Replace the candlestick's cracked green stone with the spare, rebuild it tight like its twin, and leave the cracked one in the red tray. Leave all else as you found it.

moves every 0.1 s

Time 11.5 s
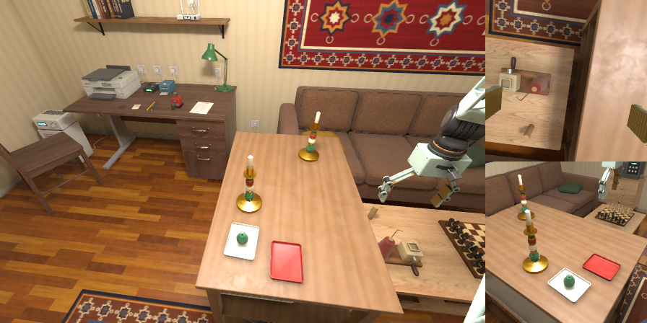C539 R651665390500600500401500513176e612485331

R500500500500500500460
R495498502500501500460
R487495504500503500460
R473491507500506500500
R461488509500508500460
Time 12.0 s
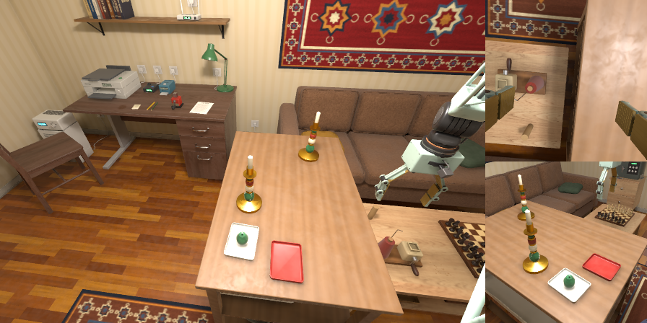C539 R646663392500600500402500517149e607484332

R452486511500508500460
R450484513500508500460
R449483512500508501460
R449484513500508501460
R449483513500508502500
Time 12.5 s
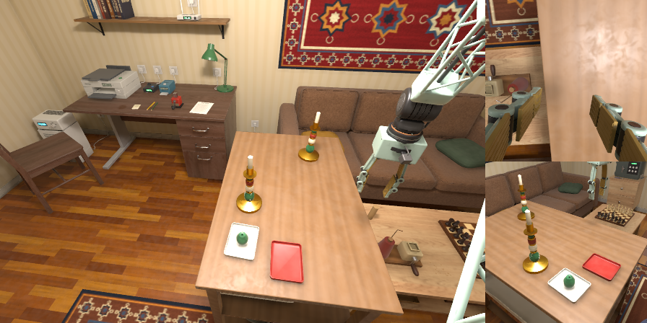C539 R617654399502600500406502534070e589476332

R449484513500509502500
R449484512500509502500
R449484512500508502500
R449484513500508502500
R449484512500508502500
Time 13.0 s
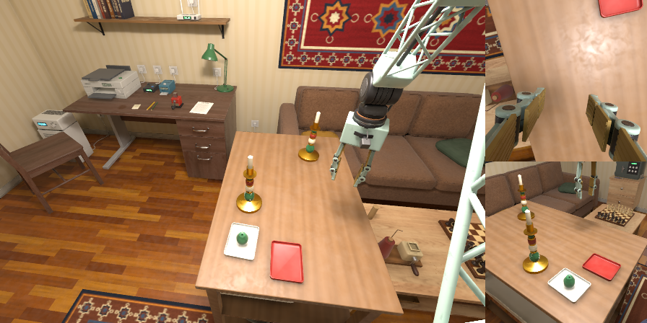C539 R593646405502600500412501547066e572471330

R448484512500508502500
R449484513500509502500
R449484513500509502500
R449484514500508502500
R448484513500508502500
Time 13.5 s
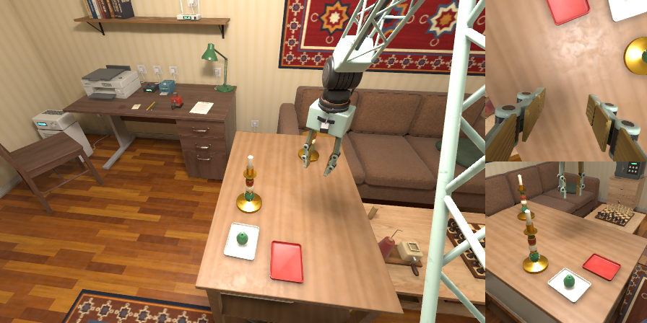C539 R566637411502600500420502560066e557468329

R449484513500508502500
R449485513500508502500
R448486513500508502500
R447489513500509502500
R447493513500509502500
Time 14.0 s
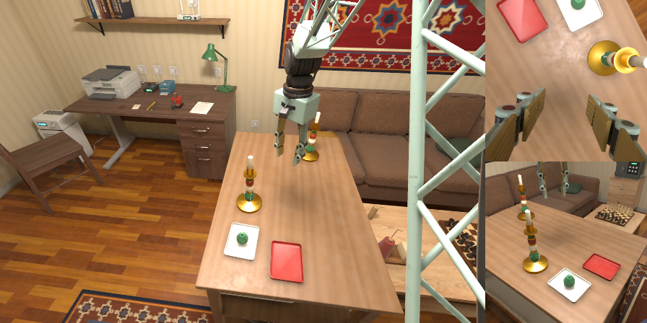C539 R536629419502600500432501573066e543468329

R447497514500508502500
R447498514500508502500
R447499514501508502500
R449500513501508502500
R457500511501508502500
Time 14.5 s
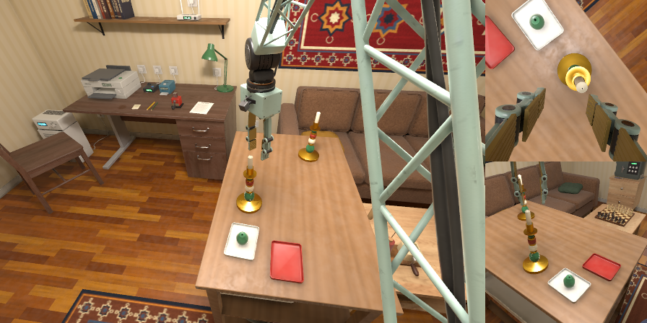C539 R509628426502600500444501583066e529472333

R469500508500506502500
R483500504500504502500
R493500503
hold
hold
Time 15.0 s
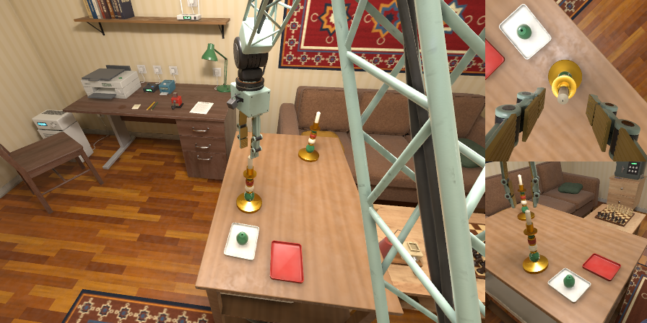C539 R502628427501600500448501586066e525475335

R501501499501501501500
R502503499500509500500
R503505499500518500500
R503510500500527500500
R503515499500533500500
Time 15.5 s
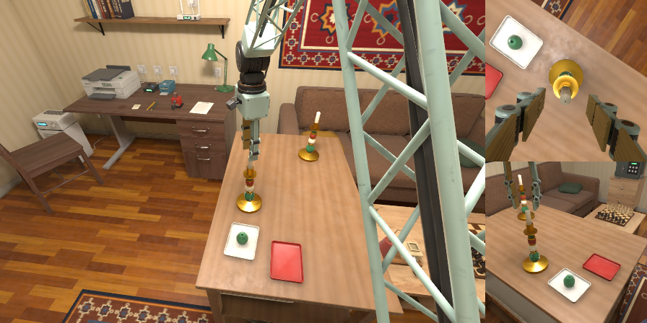C539 R503631427500600500476500597066e525475335

R502520500500535500500
R501524500500536500500
R501526499500536500500
R500528500501536500500
R500527500501536500500
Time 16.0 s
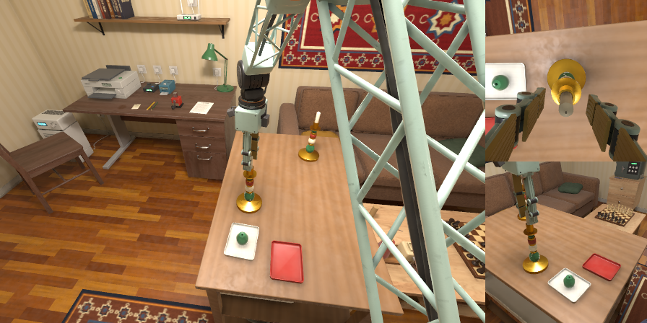C539 R504645427500600500541500591066e524480341

R500525500500536500500
R500522500500535500500
R500518500500534500500
R500512499501530500500
R500508501501524500500
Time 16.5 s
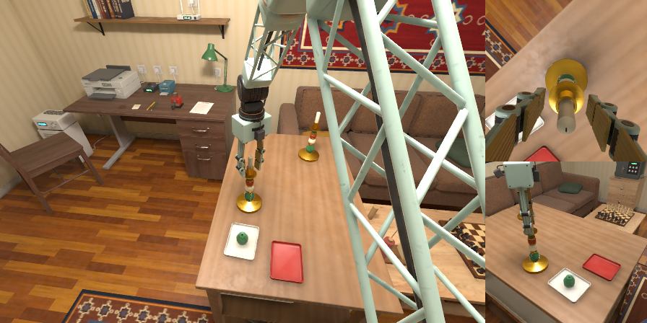C539 R504654427500600500586500551066e523485347

R500504500500513500500
R500500500500504500500
hold
hold
R500500500500500500460
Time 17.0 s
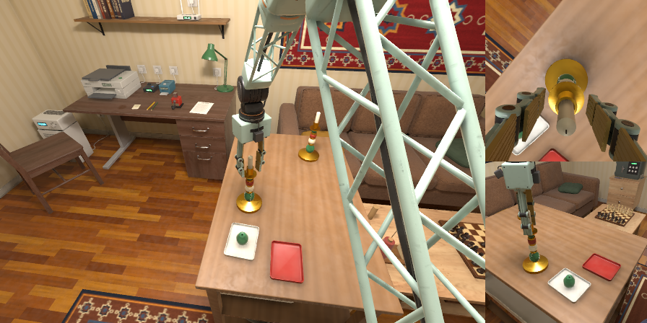C539 R504655427500600500589500545066e523485347

R500500500500500500460
R500500500500500500460
R500500500500500500460
R500500500500500500460
R500500500500500500470
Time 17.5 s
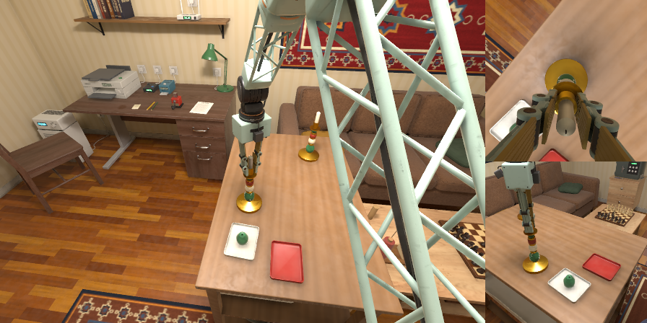C539 R504655427500600500589500545029e523485347

hold
hold
R500500500500497500500
R500500500500482500500
R500500500500466500500
R500500500500459500500
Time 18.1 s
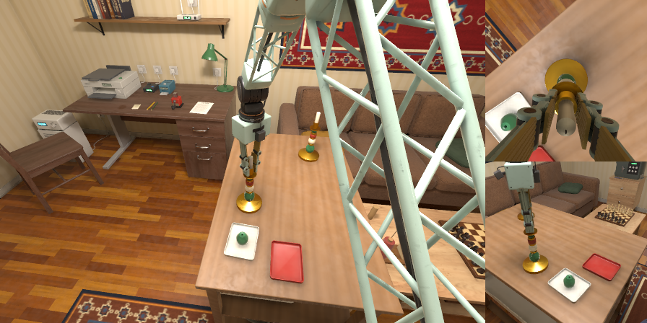C539 R504655427500600500580500560029e523485347

R500500500500458500500
R500500500500457500500
R500500500500458500500
R500500500500458500500
R500500500500458500500
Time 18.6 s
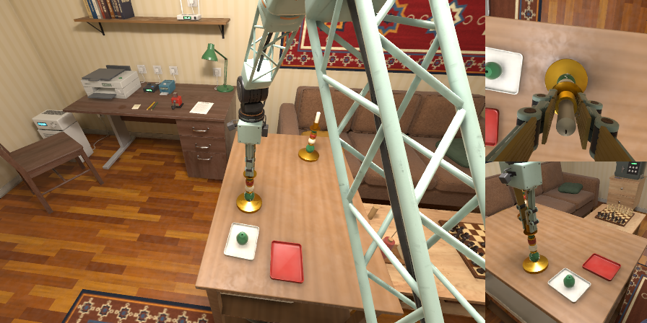C539 R504655427500600500516500599029e523485347

R500500500500458500500
R500500500500458500500
R500500500500457500500
R500500500500457500500
R500500500500458500500
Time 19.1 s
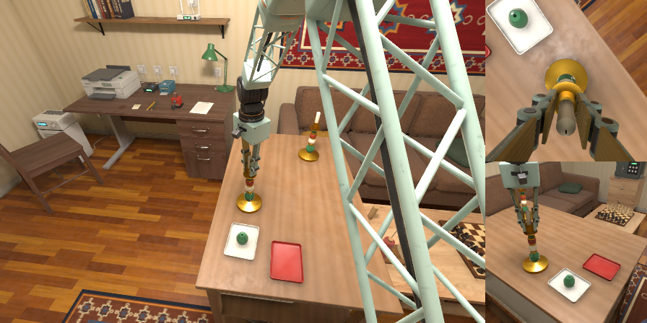C539 R504655427500600500435500576029e523485347

R500500500500458500500
R500500500500458500500
R500500500500457500500
R500500500500458500500
R500500500500458500500
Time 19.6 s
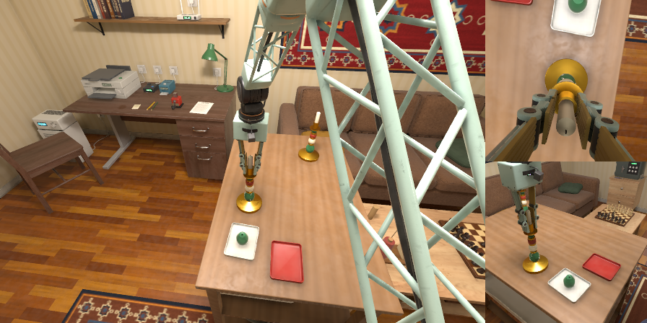C539 R504655427500600500400500509029e523485347

R500500500500458500500
R500500500500458500500
R500500500500458500500
R500500500500457500500
R500500500500457500500
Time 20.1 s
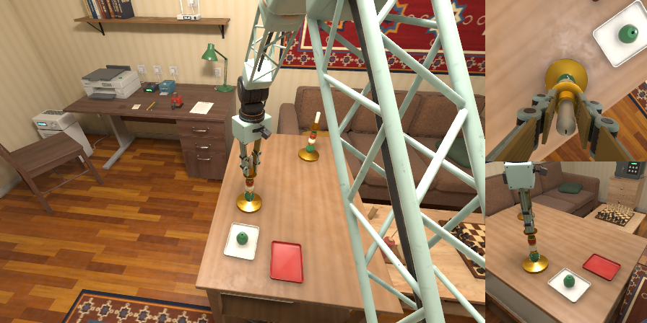C539 R504655427500600500418500443029e523485347

R500500500500458500500
R500500500500458500500
R500500500500458500500
R500500500500458500500
R500500500500458500500
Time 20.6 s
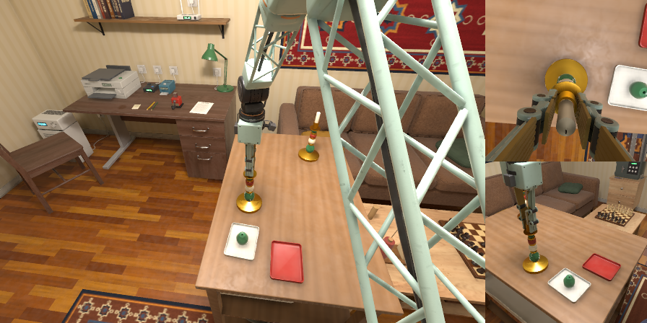C539 R504655427500600500482500402029e523485347

R500500500500458500500
R500500500500458500500
R500500500500457500500
R500500500500457500500
R500500500500458500500
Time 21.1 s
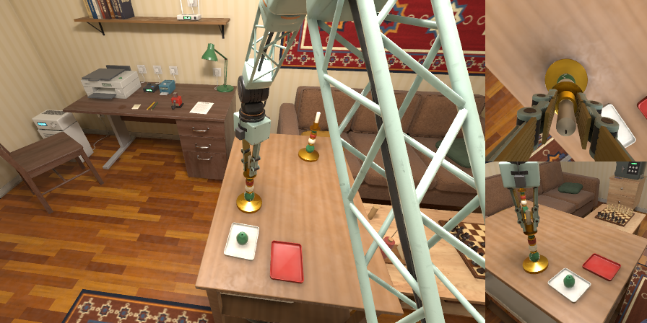C539 R504655427500600500563500423029e523485347

R500500500500458500500
R500500500500458500500
R500500500500458500500
R500500500500458500500
R500500500500467500500
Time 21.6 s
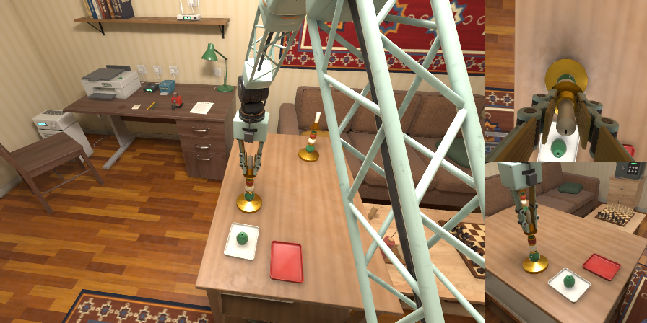C539 R504655427500600500599500489029e523485347

R500500500500483500500
hold
hold
R500500500500500500512
hold
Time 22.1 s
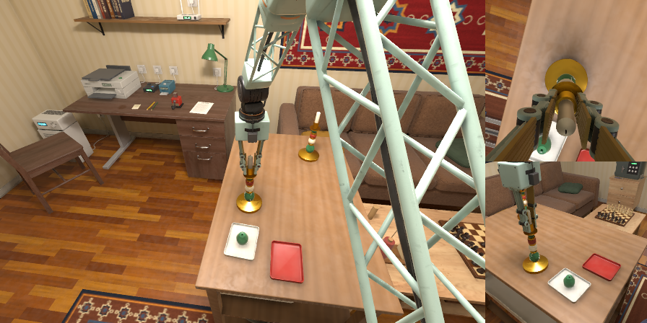C539 R504655427500600500600500504030e523485347

hold
hold
R500500500500503500500
R500500500500518500500
R500500500500534500500
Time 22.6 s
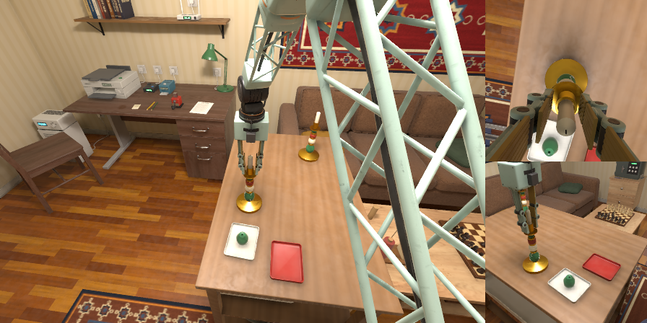C539 R504655427500600500599500487041e523485347

R500500501500541500500
R500500501500542500500
R500501500500543500500
R500501500500542500500
R500500500500541500500
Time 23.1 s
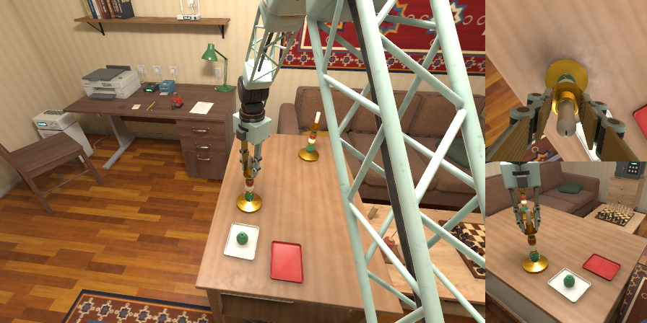C539 R504655427500600500561500421041e523485347

R501500500500541500500
R501500500500540500500
R500500500500540500500
R499500500500541500500
R500500500500541500500
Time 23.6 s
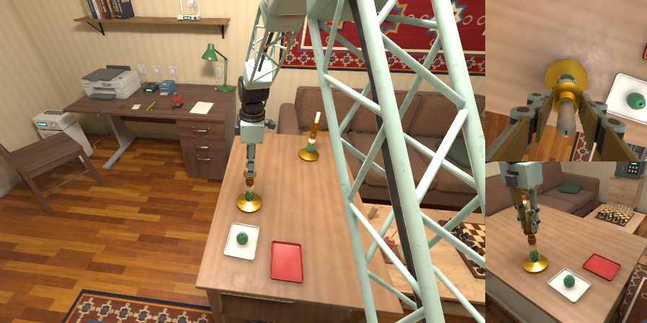C539 R504655427499600500498500400041e523485347

R500500500500541500500
R500500500500540500500
R500500500500540500500
R500500500499541500500
R500500500499541500500
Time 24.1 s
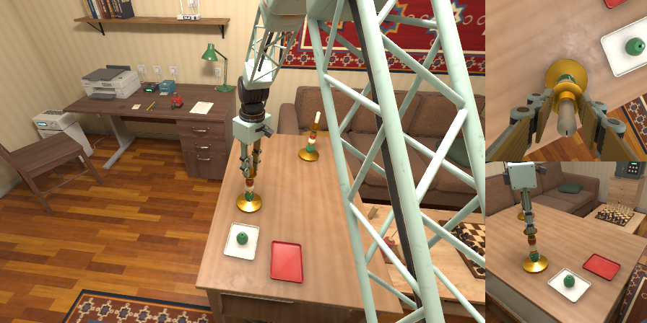C539 R504655427500600500425500434041e523485347

R500500500500540500500
R500500500500540500500
R500500500500541500500
R500500500500541500500
R500500500500541500500
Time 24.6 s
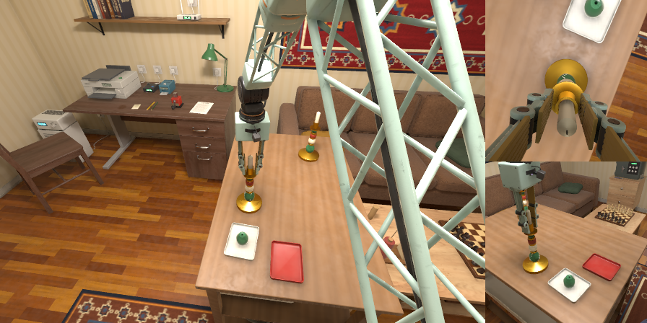C539 R504655427500600500400500503041e523485347

R500500500500541500500
R500500500500541500500
R500500500500541500500
R500500500500541500500
R500500500500541500500
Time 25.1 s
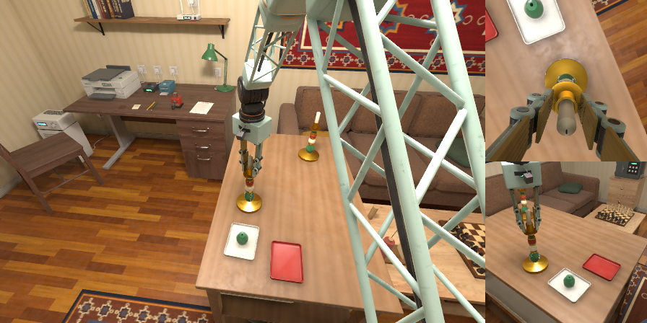C539 R504655427500600500429500571041e523485347

R500500500500540500500
R500500500500541500500
R500500500500541500500
R500500500500541500500
R500499500500541500500
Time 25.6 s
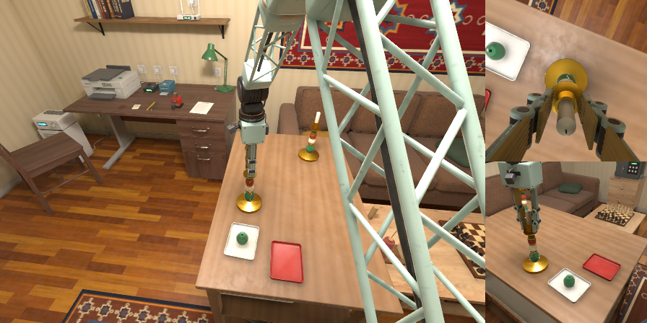C539 R504655427500600500497500600041e523485347

R500500500500542500500
R500500500500542500500
R500500500500542500500
R500500500500542500500
R500500500500543500500
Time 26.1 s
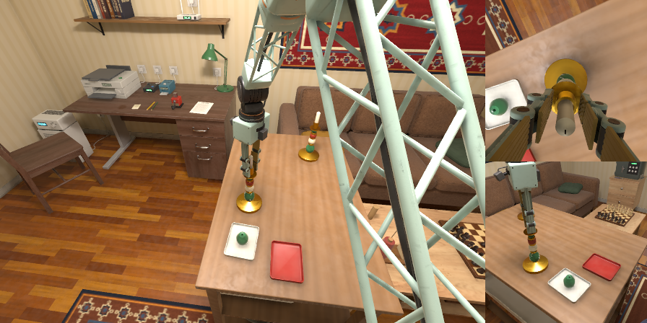C539 R504655427500600500568500573041e523485347

R500500500500543500500
R500500500500533500500
R500500500500516500500
hold
hold
hold
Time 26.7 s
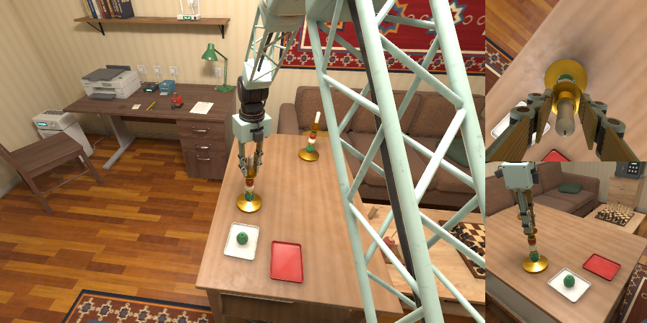C539 R504655427500600500591500542041e523485347

R500500500500500500460
hold
hold
hold
hold
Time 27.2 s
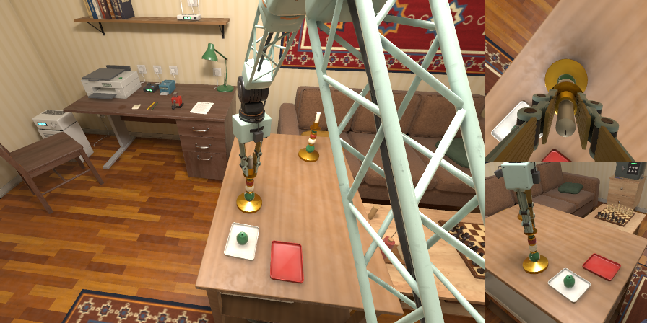C539 R504655427500600500591500542029e523485347

hold
R500500500500490500500
R500500500500474500500
R500500500500462500500
R500500500500458500500
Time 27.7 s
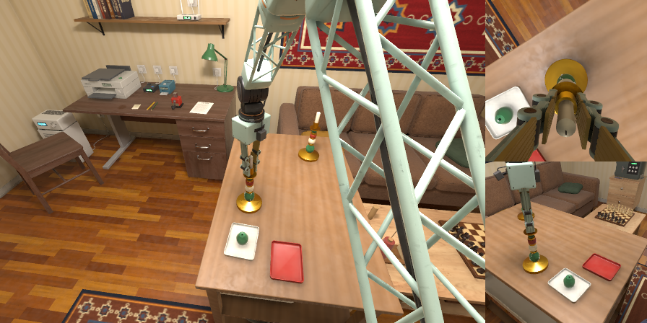C539 R504655427500600500572500569028e523485347

R501500500500457500500
R501500500500457500500
R501500500500458500500
R500500500500458500500
R500500500500458500500
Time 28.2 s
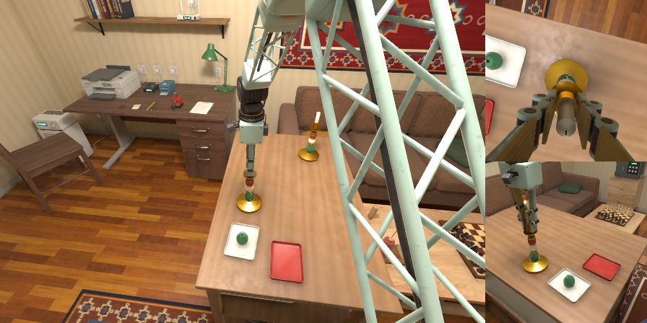C539 R504655427500600500494500600028e523485347

R500500500500459500500
R501500500500459500500
R501500501500459500500
R500500501500459500500
R500500500500459500500
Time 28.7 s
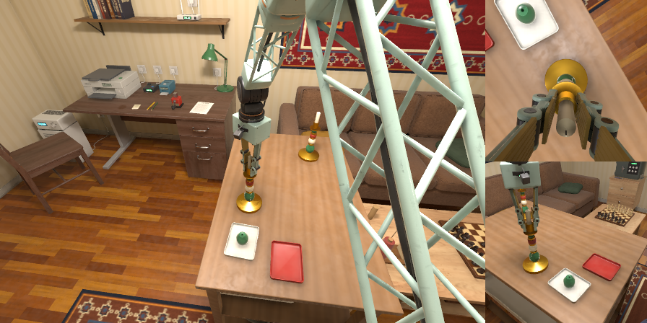C539 R504655427500600500427500569028e523485347

R500500500500460500500
R501500500500460500500
R501500501500459500500
R500500501500459500500
R500500500500459500500
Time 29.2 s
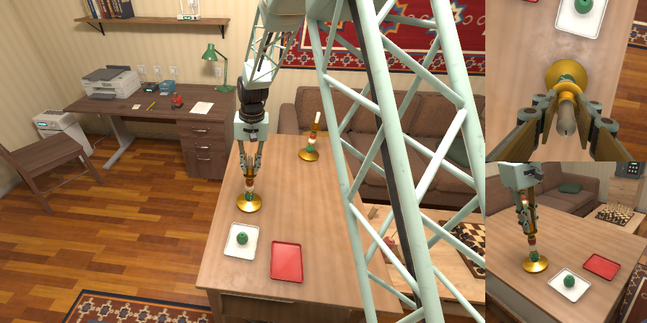C539 R504655427500600500400500508028e523485347

R500500500500459500500
R500500501500460500500
R500500501500459500500
R500500501500459500500
R500500500500459500500
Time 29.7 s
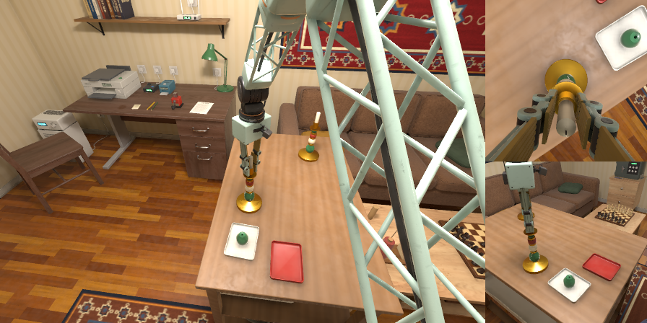C539 R504655427500600500427500432028e523485347

R500500500500460500500
R500500500500459500500
R500500500500459500500
R500500500500459500500
R500500500500460500500
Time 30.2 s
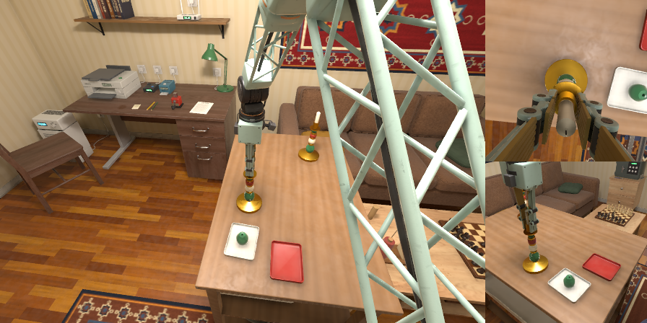C539 R504655427500600500493500400028e523485347

R500500500500459500500
R500500500500459500500
R500500500500459500500
R500500500500459500500
R500500500500459500500
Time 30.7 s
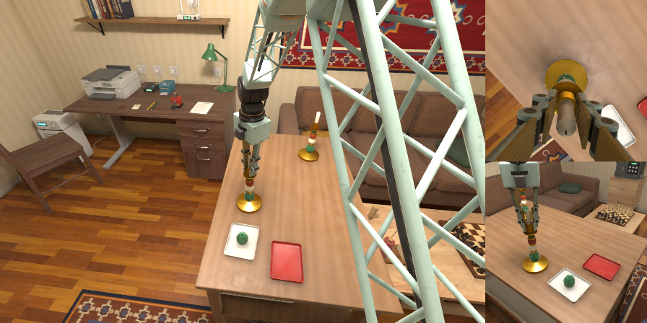C539 R504655427500600500563500423028e523485347

R500500500500459500500
R500500500500459500500
R500500500500459500500
R500500500500459500500
R500500500500460500500
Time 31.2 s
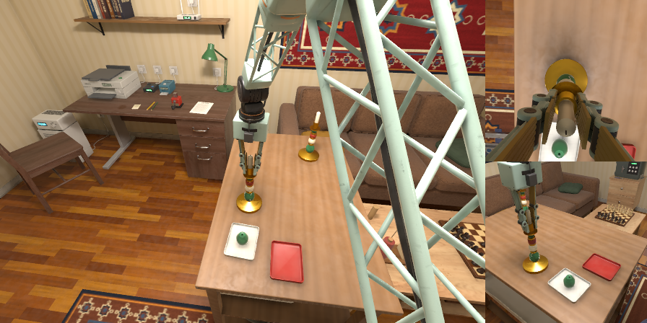C539 R504655427500600500599500487028e523485347

R500500500500473500500
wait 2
R500500500500500500500
hold
R500500500500500500512
hold
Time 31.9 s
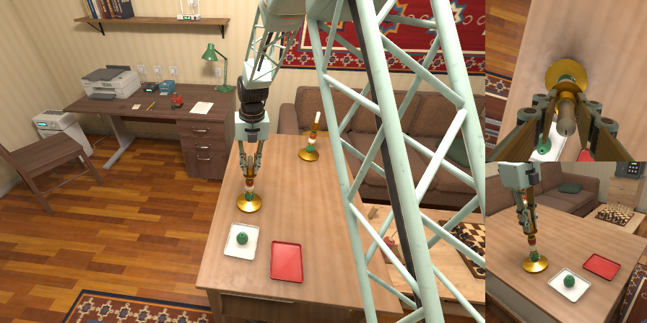C539 R504655427500600500600500503029e523485347

hold
hold
R500500500500502500500
R500500500500515500500
R500500500500532500500
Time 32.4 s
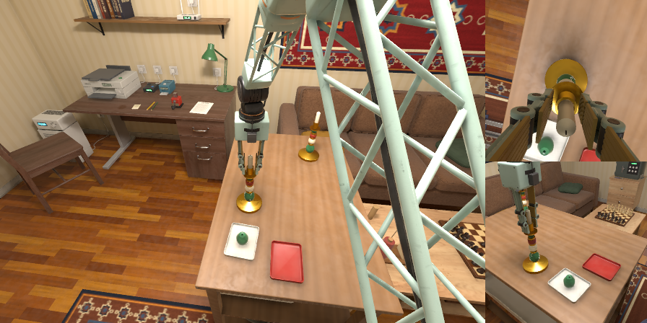C539 R504655427500600500600500495041e523485347

R500500500500541500500
R500500500500543500500
R500500501500542500500
R500500501500542500500
R500500500500541500500
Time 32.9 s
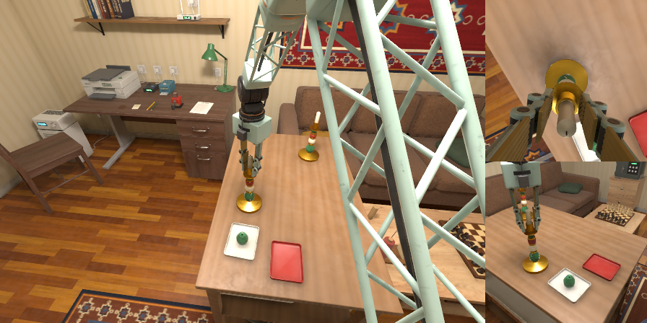C539 R504655427500600500574500432041e523485347

R500500500500541500500
R500500500500541500500
R500500500500541500500
R500500500500540500500
R500500500500540500500
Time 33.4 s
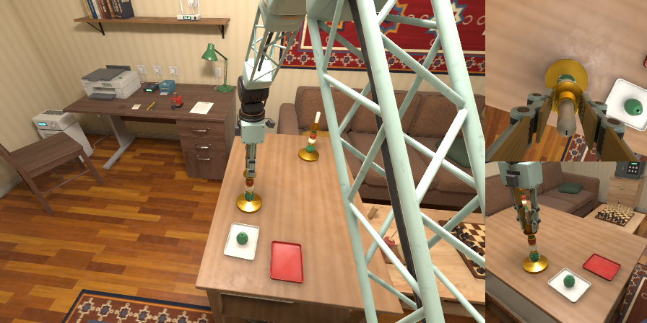C539 R504655427500600500500500400041e523485347

R500500500500541500500
R500500500500541500500
R500500500500541500500
R500500500500541500500
R500500500500541500500
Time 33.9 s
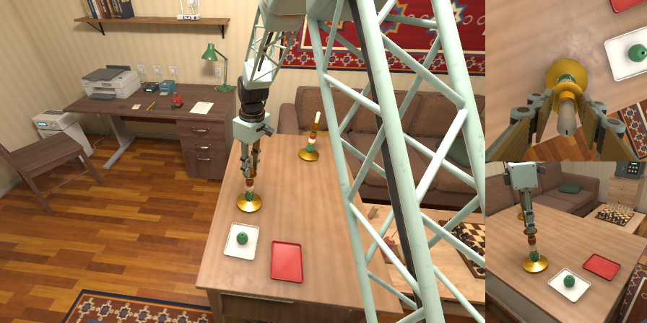C539 R504655427500600500431500428041e523485347

R500500500500540500500
R500500500500540500500
R500500500500541500500
R500500500500541500500
R500500500500541500500
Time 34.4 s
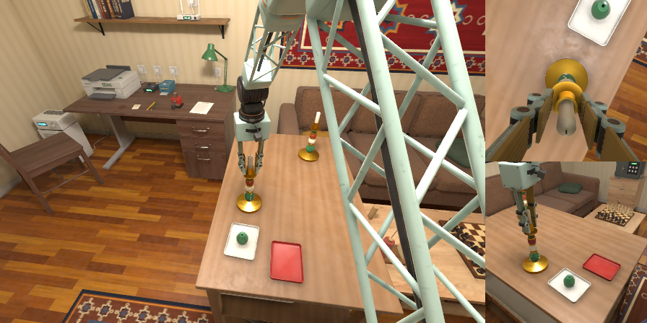C539 R504655427500600500400500494041e523485347

R500500500500541500500
R500500500500541500500
R500500500500540500500
R500500500500540501500
R500500500500540501500
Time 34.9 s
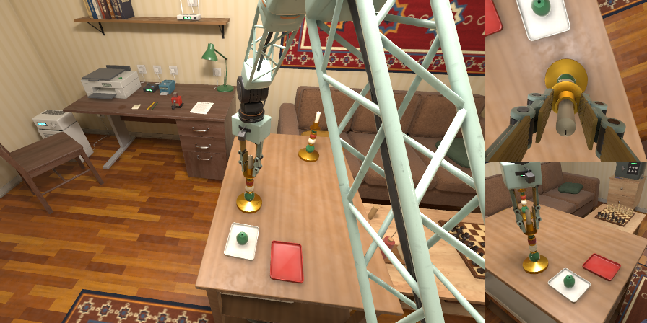C539 R504655427500600500423500564041e523485347

R500500500500541500500
R500500500500541500500
R500500500500541500500
R501500500500541500500
R500500500500541500500
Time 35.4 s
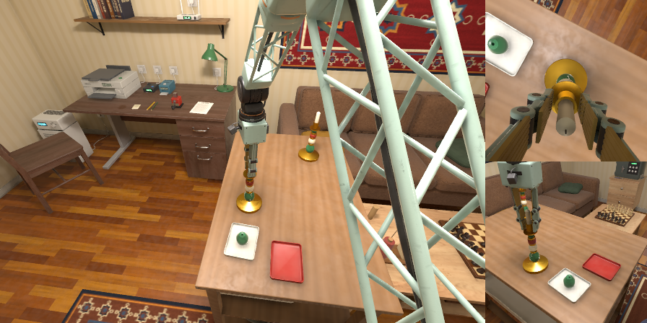C539 R504655427500600500488500599041e523485347

R500500500500542500500
R500500500500542500500
R500500500500542500500
R500500500500543500500
R500500500500542500500
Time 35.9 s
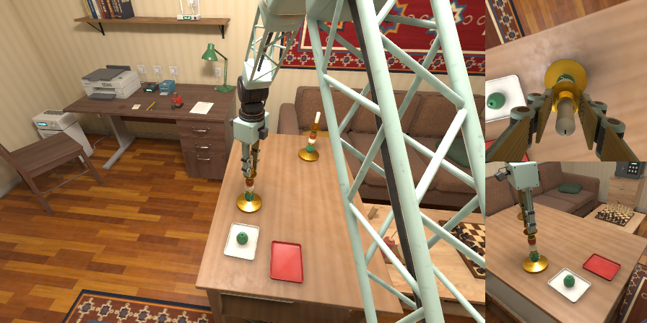C539 R504655427500600500555500584041e523485347

R500500500500542500500
R500499500500534500500
R500500500500518500500
R500500500500505500500
hold
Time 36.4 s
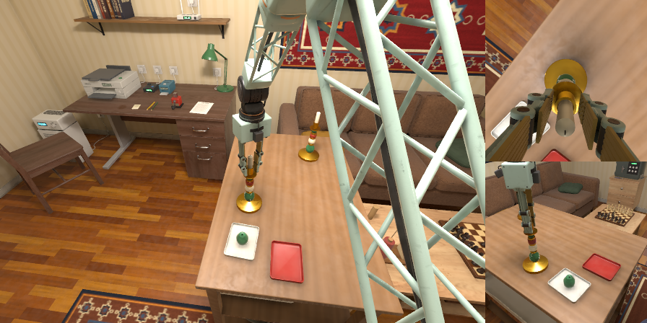C539 R504655427500600500591500542041e523485347

hold
R500500500500500500460
hold
hold
hold
hold
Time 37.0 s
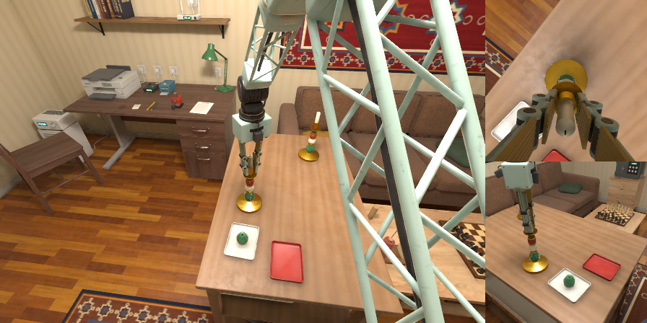C539 R504655427500600500591500542029e523485347

hold
R500500500500492500500
R500500500500476500500
R500500500500463500500
R500500500500457500500
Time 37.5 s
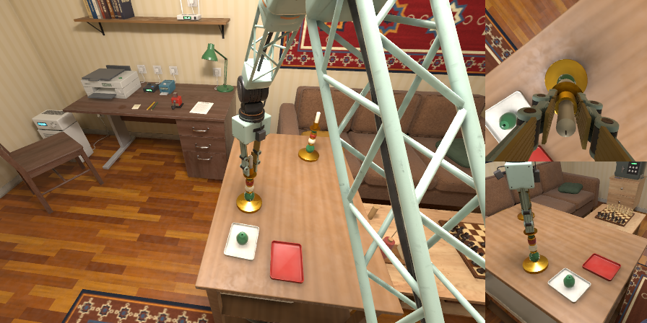C539 R504655427500600500579500562029e523485347

R501500500500457500500
R501500500500457500500
R501500500500458500500
R500500500500458500500
R500500500500458500500
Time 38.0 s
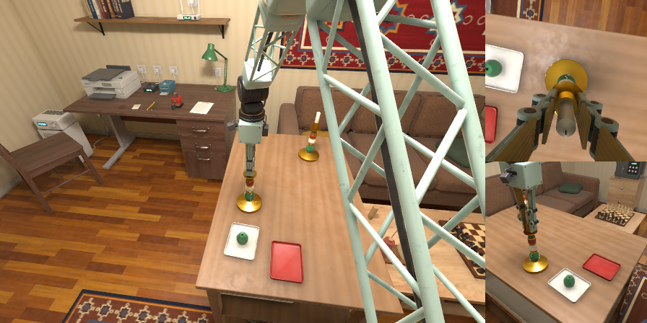C539 R504655427500600500504500600029e523485347

R500500500500459500500
R501500500500459500500
R501500501500459500500
R501500501500459500500
R500500500500459500500
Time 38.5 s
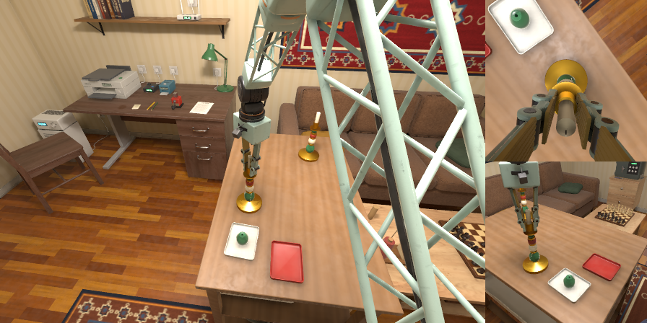C539 R504655427500600500434500575029e523485347

R500500500501459500500
R500500500501459500500
R500500501500459500500
R500500501500459500500
R500500501500460500500
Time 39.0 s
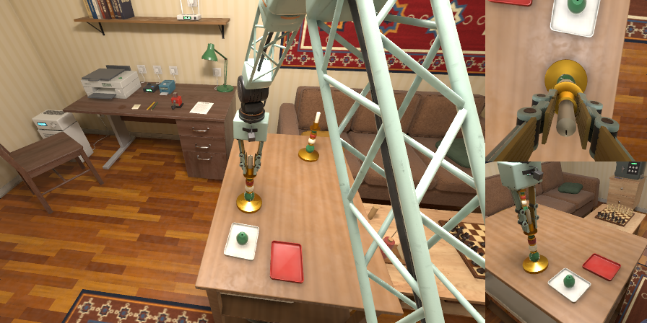C539 R504655427500600500400500509029e523485347

R500500500501460500500
R500500501500459500500
R500500501500459500500
R500500501500459500500
R500500500501459500500
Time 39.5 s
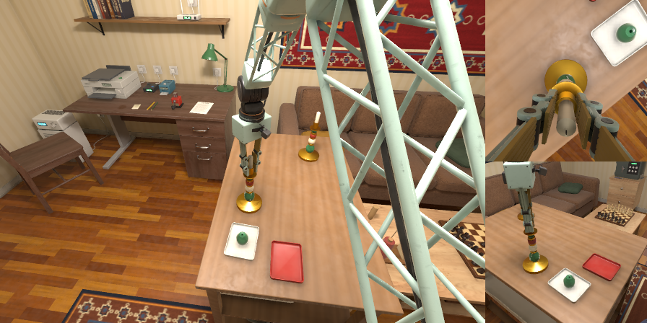C539 R504655427500600500421500439029e523485347

R500500500501460500500
R500500500500460500500
R500500501500459500500
R500500500500459500500
R500500500500459500500
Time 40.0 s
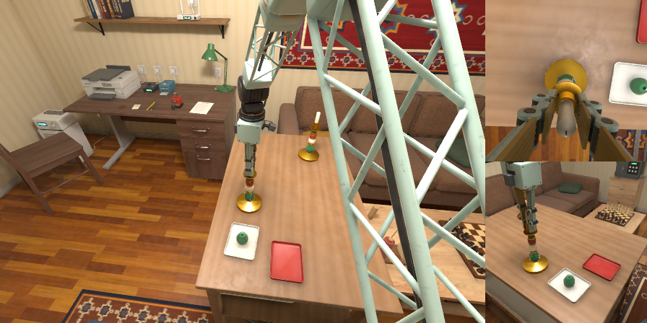C539 R504654427500600500484500401029e523485347

R500500500500459500500
R500500500500459500500
R500500500500459500500
R500500500500460500500
R500500500500460500500
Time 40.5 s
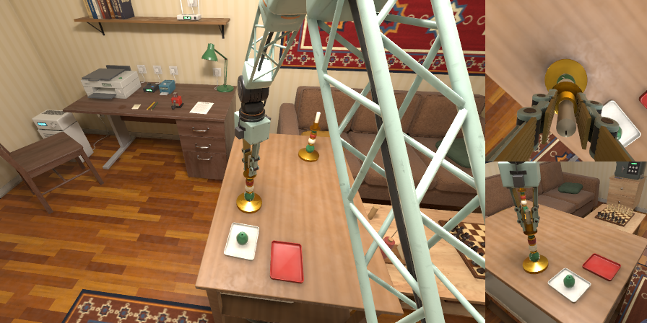C539 R504654427500600500556500417029e523485347

R500500500500459500500
R500500500500459500500
R500500500500459500500
R500500500500458500500
R500500500500459500500
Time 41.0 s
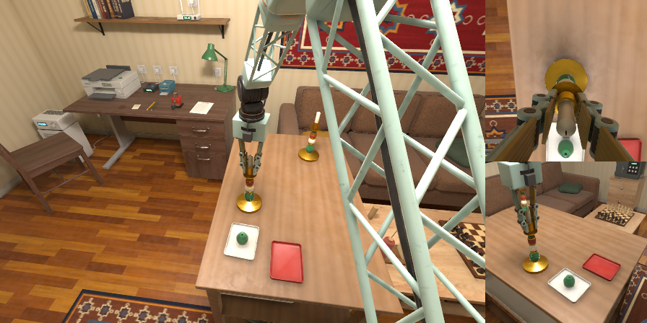C539 R504654427500600500598500478029e523485347

R500500500500472500500
R500500500500488500500
hold
hold
R500500500500500500512
hold
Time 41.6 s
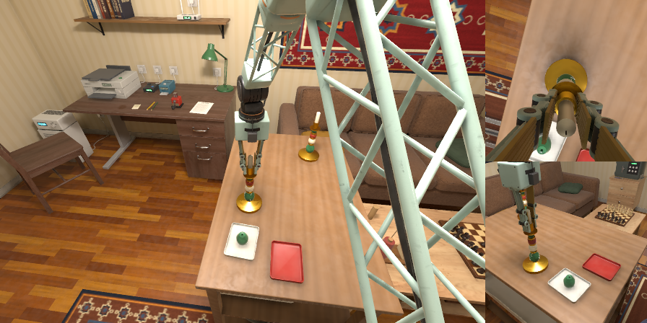C539 R504654427500600500600500504029e523485347

hold
hold
hold
hold
R500500500500501500500
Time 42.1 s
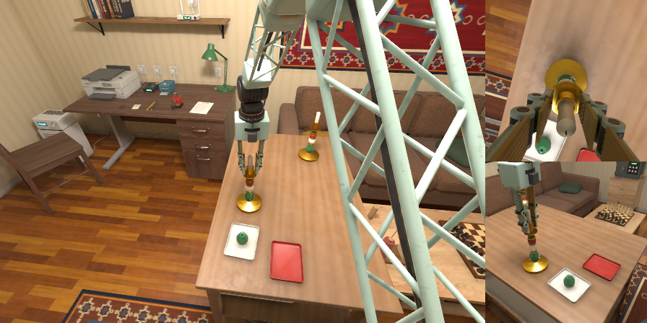C539 R504654427500600500600500504041e523485347

R500500500500514500500
R500500500500531500500
R500500500500541500500
R500500500500543500500
R500500500500542500500
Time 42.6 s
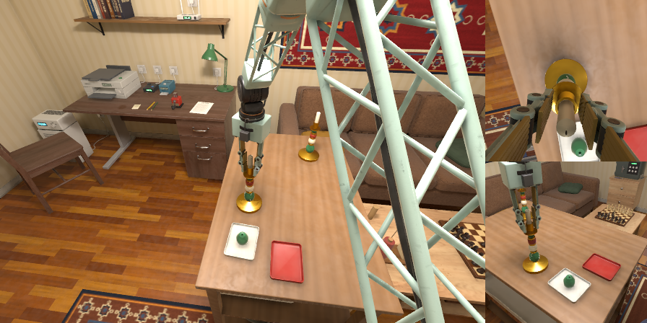C539 R504654427500600500584500446041e523485347

R500500500500542500500
R500500500500542500500
R500500500500541500500
R500500500500540500500
R501500500500540500500
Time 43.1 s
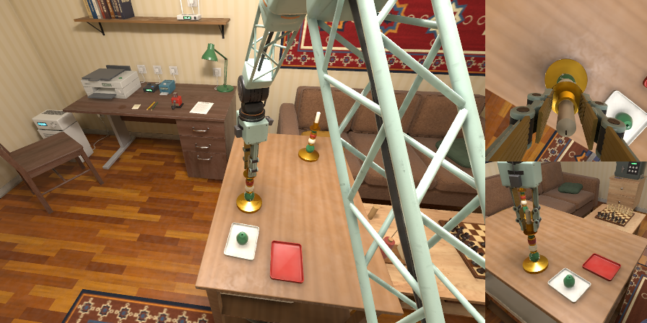C539 R504654427500600500524500403041e523485347

R501500500500541500500
R500500501500541500500
R499500501500540500500
R500500500500540500500
R500500499500541500500
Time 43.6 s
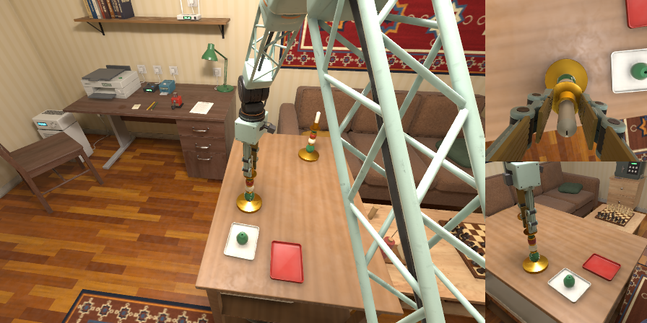C539 R504654427500600500451500413041e523485347

R500500500500541500500
R500500500500541500500
R500500500500541500500
R500500500500540500500
R500500500500540500500
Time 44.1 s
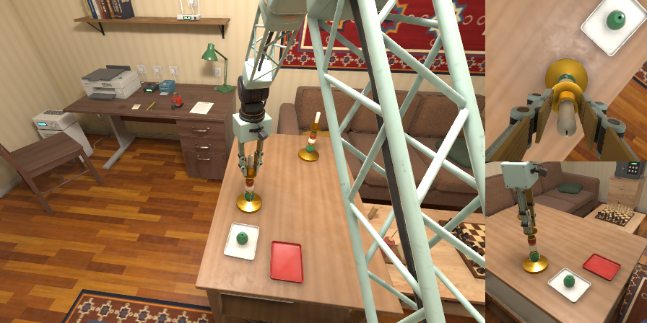C539 R504654427500600500405500470041e523485347

R500500500500540500500
R500500500500541500500
R500500500500541500500
R500500500500541500500
R500500500500540500500
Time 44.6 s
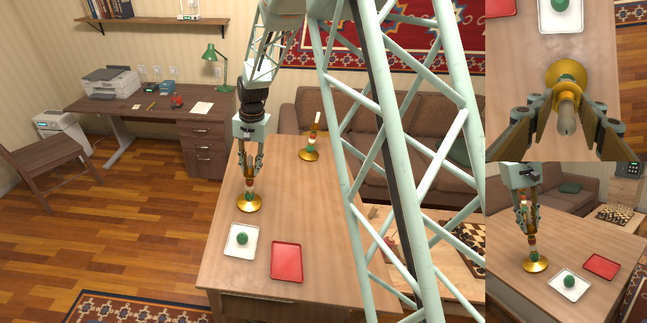C539 R504654427500600501407500537041e523485347

R500500500500540500500
R500500500500541500500
R500500500500541500500
R500500500500541501500
R500500500500541501500
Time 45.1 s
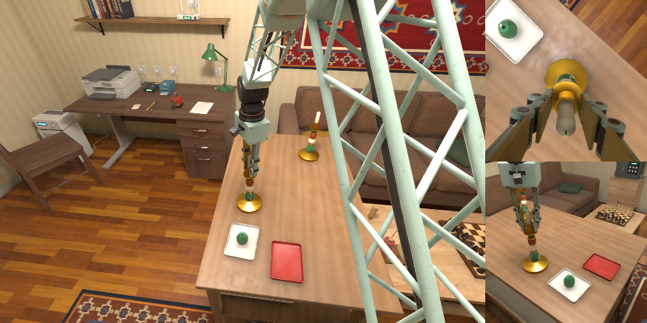C539 R504654427500600500464500593041e523485347

R500499500500540500500
R500500500500541500500
R500500500500542500500
R500500500500543500500
R499500500500542500500
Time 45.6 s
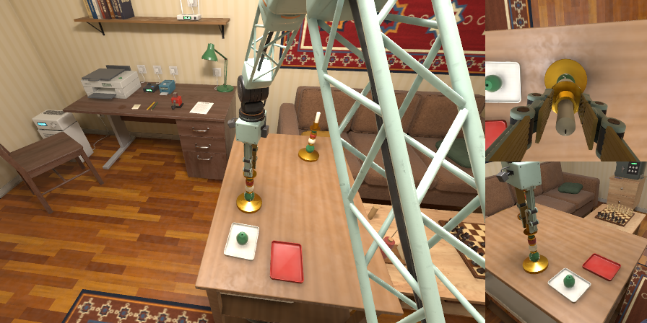C539 R504654427500600500532500595041e523485347

R500500500500542500500
R500500500500542500500
R500500500500543500500
R500500500500536500500
R500500500500520500500
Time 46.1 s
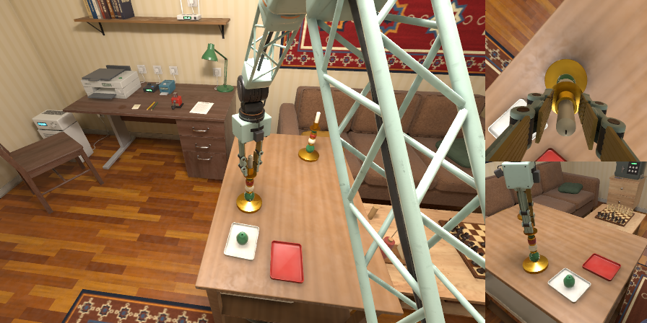C539 R504654427500600500590500544041e523485347

hold
hold
hold
R500500500500500500460
hold
hold
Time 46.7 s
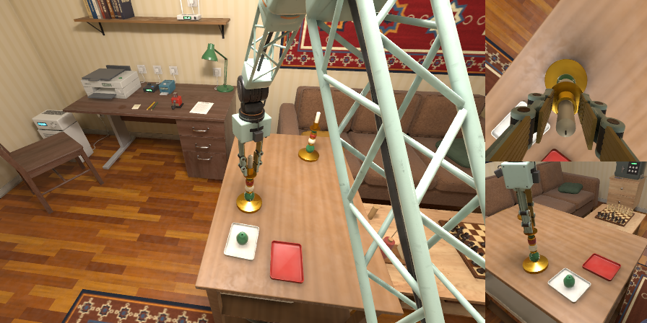C539 R504654427500600500591500542035e523485347

hold
hold
hold
R500500500500493500500
R500500500500477500500
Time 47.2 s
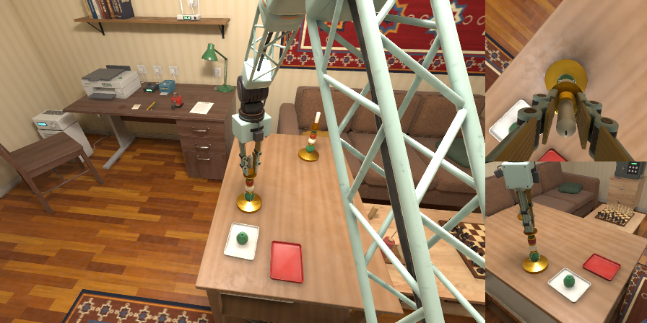C539 R504654427500600500589500546028e523485347

R500500500500464500500
R500500500500458500500
R500500500500458500500
R500500500500458500500
R500500500500458500500
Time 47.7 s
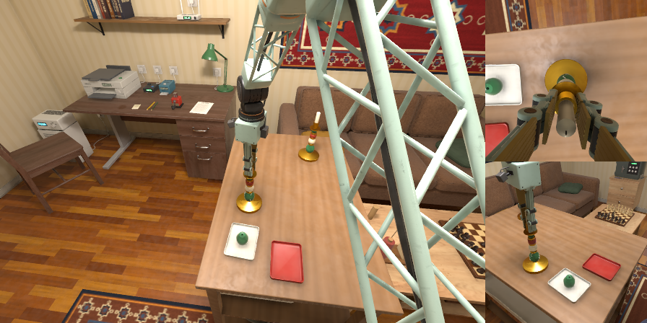C539 R504654427500600500529500596028e523485347

R500500500500457500500
R500500500500458500500
R500500500500459500500
R500500500500459500500
R500500500500459500500
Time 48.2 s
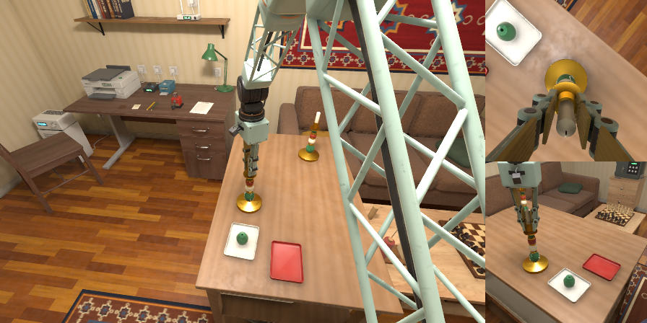C539 R504654427500600500454500589028e523485347

R500500501500459500500
R500500501500459500500
R500500501500459500500
R500500501500460500500
R500500501500460500500
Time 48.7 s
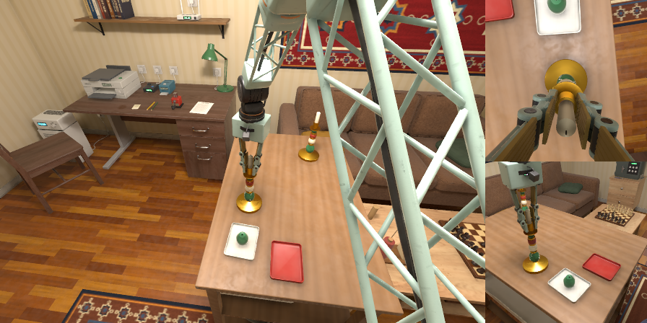C539 R504654427500600500406500534028e523485347

R500500501500459500500
R500500501500459500500
R500500501500459500500
R500500500501459500500
R500500500501459500500
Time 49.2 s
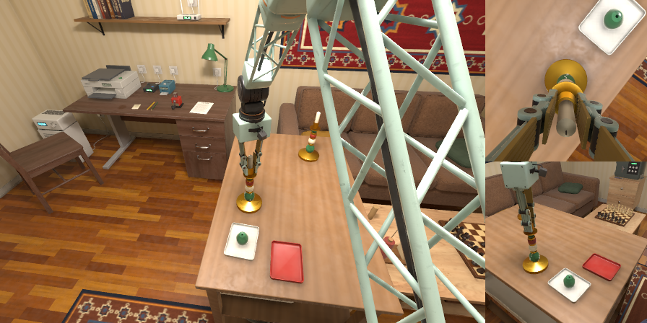C539 R504654427500600500408500460028e523485347

R500500501500459500500
R500500501499459500500
R500500501500459500500
R500500500501459500500
R500500500501460500500
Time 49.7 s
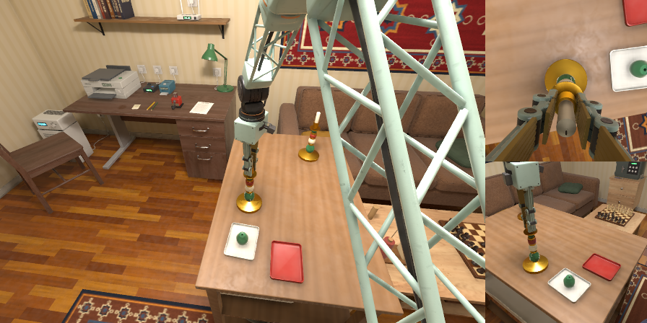C539 R504654427500600500454500411028e523485347

R500500500500460500500
R500500500500459500500
R500500500500459500500
R500500500500459500500
R500500500500459500500
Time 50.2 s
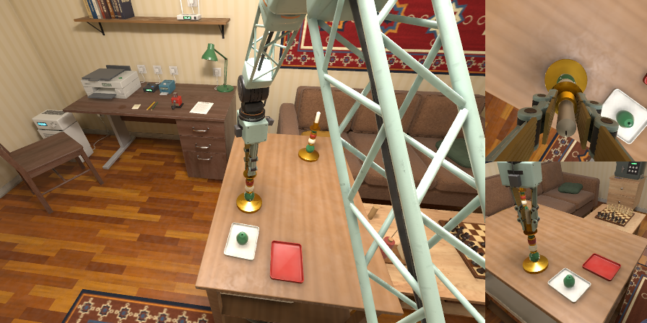C539 R504654427500600500534500406028e523485347

R500500500500459500500
R500500500500459500500
R500500500500459500500
R500500500500458500500
R500500500500457500500
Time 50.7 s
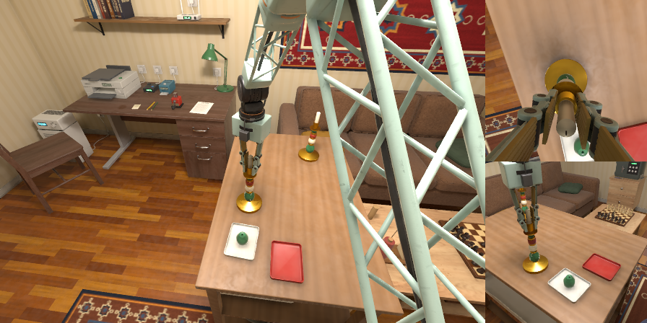C539 R504654427500600500590500456028e523485347

R500500500500457500500
R500500500500459500500
R500500500500472500500
R500500500500488500500
hold
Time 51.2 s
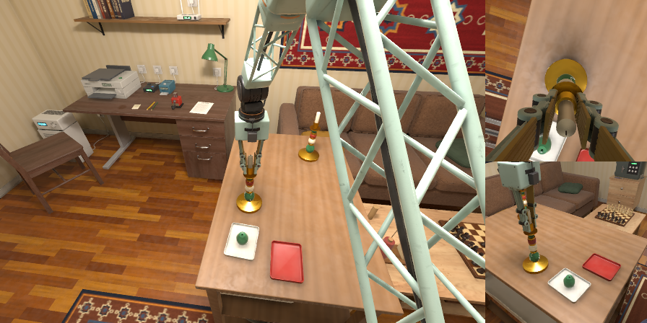C539 R504654427500600500600500504028e523485347

hold
R500500500500500500513
hold
hold
hold
R500500500500501500500
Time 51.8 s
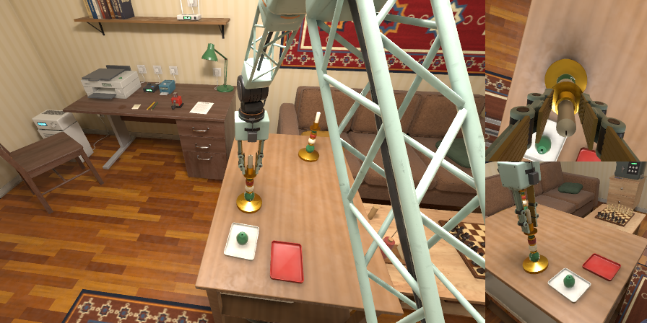C539 R504654427500600500600500504041e523485347

R500500500500514500500
R500500500500530500500
R500500500500539500500
R500500500500541500500
R500500500500541500500
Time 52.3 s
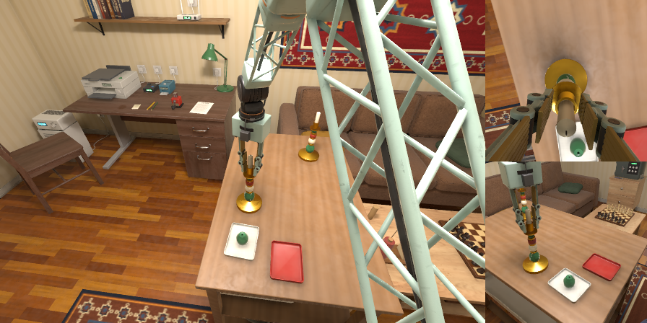C539 R504654427500600500585500448041e523485347

R500500500500541500500
R500500500500541500500
R500500500500541500500
R500500500500541500500
R500500500500541500500
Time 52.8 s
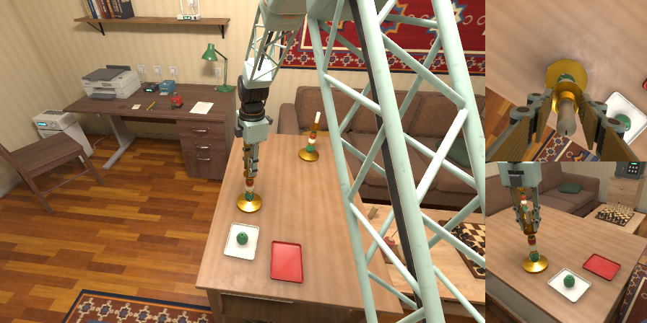C539 R504654427500600500526500403041e523485347

R500500500500541500500
R500500500500541500500
R500500500500541500500
R500500500500540500500
R500500500500540500500
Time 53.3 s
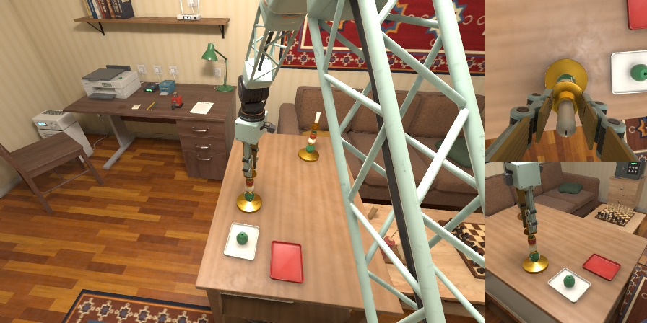C539 R504654427500600500453500412041e523485347

R500500500500541500500
R500500500500539500500
R500500500500524500500
R500500500500509500500
hold
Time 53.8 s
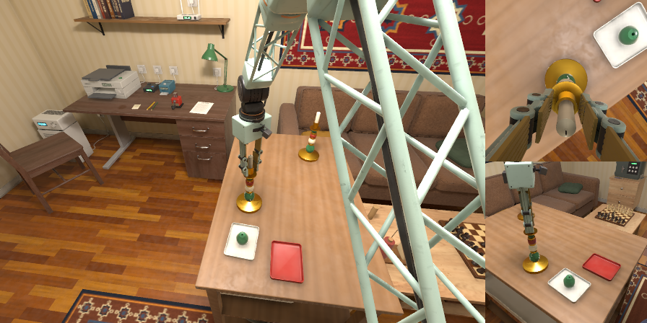C539 R504654427500600500419500441041e523485347

hold
R500500500500499500460
hold
hold
hold
R500500500500497500500
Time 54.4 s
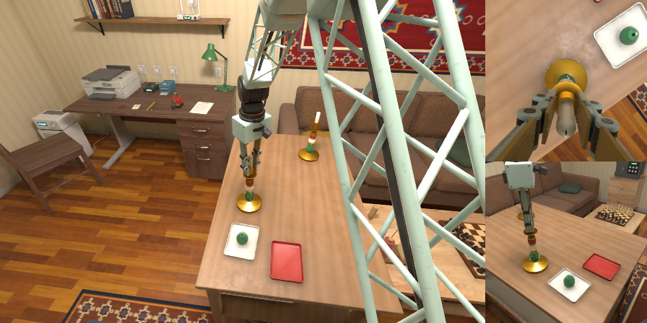C539 R504654427500600500420500441029e523485347

R500500500500483500500
R501500500500468500500
R501500500500460500500
R501500500500459500500
R500500500500459500500
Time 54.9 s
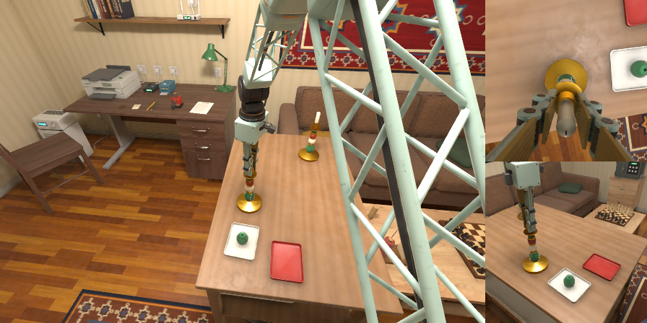C539 R504654427500600500462500408029e523485347

R500500500500459500500
R500500500500459500500
R501500500500459500500
R501500500500459500500
R501500501500459500500
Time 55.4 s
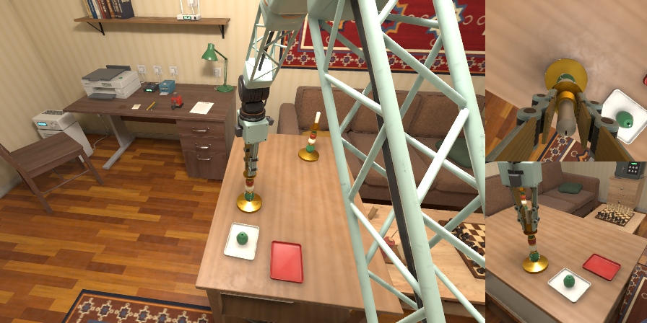C539 R504654427499600500536500407029e524485347

R500500501500459499500
R500500501501459500500
R500500500501459500500
R500500501500459500500
R500500500500459500500
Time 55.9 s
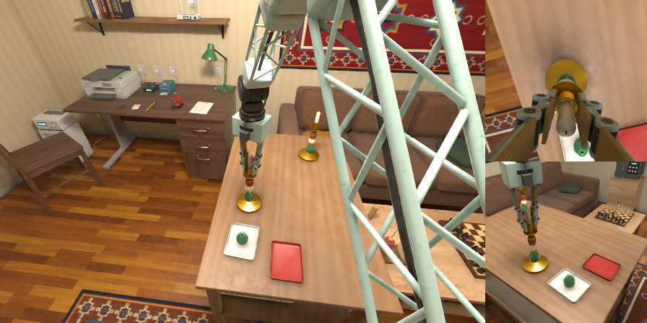C539 R504654427500600500590500457029e523485347

R500500500500459500500
R500499500500464500500
R500499500500480500500
R500498500
hold
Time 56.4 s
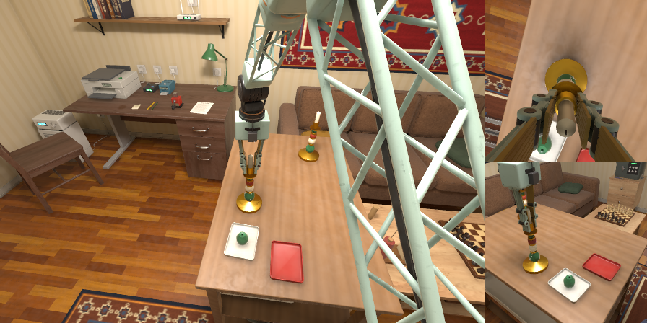C539 R504654427500600500600500503029e523485347

R500498500500500500500
hold
hold
R500494500
R502487500
R509482499500503500500
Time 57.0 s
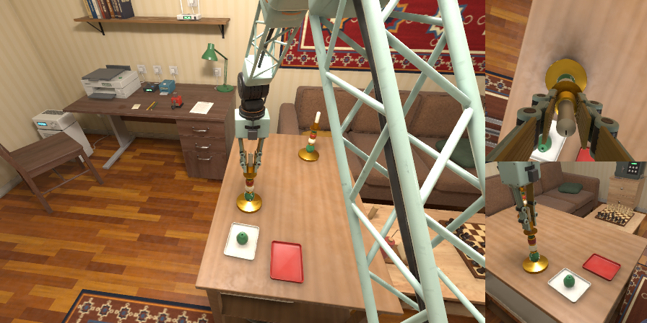C539 R504651427500600500600500503029e524484345

R520483499500508500500
R535495498500512500500
R546508497500513500500
R548525497500514500500
R544533496499515499500
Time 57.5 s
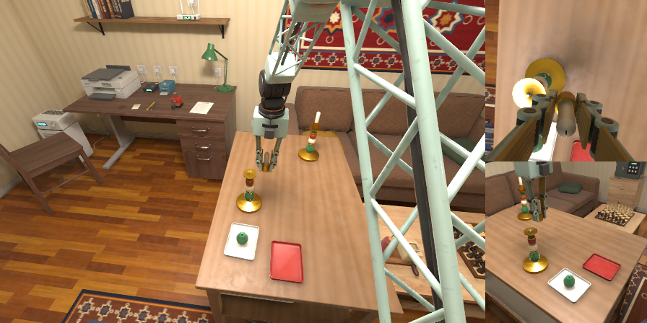C539 R522652426499600500599501483029e534482345

R539539497500515499500
R537542497500515498500
R537542497501515498500
R537543497501515499500
R537542497501515499500
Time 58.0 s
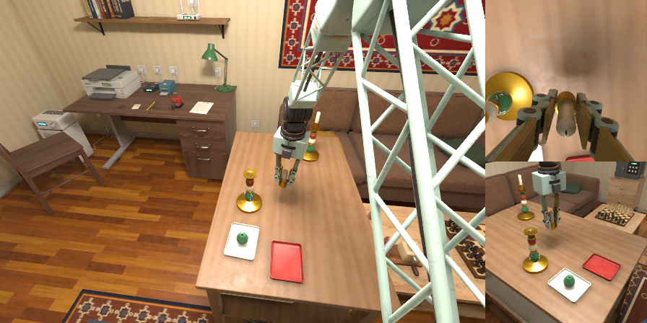C539 R543674424499600500590501457029e545492357

R536543497500514499500
R533544497500512499500
R529546498500509499500
R519543499501505499500
R509537499
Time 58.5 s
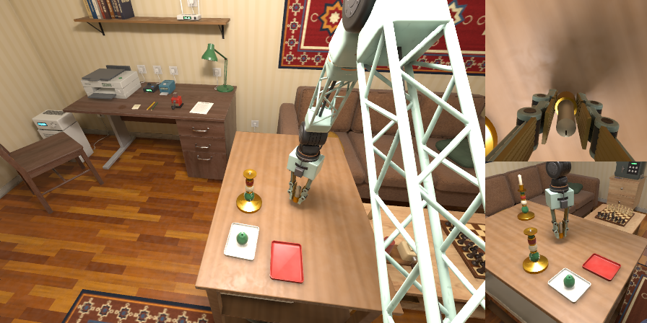C539 R558697423498600499580501440029e557507369

R503524499501500498500
R500513500
R499504500
hold
hold
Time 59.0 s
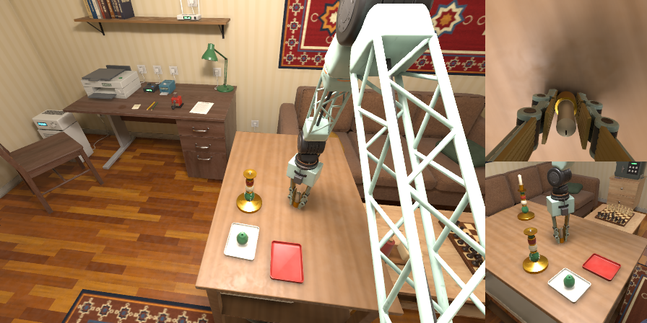C539 R559704423500600500580500440029e556512373

R500501500500500500540
R500501500500500500540
R500501500500500500540
R500501500500500500540
R500500500500500500539
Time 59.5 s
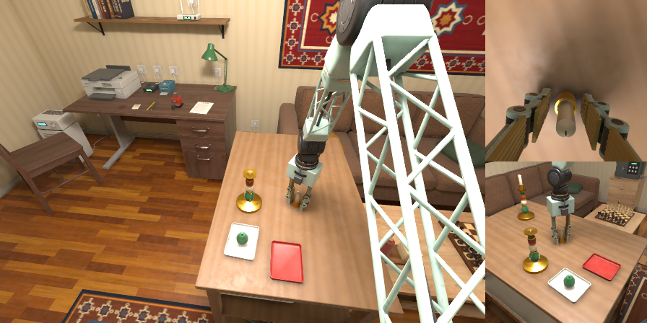C539 R559704423500600500580500440048e556513373

hold
hold
hold
R500498500
R500490500
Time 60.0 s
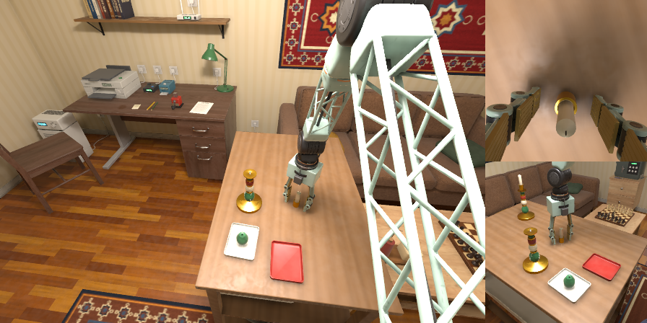C539 R559704423500600500580500440080e556512373

R500478500500501500500
R500462500500503500500
R499450500500506500500
R496444500499510500500
R490445501499512500500
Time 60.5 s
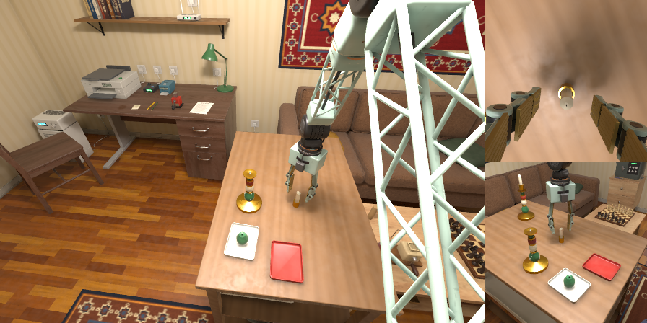C539 R559687423500600501576501435080e555497362

R476452502499513500500
R462459502499513500500
R453465504499513500500
R452466505499512501500
R453465504499512501500
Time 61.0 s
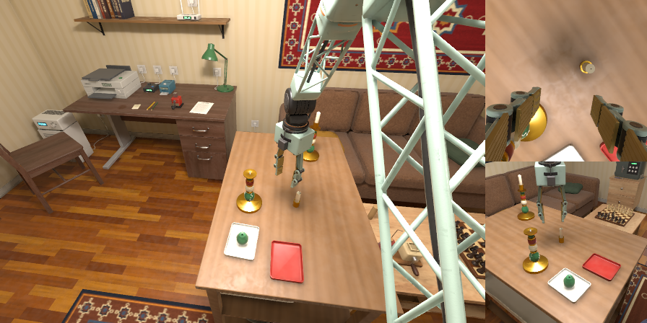C539 R540662424501600501557500418080e543485350

R452467504499513501500
R449472503499513501500
R447479504499512501500
R447485504500512501500
R451491504500512501500
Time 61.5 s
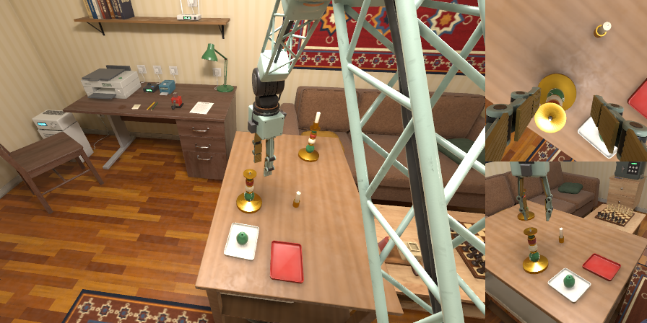C539 R514648426501600500536500407080e529481343

R466502502500511502500
R482512502500508502500
R494512501500504502500
hold
hold
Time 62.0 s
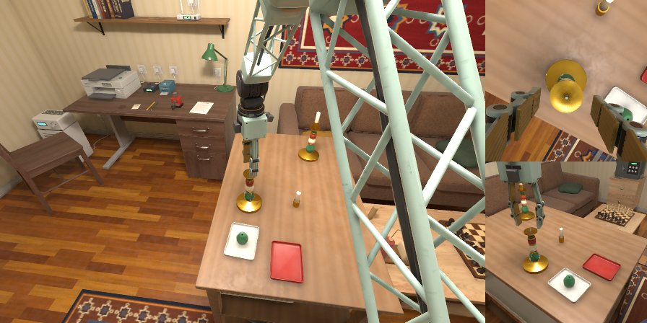C539 R504650427501600500524500403080e523483345

R501500500500500501500
R500501500
R500507500
R500514500
R500519500
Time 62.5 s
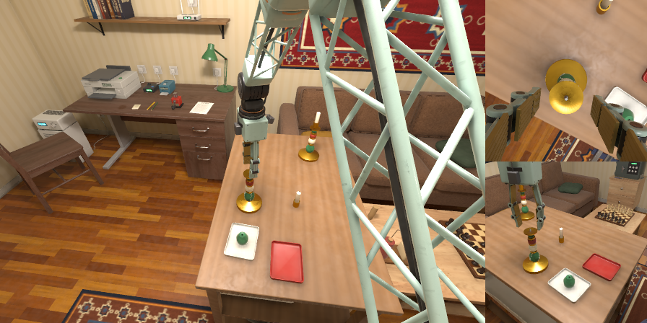C539 R504653427500600500524500403080e523484346

R500517500
R500510500
hold
hold
R500500500
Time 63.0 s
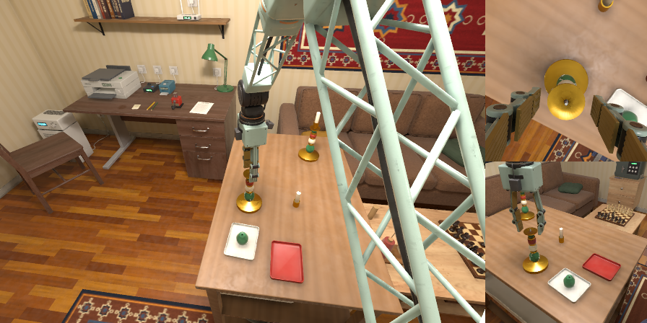C539 R504658427500600500524500403080e523487349

R500500500500500500472
R500500500
hold
hold
hold
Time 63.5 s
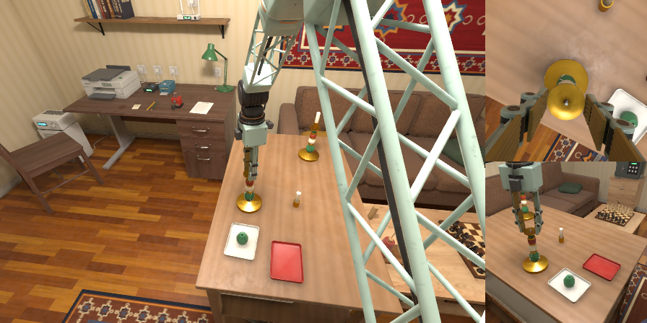C539 R504658427500600500524500403057e523487349

hold
R500498500500500500494
R500487500
R502475501
R507472508
R513481517
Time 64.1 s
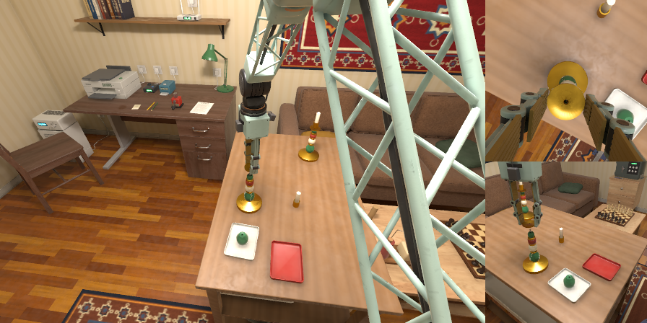C539 R506649429500600501524501403057e524483345

R522498529
R529513536
R528531535
R523543528
R518550523
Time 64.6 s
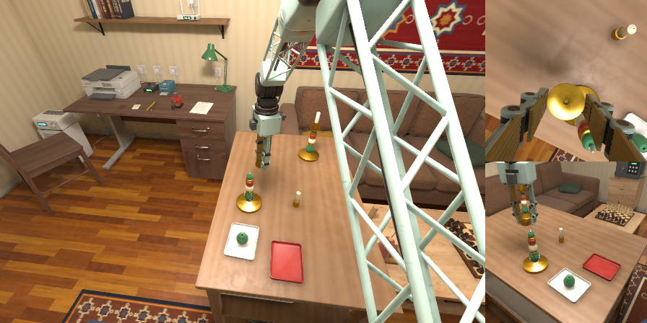C539 R519661445499600498524498403057e531495359

R515553520
R515553518
R515554517
R513554516
R511554514
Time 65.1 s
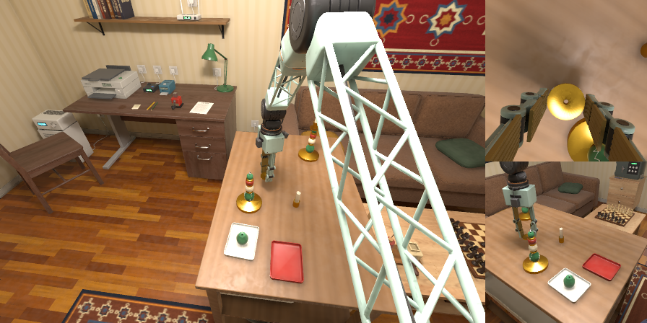C539 R526689454499600498524498403057e535516375

R507549510
R504541505
R501526501
R500514500
hold
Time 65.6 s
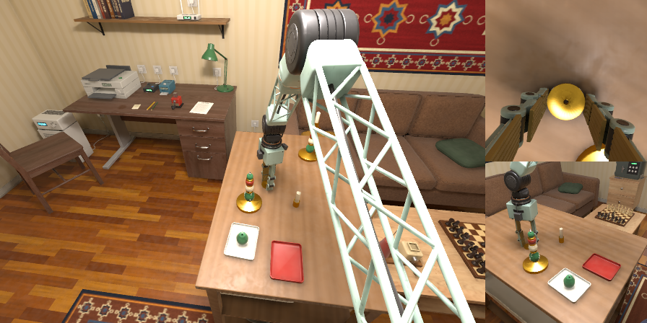C539 R528705456500600500524500403057e535528382

hold
hold
hold
R500501500500500500520
hold
hold
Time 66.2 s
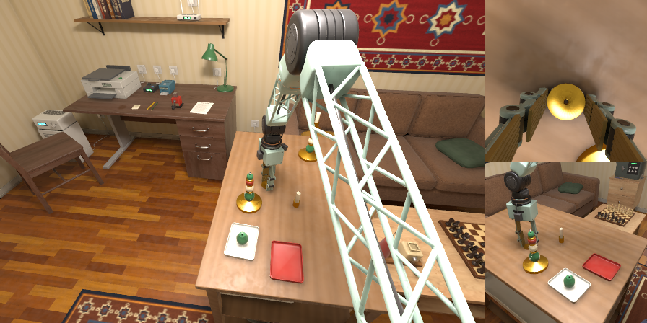C539 R528705456500600500524500403065e535528382

hold
hold
hold
R500498500
R500491500
R499482498
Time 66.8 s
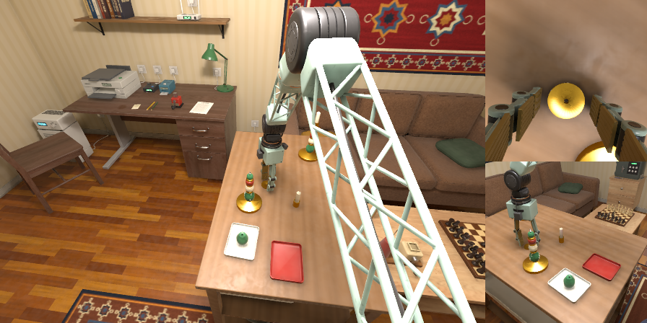C539 R528703456500600500524500403077e535527382

R497469491
R495461481
R492460470
R490465463
R489468460
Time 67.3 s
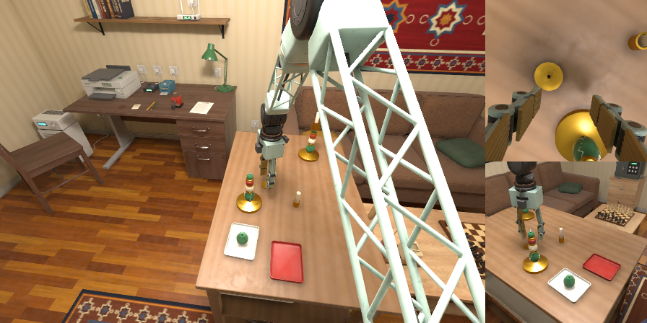C539 R524684443500600502524502403077e534509370

R490470462
R492476470
R495484480
R498493490
R499498497
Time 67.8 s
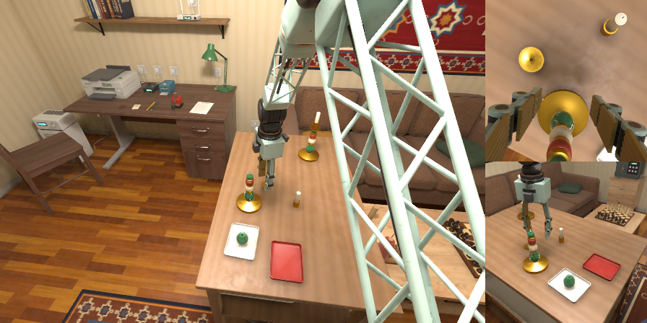C539 R521675431500600501525501403077e531496359

hold
hold
R492502498
R482505495
R469508492
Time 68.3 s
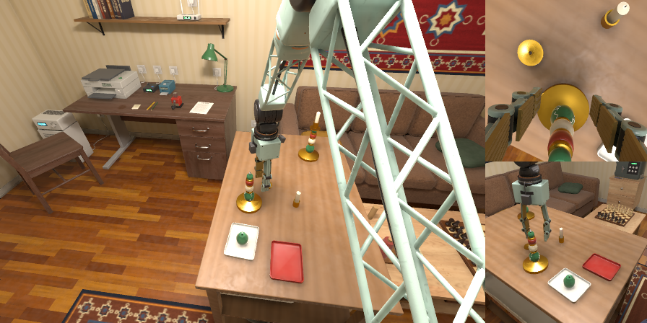C539 R516676430500600500524500403077e529497360

R462510490
R468512492
R479512495
R491508497
R497503499
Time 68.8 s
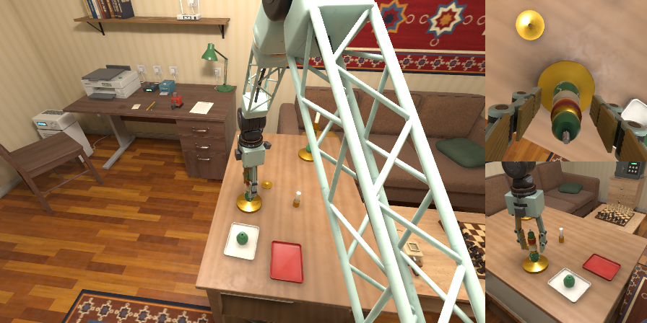C539 R504681427501600500524500403077e520500361

hold
hold
R500500500500500500460
R500500500500500500460
R500500500500500500460
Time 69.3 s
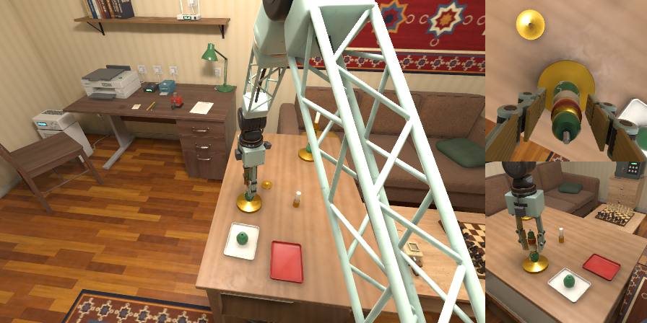C539 R504681427500600500525500403056e520500361

R500500500500500500466
hold
hold
R500499500
R500494500
R500486500
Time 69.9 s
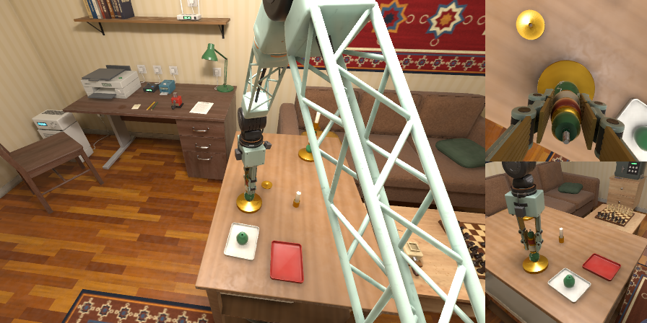C539 R504681427500600500525500403039e520500360

R500475500
R500465500
R500456500
R500452500
R500453500
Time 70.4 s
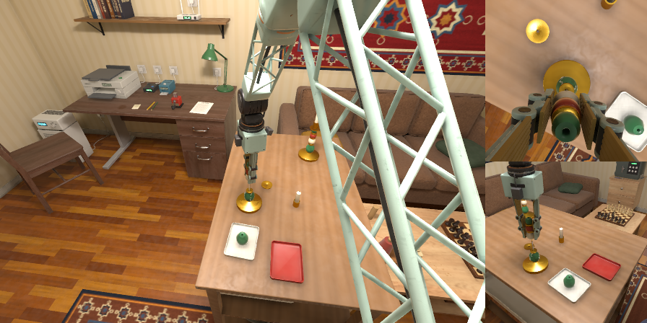C539 R504664427500600501525501403038e522489351

R501456500
R506466497
R512478492
R521495486
R529509481
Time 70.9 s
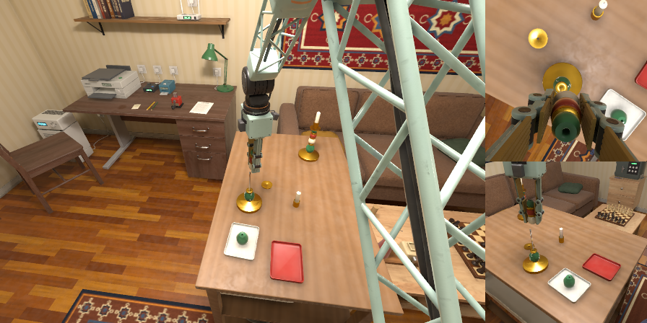C539 R509647424500600500525500403038e527480342

R530526481
R528536482
R524543484
R522545485
R521545486
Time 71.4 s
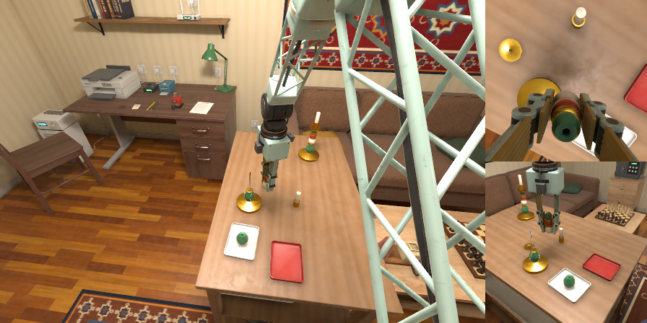C539 R522664415499600500525500403038e533484348

R521545485
R521545486
R520546486
R516545489
R512543492
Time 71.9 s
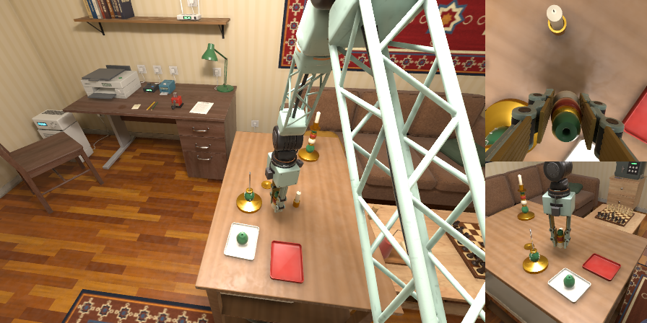C539 R533691408499600500525500403038e538498362

R506535495
R503527498
R501515499
R500508500
hold
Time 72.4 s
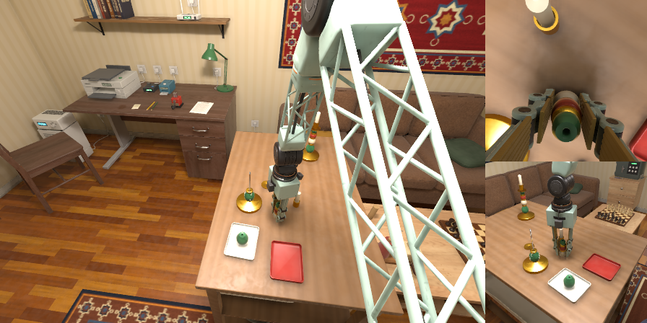C539 R535704406500600500525500403038e538507369

R500500500
hold
hold
R500501500500500500521
hold
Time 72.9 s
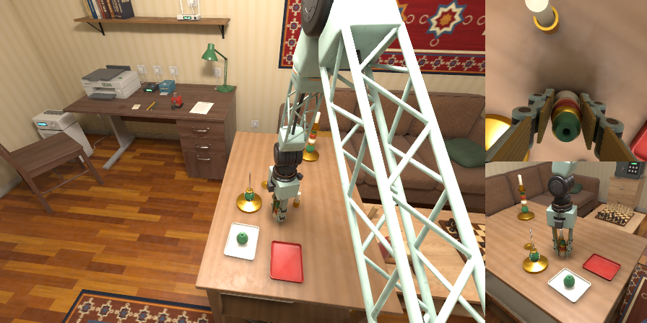C539 R535704407500600500525500403038e538508370

hold
hold
hold
hold
R500495500
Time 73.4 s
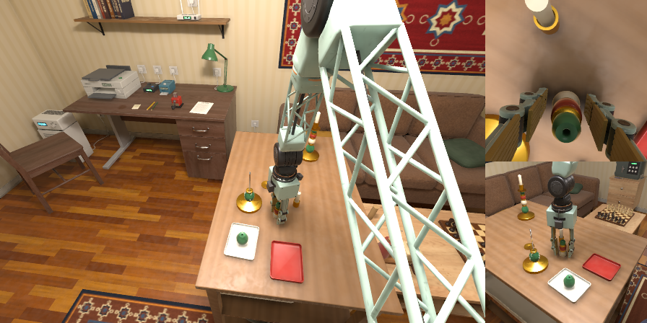C539 R535705407500600500525500403059e538508370

R500486500
R500472500
R500458500
R499450501
R497450505
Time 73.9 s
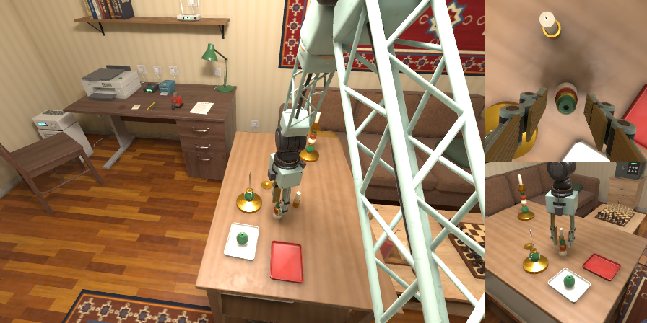C539 R535686407500600501525501403059e539495360

R491461516
R483478531
R476493542
R474501546
R477502541
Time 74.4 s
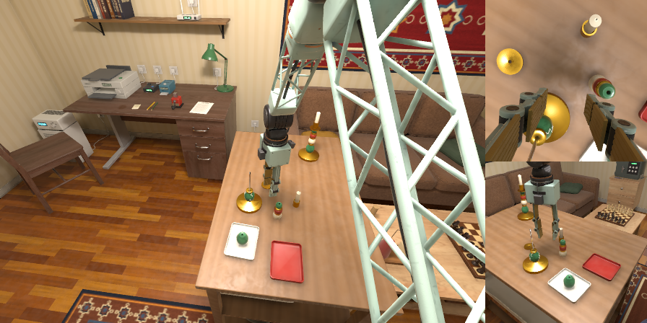C539 R525677425501600499525499403059e534494358

R482503532
R489502519
hold
hold
hold
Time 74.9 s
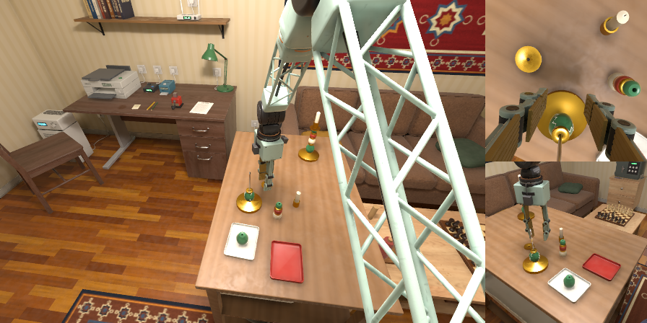C539 R521678431500600500525500403059e531499362

hold
R492502498
R482505496
R469508493
R462511491
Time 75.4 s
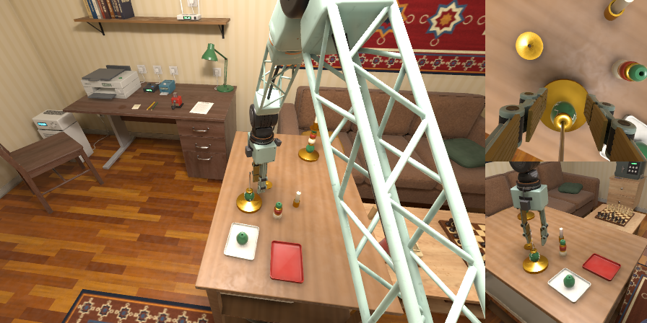C539 R514680430500600500525500403059e526499361

R467512491
R479512494
R491507498
hold
hold
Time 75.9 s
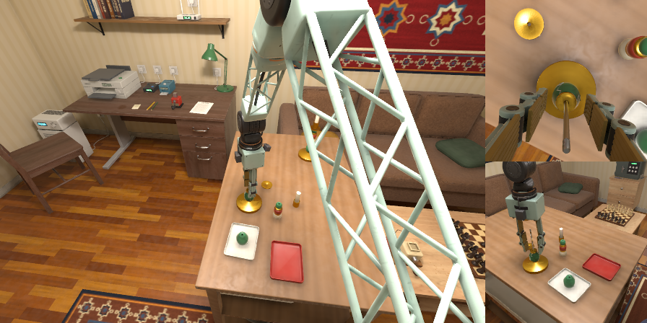C539 R504684427501600500525500403059e519502362

R500500500
R500500500500501501467
R500500500
R500500500500500500500
hold
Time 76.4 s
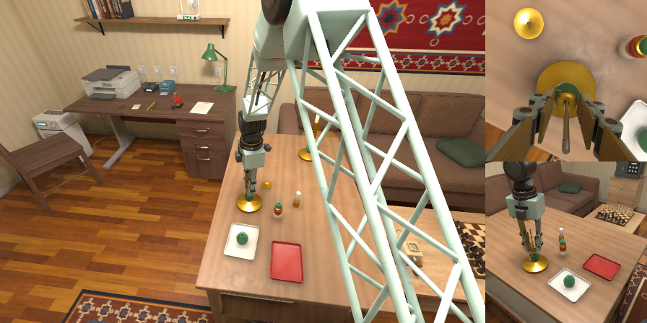C539 R504684427500600500524500403031e520502362

R500500500
hold
R500499500
R500493500500500500494
R500484500
R500470500
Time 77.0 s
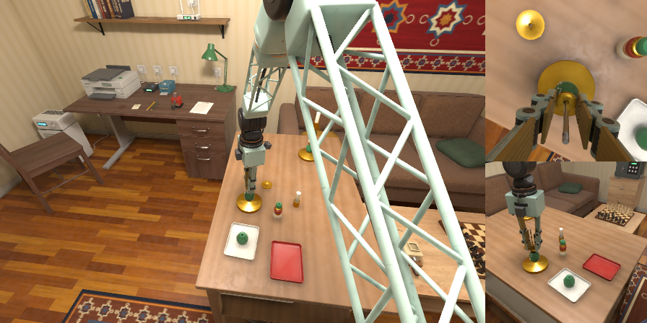C539 R504680427500600501524501403031e520500360

R500461500
R501454500
R501452500
R500452500
R501456501
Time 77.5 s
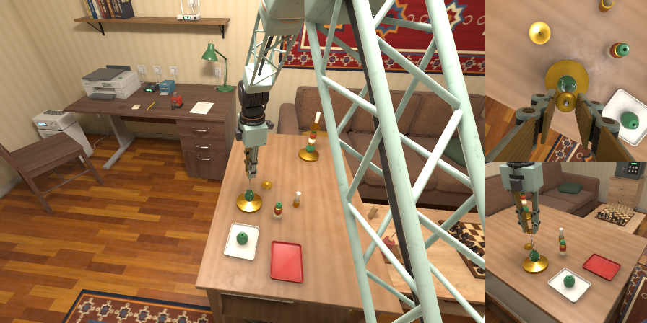C539 R504658427500600501524501403031e523486348

R506466502
R512480503
R523502506
R531522509
R532539509
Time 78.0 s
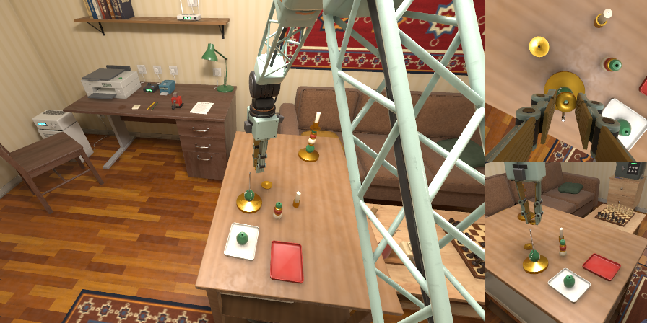C539 R513652429500600500524500403031e529484347

R529547507
R526549506
R525550507
R526549507
R525550506
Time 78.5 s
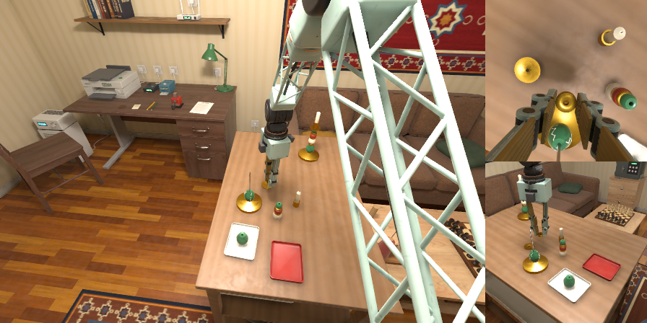C539 R527677433499600499524499403031e536499362

R523551505
R519551505
R513545504
R506537502
R502524500
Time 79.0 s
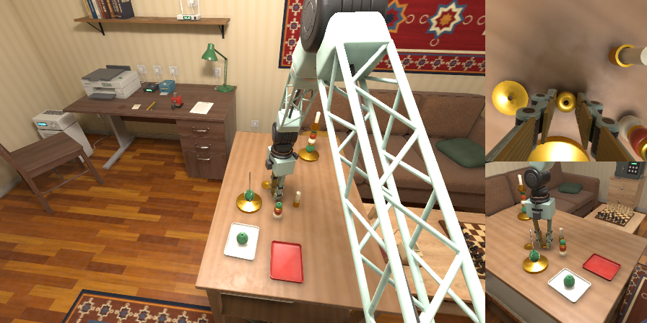C539 R536703435500600499524499403031e540516375

R500513499
hold
R499501500
hold
hold
R500500500500500500539
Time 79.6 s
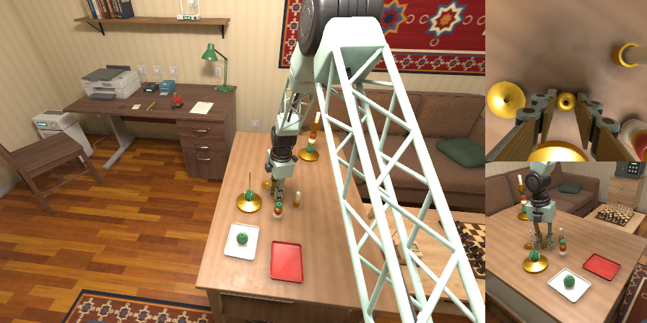C539 R536705435500600500524500403031e540518377

hold
hold
hold
hold
hold
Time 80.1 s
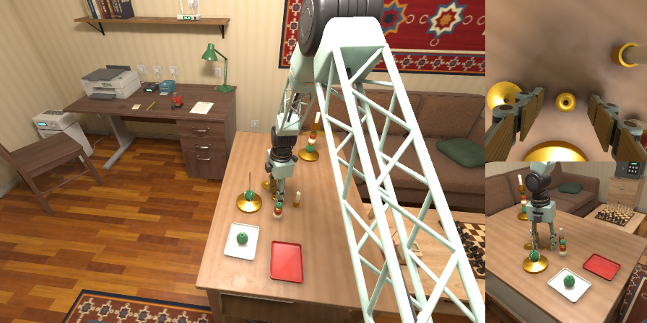C539 R536705435500600500524500403070e540518377

R500498500
R500489500
R497478500
R485466496501500495500
R473463492502500490500
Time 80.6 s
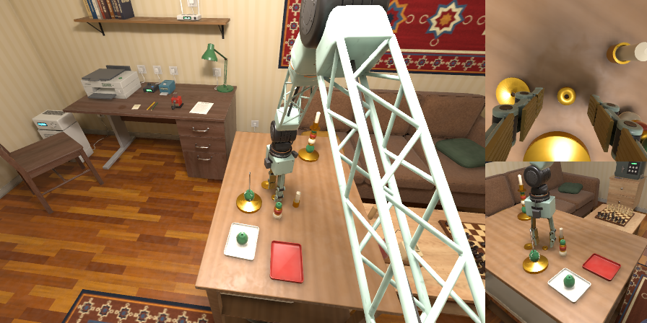C539 R533697434502600501524501403070e537511372

R469469492502500487500
R476481494502500488500
R486493497501500492500
hold
hold
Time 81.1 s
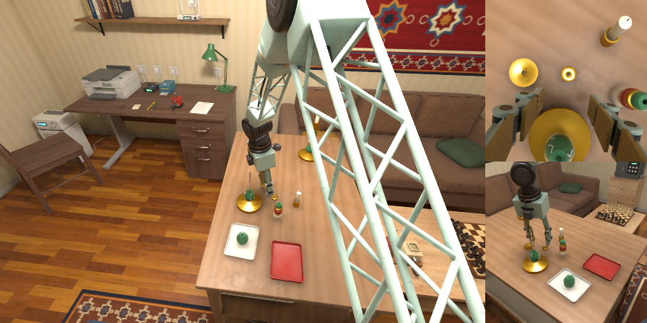C539 R523687432517598505524500403070e522505365

hold
R490501497
R478504495
R464507491
R457510489
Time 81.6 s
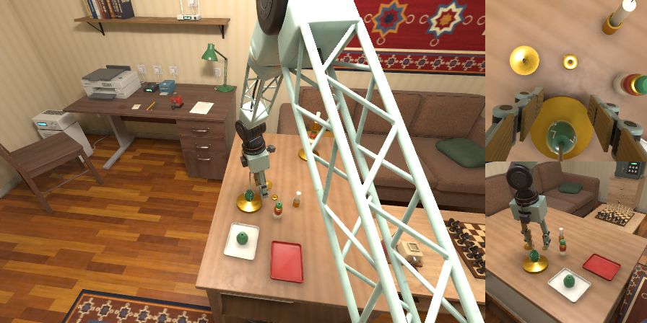C539 R515689430517598504524500403070e517506365

R462513490
R474513493
R489509497
R496503499
hold
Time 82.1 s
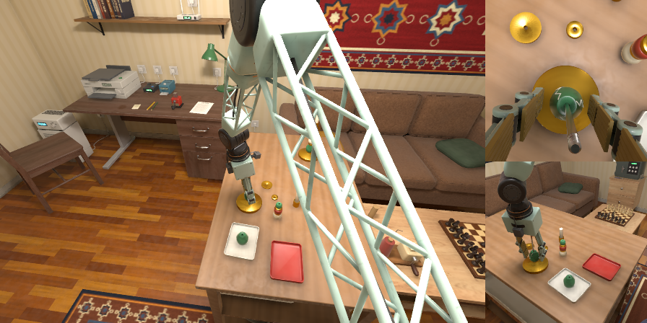C539 R503694427518598504524500403070e507510365

hold
R501500500500500500472
hold
hold
hold
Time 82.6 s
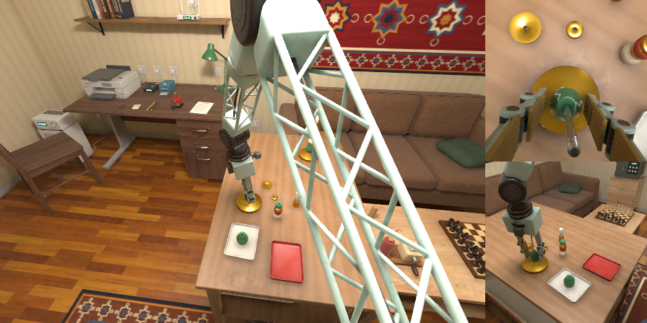C539 R503694427518598504524500403051e508510365

hold
hold
R500498500
R500492500500500500493
R500482500500500500504
R500469500
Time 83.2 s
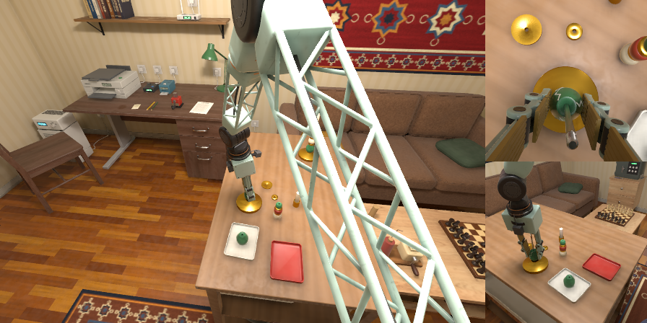C539 R504691427518598505524500403047e508507363

R499458500
R499452500
R500449500
R500449500
R500449500499500500500
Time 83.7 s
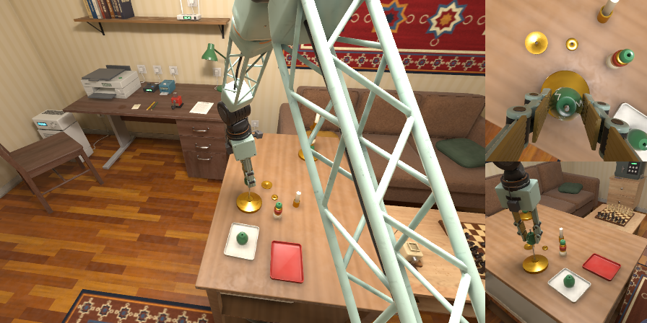C539 R503666427517598505524501403047e512492351

R500450500
R501453499499501500500
R505464491499507500500
R510478482500513499500
R516496469500520499500
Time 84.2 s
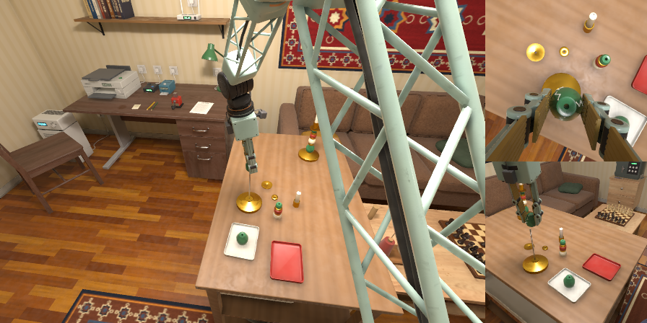C539 R505645423517598503515501401047e517480339

R521510458499524500500
R523522455499526500500
R523527454498526500500
R522530457498526500500
R522530458498526500500
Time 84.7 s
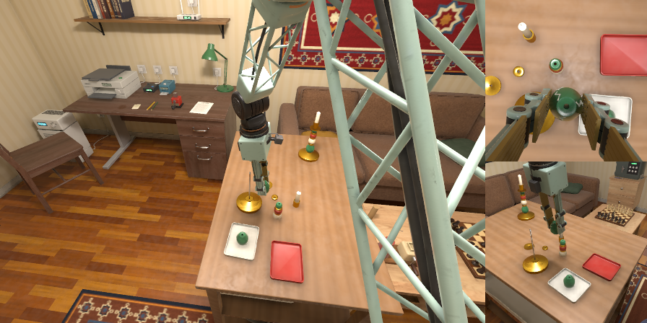C539 R517656401516599496470501405047e521477337

R521530458498527500500
R521530458498526500500
R521531458499526500500
R521530458499526500500
R521530458499526500500
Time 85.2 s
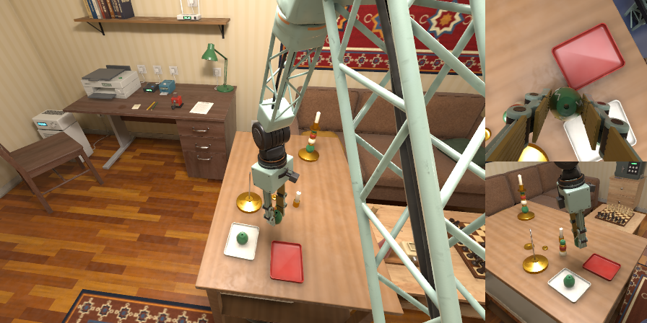C539 R528673378512599489428501430047e527480343

R521530459498525500500
R520533462499522500500
R517534467499517499500
R510530479499509499500
R504523490
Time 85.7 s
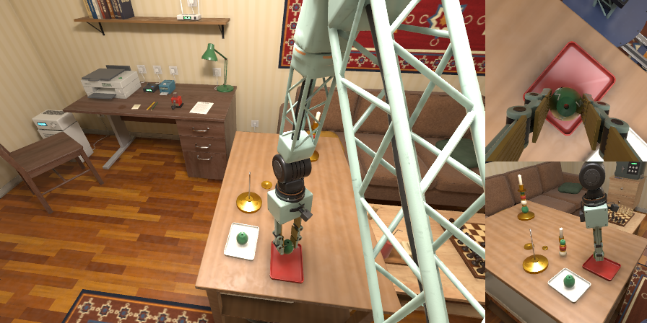C539 R537690360507599485409500459047e533490354

R501512498
R500504500
hold
hold
R500505500
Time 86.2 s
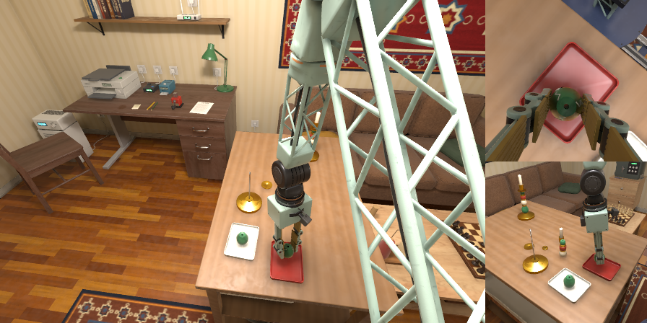C539 R537693359508598484409500459047e533493357

R500512500
R500517501
R500517500
R500512500
R500506500
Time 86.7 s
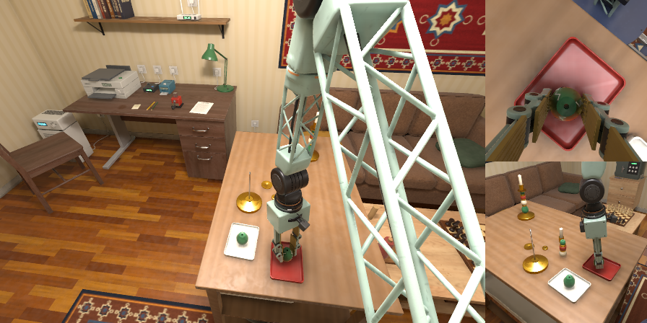C539 R537701359508598484409500459047e532500363

R500501500
hold
hold
R500501500500500500523
hold
hold
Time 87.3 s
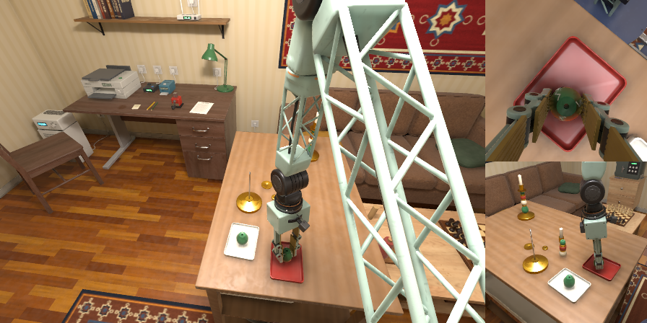C539 R537701360507598484409500459050e532500363

hold
hold
hold
R500495500
R500488500
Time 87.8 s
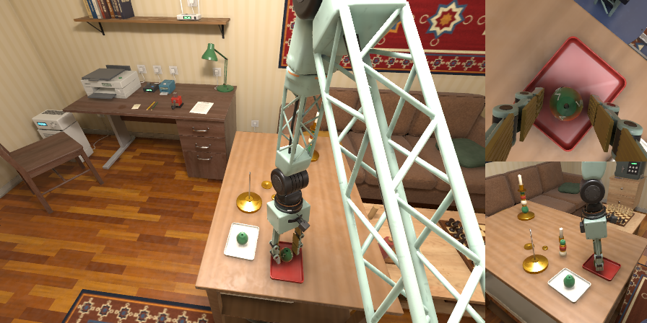C539 R537700359507598484409500459070e532500363

R498477501
R495468502
R485469506500499500500
R472480511500497501500
R459491517501495501500
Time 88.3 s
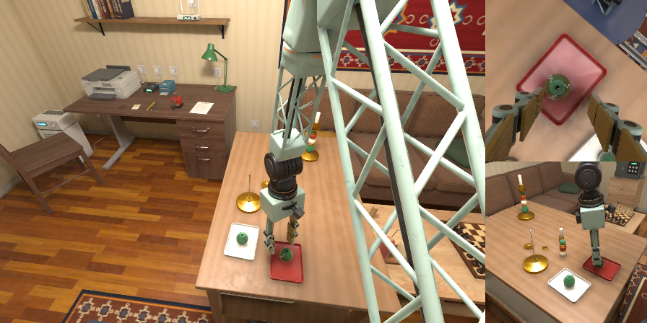C539 R531688362507599485410500457070e529489352

R454496519502493501500
R452497519503492502500
R452499520503491503500
R454498519503491503500
R456499518503492503500
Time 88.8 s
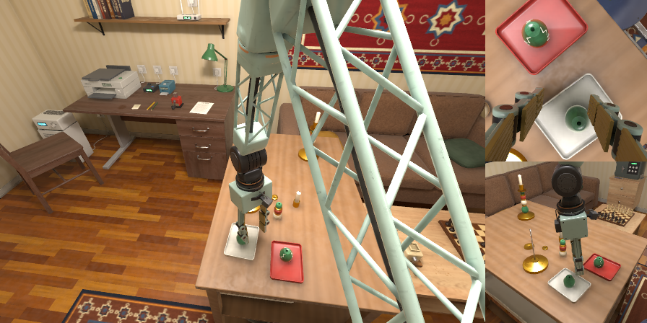C539 R504686373508599491418501443070e511489348

R466504514503493503500
R480510508502494503500
R491512505502495503500
R497507501501498503500
hold
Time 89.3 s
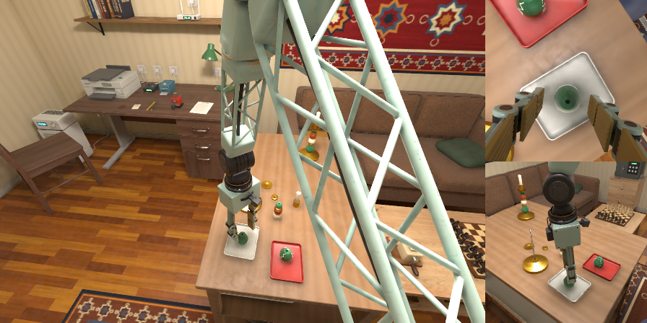C539 R496689377506600494423501437070e505492349

hold
hold
R498512500
R497523500
R497530500
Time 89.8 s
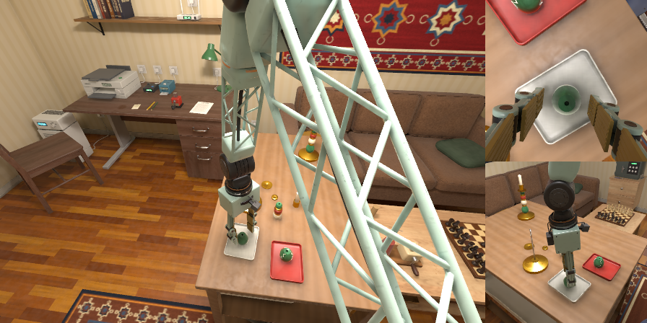C539 R496696376505600493422500437070e504496352

R499526500
R500516500
R501506500
hold
hold
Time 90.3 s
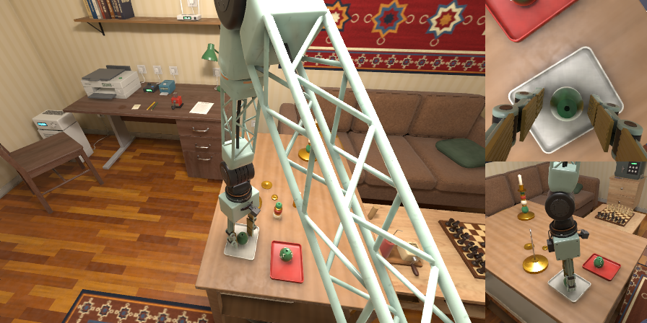C539 R496701376505600494422500437070e502502356

R500500500500500500466
hold
hold
hold
hold
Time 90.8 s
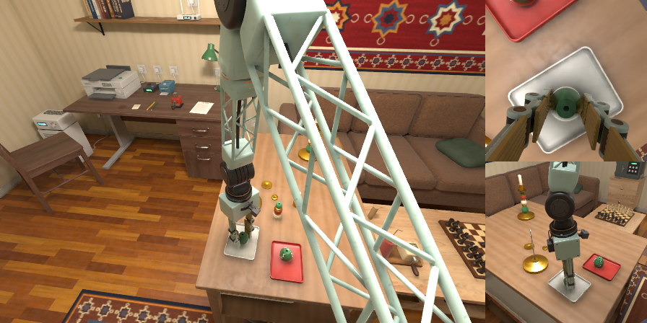C539 R496701376505600494422500437046e502502356

hold
R500499500
R500492500
R500482501500499500500
R501469507500494500500
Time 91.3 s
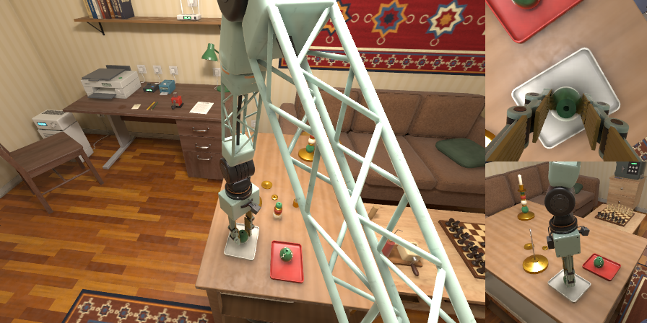C539 R496696377505600494423500436046e503499354

R502460515500487500500
R504456523499481500500
R505457529500478499500
R505460533500476499500
R505460533500475499500
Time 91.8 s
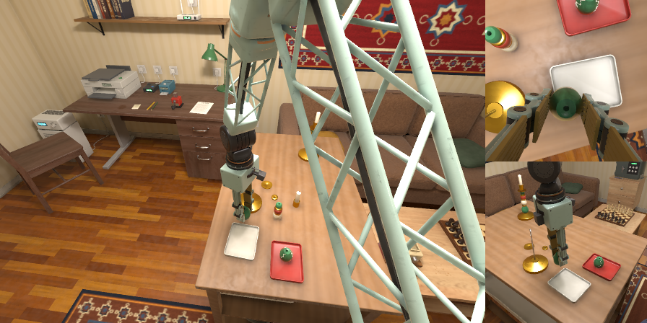C539 R498674390507600495452499412046e510486344

R505459533501475500500
R505459532501476500500
R505459532501476500500
R505460533501475499500
R506464536501475500500
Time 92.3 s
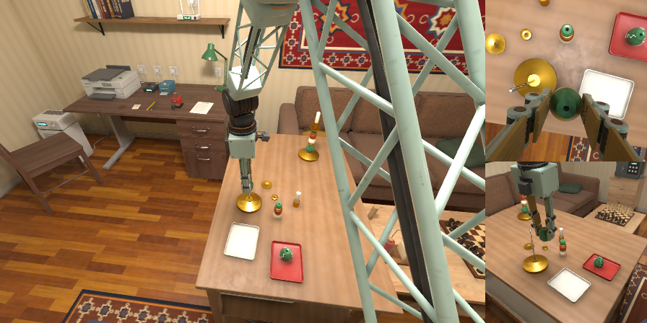C539 R501653408508600499496499400046e517478337

R506470540501476500500
R507483543501480500500
R506494541501485499500
R505505530502491499500
R502511515
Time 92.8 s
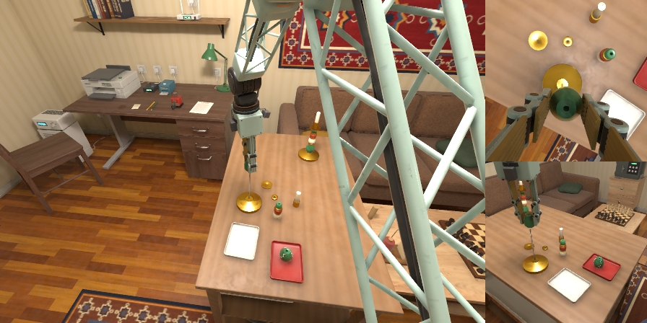C539 R504647426508600500524498403046e520482342

R501510505
hold
hold
hold
R499504500
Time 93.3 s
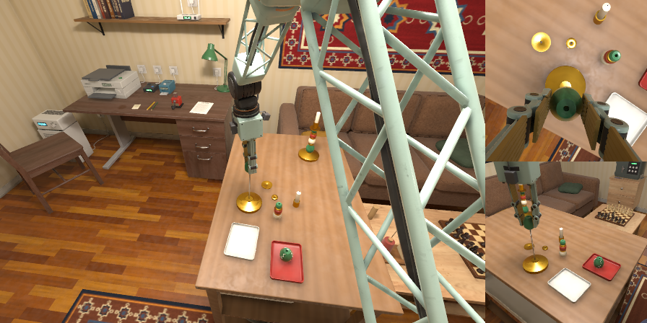C539 R504649427508600502524500403046e520483343

R500509500
R500513500
R500517499
R500527499
R500538500
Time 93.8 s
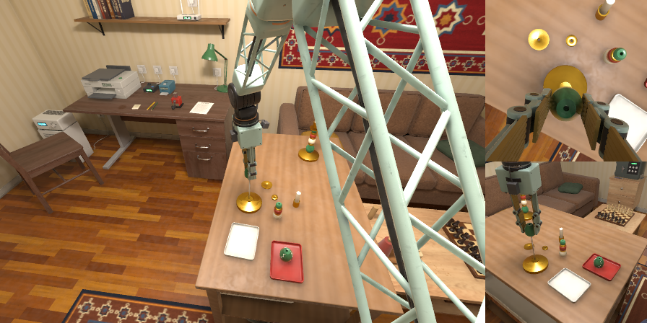C539 R504660427508600502524500403046e519487348

R500545500
R500548500
R500548499
R500547499
R500541500
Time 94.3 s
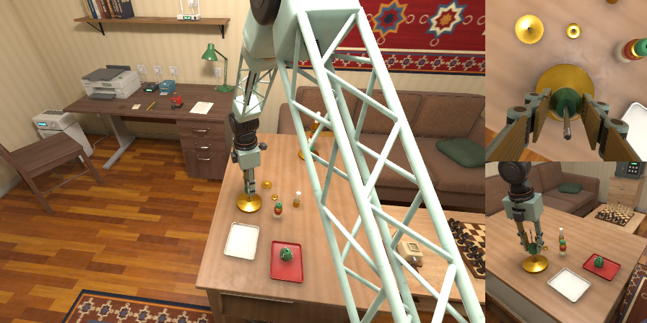C539 R504683427508600502524500403046e515501361

R500533500
R500521500
R500511500
hold
R500500500
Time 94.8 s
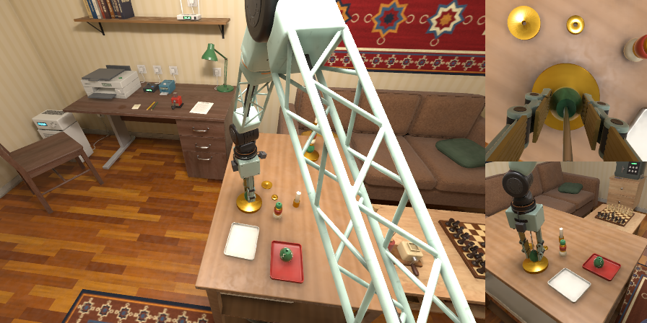C539 R504694427508600502524500403046e514508366

hold
hold
R500500500500500500521
hold
hold
hold
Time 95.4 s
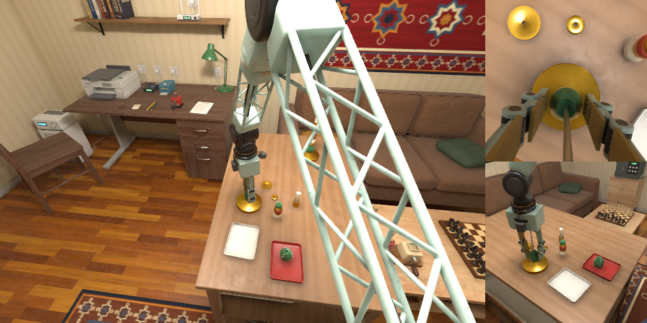C539 R504694427508600502524500403062e514508366

hold
hold
R501500500
R507498502
R516496504
R528492507
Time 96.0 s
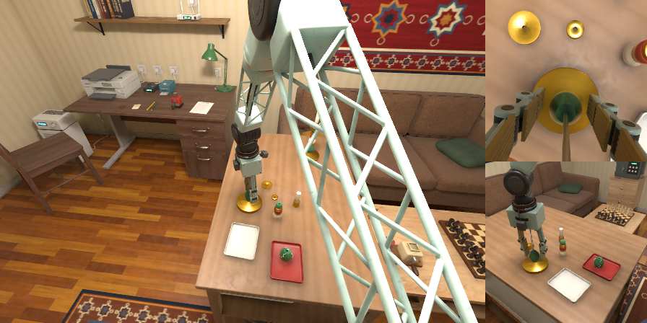C539 R507693428508600502524500403068e516508366

R538491509
R544494511499500502500
R546500512499500503500
R544509512499500503500
R538515510499500503500
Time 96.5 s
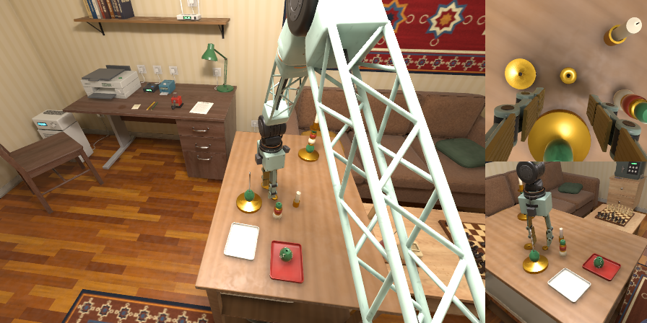C539 R529691433504600501525500403068e533508369

R525519506499500503500
R512517503500500503500
R503510501
hold
hold
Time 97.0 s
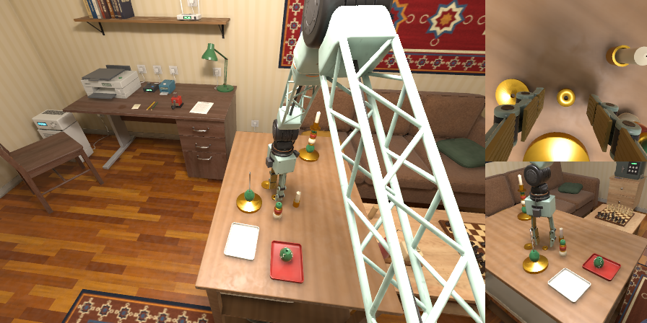C539 R536698435499600500525500403068e540513374

hold
hold
R500509500
R499517500
R499519500
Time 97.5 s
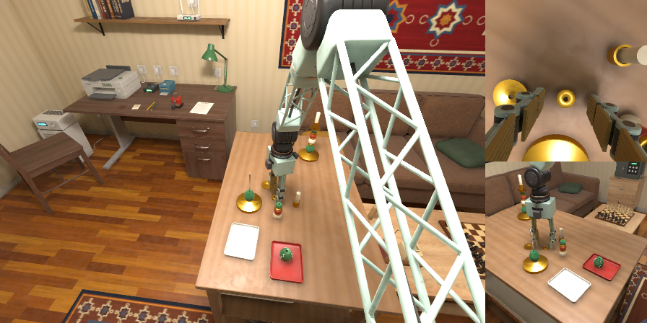C539 R536702435500600500525500403068e540515375

R500512500
R500506500
hold
hold
hold
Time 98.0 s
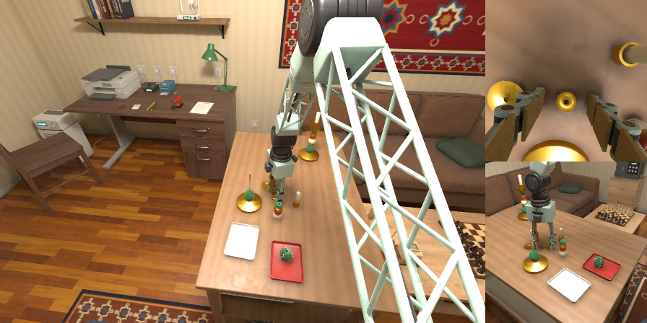C539 R535705435500600500525500403068e540518377

R500500500500500500460
R500500500500500500460
R500500500500500500460
R500500500500500500460
hold
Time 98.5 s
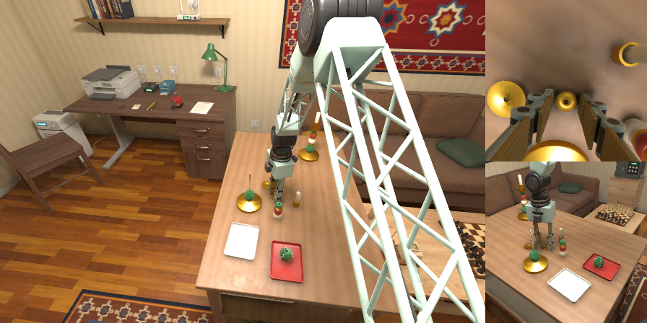C539 R535705435500600500525500403040e540518377

hold
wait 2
R500498500500500500493
R500491500500500500504
R499482500
R495468499
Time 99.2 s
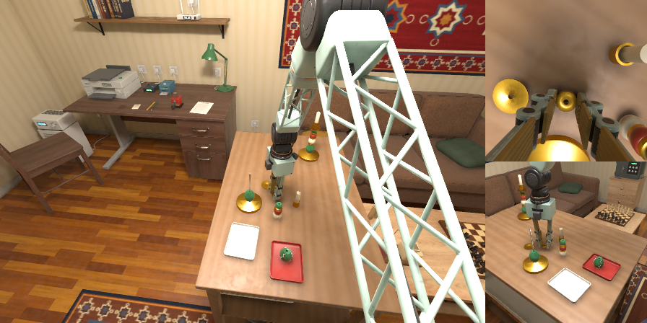C539 R535700435500600500525501403031e540515375

R490458497
R484452495
R480453494
R477454494
R476452494
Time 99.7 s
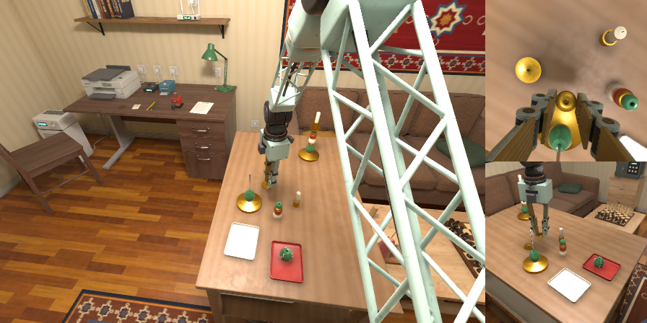C539 R526675432500600501524501403031e535498362

R477453494
R477453494
R476454494
R473457494
R469470492
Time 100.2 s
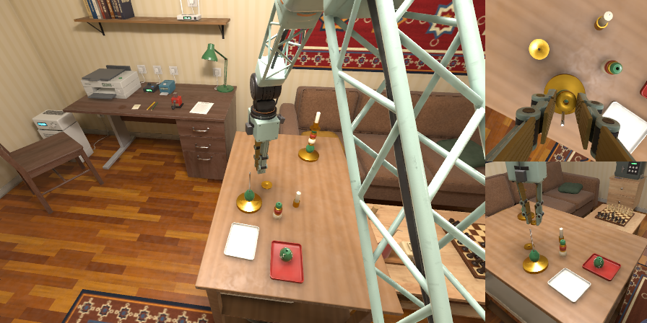C539 R513651429500600501524501403031e529484347

R467484492
R476501495
R488511498
R497511500
hold
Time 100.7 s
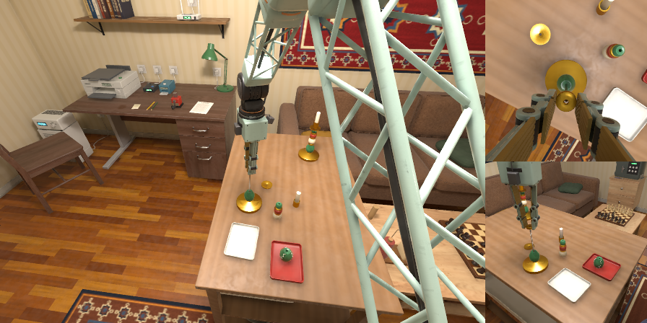C539 R504652427500600500525500403031e523484346

R500499499
hold
hold
R499501500
R499503500
R499507500
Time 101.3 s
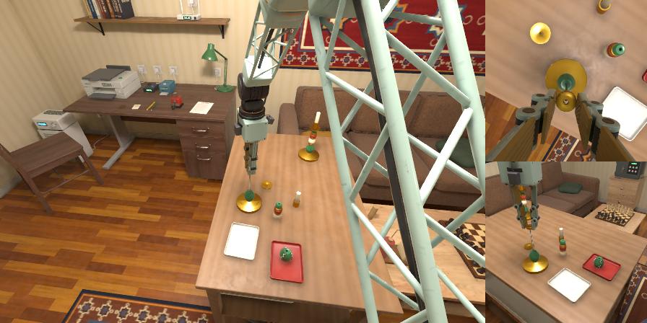C539 R504653427500600500525500403031e523484346

R500511500
R500520500
R500528500
R500540500
R500548500
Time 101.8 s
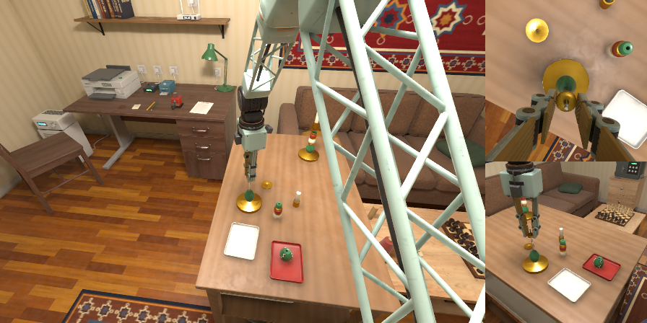C539 R504665427500600499525499403031e522491353

R500549500
R500542499
R500527499
R500514500
R500504500
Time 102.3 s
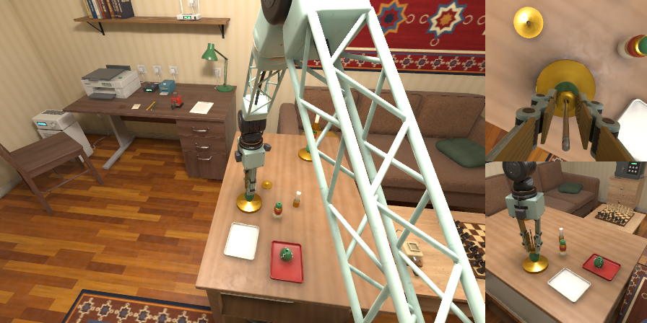C539 R504684427500600500525500403031e519502362

hold
hold
hold
R500500500500500500532
hold
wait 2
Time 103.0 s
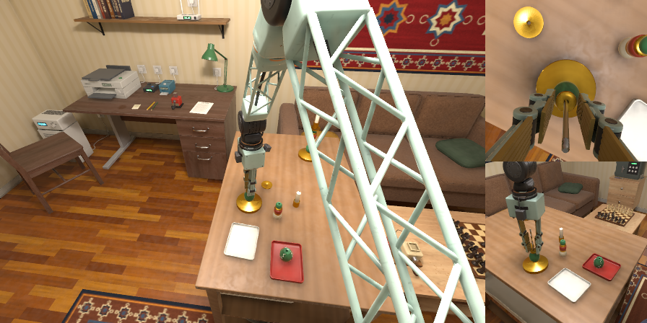C539 R504684427500600500525500403043e519502362

hold
hold
hold
hold
R505498501
R512496503
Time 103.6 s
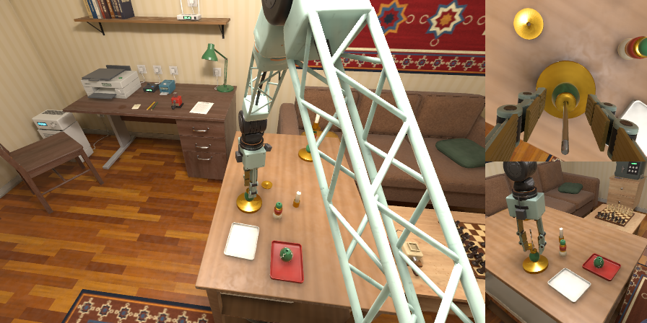C539 R505684427500600500525500403063e520502362

R524493506
R535490509
R539488504
R536488493
R531490477
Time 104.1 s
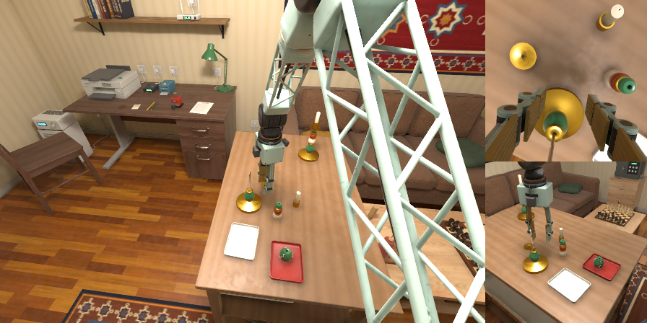C539 R522678427499600500525500403063e531498361

R528491464
R526492457
R523495458
R518501467
R511508480
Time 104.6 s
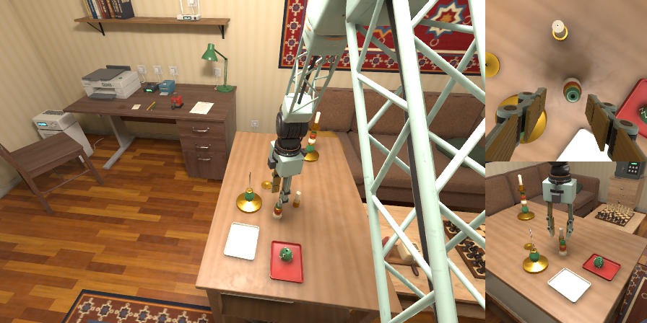C539 R534676408499600502524502403063e539487352

R505511491
hold
hold
hold
hold
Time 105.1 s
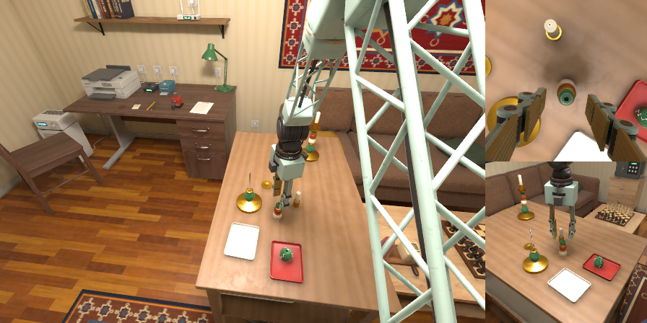C539 R535679407500600500525500403063e540488353

R500508500
R500517500
R500529500
R499537500
R499543500
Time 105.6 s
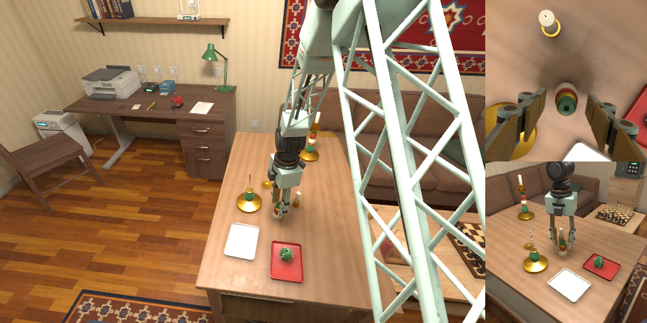C539 R535692407500600499525499403063e539496360

R500542500
R500532500
R500521500
R500510500
hold
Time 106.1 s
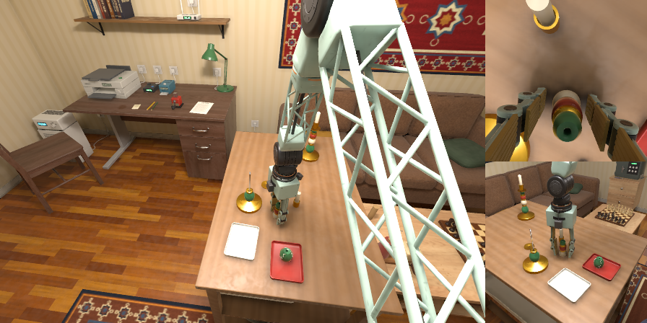C539 R535705407500600500525500403063e538508370

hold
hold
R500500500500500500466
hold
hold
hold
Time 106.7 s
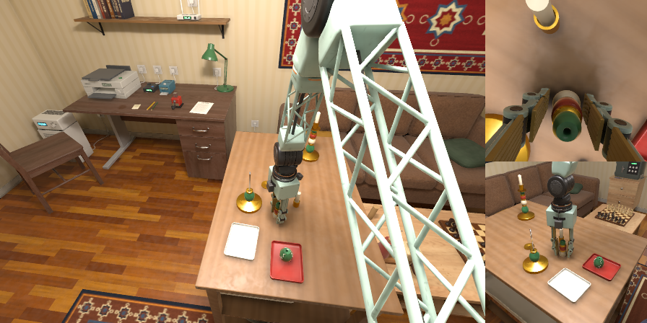C539 R535704407500600500525500403046e538508370

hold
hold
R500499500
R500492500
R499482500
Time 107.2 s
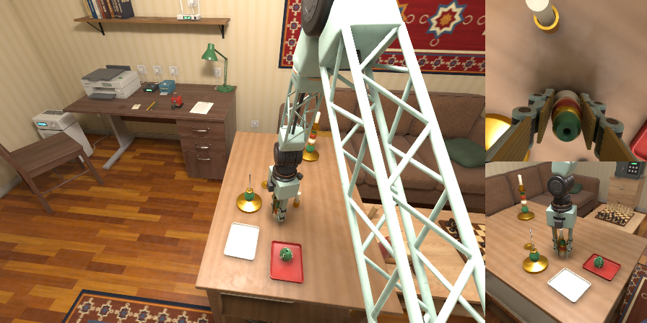C539 R535704406500600500525500403038e538507369

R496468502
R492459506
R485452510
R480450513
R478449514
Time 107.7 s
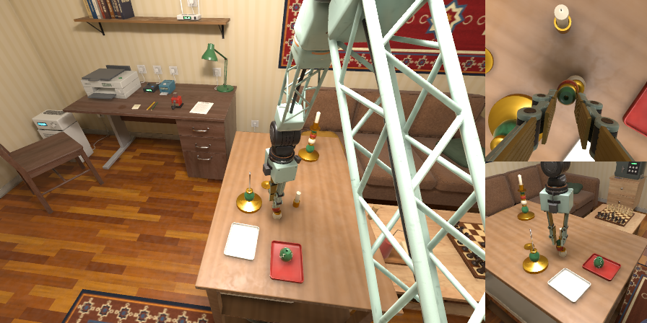C539 R529682410500600500525500403029e536492357

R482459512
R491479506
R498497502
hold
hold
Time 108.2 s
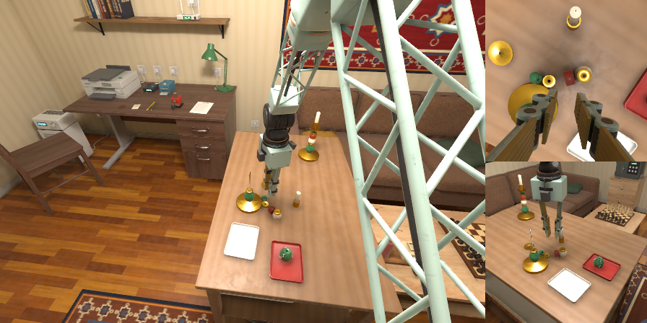C539 R525671413500600500525500403029e533487351

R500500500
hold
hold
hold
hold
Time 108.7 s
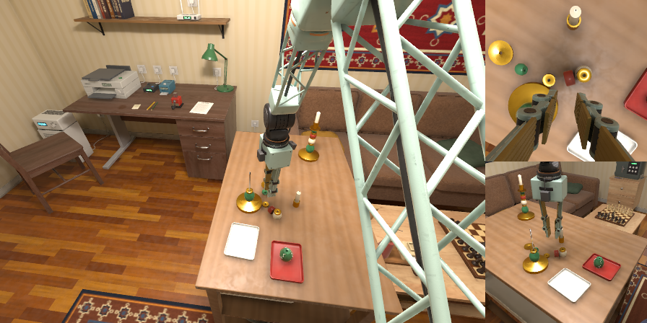C539 R525671413500600500525500403029e533487351

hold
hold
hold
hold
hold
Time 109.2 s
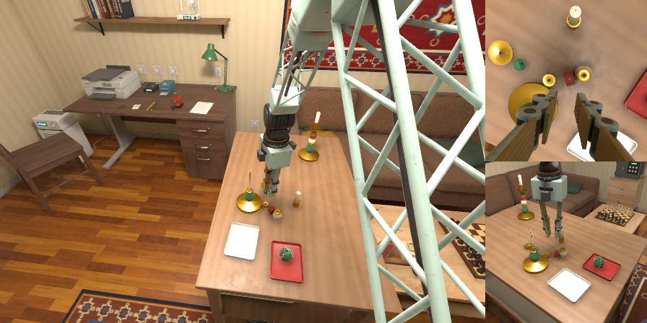C539 R525671413500600500525500403029e533487351

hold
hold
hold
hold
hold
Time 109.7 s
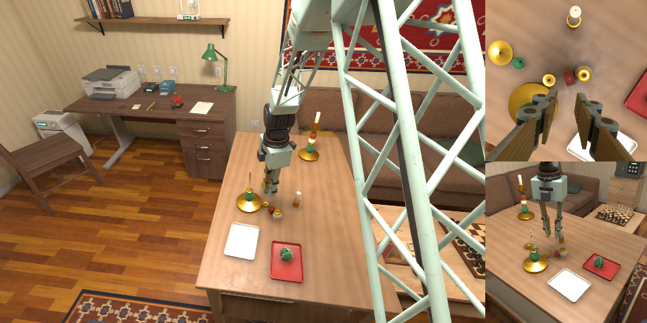C539 R525671413500600500525500403029e533487351

hold
hold
R500501500500500500534
R501503499
R503506498500501500500
R506511496500509500500
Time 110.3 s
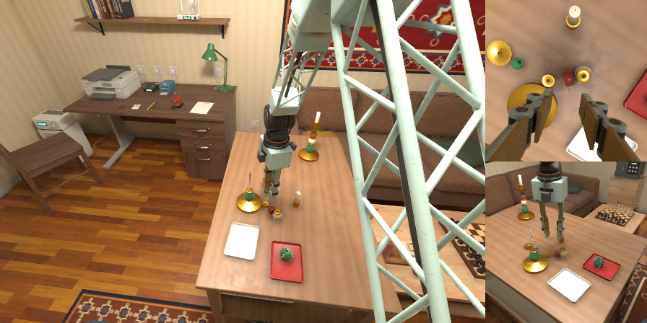C539 R525673413500600500524500403050e534487352

R508515495500519500500
R510520494500528500500
R512523492500534500500
R512524492500537500500
R512524492500538499500
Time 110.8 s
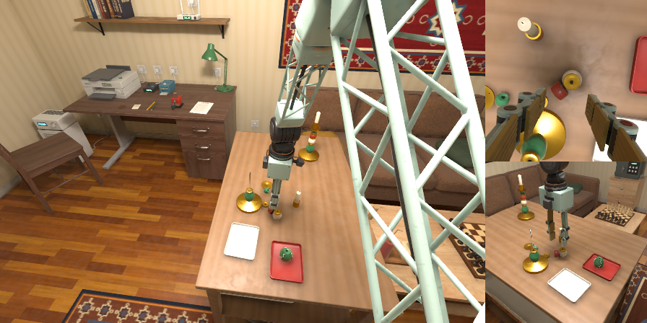C539 R530682410499600500480500402063e536493357

R511521493500538499500
R509517494500536500500
R506512495500531500500
R504508497500524500500
R502504499500513499500
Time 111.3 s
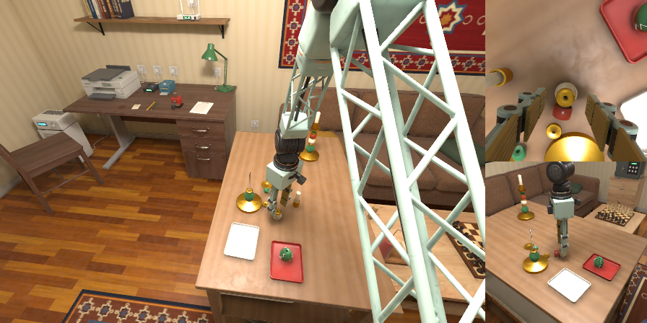C539 R534691407499600500425499433063e539498362

hold
R500500500500500500500
hold
R500500500
R499502500
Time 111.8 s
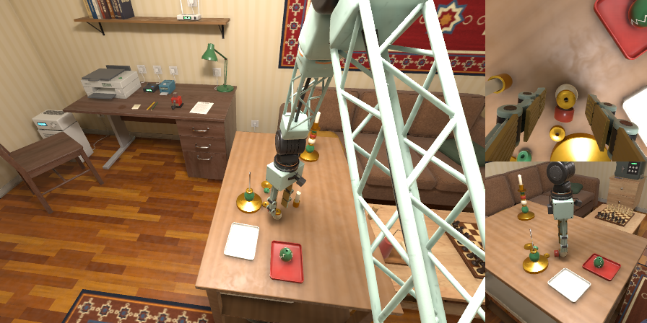C539 R535692406500600500421500439063e539498362

R500512500
R500523500
R500530501
R500528500
R500517500
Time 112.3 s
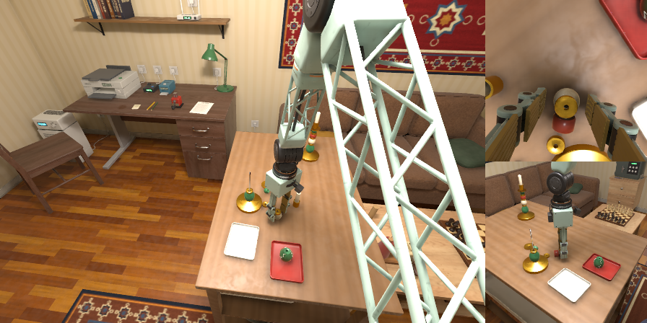C539 R535703407500600499421499439063e538507369

R500506500
hold
hold
R500500500500500500466
hold
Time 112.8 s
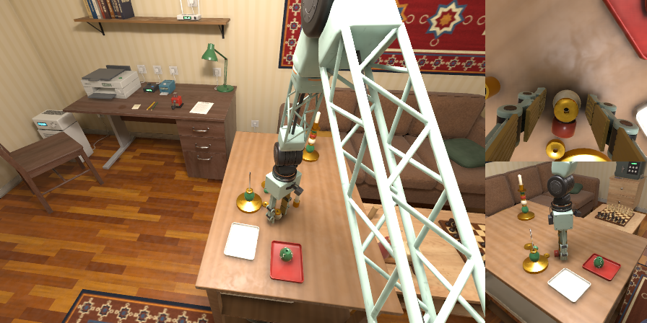C539 R535704407500600500421499439063e538508370

hold
hold
hold
hold
R500498500
R500492500
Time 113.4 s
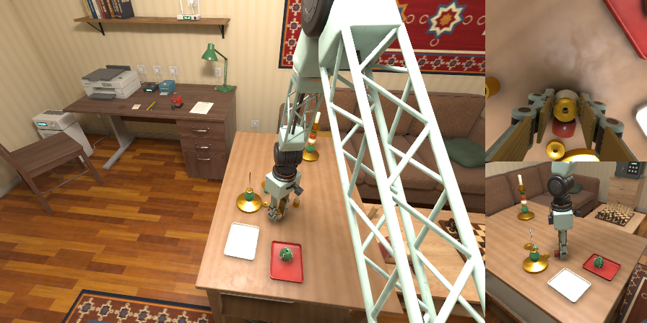C539 R535704407500600500421499439038e538508370

R500482500
R499468501
R496457502
R488451507
R479451514
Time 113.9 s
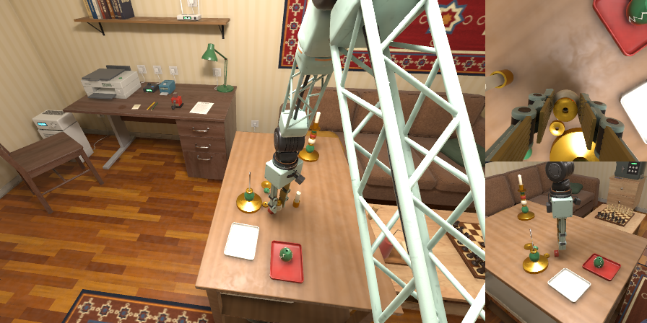C539 R533687408499600501421500439038e538495359

R474451517
R473451518
R473451518
R473452518
R472453519
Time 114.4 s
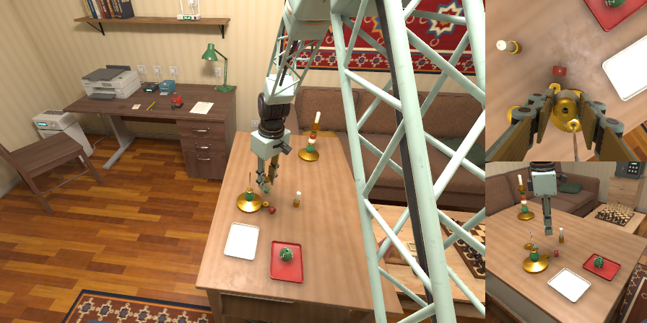C539 R521664416500600500421500439038e531483346

R470457520
R469472521
R470488520
R479504514
R490511507
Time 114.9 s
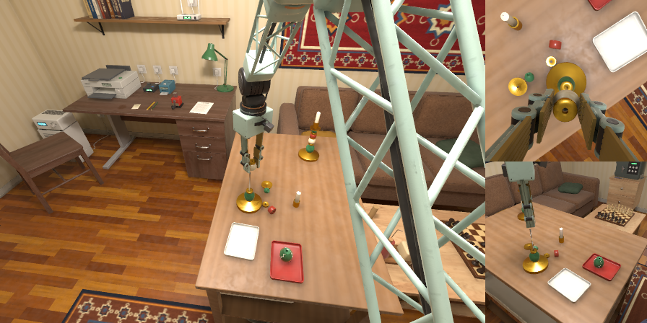C539 R505649426501600498421500439038e524483345

R498510502
hold
R500500499
hold
hold
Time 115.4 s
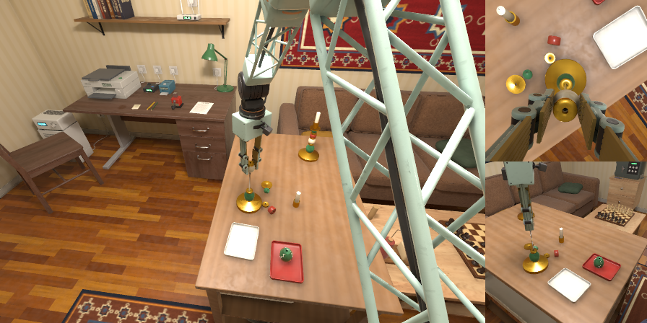C539 R504652427500600500421500439038e524484346

R500501501
R500502501
R500506500
R500510499
R500513500
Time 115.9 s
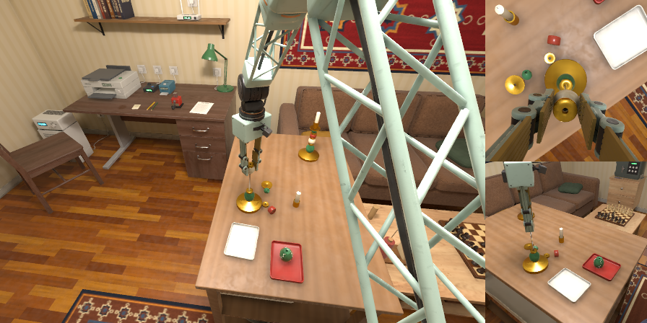C539 R504653427500600499421499439038e523485347

R500514500
R500513500
R500512499
R500511499
R500510500
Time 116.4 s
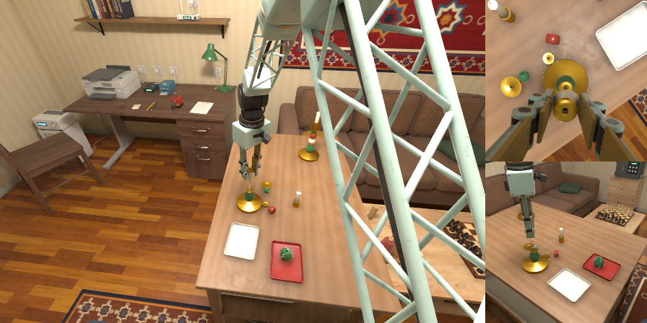C539 R504661427500600499421499439038e522488350

R500510500
R500508500
R500505500
hold
hold
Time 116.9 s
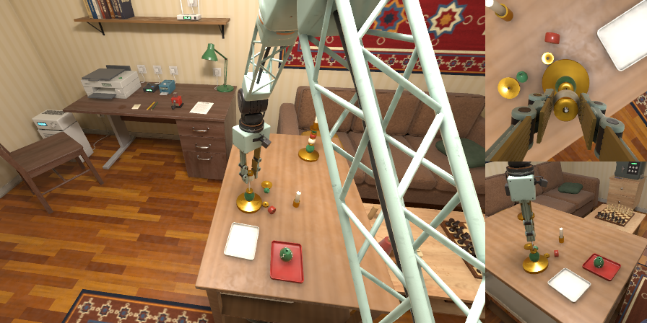C539 R504665427500600500421500439038e522491352

hold
R500510500
R500522500
R500534501
R500536501
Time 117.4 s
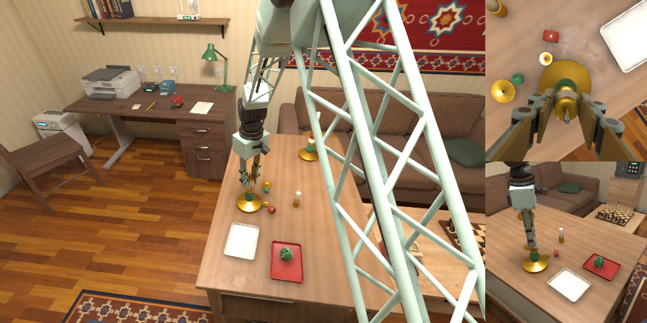C539 R504675427500600499421499439038e521495357

R500528500
R500515500
R500503500
hold
R500500500
hold
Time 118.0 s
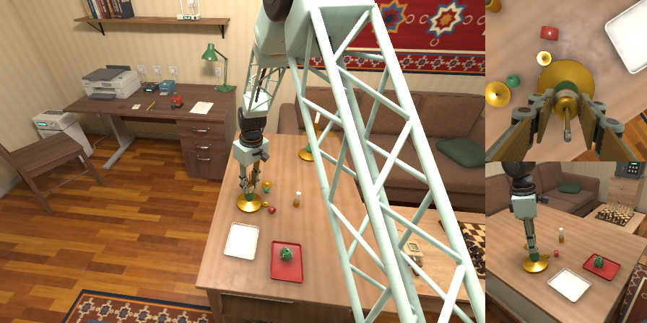C539 R504681427500600500421499439038e520500361

R500500500500500500523
hold
hold
hold
hold
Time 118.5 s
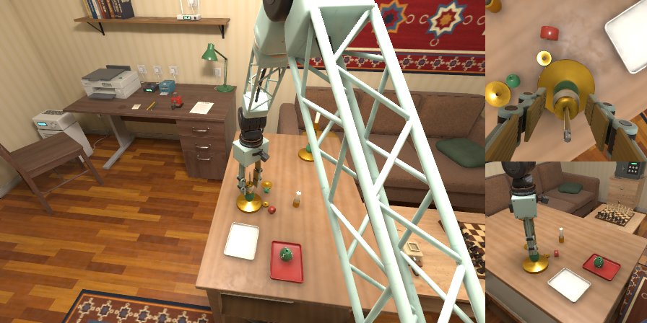C539 R504681427500600500421499439062e520500361

hold
R501500499
R505498493
R511495486
R520491476
R527491469
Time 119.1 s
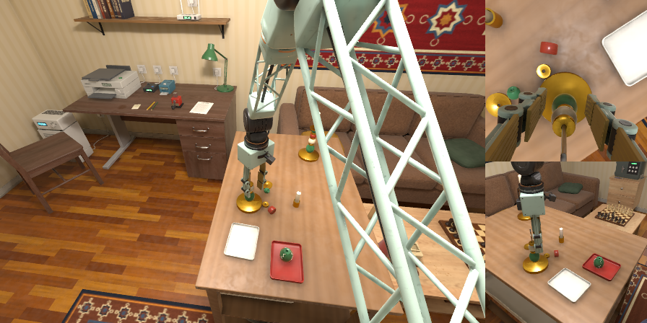C539 R510679420500600500421500439062e523496358

R534501472
R537516482
R538529493
R535532497
R524528499
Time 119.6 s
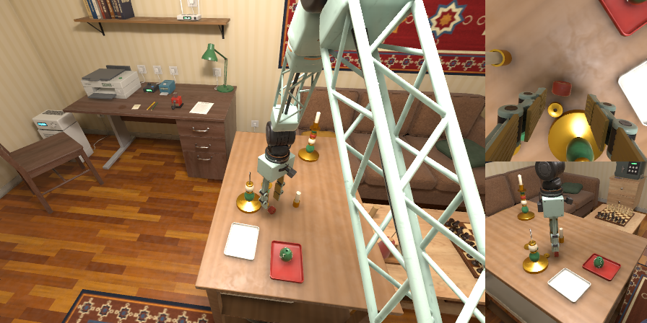C539 R528689413499600499421499439062e534497361

R512522500
R503511500
R501504500
hold
hold
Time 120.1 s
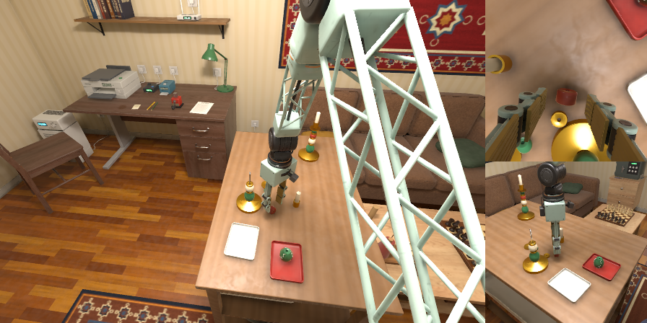C539 R530694413499600499421499439062e536502365

R499510500500501499500
R499519500
R500525500500501500500
R500521500
R500512499
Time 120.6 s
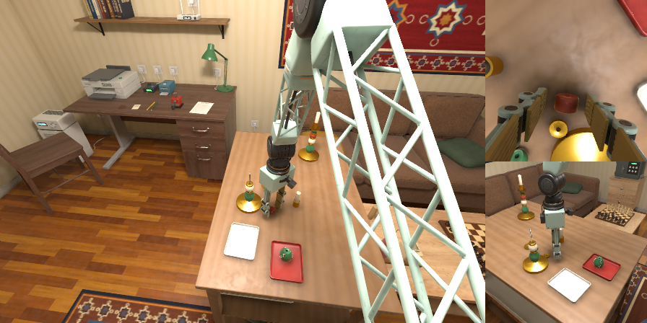C539 R530703413500600499420499440062e535508370

R500505500501500500500
hold
hold
R500500500500500500462
hold
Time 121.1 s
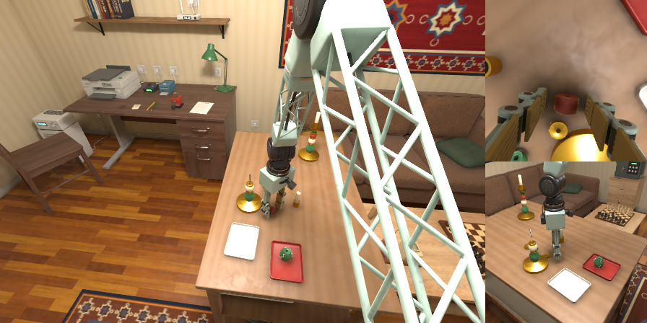C539 R530703413500600500420500440062e535509370

hold
hold
hold
hold
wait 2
R500499500
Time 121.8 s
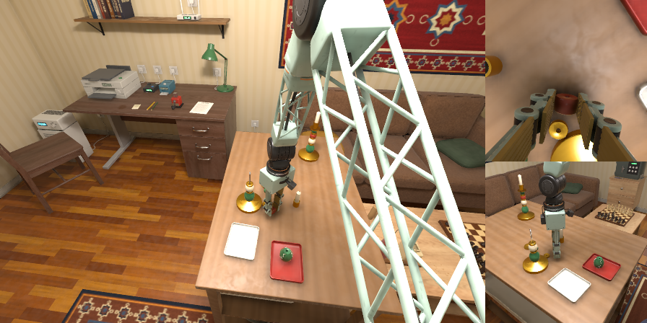C539 R530703413500600500420500440034e535509370

R500491500
R501480502500499500500
R508468509500494500500
R517462518499489500500
R525462526499484500500
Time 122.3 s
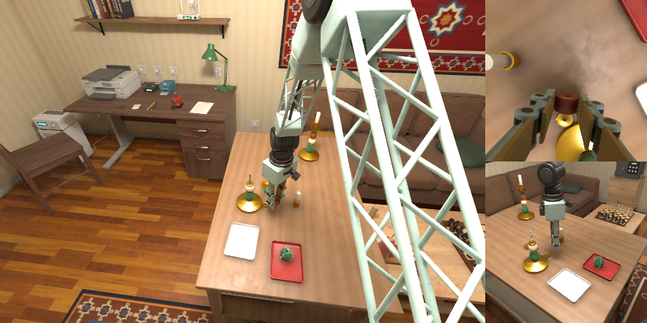C539 R533692416500600500425500434034e538501364

R528464531500480500500
R530467533500478500500
R531469534500478499500
R532482536501478499500
R533498536501478499500
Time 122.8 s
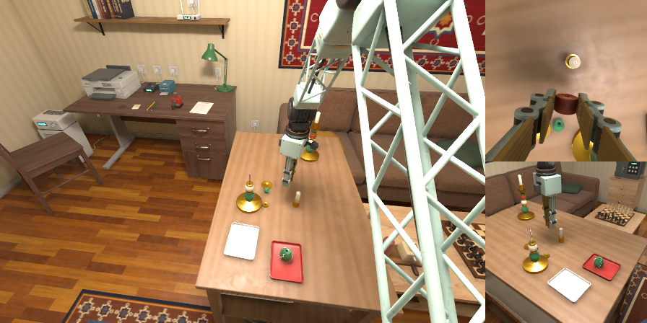C539 R549675434499600499456498410034e549498362

R531520534502478499500
R528535530502479499500
R524544527502482499500
R521546522502486499500
R514544515503492499500
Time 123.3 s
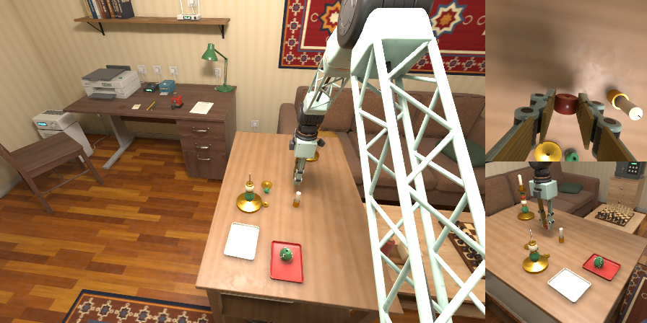C539 R563692449499600497490497401034e558516375

R506538507
R501525502
R500513500
R499505499
R499502499500500500500
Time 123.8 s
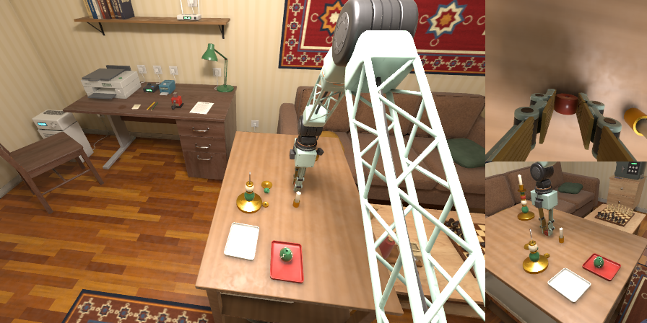C539 R565703451500600500492500400034e559524380

hold
hold
R500501500500500500522
hold
R500500500
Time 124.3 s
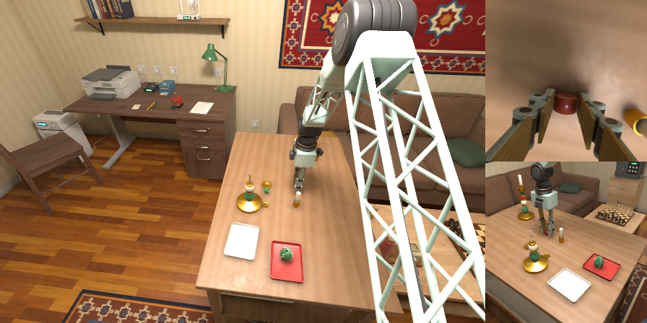C539 R565703450500600500492500400043e559524380

hold
hold
hold
hold
R499499500499500495500
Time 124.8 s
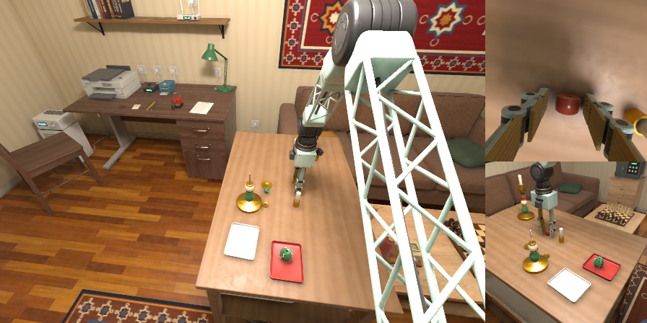C539 R565703450500600500492500400056e559524380

R498498500499500490500
R495497500499500484500
R496497500498500480500
R494498501498500478500
R495499501498500477500
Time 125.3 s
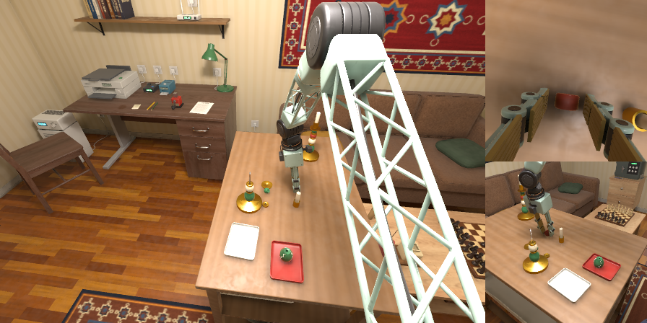C539 R563702450525597497492499400056e544526382

R495500501499500477500
R495501501499499477500
R495503501499499476500
R495503502499500477500
R496504502499500480500
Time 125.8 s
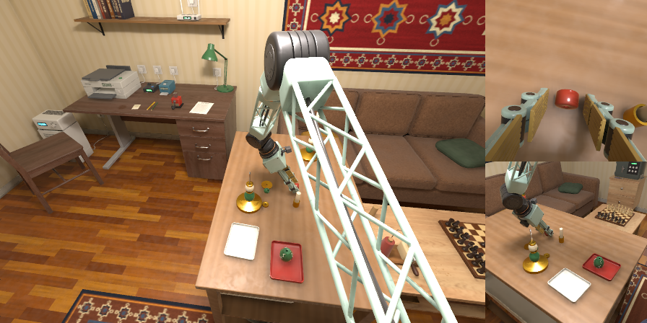C539 R560703451559581495492500400056e523540386

R497503500499500484500
R498501500500499490500
hold
hold
R500501500500500499500
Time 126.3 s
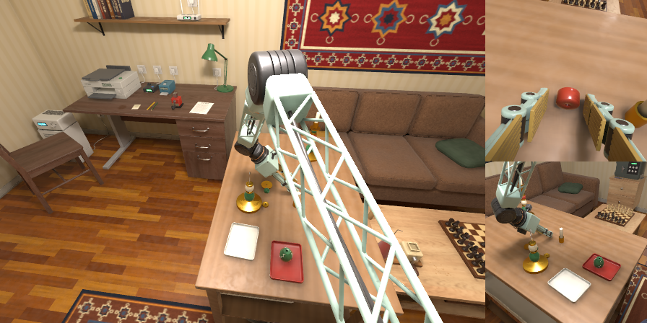C539 R559704451570571495492500400056e515548388

hold
hold
R500500500500500500468
hold
hold
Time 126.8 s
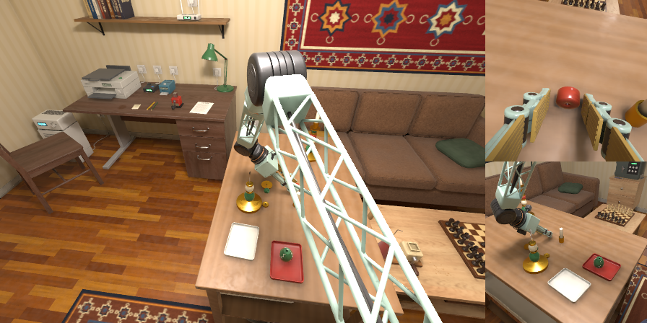C539 R559704451571571494492500400051e515549388

hold
hold
hold
R500499500
R500496500
R500494500500500501500
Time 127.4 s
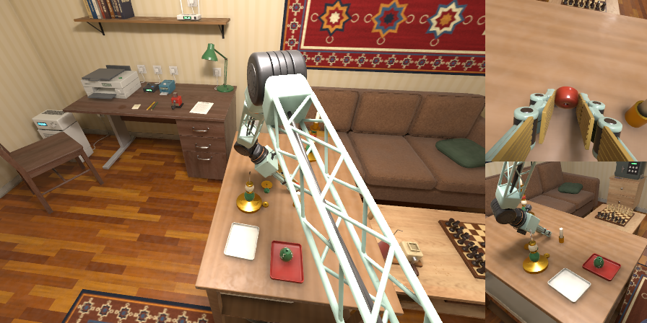C539 R559703451571571494492500400034e515548388

R501493500500500505500
R502494500501500510500
R503494499501500517500
R503494499501500521500
R503495500501501523500
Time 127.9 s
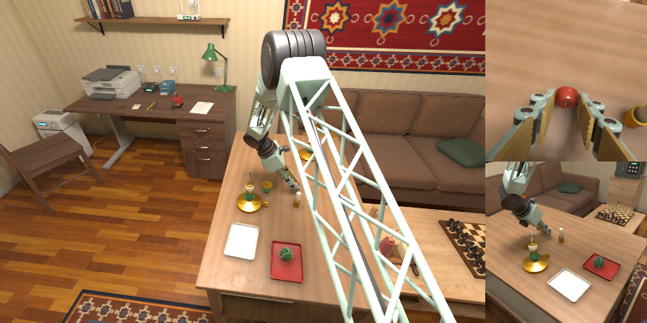C539 R560701451556583496493500400034e525535384

R503496500501501523500
R504497500501501524500
R505497500502500524500
R505498500501500524500
R504498500501500523500
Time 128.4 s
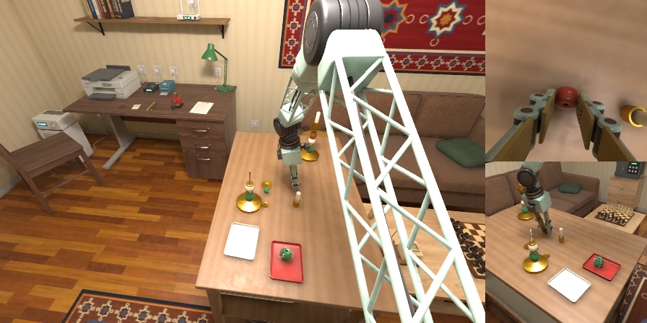C539 R562699451521598498493500400034e546523380

R505499500501501523500
R505499500502501523500
R505500500502500523500
R505501500502500523500
R505501501502500524500
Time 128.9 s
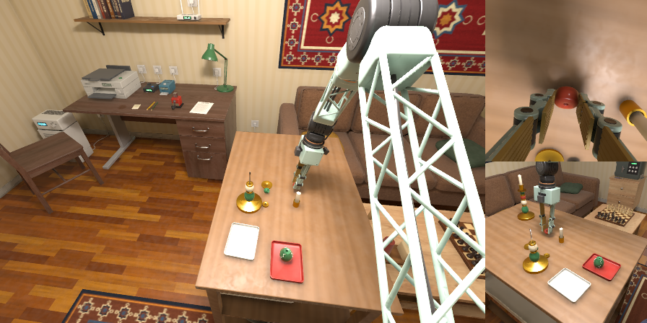C539 R564699450484599500492499400034e568522378

R505501501502500524500
R504503501502500524500
R504505500502501524500
R504506500503501524500
R505507501503500523500
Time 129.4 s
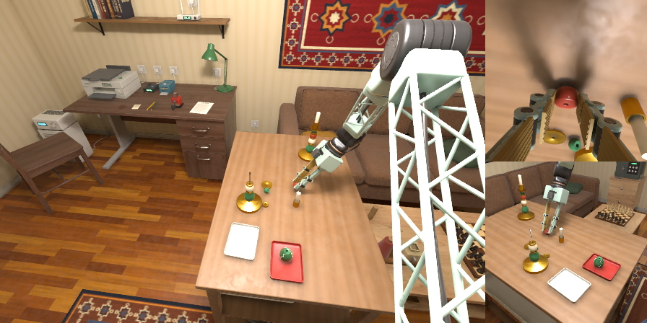C539 R566701450448585503493499400034e591534380

R504506501502500520500
R504505500502501517500
R502504500502501510500
R500504500
R499503500500500501500
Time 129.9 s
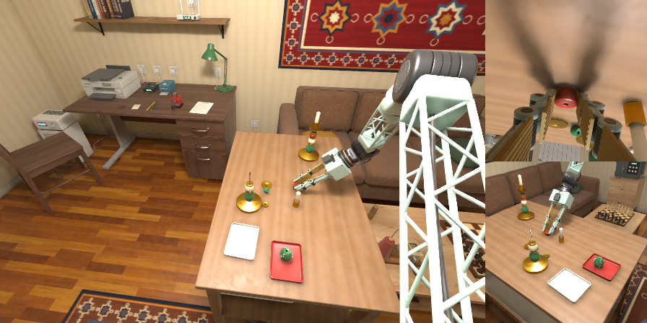C539 R568703450430571506492500400034e603547381

R500503500
hold
hold
R500501500500500499521
hold
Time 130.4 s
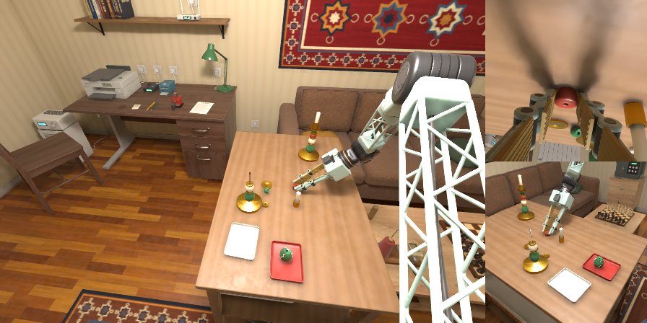C539 R568704450429571505492500400034e603548382

hold
hold
hold
hold
R500499500500500498500
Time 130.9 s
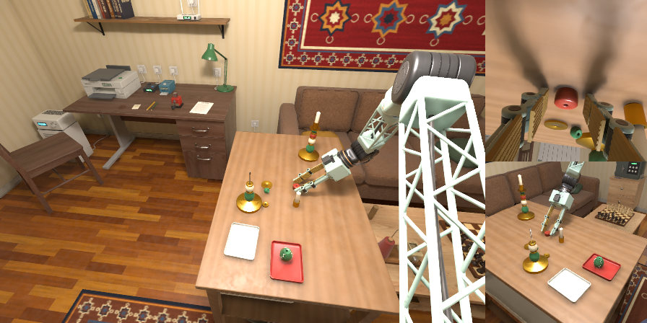C539 R568704450430571505492500400056e603548382

R499498500499500493500
R497498500499500488500
R495498499498500483500
R496498500498500479500
R496497500498499477500
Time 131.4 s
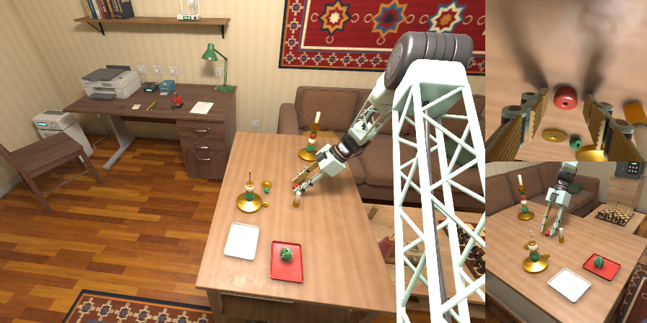C539 R567703450446584504492500400056e592536381

R497499500498499477500
R497501500498500477500
R497502501498500477500
R496502500498500477500
R497503501498499478500
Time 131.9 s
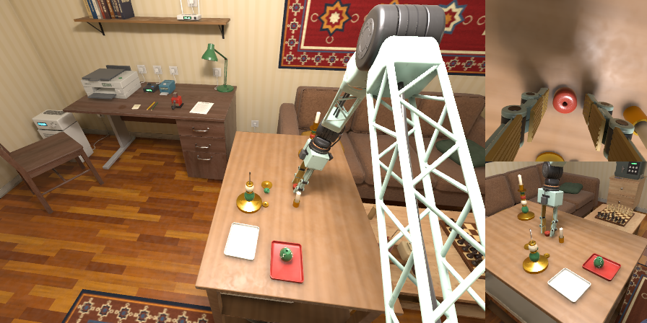C539 R565704450477597501492500400056e571526380

R498503501499499481500
R498502501499500486500
hold
hold
R501501500
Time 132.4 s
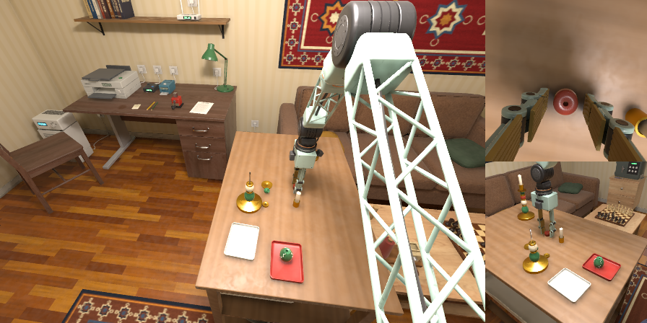C539 R564705450500600500492500400056e560525381

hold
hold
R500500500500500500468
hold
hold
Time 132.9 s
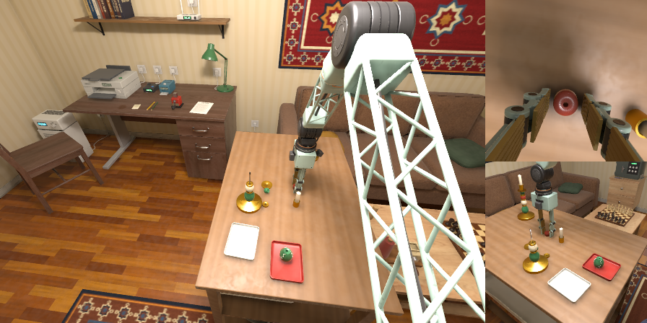C539 R565705450500600500492500400044e560525381

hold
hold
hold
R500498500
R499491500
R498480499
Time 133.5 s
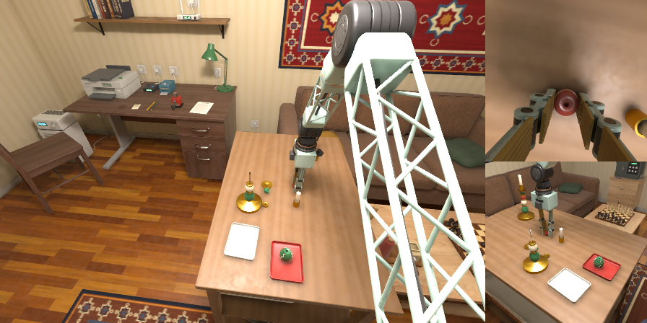C539 R564704450500600500492500400034e559524380

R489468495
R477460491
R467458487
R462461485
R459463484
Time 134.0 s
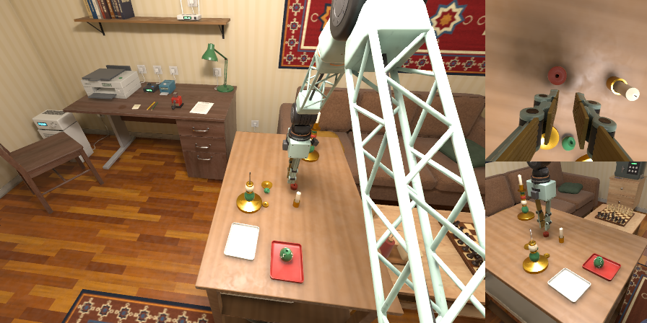C539 R554686446500600501492501400025e551508370

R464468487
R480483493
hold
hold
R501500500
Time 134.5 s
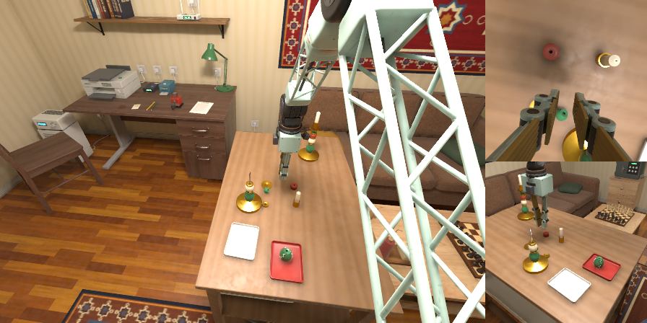C539 R543676442501600500492500400024e545502365

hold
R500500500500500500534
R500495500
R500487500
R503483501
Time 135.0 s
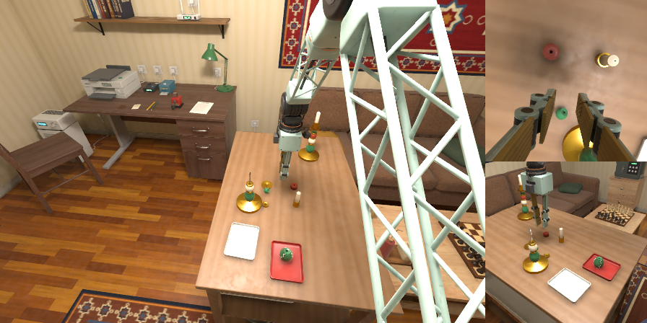C539 R543674442500600500492500400041e545500364

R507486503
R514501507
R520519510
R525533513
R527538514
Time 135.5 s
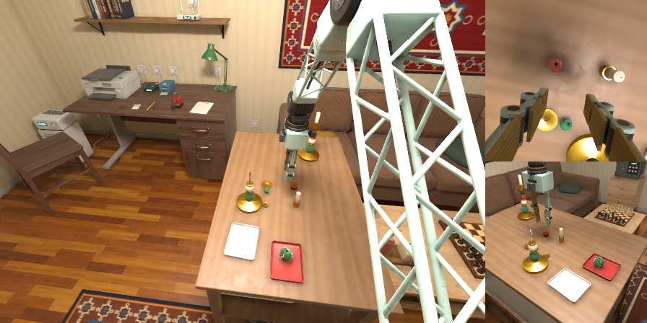C539 R551678446500600499492499400058e550505368

R527539513
R526539513
R520534510
R511525505
R504515501
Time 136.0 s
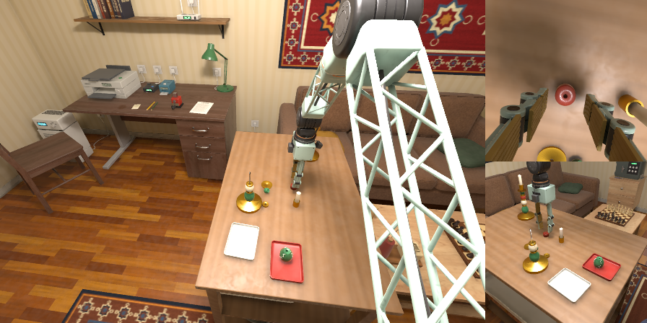C539 R562696451499600499492499400058e558520378

hold
hold
hold
R500501500
R500508500
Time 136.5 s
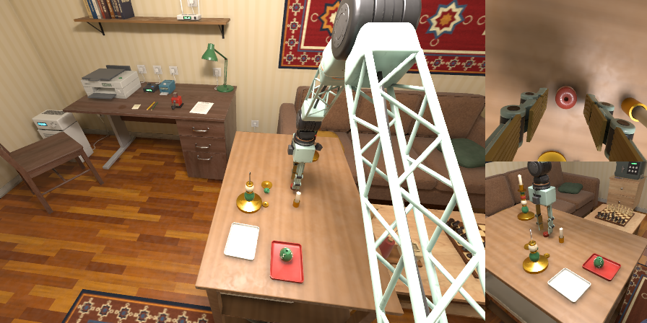C539 R562697451500600500492500400058e558520378

R500515500
R500519501
R500517500
R499510500
hold
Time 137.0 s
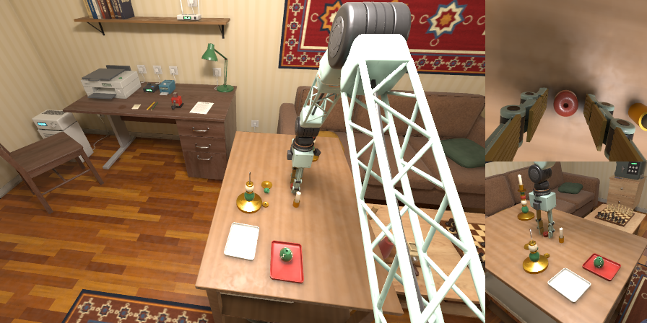C539 R562705451500600499492499400058e558526381

R500499500
hold
hold
hold
R500500500500500500466
hold
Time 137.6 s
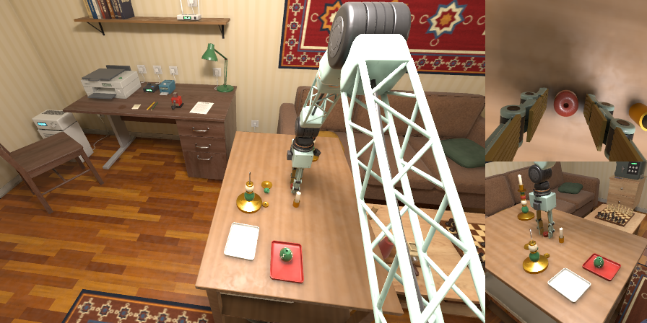C539 R562705451500600500492500400057e558525381

hold
hold
hold
hold
R500495500
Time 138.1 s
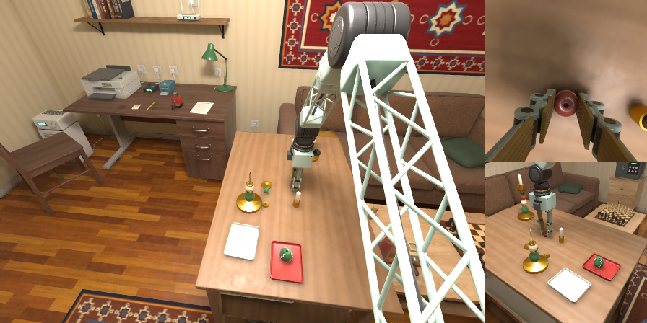C539 R562705451500600500492500400034e558525381

R499485500
R493473498
R483463493
R473459488
R466459485
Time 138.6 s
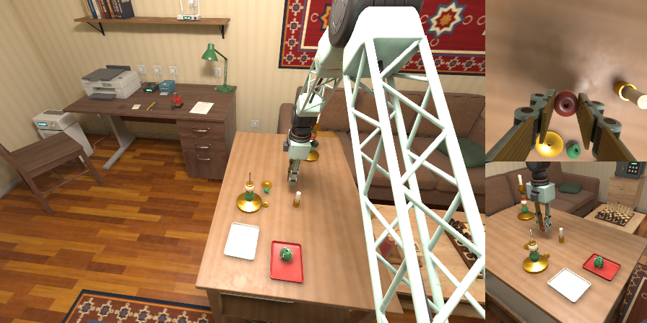C539 R554688448500600501492501400034e553514374

R462462484
R460462483
R460461483
R460462483
R461462484
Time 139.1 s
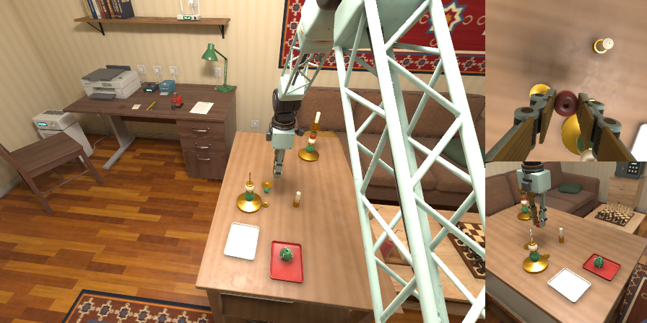C539 R535670440501600501492502400034e540497361

R461463484
R460463483
R460464483
R459470482
R457480482
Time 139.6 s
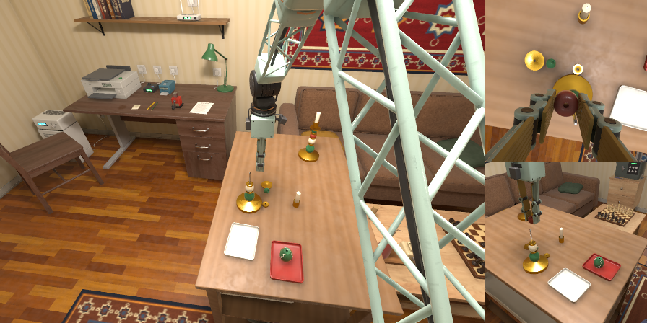C539 R512650431501600501492501400034e529484347

R464493485
R478507491
R491512497
R497508500
hold
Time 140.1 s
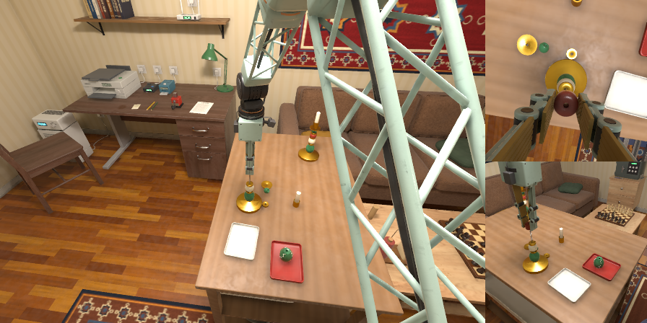C539 R504652427500600500492500400034e523484346

hold
R500505499
R500510499
R500518500
R500523500
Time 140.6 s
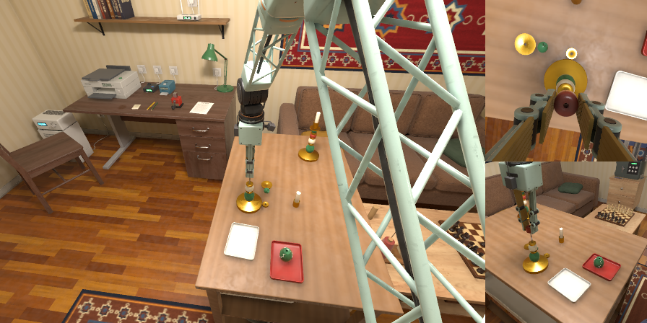C539 R504658427500600500492500400034e523486348

R500532500
R500536499
R500529500
R500516500
R500505500
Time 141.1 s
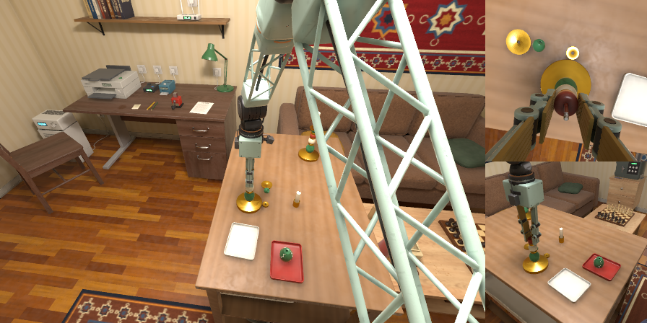C539 R504671427500600500492500400034e521494355

hold
hold
hold
R500500500500500500522
hold
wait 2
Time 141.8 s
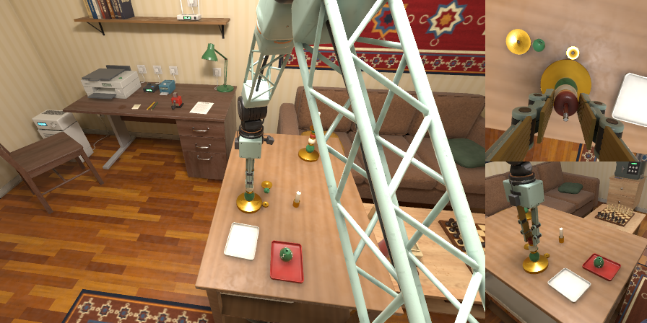C539 R504671427500600500492500400044e521494355

hold
hold
R502499500
R507498499
R516495499
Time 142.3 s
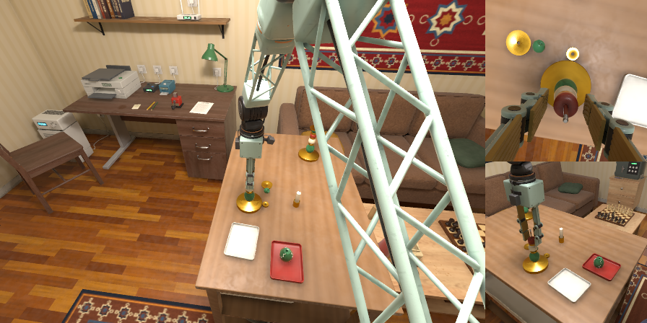C539 R505671427500600500492500400056e522493355

R524493499
R530492499500502502500
R534495500500507506500
R533502504501512510500
R527513510502516513500
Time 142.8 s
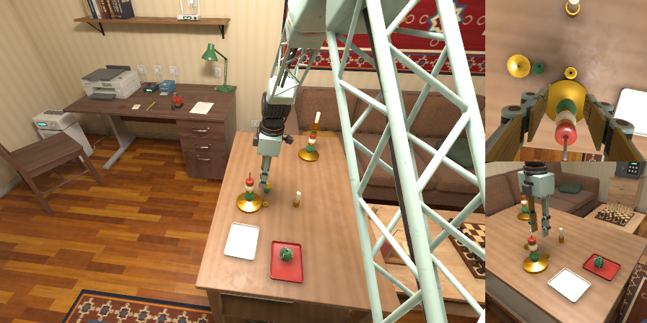C539 R520668427492600501483500401056e535490355

R521520514503517513500
R517523516504515512500
R514521515505514511500
R511520514505513510500
R509519512505512509500
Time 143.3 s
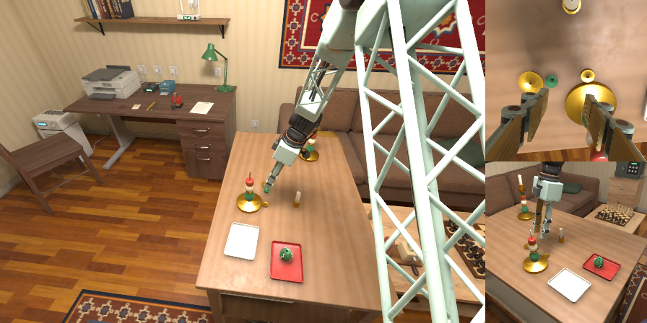C539 R528678434475596511459499409056e551498362

R508518510506511508500
R508518509506511508500
R506519507505510507500
R504520505505509506500
R501521503505507505500
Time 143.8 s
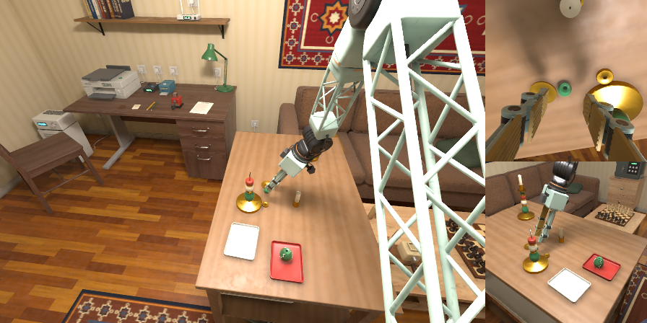C539 R533689439465590525441500419056e559506368

R501518502503504503500
R501513501
R500506500
hold
hold
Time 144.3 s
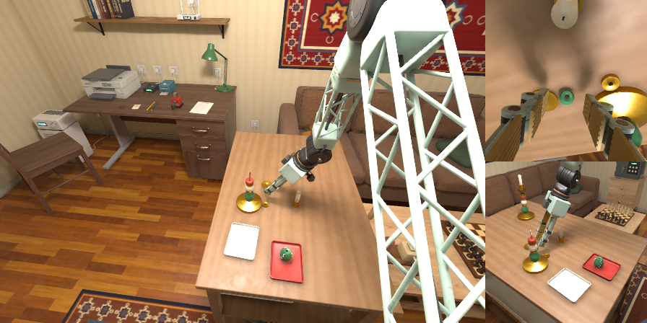C539 R533695439463588529438500422056e560510371

R496507502500501500490
R494514505
R492519506500500500500
R493517506
R494512505
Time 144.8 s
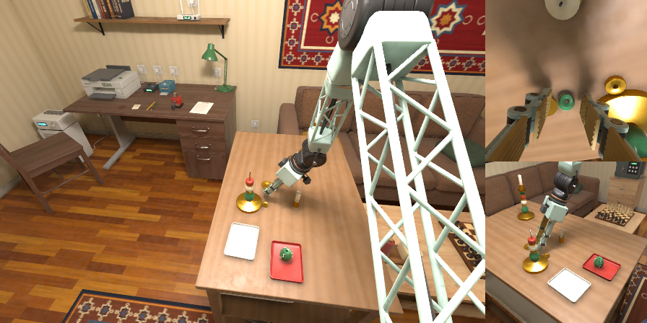C539 R531701441463588529438500422046e558516376

R496509503
R498503501
hold
hold
hold
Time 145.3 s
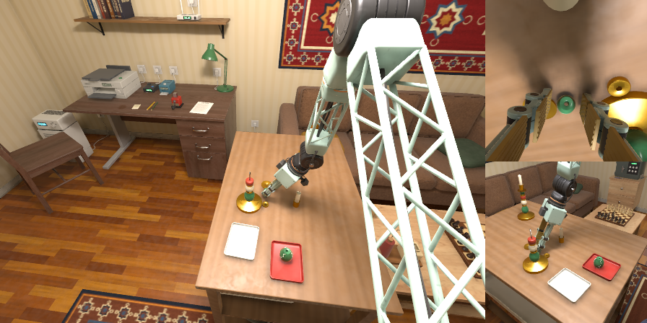C539 R529704442463588529438500422046e558518377

R500500500500500500470
R500500500
hold
hold
hold
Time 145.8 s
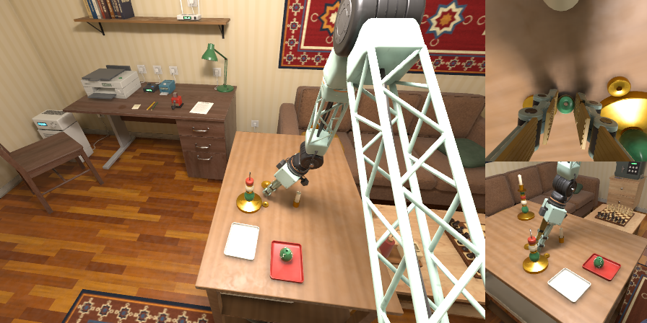C539 R529704442463588529438500422027e558518377

hold
R500497500
R500491500
R502488500499499499500
R505490501497497496500
R508494503495495494500
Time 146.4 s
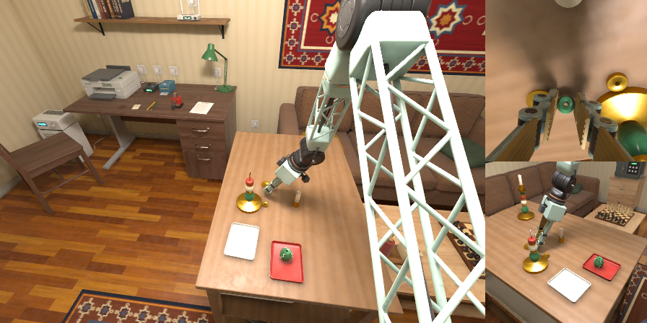C539 R530700442465589527439500421027e557515375

R509495504495495493500
R510496503495495493500
R510496503495495492500
R510496504496495492500
R510497503496495492500
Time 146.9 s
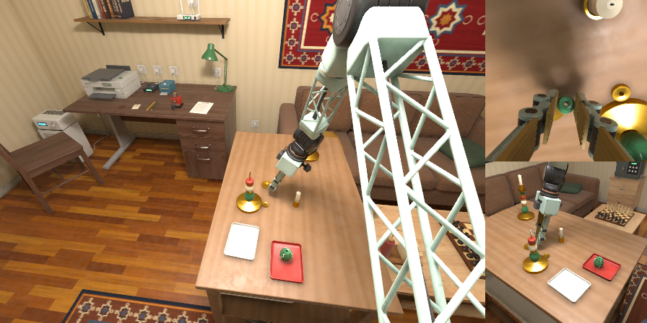C539 R535698444474595516447500415027e555513374

R510498503495495491500
R511500504495494490500
R512500504495494489500
R513500504495493488500
R515500504494492486500
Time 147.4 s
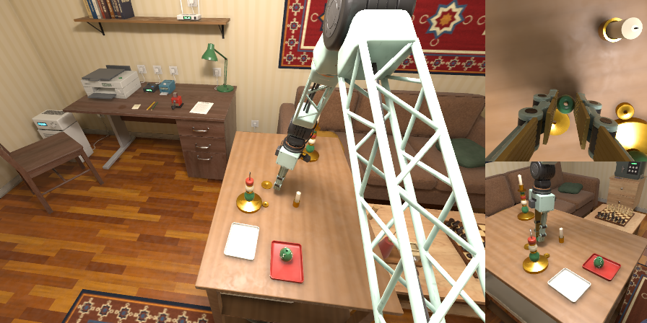C539 R541697446488599505457500410027e551515375

R517501505494490484500
R518502505494489482500
R519501505494489481500
R520502505495489480500
R520505505496489479500
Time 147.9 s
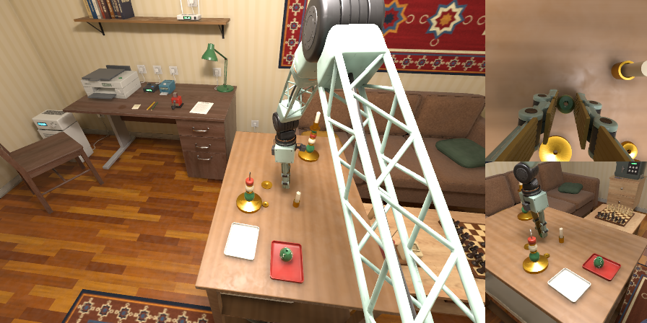C539 R551697449516599495474499403027e542522379

R519509504497488479500
R517511503497489480500
R515510503498491483500
R511508502499493487500
R505509500500496493500
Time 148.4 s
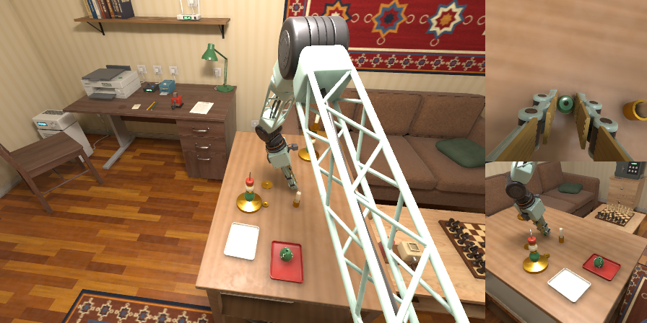C539 R560701451545589496491500400027e531532384

R500508498500498497500
R499506498
R500503499
hold
R500501499
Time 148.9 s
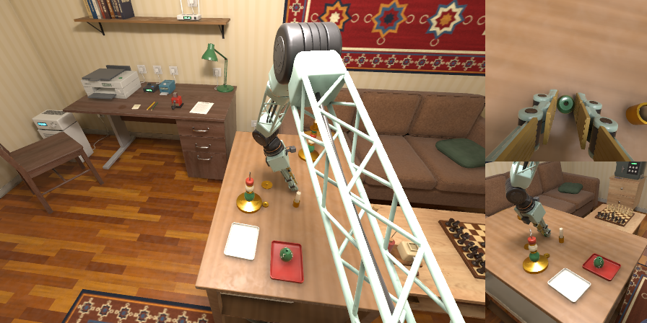C539 R560704451547588496493500400027e530534385

hold
hold
R500501499500500500527
hold
hold
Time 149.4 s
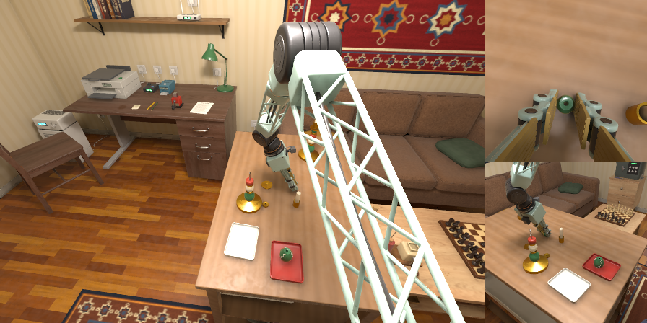C539 R560704451547588497493501400027e529534384

hold
hold
hold
R500497501
R500490500
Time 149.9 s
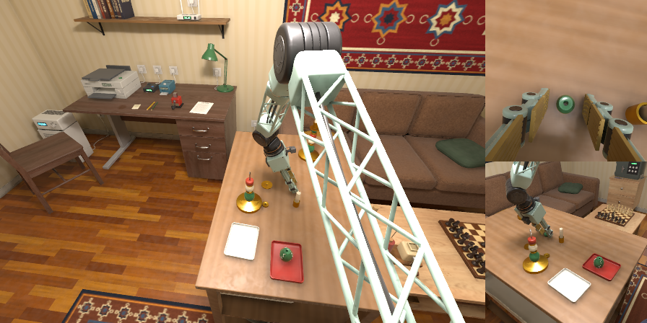C539 R560704451547588497493500400054e530534384

R498482498500500502500
R491476493500501507500
R482476487501502512500
R471484479501503517500
R463494473501503521500
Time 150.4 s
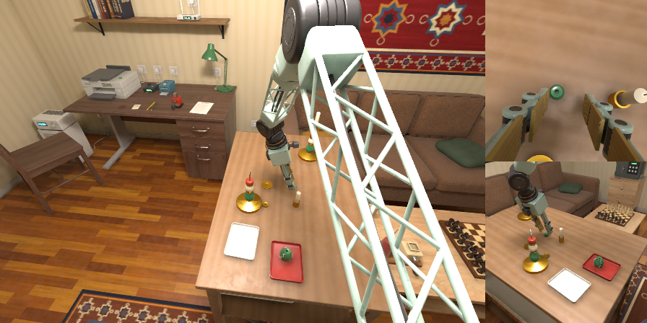C539 R555694447537593498491501400054e533520377

R459498470501503523500
R459497469501503522500
R460497470501503519500
R462499472500503514500
R465504474499502509500
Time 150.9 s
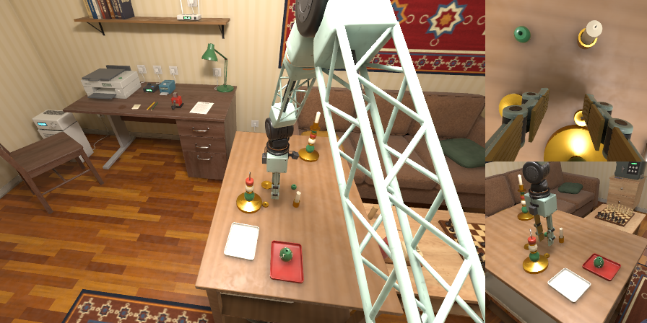C539 R534693431506600501486502401054e535507369

R472510478
R483515487
R493515495
R498509499499500501500
hold
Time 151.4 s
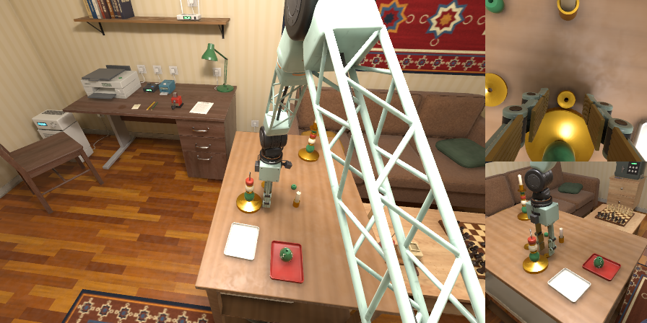C539 R524698424501600500485500401054e531509370

R500499500
hold
hold
R500508500
R500517500
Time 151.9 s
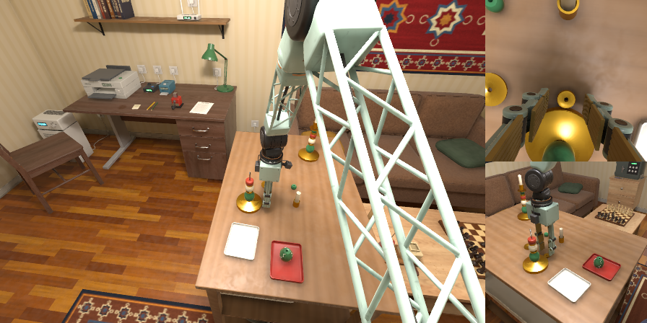C539 R524699424500600500485500401054e531510371

R501519500
R501513499
hold
hold
hold
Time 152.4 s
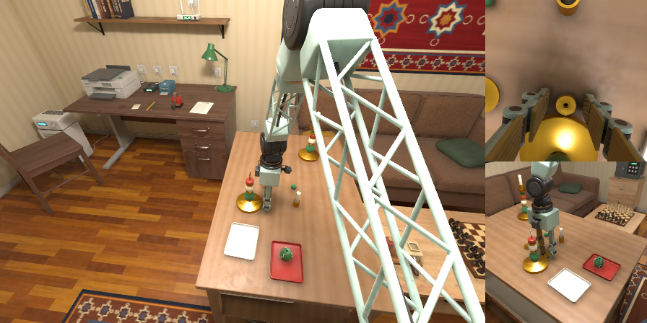C539 R524705424500600500485500401054e531514373

hold
R500501500500500500472
hold
hold
hold
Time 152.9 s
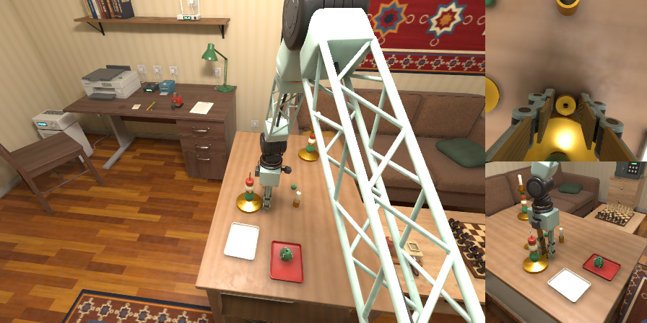C539 R524705424500600500485500401038e531514373

hold
hold
R500498500
R500490500500500500494
R500481500
R500471501500499500500
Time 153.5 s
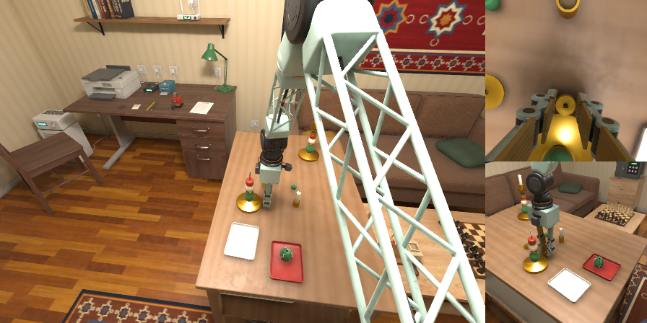C539 R524701424500600500485500401030e531511371

R503468502
R514477509499498500500
R526491518499498500500
R537500527499498501500
R544500530500498500500
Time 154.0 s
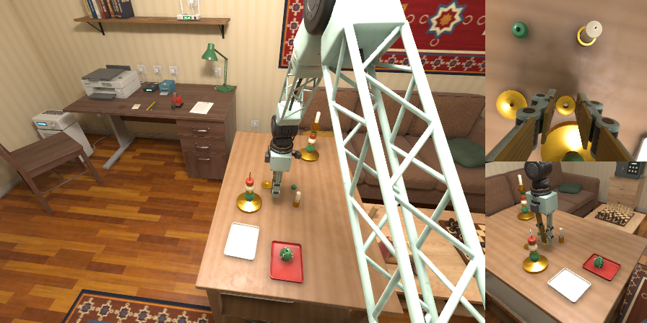C539 R534692431500600499489499401030e539507369

R546500532501498500500
R546501532502498499500
R546501532502498499500
R543504530
R533513523
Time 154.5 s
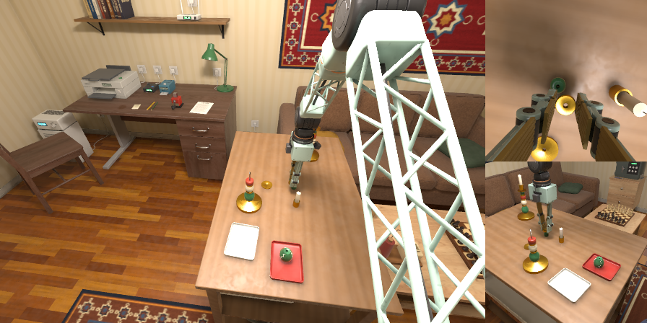C539 R560693448498600499492498400030e555515375

R520520514
R509519507502500498500
R502512501
hold
hold
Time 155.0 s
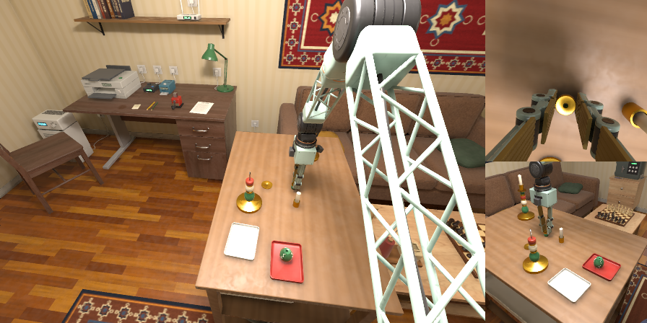C539 R564700451500600500492500400030e559521379

hold
R499500500
hold
hold
R500500500500500500521
hold
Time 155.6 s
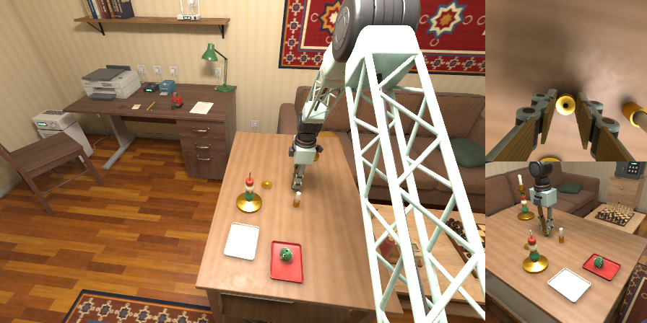C539 R563699451500600500492500400031e558521379

hold
hold
hold
hold
R500500499500500503500
R501500499501500507500
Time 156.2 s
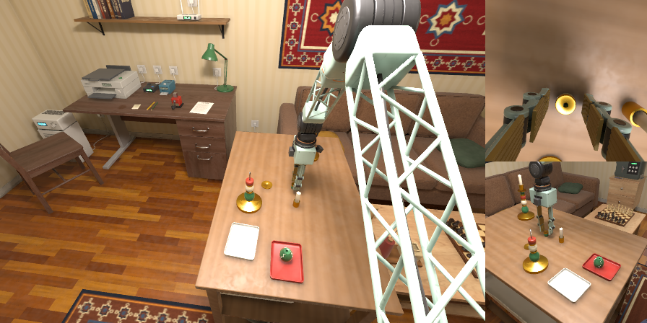C539 R563699451499600500492500400052e559521379

R503500500501500513500
R504500500501500518500
R504500500501500521500
R504500500502500523500
R504501501502500523500
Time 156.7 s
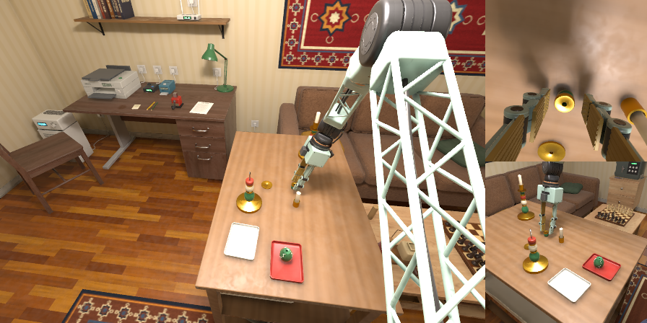C539 R564699450471596502492499400052e576525379

R504503501502500523500
R503503501503500523500
R503504501503500524500
R503504501502501522500
R503504501502501518500
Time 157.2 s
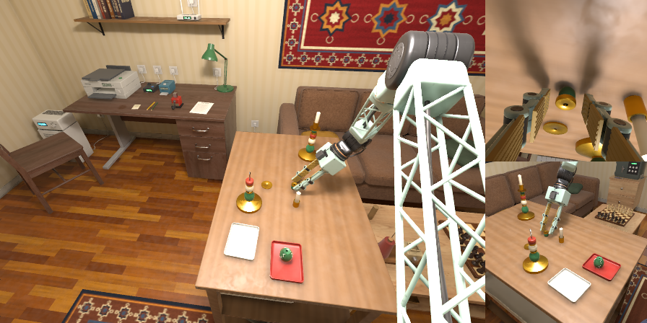C539 R566701451441580504493500400052e596539381

R502502500502500513500
hold
hold
hold
hold
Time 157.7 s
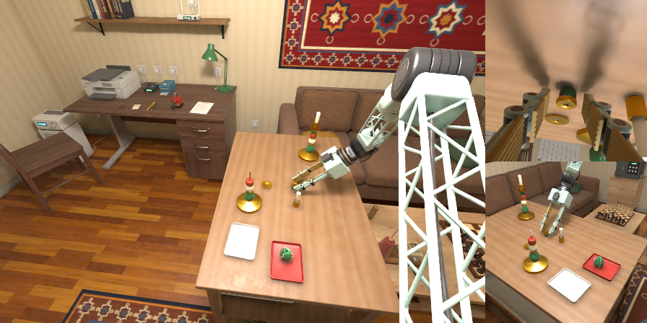C539 R566702451430571505493500400052e602546381

R500501500500501500473
hold
R500500500500500500500
hold
hold
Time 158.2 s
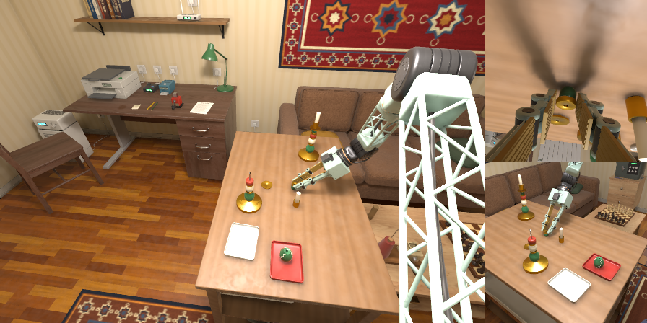C539 R566702451430571506492500400030e602546381

hold
R500497500
R500492499500500500493
R500488499499500497504
R501489500499500493500
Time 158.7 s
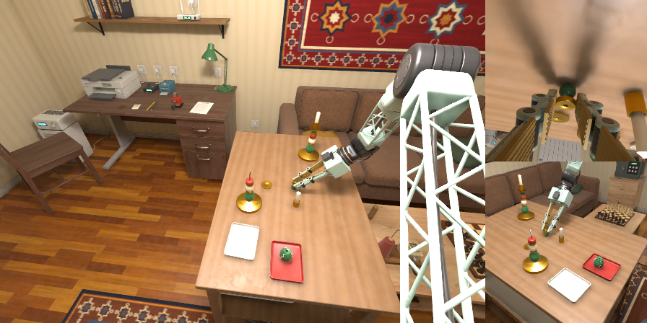C539 R566699451430572506492500400030e601543380

R501492500499499487500
R502493500498499482500
R503493499498500478500
R503495500498500476500
R502497500498500476500
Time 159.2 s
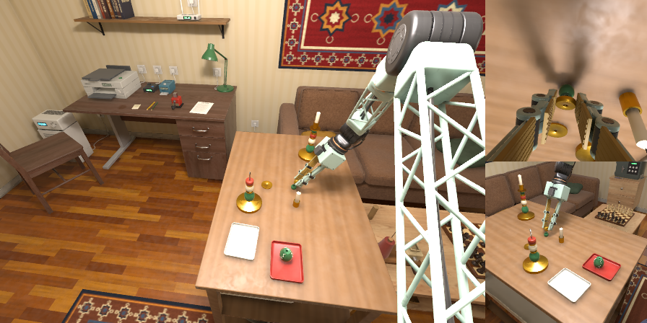C539 R568695450454589504492500400030e587527377

R502498500497500476500
R502499500497499477500
R501500501498499477500
R501500501498500477500
R501501500498500477500
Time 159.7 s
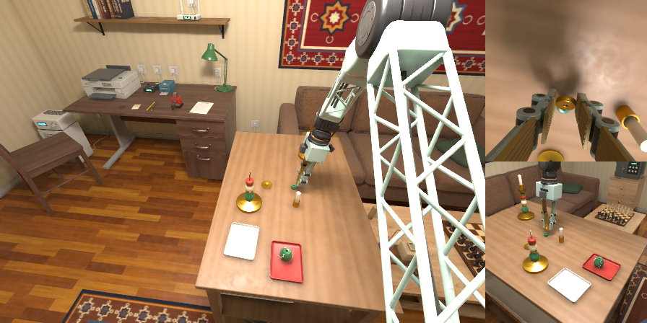C539 R569695450490600500492500400030e567519377

R502501500498500477500
R501502500498500477500
R501502500499500476500
R502503500499499476500
R502504500498499476500
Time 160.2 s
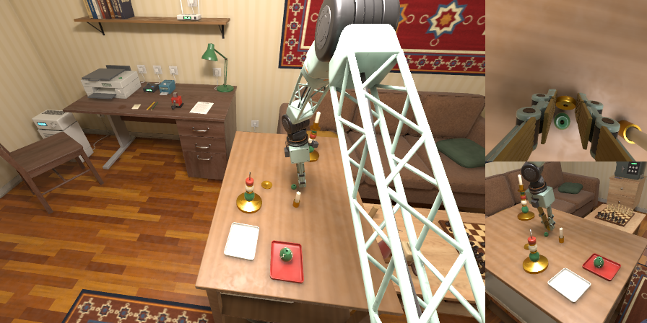C539 R569696450524597498492500400030e547522379

R502506501498500476500
R502509501499500476500
R502511501499500476500
R502510501499499478500
R502509501499499481500
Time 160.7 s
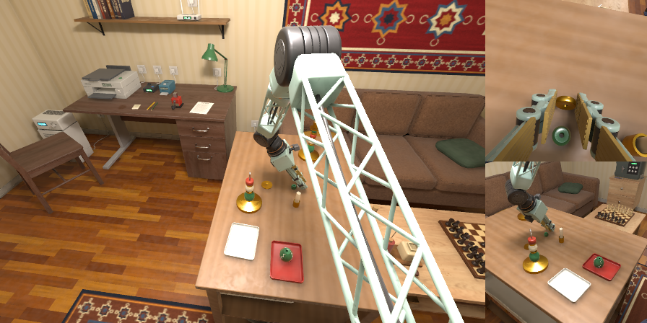C539 R570700450558581495492499400030e529538386

R501507500500500486500
R500507500
R501507499
R501505500500499500500
hold
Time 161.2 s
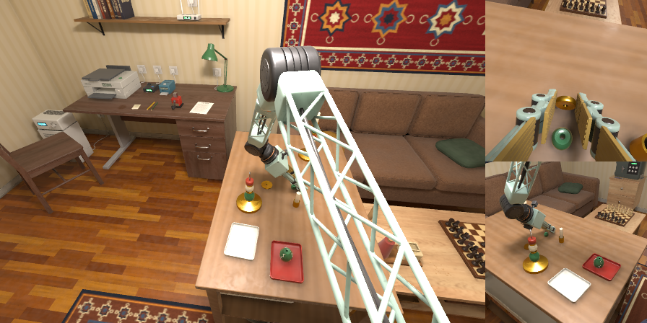C539 R571703450571571494492500400030e523546389

hold
hold
R500500500500500500500
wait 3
R500500500500500500523
hold
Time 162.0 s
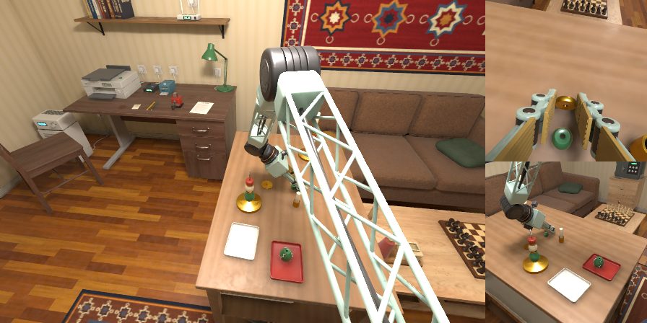C539 R571703450571570495493500400036e523546389

hold
hold
hold
hold
R500500500500500502500
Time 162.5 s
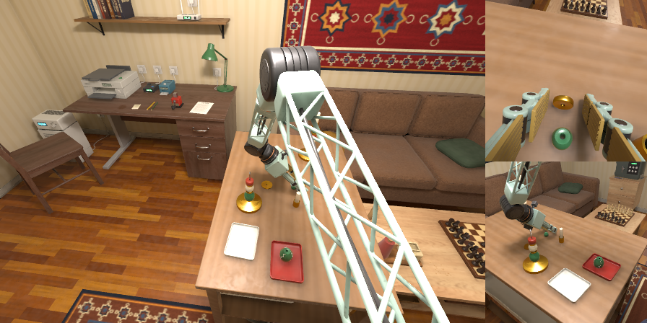C539 R571703450571571495493500400053e523546389

R501499500500500506500
R502498499501500512500
R503497500502501517500
R503497499501501521500
R504497500501500523500
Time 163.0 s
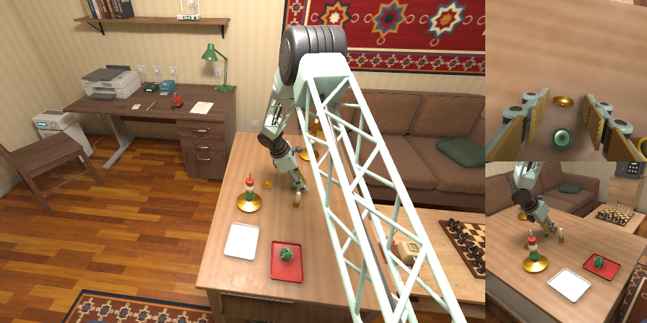C539 R572703450551586496493500400053e533536386

R504496499501500523500
R503496500502500523500
R503498500502500524500
R505498500502501524500
R505498501501501523500
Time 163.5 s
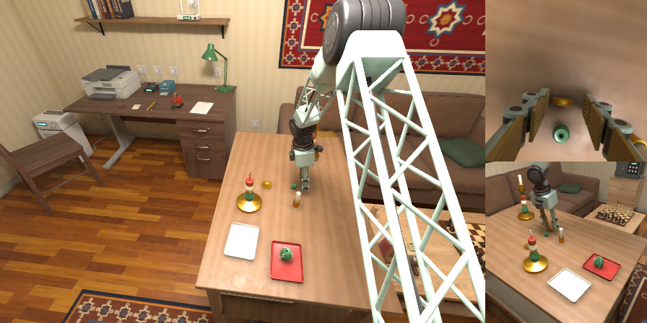C539 R574701450516599499492500400053e554524380

R504499500501500522500
R504500500502500522500
R504500499502500522500
R504501500502500523500
R504502501502500524500
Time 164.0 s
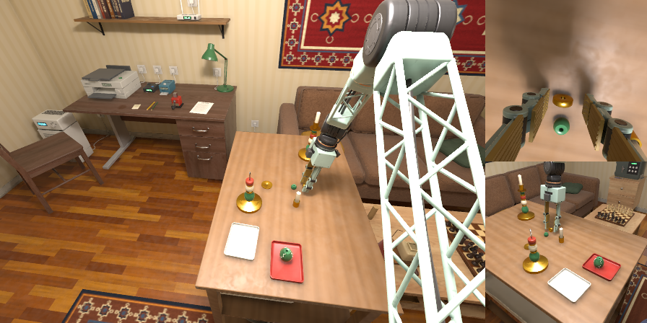C539 R576701450480598501493500400053e576524378

R504502501502500524500
R504502500502500524500
R503503500502500524500
R504504500502501524500
R504504501502501523500
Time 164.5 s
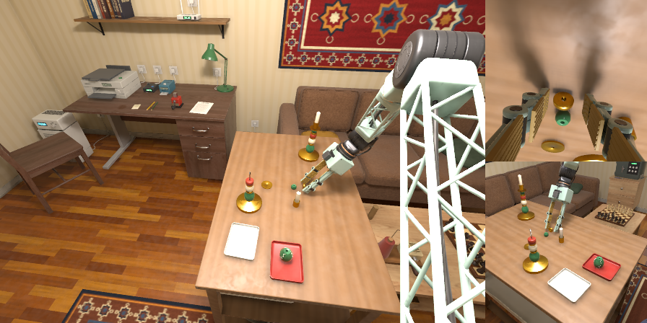C539 R577703450448585503493499400053e598537379

R503503500502500521500
R502503500502500517500
R501502500502501511500
hold
hold
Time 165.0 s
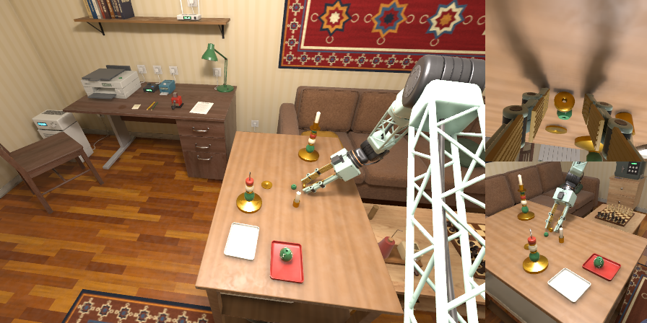C539 R578704450430571505492500400053e609549380

hold
R500500500500500500471
hold
hold
hold
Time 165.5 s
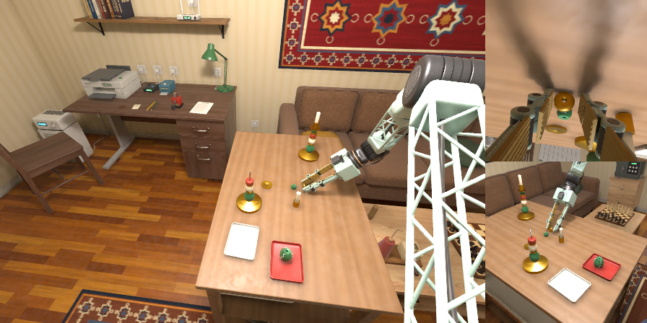C539 R578704450430571506492500400034e610550380

hold
hold
R500497500
R500492500500500500492
R499489500500500498500
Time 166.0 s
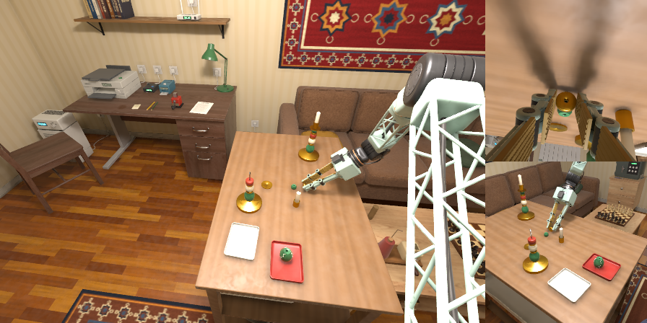C539 R578702450430571506492500400031e609548379

R497490500499500493500
R494492500498499487500
R492492500498499482500
R491491500498499478500
R490493500498500476500
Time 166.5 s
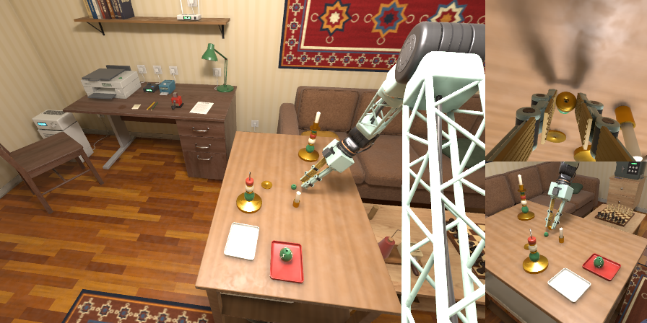C539 R575697450450587504492500400031e597533378

R490494501498500476500
R490496501498500477500
R490497501497499477500
R490498501497499477500
R490498502498500477500
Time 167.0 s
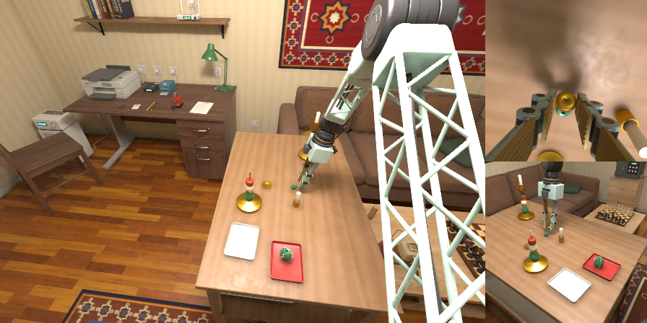C539 R570696450486599501493499400031e573520376

R490498501498500477500
R489499501499500477500
R489500501498500477500
R489500501498500477500
R490501501498500477500
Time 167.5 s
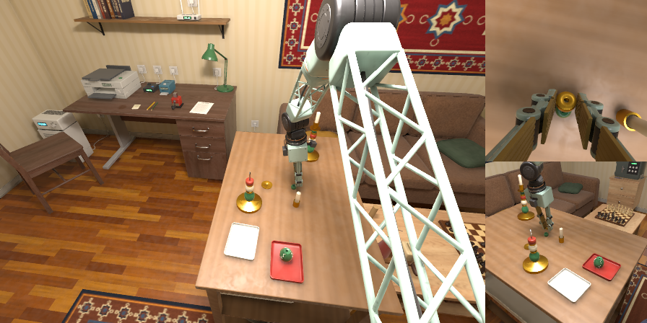C539 R565695450523597497492499400031e549520378

R490502501499500476500
R490504502499499476500
R490506502499499476500
R491508502498500476500
R491507501499500478500
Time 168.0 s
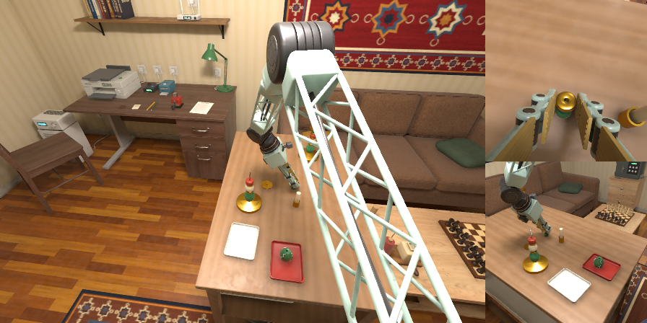C539 R560698451558581494492499400031e526534384

R492507501500499481500
R495506500500499486500
R497506501500499492500
R500507500
R500505500
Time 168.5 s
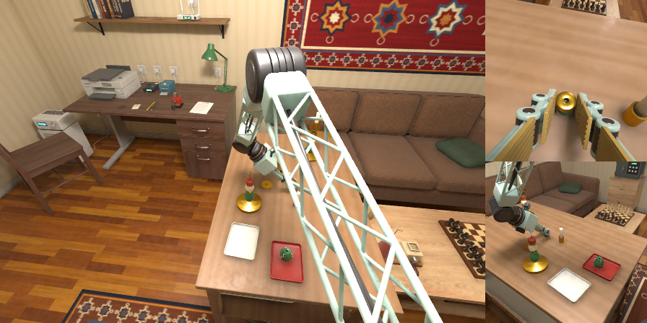C539 R558701451571570495493500400031e514546387

hold
hold
R500500500500500500500
hold
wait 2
R500500500500500500521
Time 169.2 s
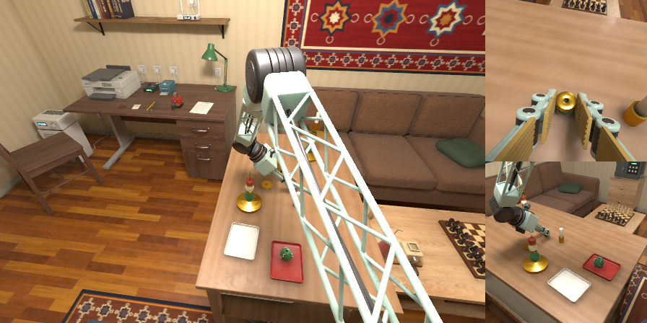C539 R558701451571570495493500400030e514546387

hold
hold
hold
R500500500500500501500
R501500500500500506500
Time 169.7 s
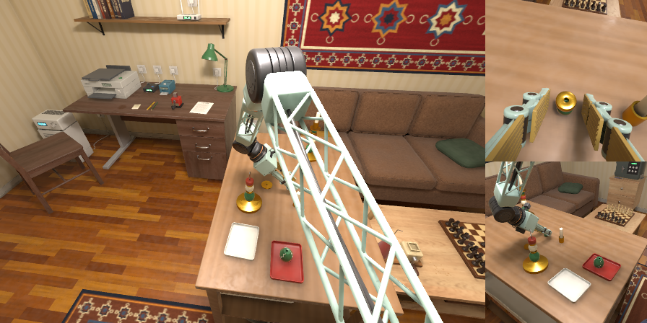C539 R558701451570571495493500400052e514546387

R502499500500500511500
R504497499501501517500
R503496499501501521500
R504495500502500522500
R503496500502500523500
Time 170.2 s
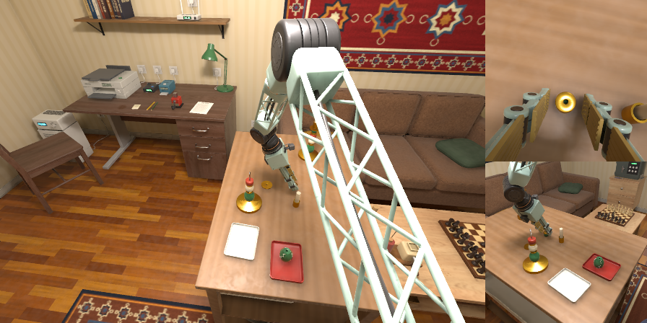C539 R559700451546589497493500400052e528532383

R504497500501500523500
R505498501501501523500
R504500500501501523500
R504500500502500523500
R504500500502500520500
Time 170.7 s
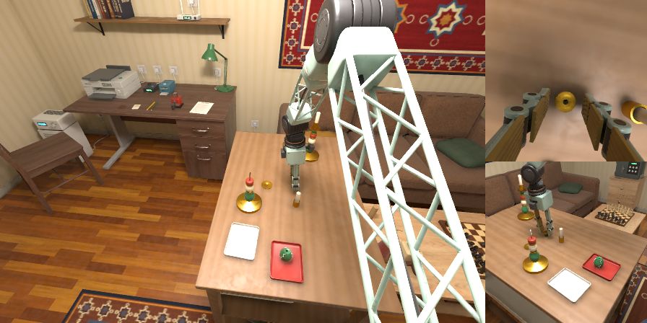C539 R562700451511599499493500400052e549522380

R504500501501500515500
R502500501500500509500
hold
hold
R500500500500500501474
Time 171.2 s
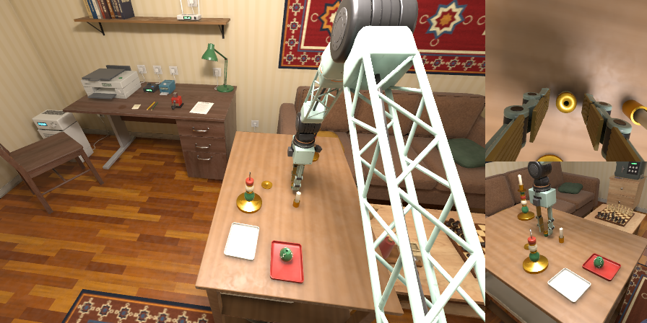C539 R562700451500600500493500400052e558522379

hold
hold
hold
hold
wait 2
R500494500500500499494
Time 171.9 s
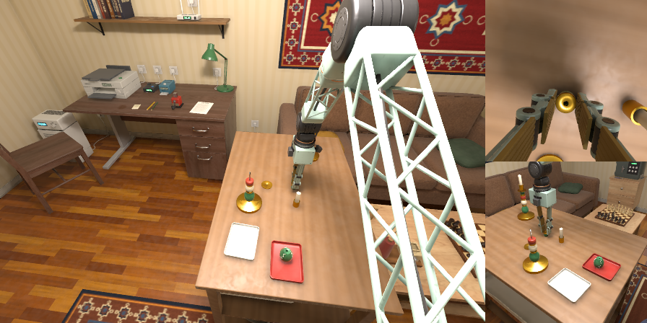C539 R562700451500600500493500400031e558522379

R499485499
R492473497
R483465493
R472462488
R465462484
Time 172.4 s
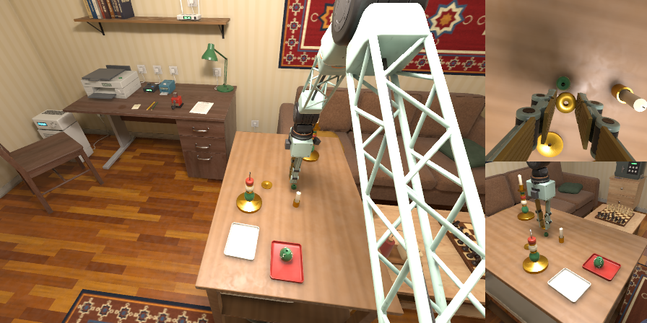C539 R558688449501600501493501400031e553510372

R460466483
R460466483
R460466484
R460466483
R459467483
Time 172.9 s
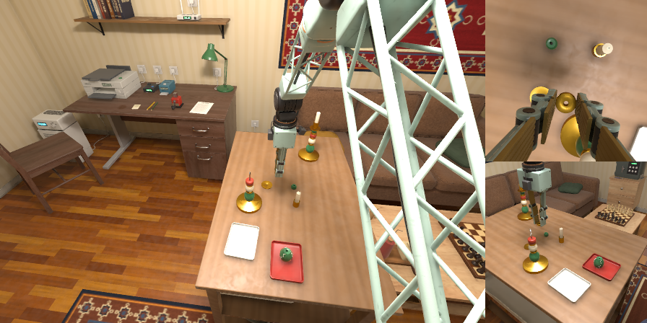C539 R535667440501600501493501400031e540495360

R459467483
R459467484
R459468483
R459474483
R460483483
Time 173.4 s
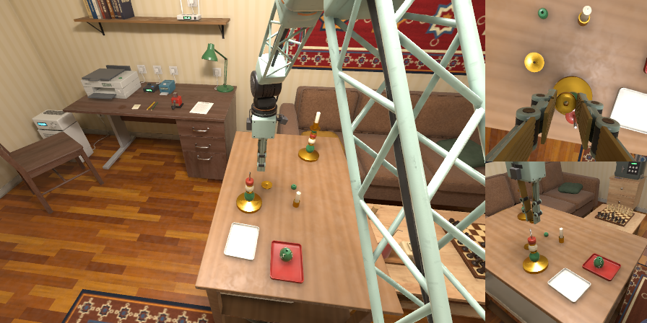C539 R516652432501600501493501400031e528484347

R469497487
R482509493
R493512498
R498507500
hold
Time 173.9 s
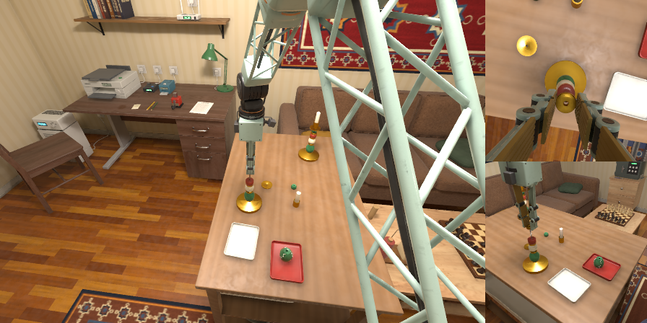C539 R504652427501600499493500400031e523484346

hold
R500504500
R500508500
R500513500
R500516500
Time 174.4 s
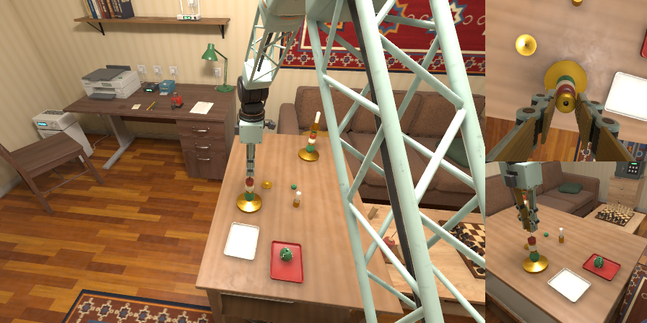C539 R504656427501600499493499400031e523486348

R500521500
R500524500
R500520500
R500511500501500501500
R500503499
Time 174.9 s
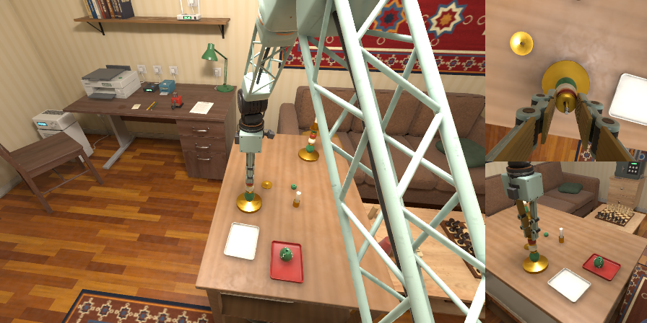C539 R504665427501600499493499400031e522491353

hold
hold
R500500500500500500521
hold
hold
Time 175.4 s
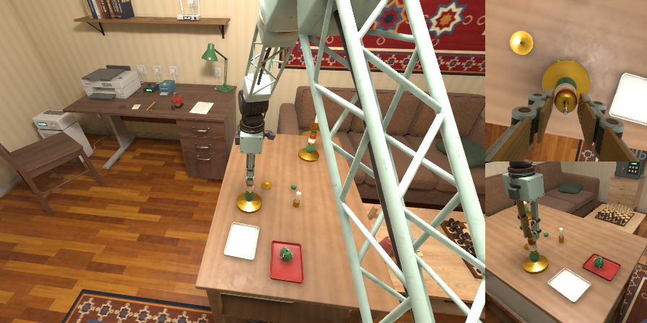C539 R504666427500600500493500400045e522491353

hold
hold
hold
R505499500
R513496500
R526493499
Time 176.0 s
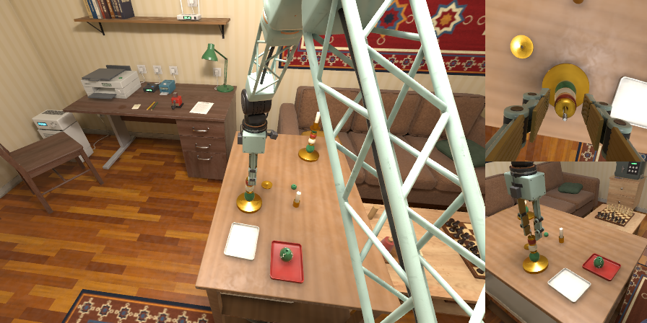C539 R508665427500600500493500400052e524490352

R539490498
R547496502
R548509510
R545523519
R541529523
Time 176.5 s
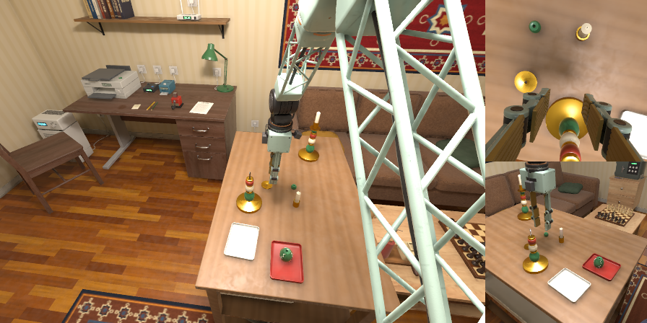C539 R531668431499600500493500400052e538491356

R538530524
R538532524
R538532525
R538531525
R537531525
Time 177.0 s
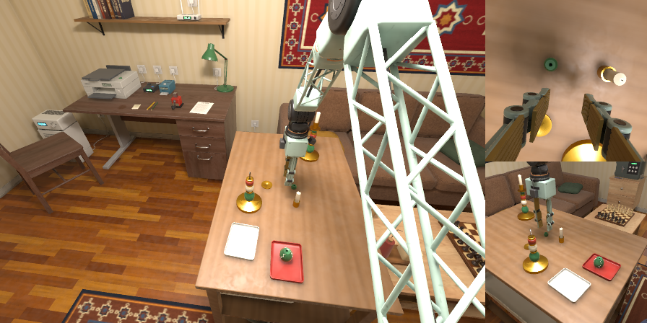C539 R551685444499600498493498400052e550507369

R537532524
R530530519
R517525511
R506517505502501498500
R501508502
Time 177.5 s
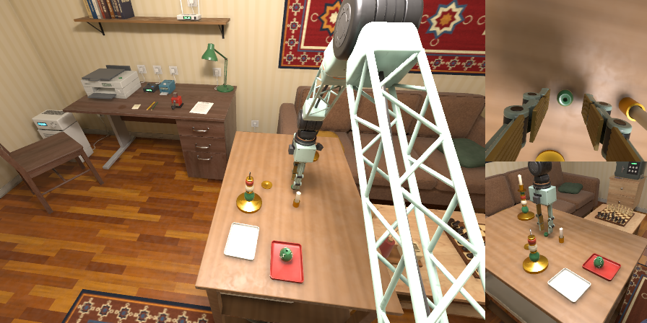C539 R562697451499600499492499400052e558520378

hold
hold
hold
R499508501
R499515501
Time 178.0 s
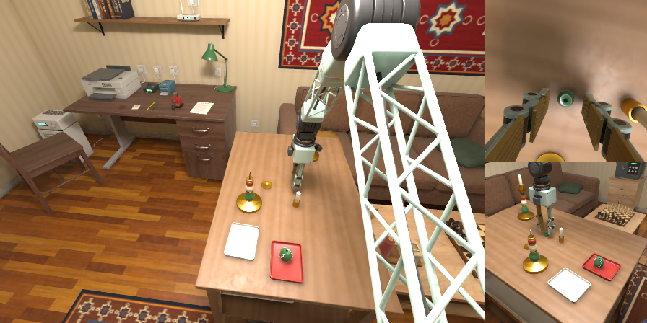C539 R562698451500600500492500400052e558521379

R499520500
R500516500
R500510500
hold
hold
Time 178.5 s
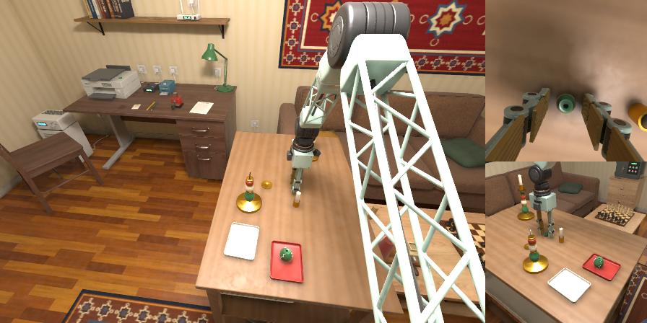C539 R562705451500600500492500400052e558525381

hold
R500500500500500500464
hold
hold
hold
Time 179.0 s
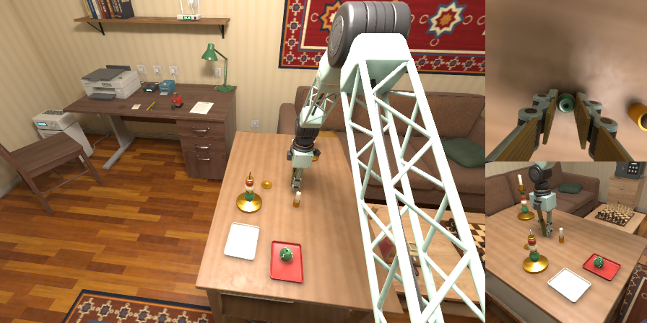C539 R562705451500600500492500400027e558525381

hold
hold
R500499500
R500490500
R498480499
R488467495
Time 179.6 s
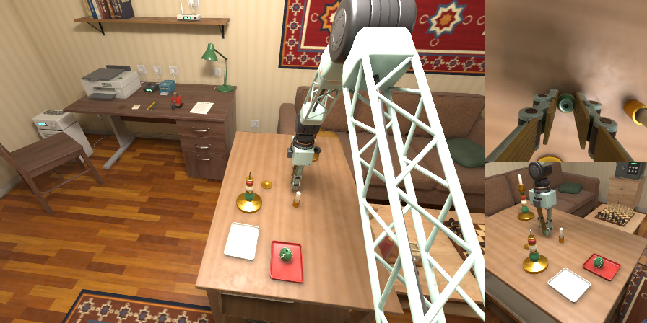C539 R561699451500600500492500400026e557522379

R478461491
R468457487
R463460484
R460463483
R460463483
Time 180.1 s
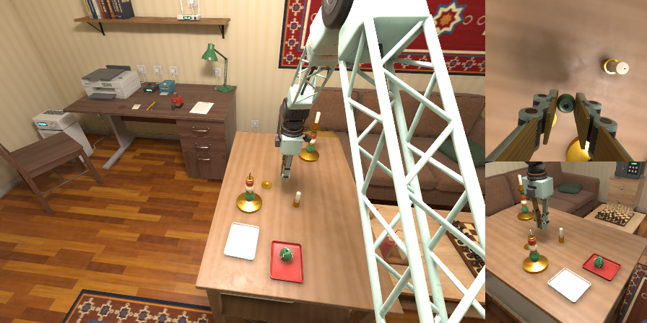C539 R545680444501600501492502400026e546505368

R461463484
R461462483
R460462483
R460463483
R460463484
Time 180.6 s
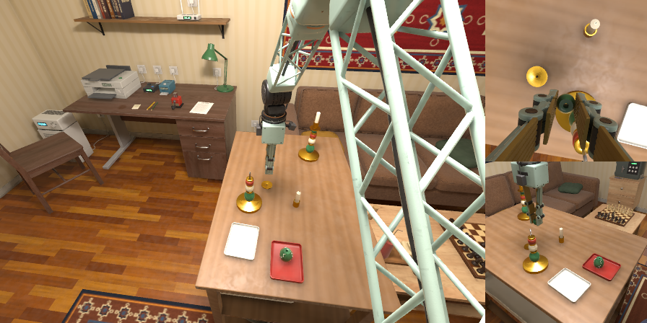C539 R523659435501600501492501400026e534490354

R459466484
R458474483
R461485483
R472500488
R485510494
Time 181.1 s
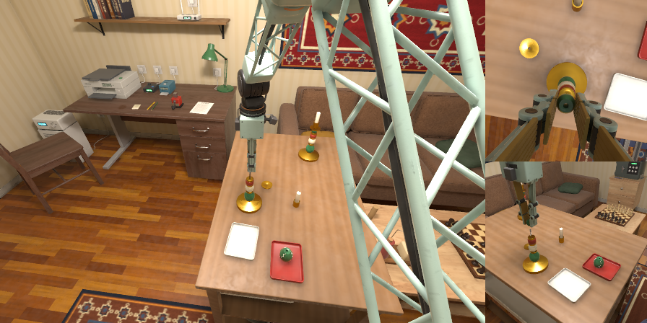C539 R505649427502600501492501400026e524483345

R496511499
hold
R500500500
hold
hold
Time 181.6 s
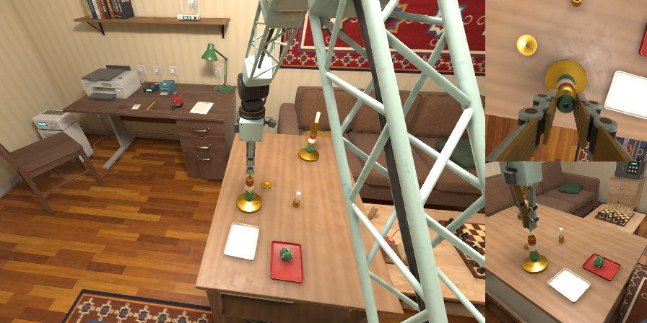C539 R504652427500600500492500400026e524484346

hold
R500504500
R501508500
R501511500
R501512500
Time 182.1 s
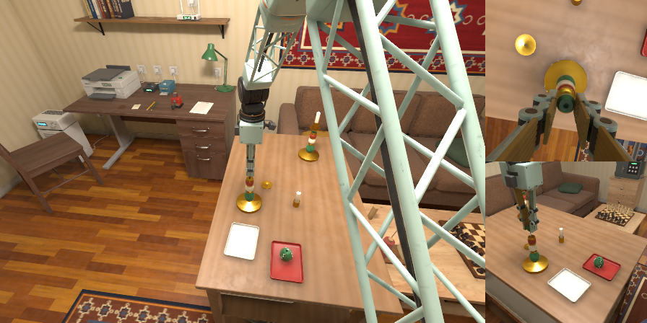C539 R504656427500600500492500400026e523485347

R500517500
R500520500
R500517500
R501509500
R501503500
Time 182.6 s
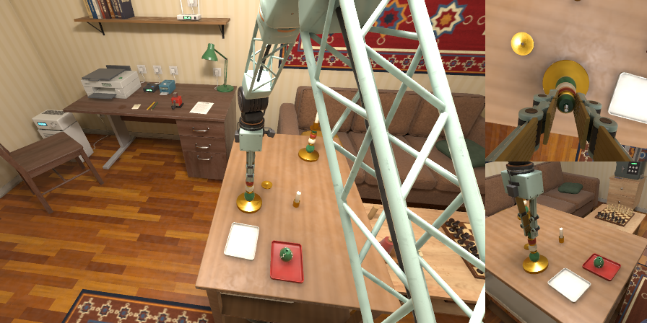C539 R504663427500600500492500400026e522490352

hold
hold
R500500500
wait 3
R500500500500500500540
R500500500500500500540
R500500500500500500540
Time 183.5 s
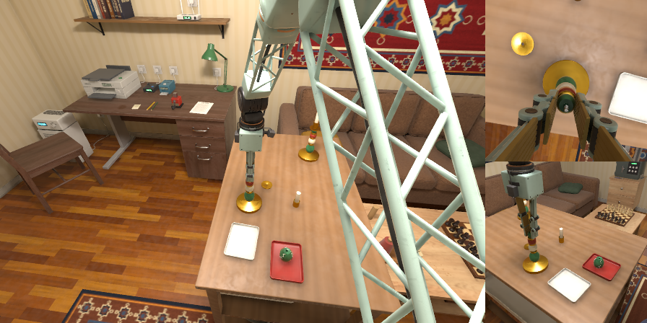C539 R504663427500600500492500400031e522490351

R500500500500500500540
R500500500500500500540
R500500500500500500529
hold
hold
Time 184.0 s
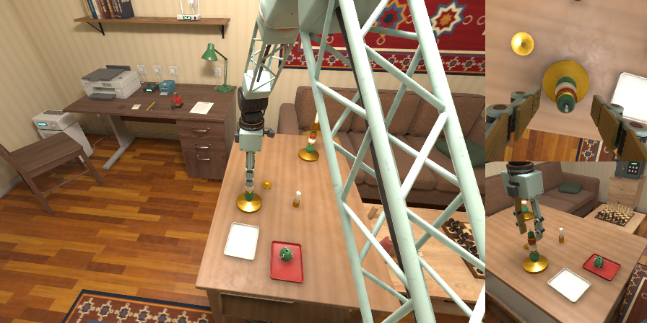C539 R504663427500600500492500400080e522490351

R504499500
R513497499
R525494498
R537491498
R541496504
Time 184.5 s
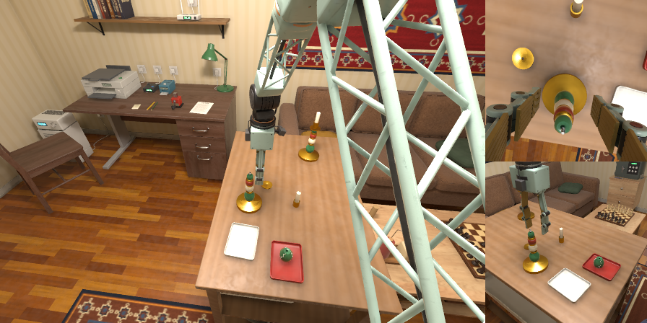C539 R516660427500600500492500400080e528487350

R533511515
R520528526
R511539533
R508543536
R506544537
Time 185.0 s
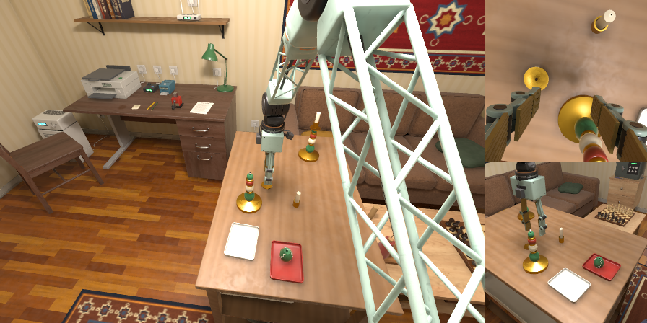C539 R525674439500600498492498400080e534500364

R506545537
R506544536
R505541531
R503533520
R501522510
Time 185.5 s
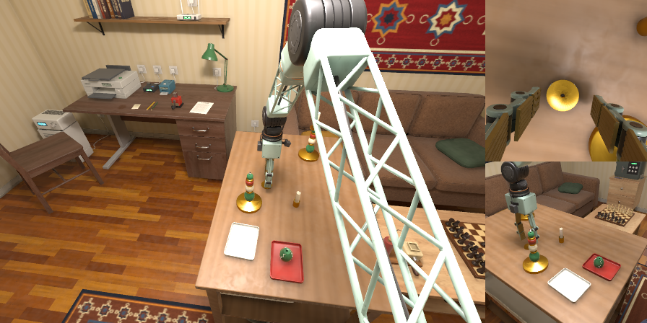C539 R528697455500600498492498400080e535523379

R499510504
R499503501
hold
hold
R499509500
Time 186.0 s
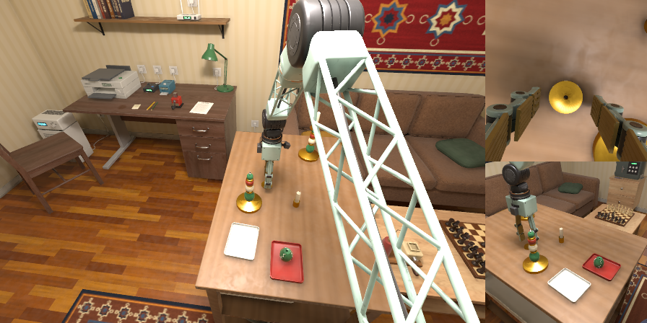C539 R528698456500600500492500400080e535524380

R499517501
R500519501
R500512501
R500505500
R500503500
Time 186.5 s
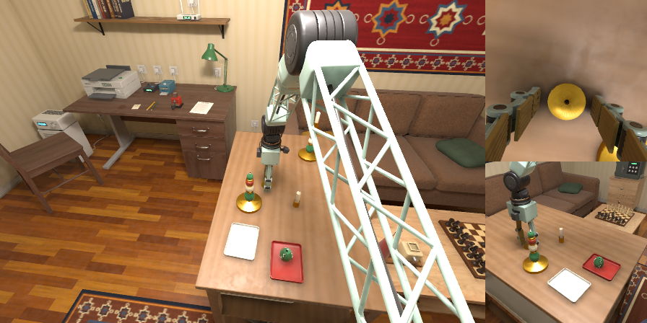C539 R528705456500600500492500400080e535529382

hold
hold
R500500500500500500472
R500500500
hold
hold
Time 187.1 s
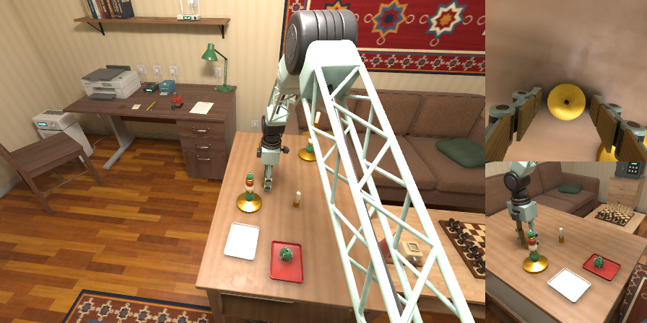C539 R528705456500600500492500400069e535529382

hold
hold
R500498500
R500490500500500500494
R499479499
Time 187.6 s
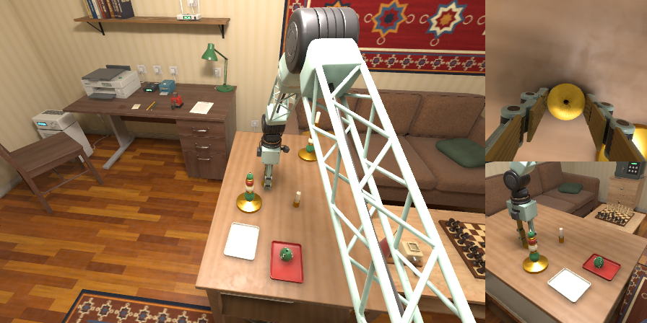C539 R528704456500600500492500400057e535528382

R497464495
R494453492
R490446488
R488446486
R488447484
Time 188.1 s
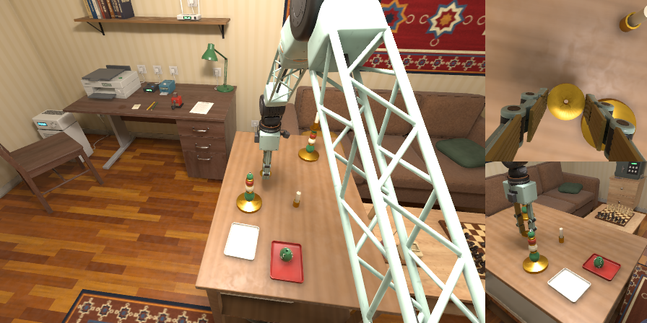C539 R523678451500600501492501400057e533509370

R487446485
R487447484
R486448483
R481456476
R475467469
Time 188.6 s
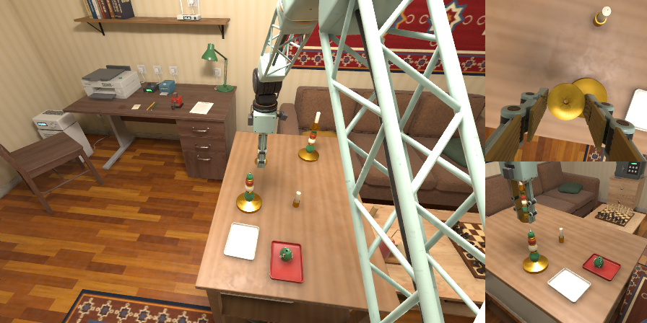C539 R516654442500600501492501400057e530490354

R470482464
R470493464
R478506473
R488513485
R496511495
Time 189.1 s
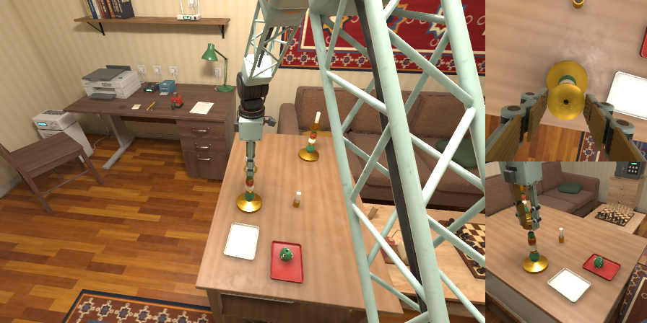C539 R504652427501600500492501400057e523483345

hold
hold
hold
R500504500
R500507500
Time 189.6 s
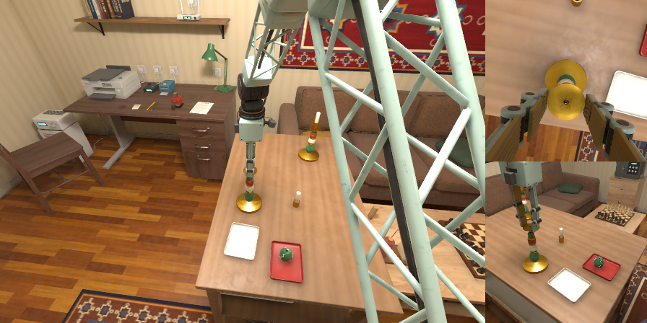C539 R504653427500600500492500400057e523484346

R500509500
R500508500
R499508500
R499507500
R500504500
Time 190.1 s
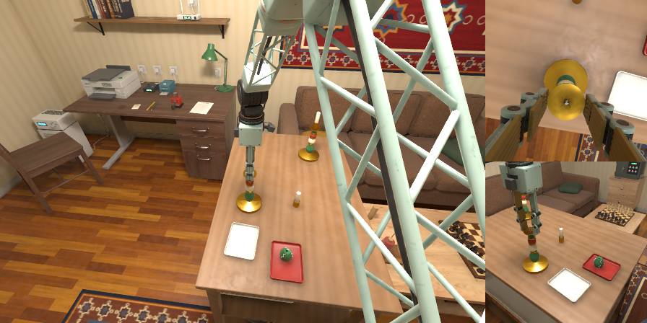C539 R504658427500600500492500400057e523487349

hold
hold
hold
R500500500500500500521
hold
hold
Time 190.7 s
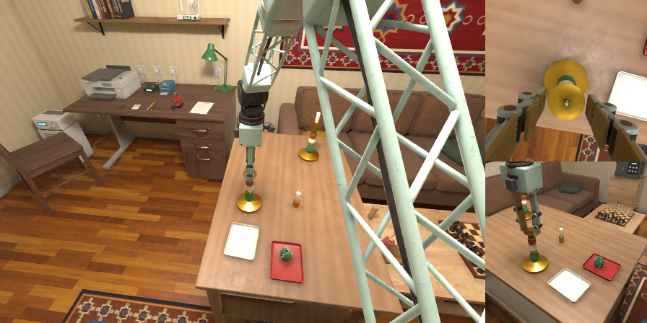C539 R504658427500600500492500400070e523487349

hold
hold
hold
R500495500
R500487499
R506480499
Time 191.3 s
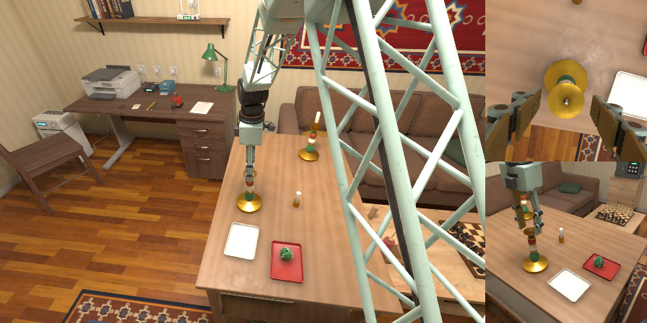C539 R504656427500600500492500400078e523485347

R516478499
R529484498500496500500
R542496497500490500500
R550508497499484500500
R551517497499478500500
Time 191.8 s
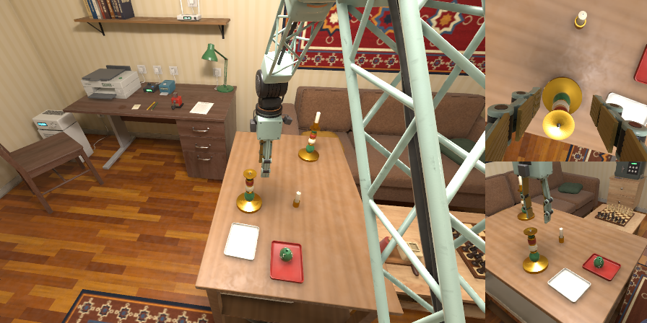C539 R521650426500600500505500400078e533481344

R548522497500475499500
R546527496500474499500
R545530497500474499500
R545531497500474499500
R543529497501474499500
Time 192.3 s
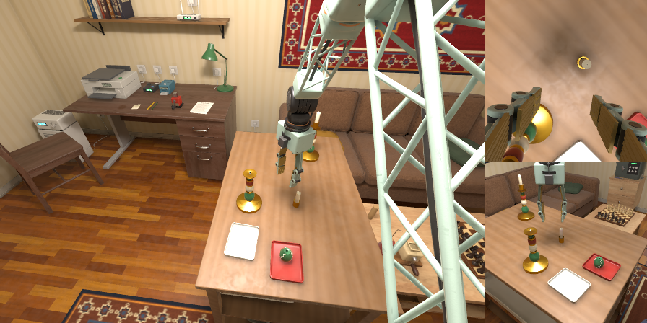C539 R543663424499600499546500411078e547487352

R542529497501474498500
R533528497501476498500
R519524498501480499500
R507516499500487499500
R502507500500494498500
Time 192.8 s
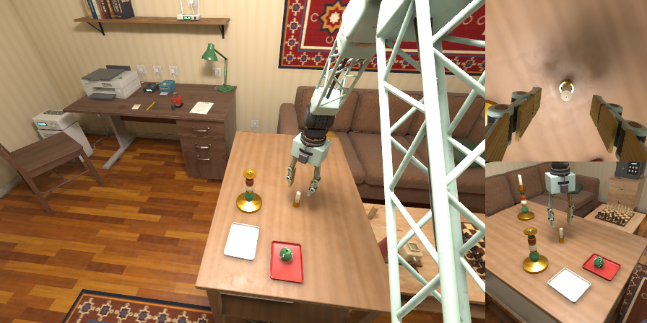C539 R559677423499600500579501439078e556494358

hold
hold
hold
R500507500
R500517500
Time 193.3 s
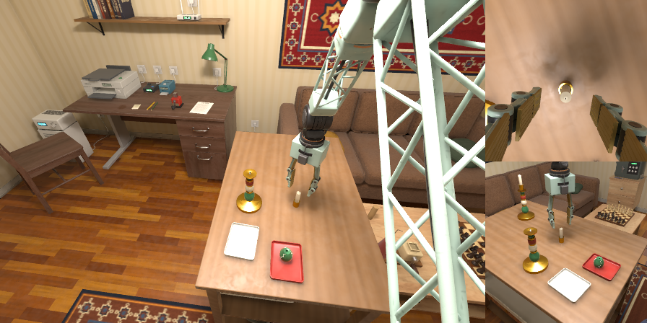C539 R559678423500600500580500440078e556495359

R500530501
R500539500
R500544500
R500543500
R500533500
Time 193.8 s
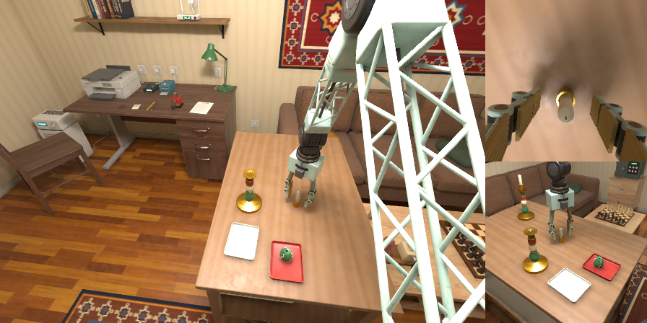C539 R559698423500600499580499440078e556508370

R500522500
R500510499
R500504500
hold
hold
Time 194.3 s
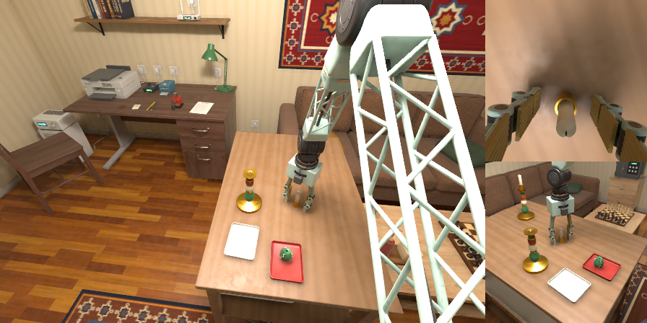C539 R559704423500600500580500440078e556513373

R501500500500500500460
R501499500500500500460
R500500500500500500460
R499500500500500500460
R500500500500500500460
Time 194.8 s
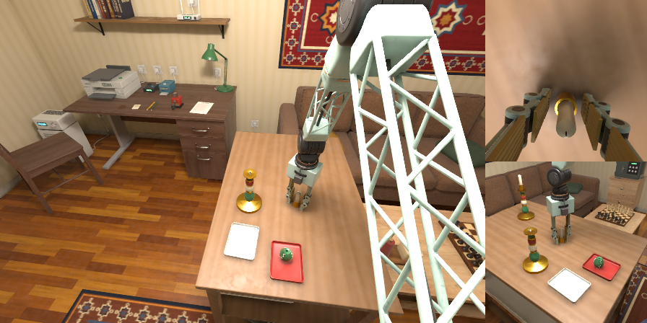C539 R559704423500600500580500440042e556513373

R500500500500500500468
hold
R500500500
R500498500
R500491500
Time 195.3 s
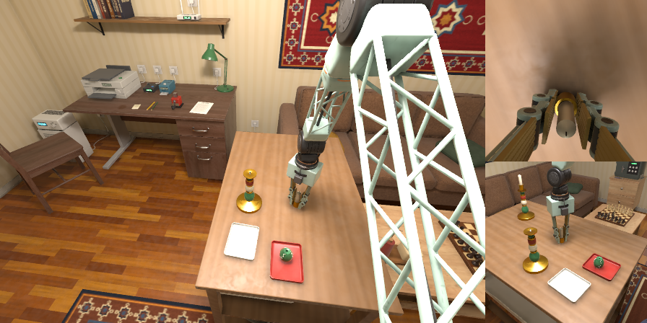C539 R559704423500600500580500440029e556512373

R498481500
R491468500500497500500
R482458501500493500500
R473454502499489500500
R468456503499486500500
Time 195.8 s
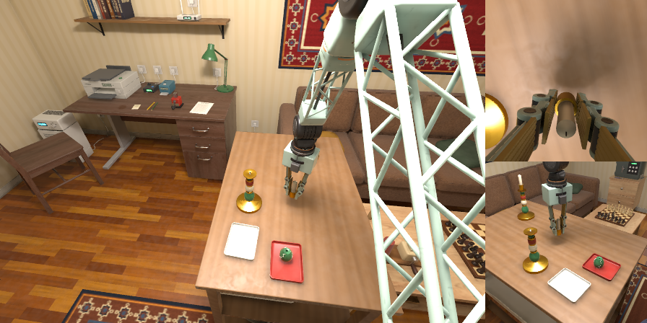C539 R551685424501600501587500450029e551500364

R466459504499485500500
R465458503499486501500
R464457502500486501500
R465458502500485501500
R465458502499485501500
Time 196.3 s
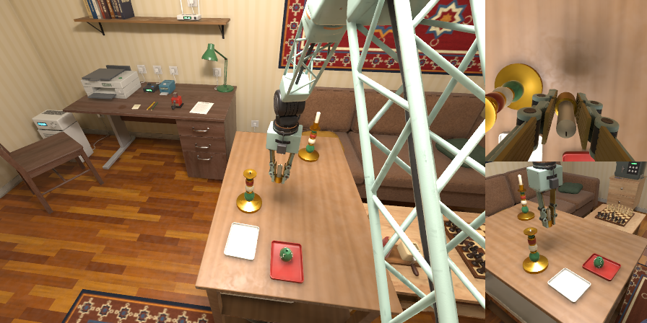C539 R533663425501600501597499475029e540487352

R465459504499486501500
R461464504499486501500
R457472503500486501500
R453484504500488501500
R455494503500491501500
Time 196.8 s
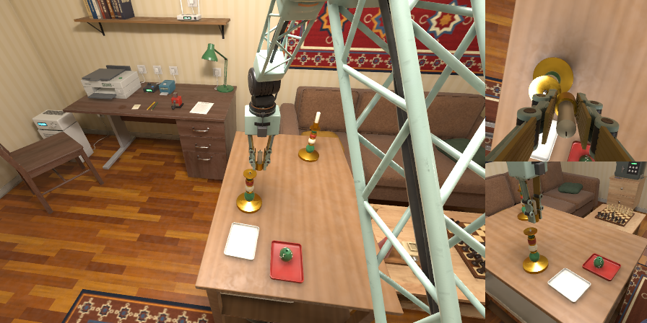C539 R511648427501600500600499499029e529481344

R468506503500495501500
R483512502
R494509501500500502500
hold
hold
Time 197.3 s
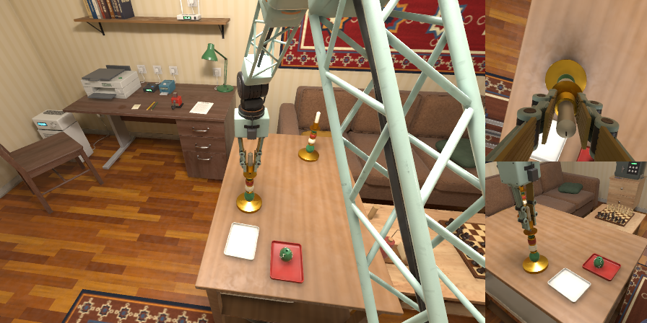C539 R504651427500600500600500502029e523484346

R501500500
hold
hold
R500503500
R500506500
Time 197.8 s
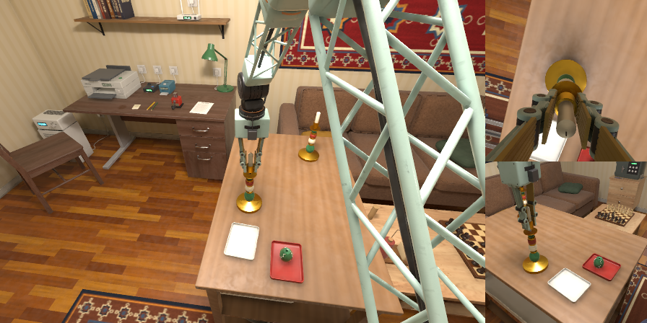C539 R504652427500600500600500502029e523484346

R500507500
R500506500
hold
hold
R500501500500517500500
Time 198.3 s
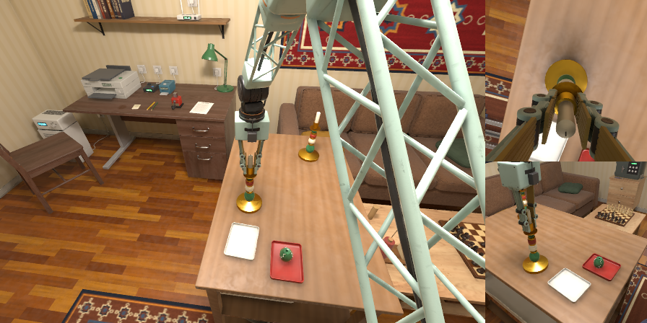C539 R504654427500600500600500499029e523485347

R501501500500535500500
R501501500500542500500
R501501500500543500500
R501501500500543500500
R501501500500543500500
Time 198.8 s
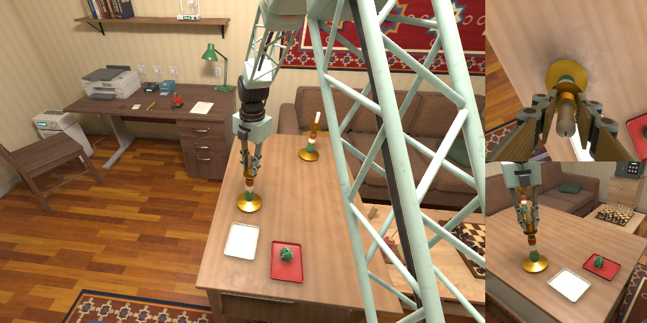C539 R504654427500600500572500430029e523485347

R501501500500543500500
R501501500500543500500
R501501500500543500500
R501501500500543500500
R501501500500543500500
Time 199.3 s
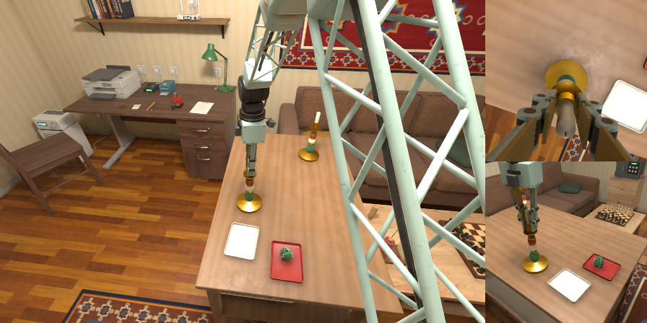C539 R504654427500600500502500400029e523485347

R501501500500543500500
R500501500500543500500
R500501500500542500500
R500501500500543500500
R501501500500543500500
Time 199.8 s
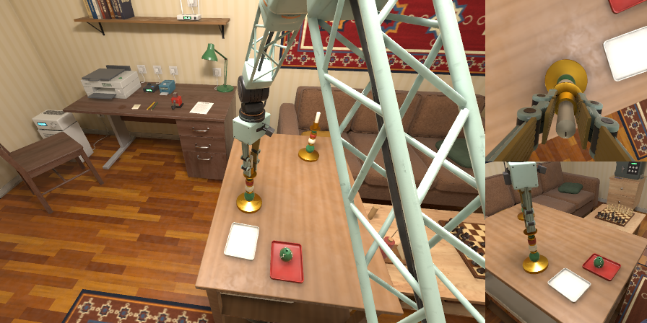C539 R504654427500600500430500428029e523485347

R501501500500542500500
R500501500500542500500
R500501500500542500500
R500501500500543500500
R500501500500543500500
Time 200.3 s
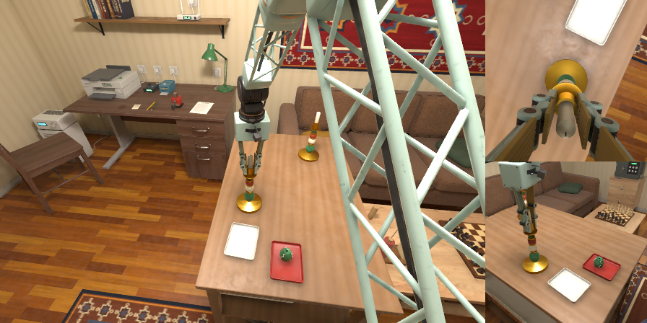C539 R504654427500600500400500490029e523485347

R500501501500542500500
R500501501500542500500
R500501501500542500500
R500501501500543500500
R500501501500542500500
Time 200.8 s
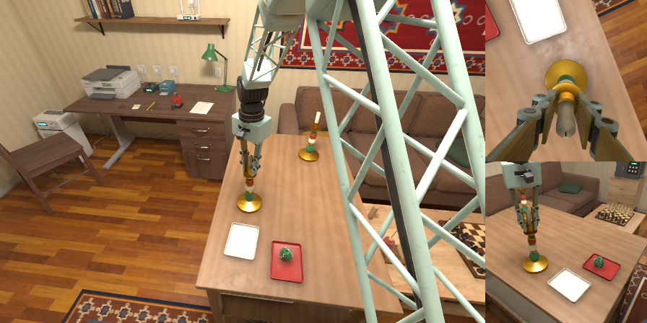C539 R504654427500600500428500569029e523485347

R500501501500542500500
R500501501500543500500
R500501501500543500500
R501501501500542500500
R501501501500542500500
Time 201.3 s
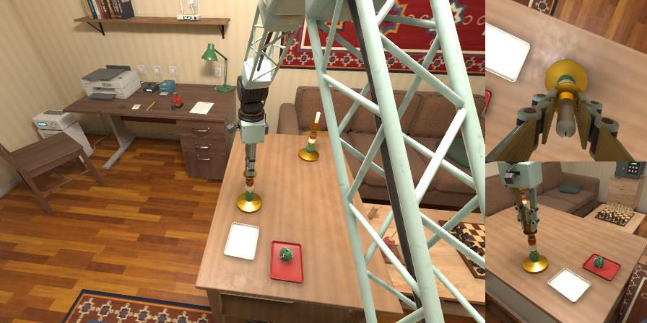C539 R504654427500600500497500600029e523485347

R501501501500542500500
R500501501500542500500
R500501501500542500500
R501501501500542500500
R501501501500543500500
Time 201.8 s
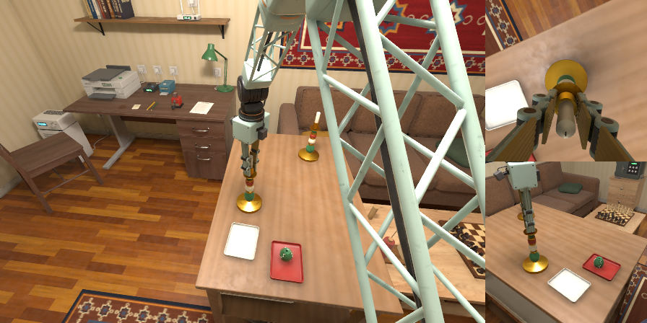C539 R504655427500600500568500573029e523485347

R501501501500543500500
R501501501500533500500
R501501500500516500500
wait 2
R500500500500500500500
hold
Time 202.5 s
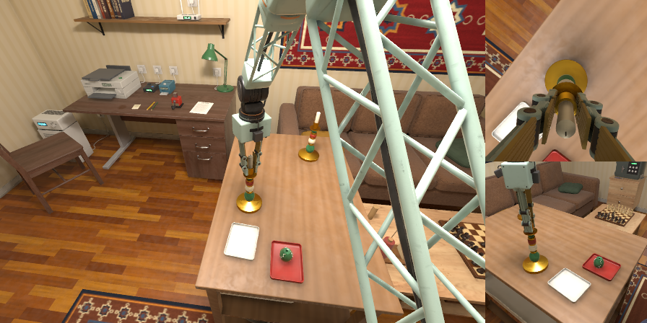C539 R504655427500600500591500542029e523485347

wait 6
R500500500500500500512
hold
hold
hold
hold
R500500500500490500500
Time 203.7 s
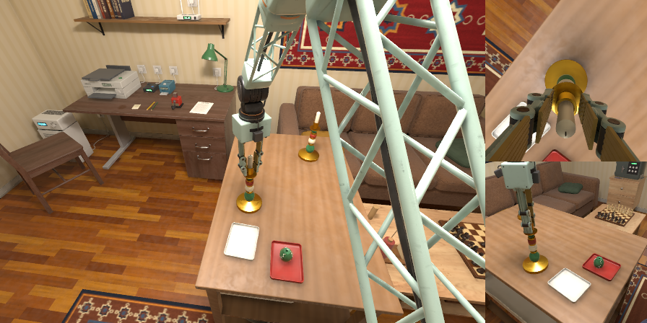C539 R504655427500600500591500542041e523485347

R500500500500475500500
R500501500500464500500
R500501500500461500500
R500500500500460500500
R500499500500459500500
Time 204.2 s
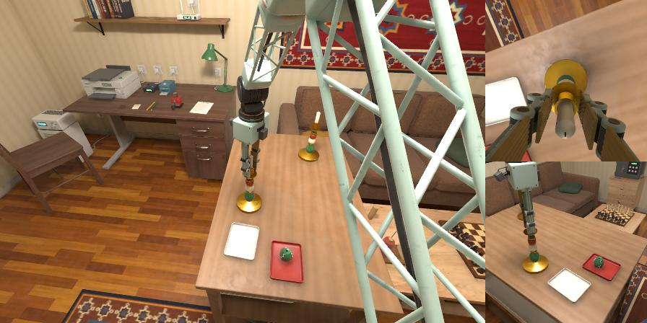C539 R504655427500600500551500586041e523485347

R500499500500459500500
R500500500500459500500
R501500499500459500500
R501500500500459500500
R500499500500460500500
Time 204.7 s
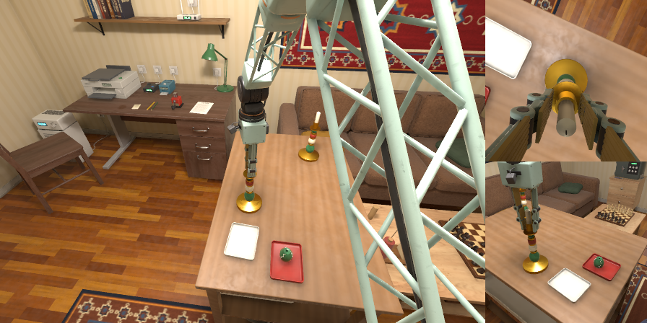C539 R504654427500600500478500597041e523485347

R500500500500460500500
R500500500500459500500
R500500500500459500500
R500500500500459500500
R500500500500459500500
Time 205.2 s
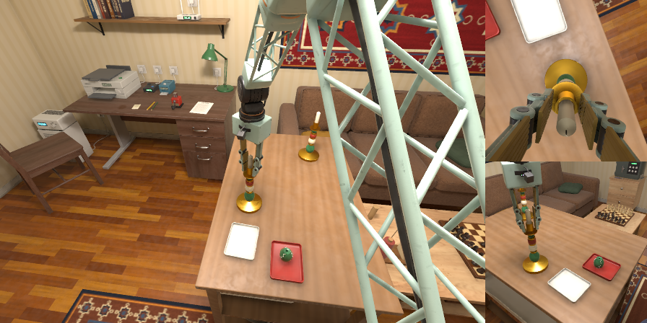C539 R504654427500600500417500556041e523485347

R500500500500459500500
R500500500500458500500
R500500500500458500500
R500500500500458500500
R500500500500458500500
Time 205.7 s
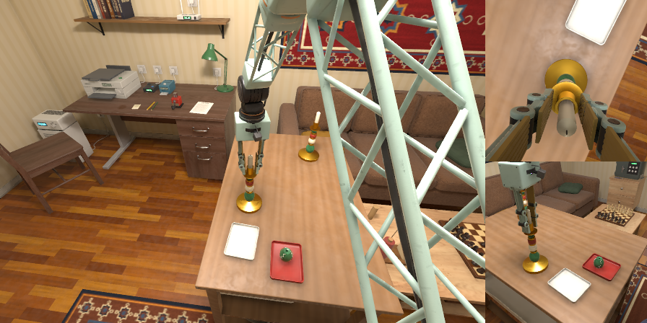C539 R504654427500600500400500490041e523485347

R500500500500458500500
R500500500500457500500
R500500500500457500500
R500500500500458500500
R500500500500458500500
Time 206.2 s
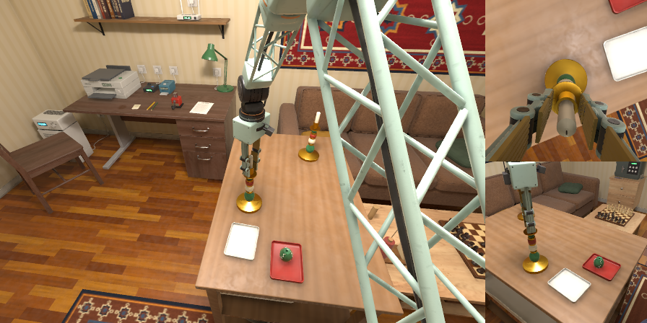C539 R504654427500600500443500418041e523485347

R500500500500458500500
R500500500500458500500
R500500500500458500500
R500500500500458500500
R500500500500459500500
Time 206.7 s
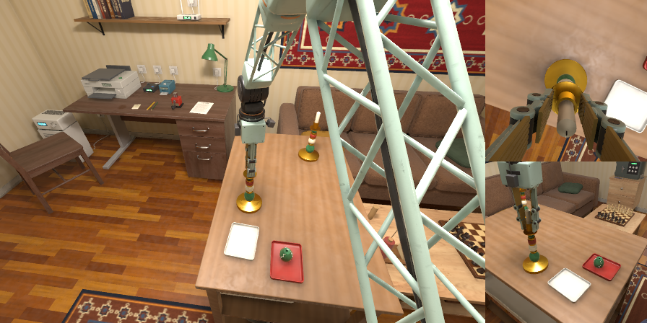C539 R504654427500600500510500400041e523485347

R500500500500460500500
R500500500500459500500
R500500500501459500500
R500500500501459500500
R500500500500459500500
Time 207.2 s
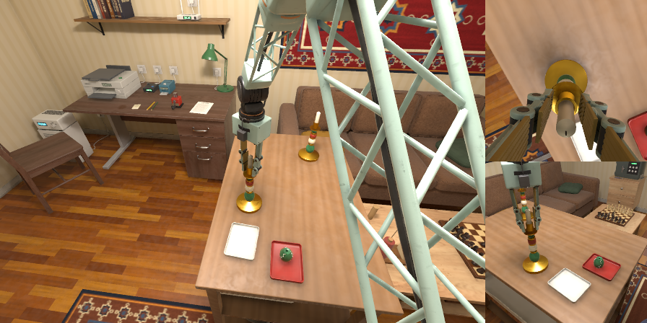C539 R504654427500600500580500440041e523485347

R500500500500459500500
R500501500500460500500
R500500500500462500500
R500500500500474500500
R500500500
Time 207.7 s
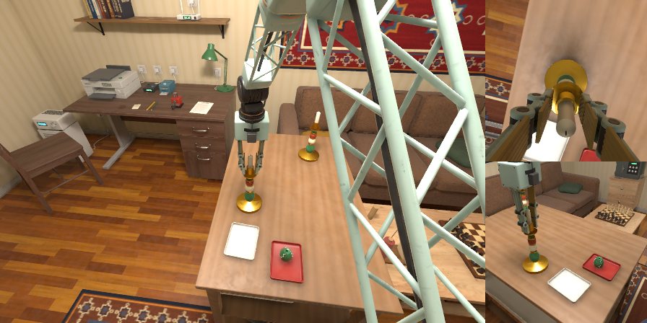C539 R504655427500600500600500502041e523485347

hold
hold
R500500500500500500460
hold
hold
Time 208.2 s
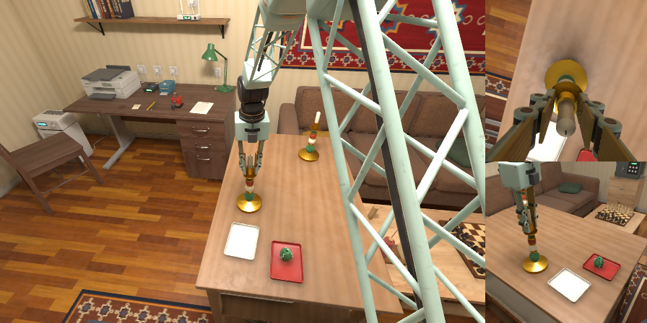C539 R504654427500600500600500504029e523485347

hold
hold
hold
R500500500500502500500
R500500500500515500500
R500500500500531500500
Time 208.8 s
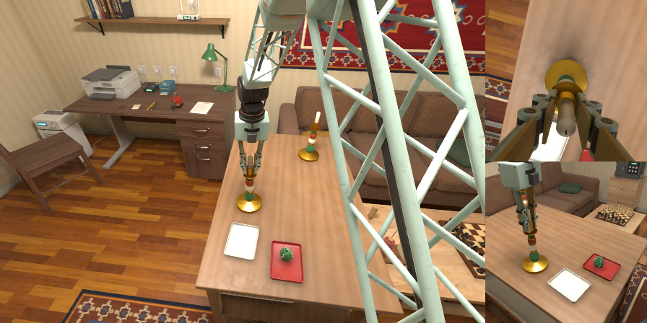C539 R504654427500600500600500495028e523485347

R500500500500540500500
R500500500500541500500
R500500500500541500500
R500500500500540500500
R500500500500540500500
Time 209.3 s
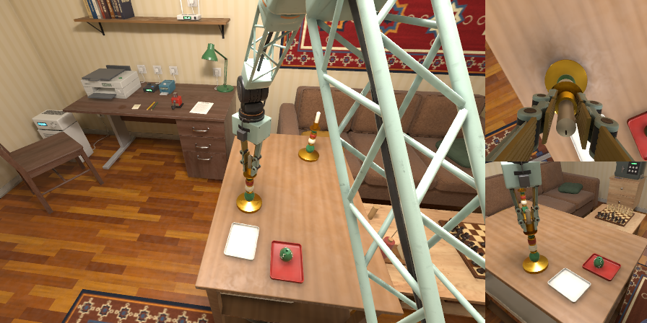C539 R504654427500600500570500429028e523485347

R500500500500541500500
R500500500500541500500
R500500500500541500500
R500500500500541500500
R500500500500542500500
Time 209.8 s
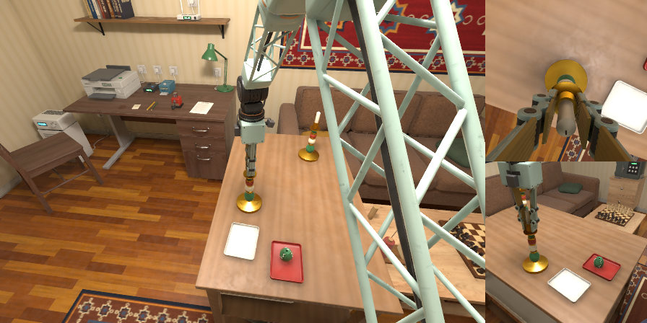C539 R504654427500600500510500401028e523485347

R500500500500542500500
R500500500500542500500
R500500500500542500500
R500500500500543500500
R500500500500543500500
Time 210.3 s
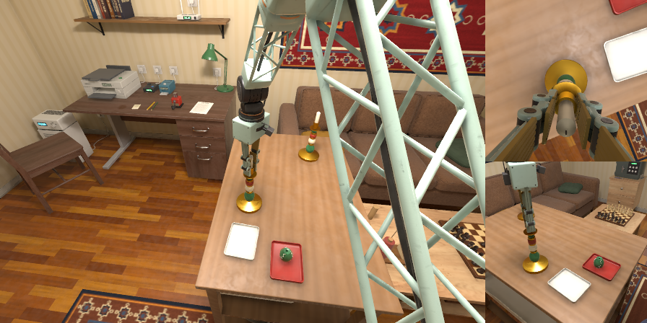C539 R504655427500600500431500427028e523485347

R500500500500543500500
R500500500500542500500
R500500500500542500500
R500500500500542500500
R500500500500543500500
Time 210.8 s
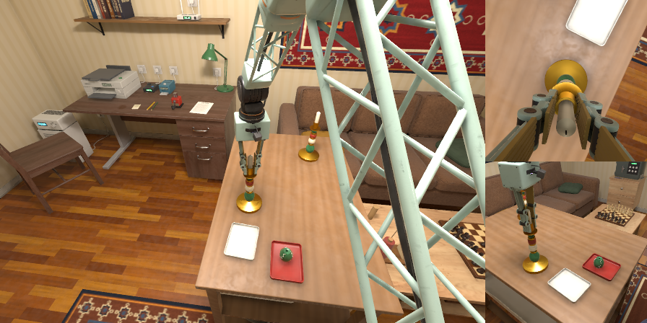C539 R504655427500600500400500497028e523485347

R500500500500543500500
R500500500500542500500
R500500500500541500500
R500500500500541500500
R500500500500541500500
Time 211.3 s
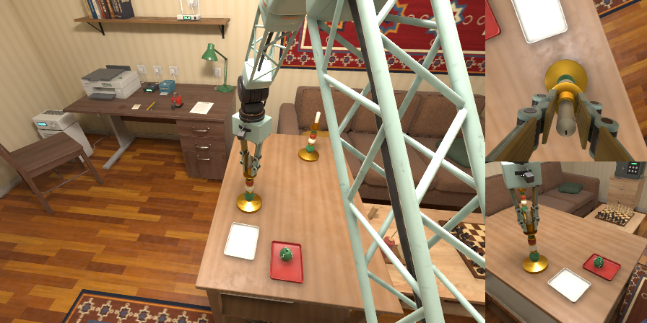C539 R504655427500600500426500567028e523485347

R500500500500541500500
R500500500500540500500
R501500500500540500500
R501500500500541500500
R500500500500541500500
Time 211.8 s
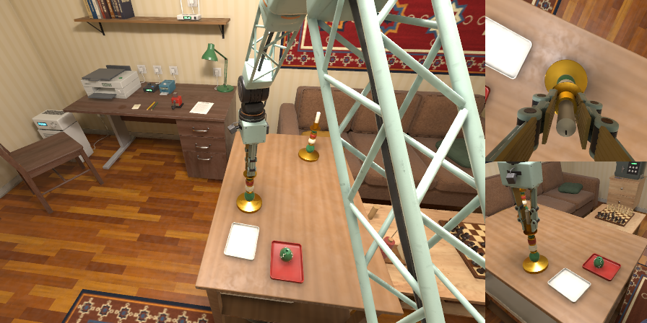C539 R504655427500600500492500600028e523485347

R500500500500541500500
R500500500500541500500
R500500500500541500500
R500500500500541500500
R500500500500541500500
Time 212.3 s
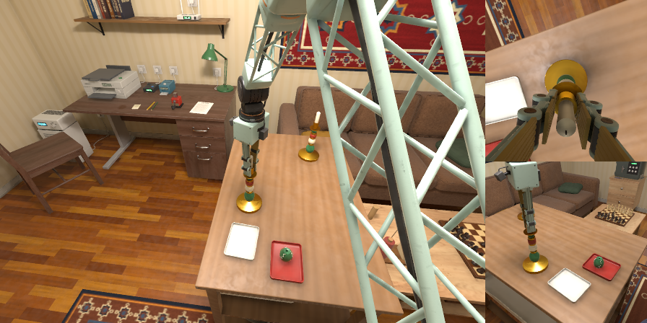C539 R504655427500600500556500583028e523485347

R500500500500541500500
R500500500500533500500
R500500500500517500500
R500500500500505500500
hold
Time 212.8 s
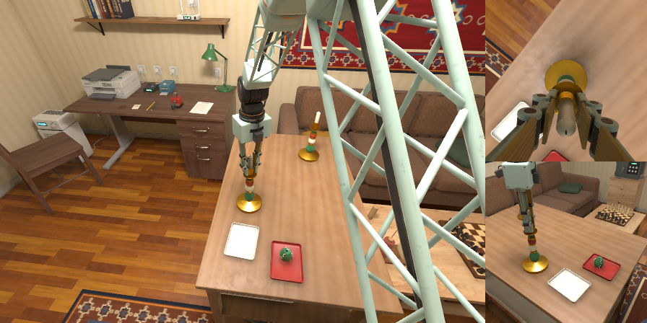C539 R504655427500600500591500542028e523485347

hold
R500500500500500500512
hold
hold
hold
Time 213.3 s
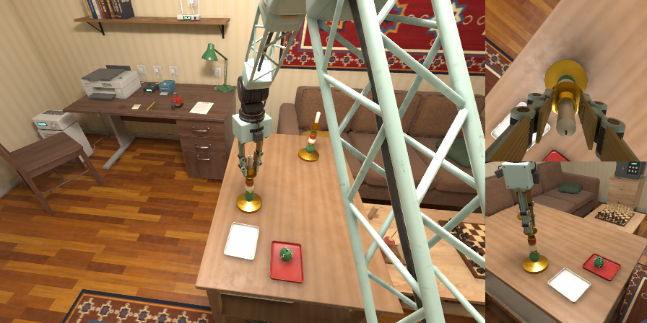C539 R504655427500600500591500542041e523485347

R500500500500492500500
R500500500500476500500
R500500500500464500500
R500500500500460500500
R500500500500459500500
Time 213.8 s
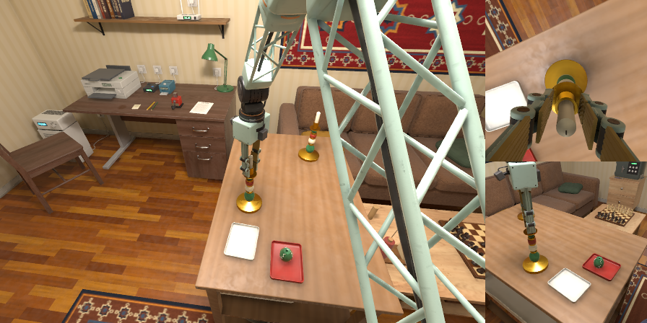C539 R504655427500600500557500582041e523485347

R500500500500459500500
R500500500500459500500
R500500500500459500500
R500500500500459500500
R500500500500459500500
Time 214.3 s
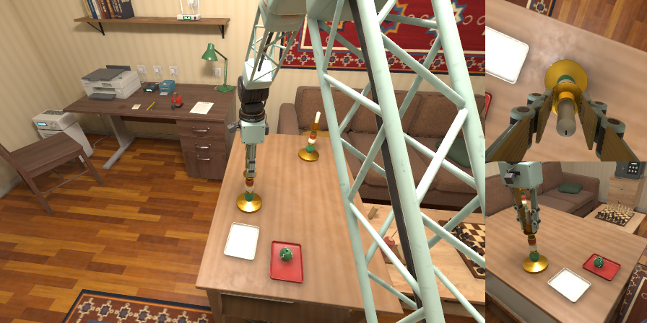C539 R504655427500600500493500600041e523485347

R500500500500460500500
R500500500500460500500
R501500500500459500500
R501500500500459500500
R500500500500459500500
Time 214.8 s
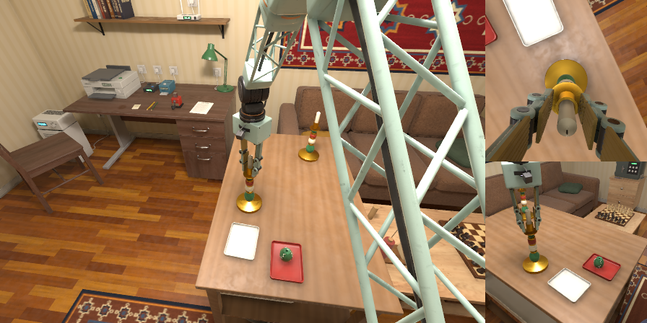C539 R504655427500600500426500568041e523485347

R499500500500459500500
R500500500500459500500
R500500500500458500500
R500500500500457500500
R500500500500458500500
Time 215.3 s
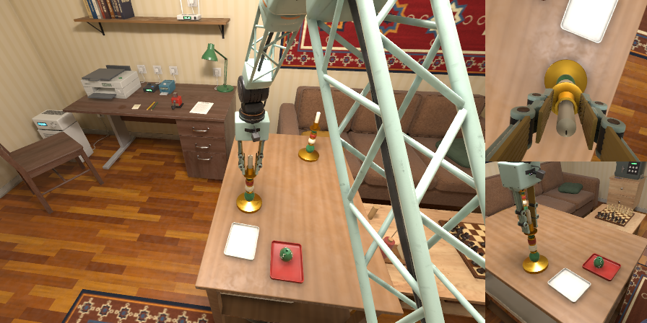C539 R504655427500600500401500490041e523485347

R500500500500458500500
R500500500500458500500
R500500500500458500500
R500500500501458500500
R500500500501457500500
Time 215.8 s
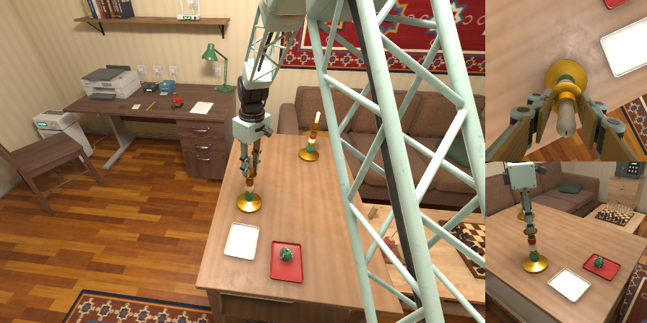C539 R504655427500600500430500428041e523485347

R500500500500457500500
R500500500500458500500
R500500500500458500500
R500499500500458500500
R500500501500458500500
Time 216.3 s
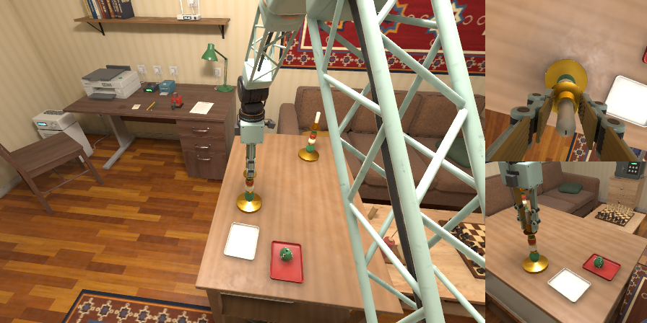C539 R504655427500600500509500400041e523485347

R500500500500459500500
R500500500500459500500
R500500500500459500500
R500500500500460500500
R500500500500459500500
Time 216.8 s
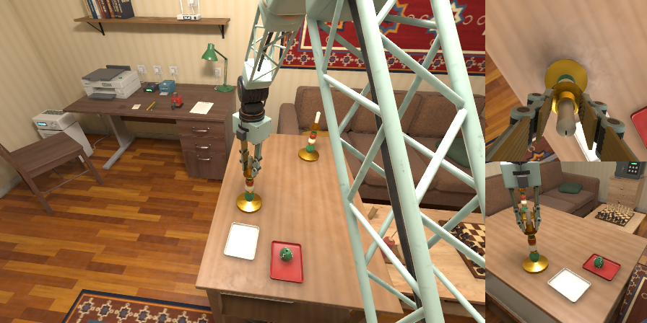C539 R504655427500600500575500434041e523485347

R500500500500459500500
R500500500500460500500
R500500500500459500500
R500500500500461500500
R500500500500475500500
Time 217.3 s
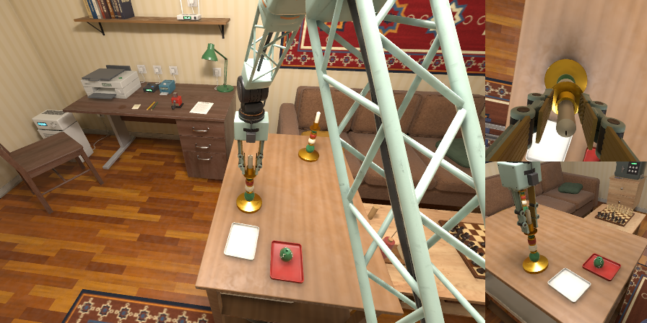C539 R504655427500600500600500500041e523485347

R500500500500490500500
hold
hold
R500500500500501500460
hold
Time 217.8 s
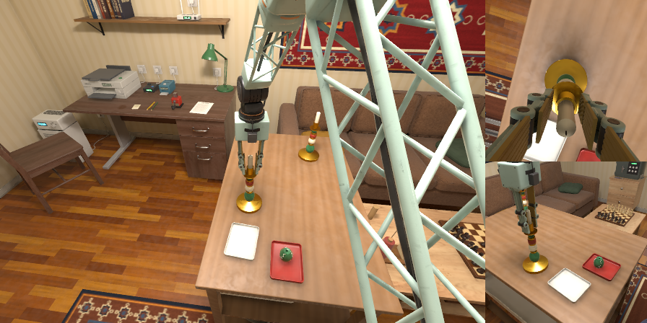C539 R504655427500600500600500504041e523485347

hold
hold
hold
hold
R500500500500502500500
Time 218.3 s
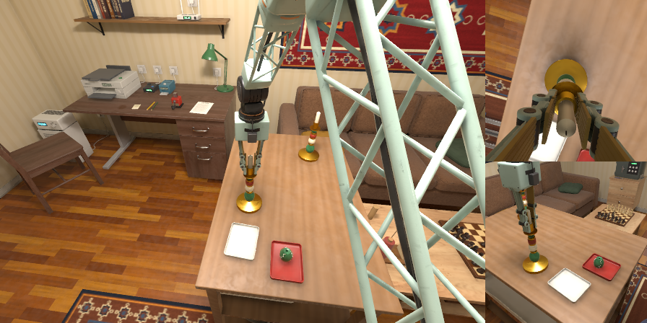C539 R504655427500600500600500503029e523485347

R500500500500515500500
R500500500500531500500
R500500500500539500500
R500500500500541500500
R500500500500540500500
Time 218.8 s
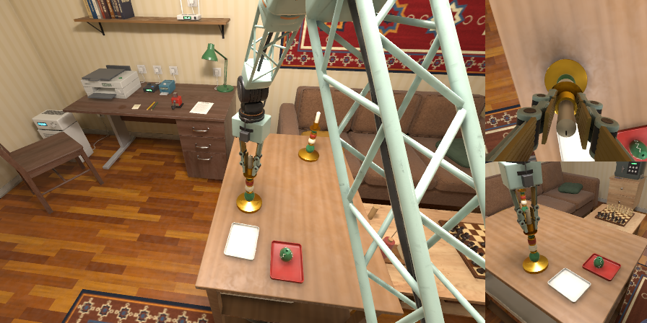C539 R504655427500600500584500446029e523485347

R500500500500540500500
R500500500500541500500
R500500500500541500500
R500500500500541500500
R500500500500541500500
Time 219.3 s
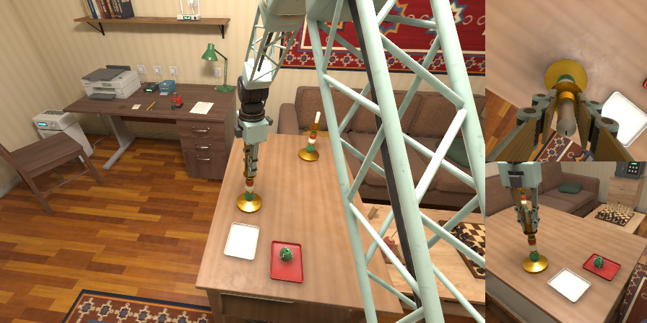C539 R504655427500600500525500403029e523485347

R500500500500541500500
R500500500500542500500
R500500500500542500500
R500500500500542500500
R500500500500542500500
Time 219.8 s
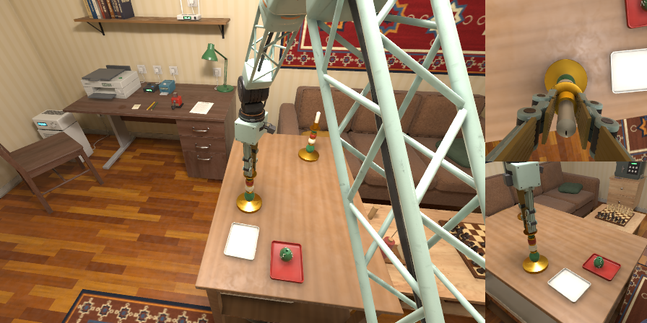C539 R504655427500600500457500410029e523485347

R500500500500543500500
R500500500500543500500
R500500500500542500500
R500500500500542500500
R500500500500543500500
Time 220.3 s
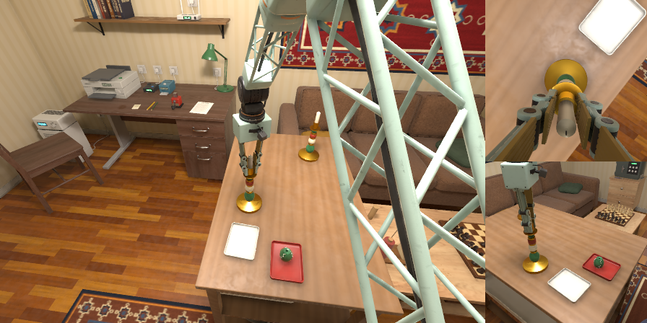C539 R504655427500600500403500474029e523485347

R500500500500543500500
R500500500500542500500
R500500500500542500500
R500500500500542500500
R500500500500541500500
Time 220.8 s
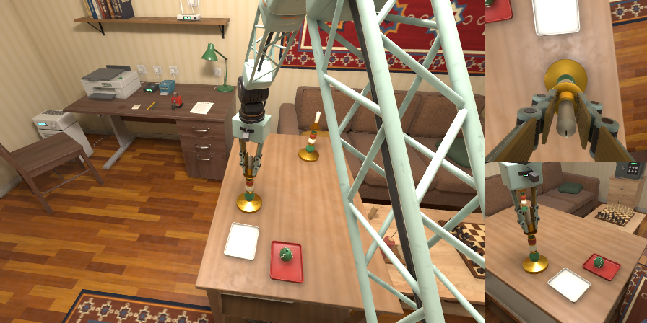C539 R504655427500600500413500549029e523485347

R500500500500541500500
R500500500500541500500
R500500500500541500500
R500500500500541500500
R500500500500541500500
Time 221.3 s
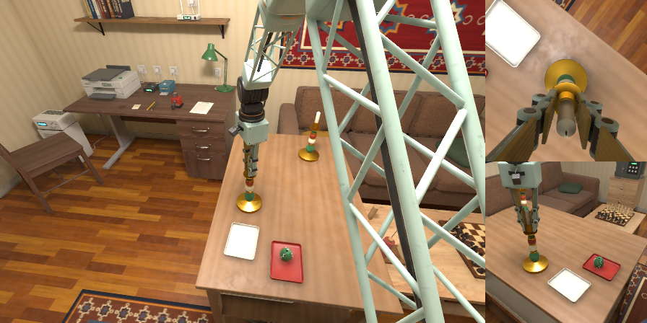C539 R504655427500600500470500596029e523485347

R500500500500540500500
R500500500500540500500
R500500500500541500500
R500500500500541500500
R500500500500541500500
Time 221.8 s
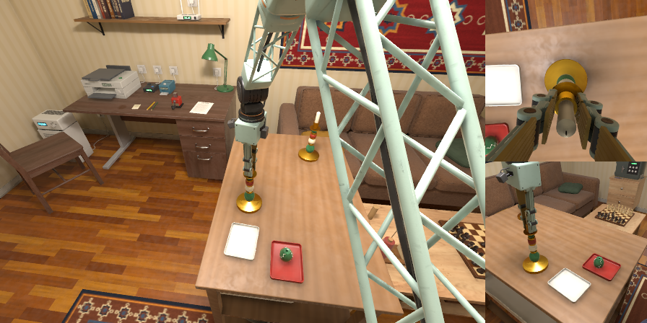C539 R504655427500600500537500593029e523485347

R500500500500541501500
R500500500500541501500
R500500500500541500500
R500500500499533500500
R500500500500517500500
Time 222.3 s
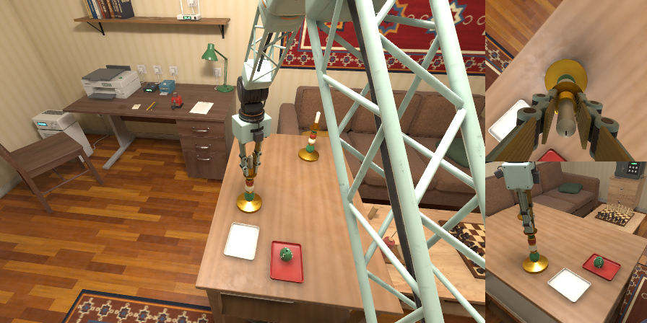C539 R504655427500600500590500543029e523485347

hold
hold
R500500500500500500512
hold
hold
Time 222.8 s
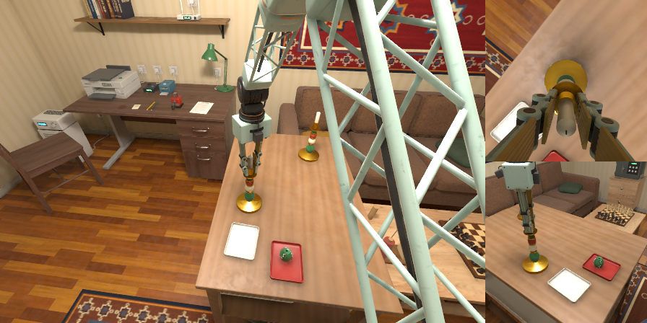C539 R504655427500600501590500543034e523485347

hold
hold
hold
R500500500500498500500
R500500500500485500500
R500500500500470500500
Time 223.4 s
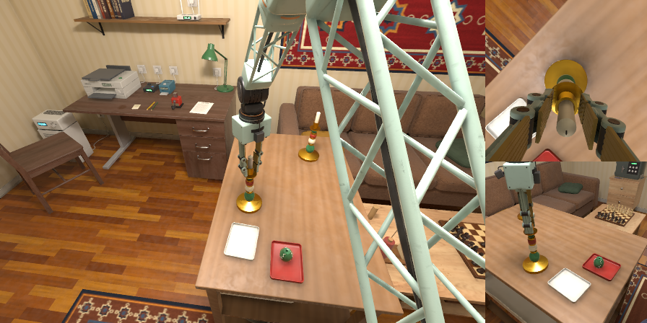C539 R504655427500600501586500550041e523485347

R500500500500461500500
R500500500500459500500
R500500500500459500500
R500500500500459500500
R500500500500459500500
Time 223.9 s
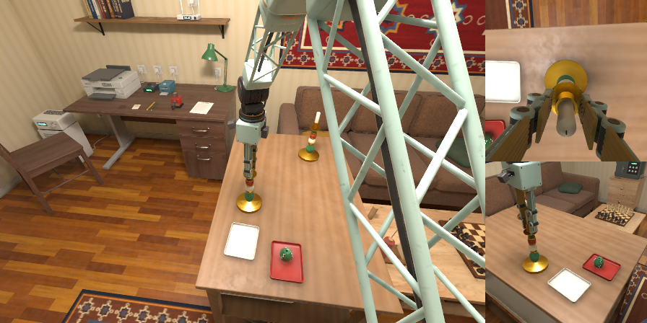C539 R504655427500600500523500597041e523485347

R500500500500459500500
R500500500500459500500
R500500500500460500500
R501500500500460500500
R501500500500459499500
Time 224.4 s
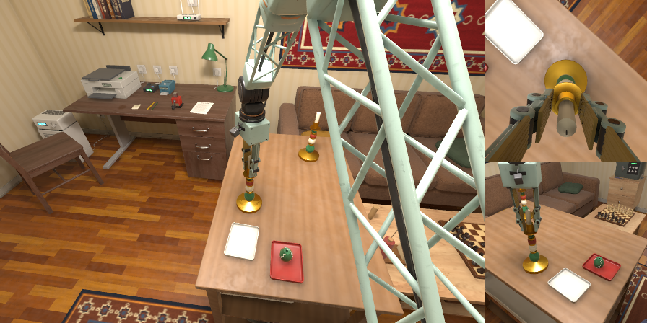C539 R504655427500600500450500587041e523485347

R500500500500459499500
R499500500500460500500
R500500500500459500500
R500500500500459500500
R500500500500458500500
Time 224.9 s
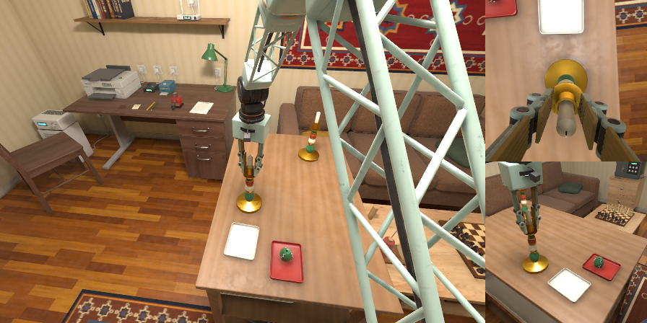C539 R504655427500600500404500529041e523485347

R500500501500458500500
R500500500500458500500
R500500500500458500500
R500500500500458500500
R500500500500458500500
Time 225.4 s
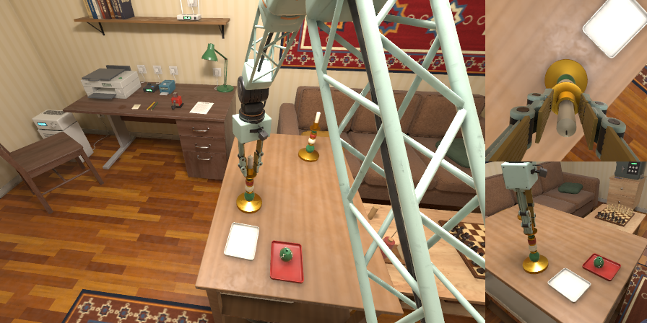C539 R504655427500600500412500453041e523485347

R500500500500457500500
R500500500500457500500
R500500500500458500500
R500500500500458500500
R500499500500458500500
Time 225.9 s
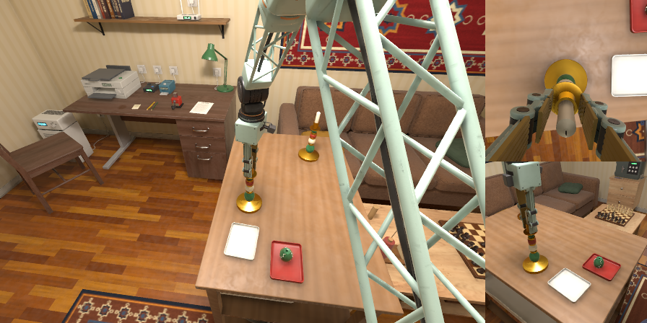C539 R504655427500600500471500404041e523485347

R500500500500457500500
R500500500500458500500
R500500500500459500500
R500500500500459500500
R500500500500459500500
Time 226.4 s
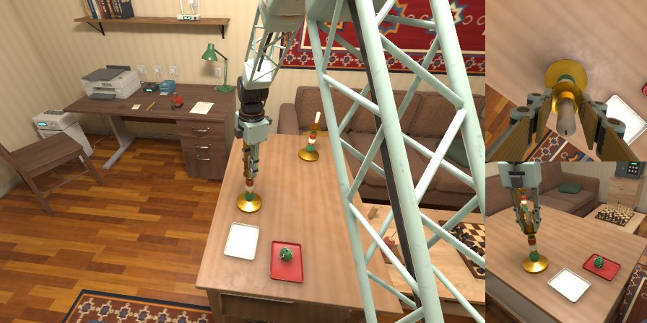C539 R504655427500600500546500411041e523485347

R500500500500459500500
R500500500500460500500
R500500500500459500500
R500500500500459500500
R500500500500459500500
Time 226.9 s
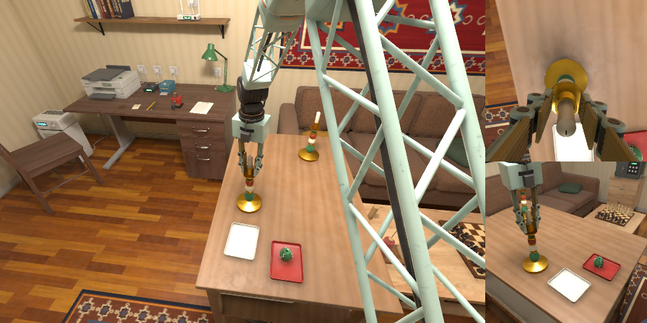C539 R504655427500600500594500466041e523485347

R500500500500459500500
R500500500500467500500
R500500500500483500500
hold
hold
hold
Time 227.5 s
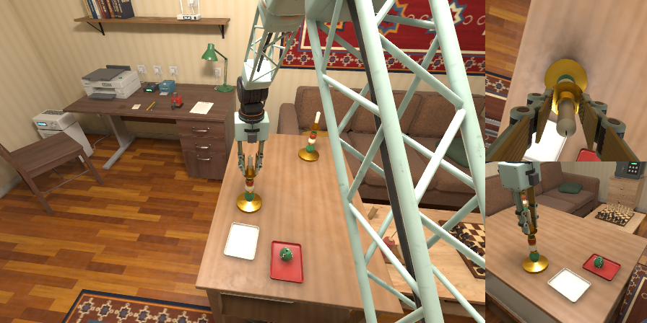C539 R504655427500600500600500504041e523485347

R500500500500500500460
hold
hold
hold
hold
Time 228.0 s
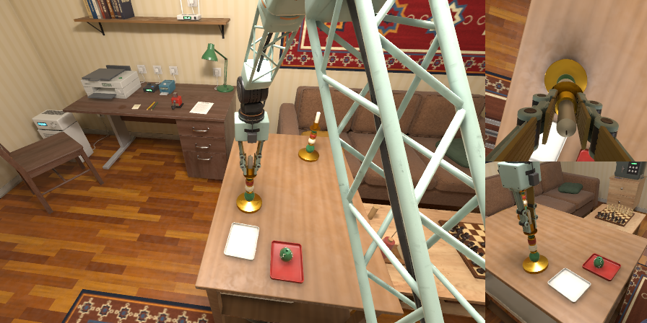C539 R504655427500600500600500504028e523485347

hold
R500500500500508501500
R500500500500523500500
R500500500500536500500
R500500500500541500500
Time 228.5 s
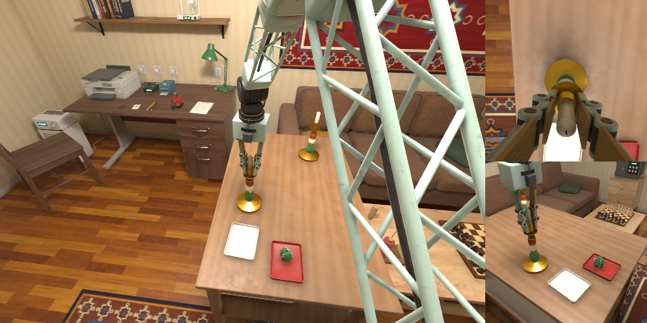C539 R504655427500600500594500467028e523485347

R500500500500541500500
R500500500500541500500
R500500500500541500500
R500500500500540500500
R500500500500541500500
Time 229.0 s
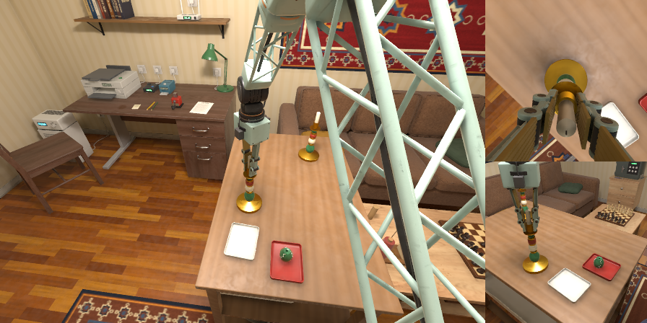C539 R504655427500600500546500411028e523485347

R500500500500541500500
R500500500500541500500
R500500500500541500500
R500500500500542500500
R500500500500542500500
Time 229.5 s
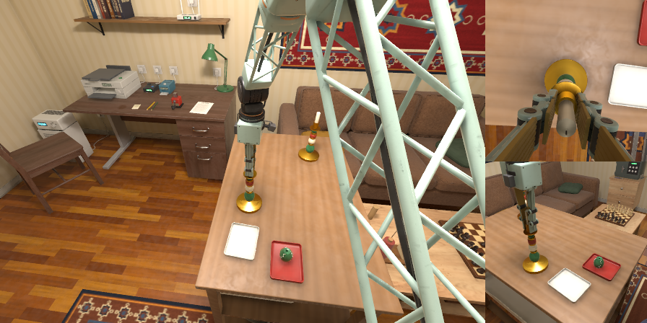C539 R504655427500600500471500404028e523485347

R500500500500542500500
R500500500500542500500
R500500500500543500500
R500500500500543500500
R500500500500542500500
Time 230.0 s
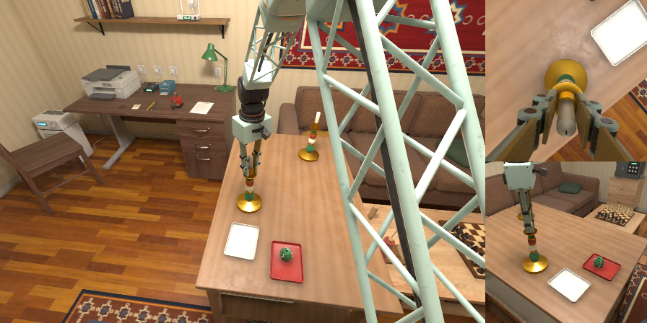C539 R504655427500600500412500452028e523485347

R500500500500542500500
R500500500500543500500
R500500500500543500500
R500500500500542500500
R500500500500542500500
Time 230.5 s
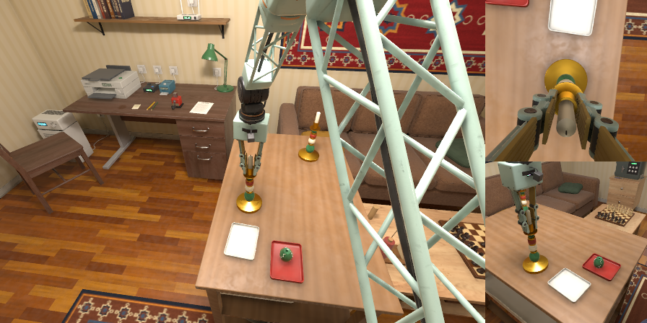C539 R504655427500600500404500528028e523485347

R500500500500542500500
R500500500500541500500
R500500500500541500500
R500500500500541500500
R500500500500540500500
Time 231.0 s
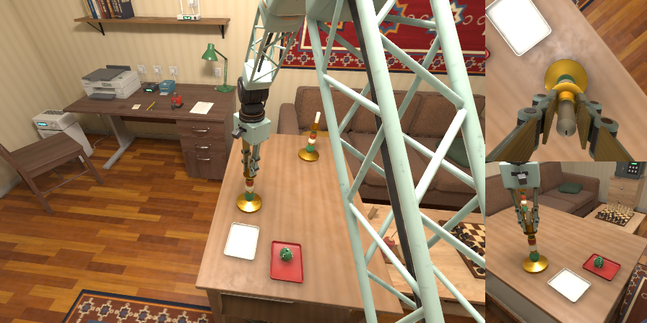C539 R504655427500600500449500586028e523485347

R500500500500541500500
R500500500500541500500
R500500500500541500500
R500500500500541500500
R500500500500541500500
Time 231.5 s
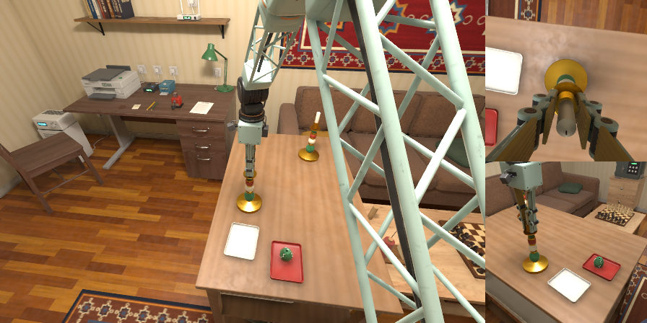C539 R504655427500600500515500599028e523485347

R500500500500540500500
R500500500500541500500
R500500500500541500500
R500500500500541500500
R500500500500538500500
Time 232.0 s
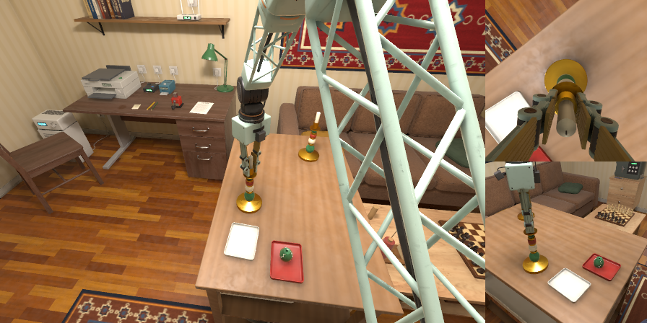C539 R504655427500600500583500556028e523485347

R500500500500525500500
R500500500500510500500
hold
hold
R500500500500500500513
hold
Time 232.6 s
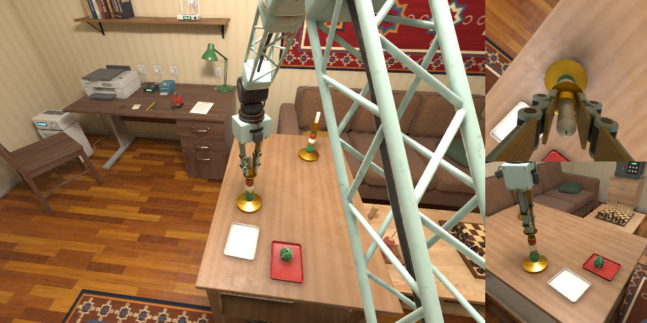C539 R504655427500600500590500543028e523485347

hold
hold
hold
hold
R500500500500493500500
R500500500500477500500
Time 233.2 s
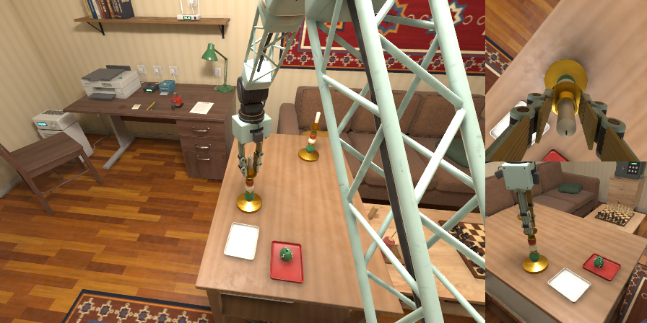C539 R504655427500600500589500546041e523485347

R500500500500464500500
R500499500500459500500
R500500500500458500500
R500500500500459500500
R500500500500459500500
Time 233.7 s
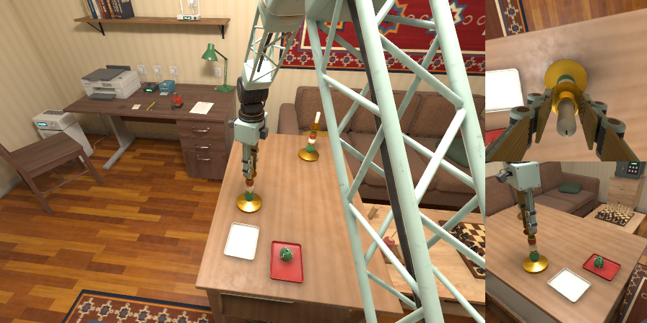C539 R504655427500600500537500593041e523485347

R500500500500459500500
R500500500500459500500
R500500500500459500500
R500500500499459500500
R500500500500459500500
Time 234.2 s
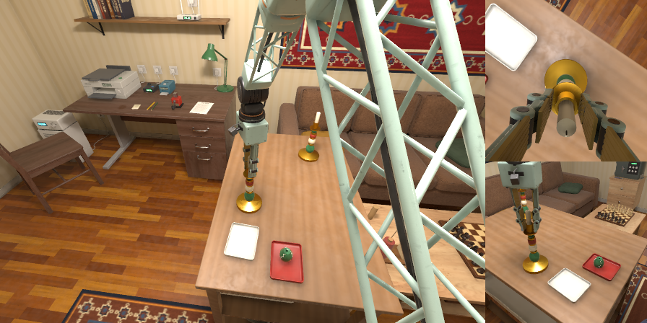C539 R504655427500600500470500595041e523485347

R500501501500459500500
R500499500500459500500
R500500500500459500500
R500500500500459500500
R500500500500459500500
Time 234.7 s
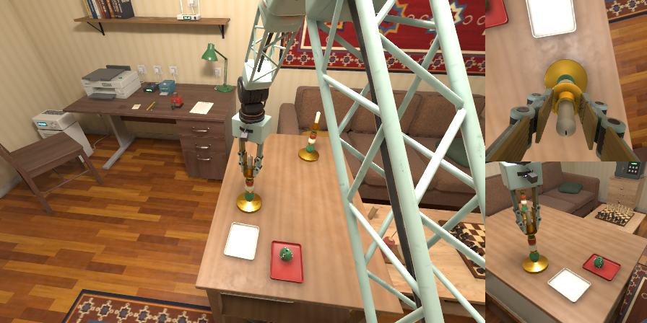C539 R504655427500600500409500541041e523485347

R500500500500459500500
R500500500500459500500
R500500500500459500500
R500500500500459500500
R500500500500460500500
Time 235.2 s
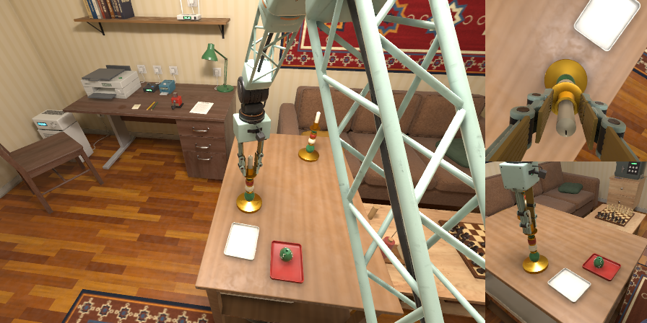C539 R504655427500600500403500475041e523485347

R500499500500473500500
R500500500500489500500
R500500500500498500500
hold
hold
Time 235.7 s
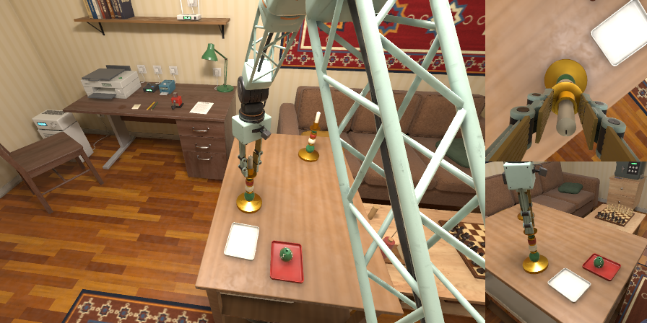C539 R504655427500600500416500445041e523485347

R500500500500501500460
hold
hold
hold
hold
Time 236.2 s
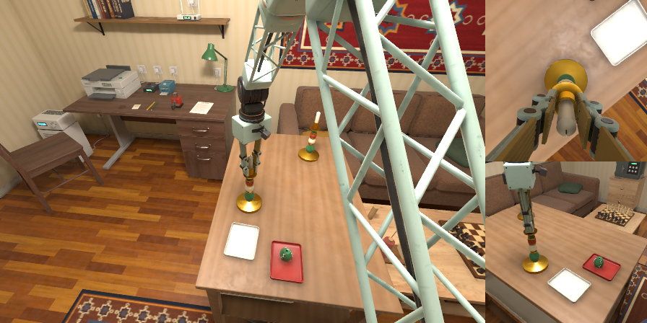C539 R504655427500600500416500446029e523485347

hold
R500500500500501500500
R500500500500513500500
R500500500500529500500
R500500500500539500500
R500500500500541500500
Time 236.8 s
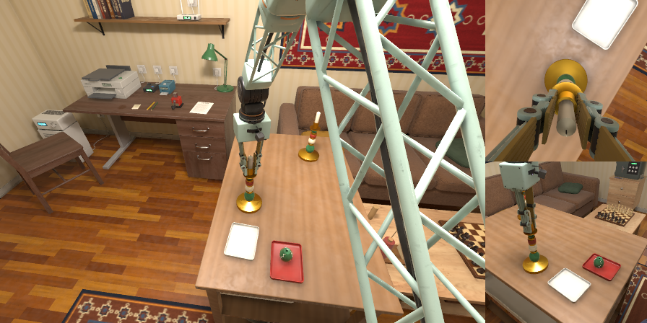C539 R504655427500600500401500486029e523485347

R500500500500542500500
R500500500500542500500
R500500500500541500500
R500500500500541500500
R500500500500541500500
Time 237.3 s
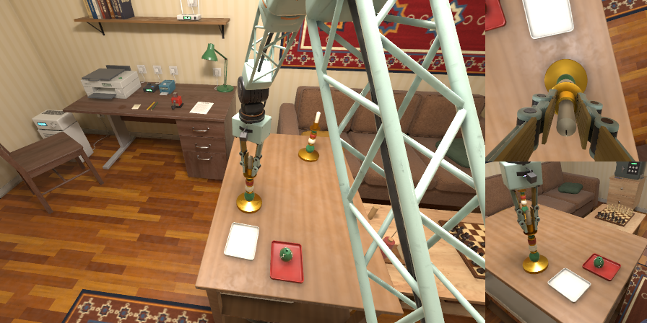C539 R504655427500600500415500552029e523485347

R500500500500541500500
R500500500500542500500
R500500500500542500500
R500500500500541500500
R500500500500541500500
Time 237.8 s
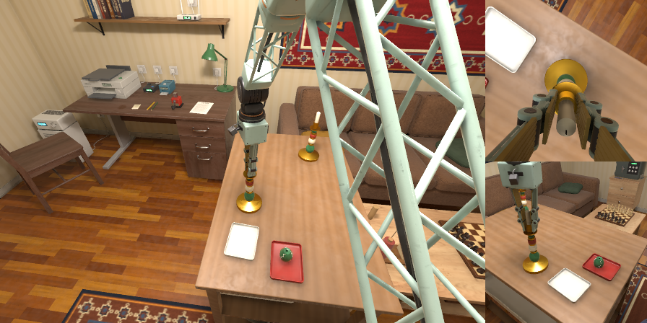C539 R504655427500600500481500598028e523485347

R500500500500542500500
R500500500500537500500
R500500500500522500500
hold
hold
R500500500500501500540
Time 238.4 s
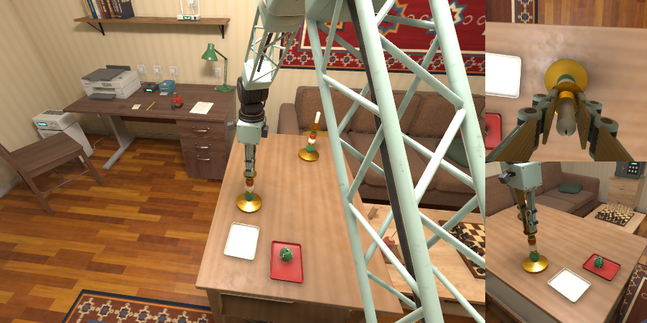C539 R504655427500600500522500598028e523485347

R500500500500501500540
R500500500500501500540
R500500500500501500540
R500500500500501500537
hold
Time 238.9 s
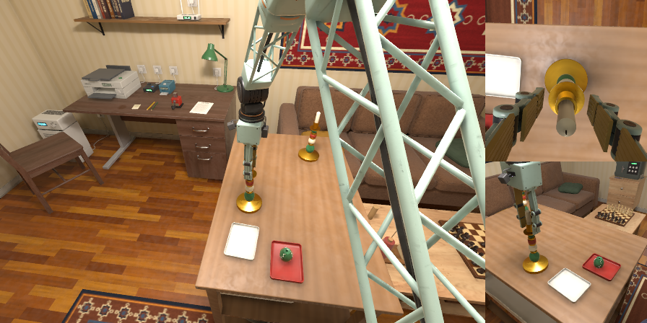C539 R504655427500600500523500597069e523485347

hold
hold
hold
R500493500
R500484500
R500469500
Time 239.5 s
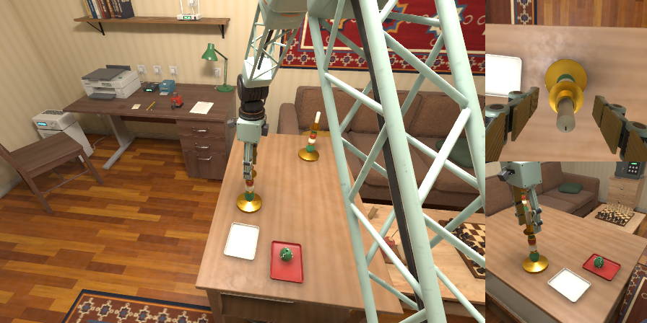C539 R504652427500600500523500597085e523484346

R500456500
R500447500
R500446498
R503456488
R506469472
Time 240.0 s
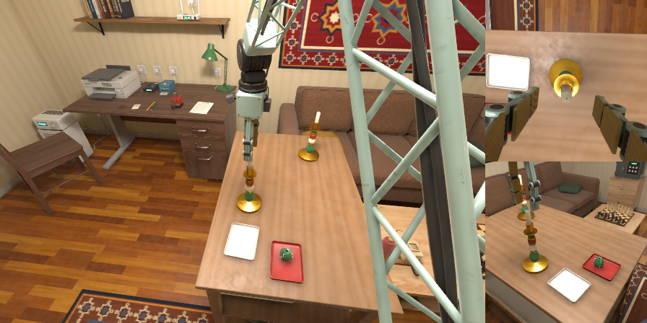C539 R504627425500600501523499597085e527472332

R509482458
R511490451
R510495456
R507498468
R503500483
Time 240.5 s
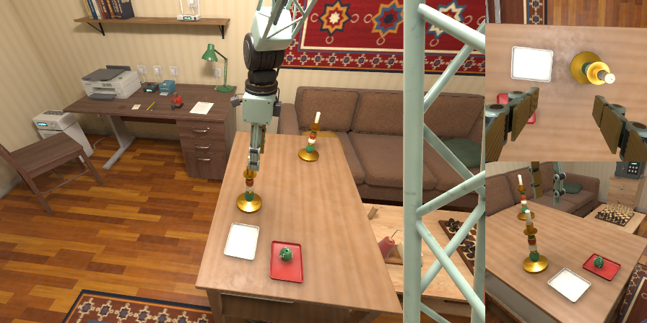C539 R509621406500600502523498597085e530461315

R501500493
hold
hold
hold
hold
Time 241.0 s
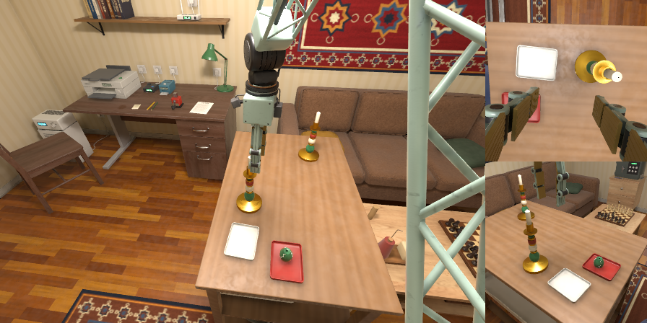C539 R509621403500600500523500597085e531461314

hold
hold
hold
hold
hold
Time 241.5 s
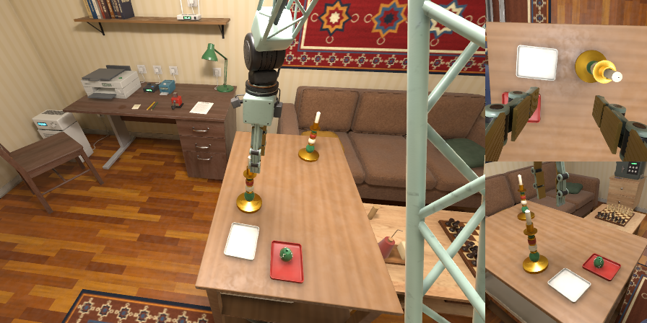C539 R509621403500600500523500597085e531461315

hold
hold
hold
hold
hold
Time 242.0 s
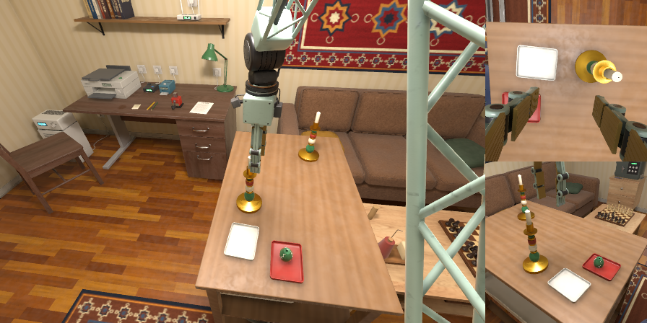C539 R509621403500600500523500597085e531461315

done
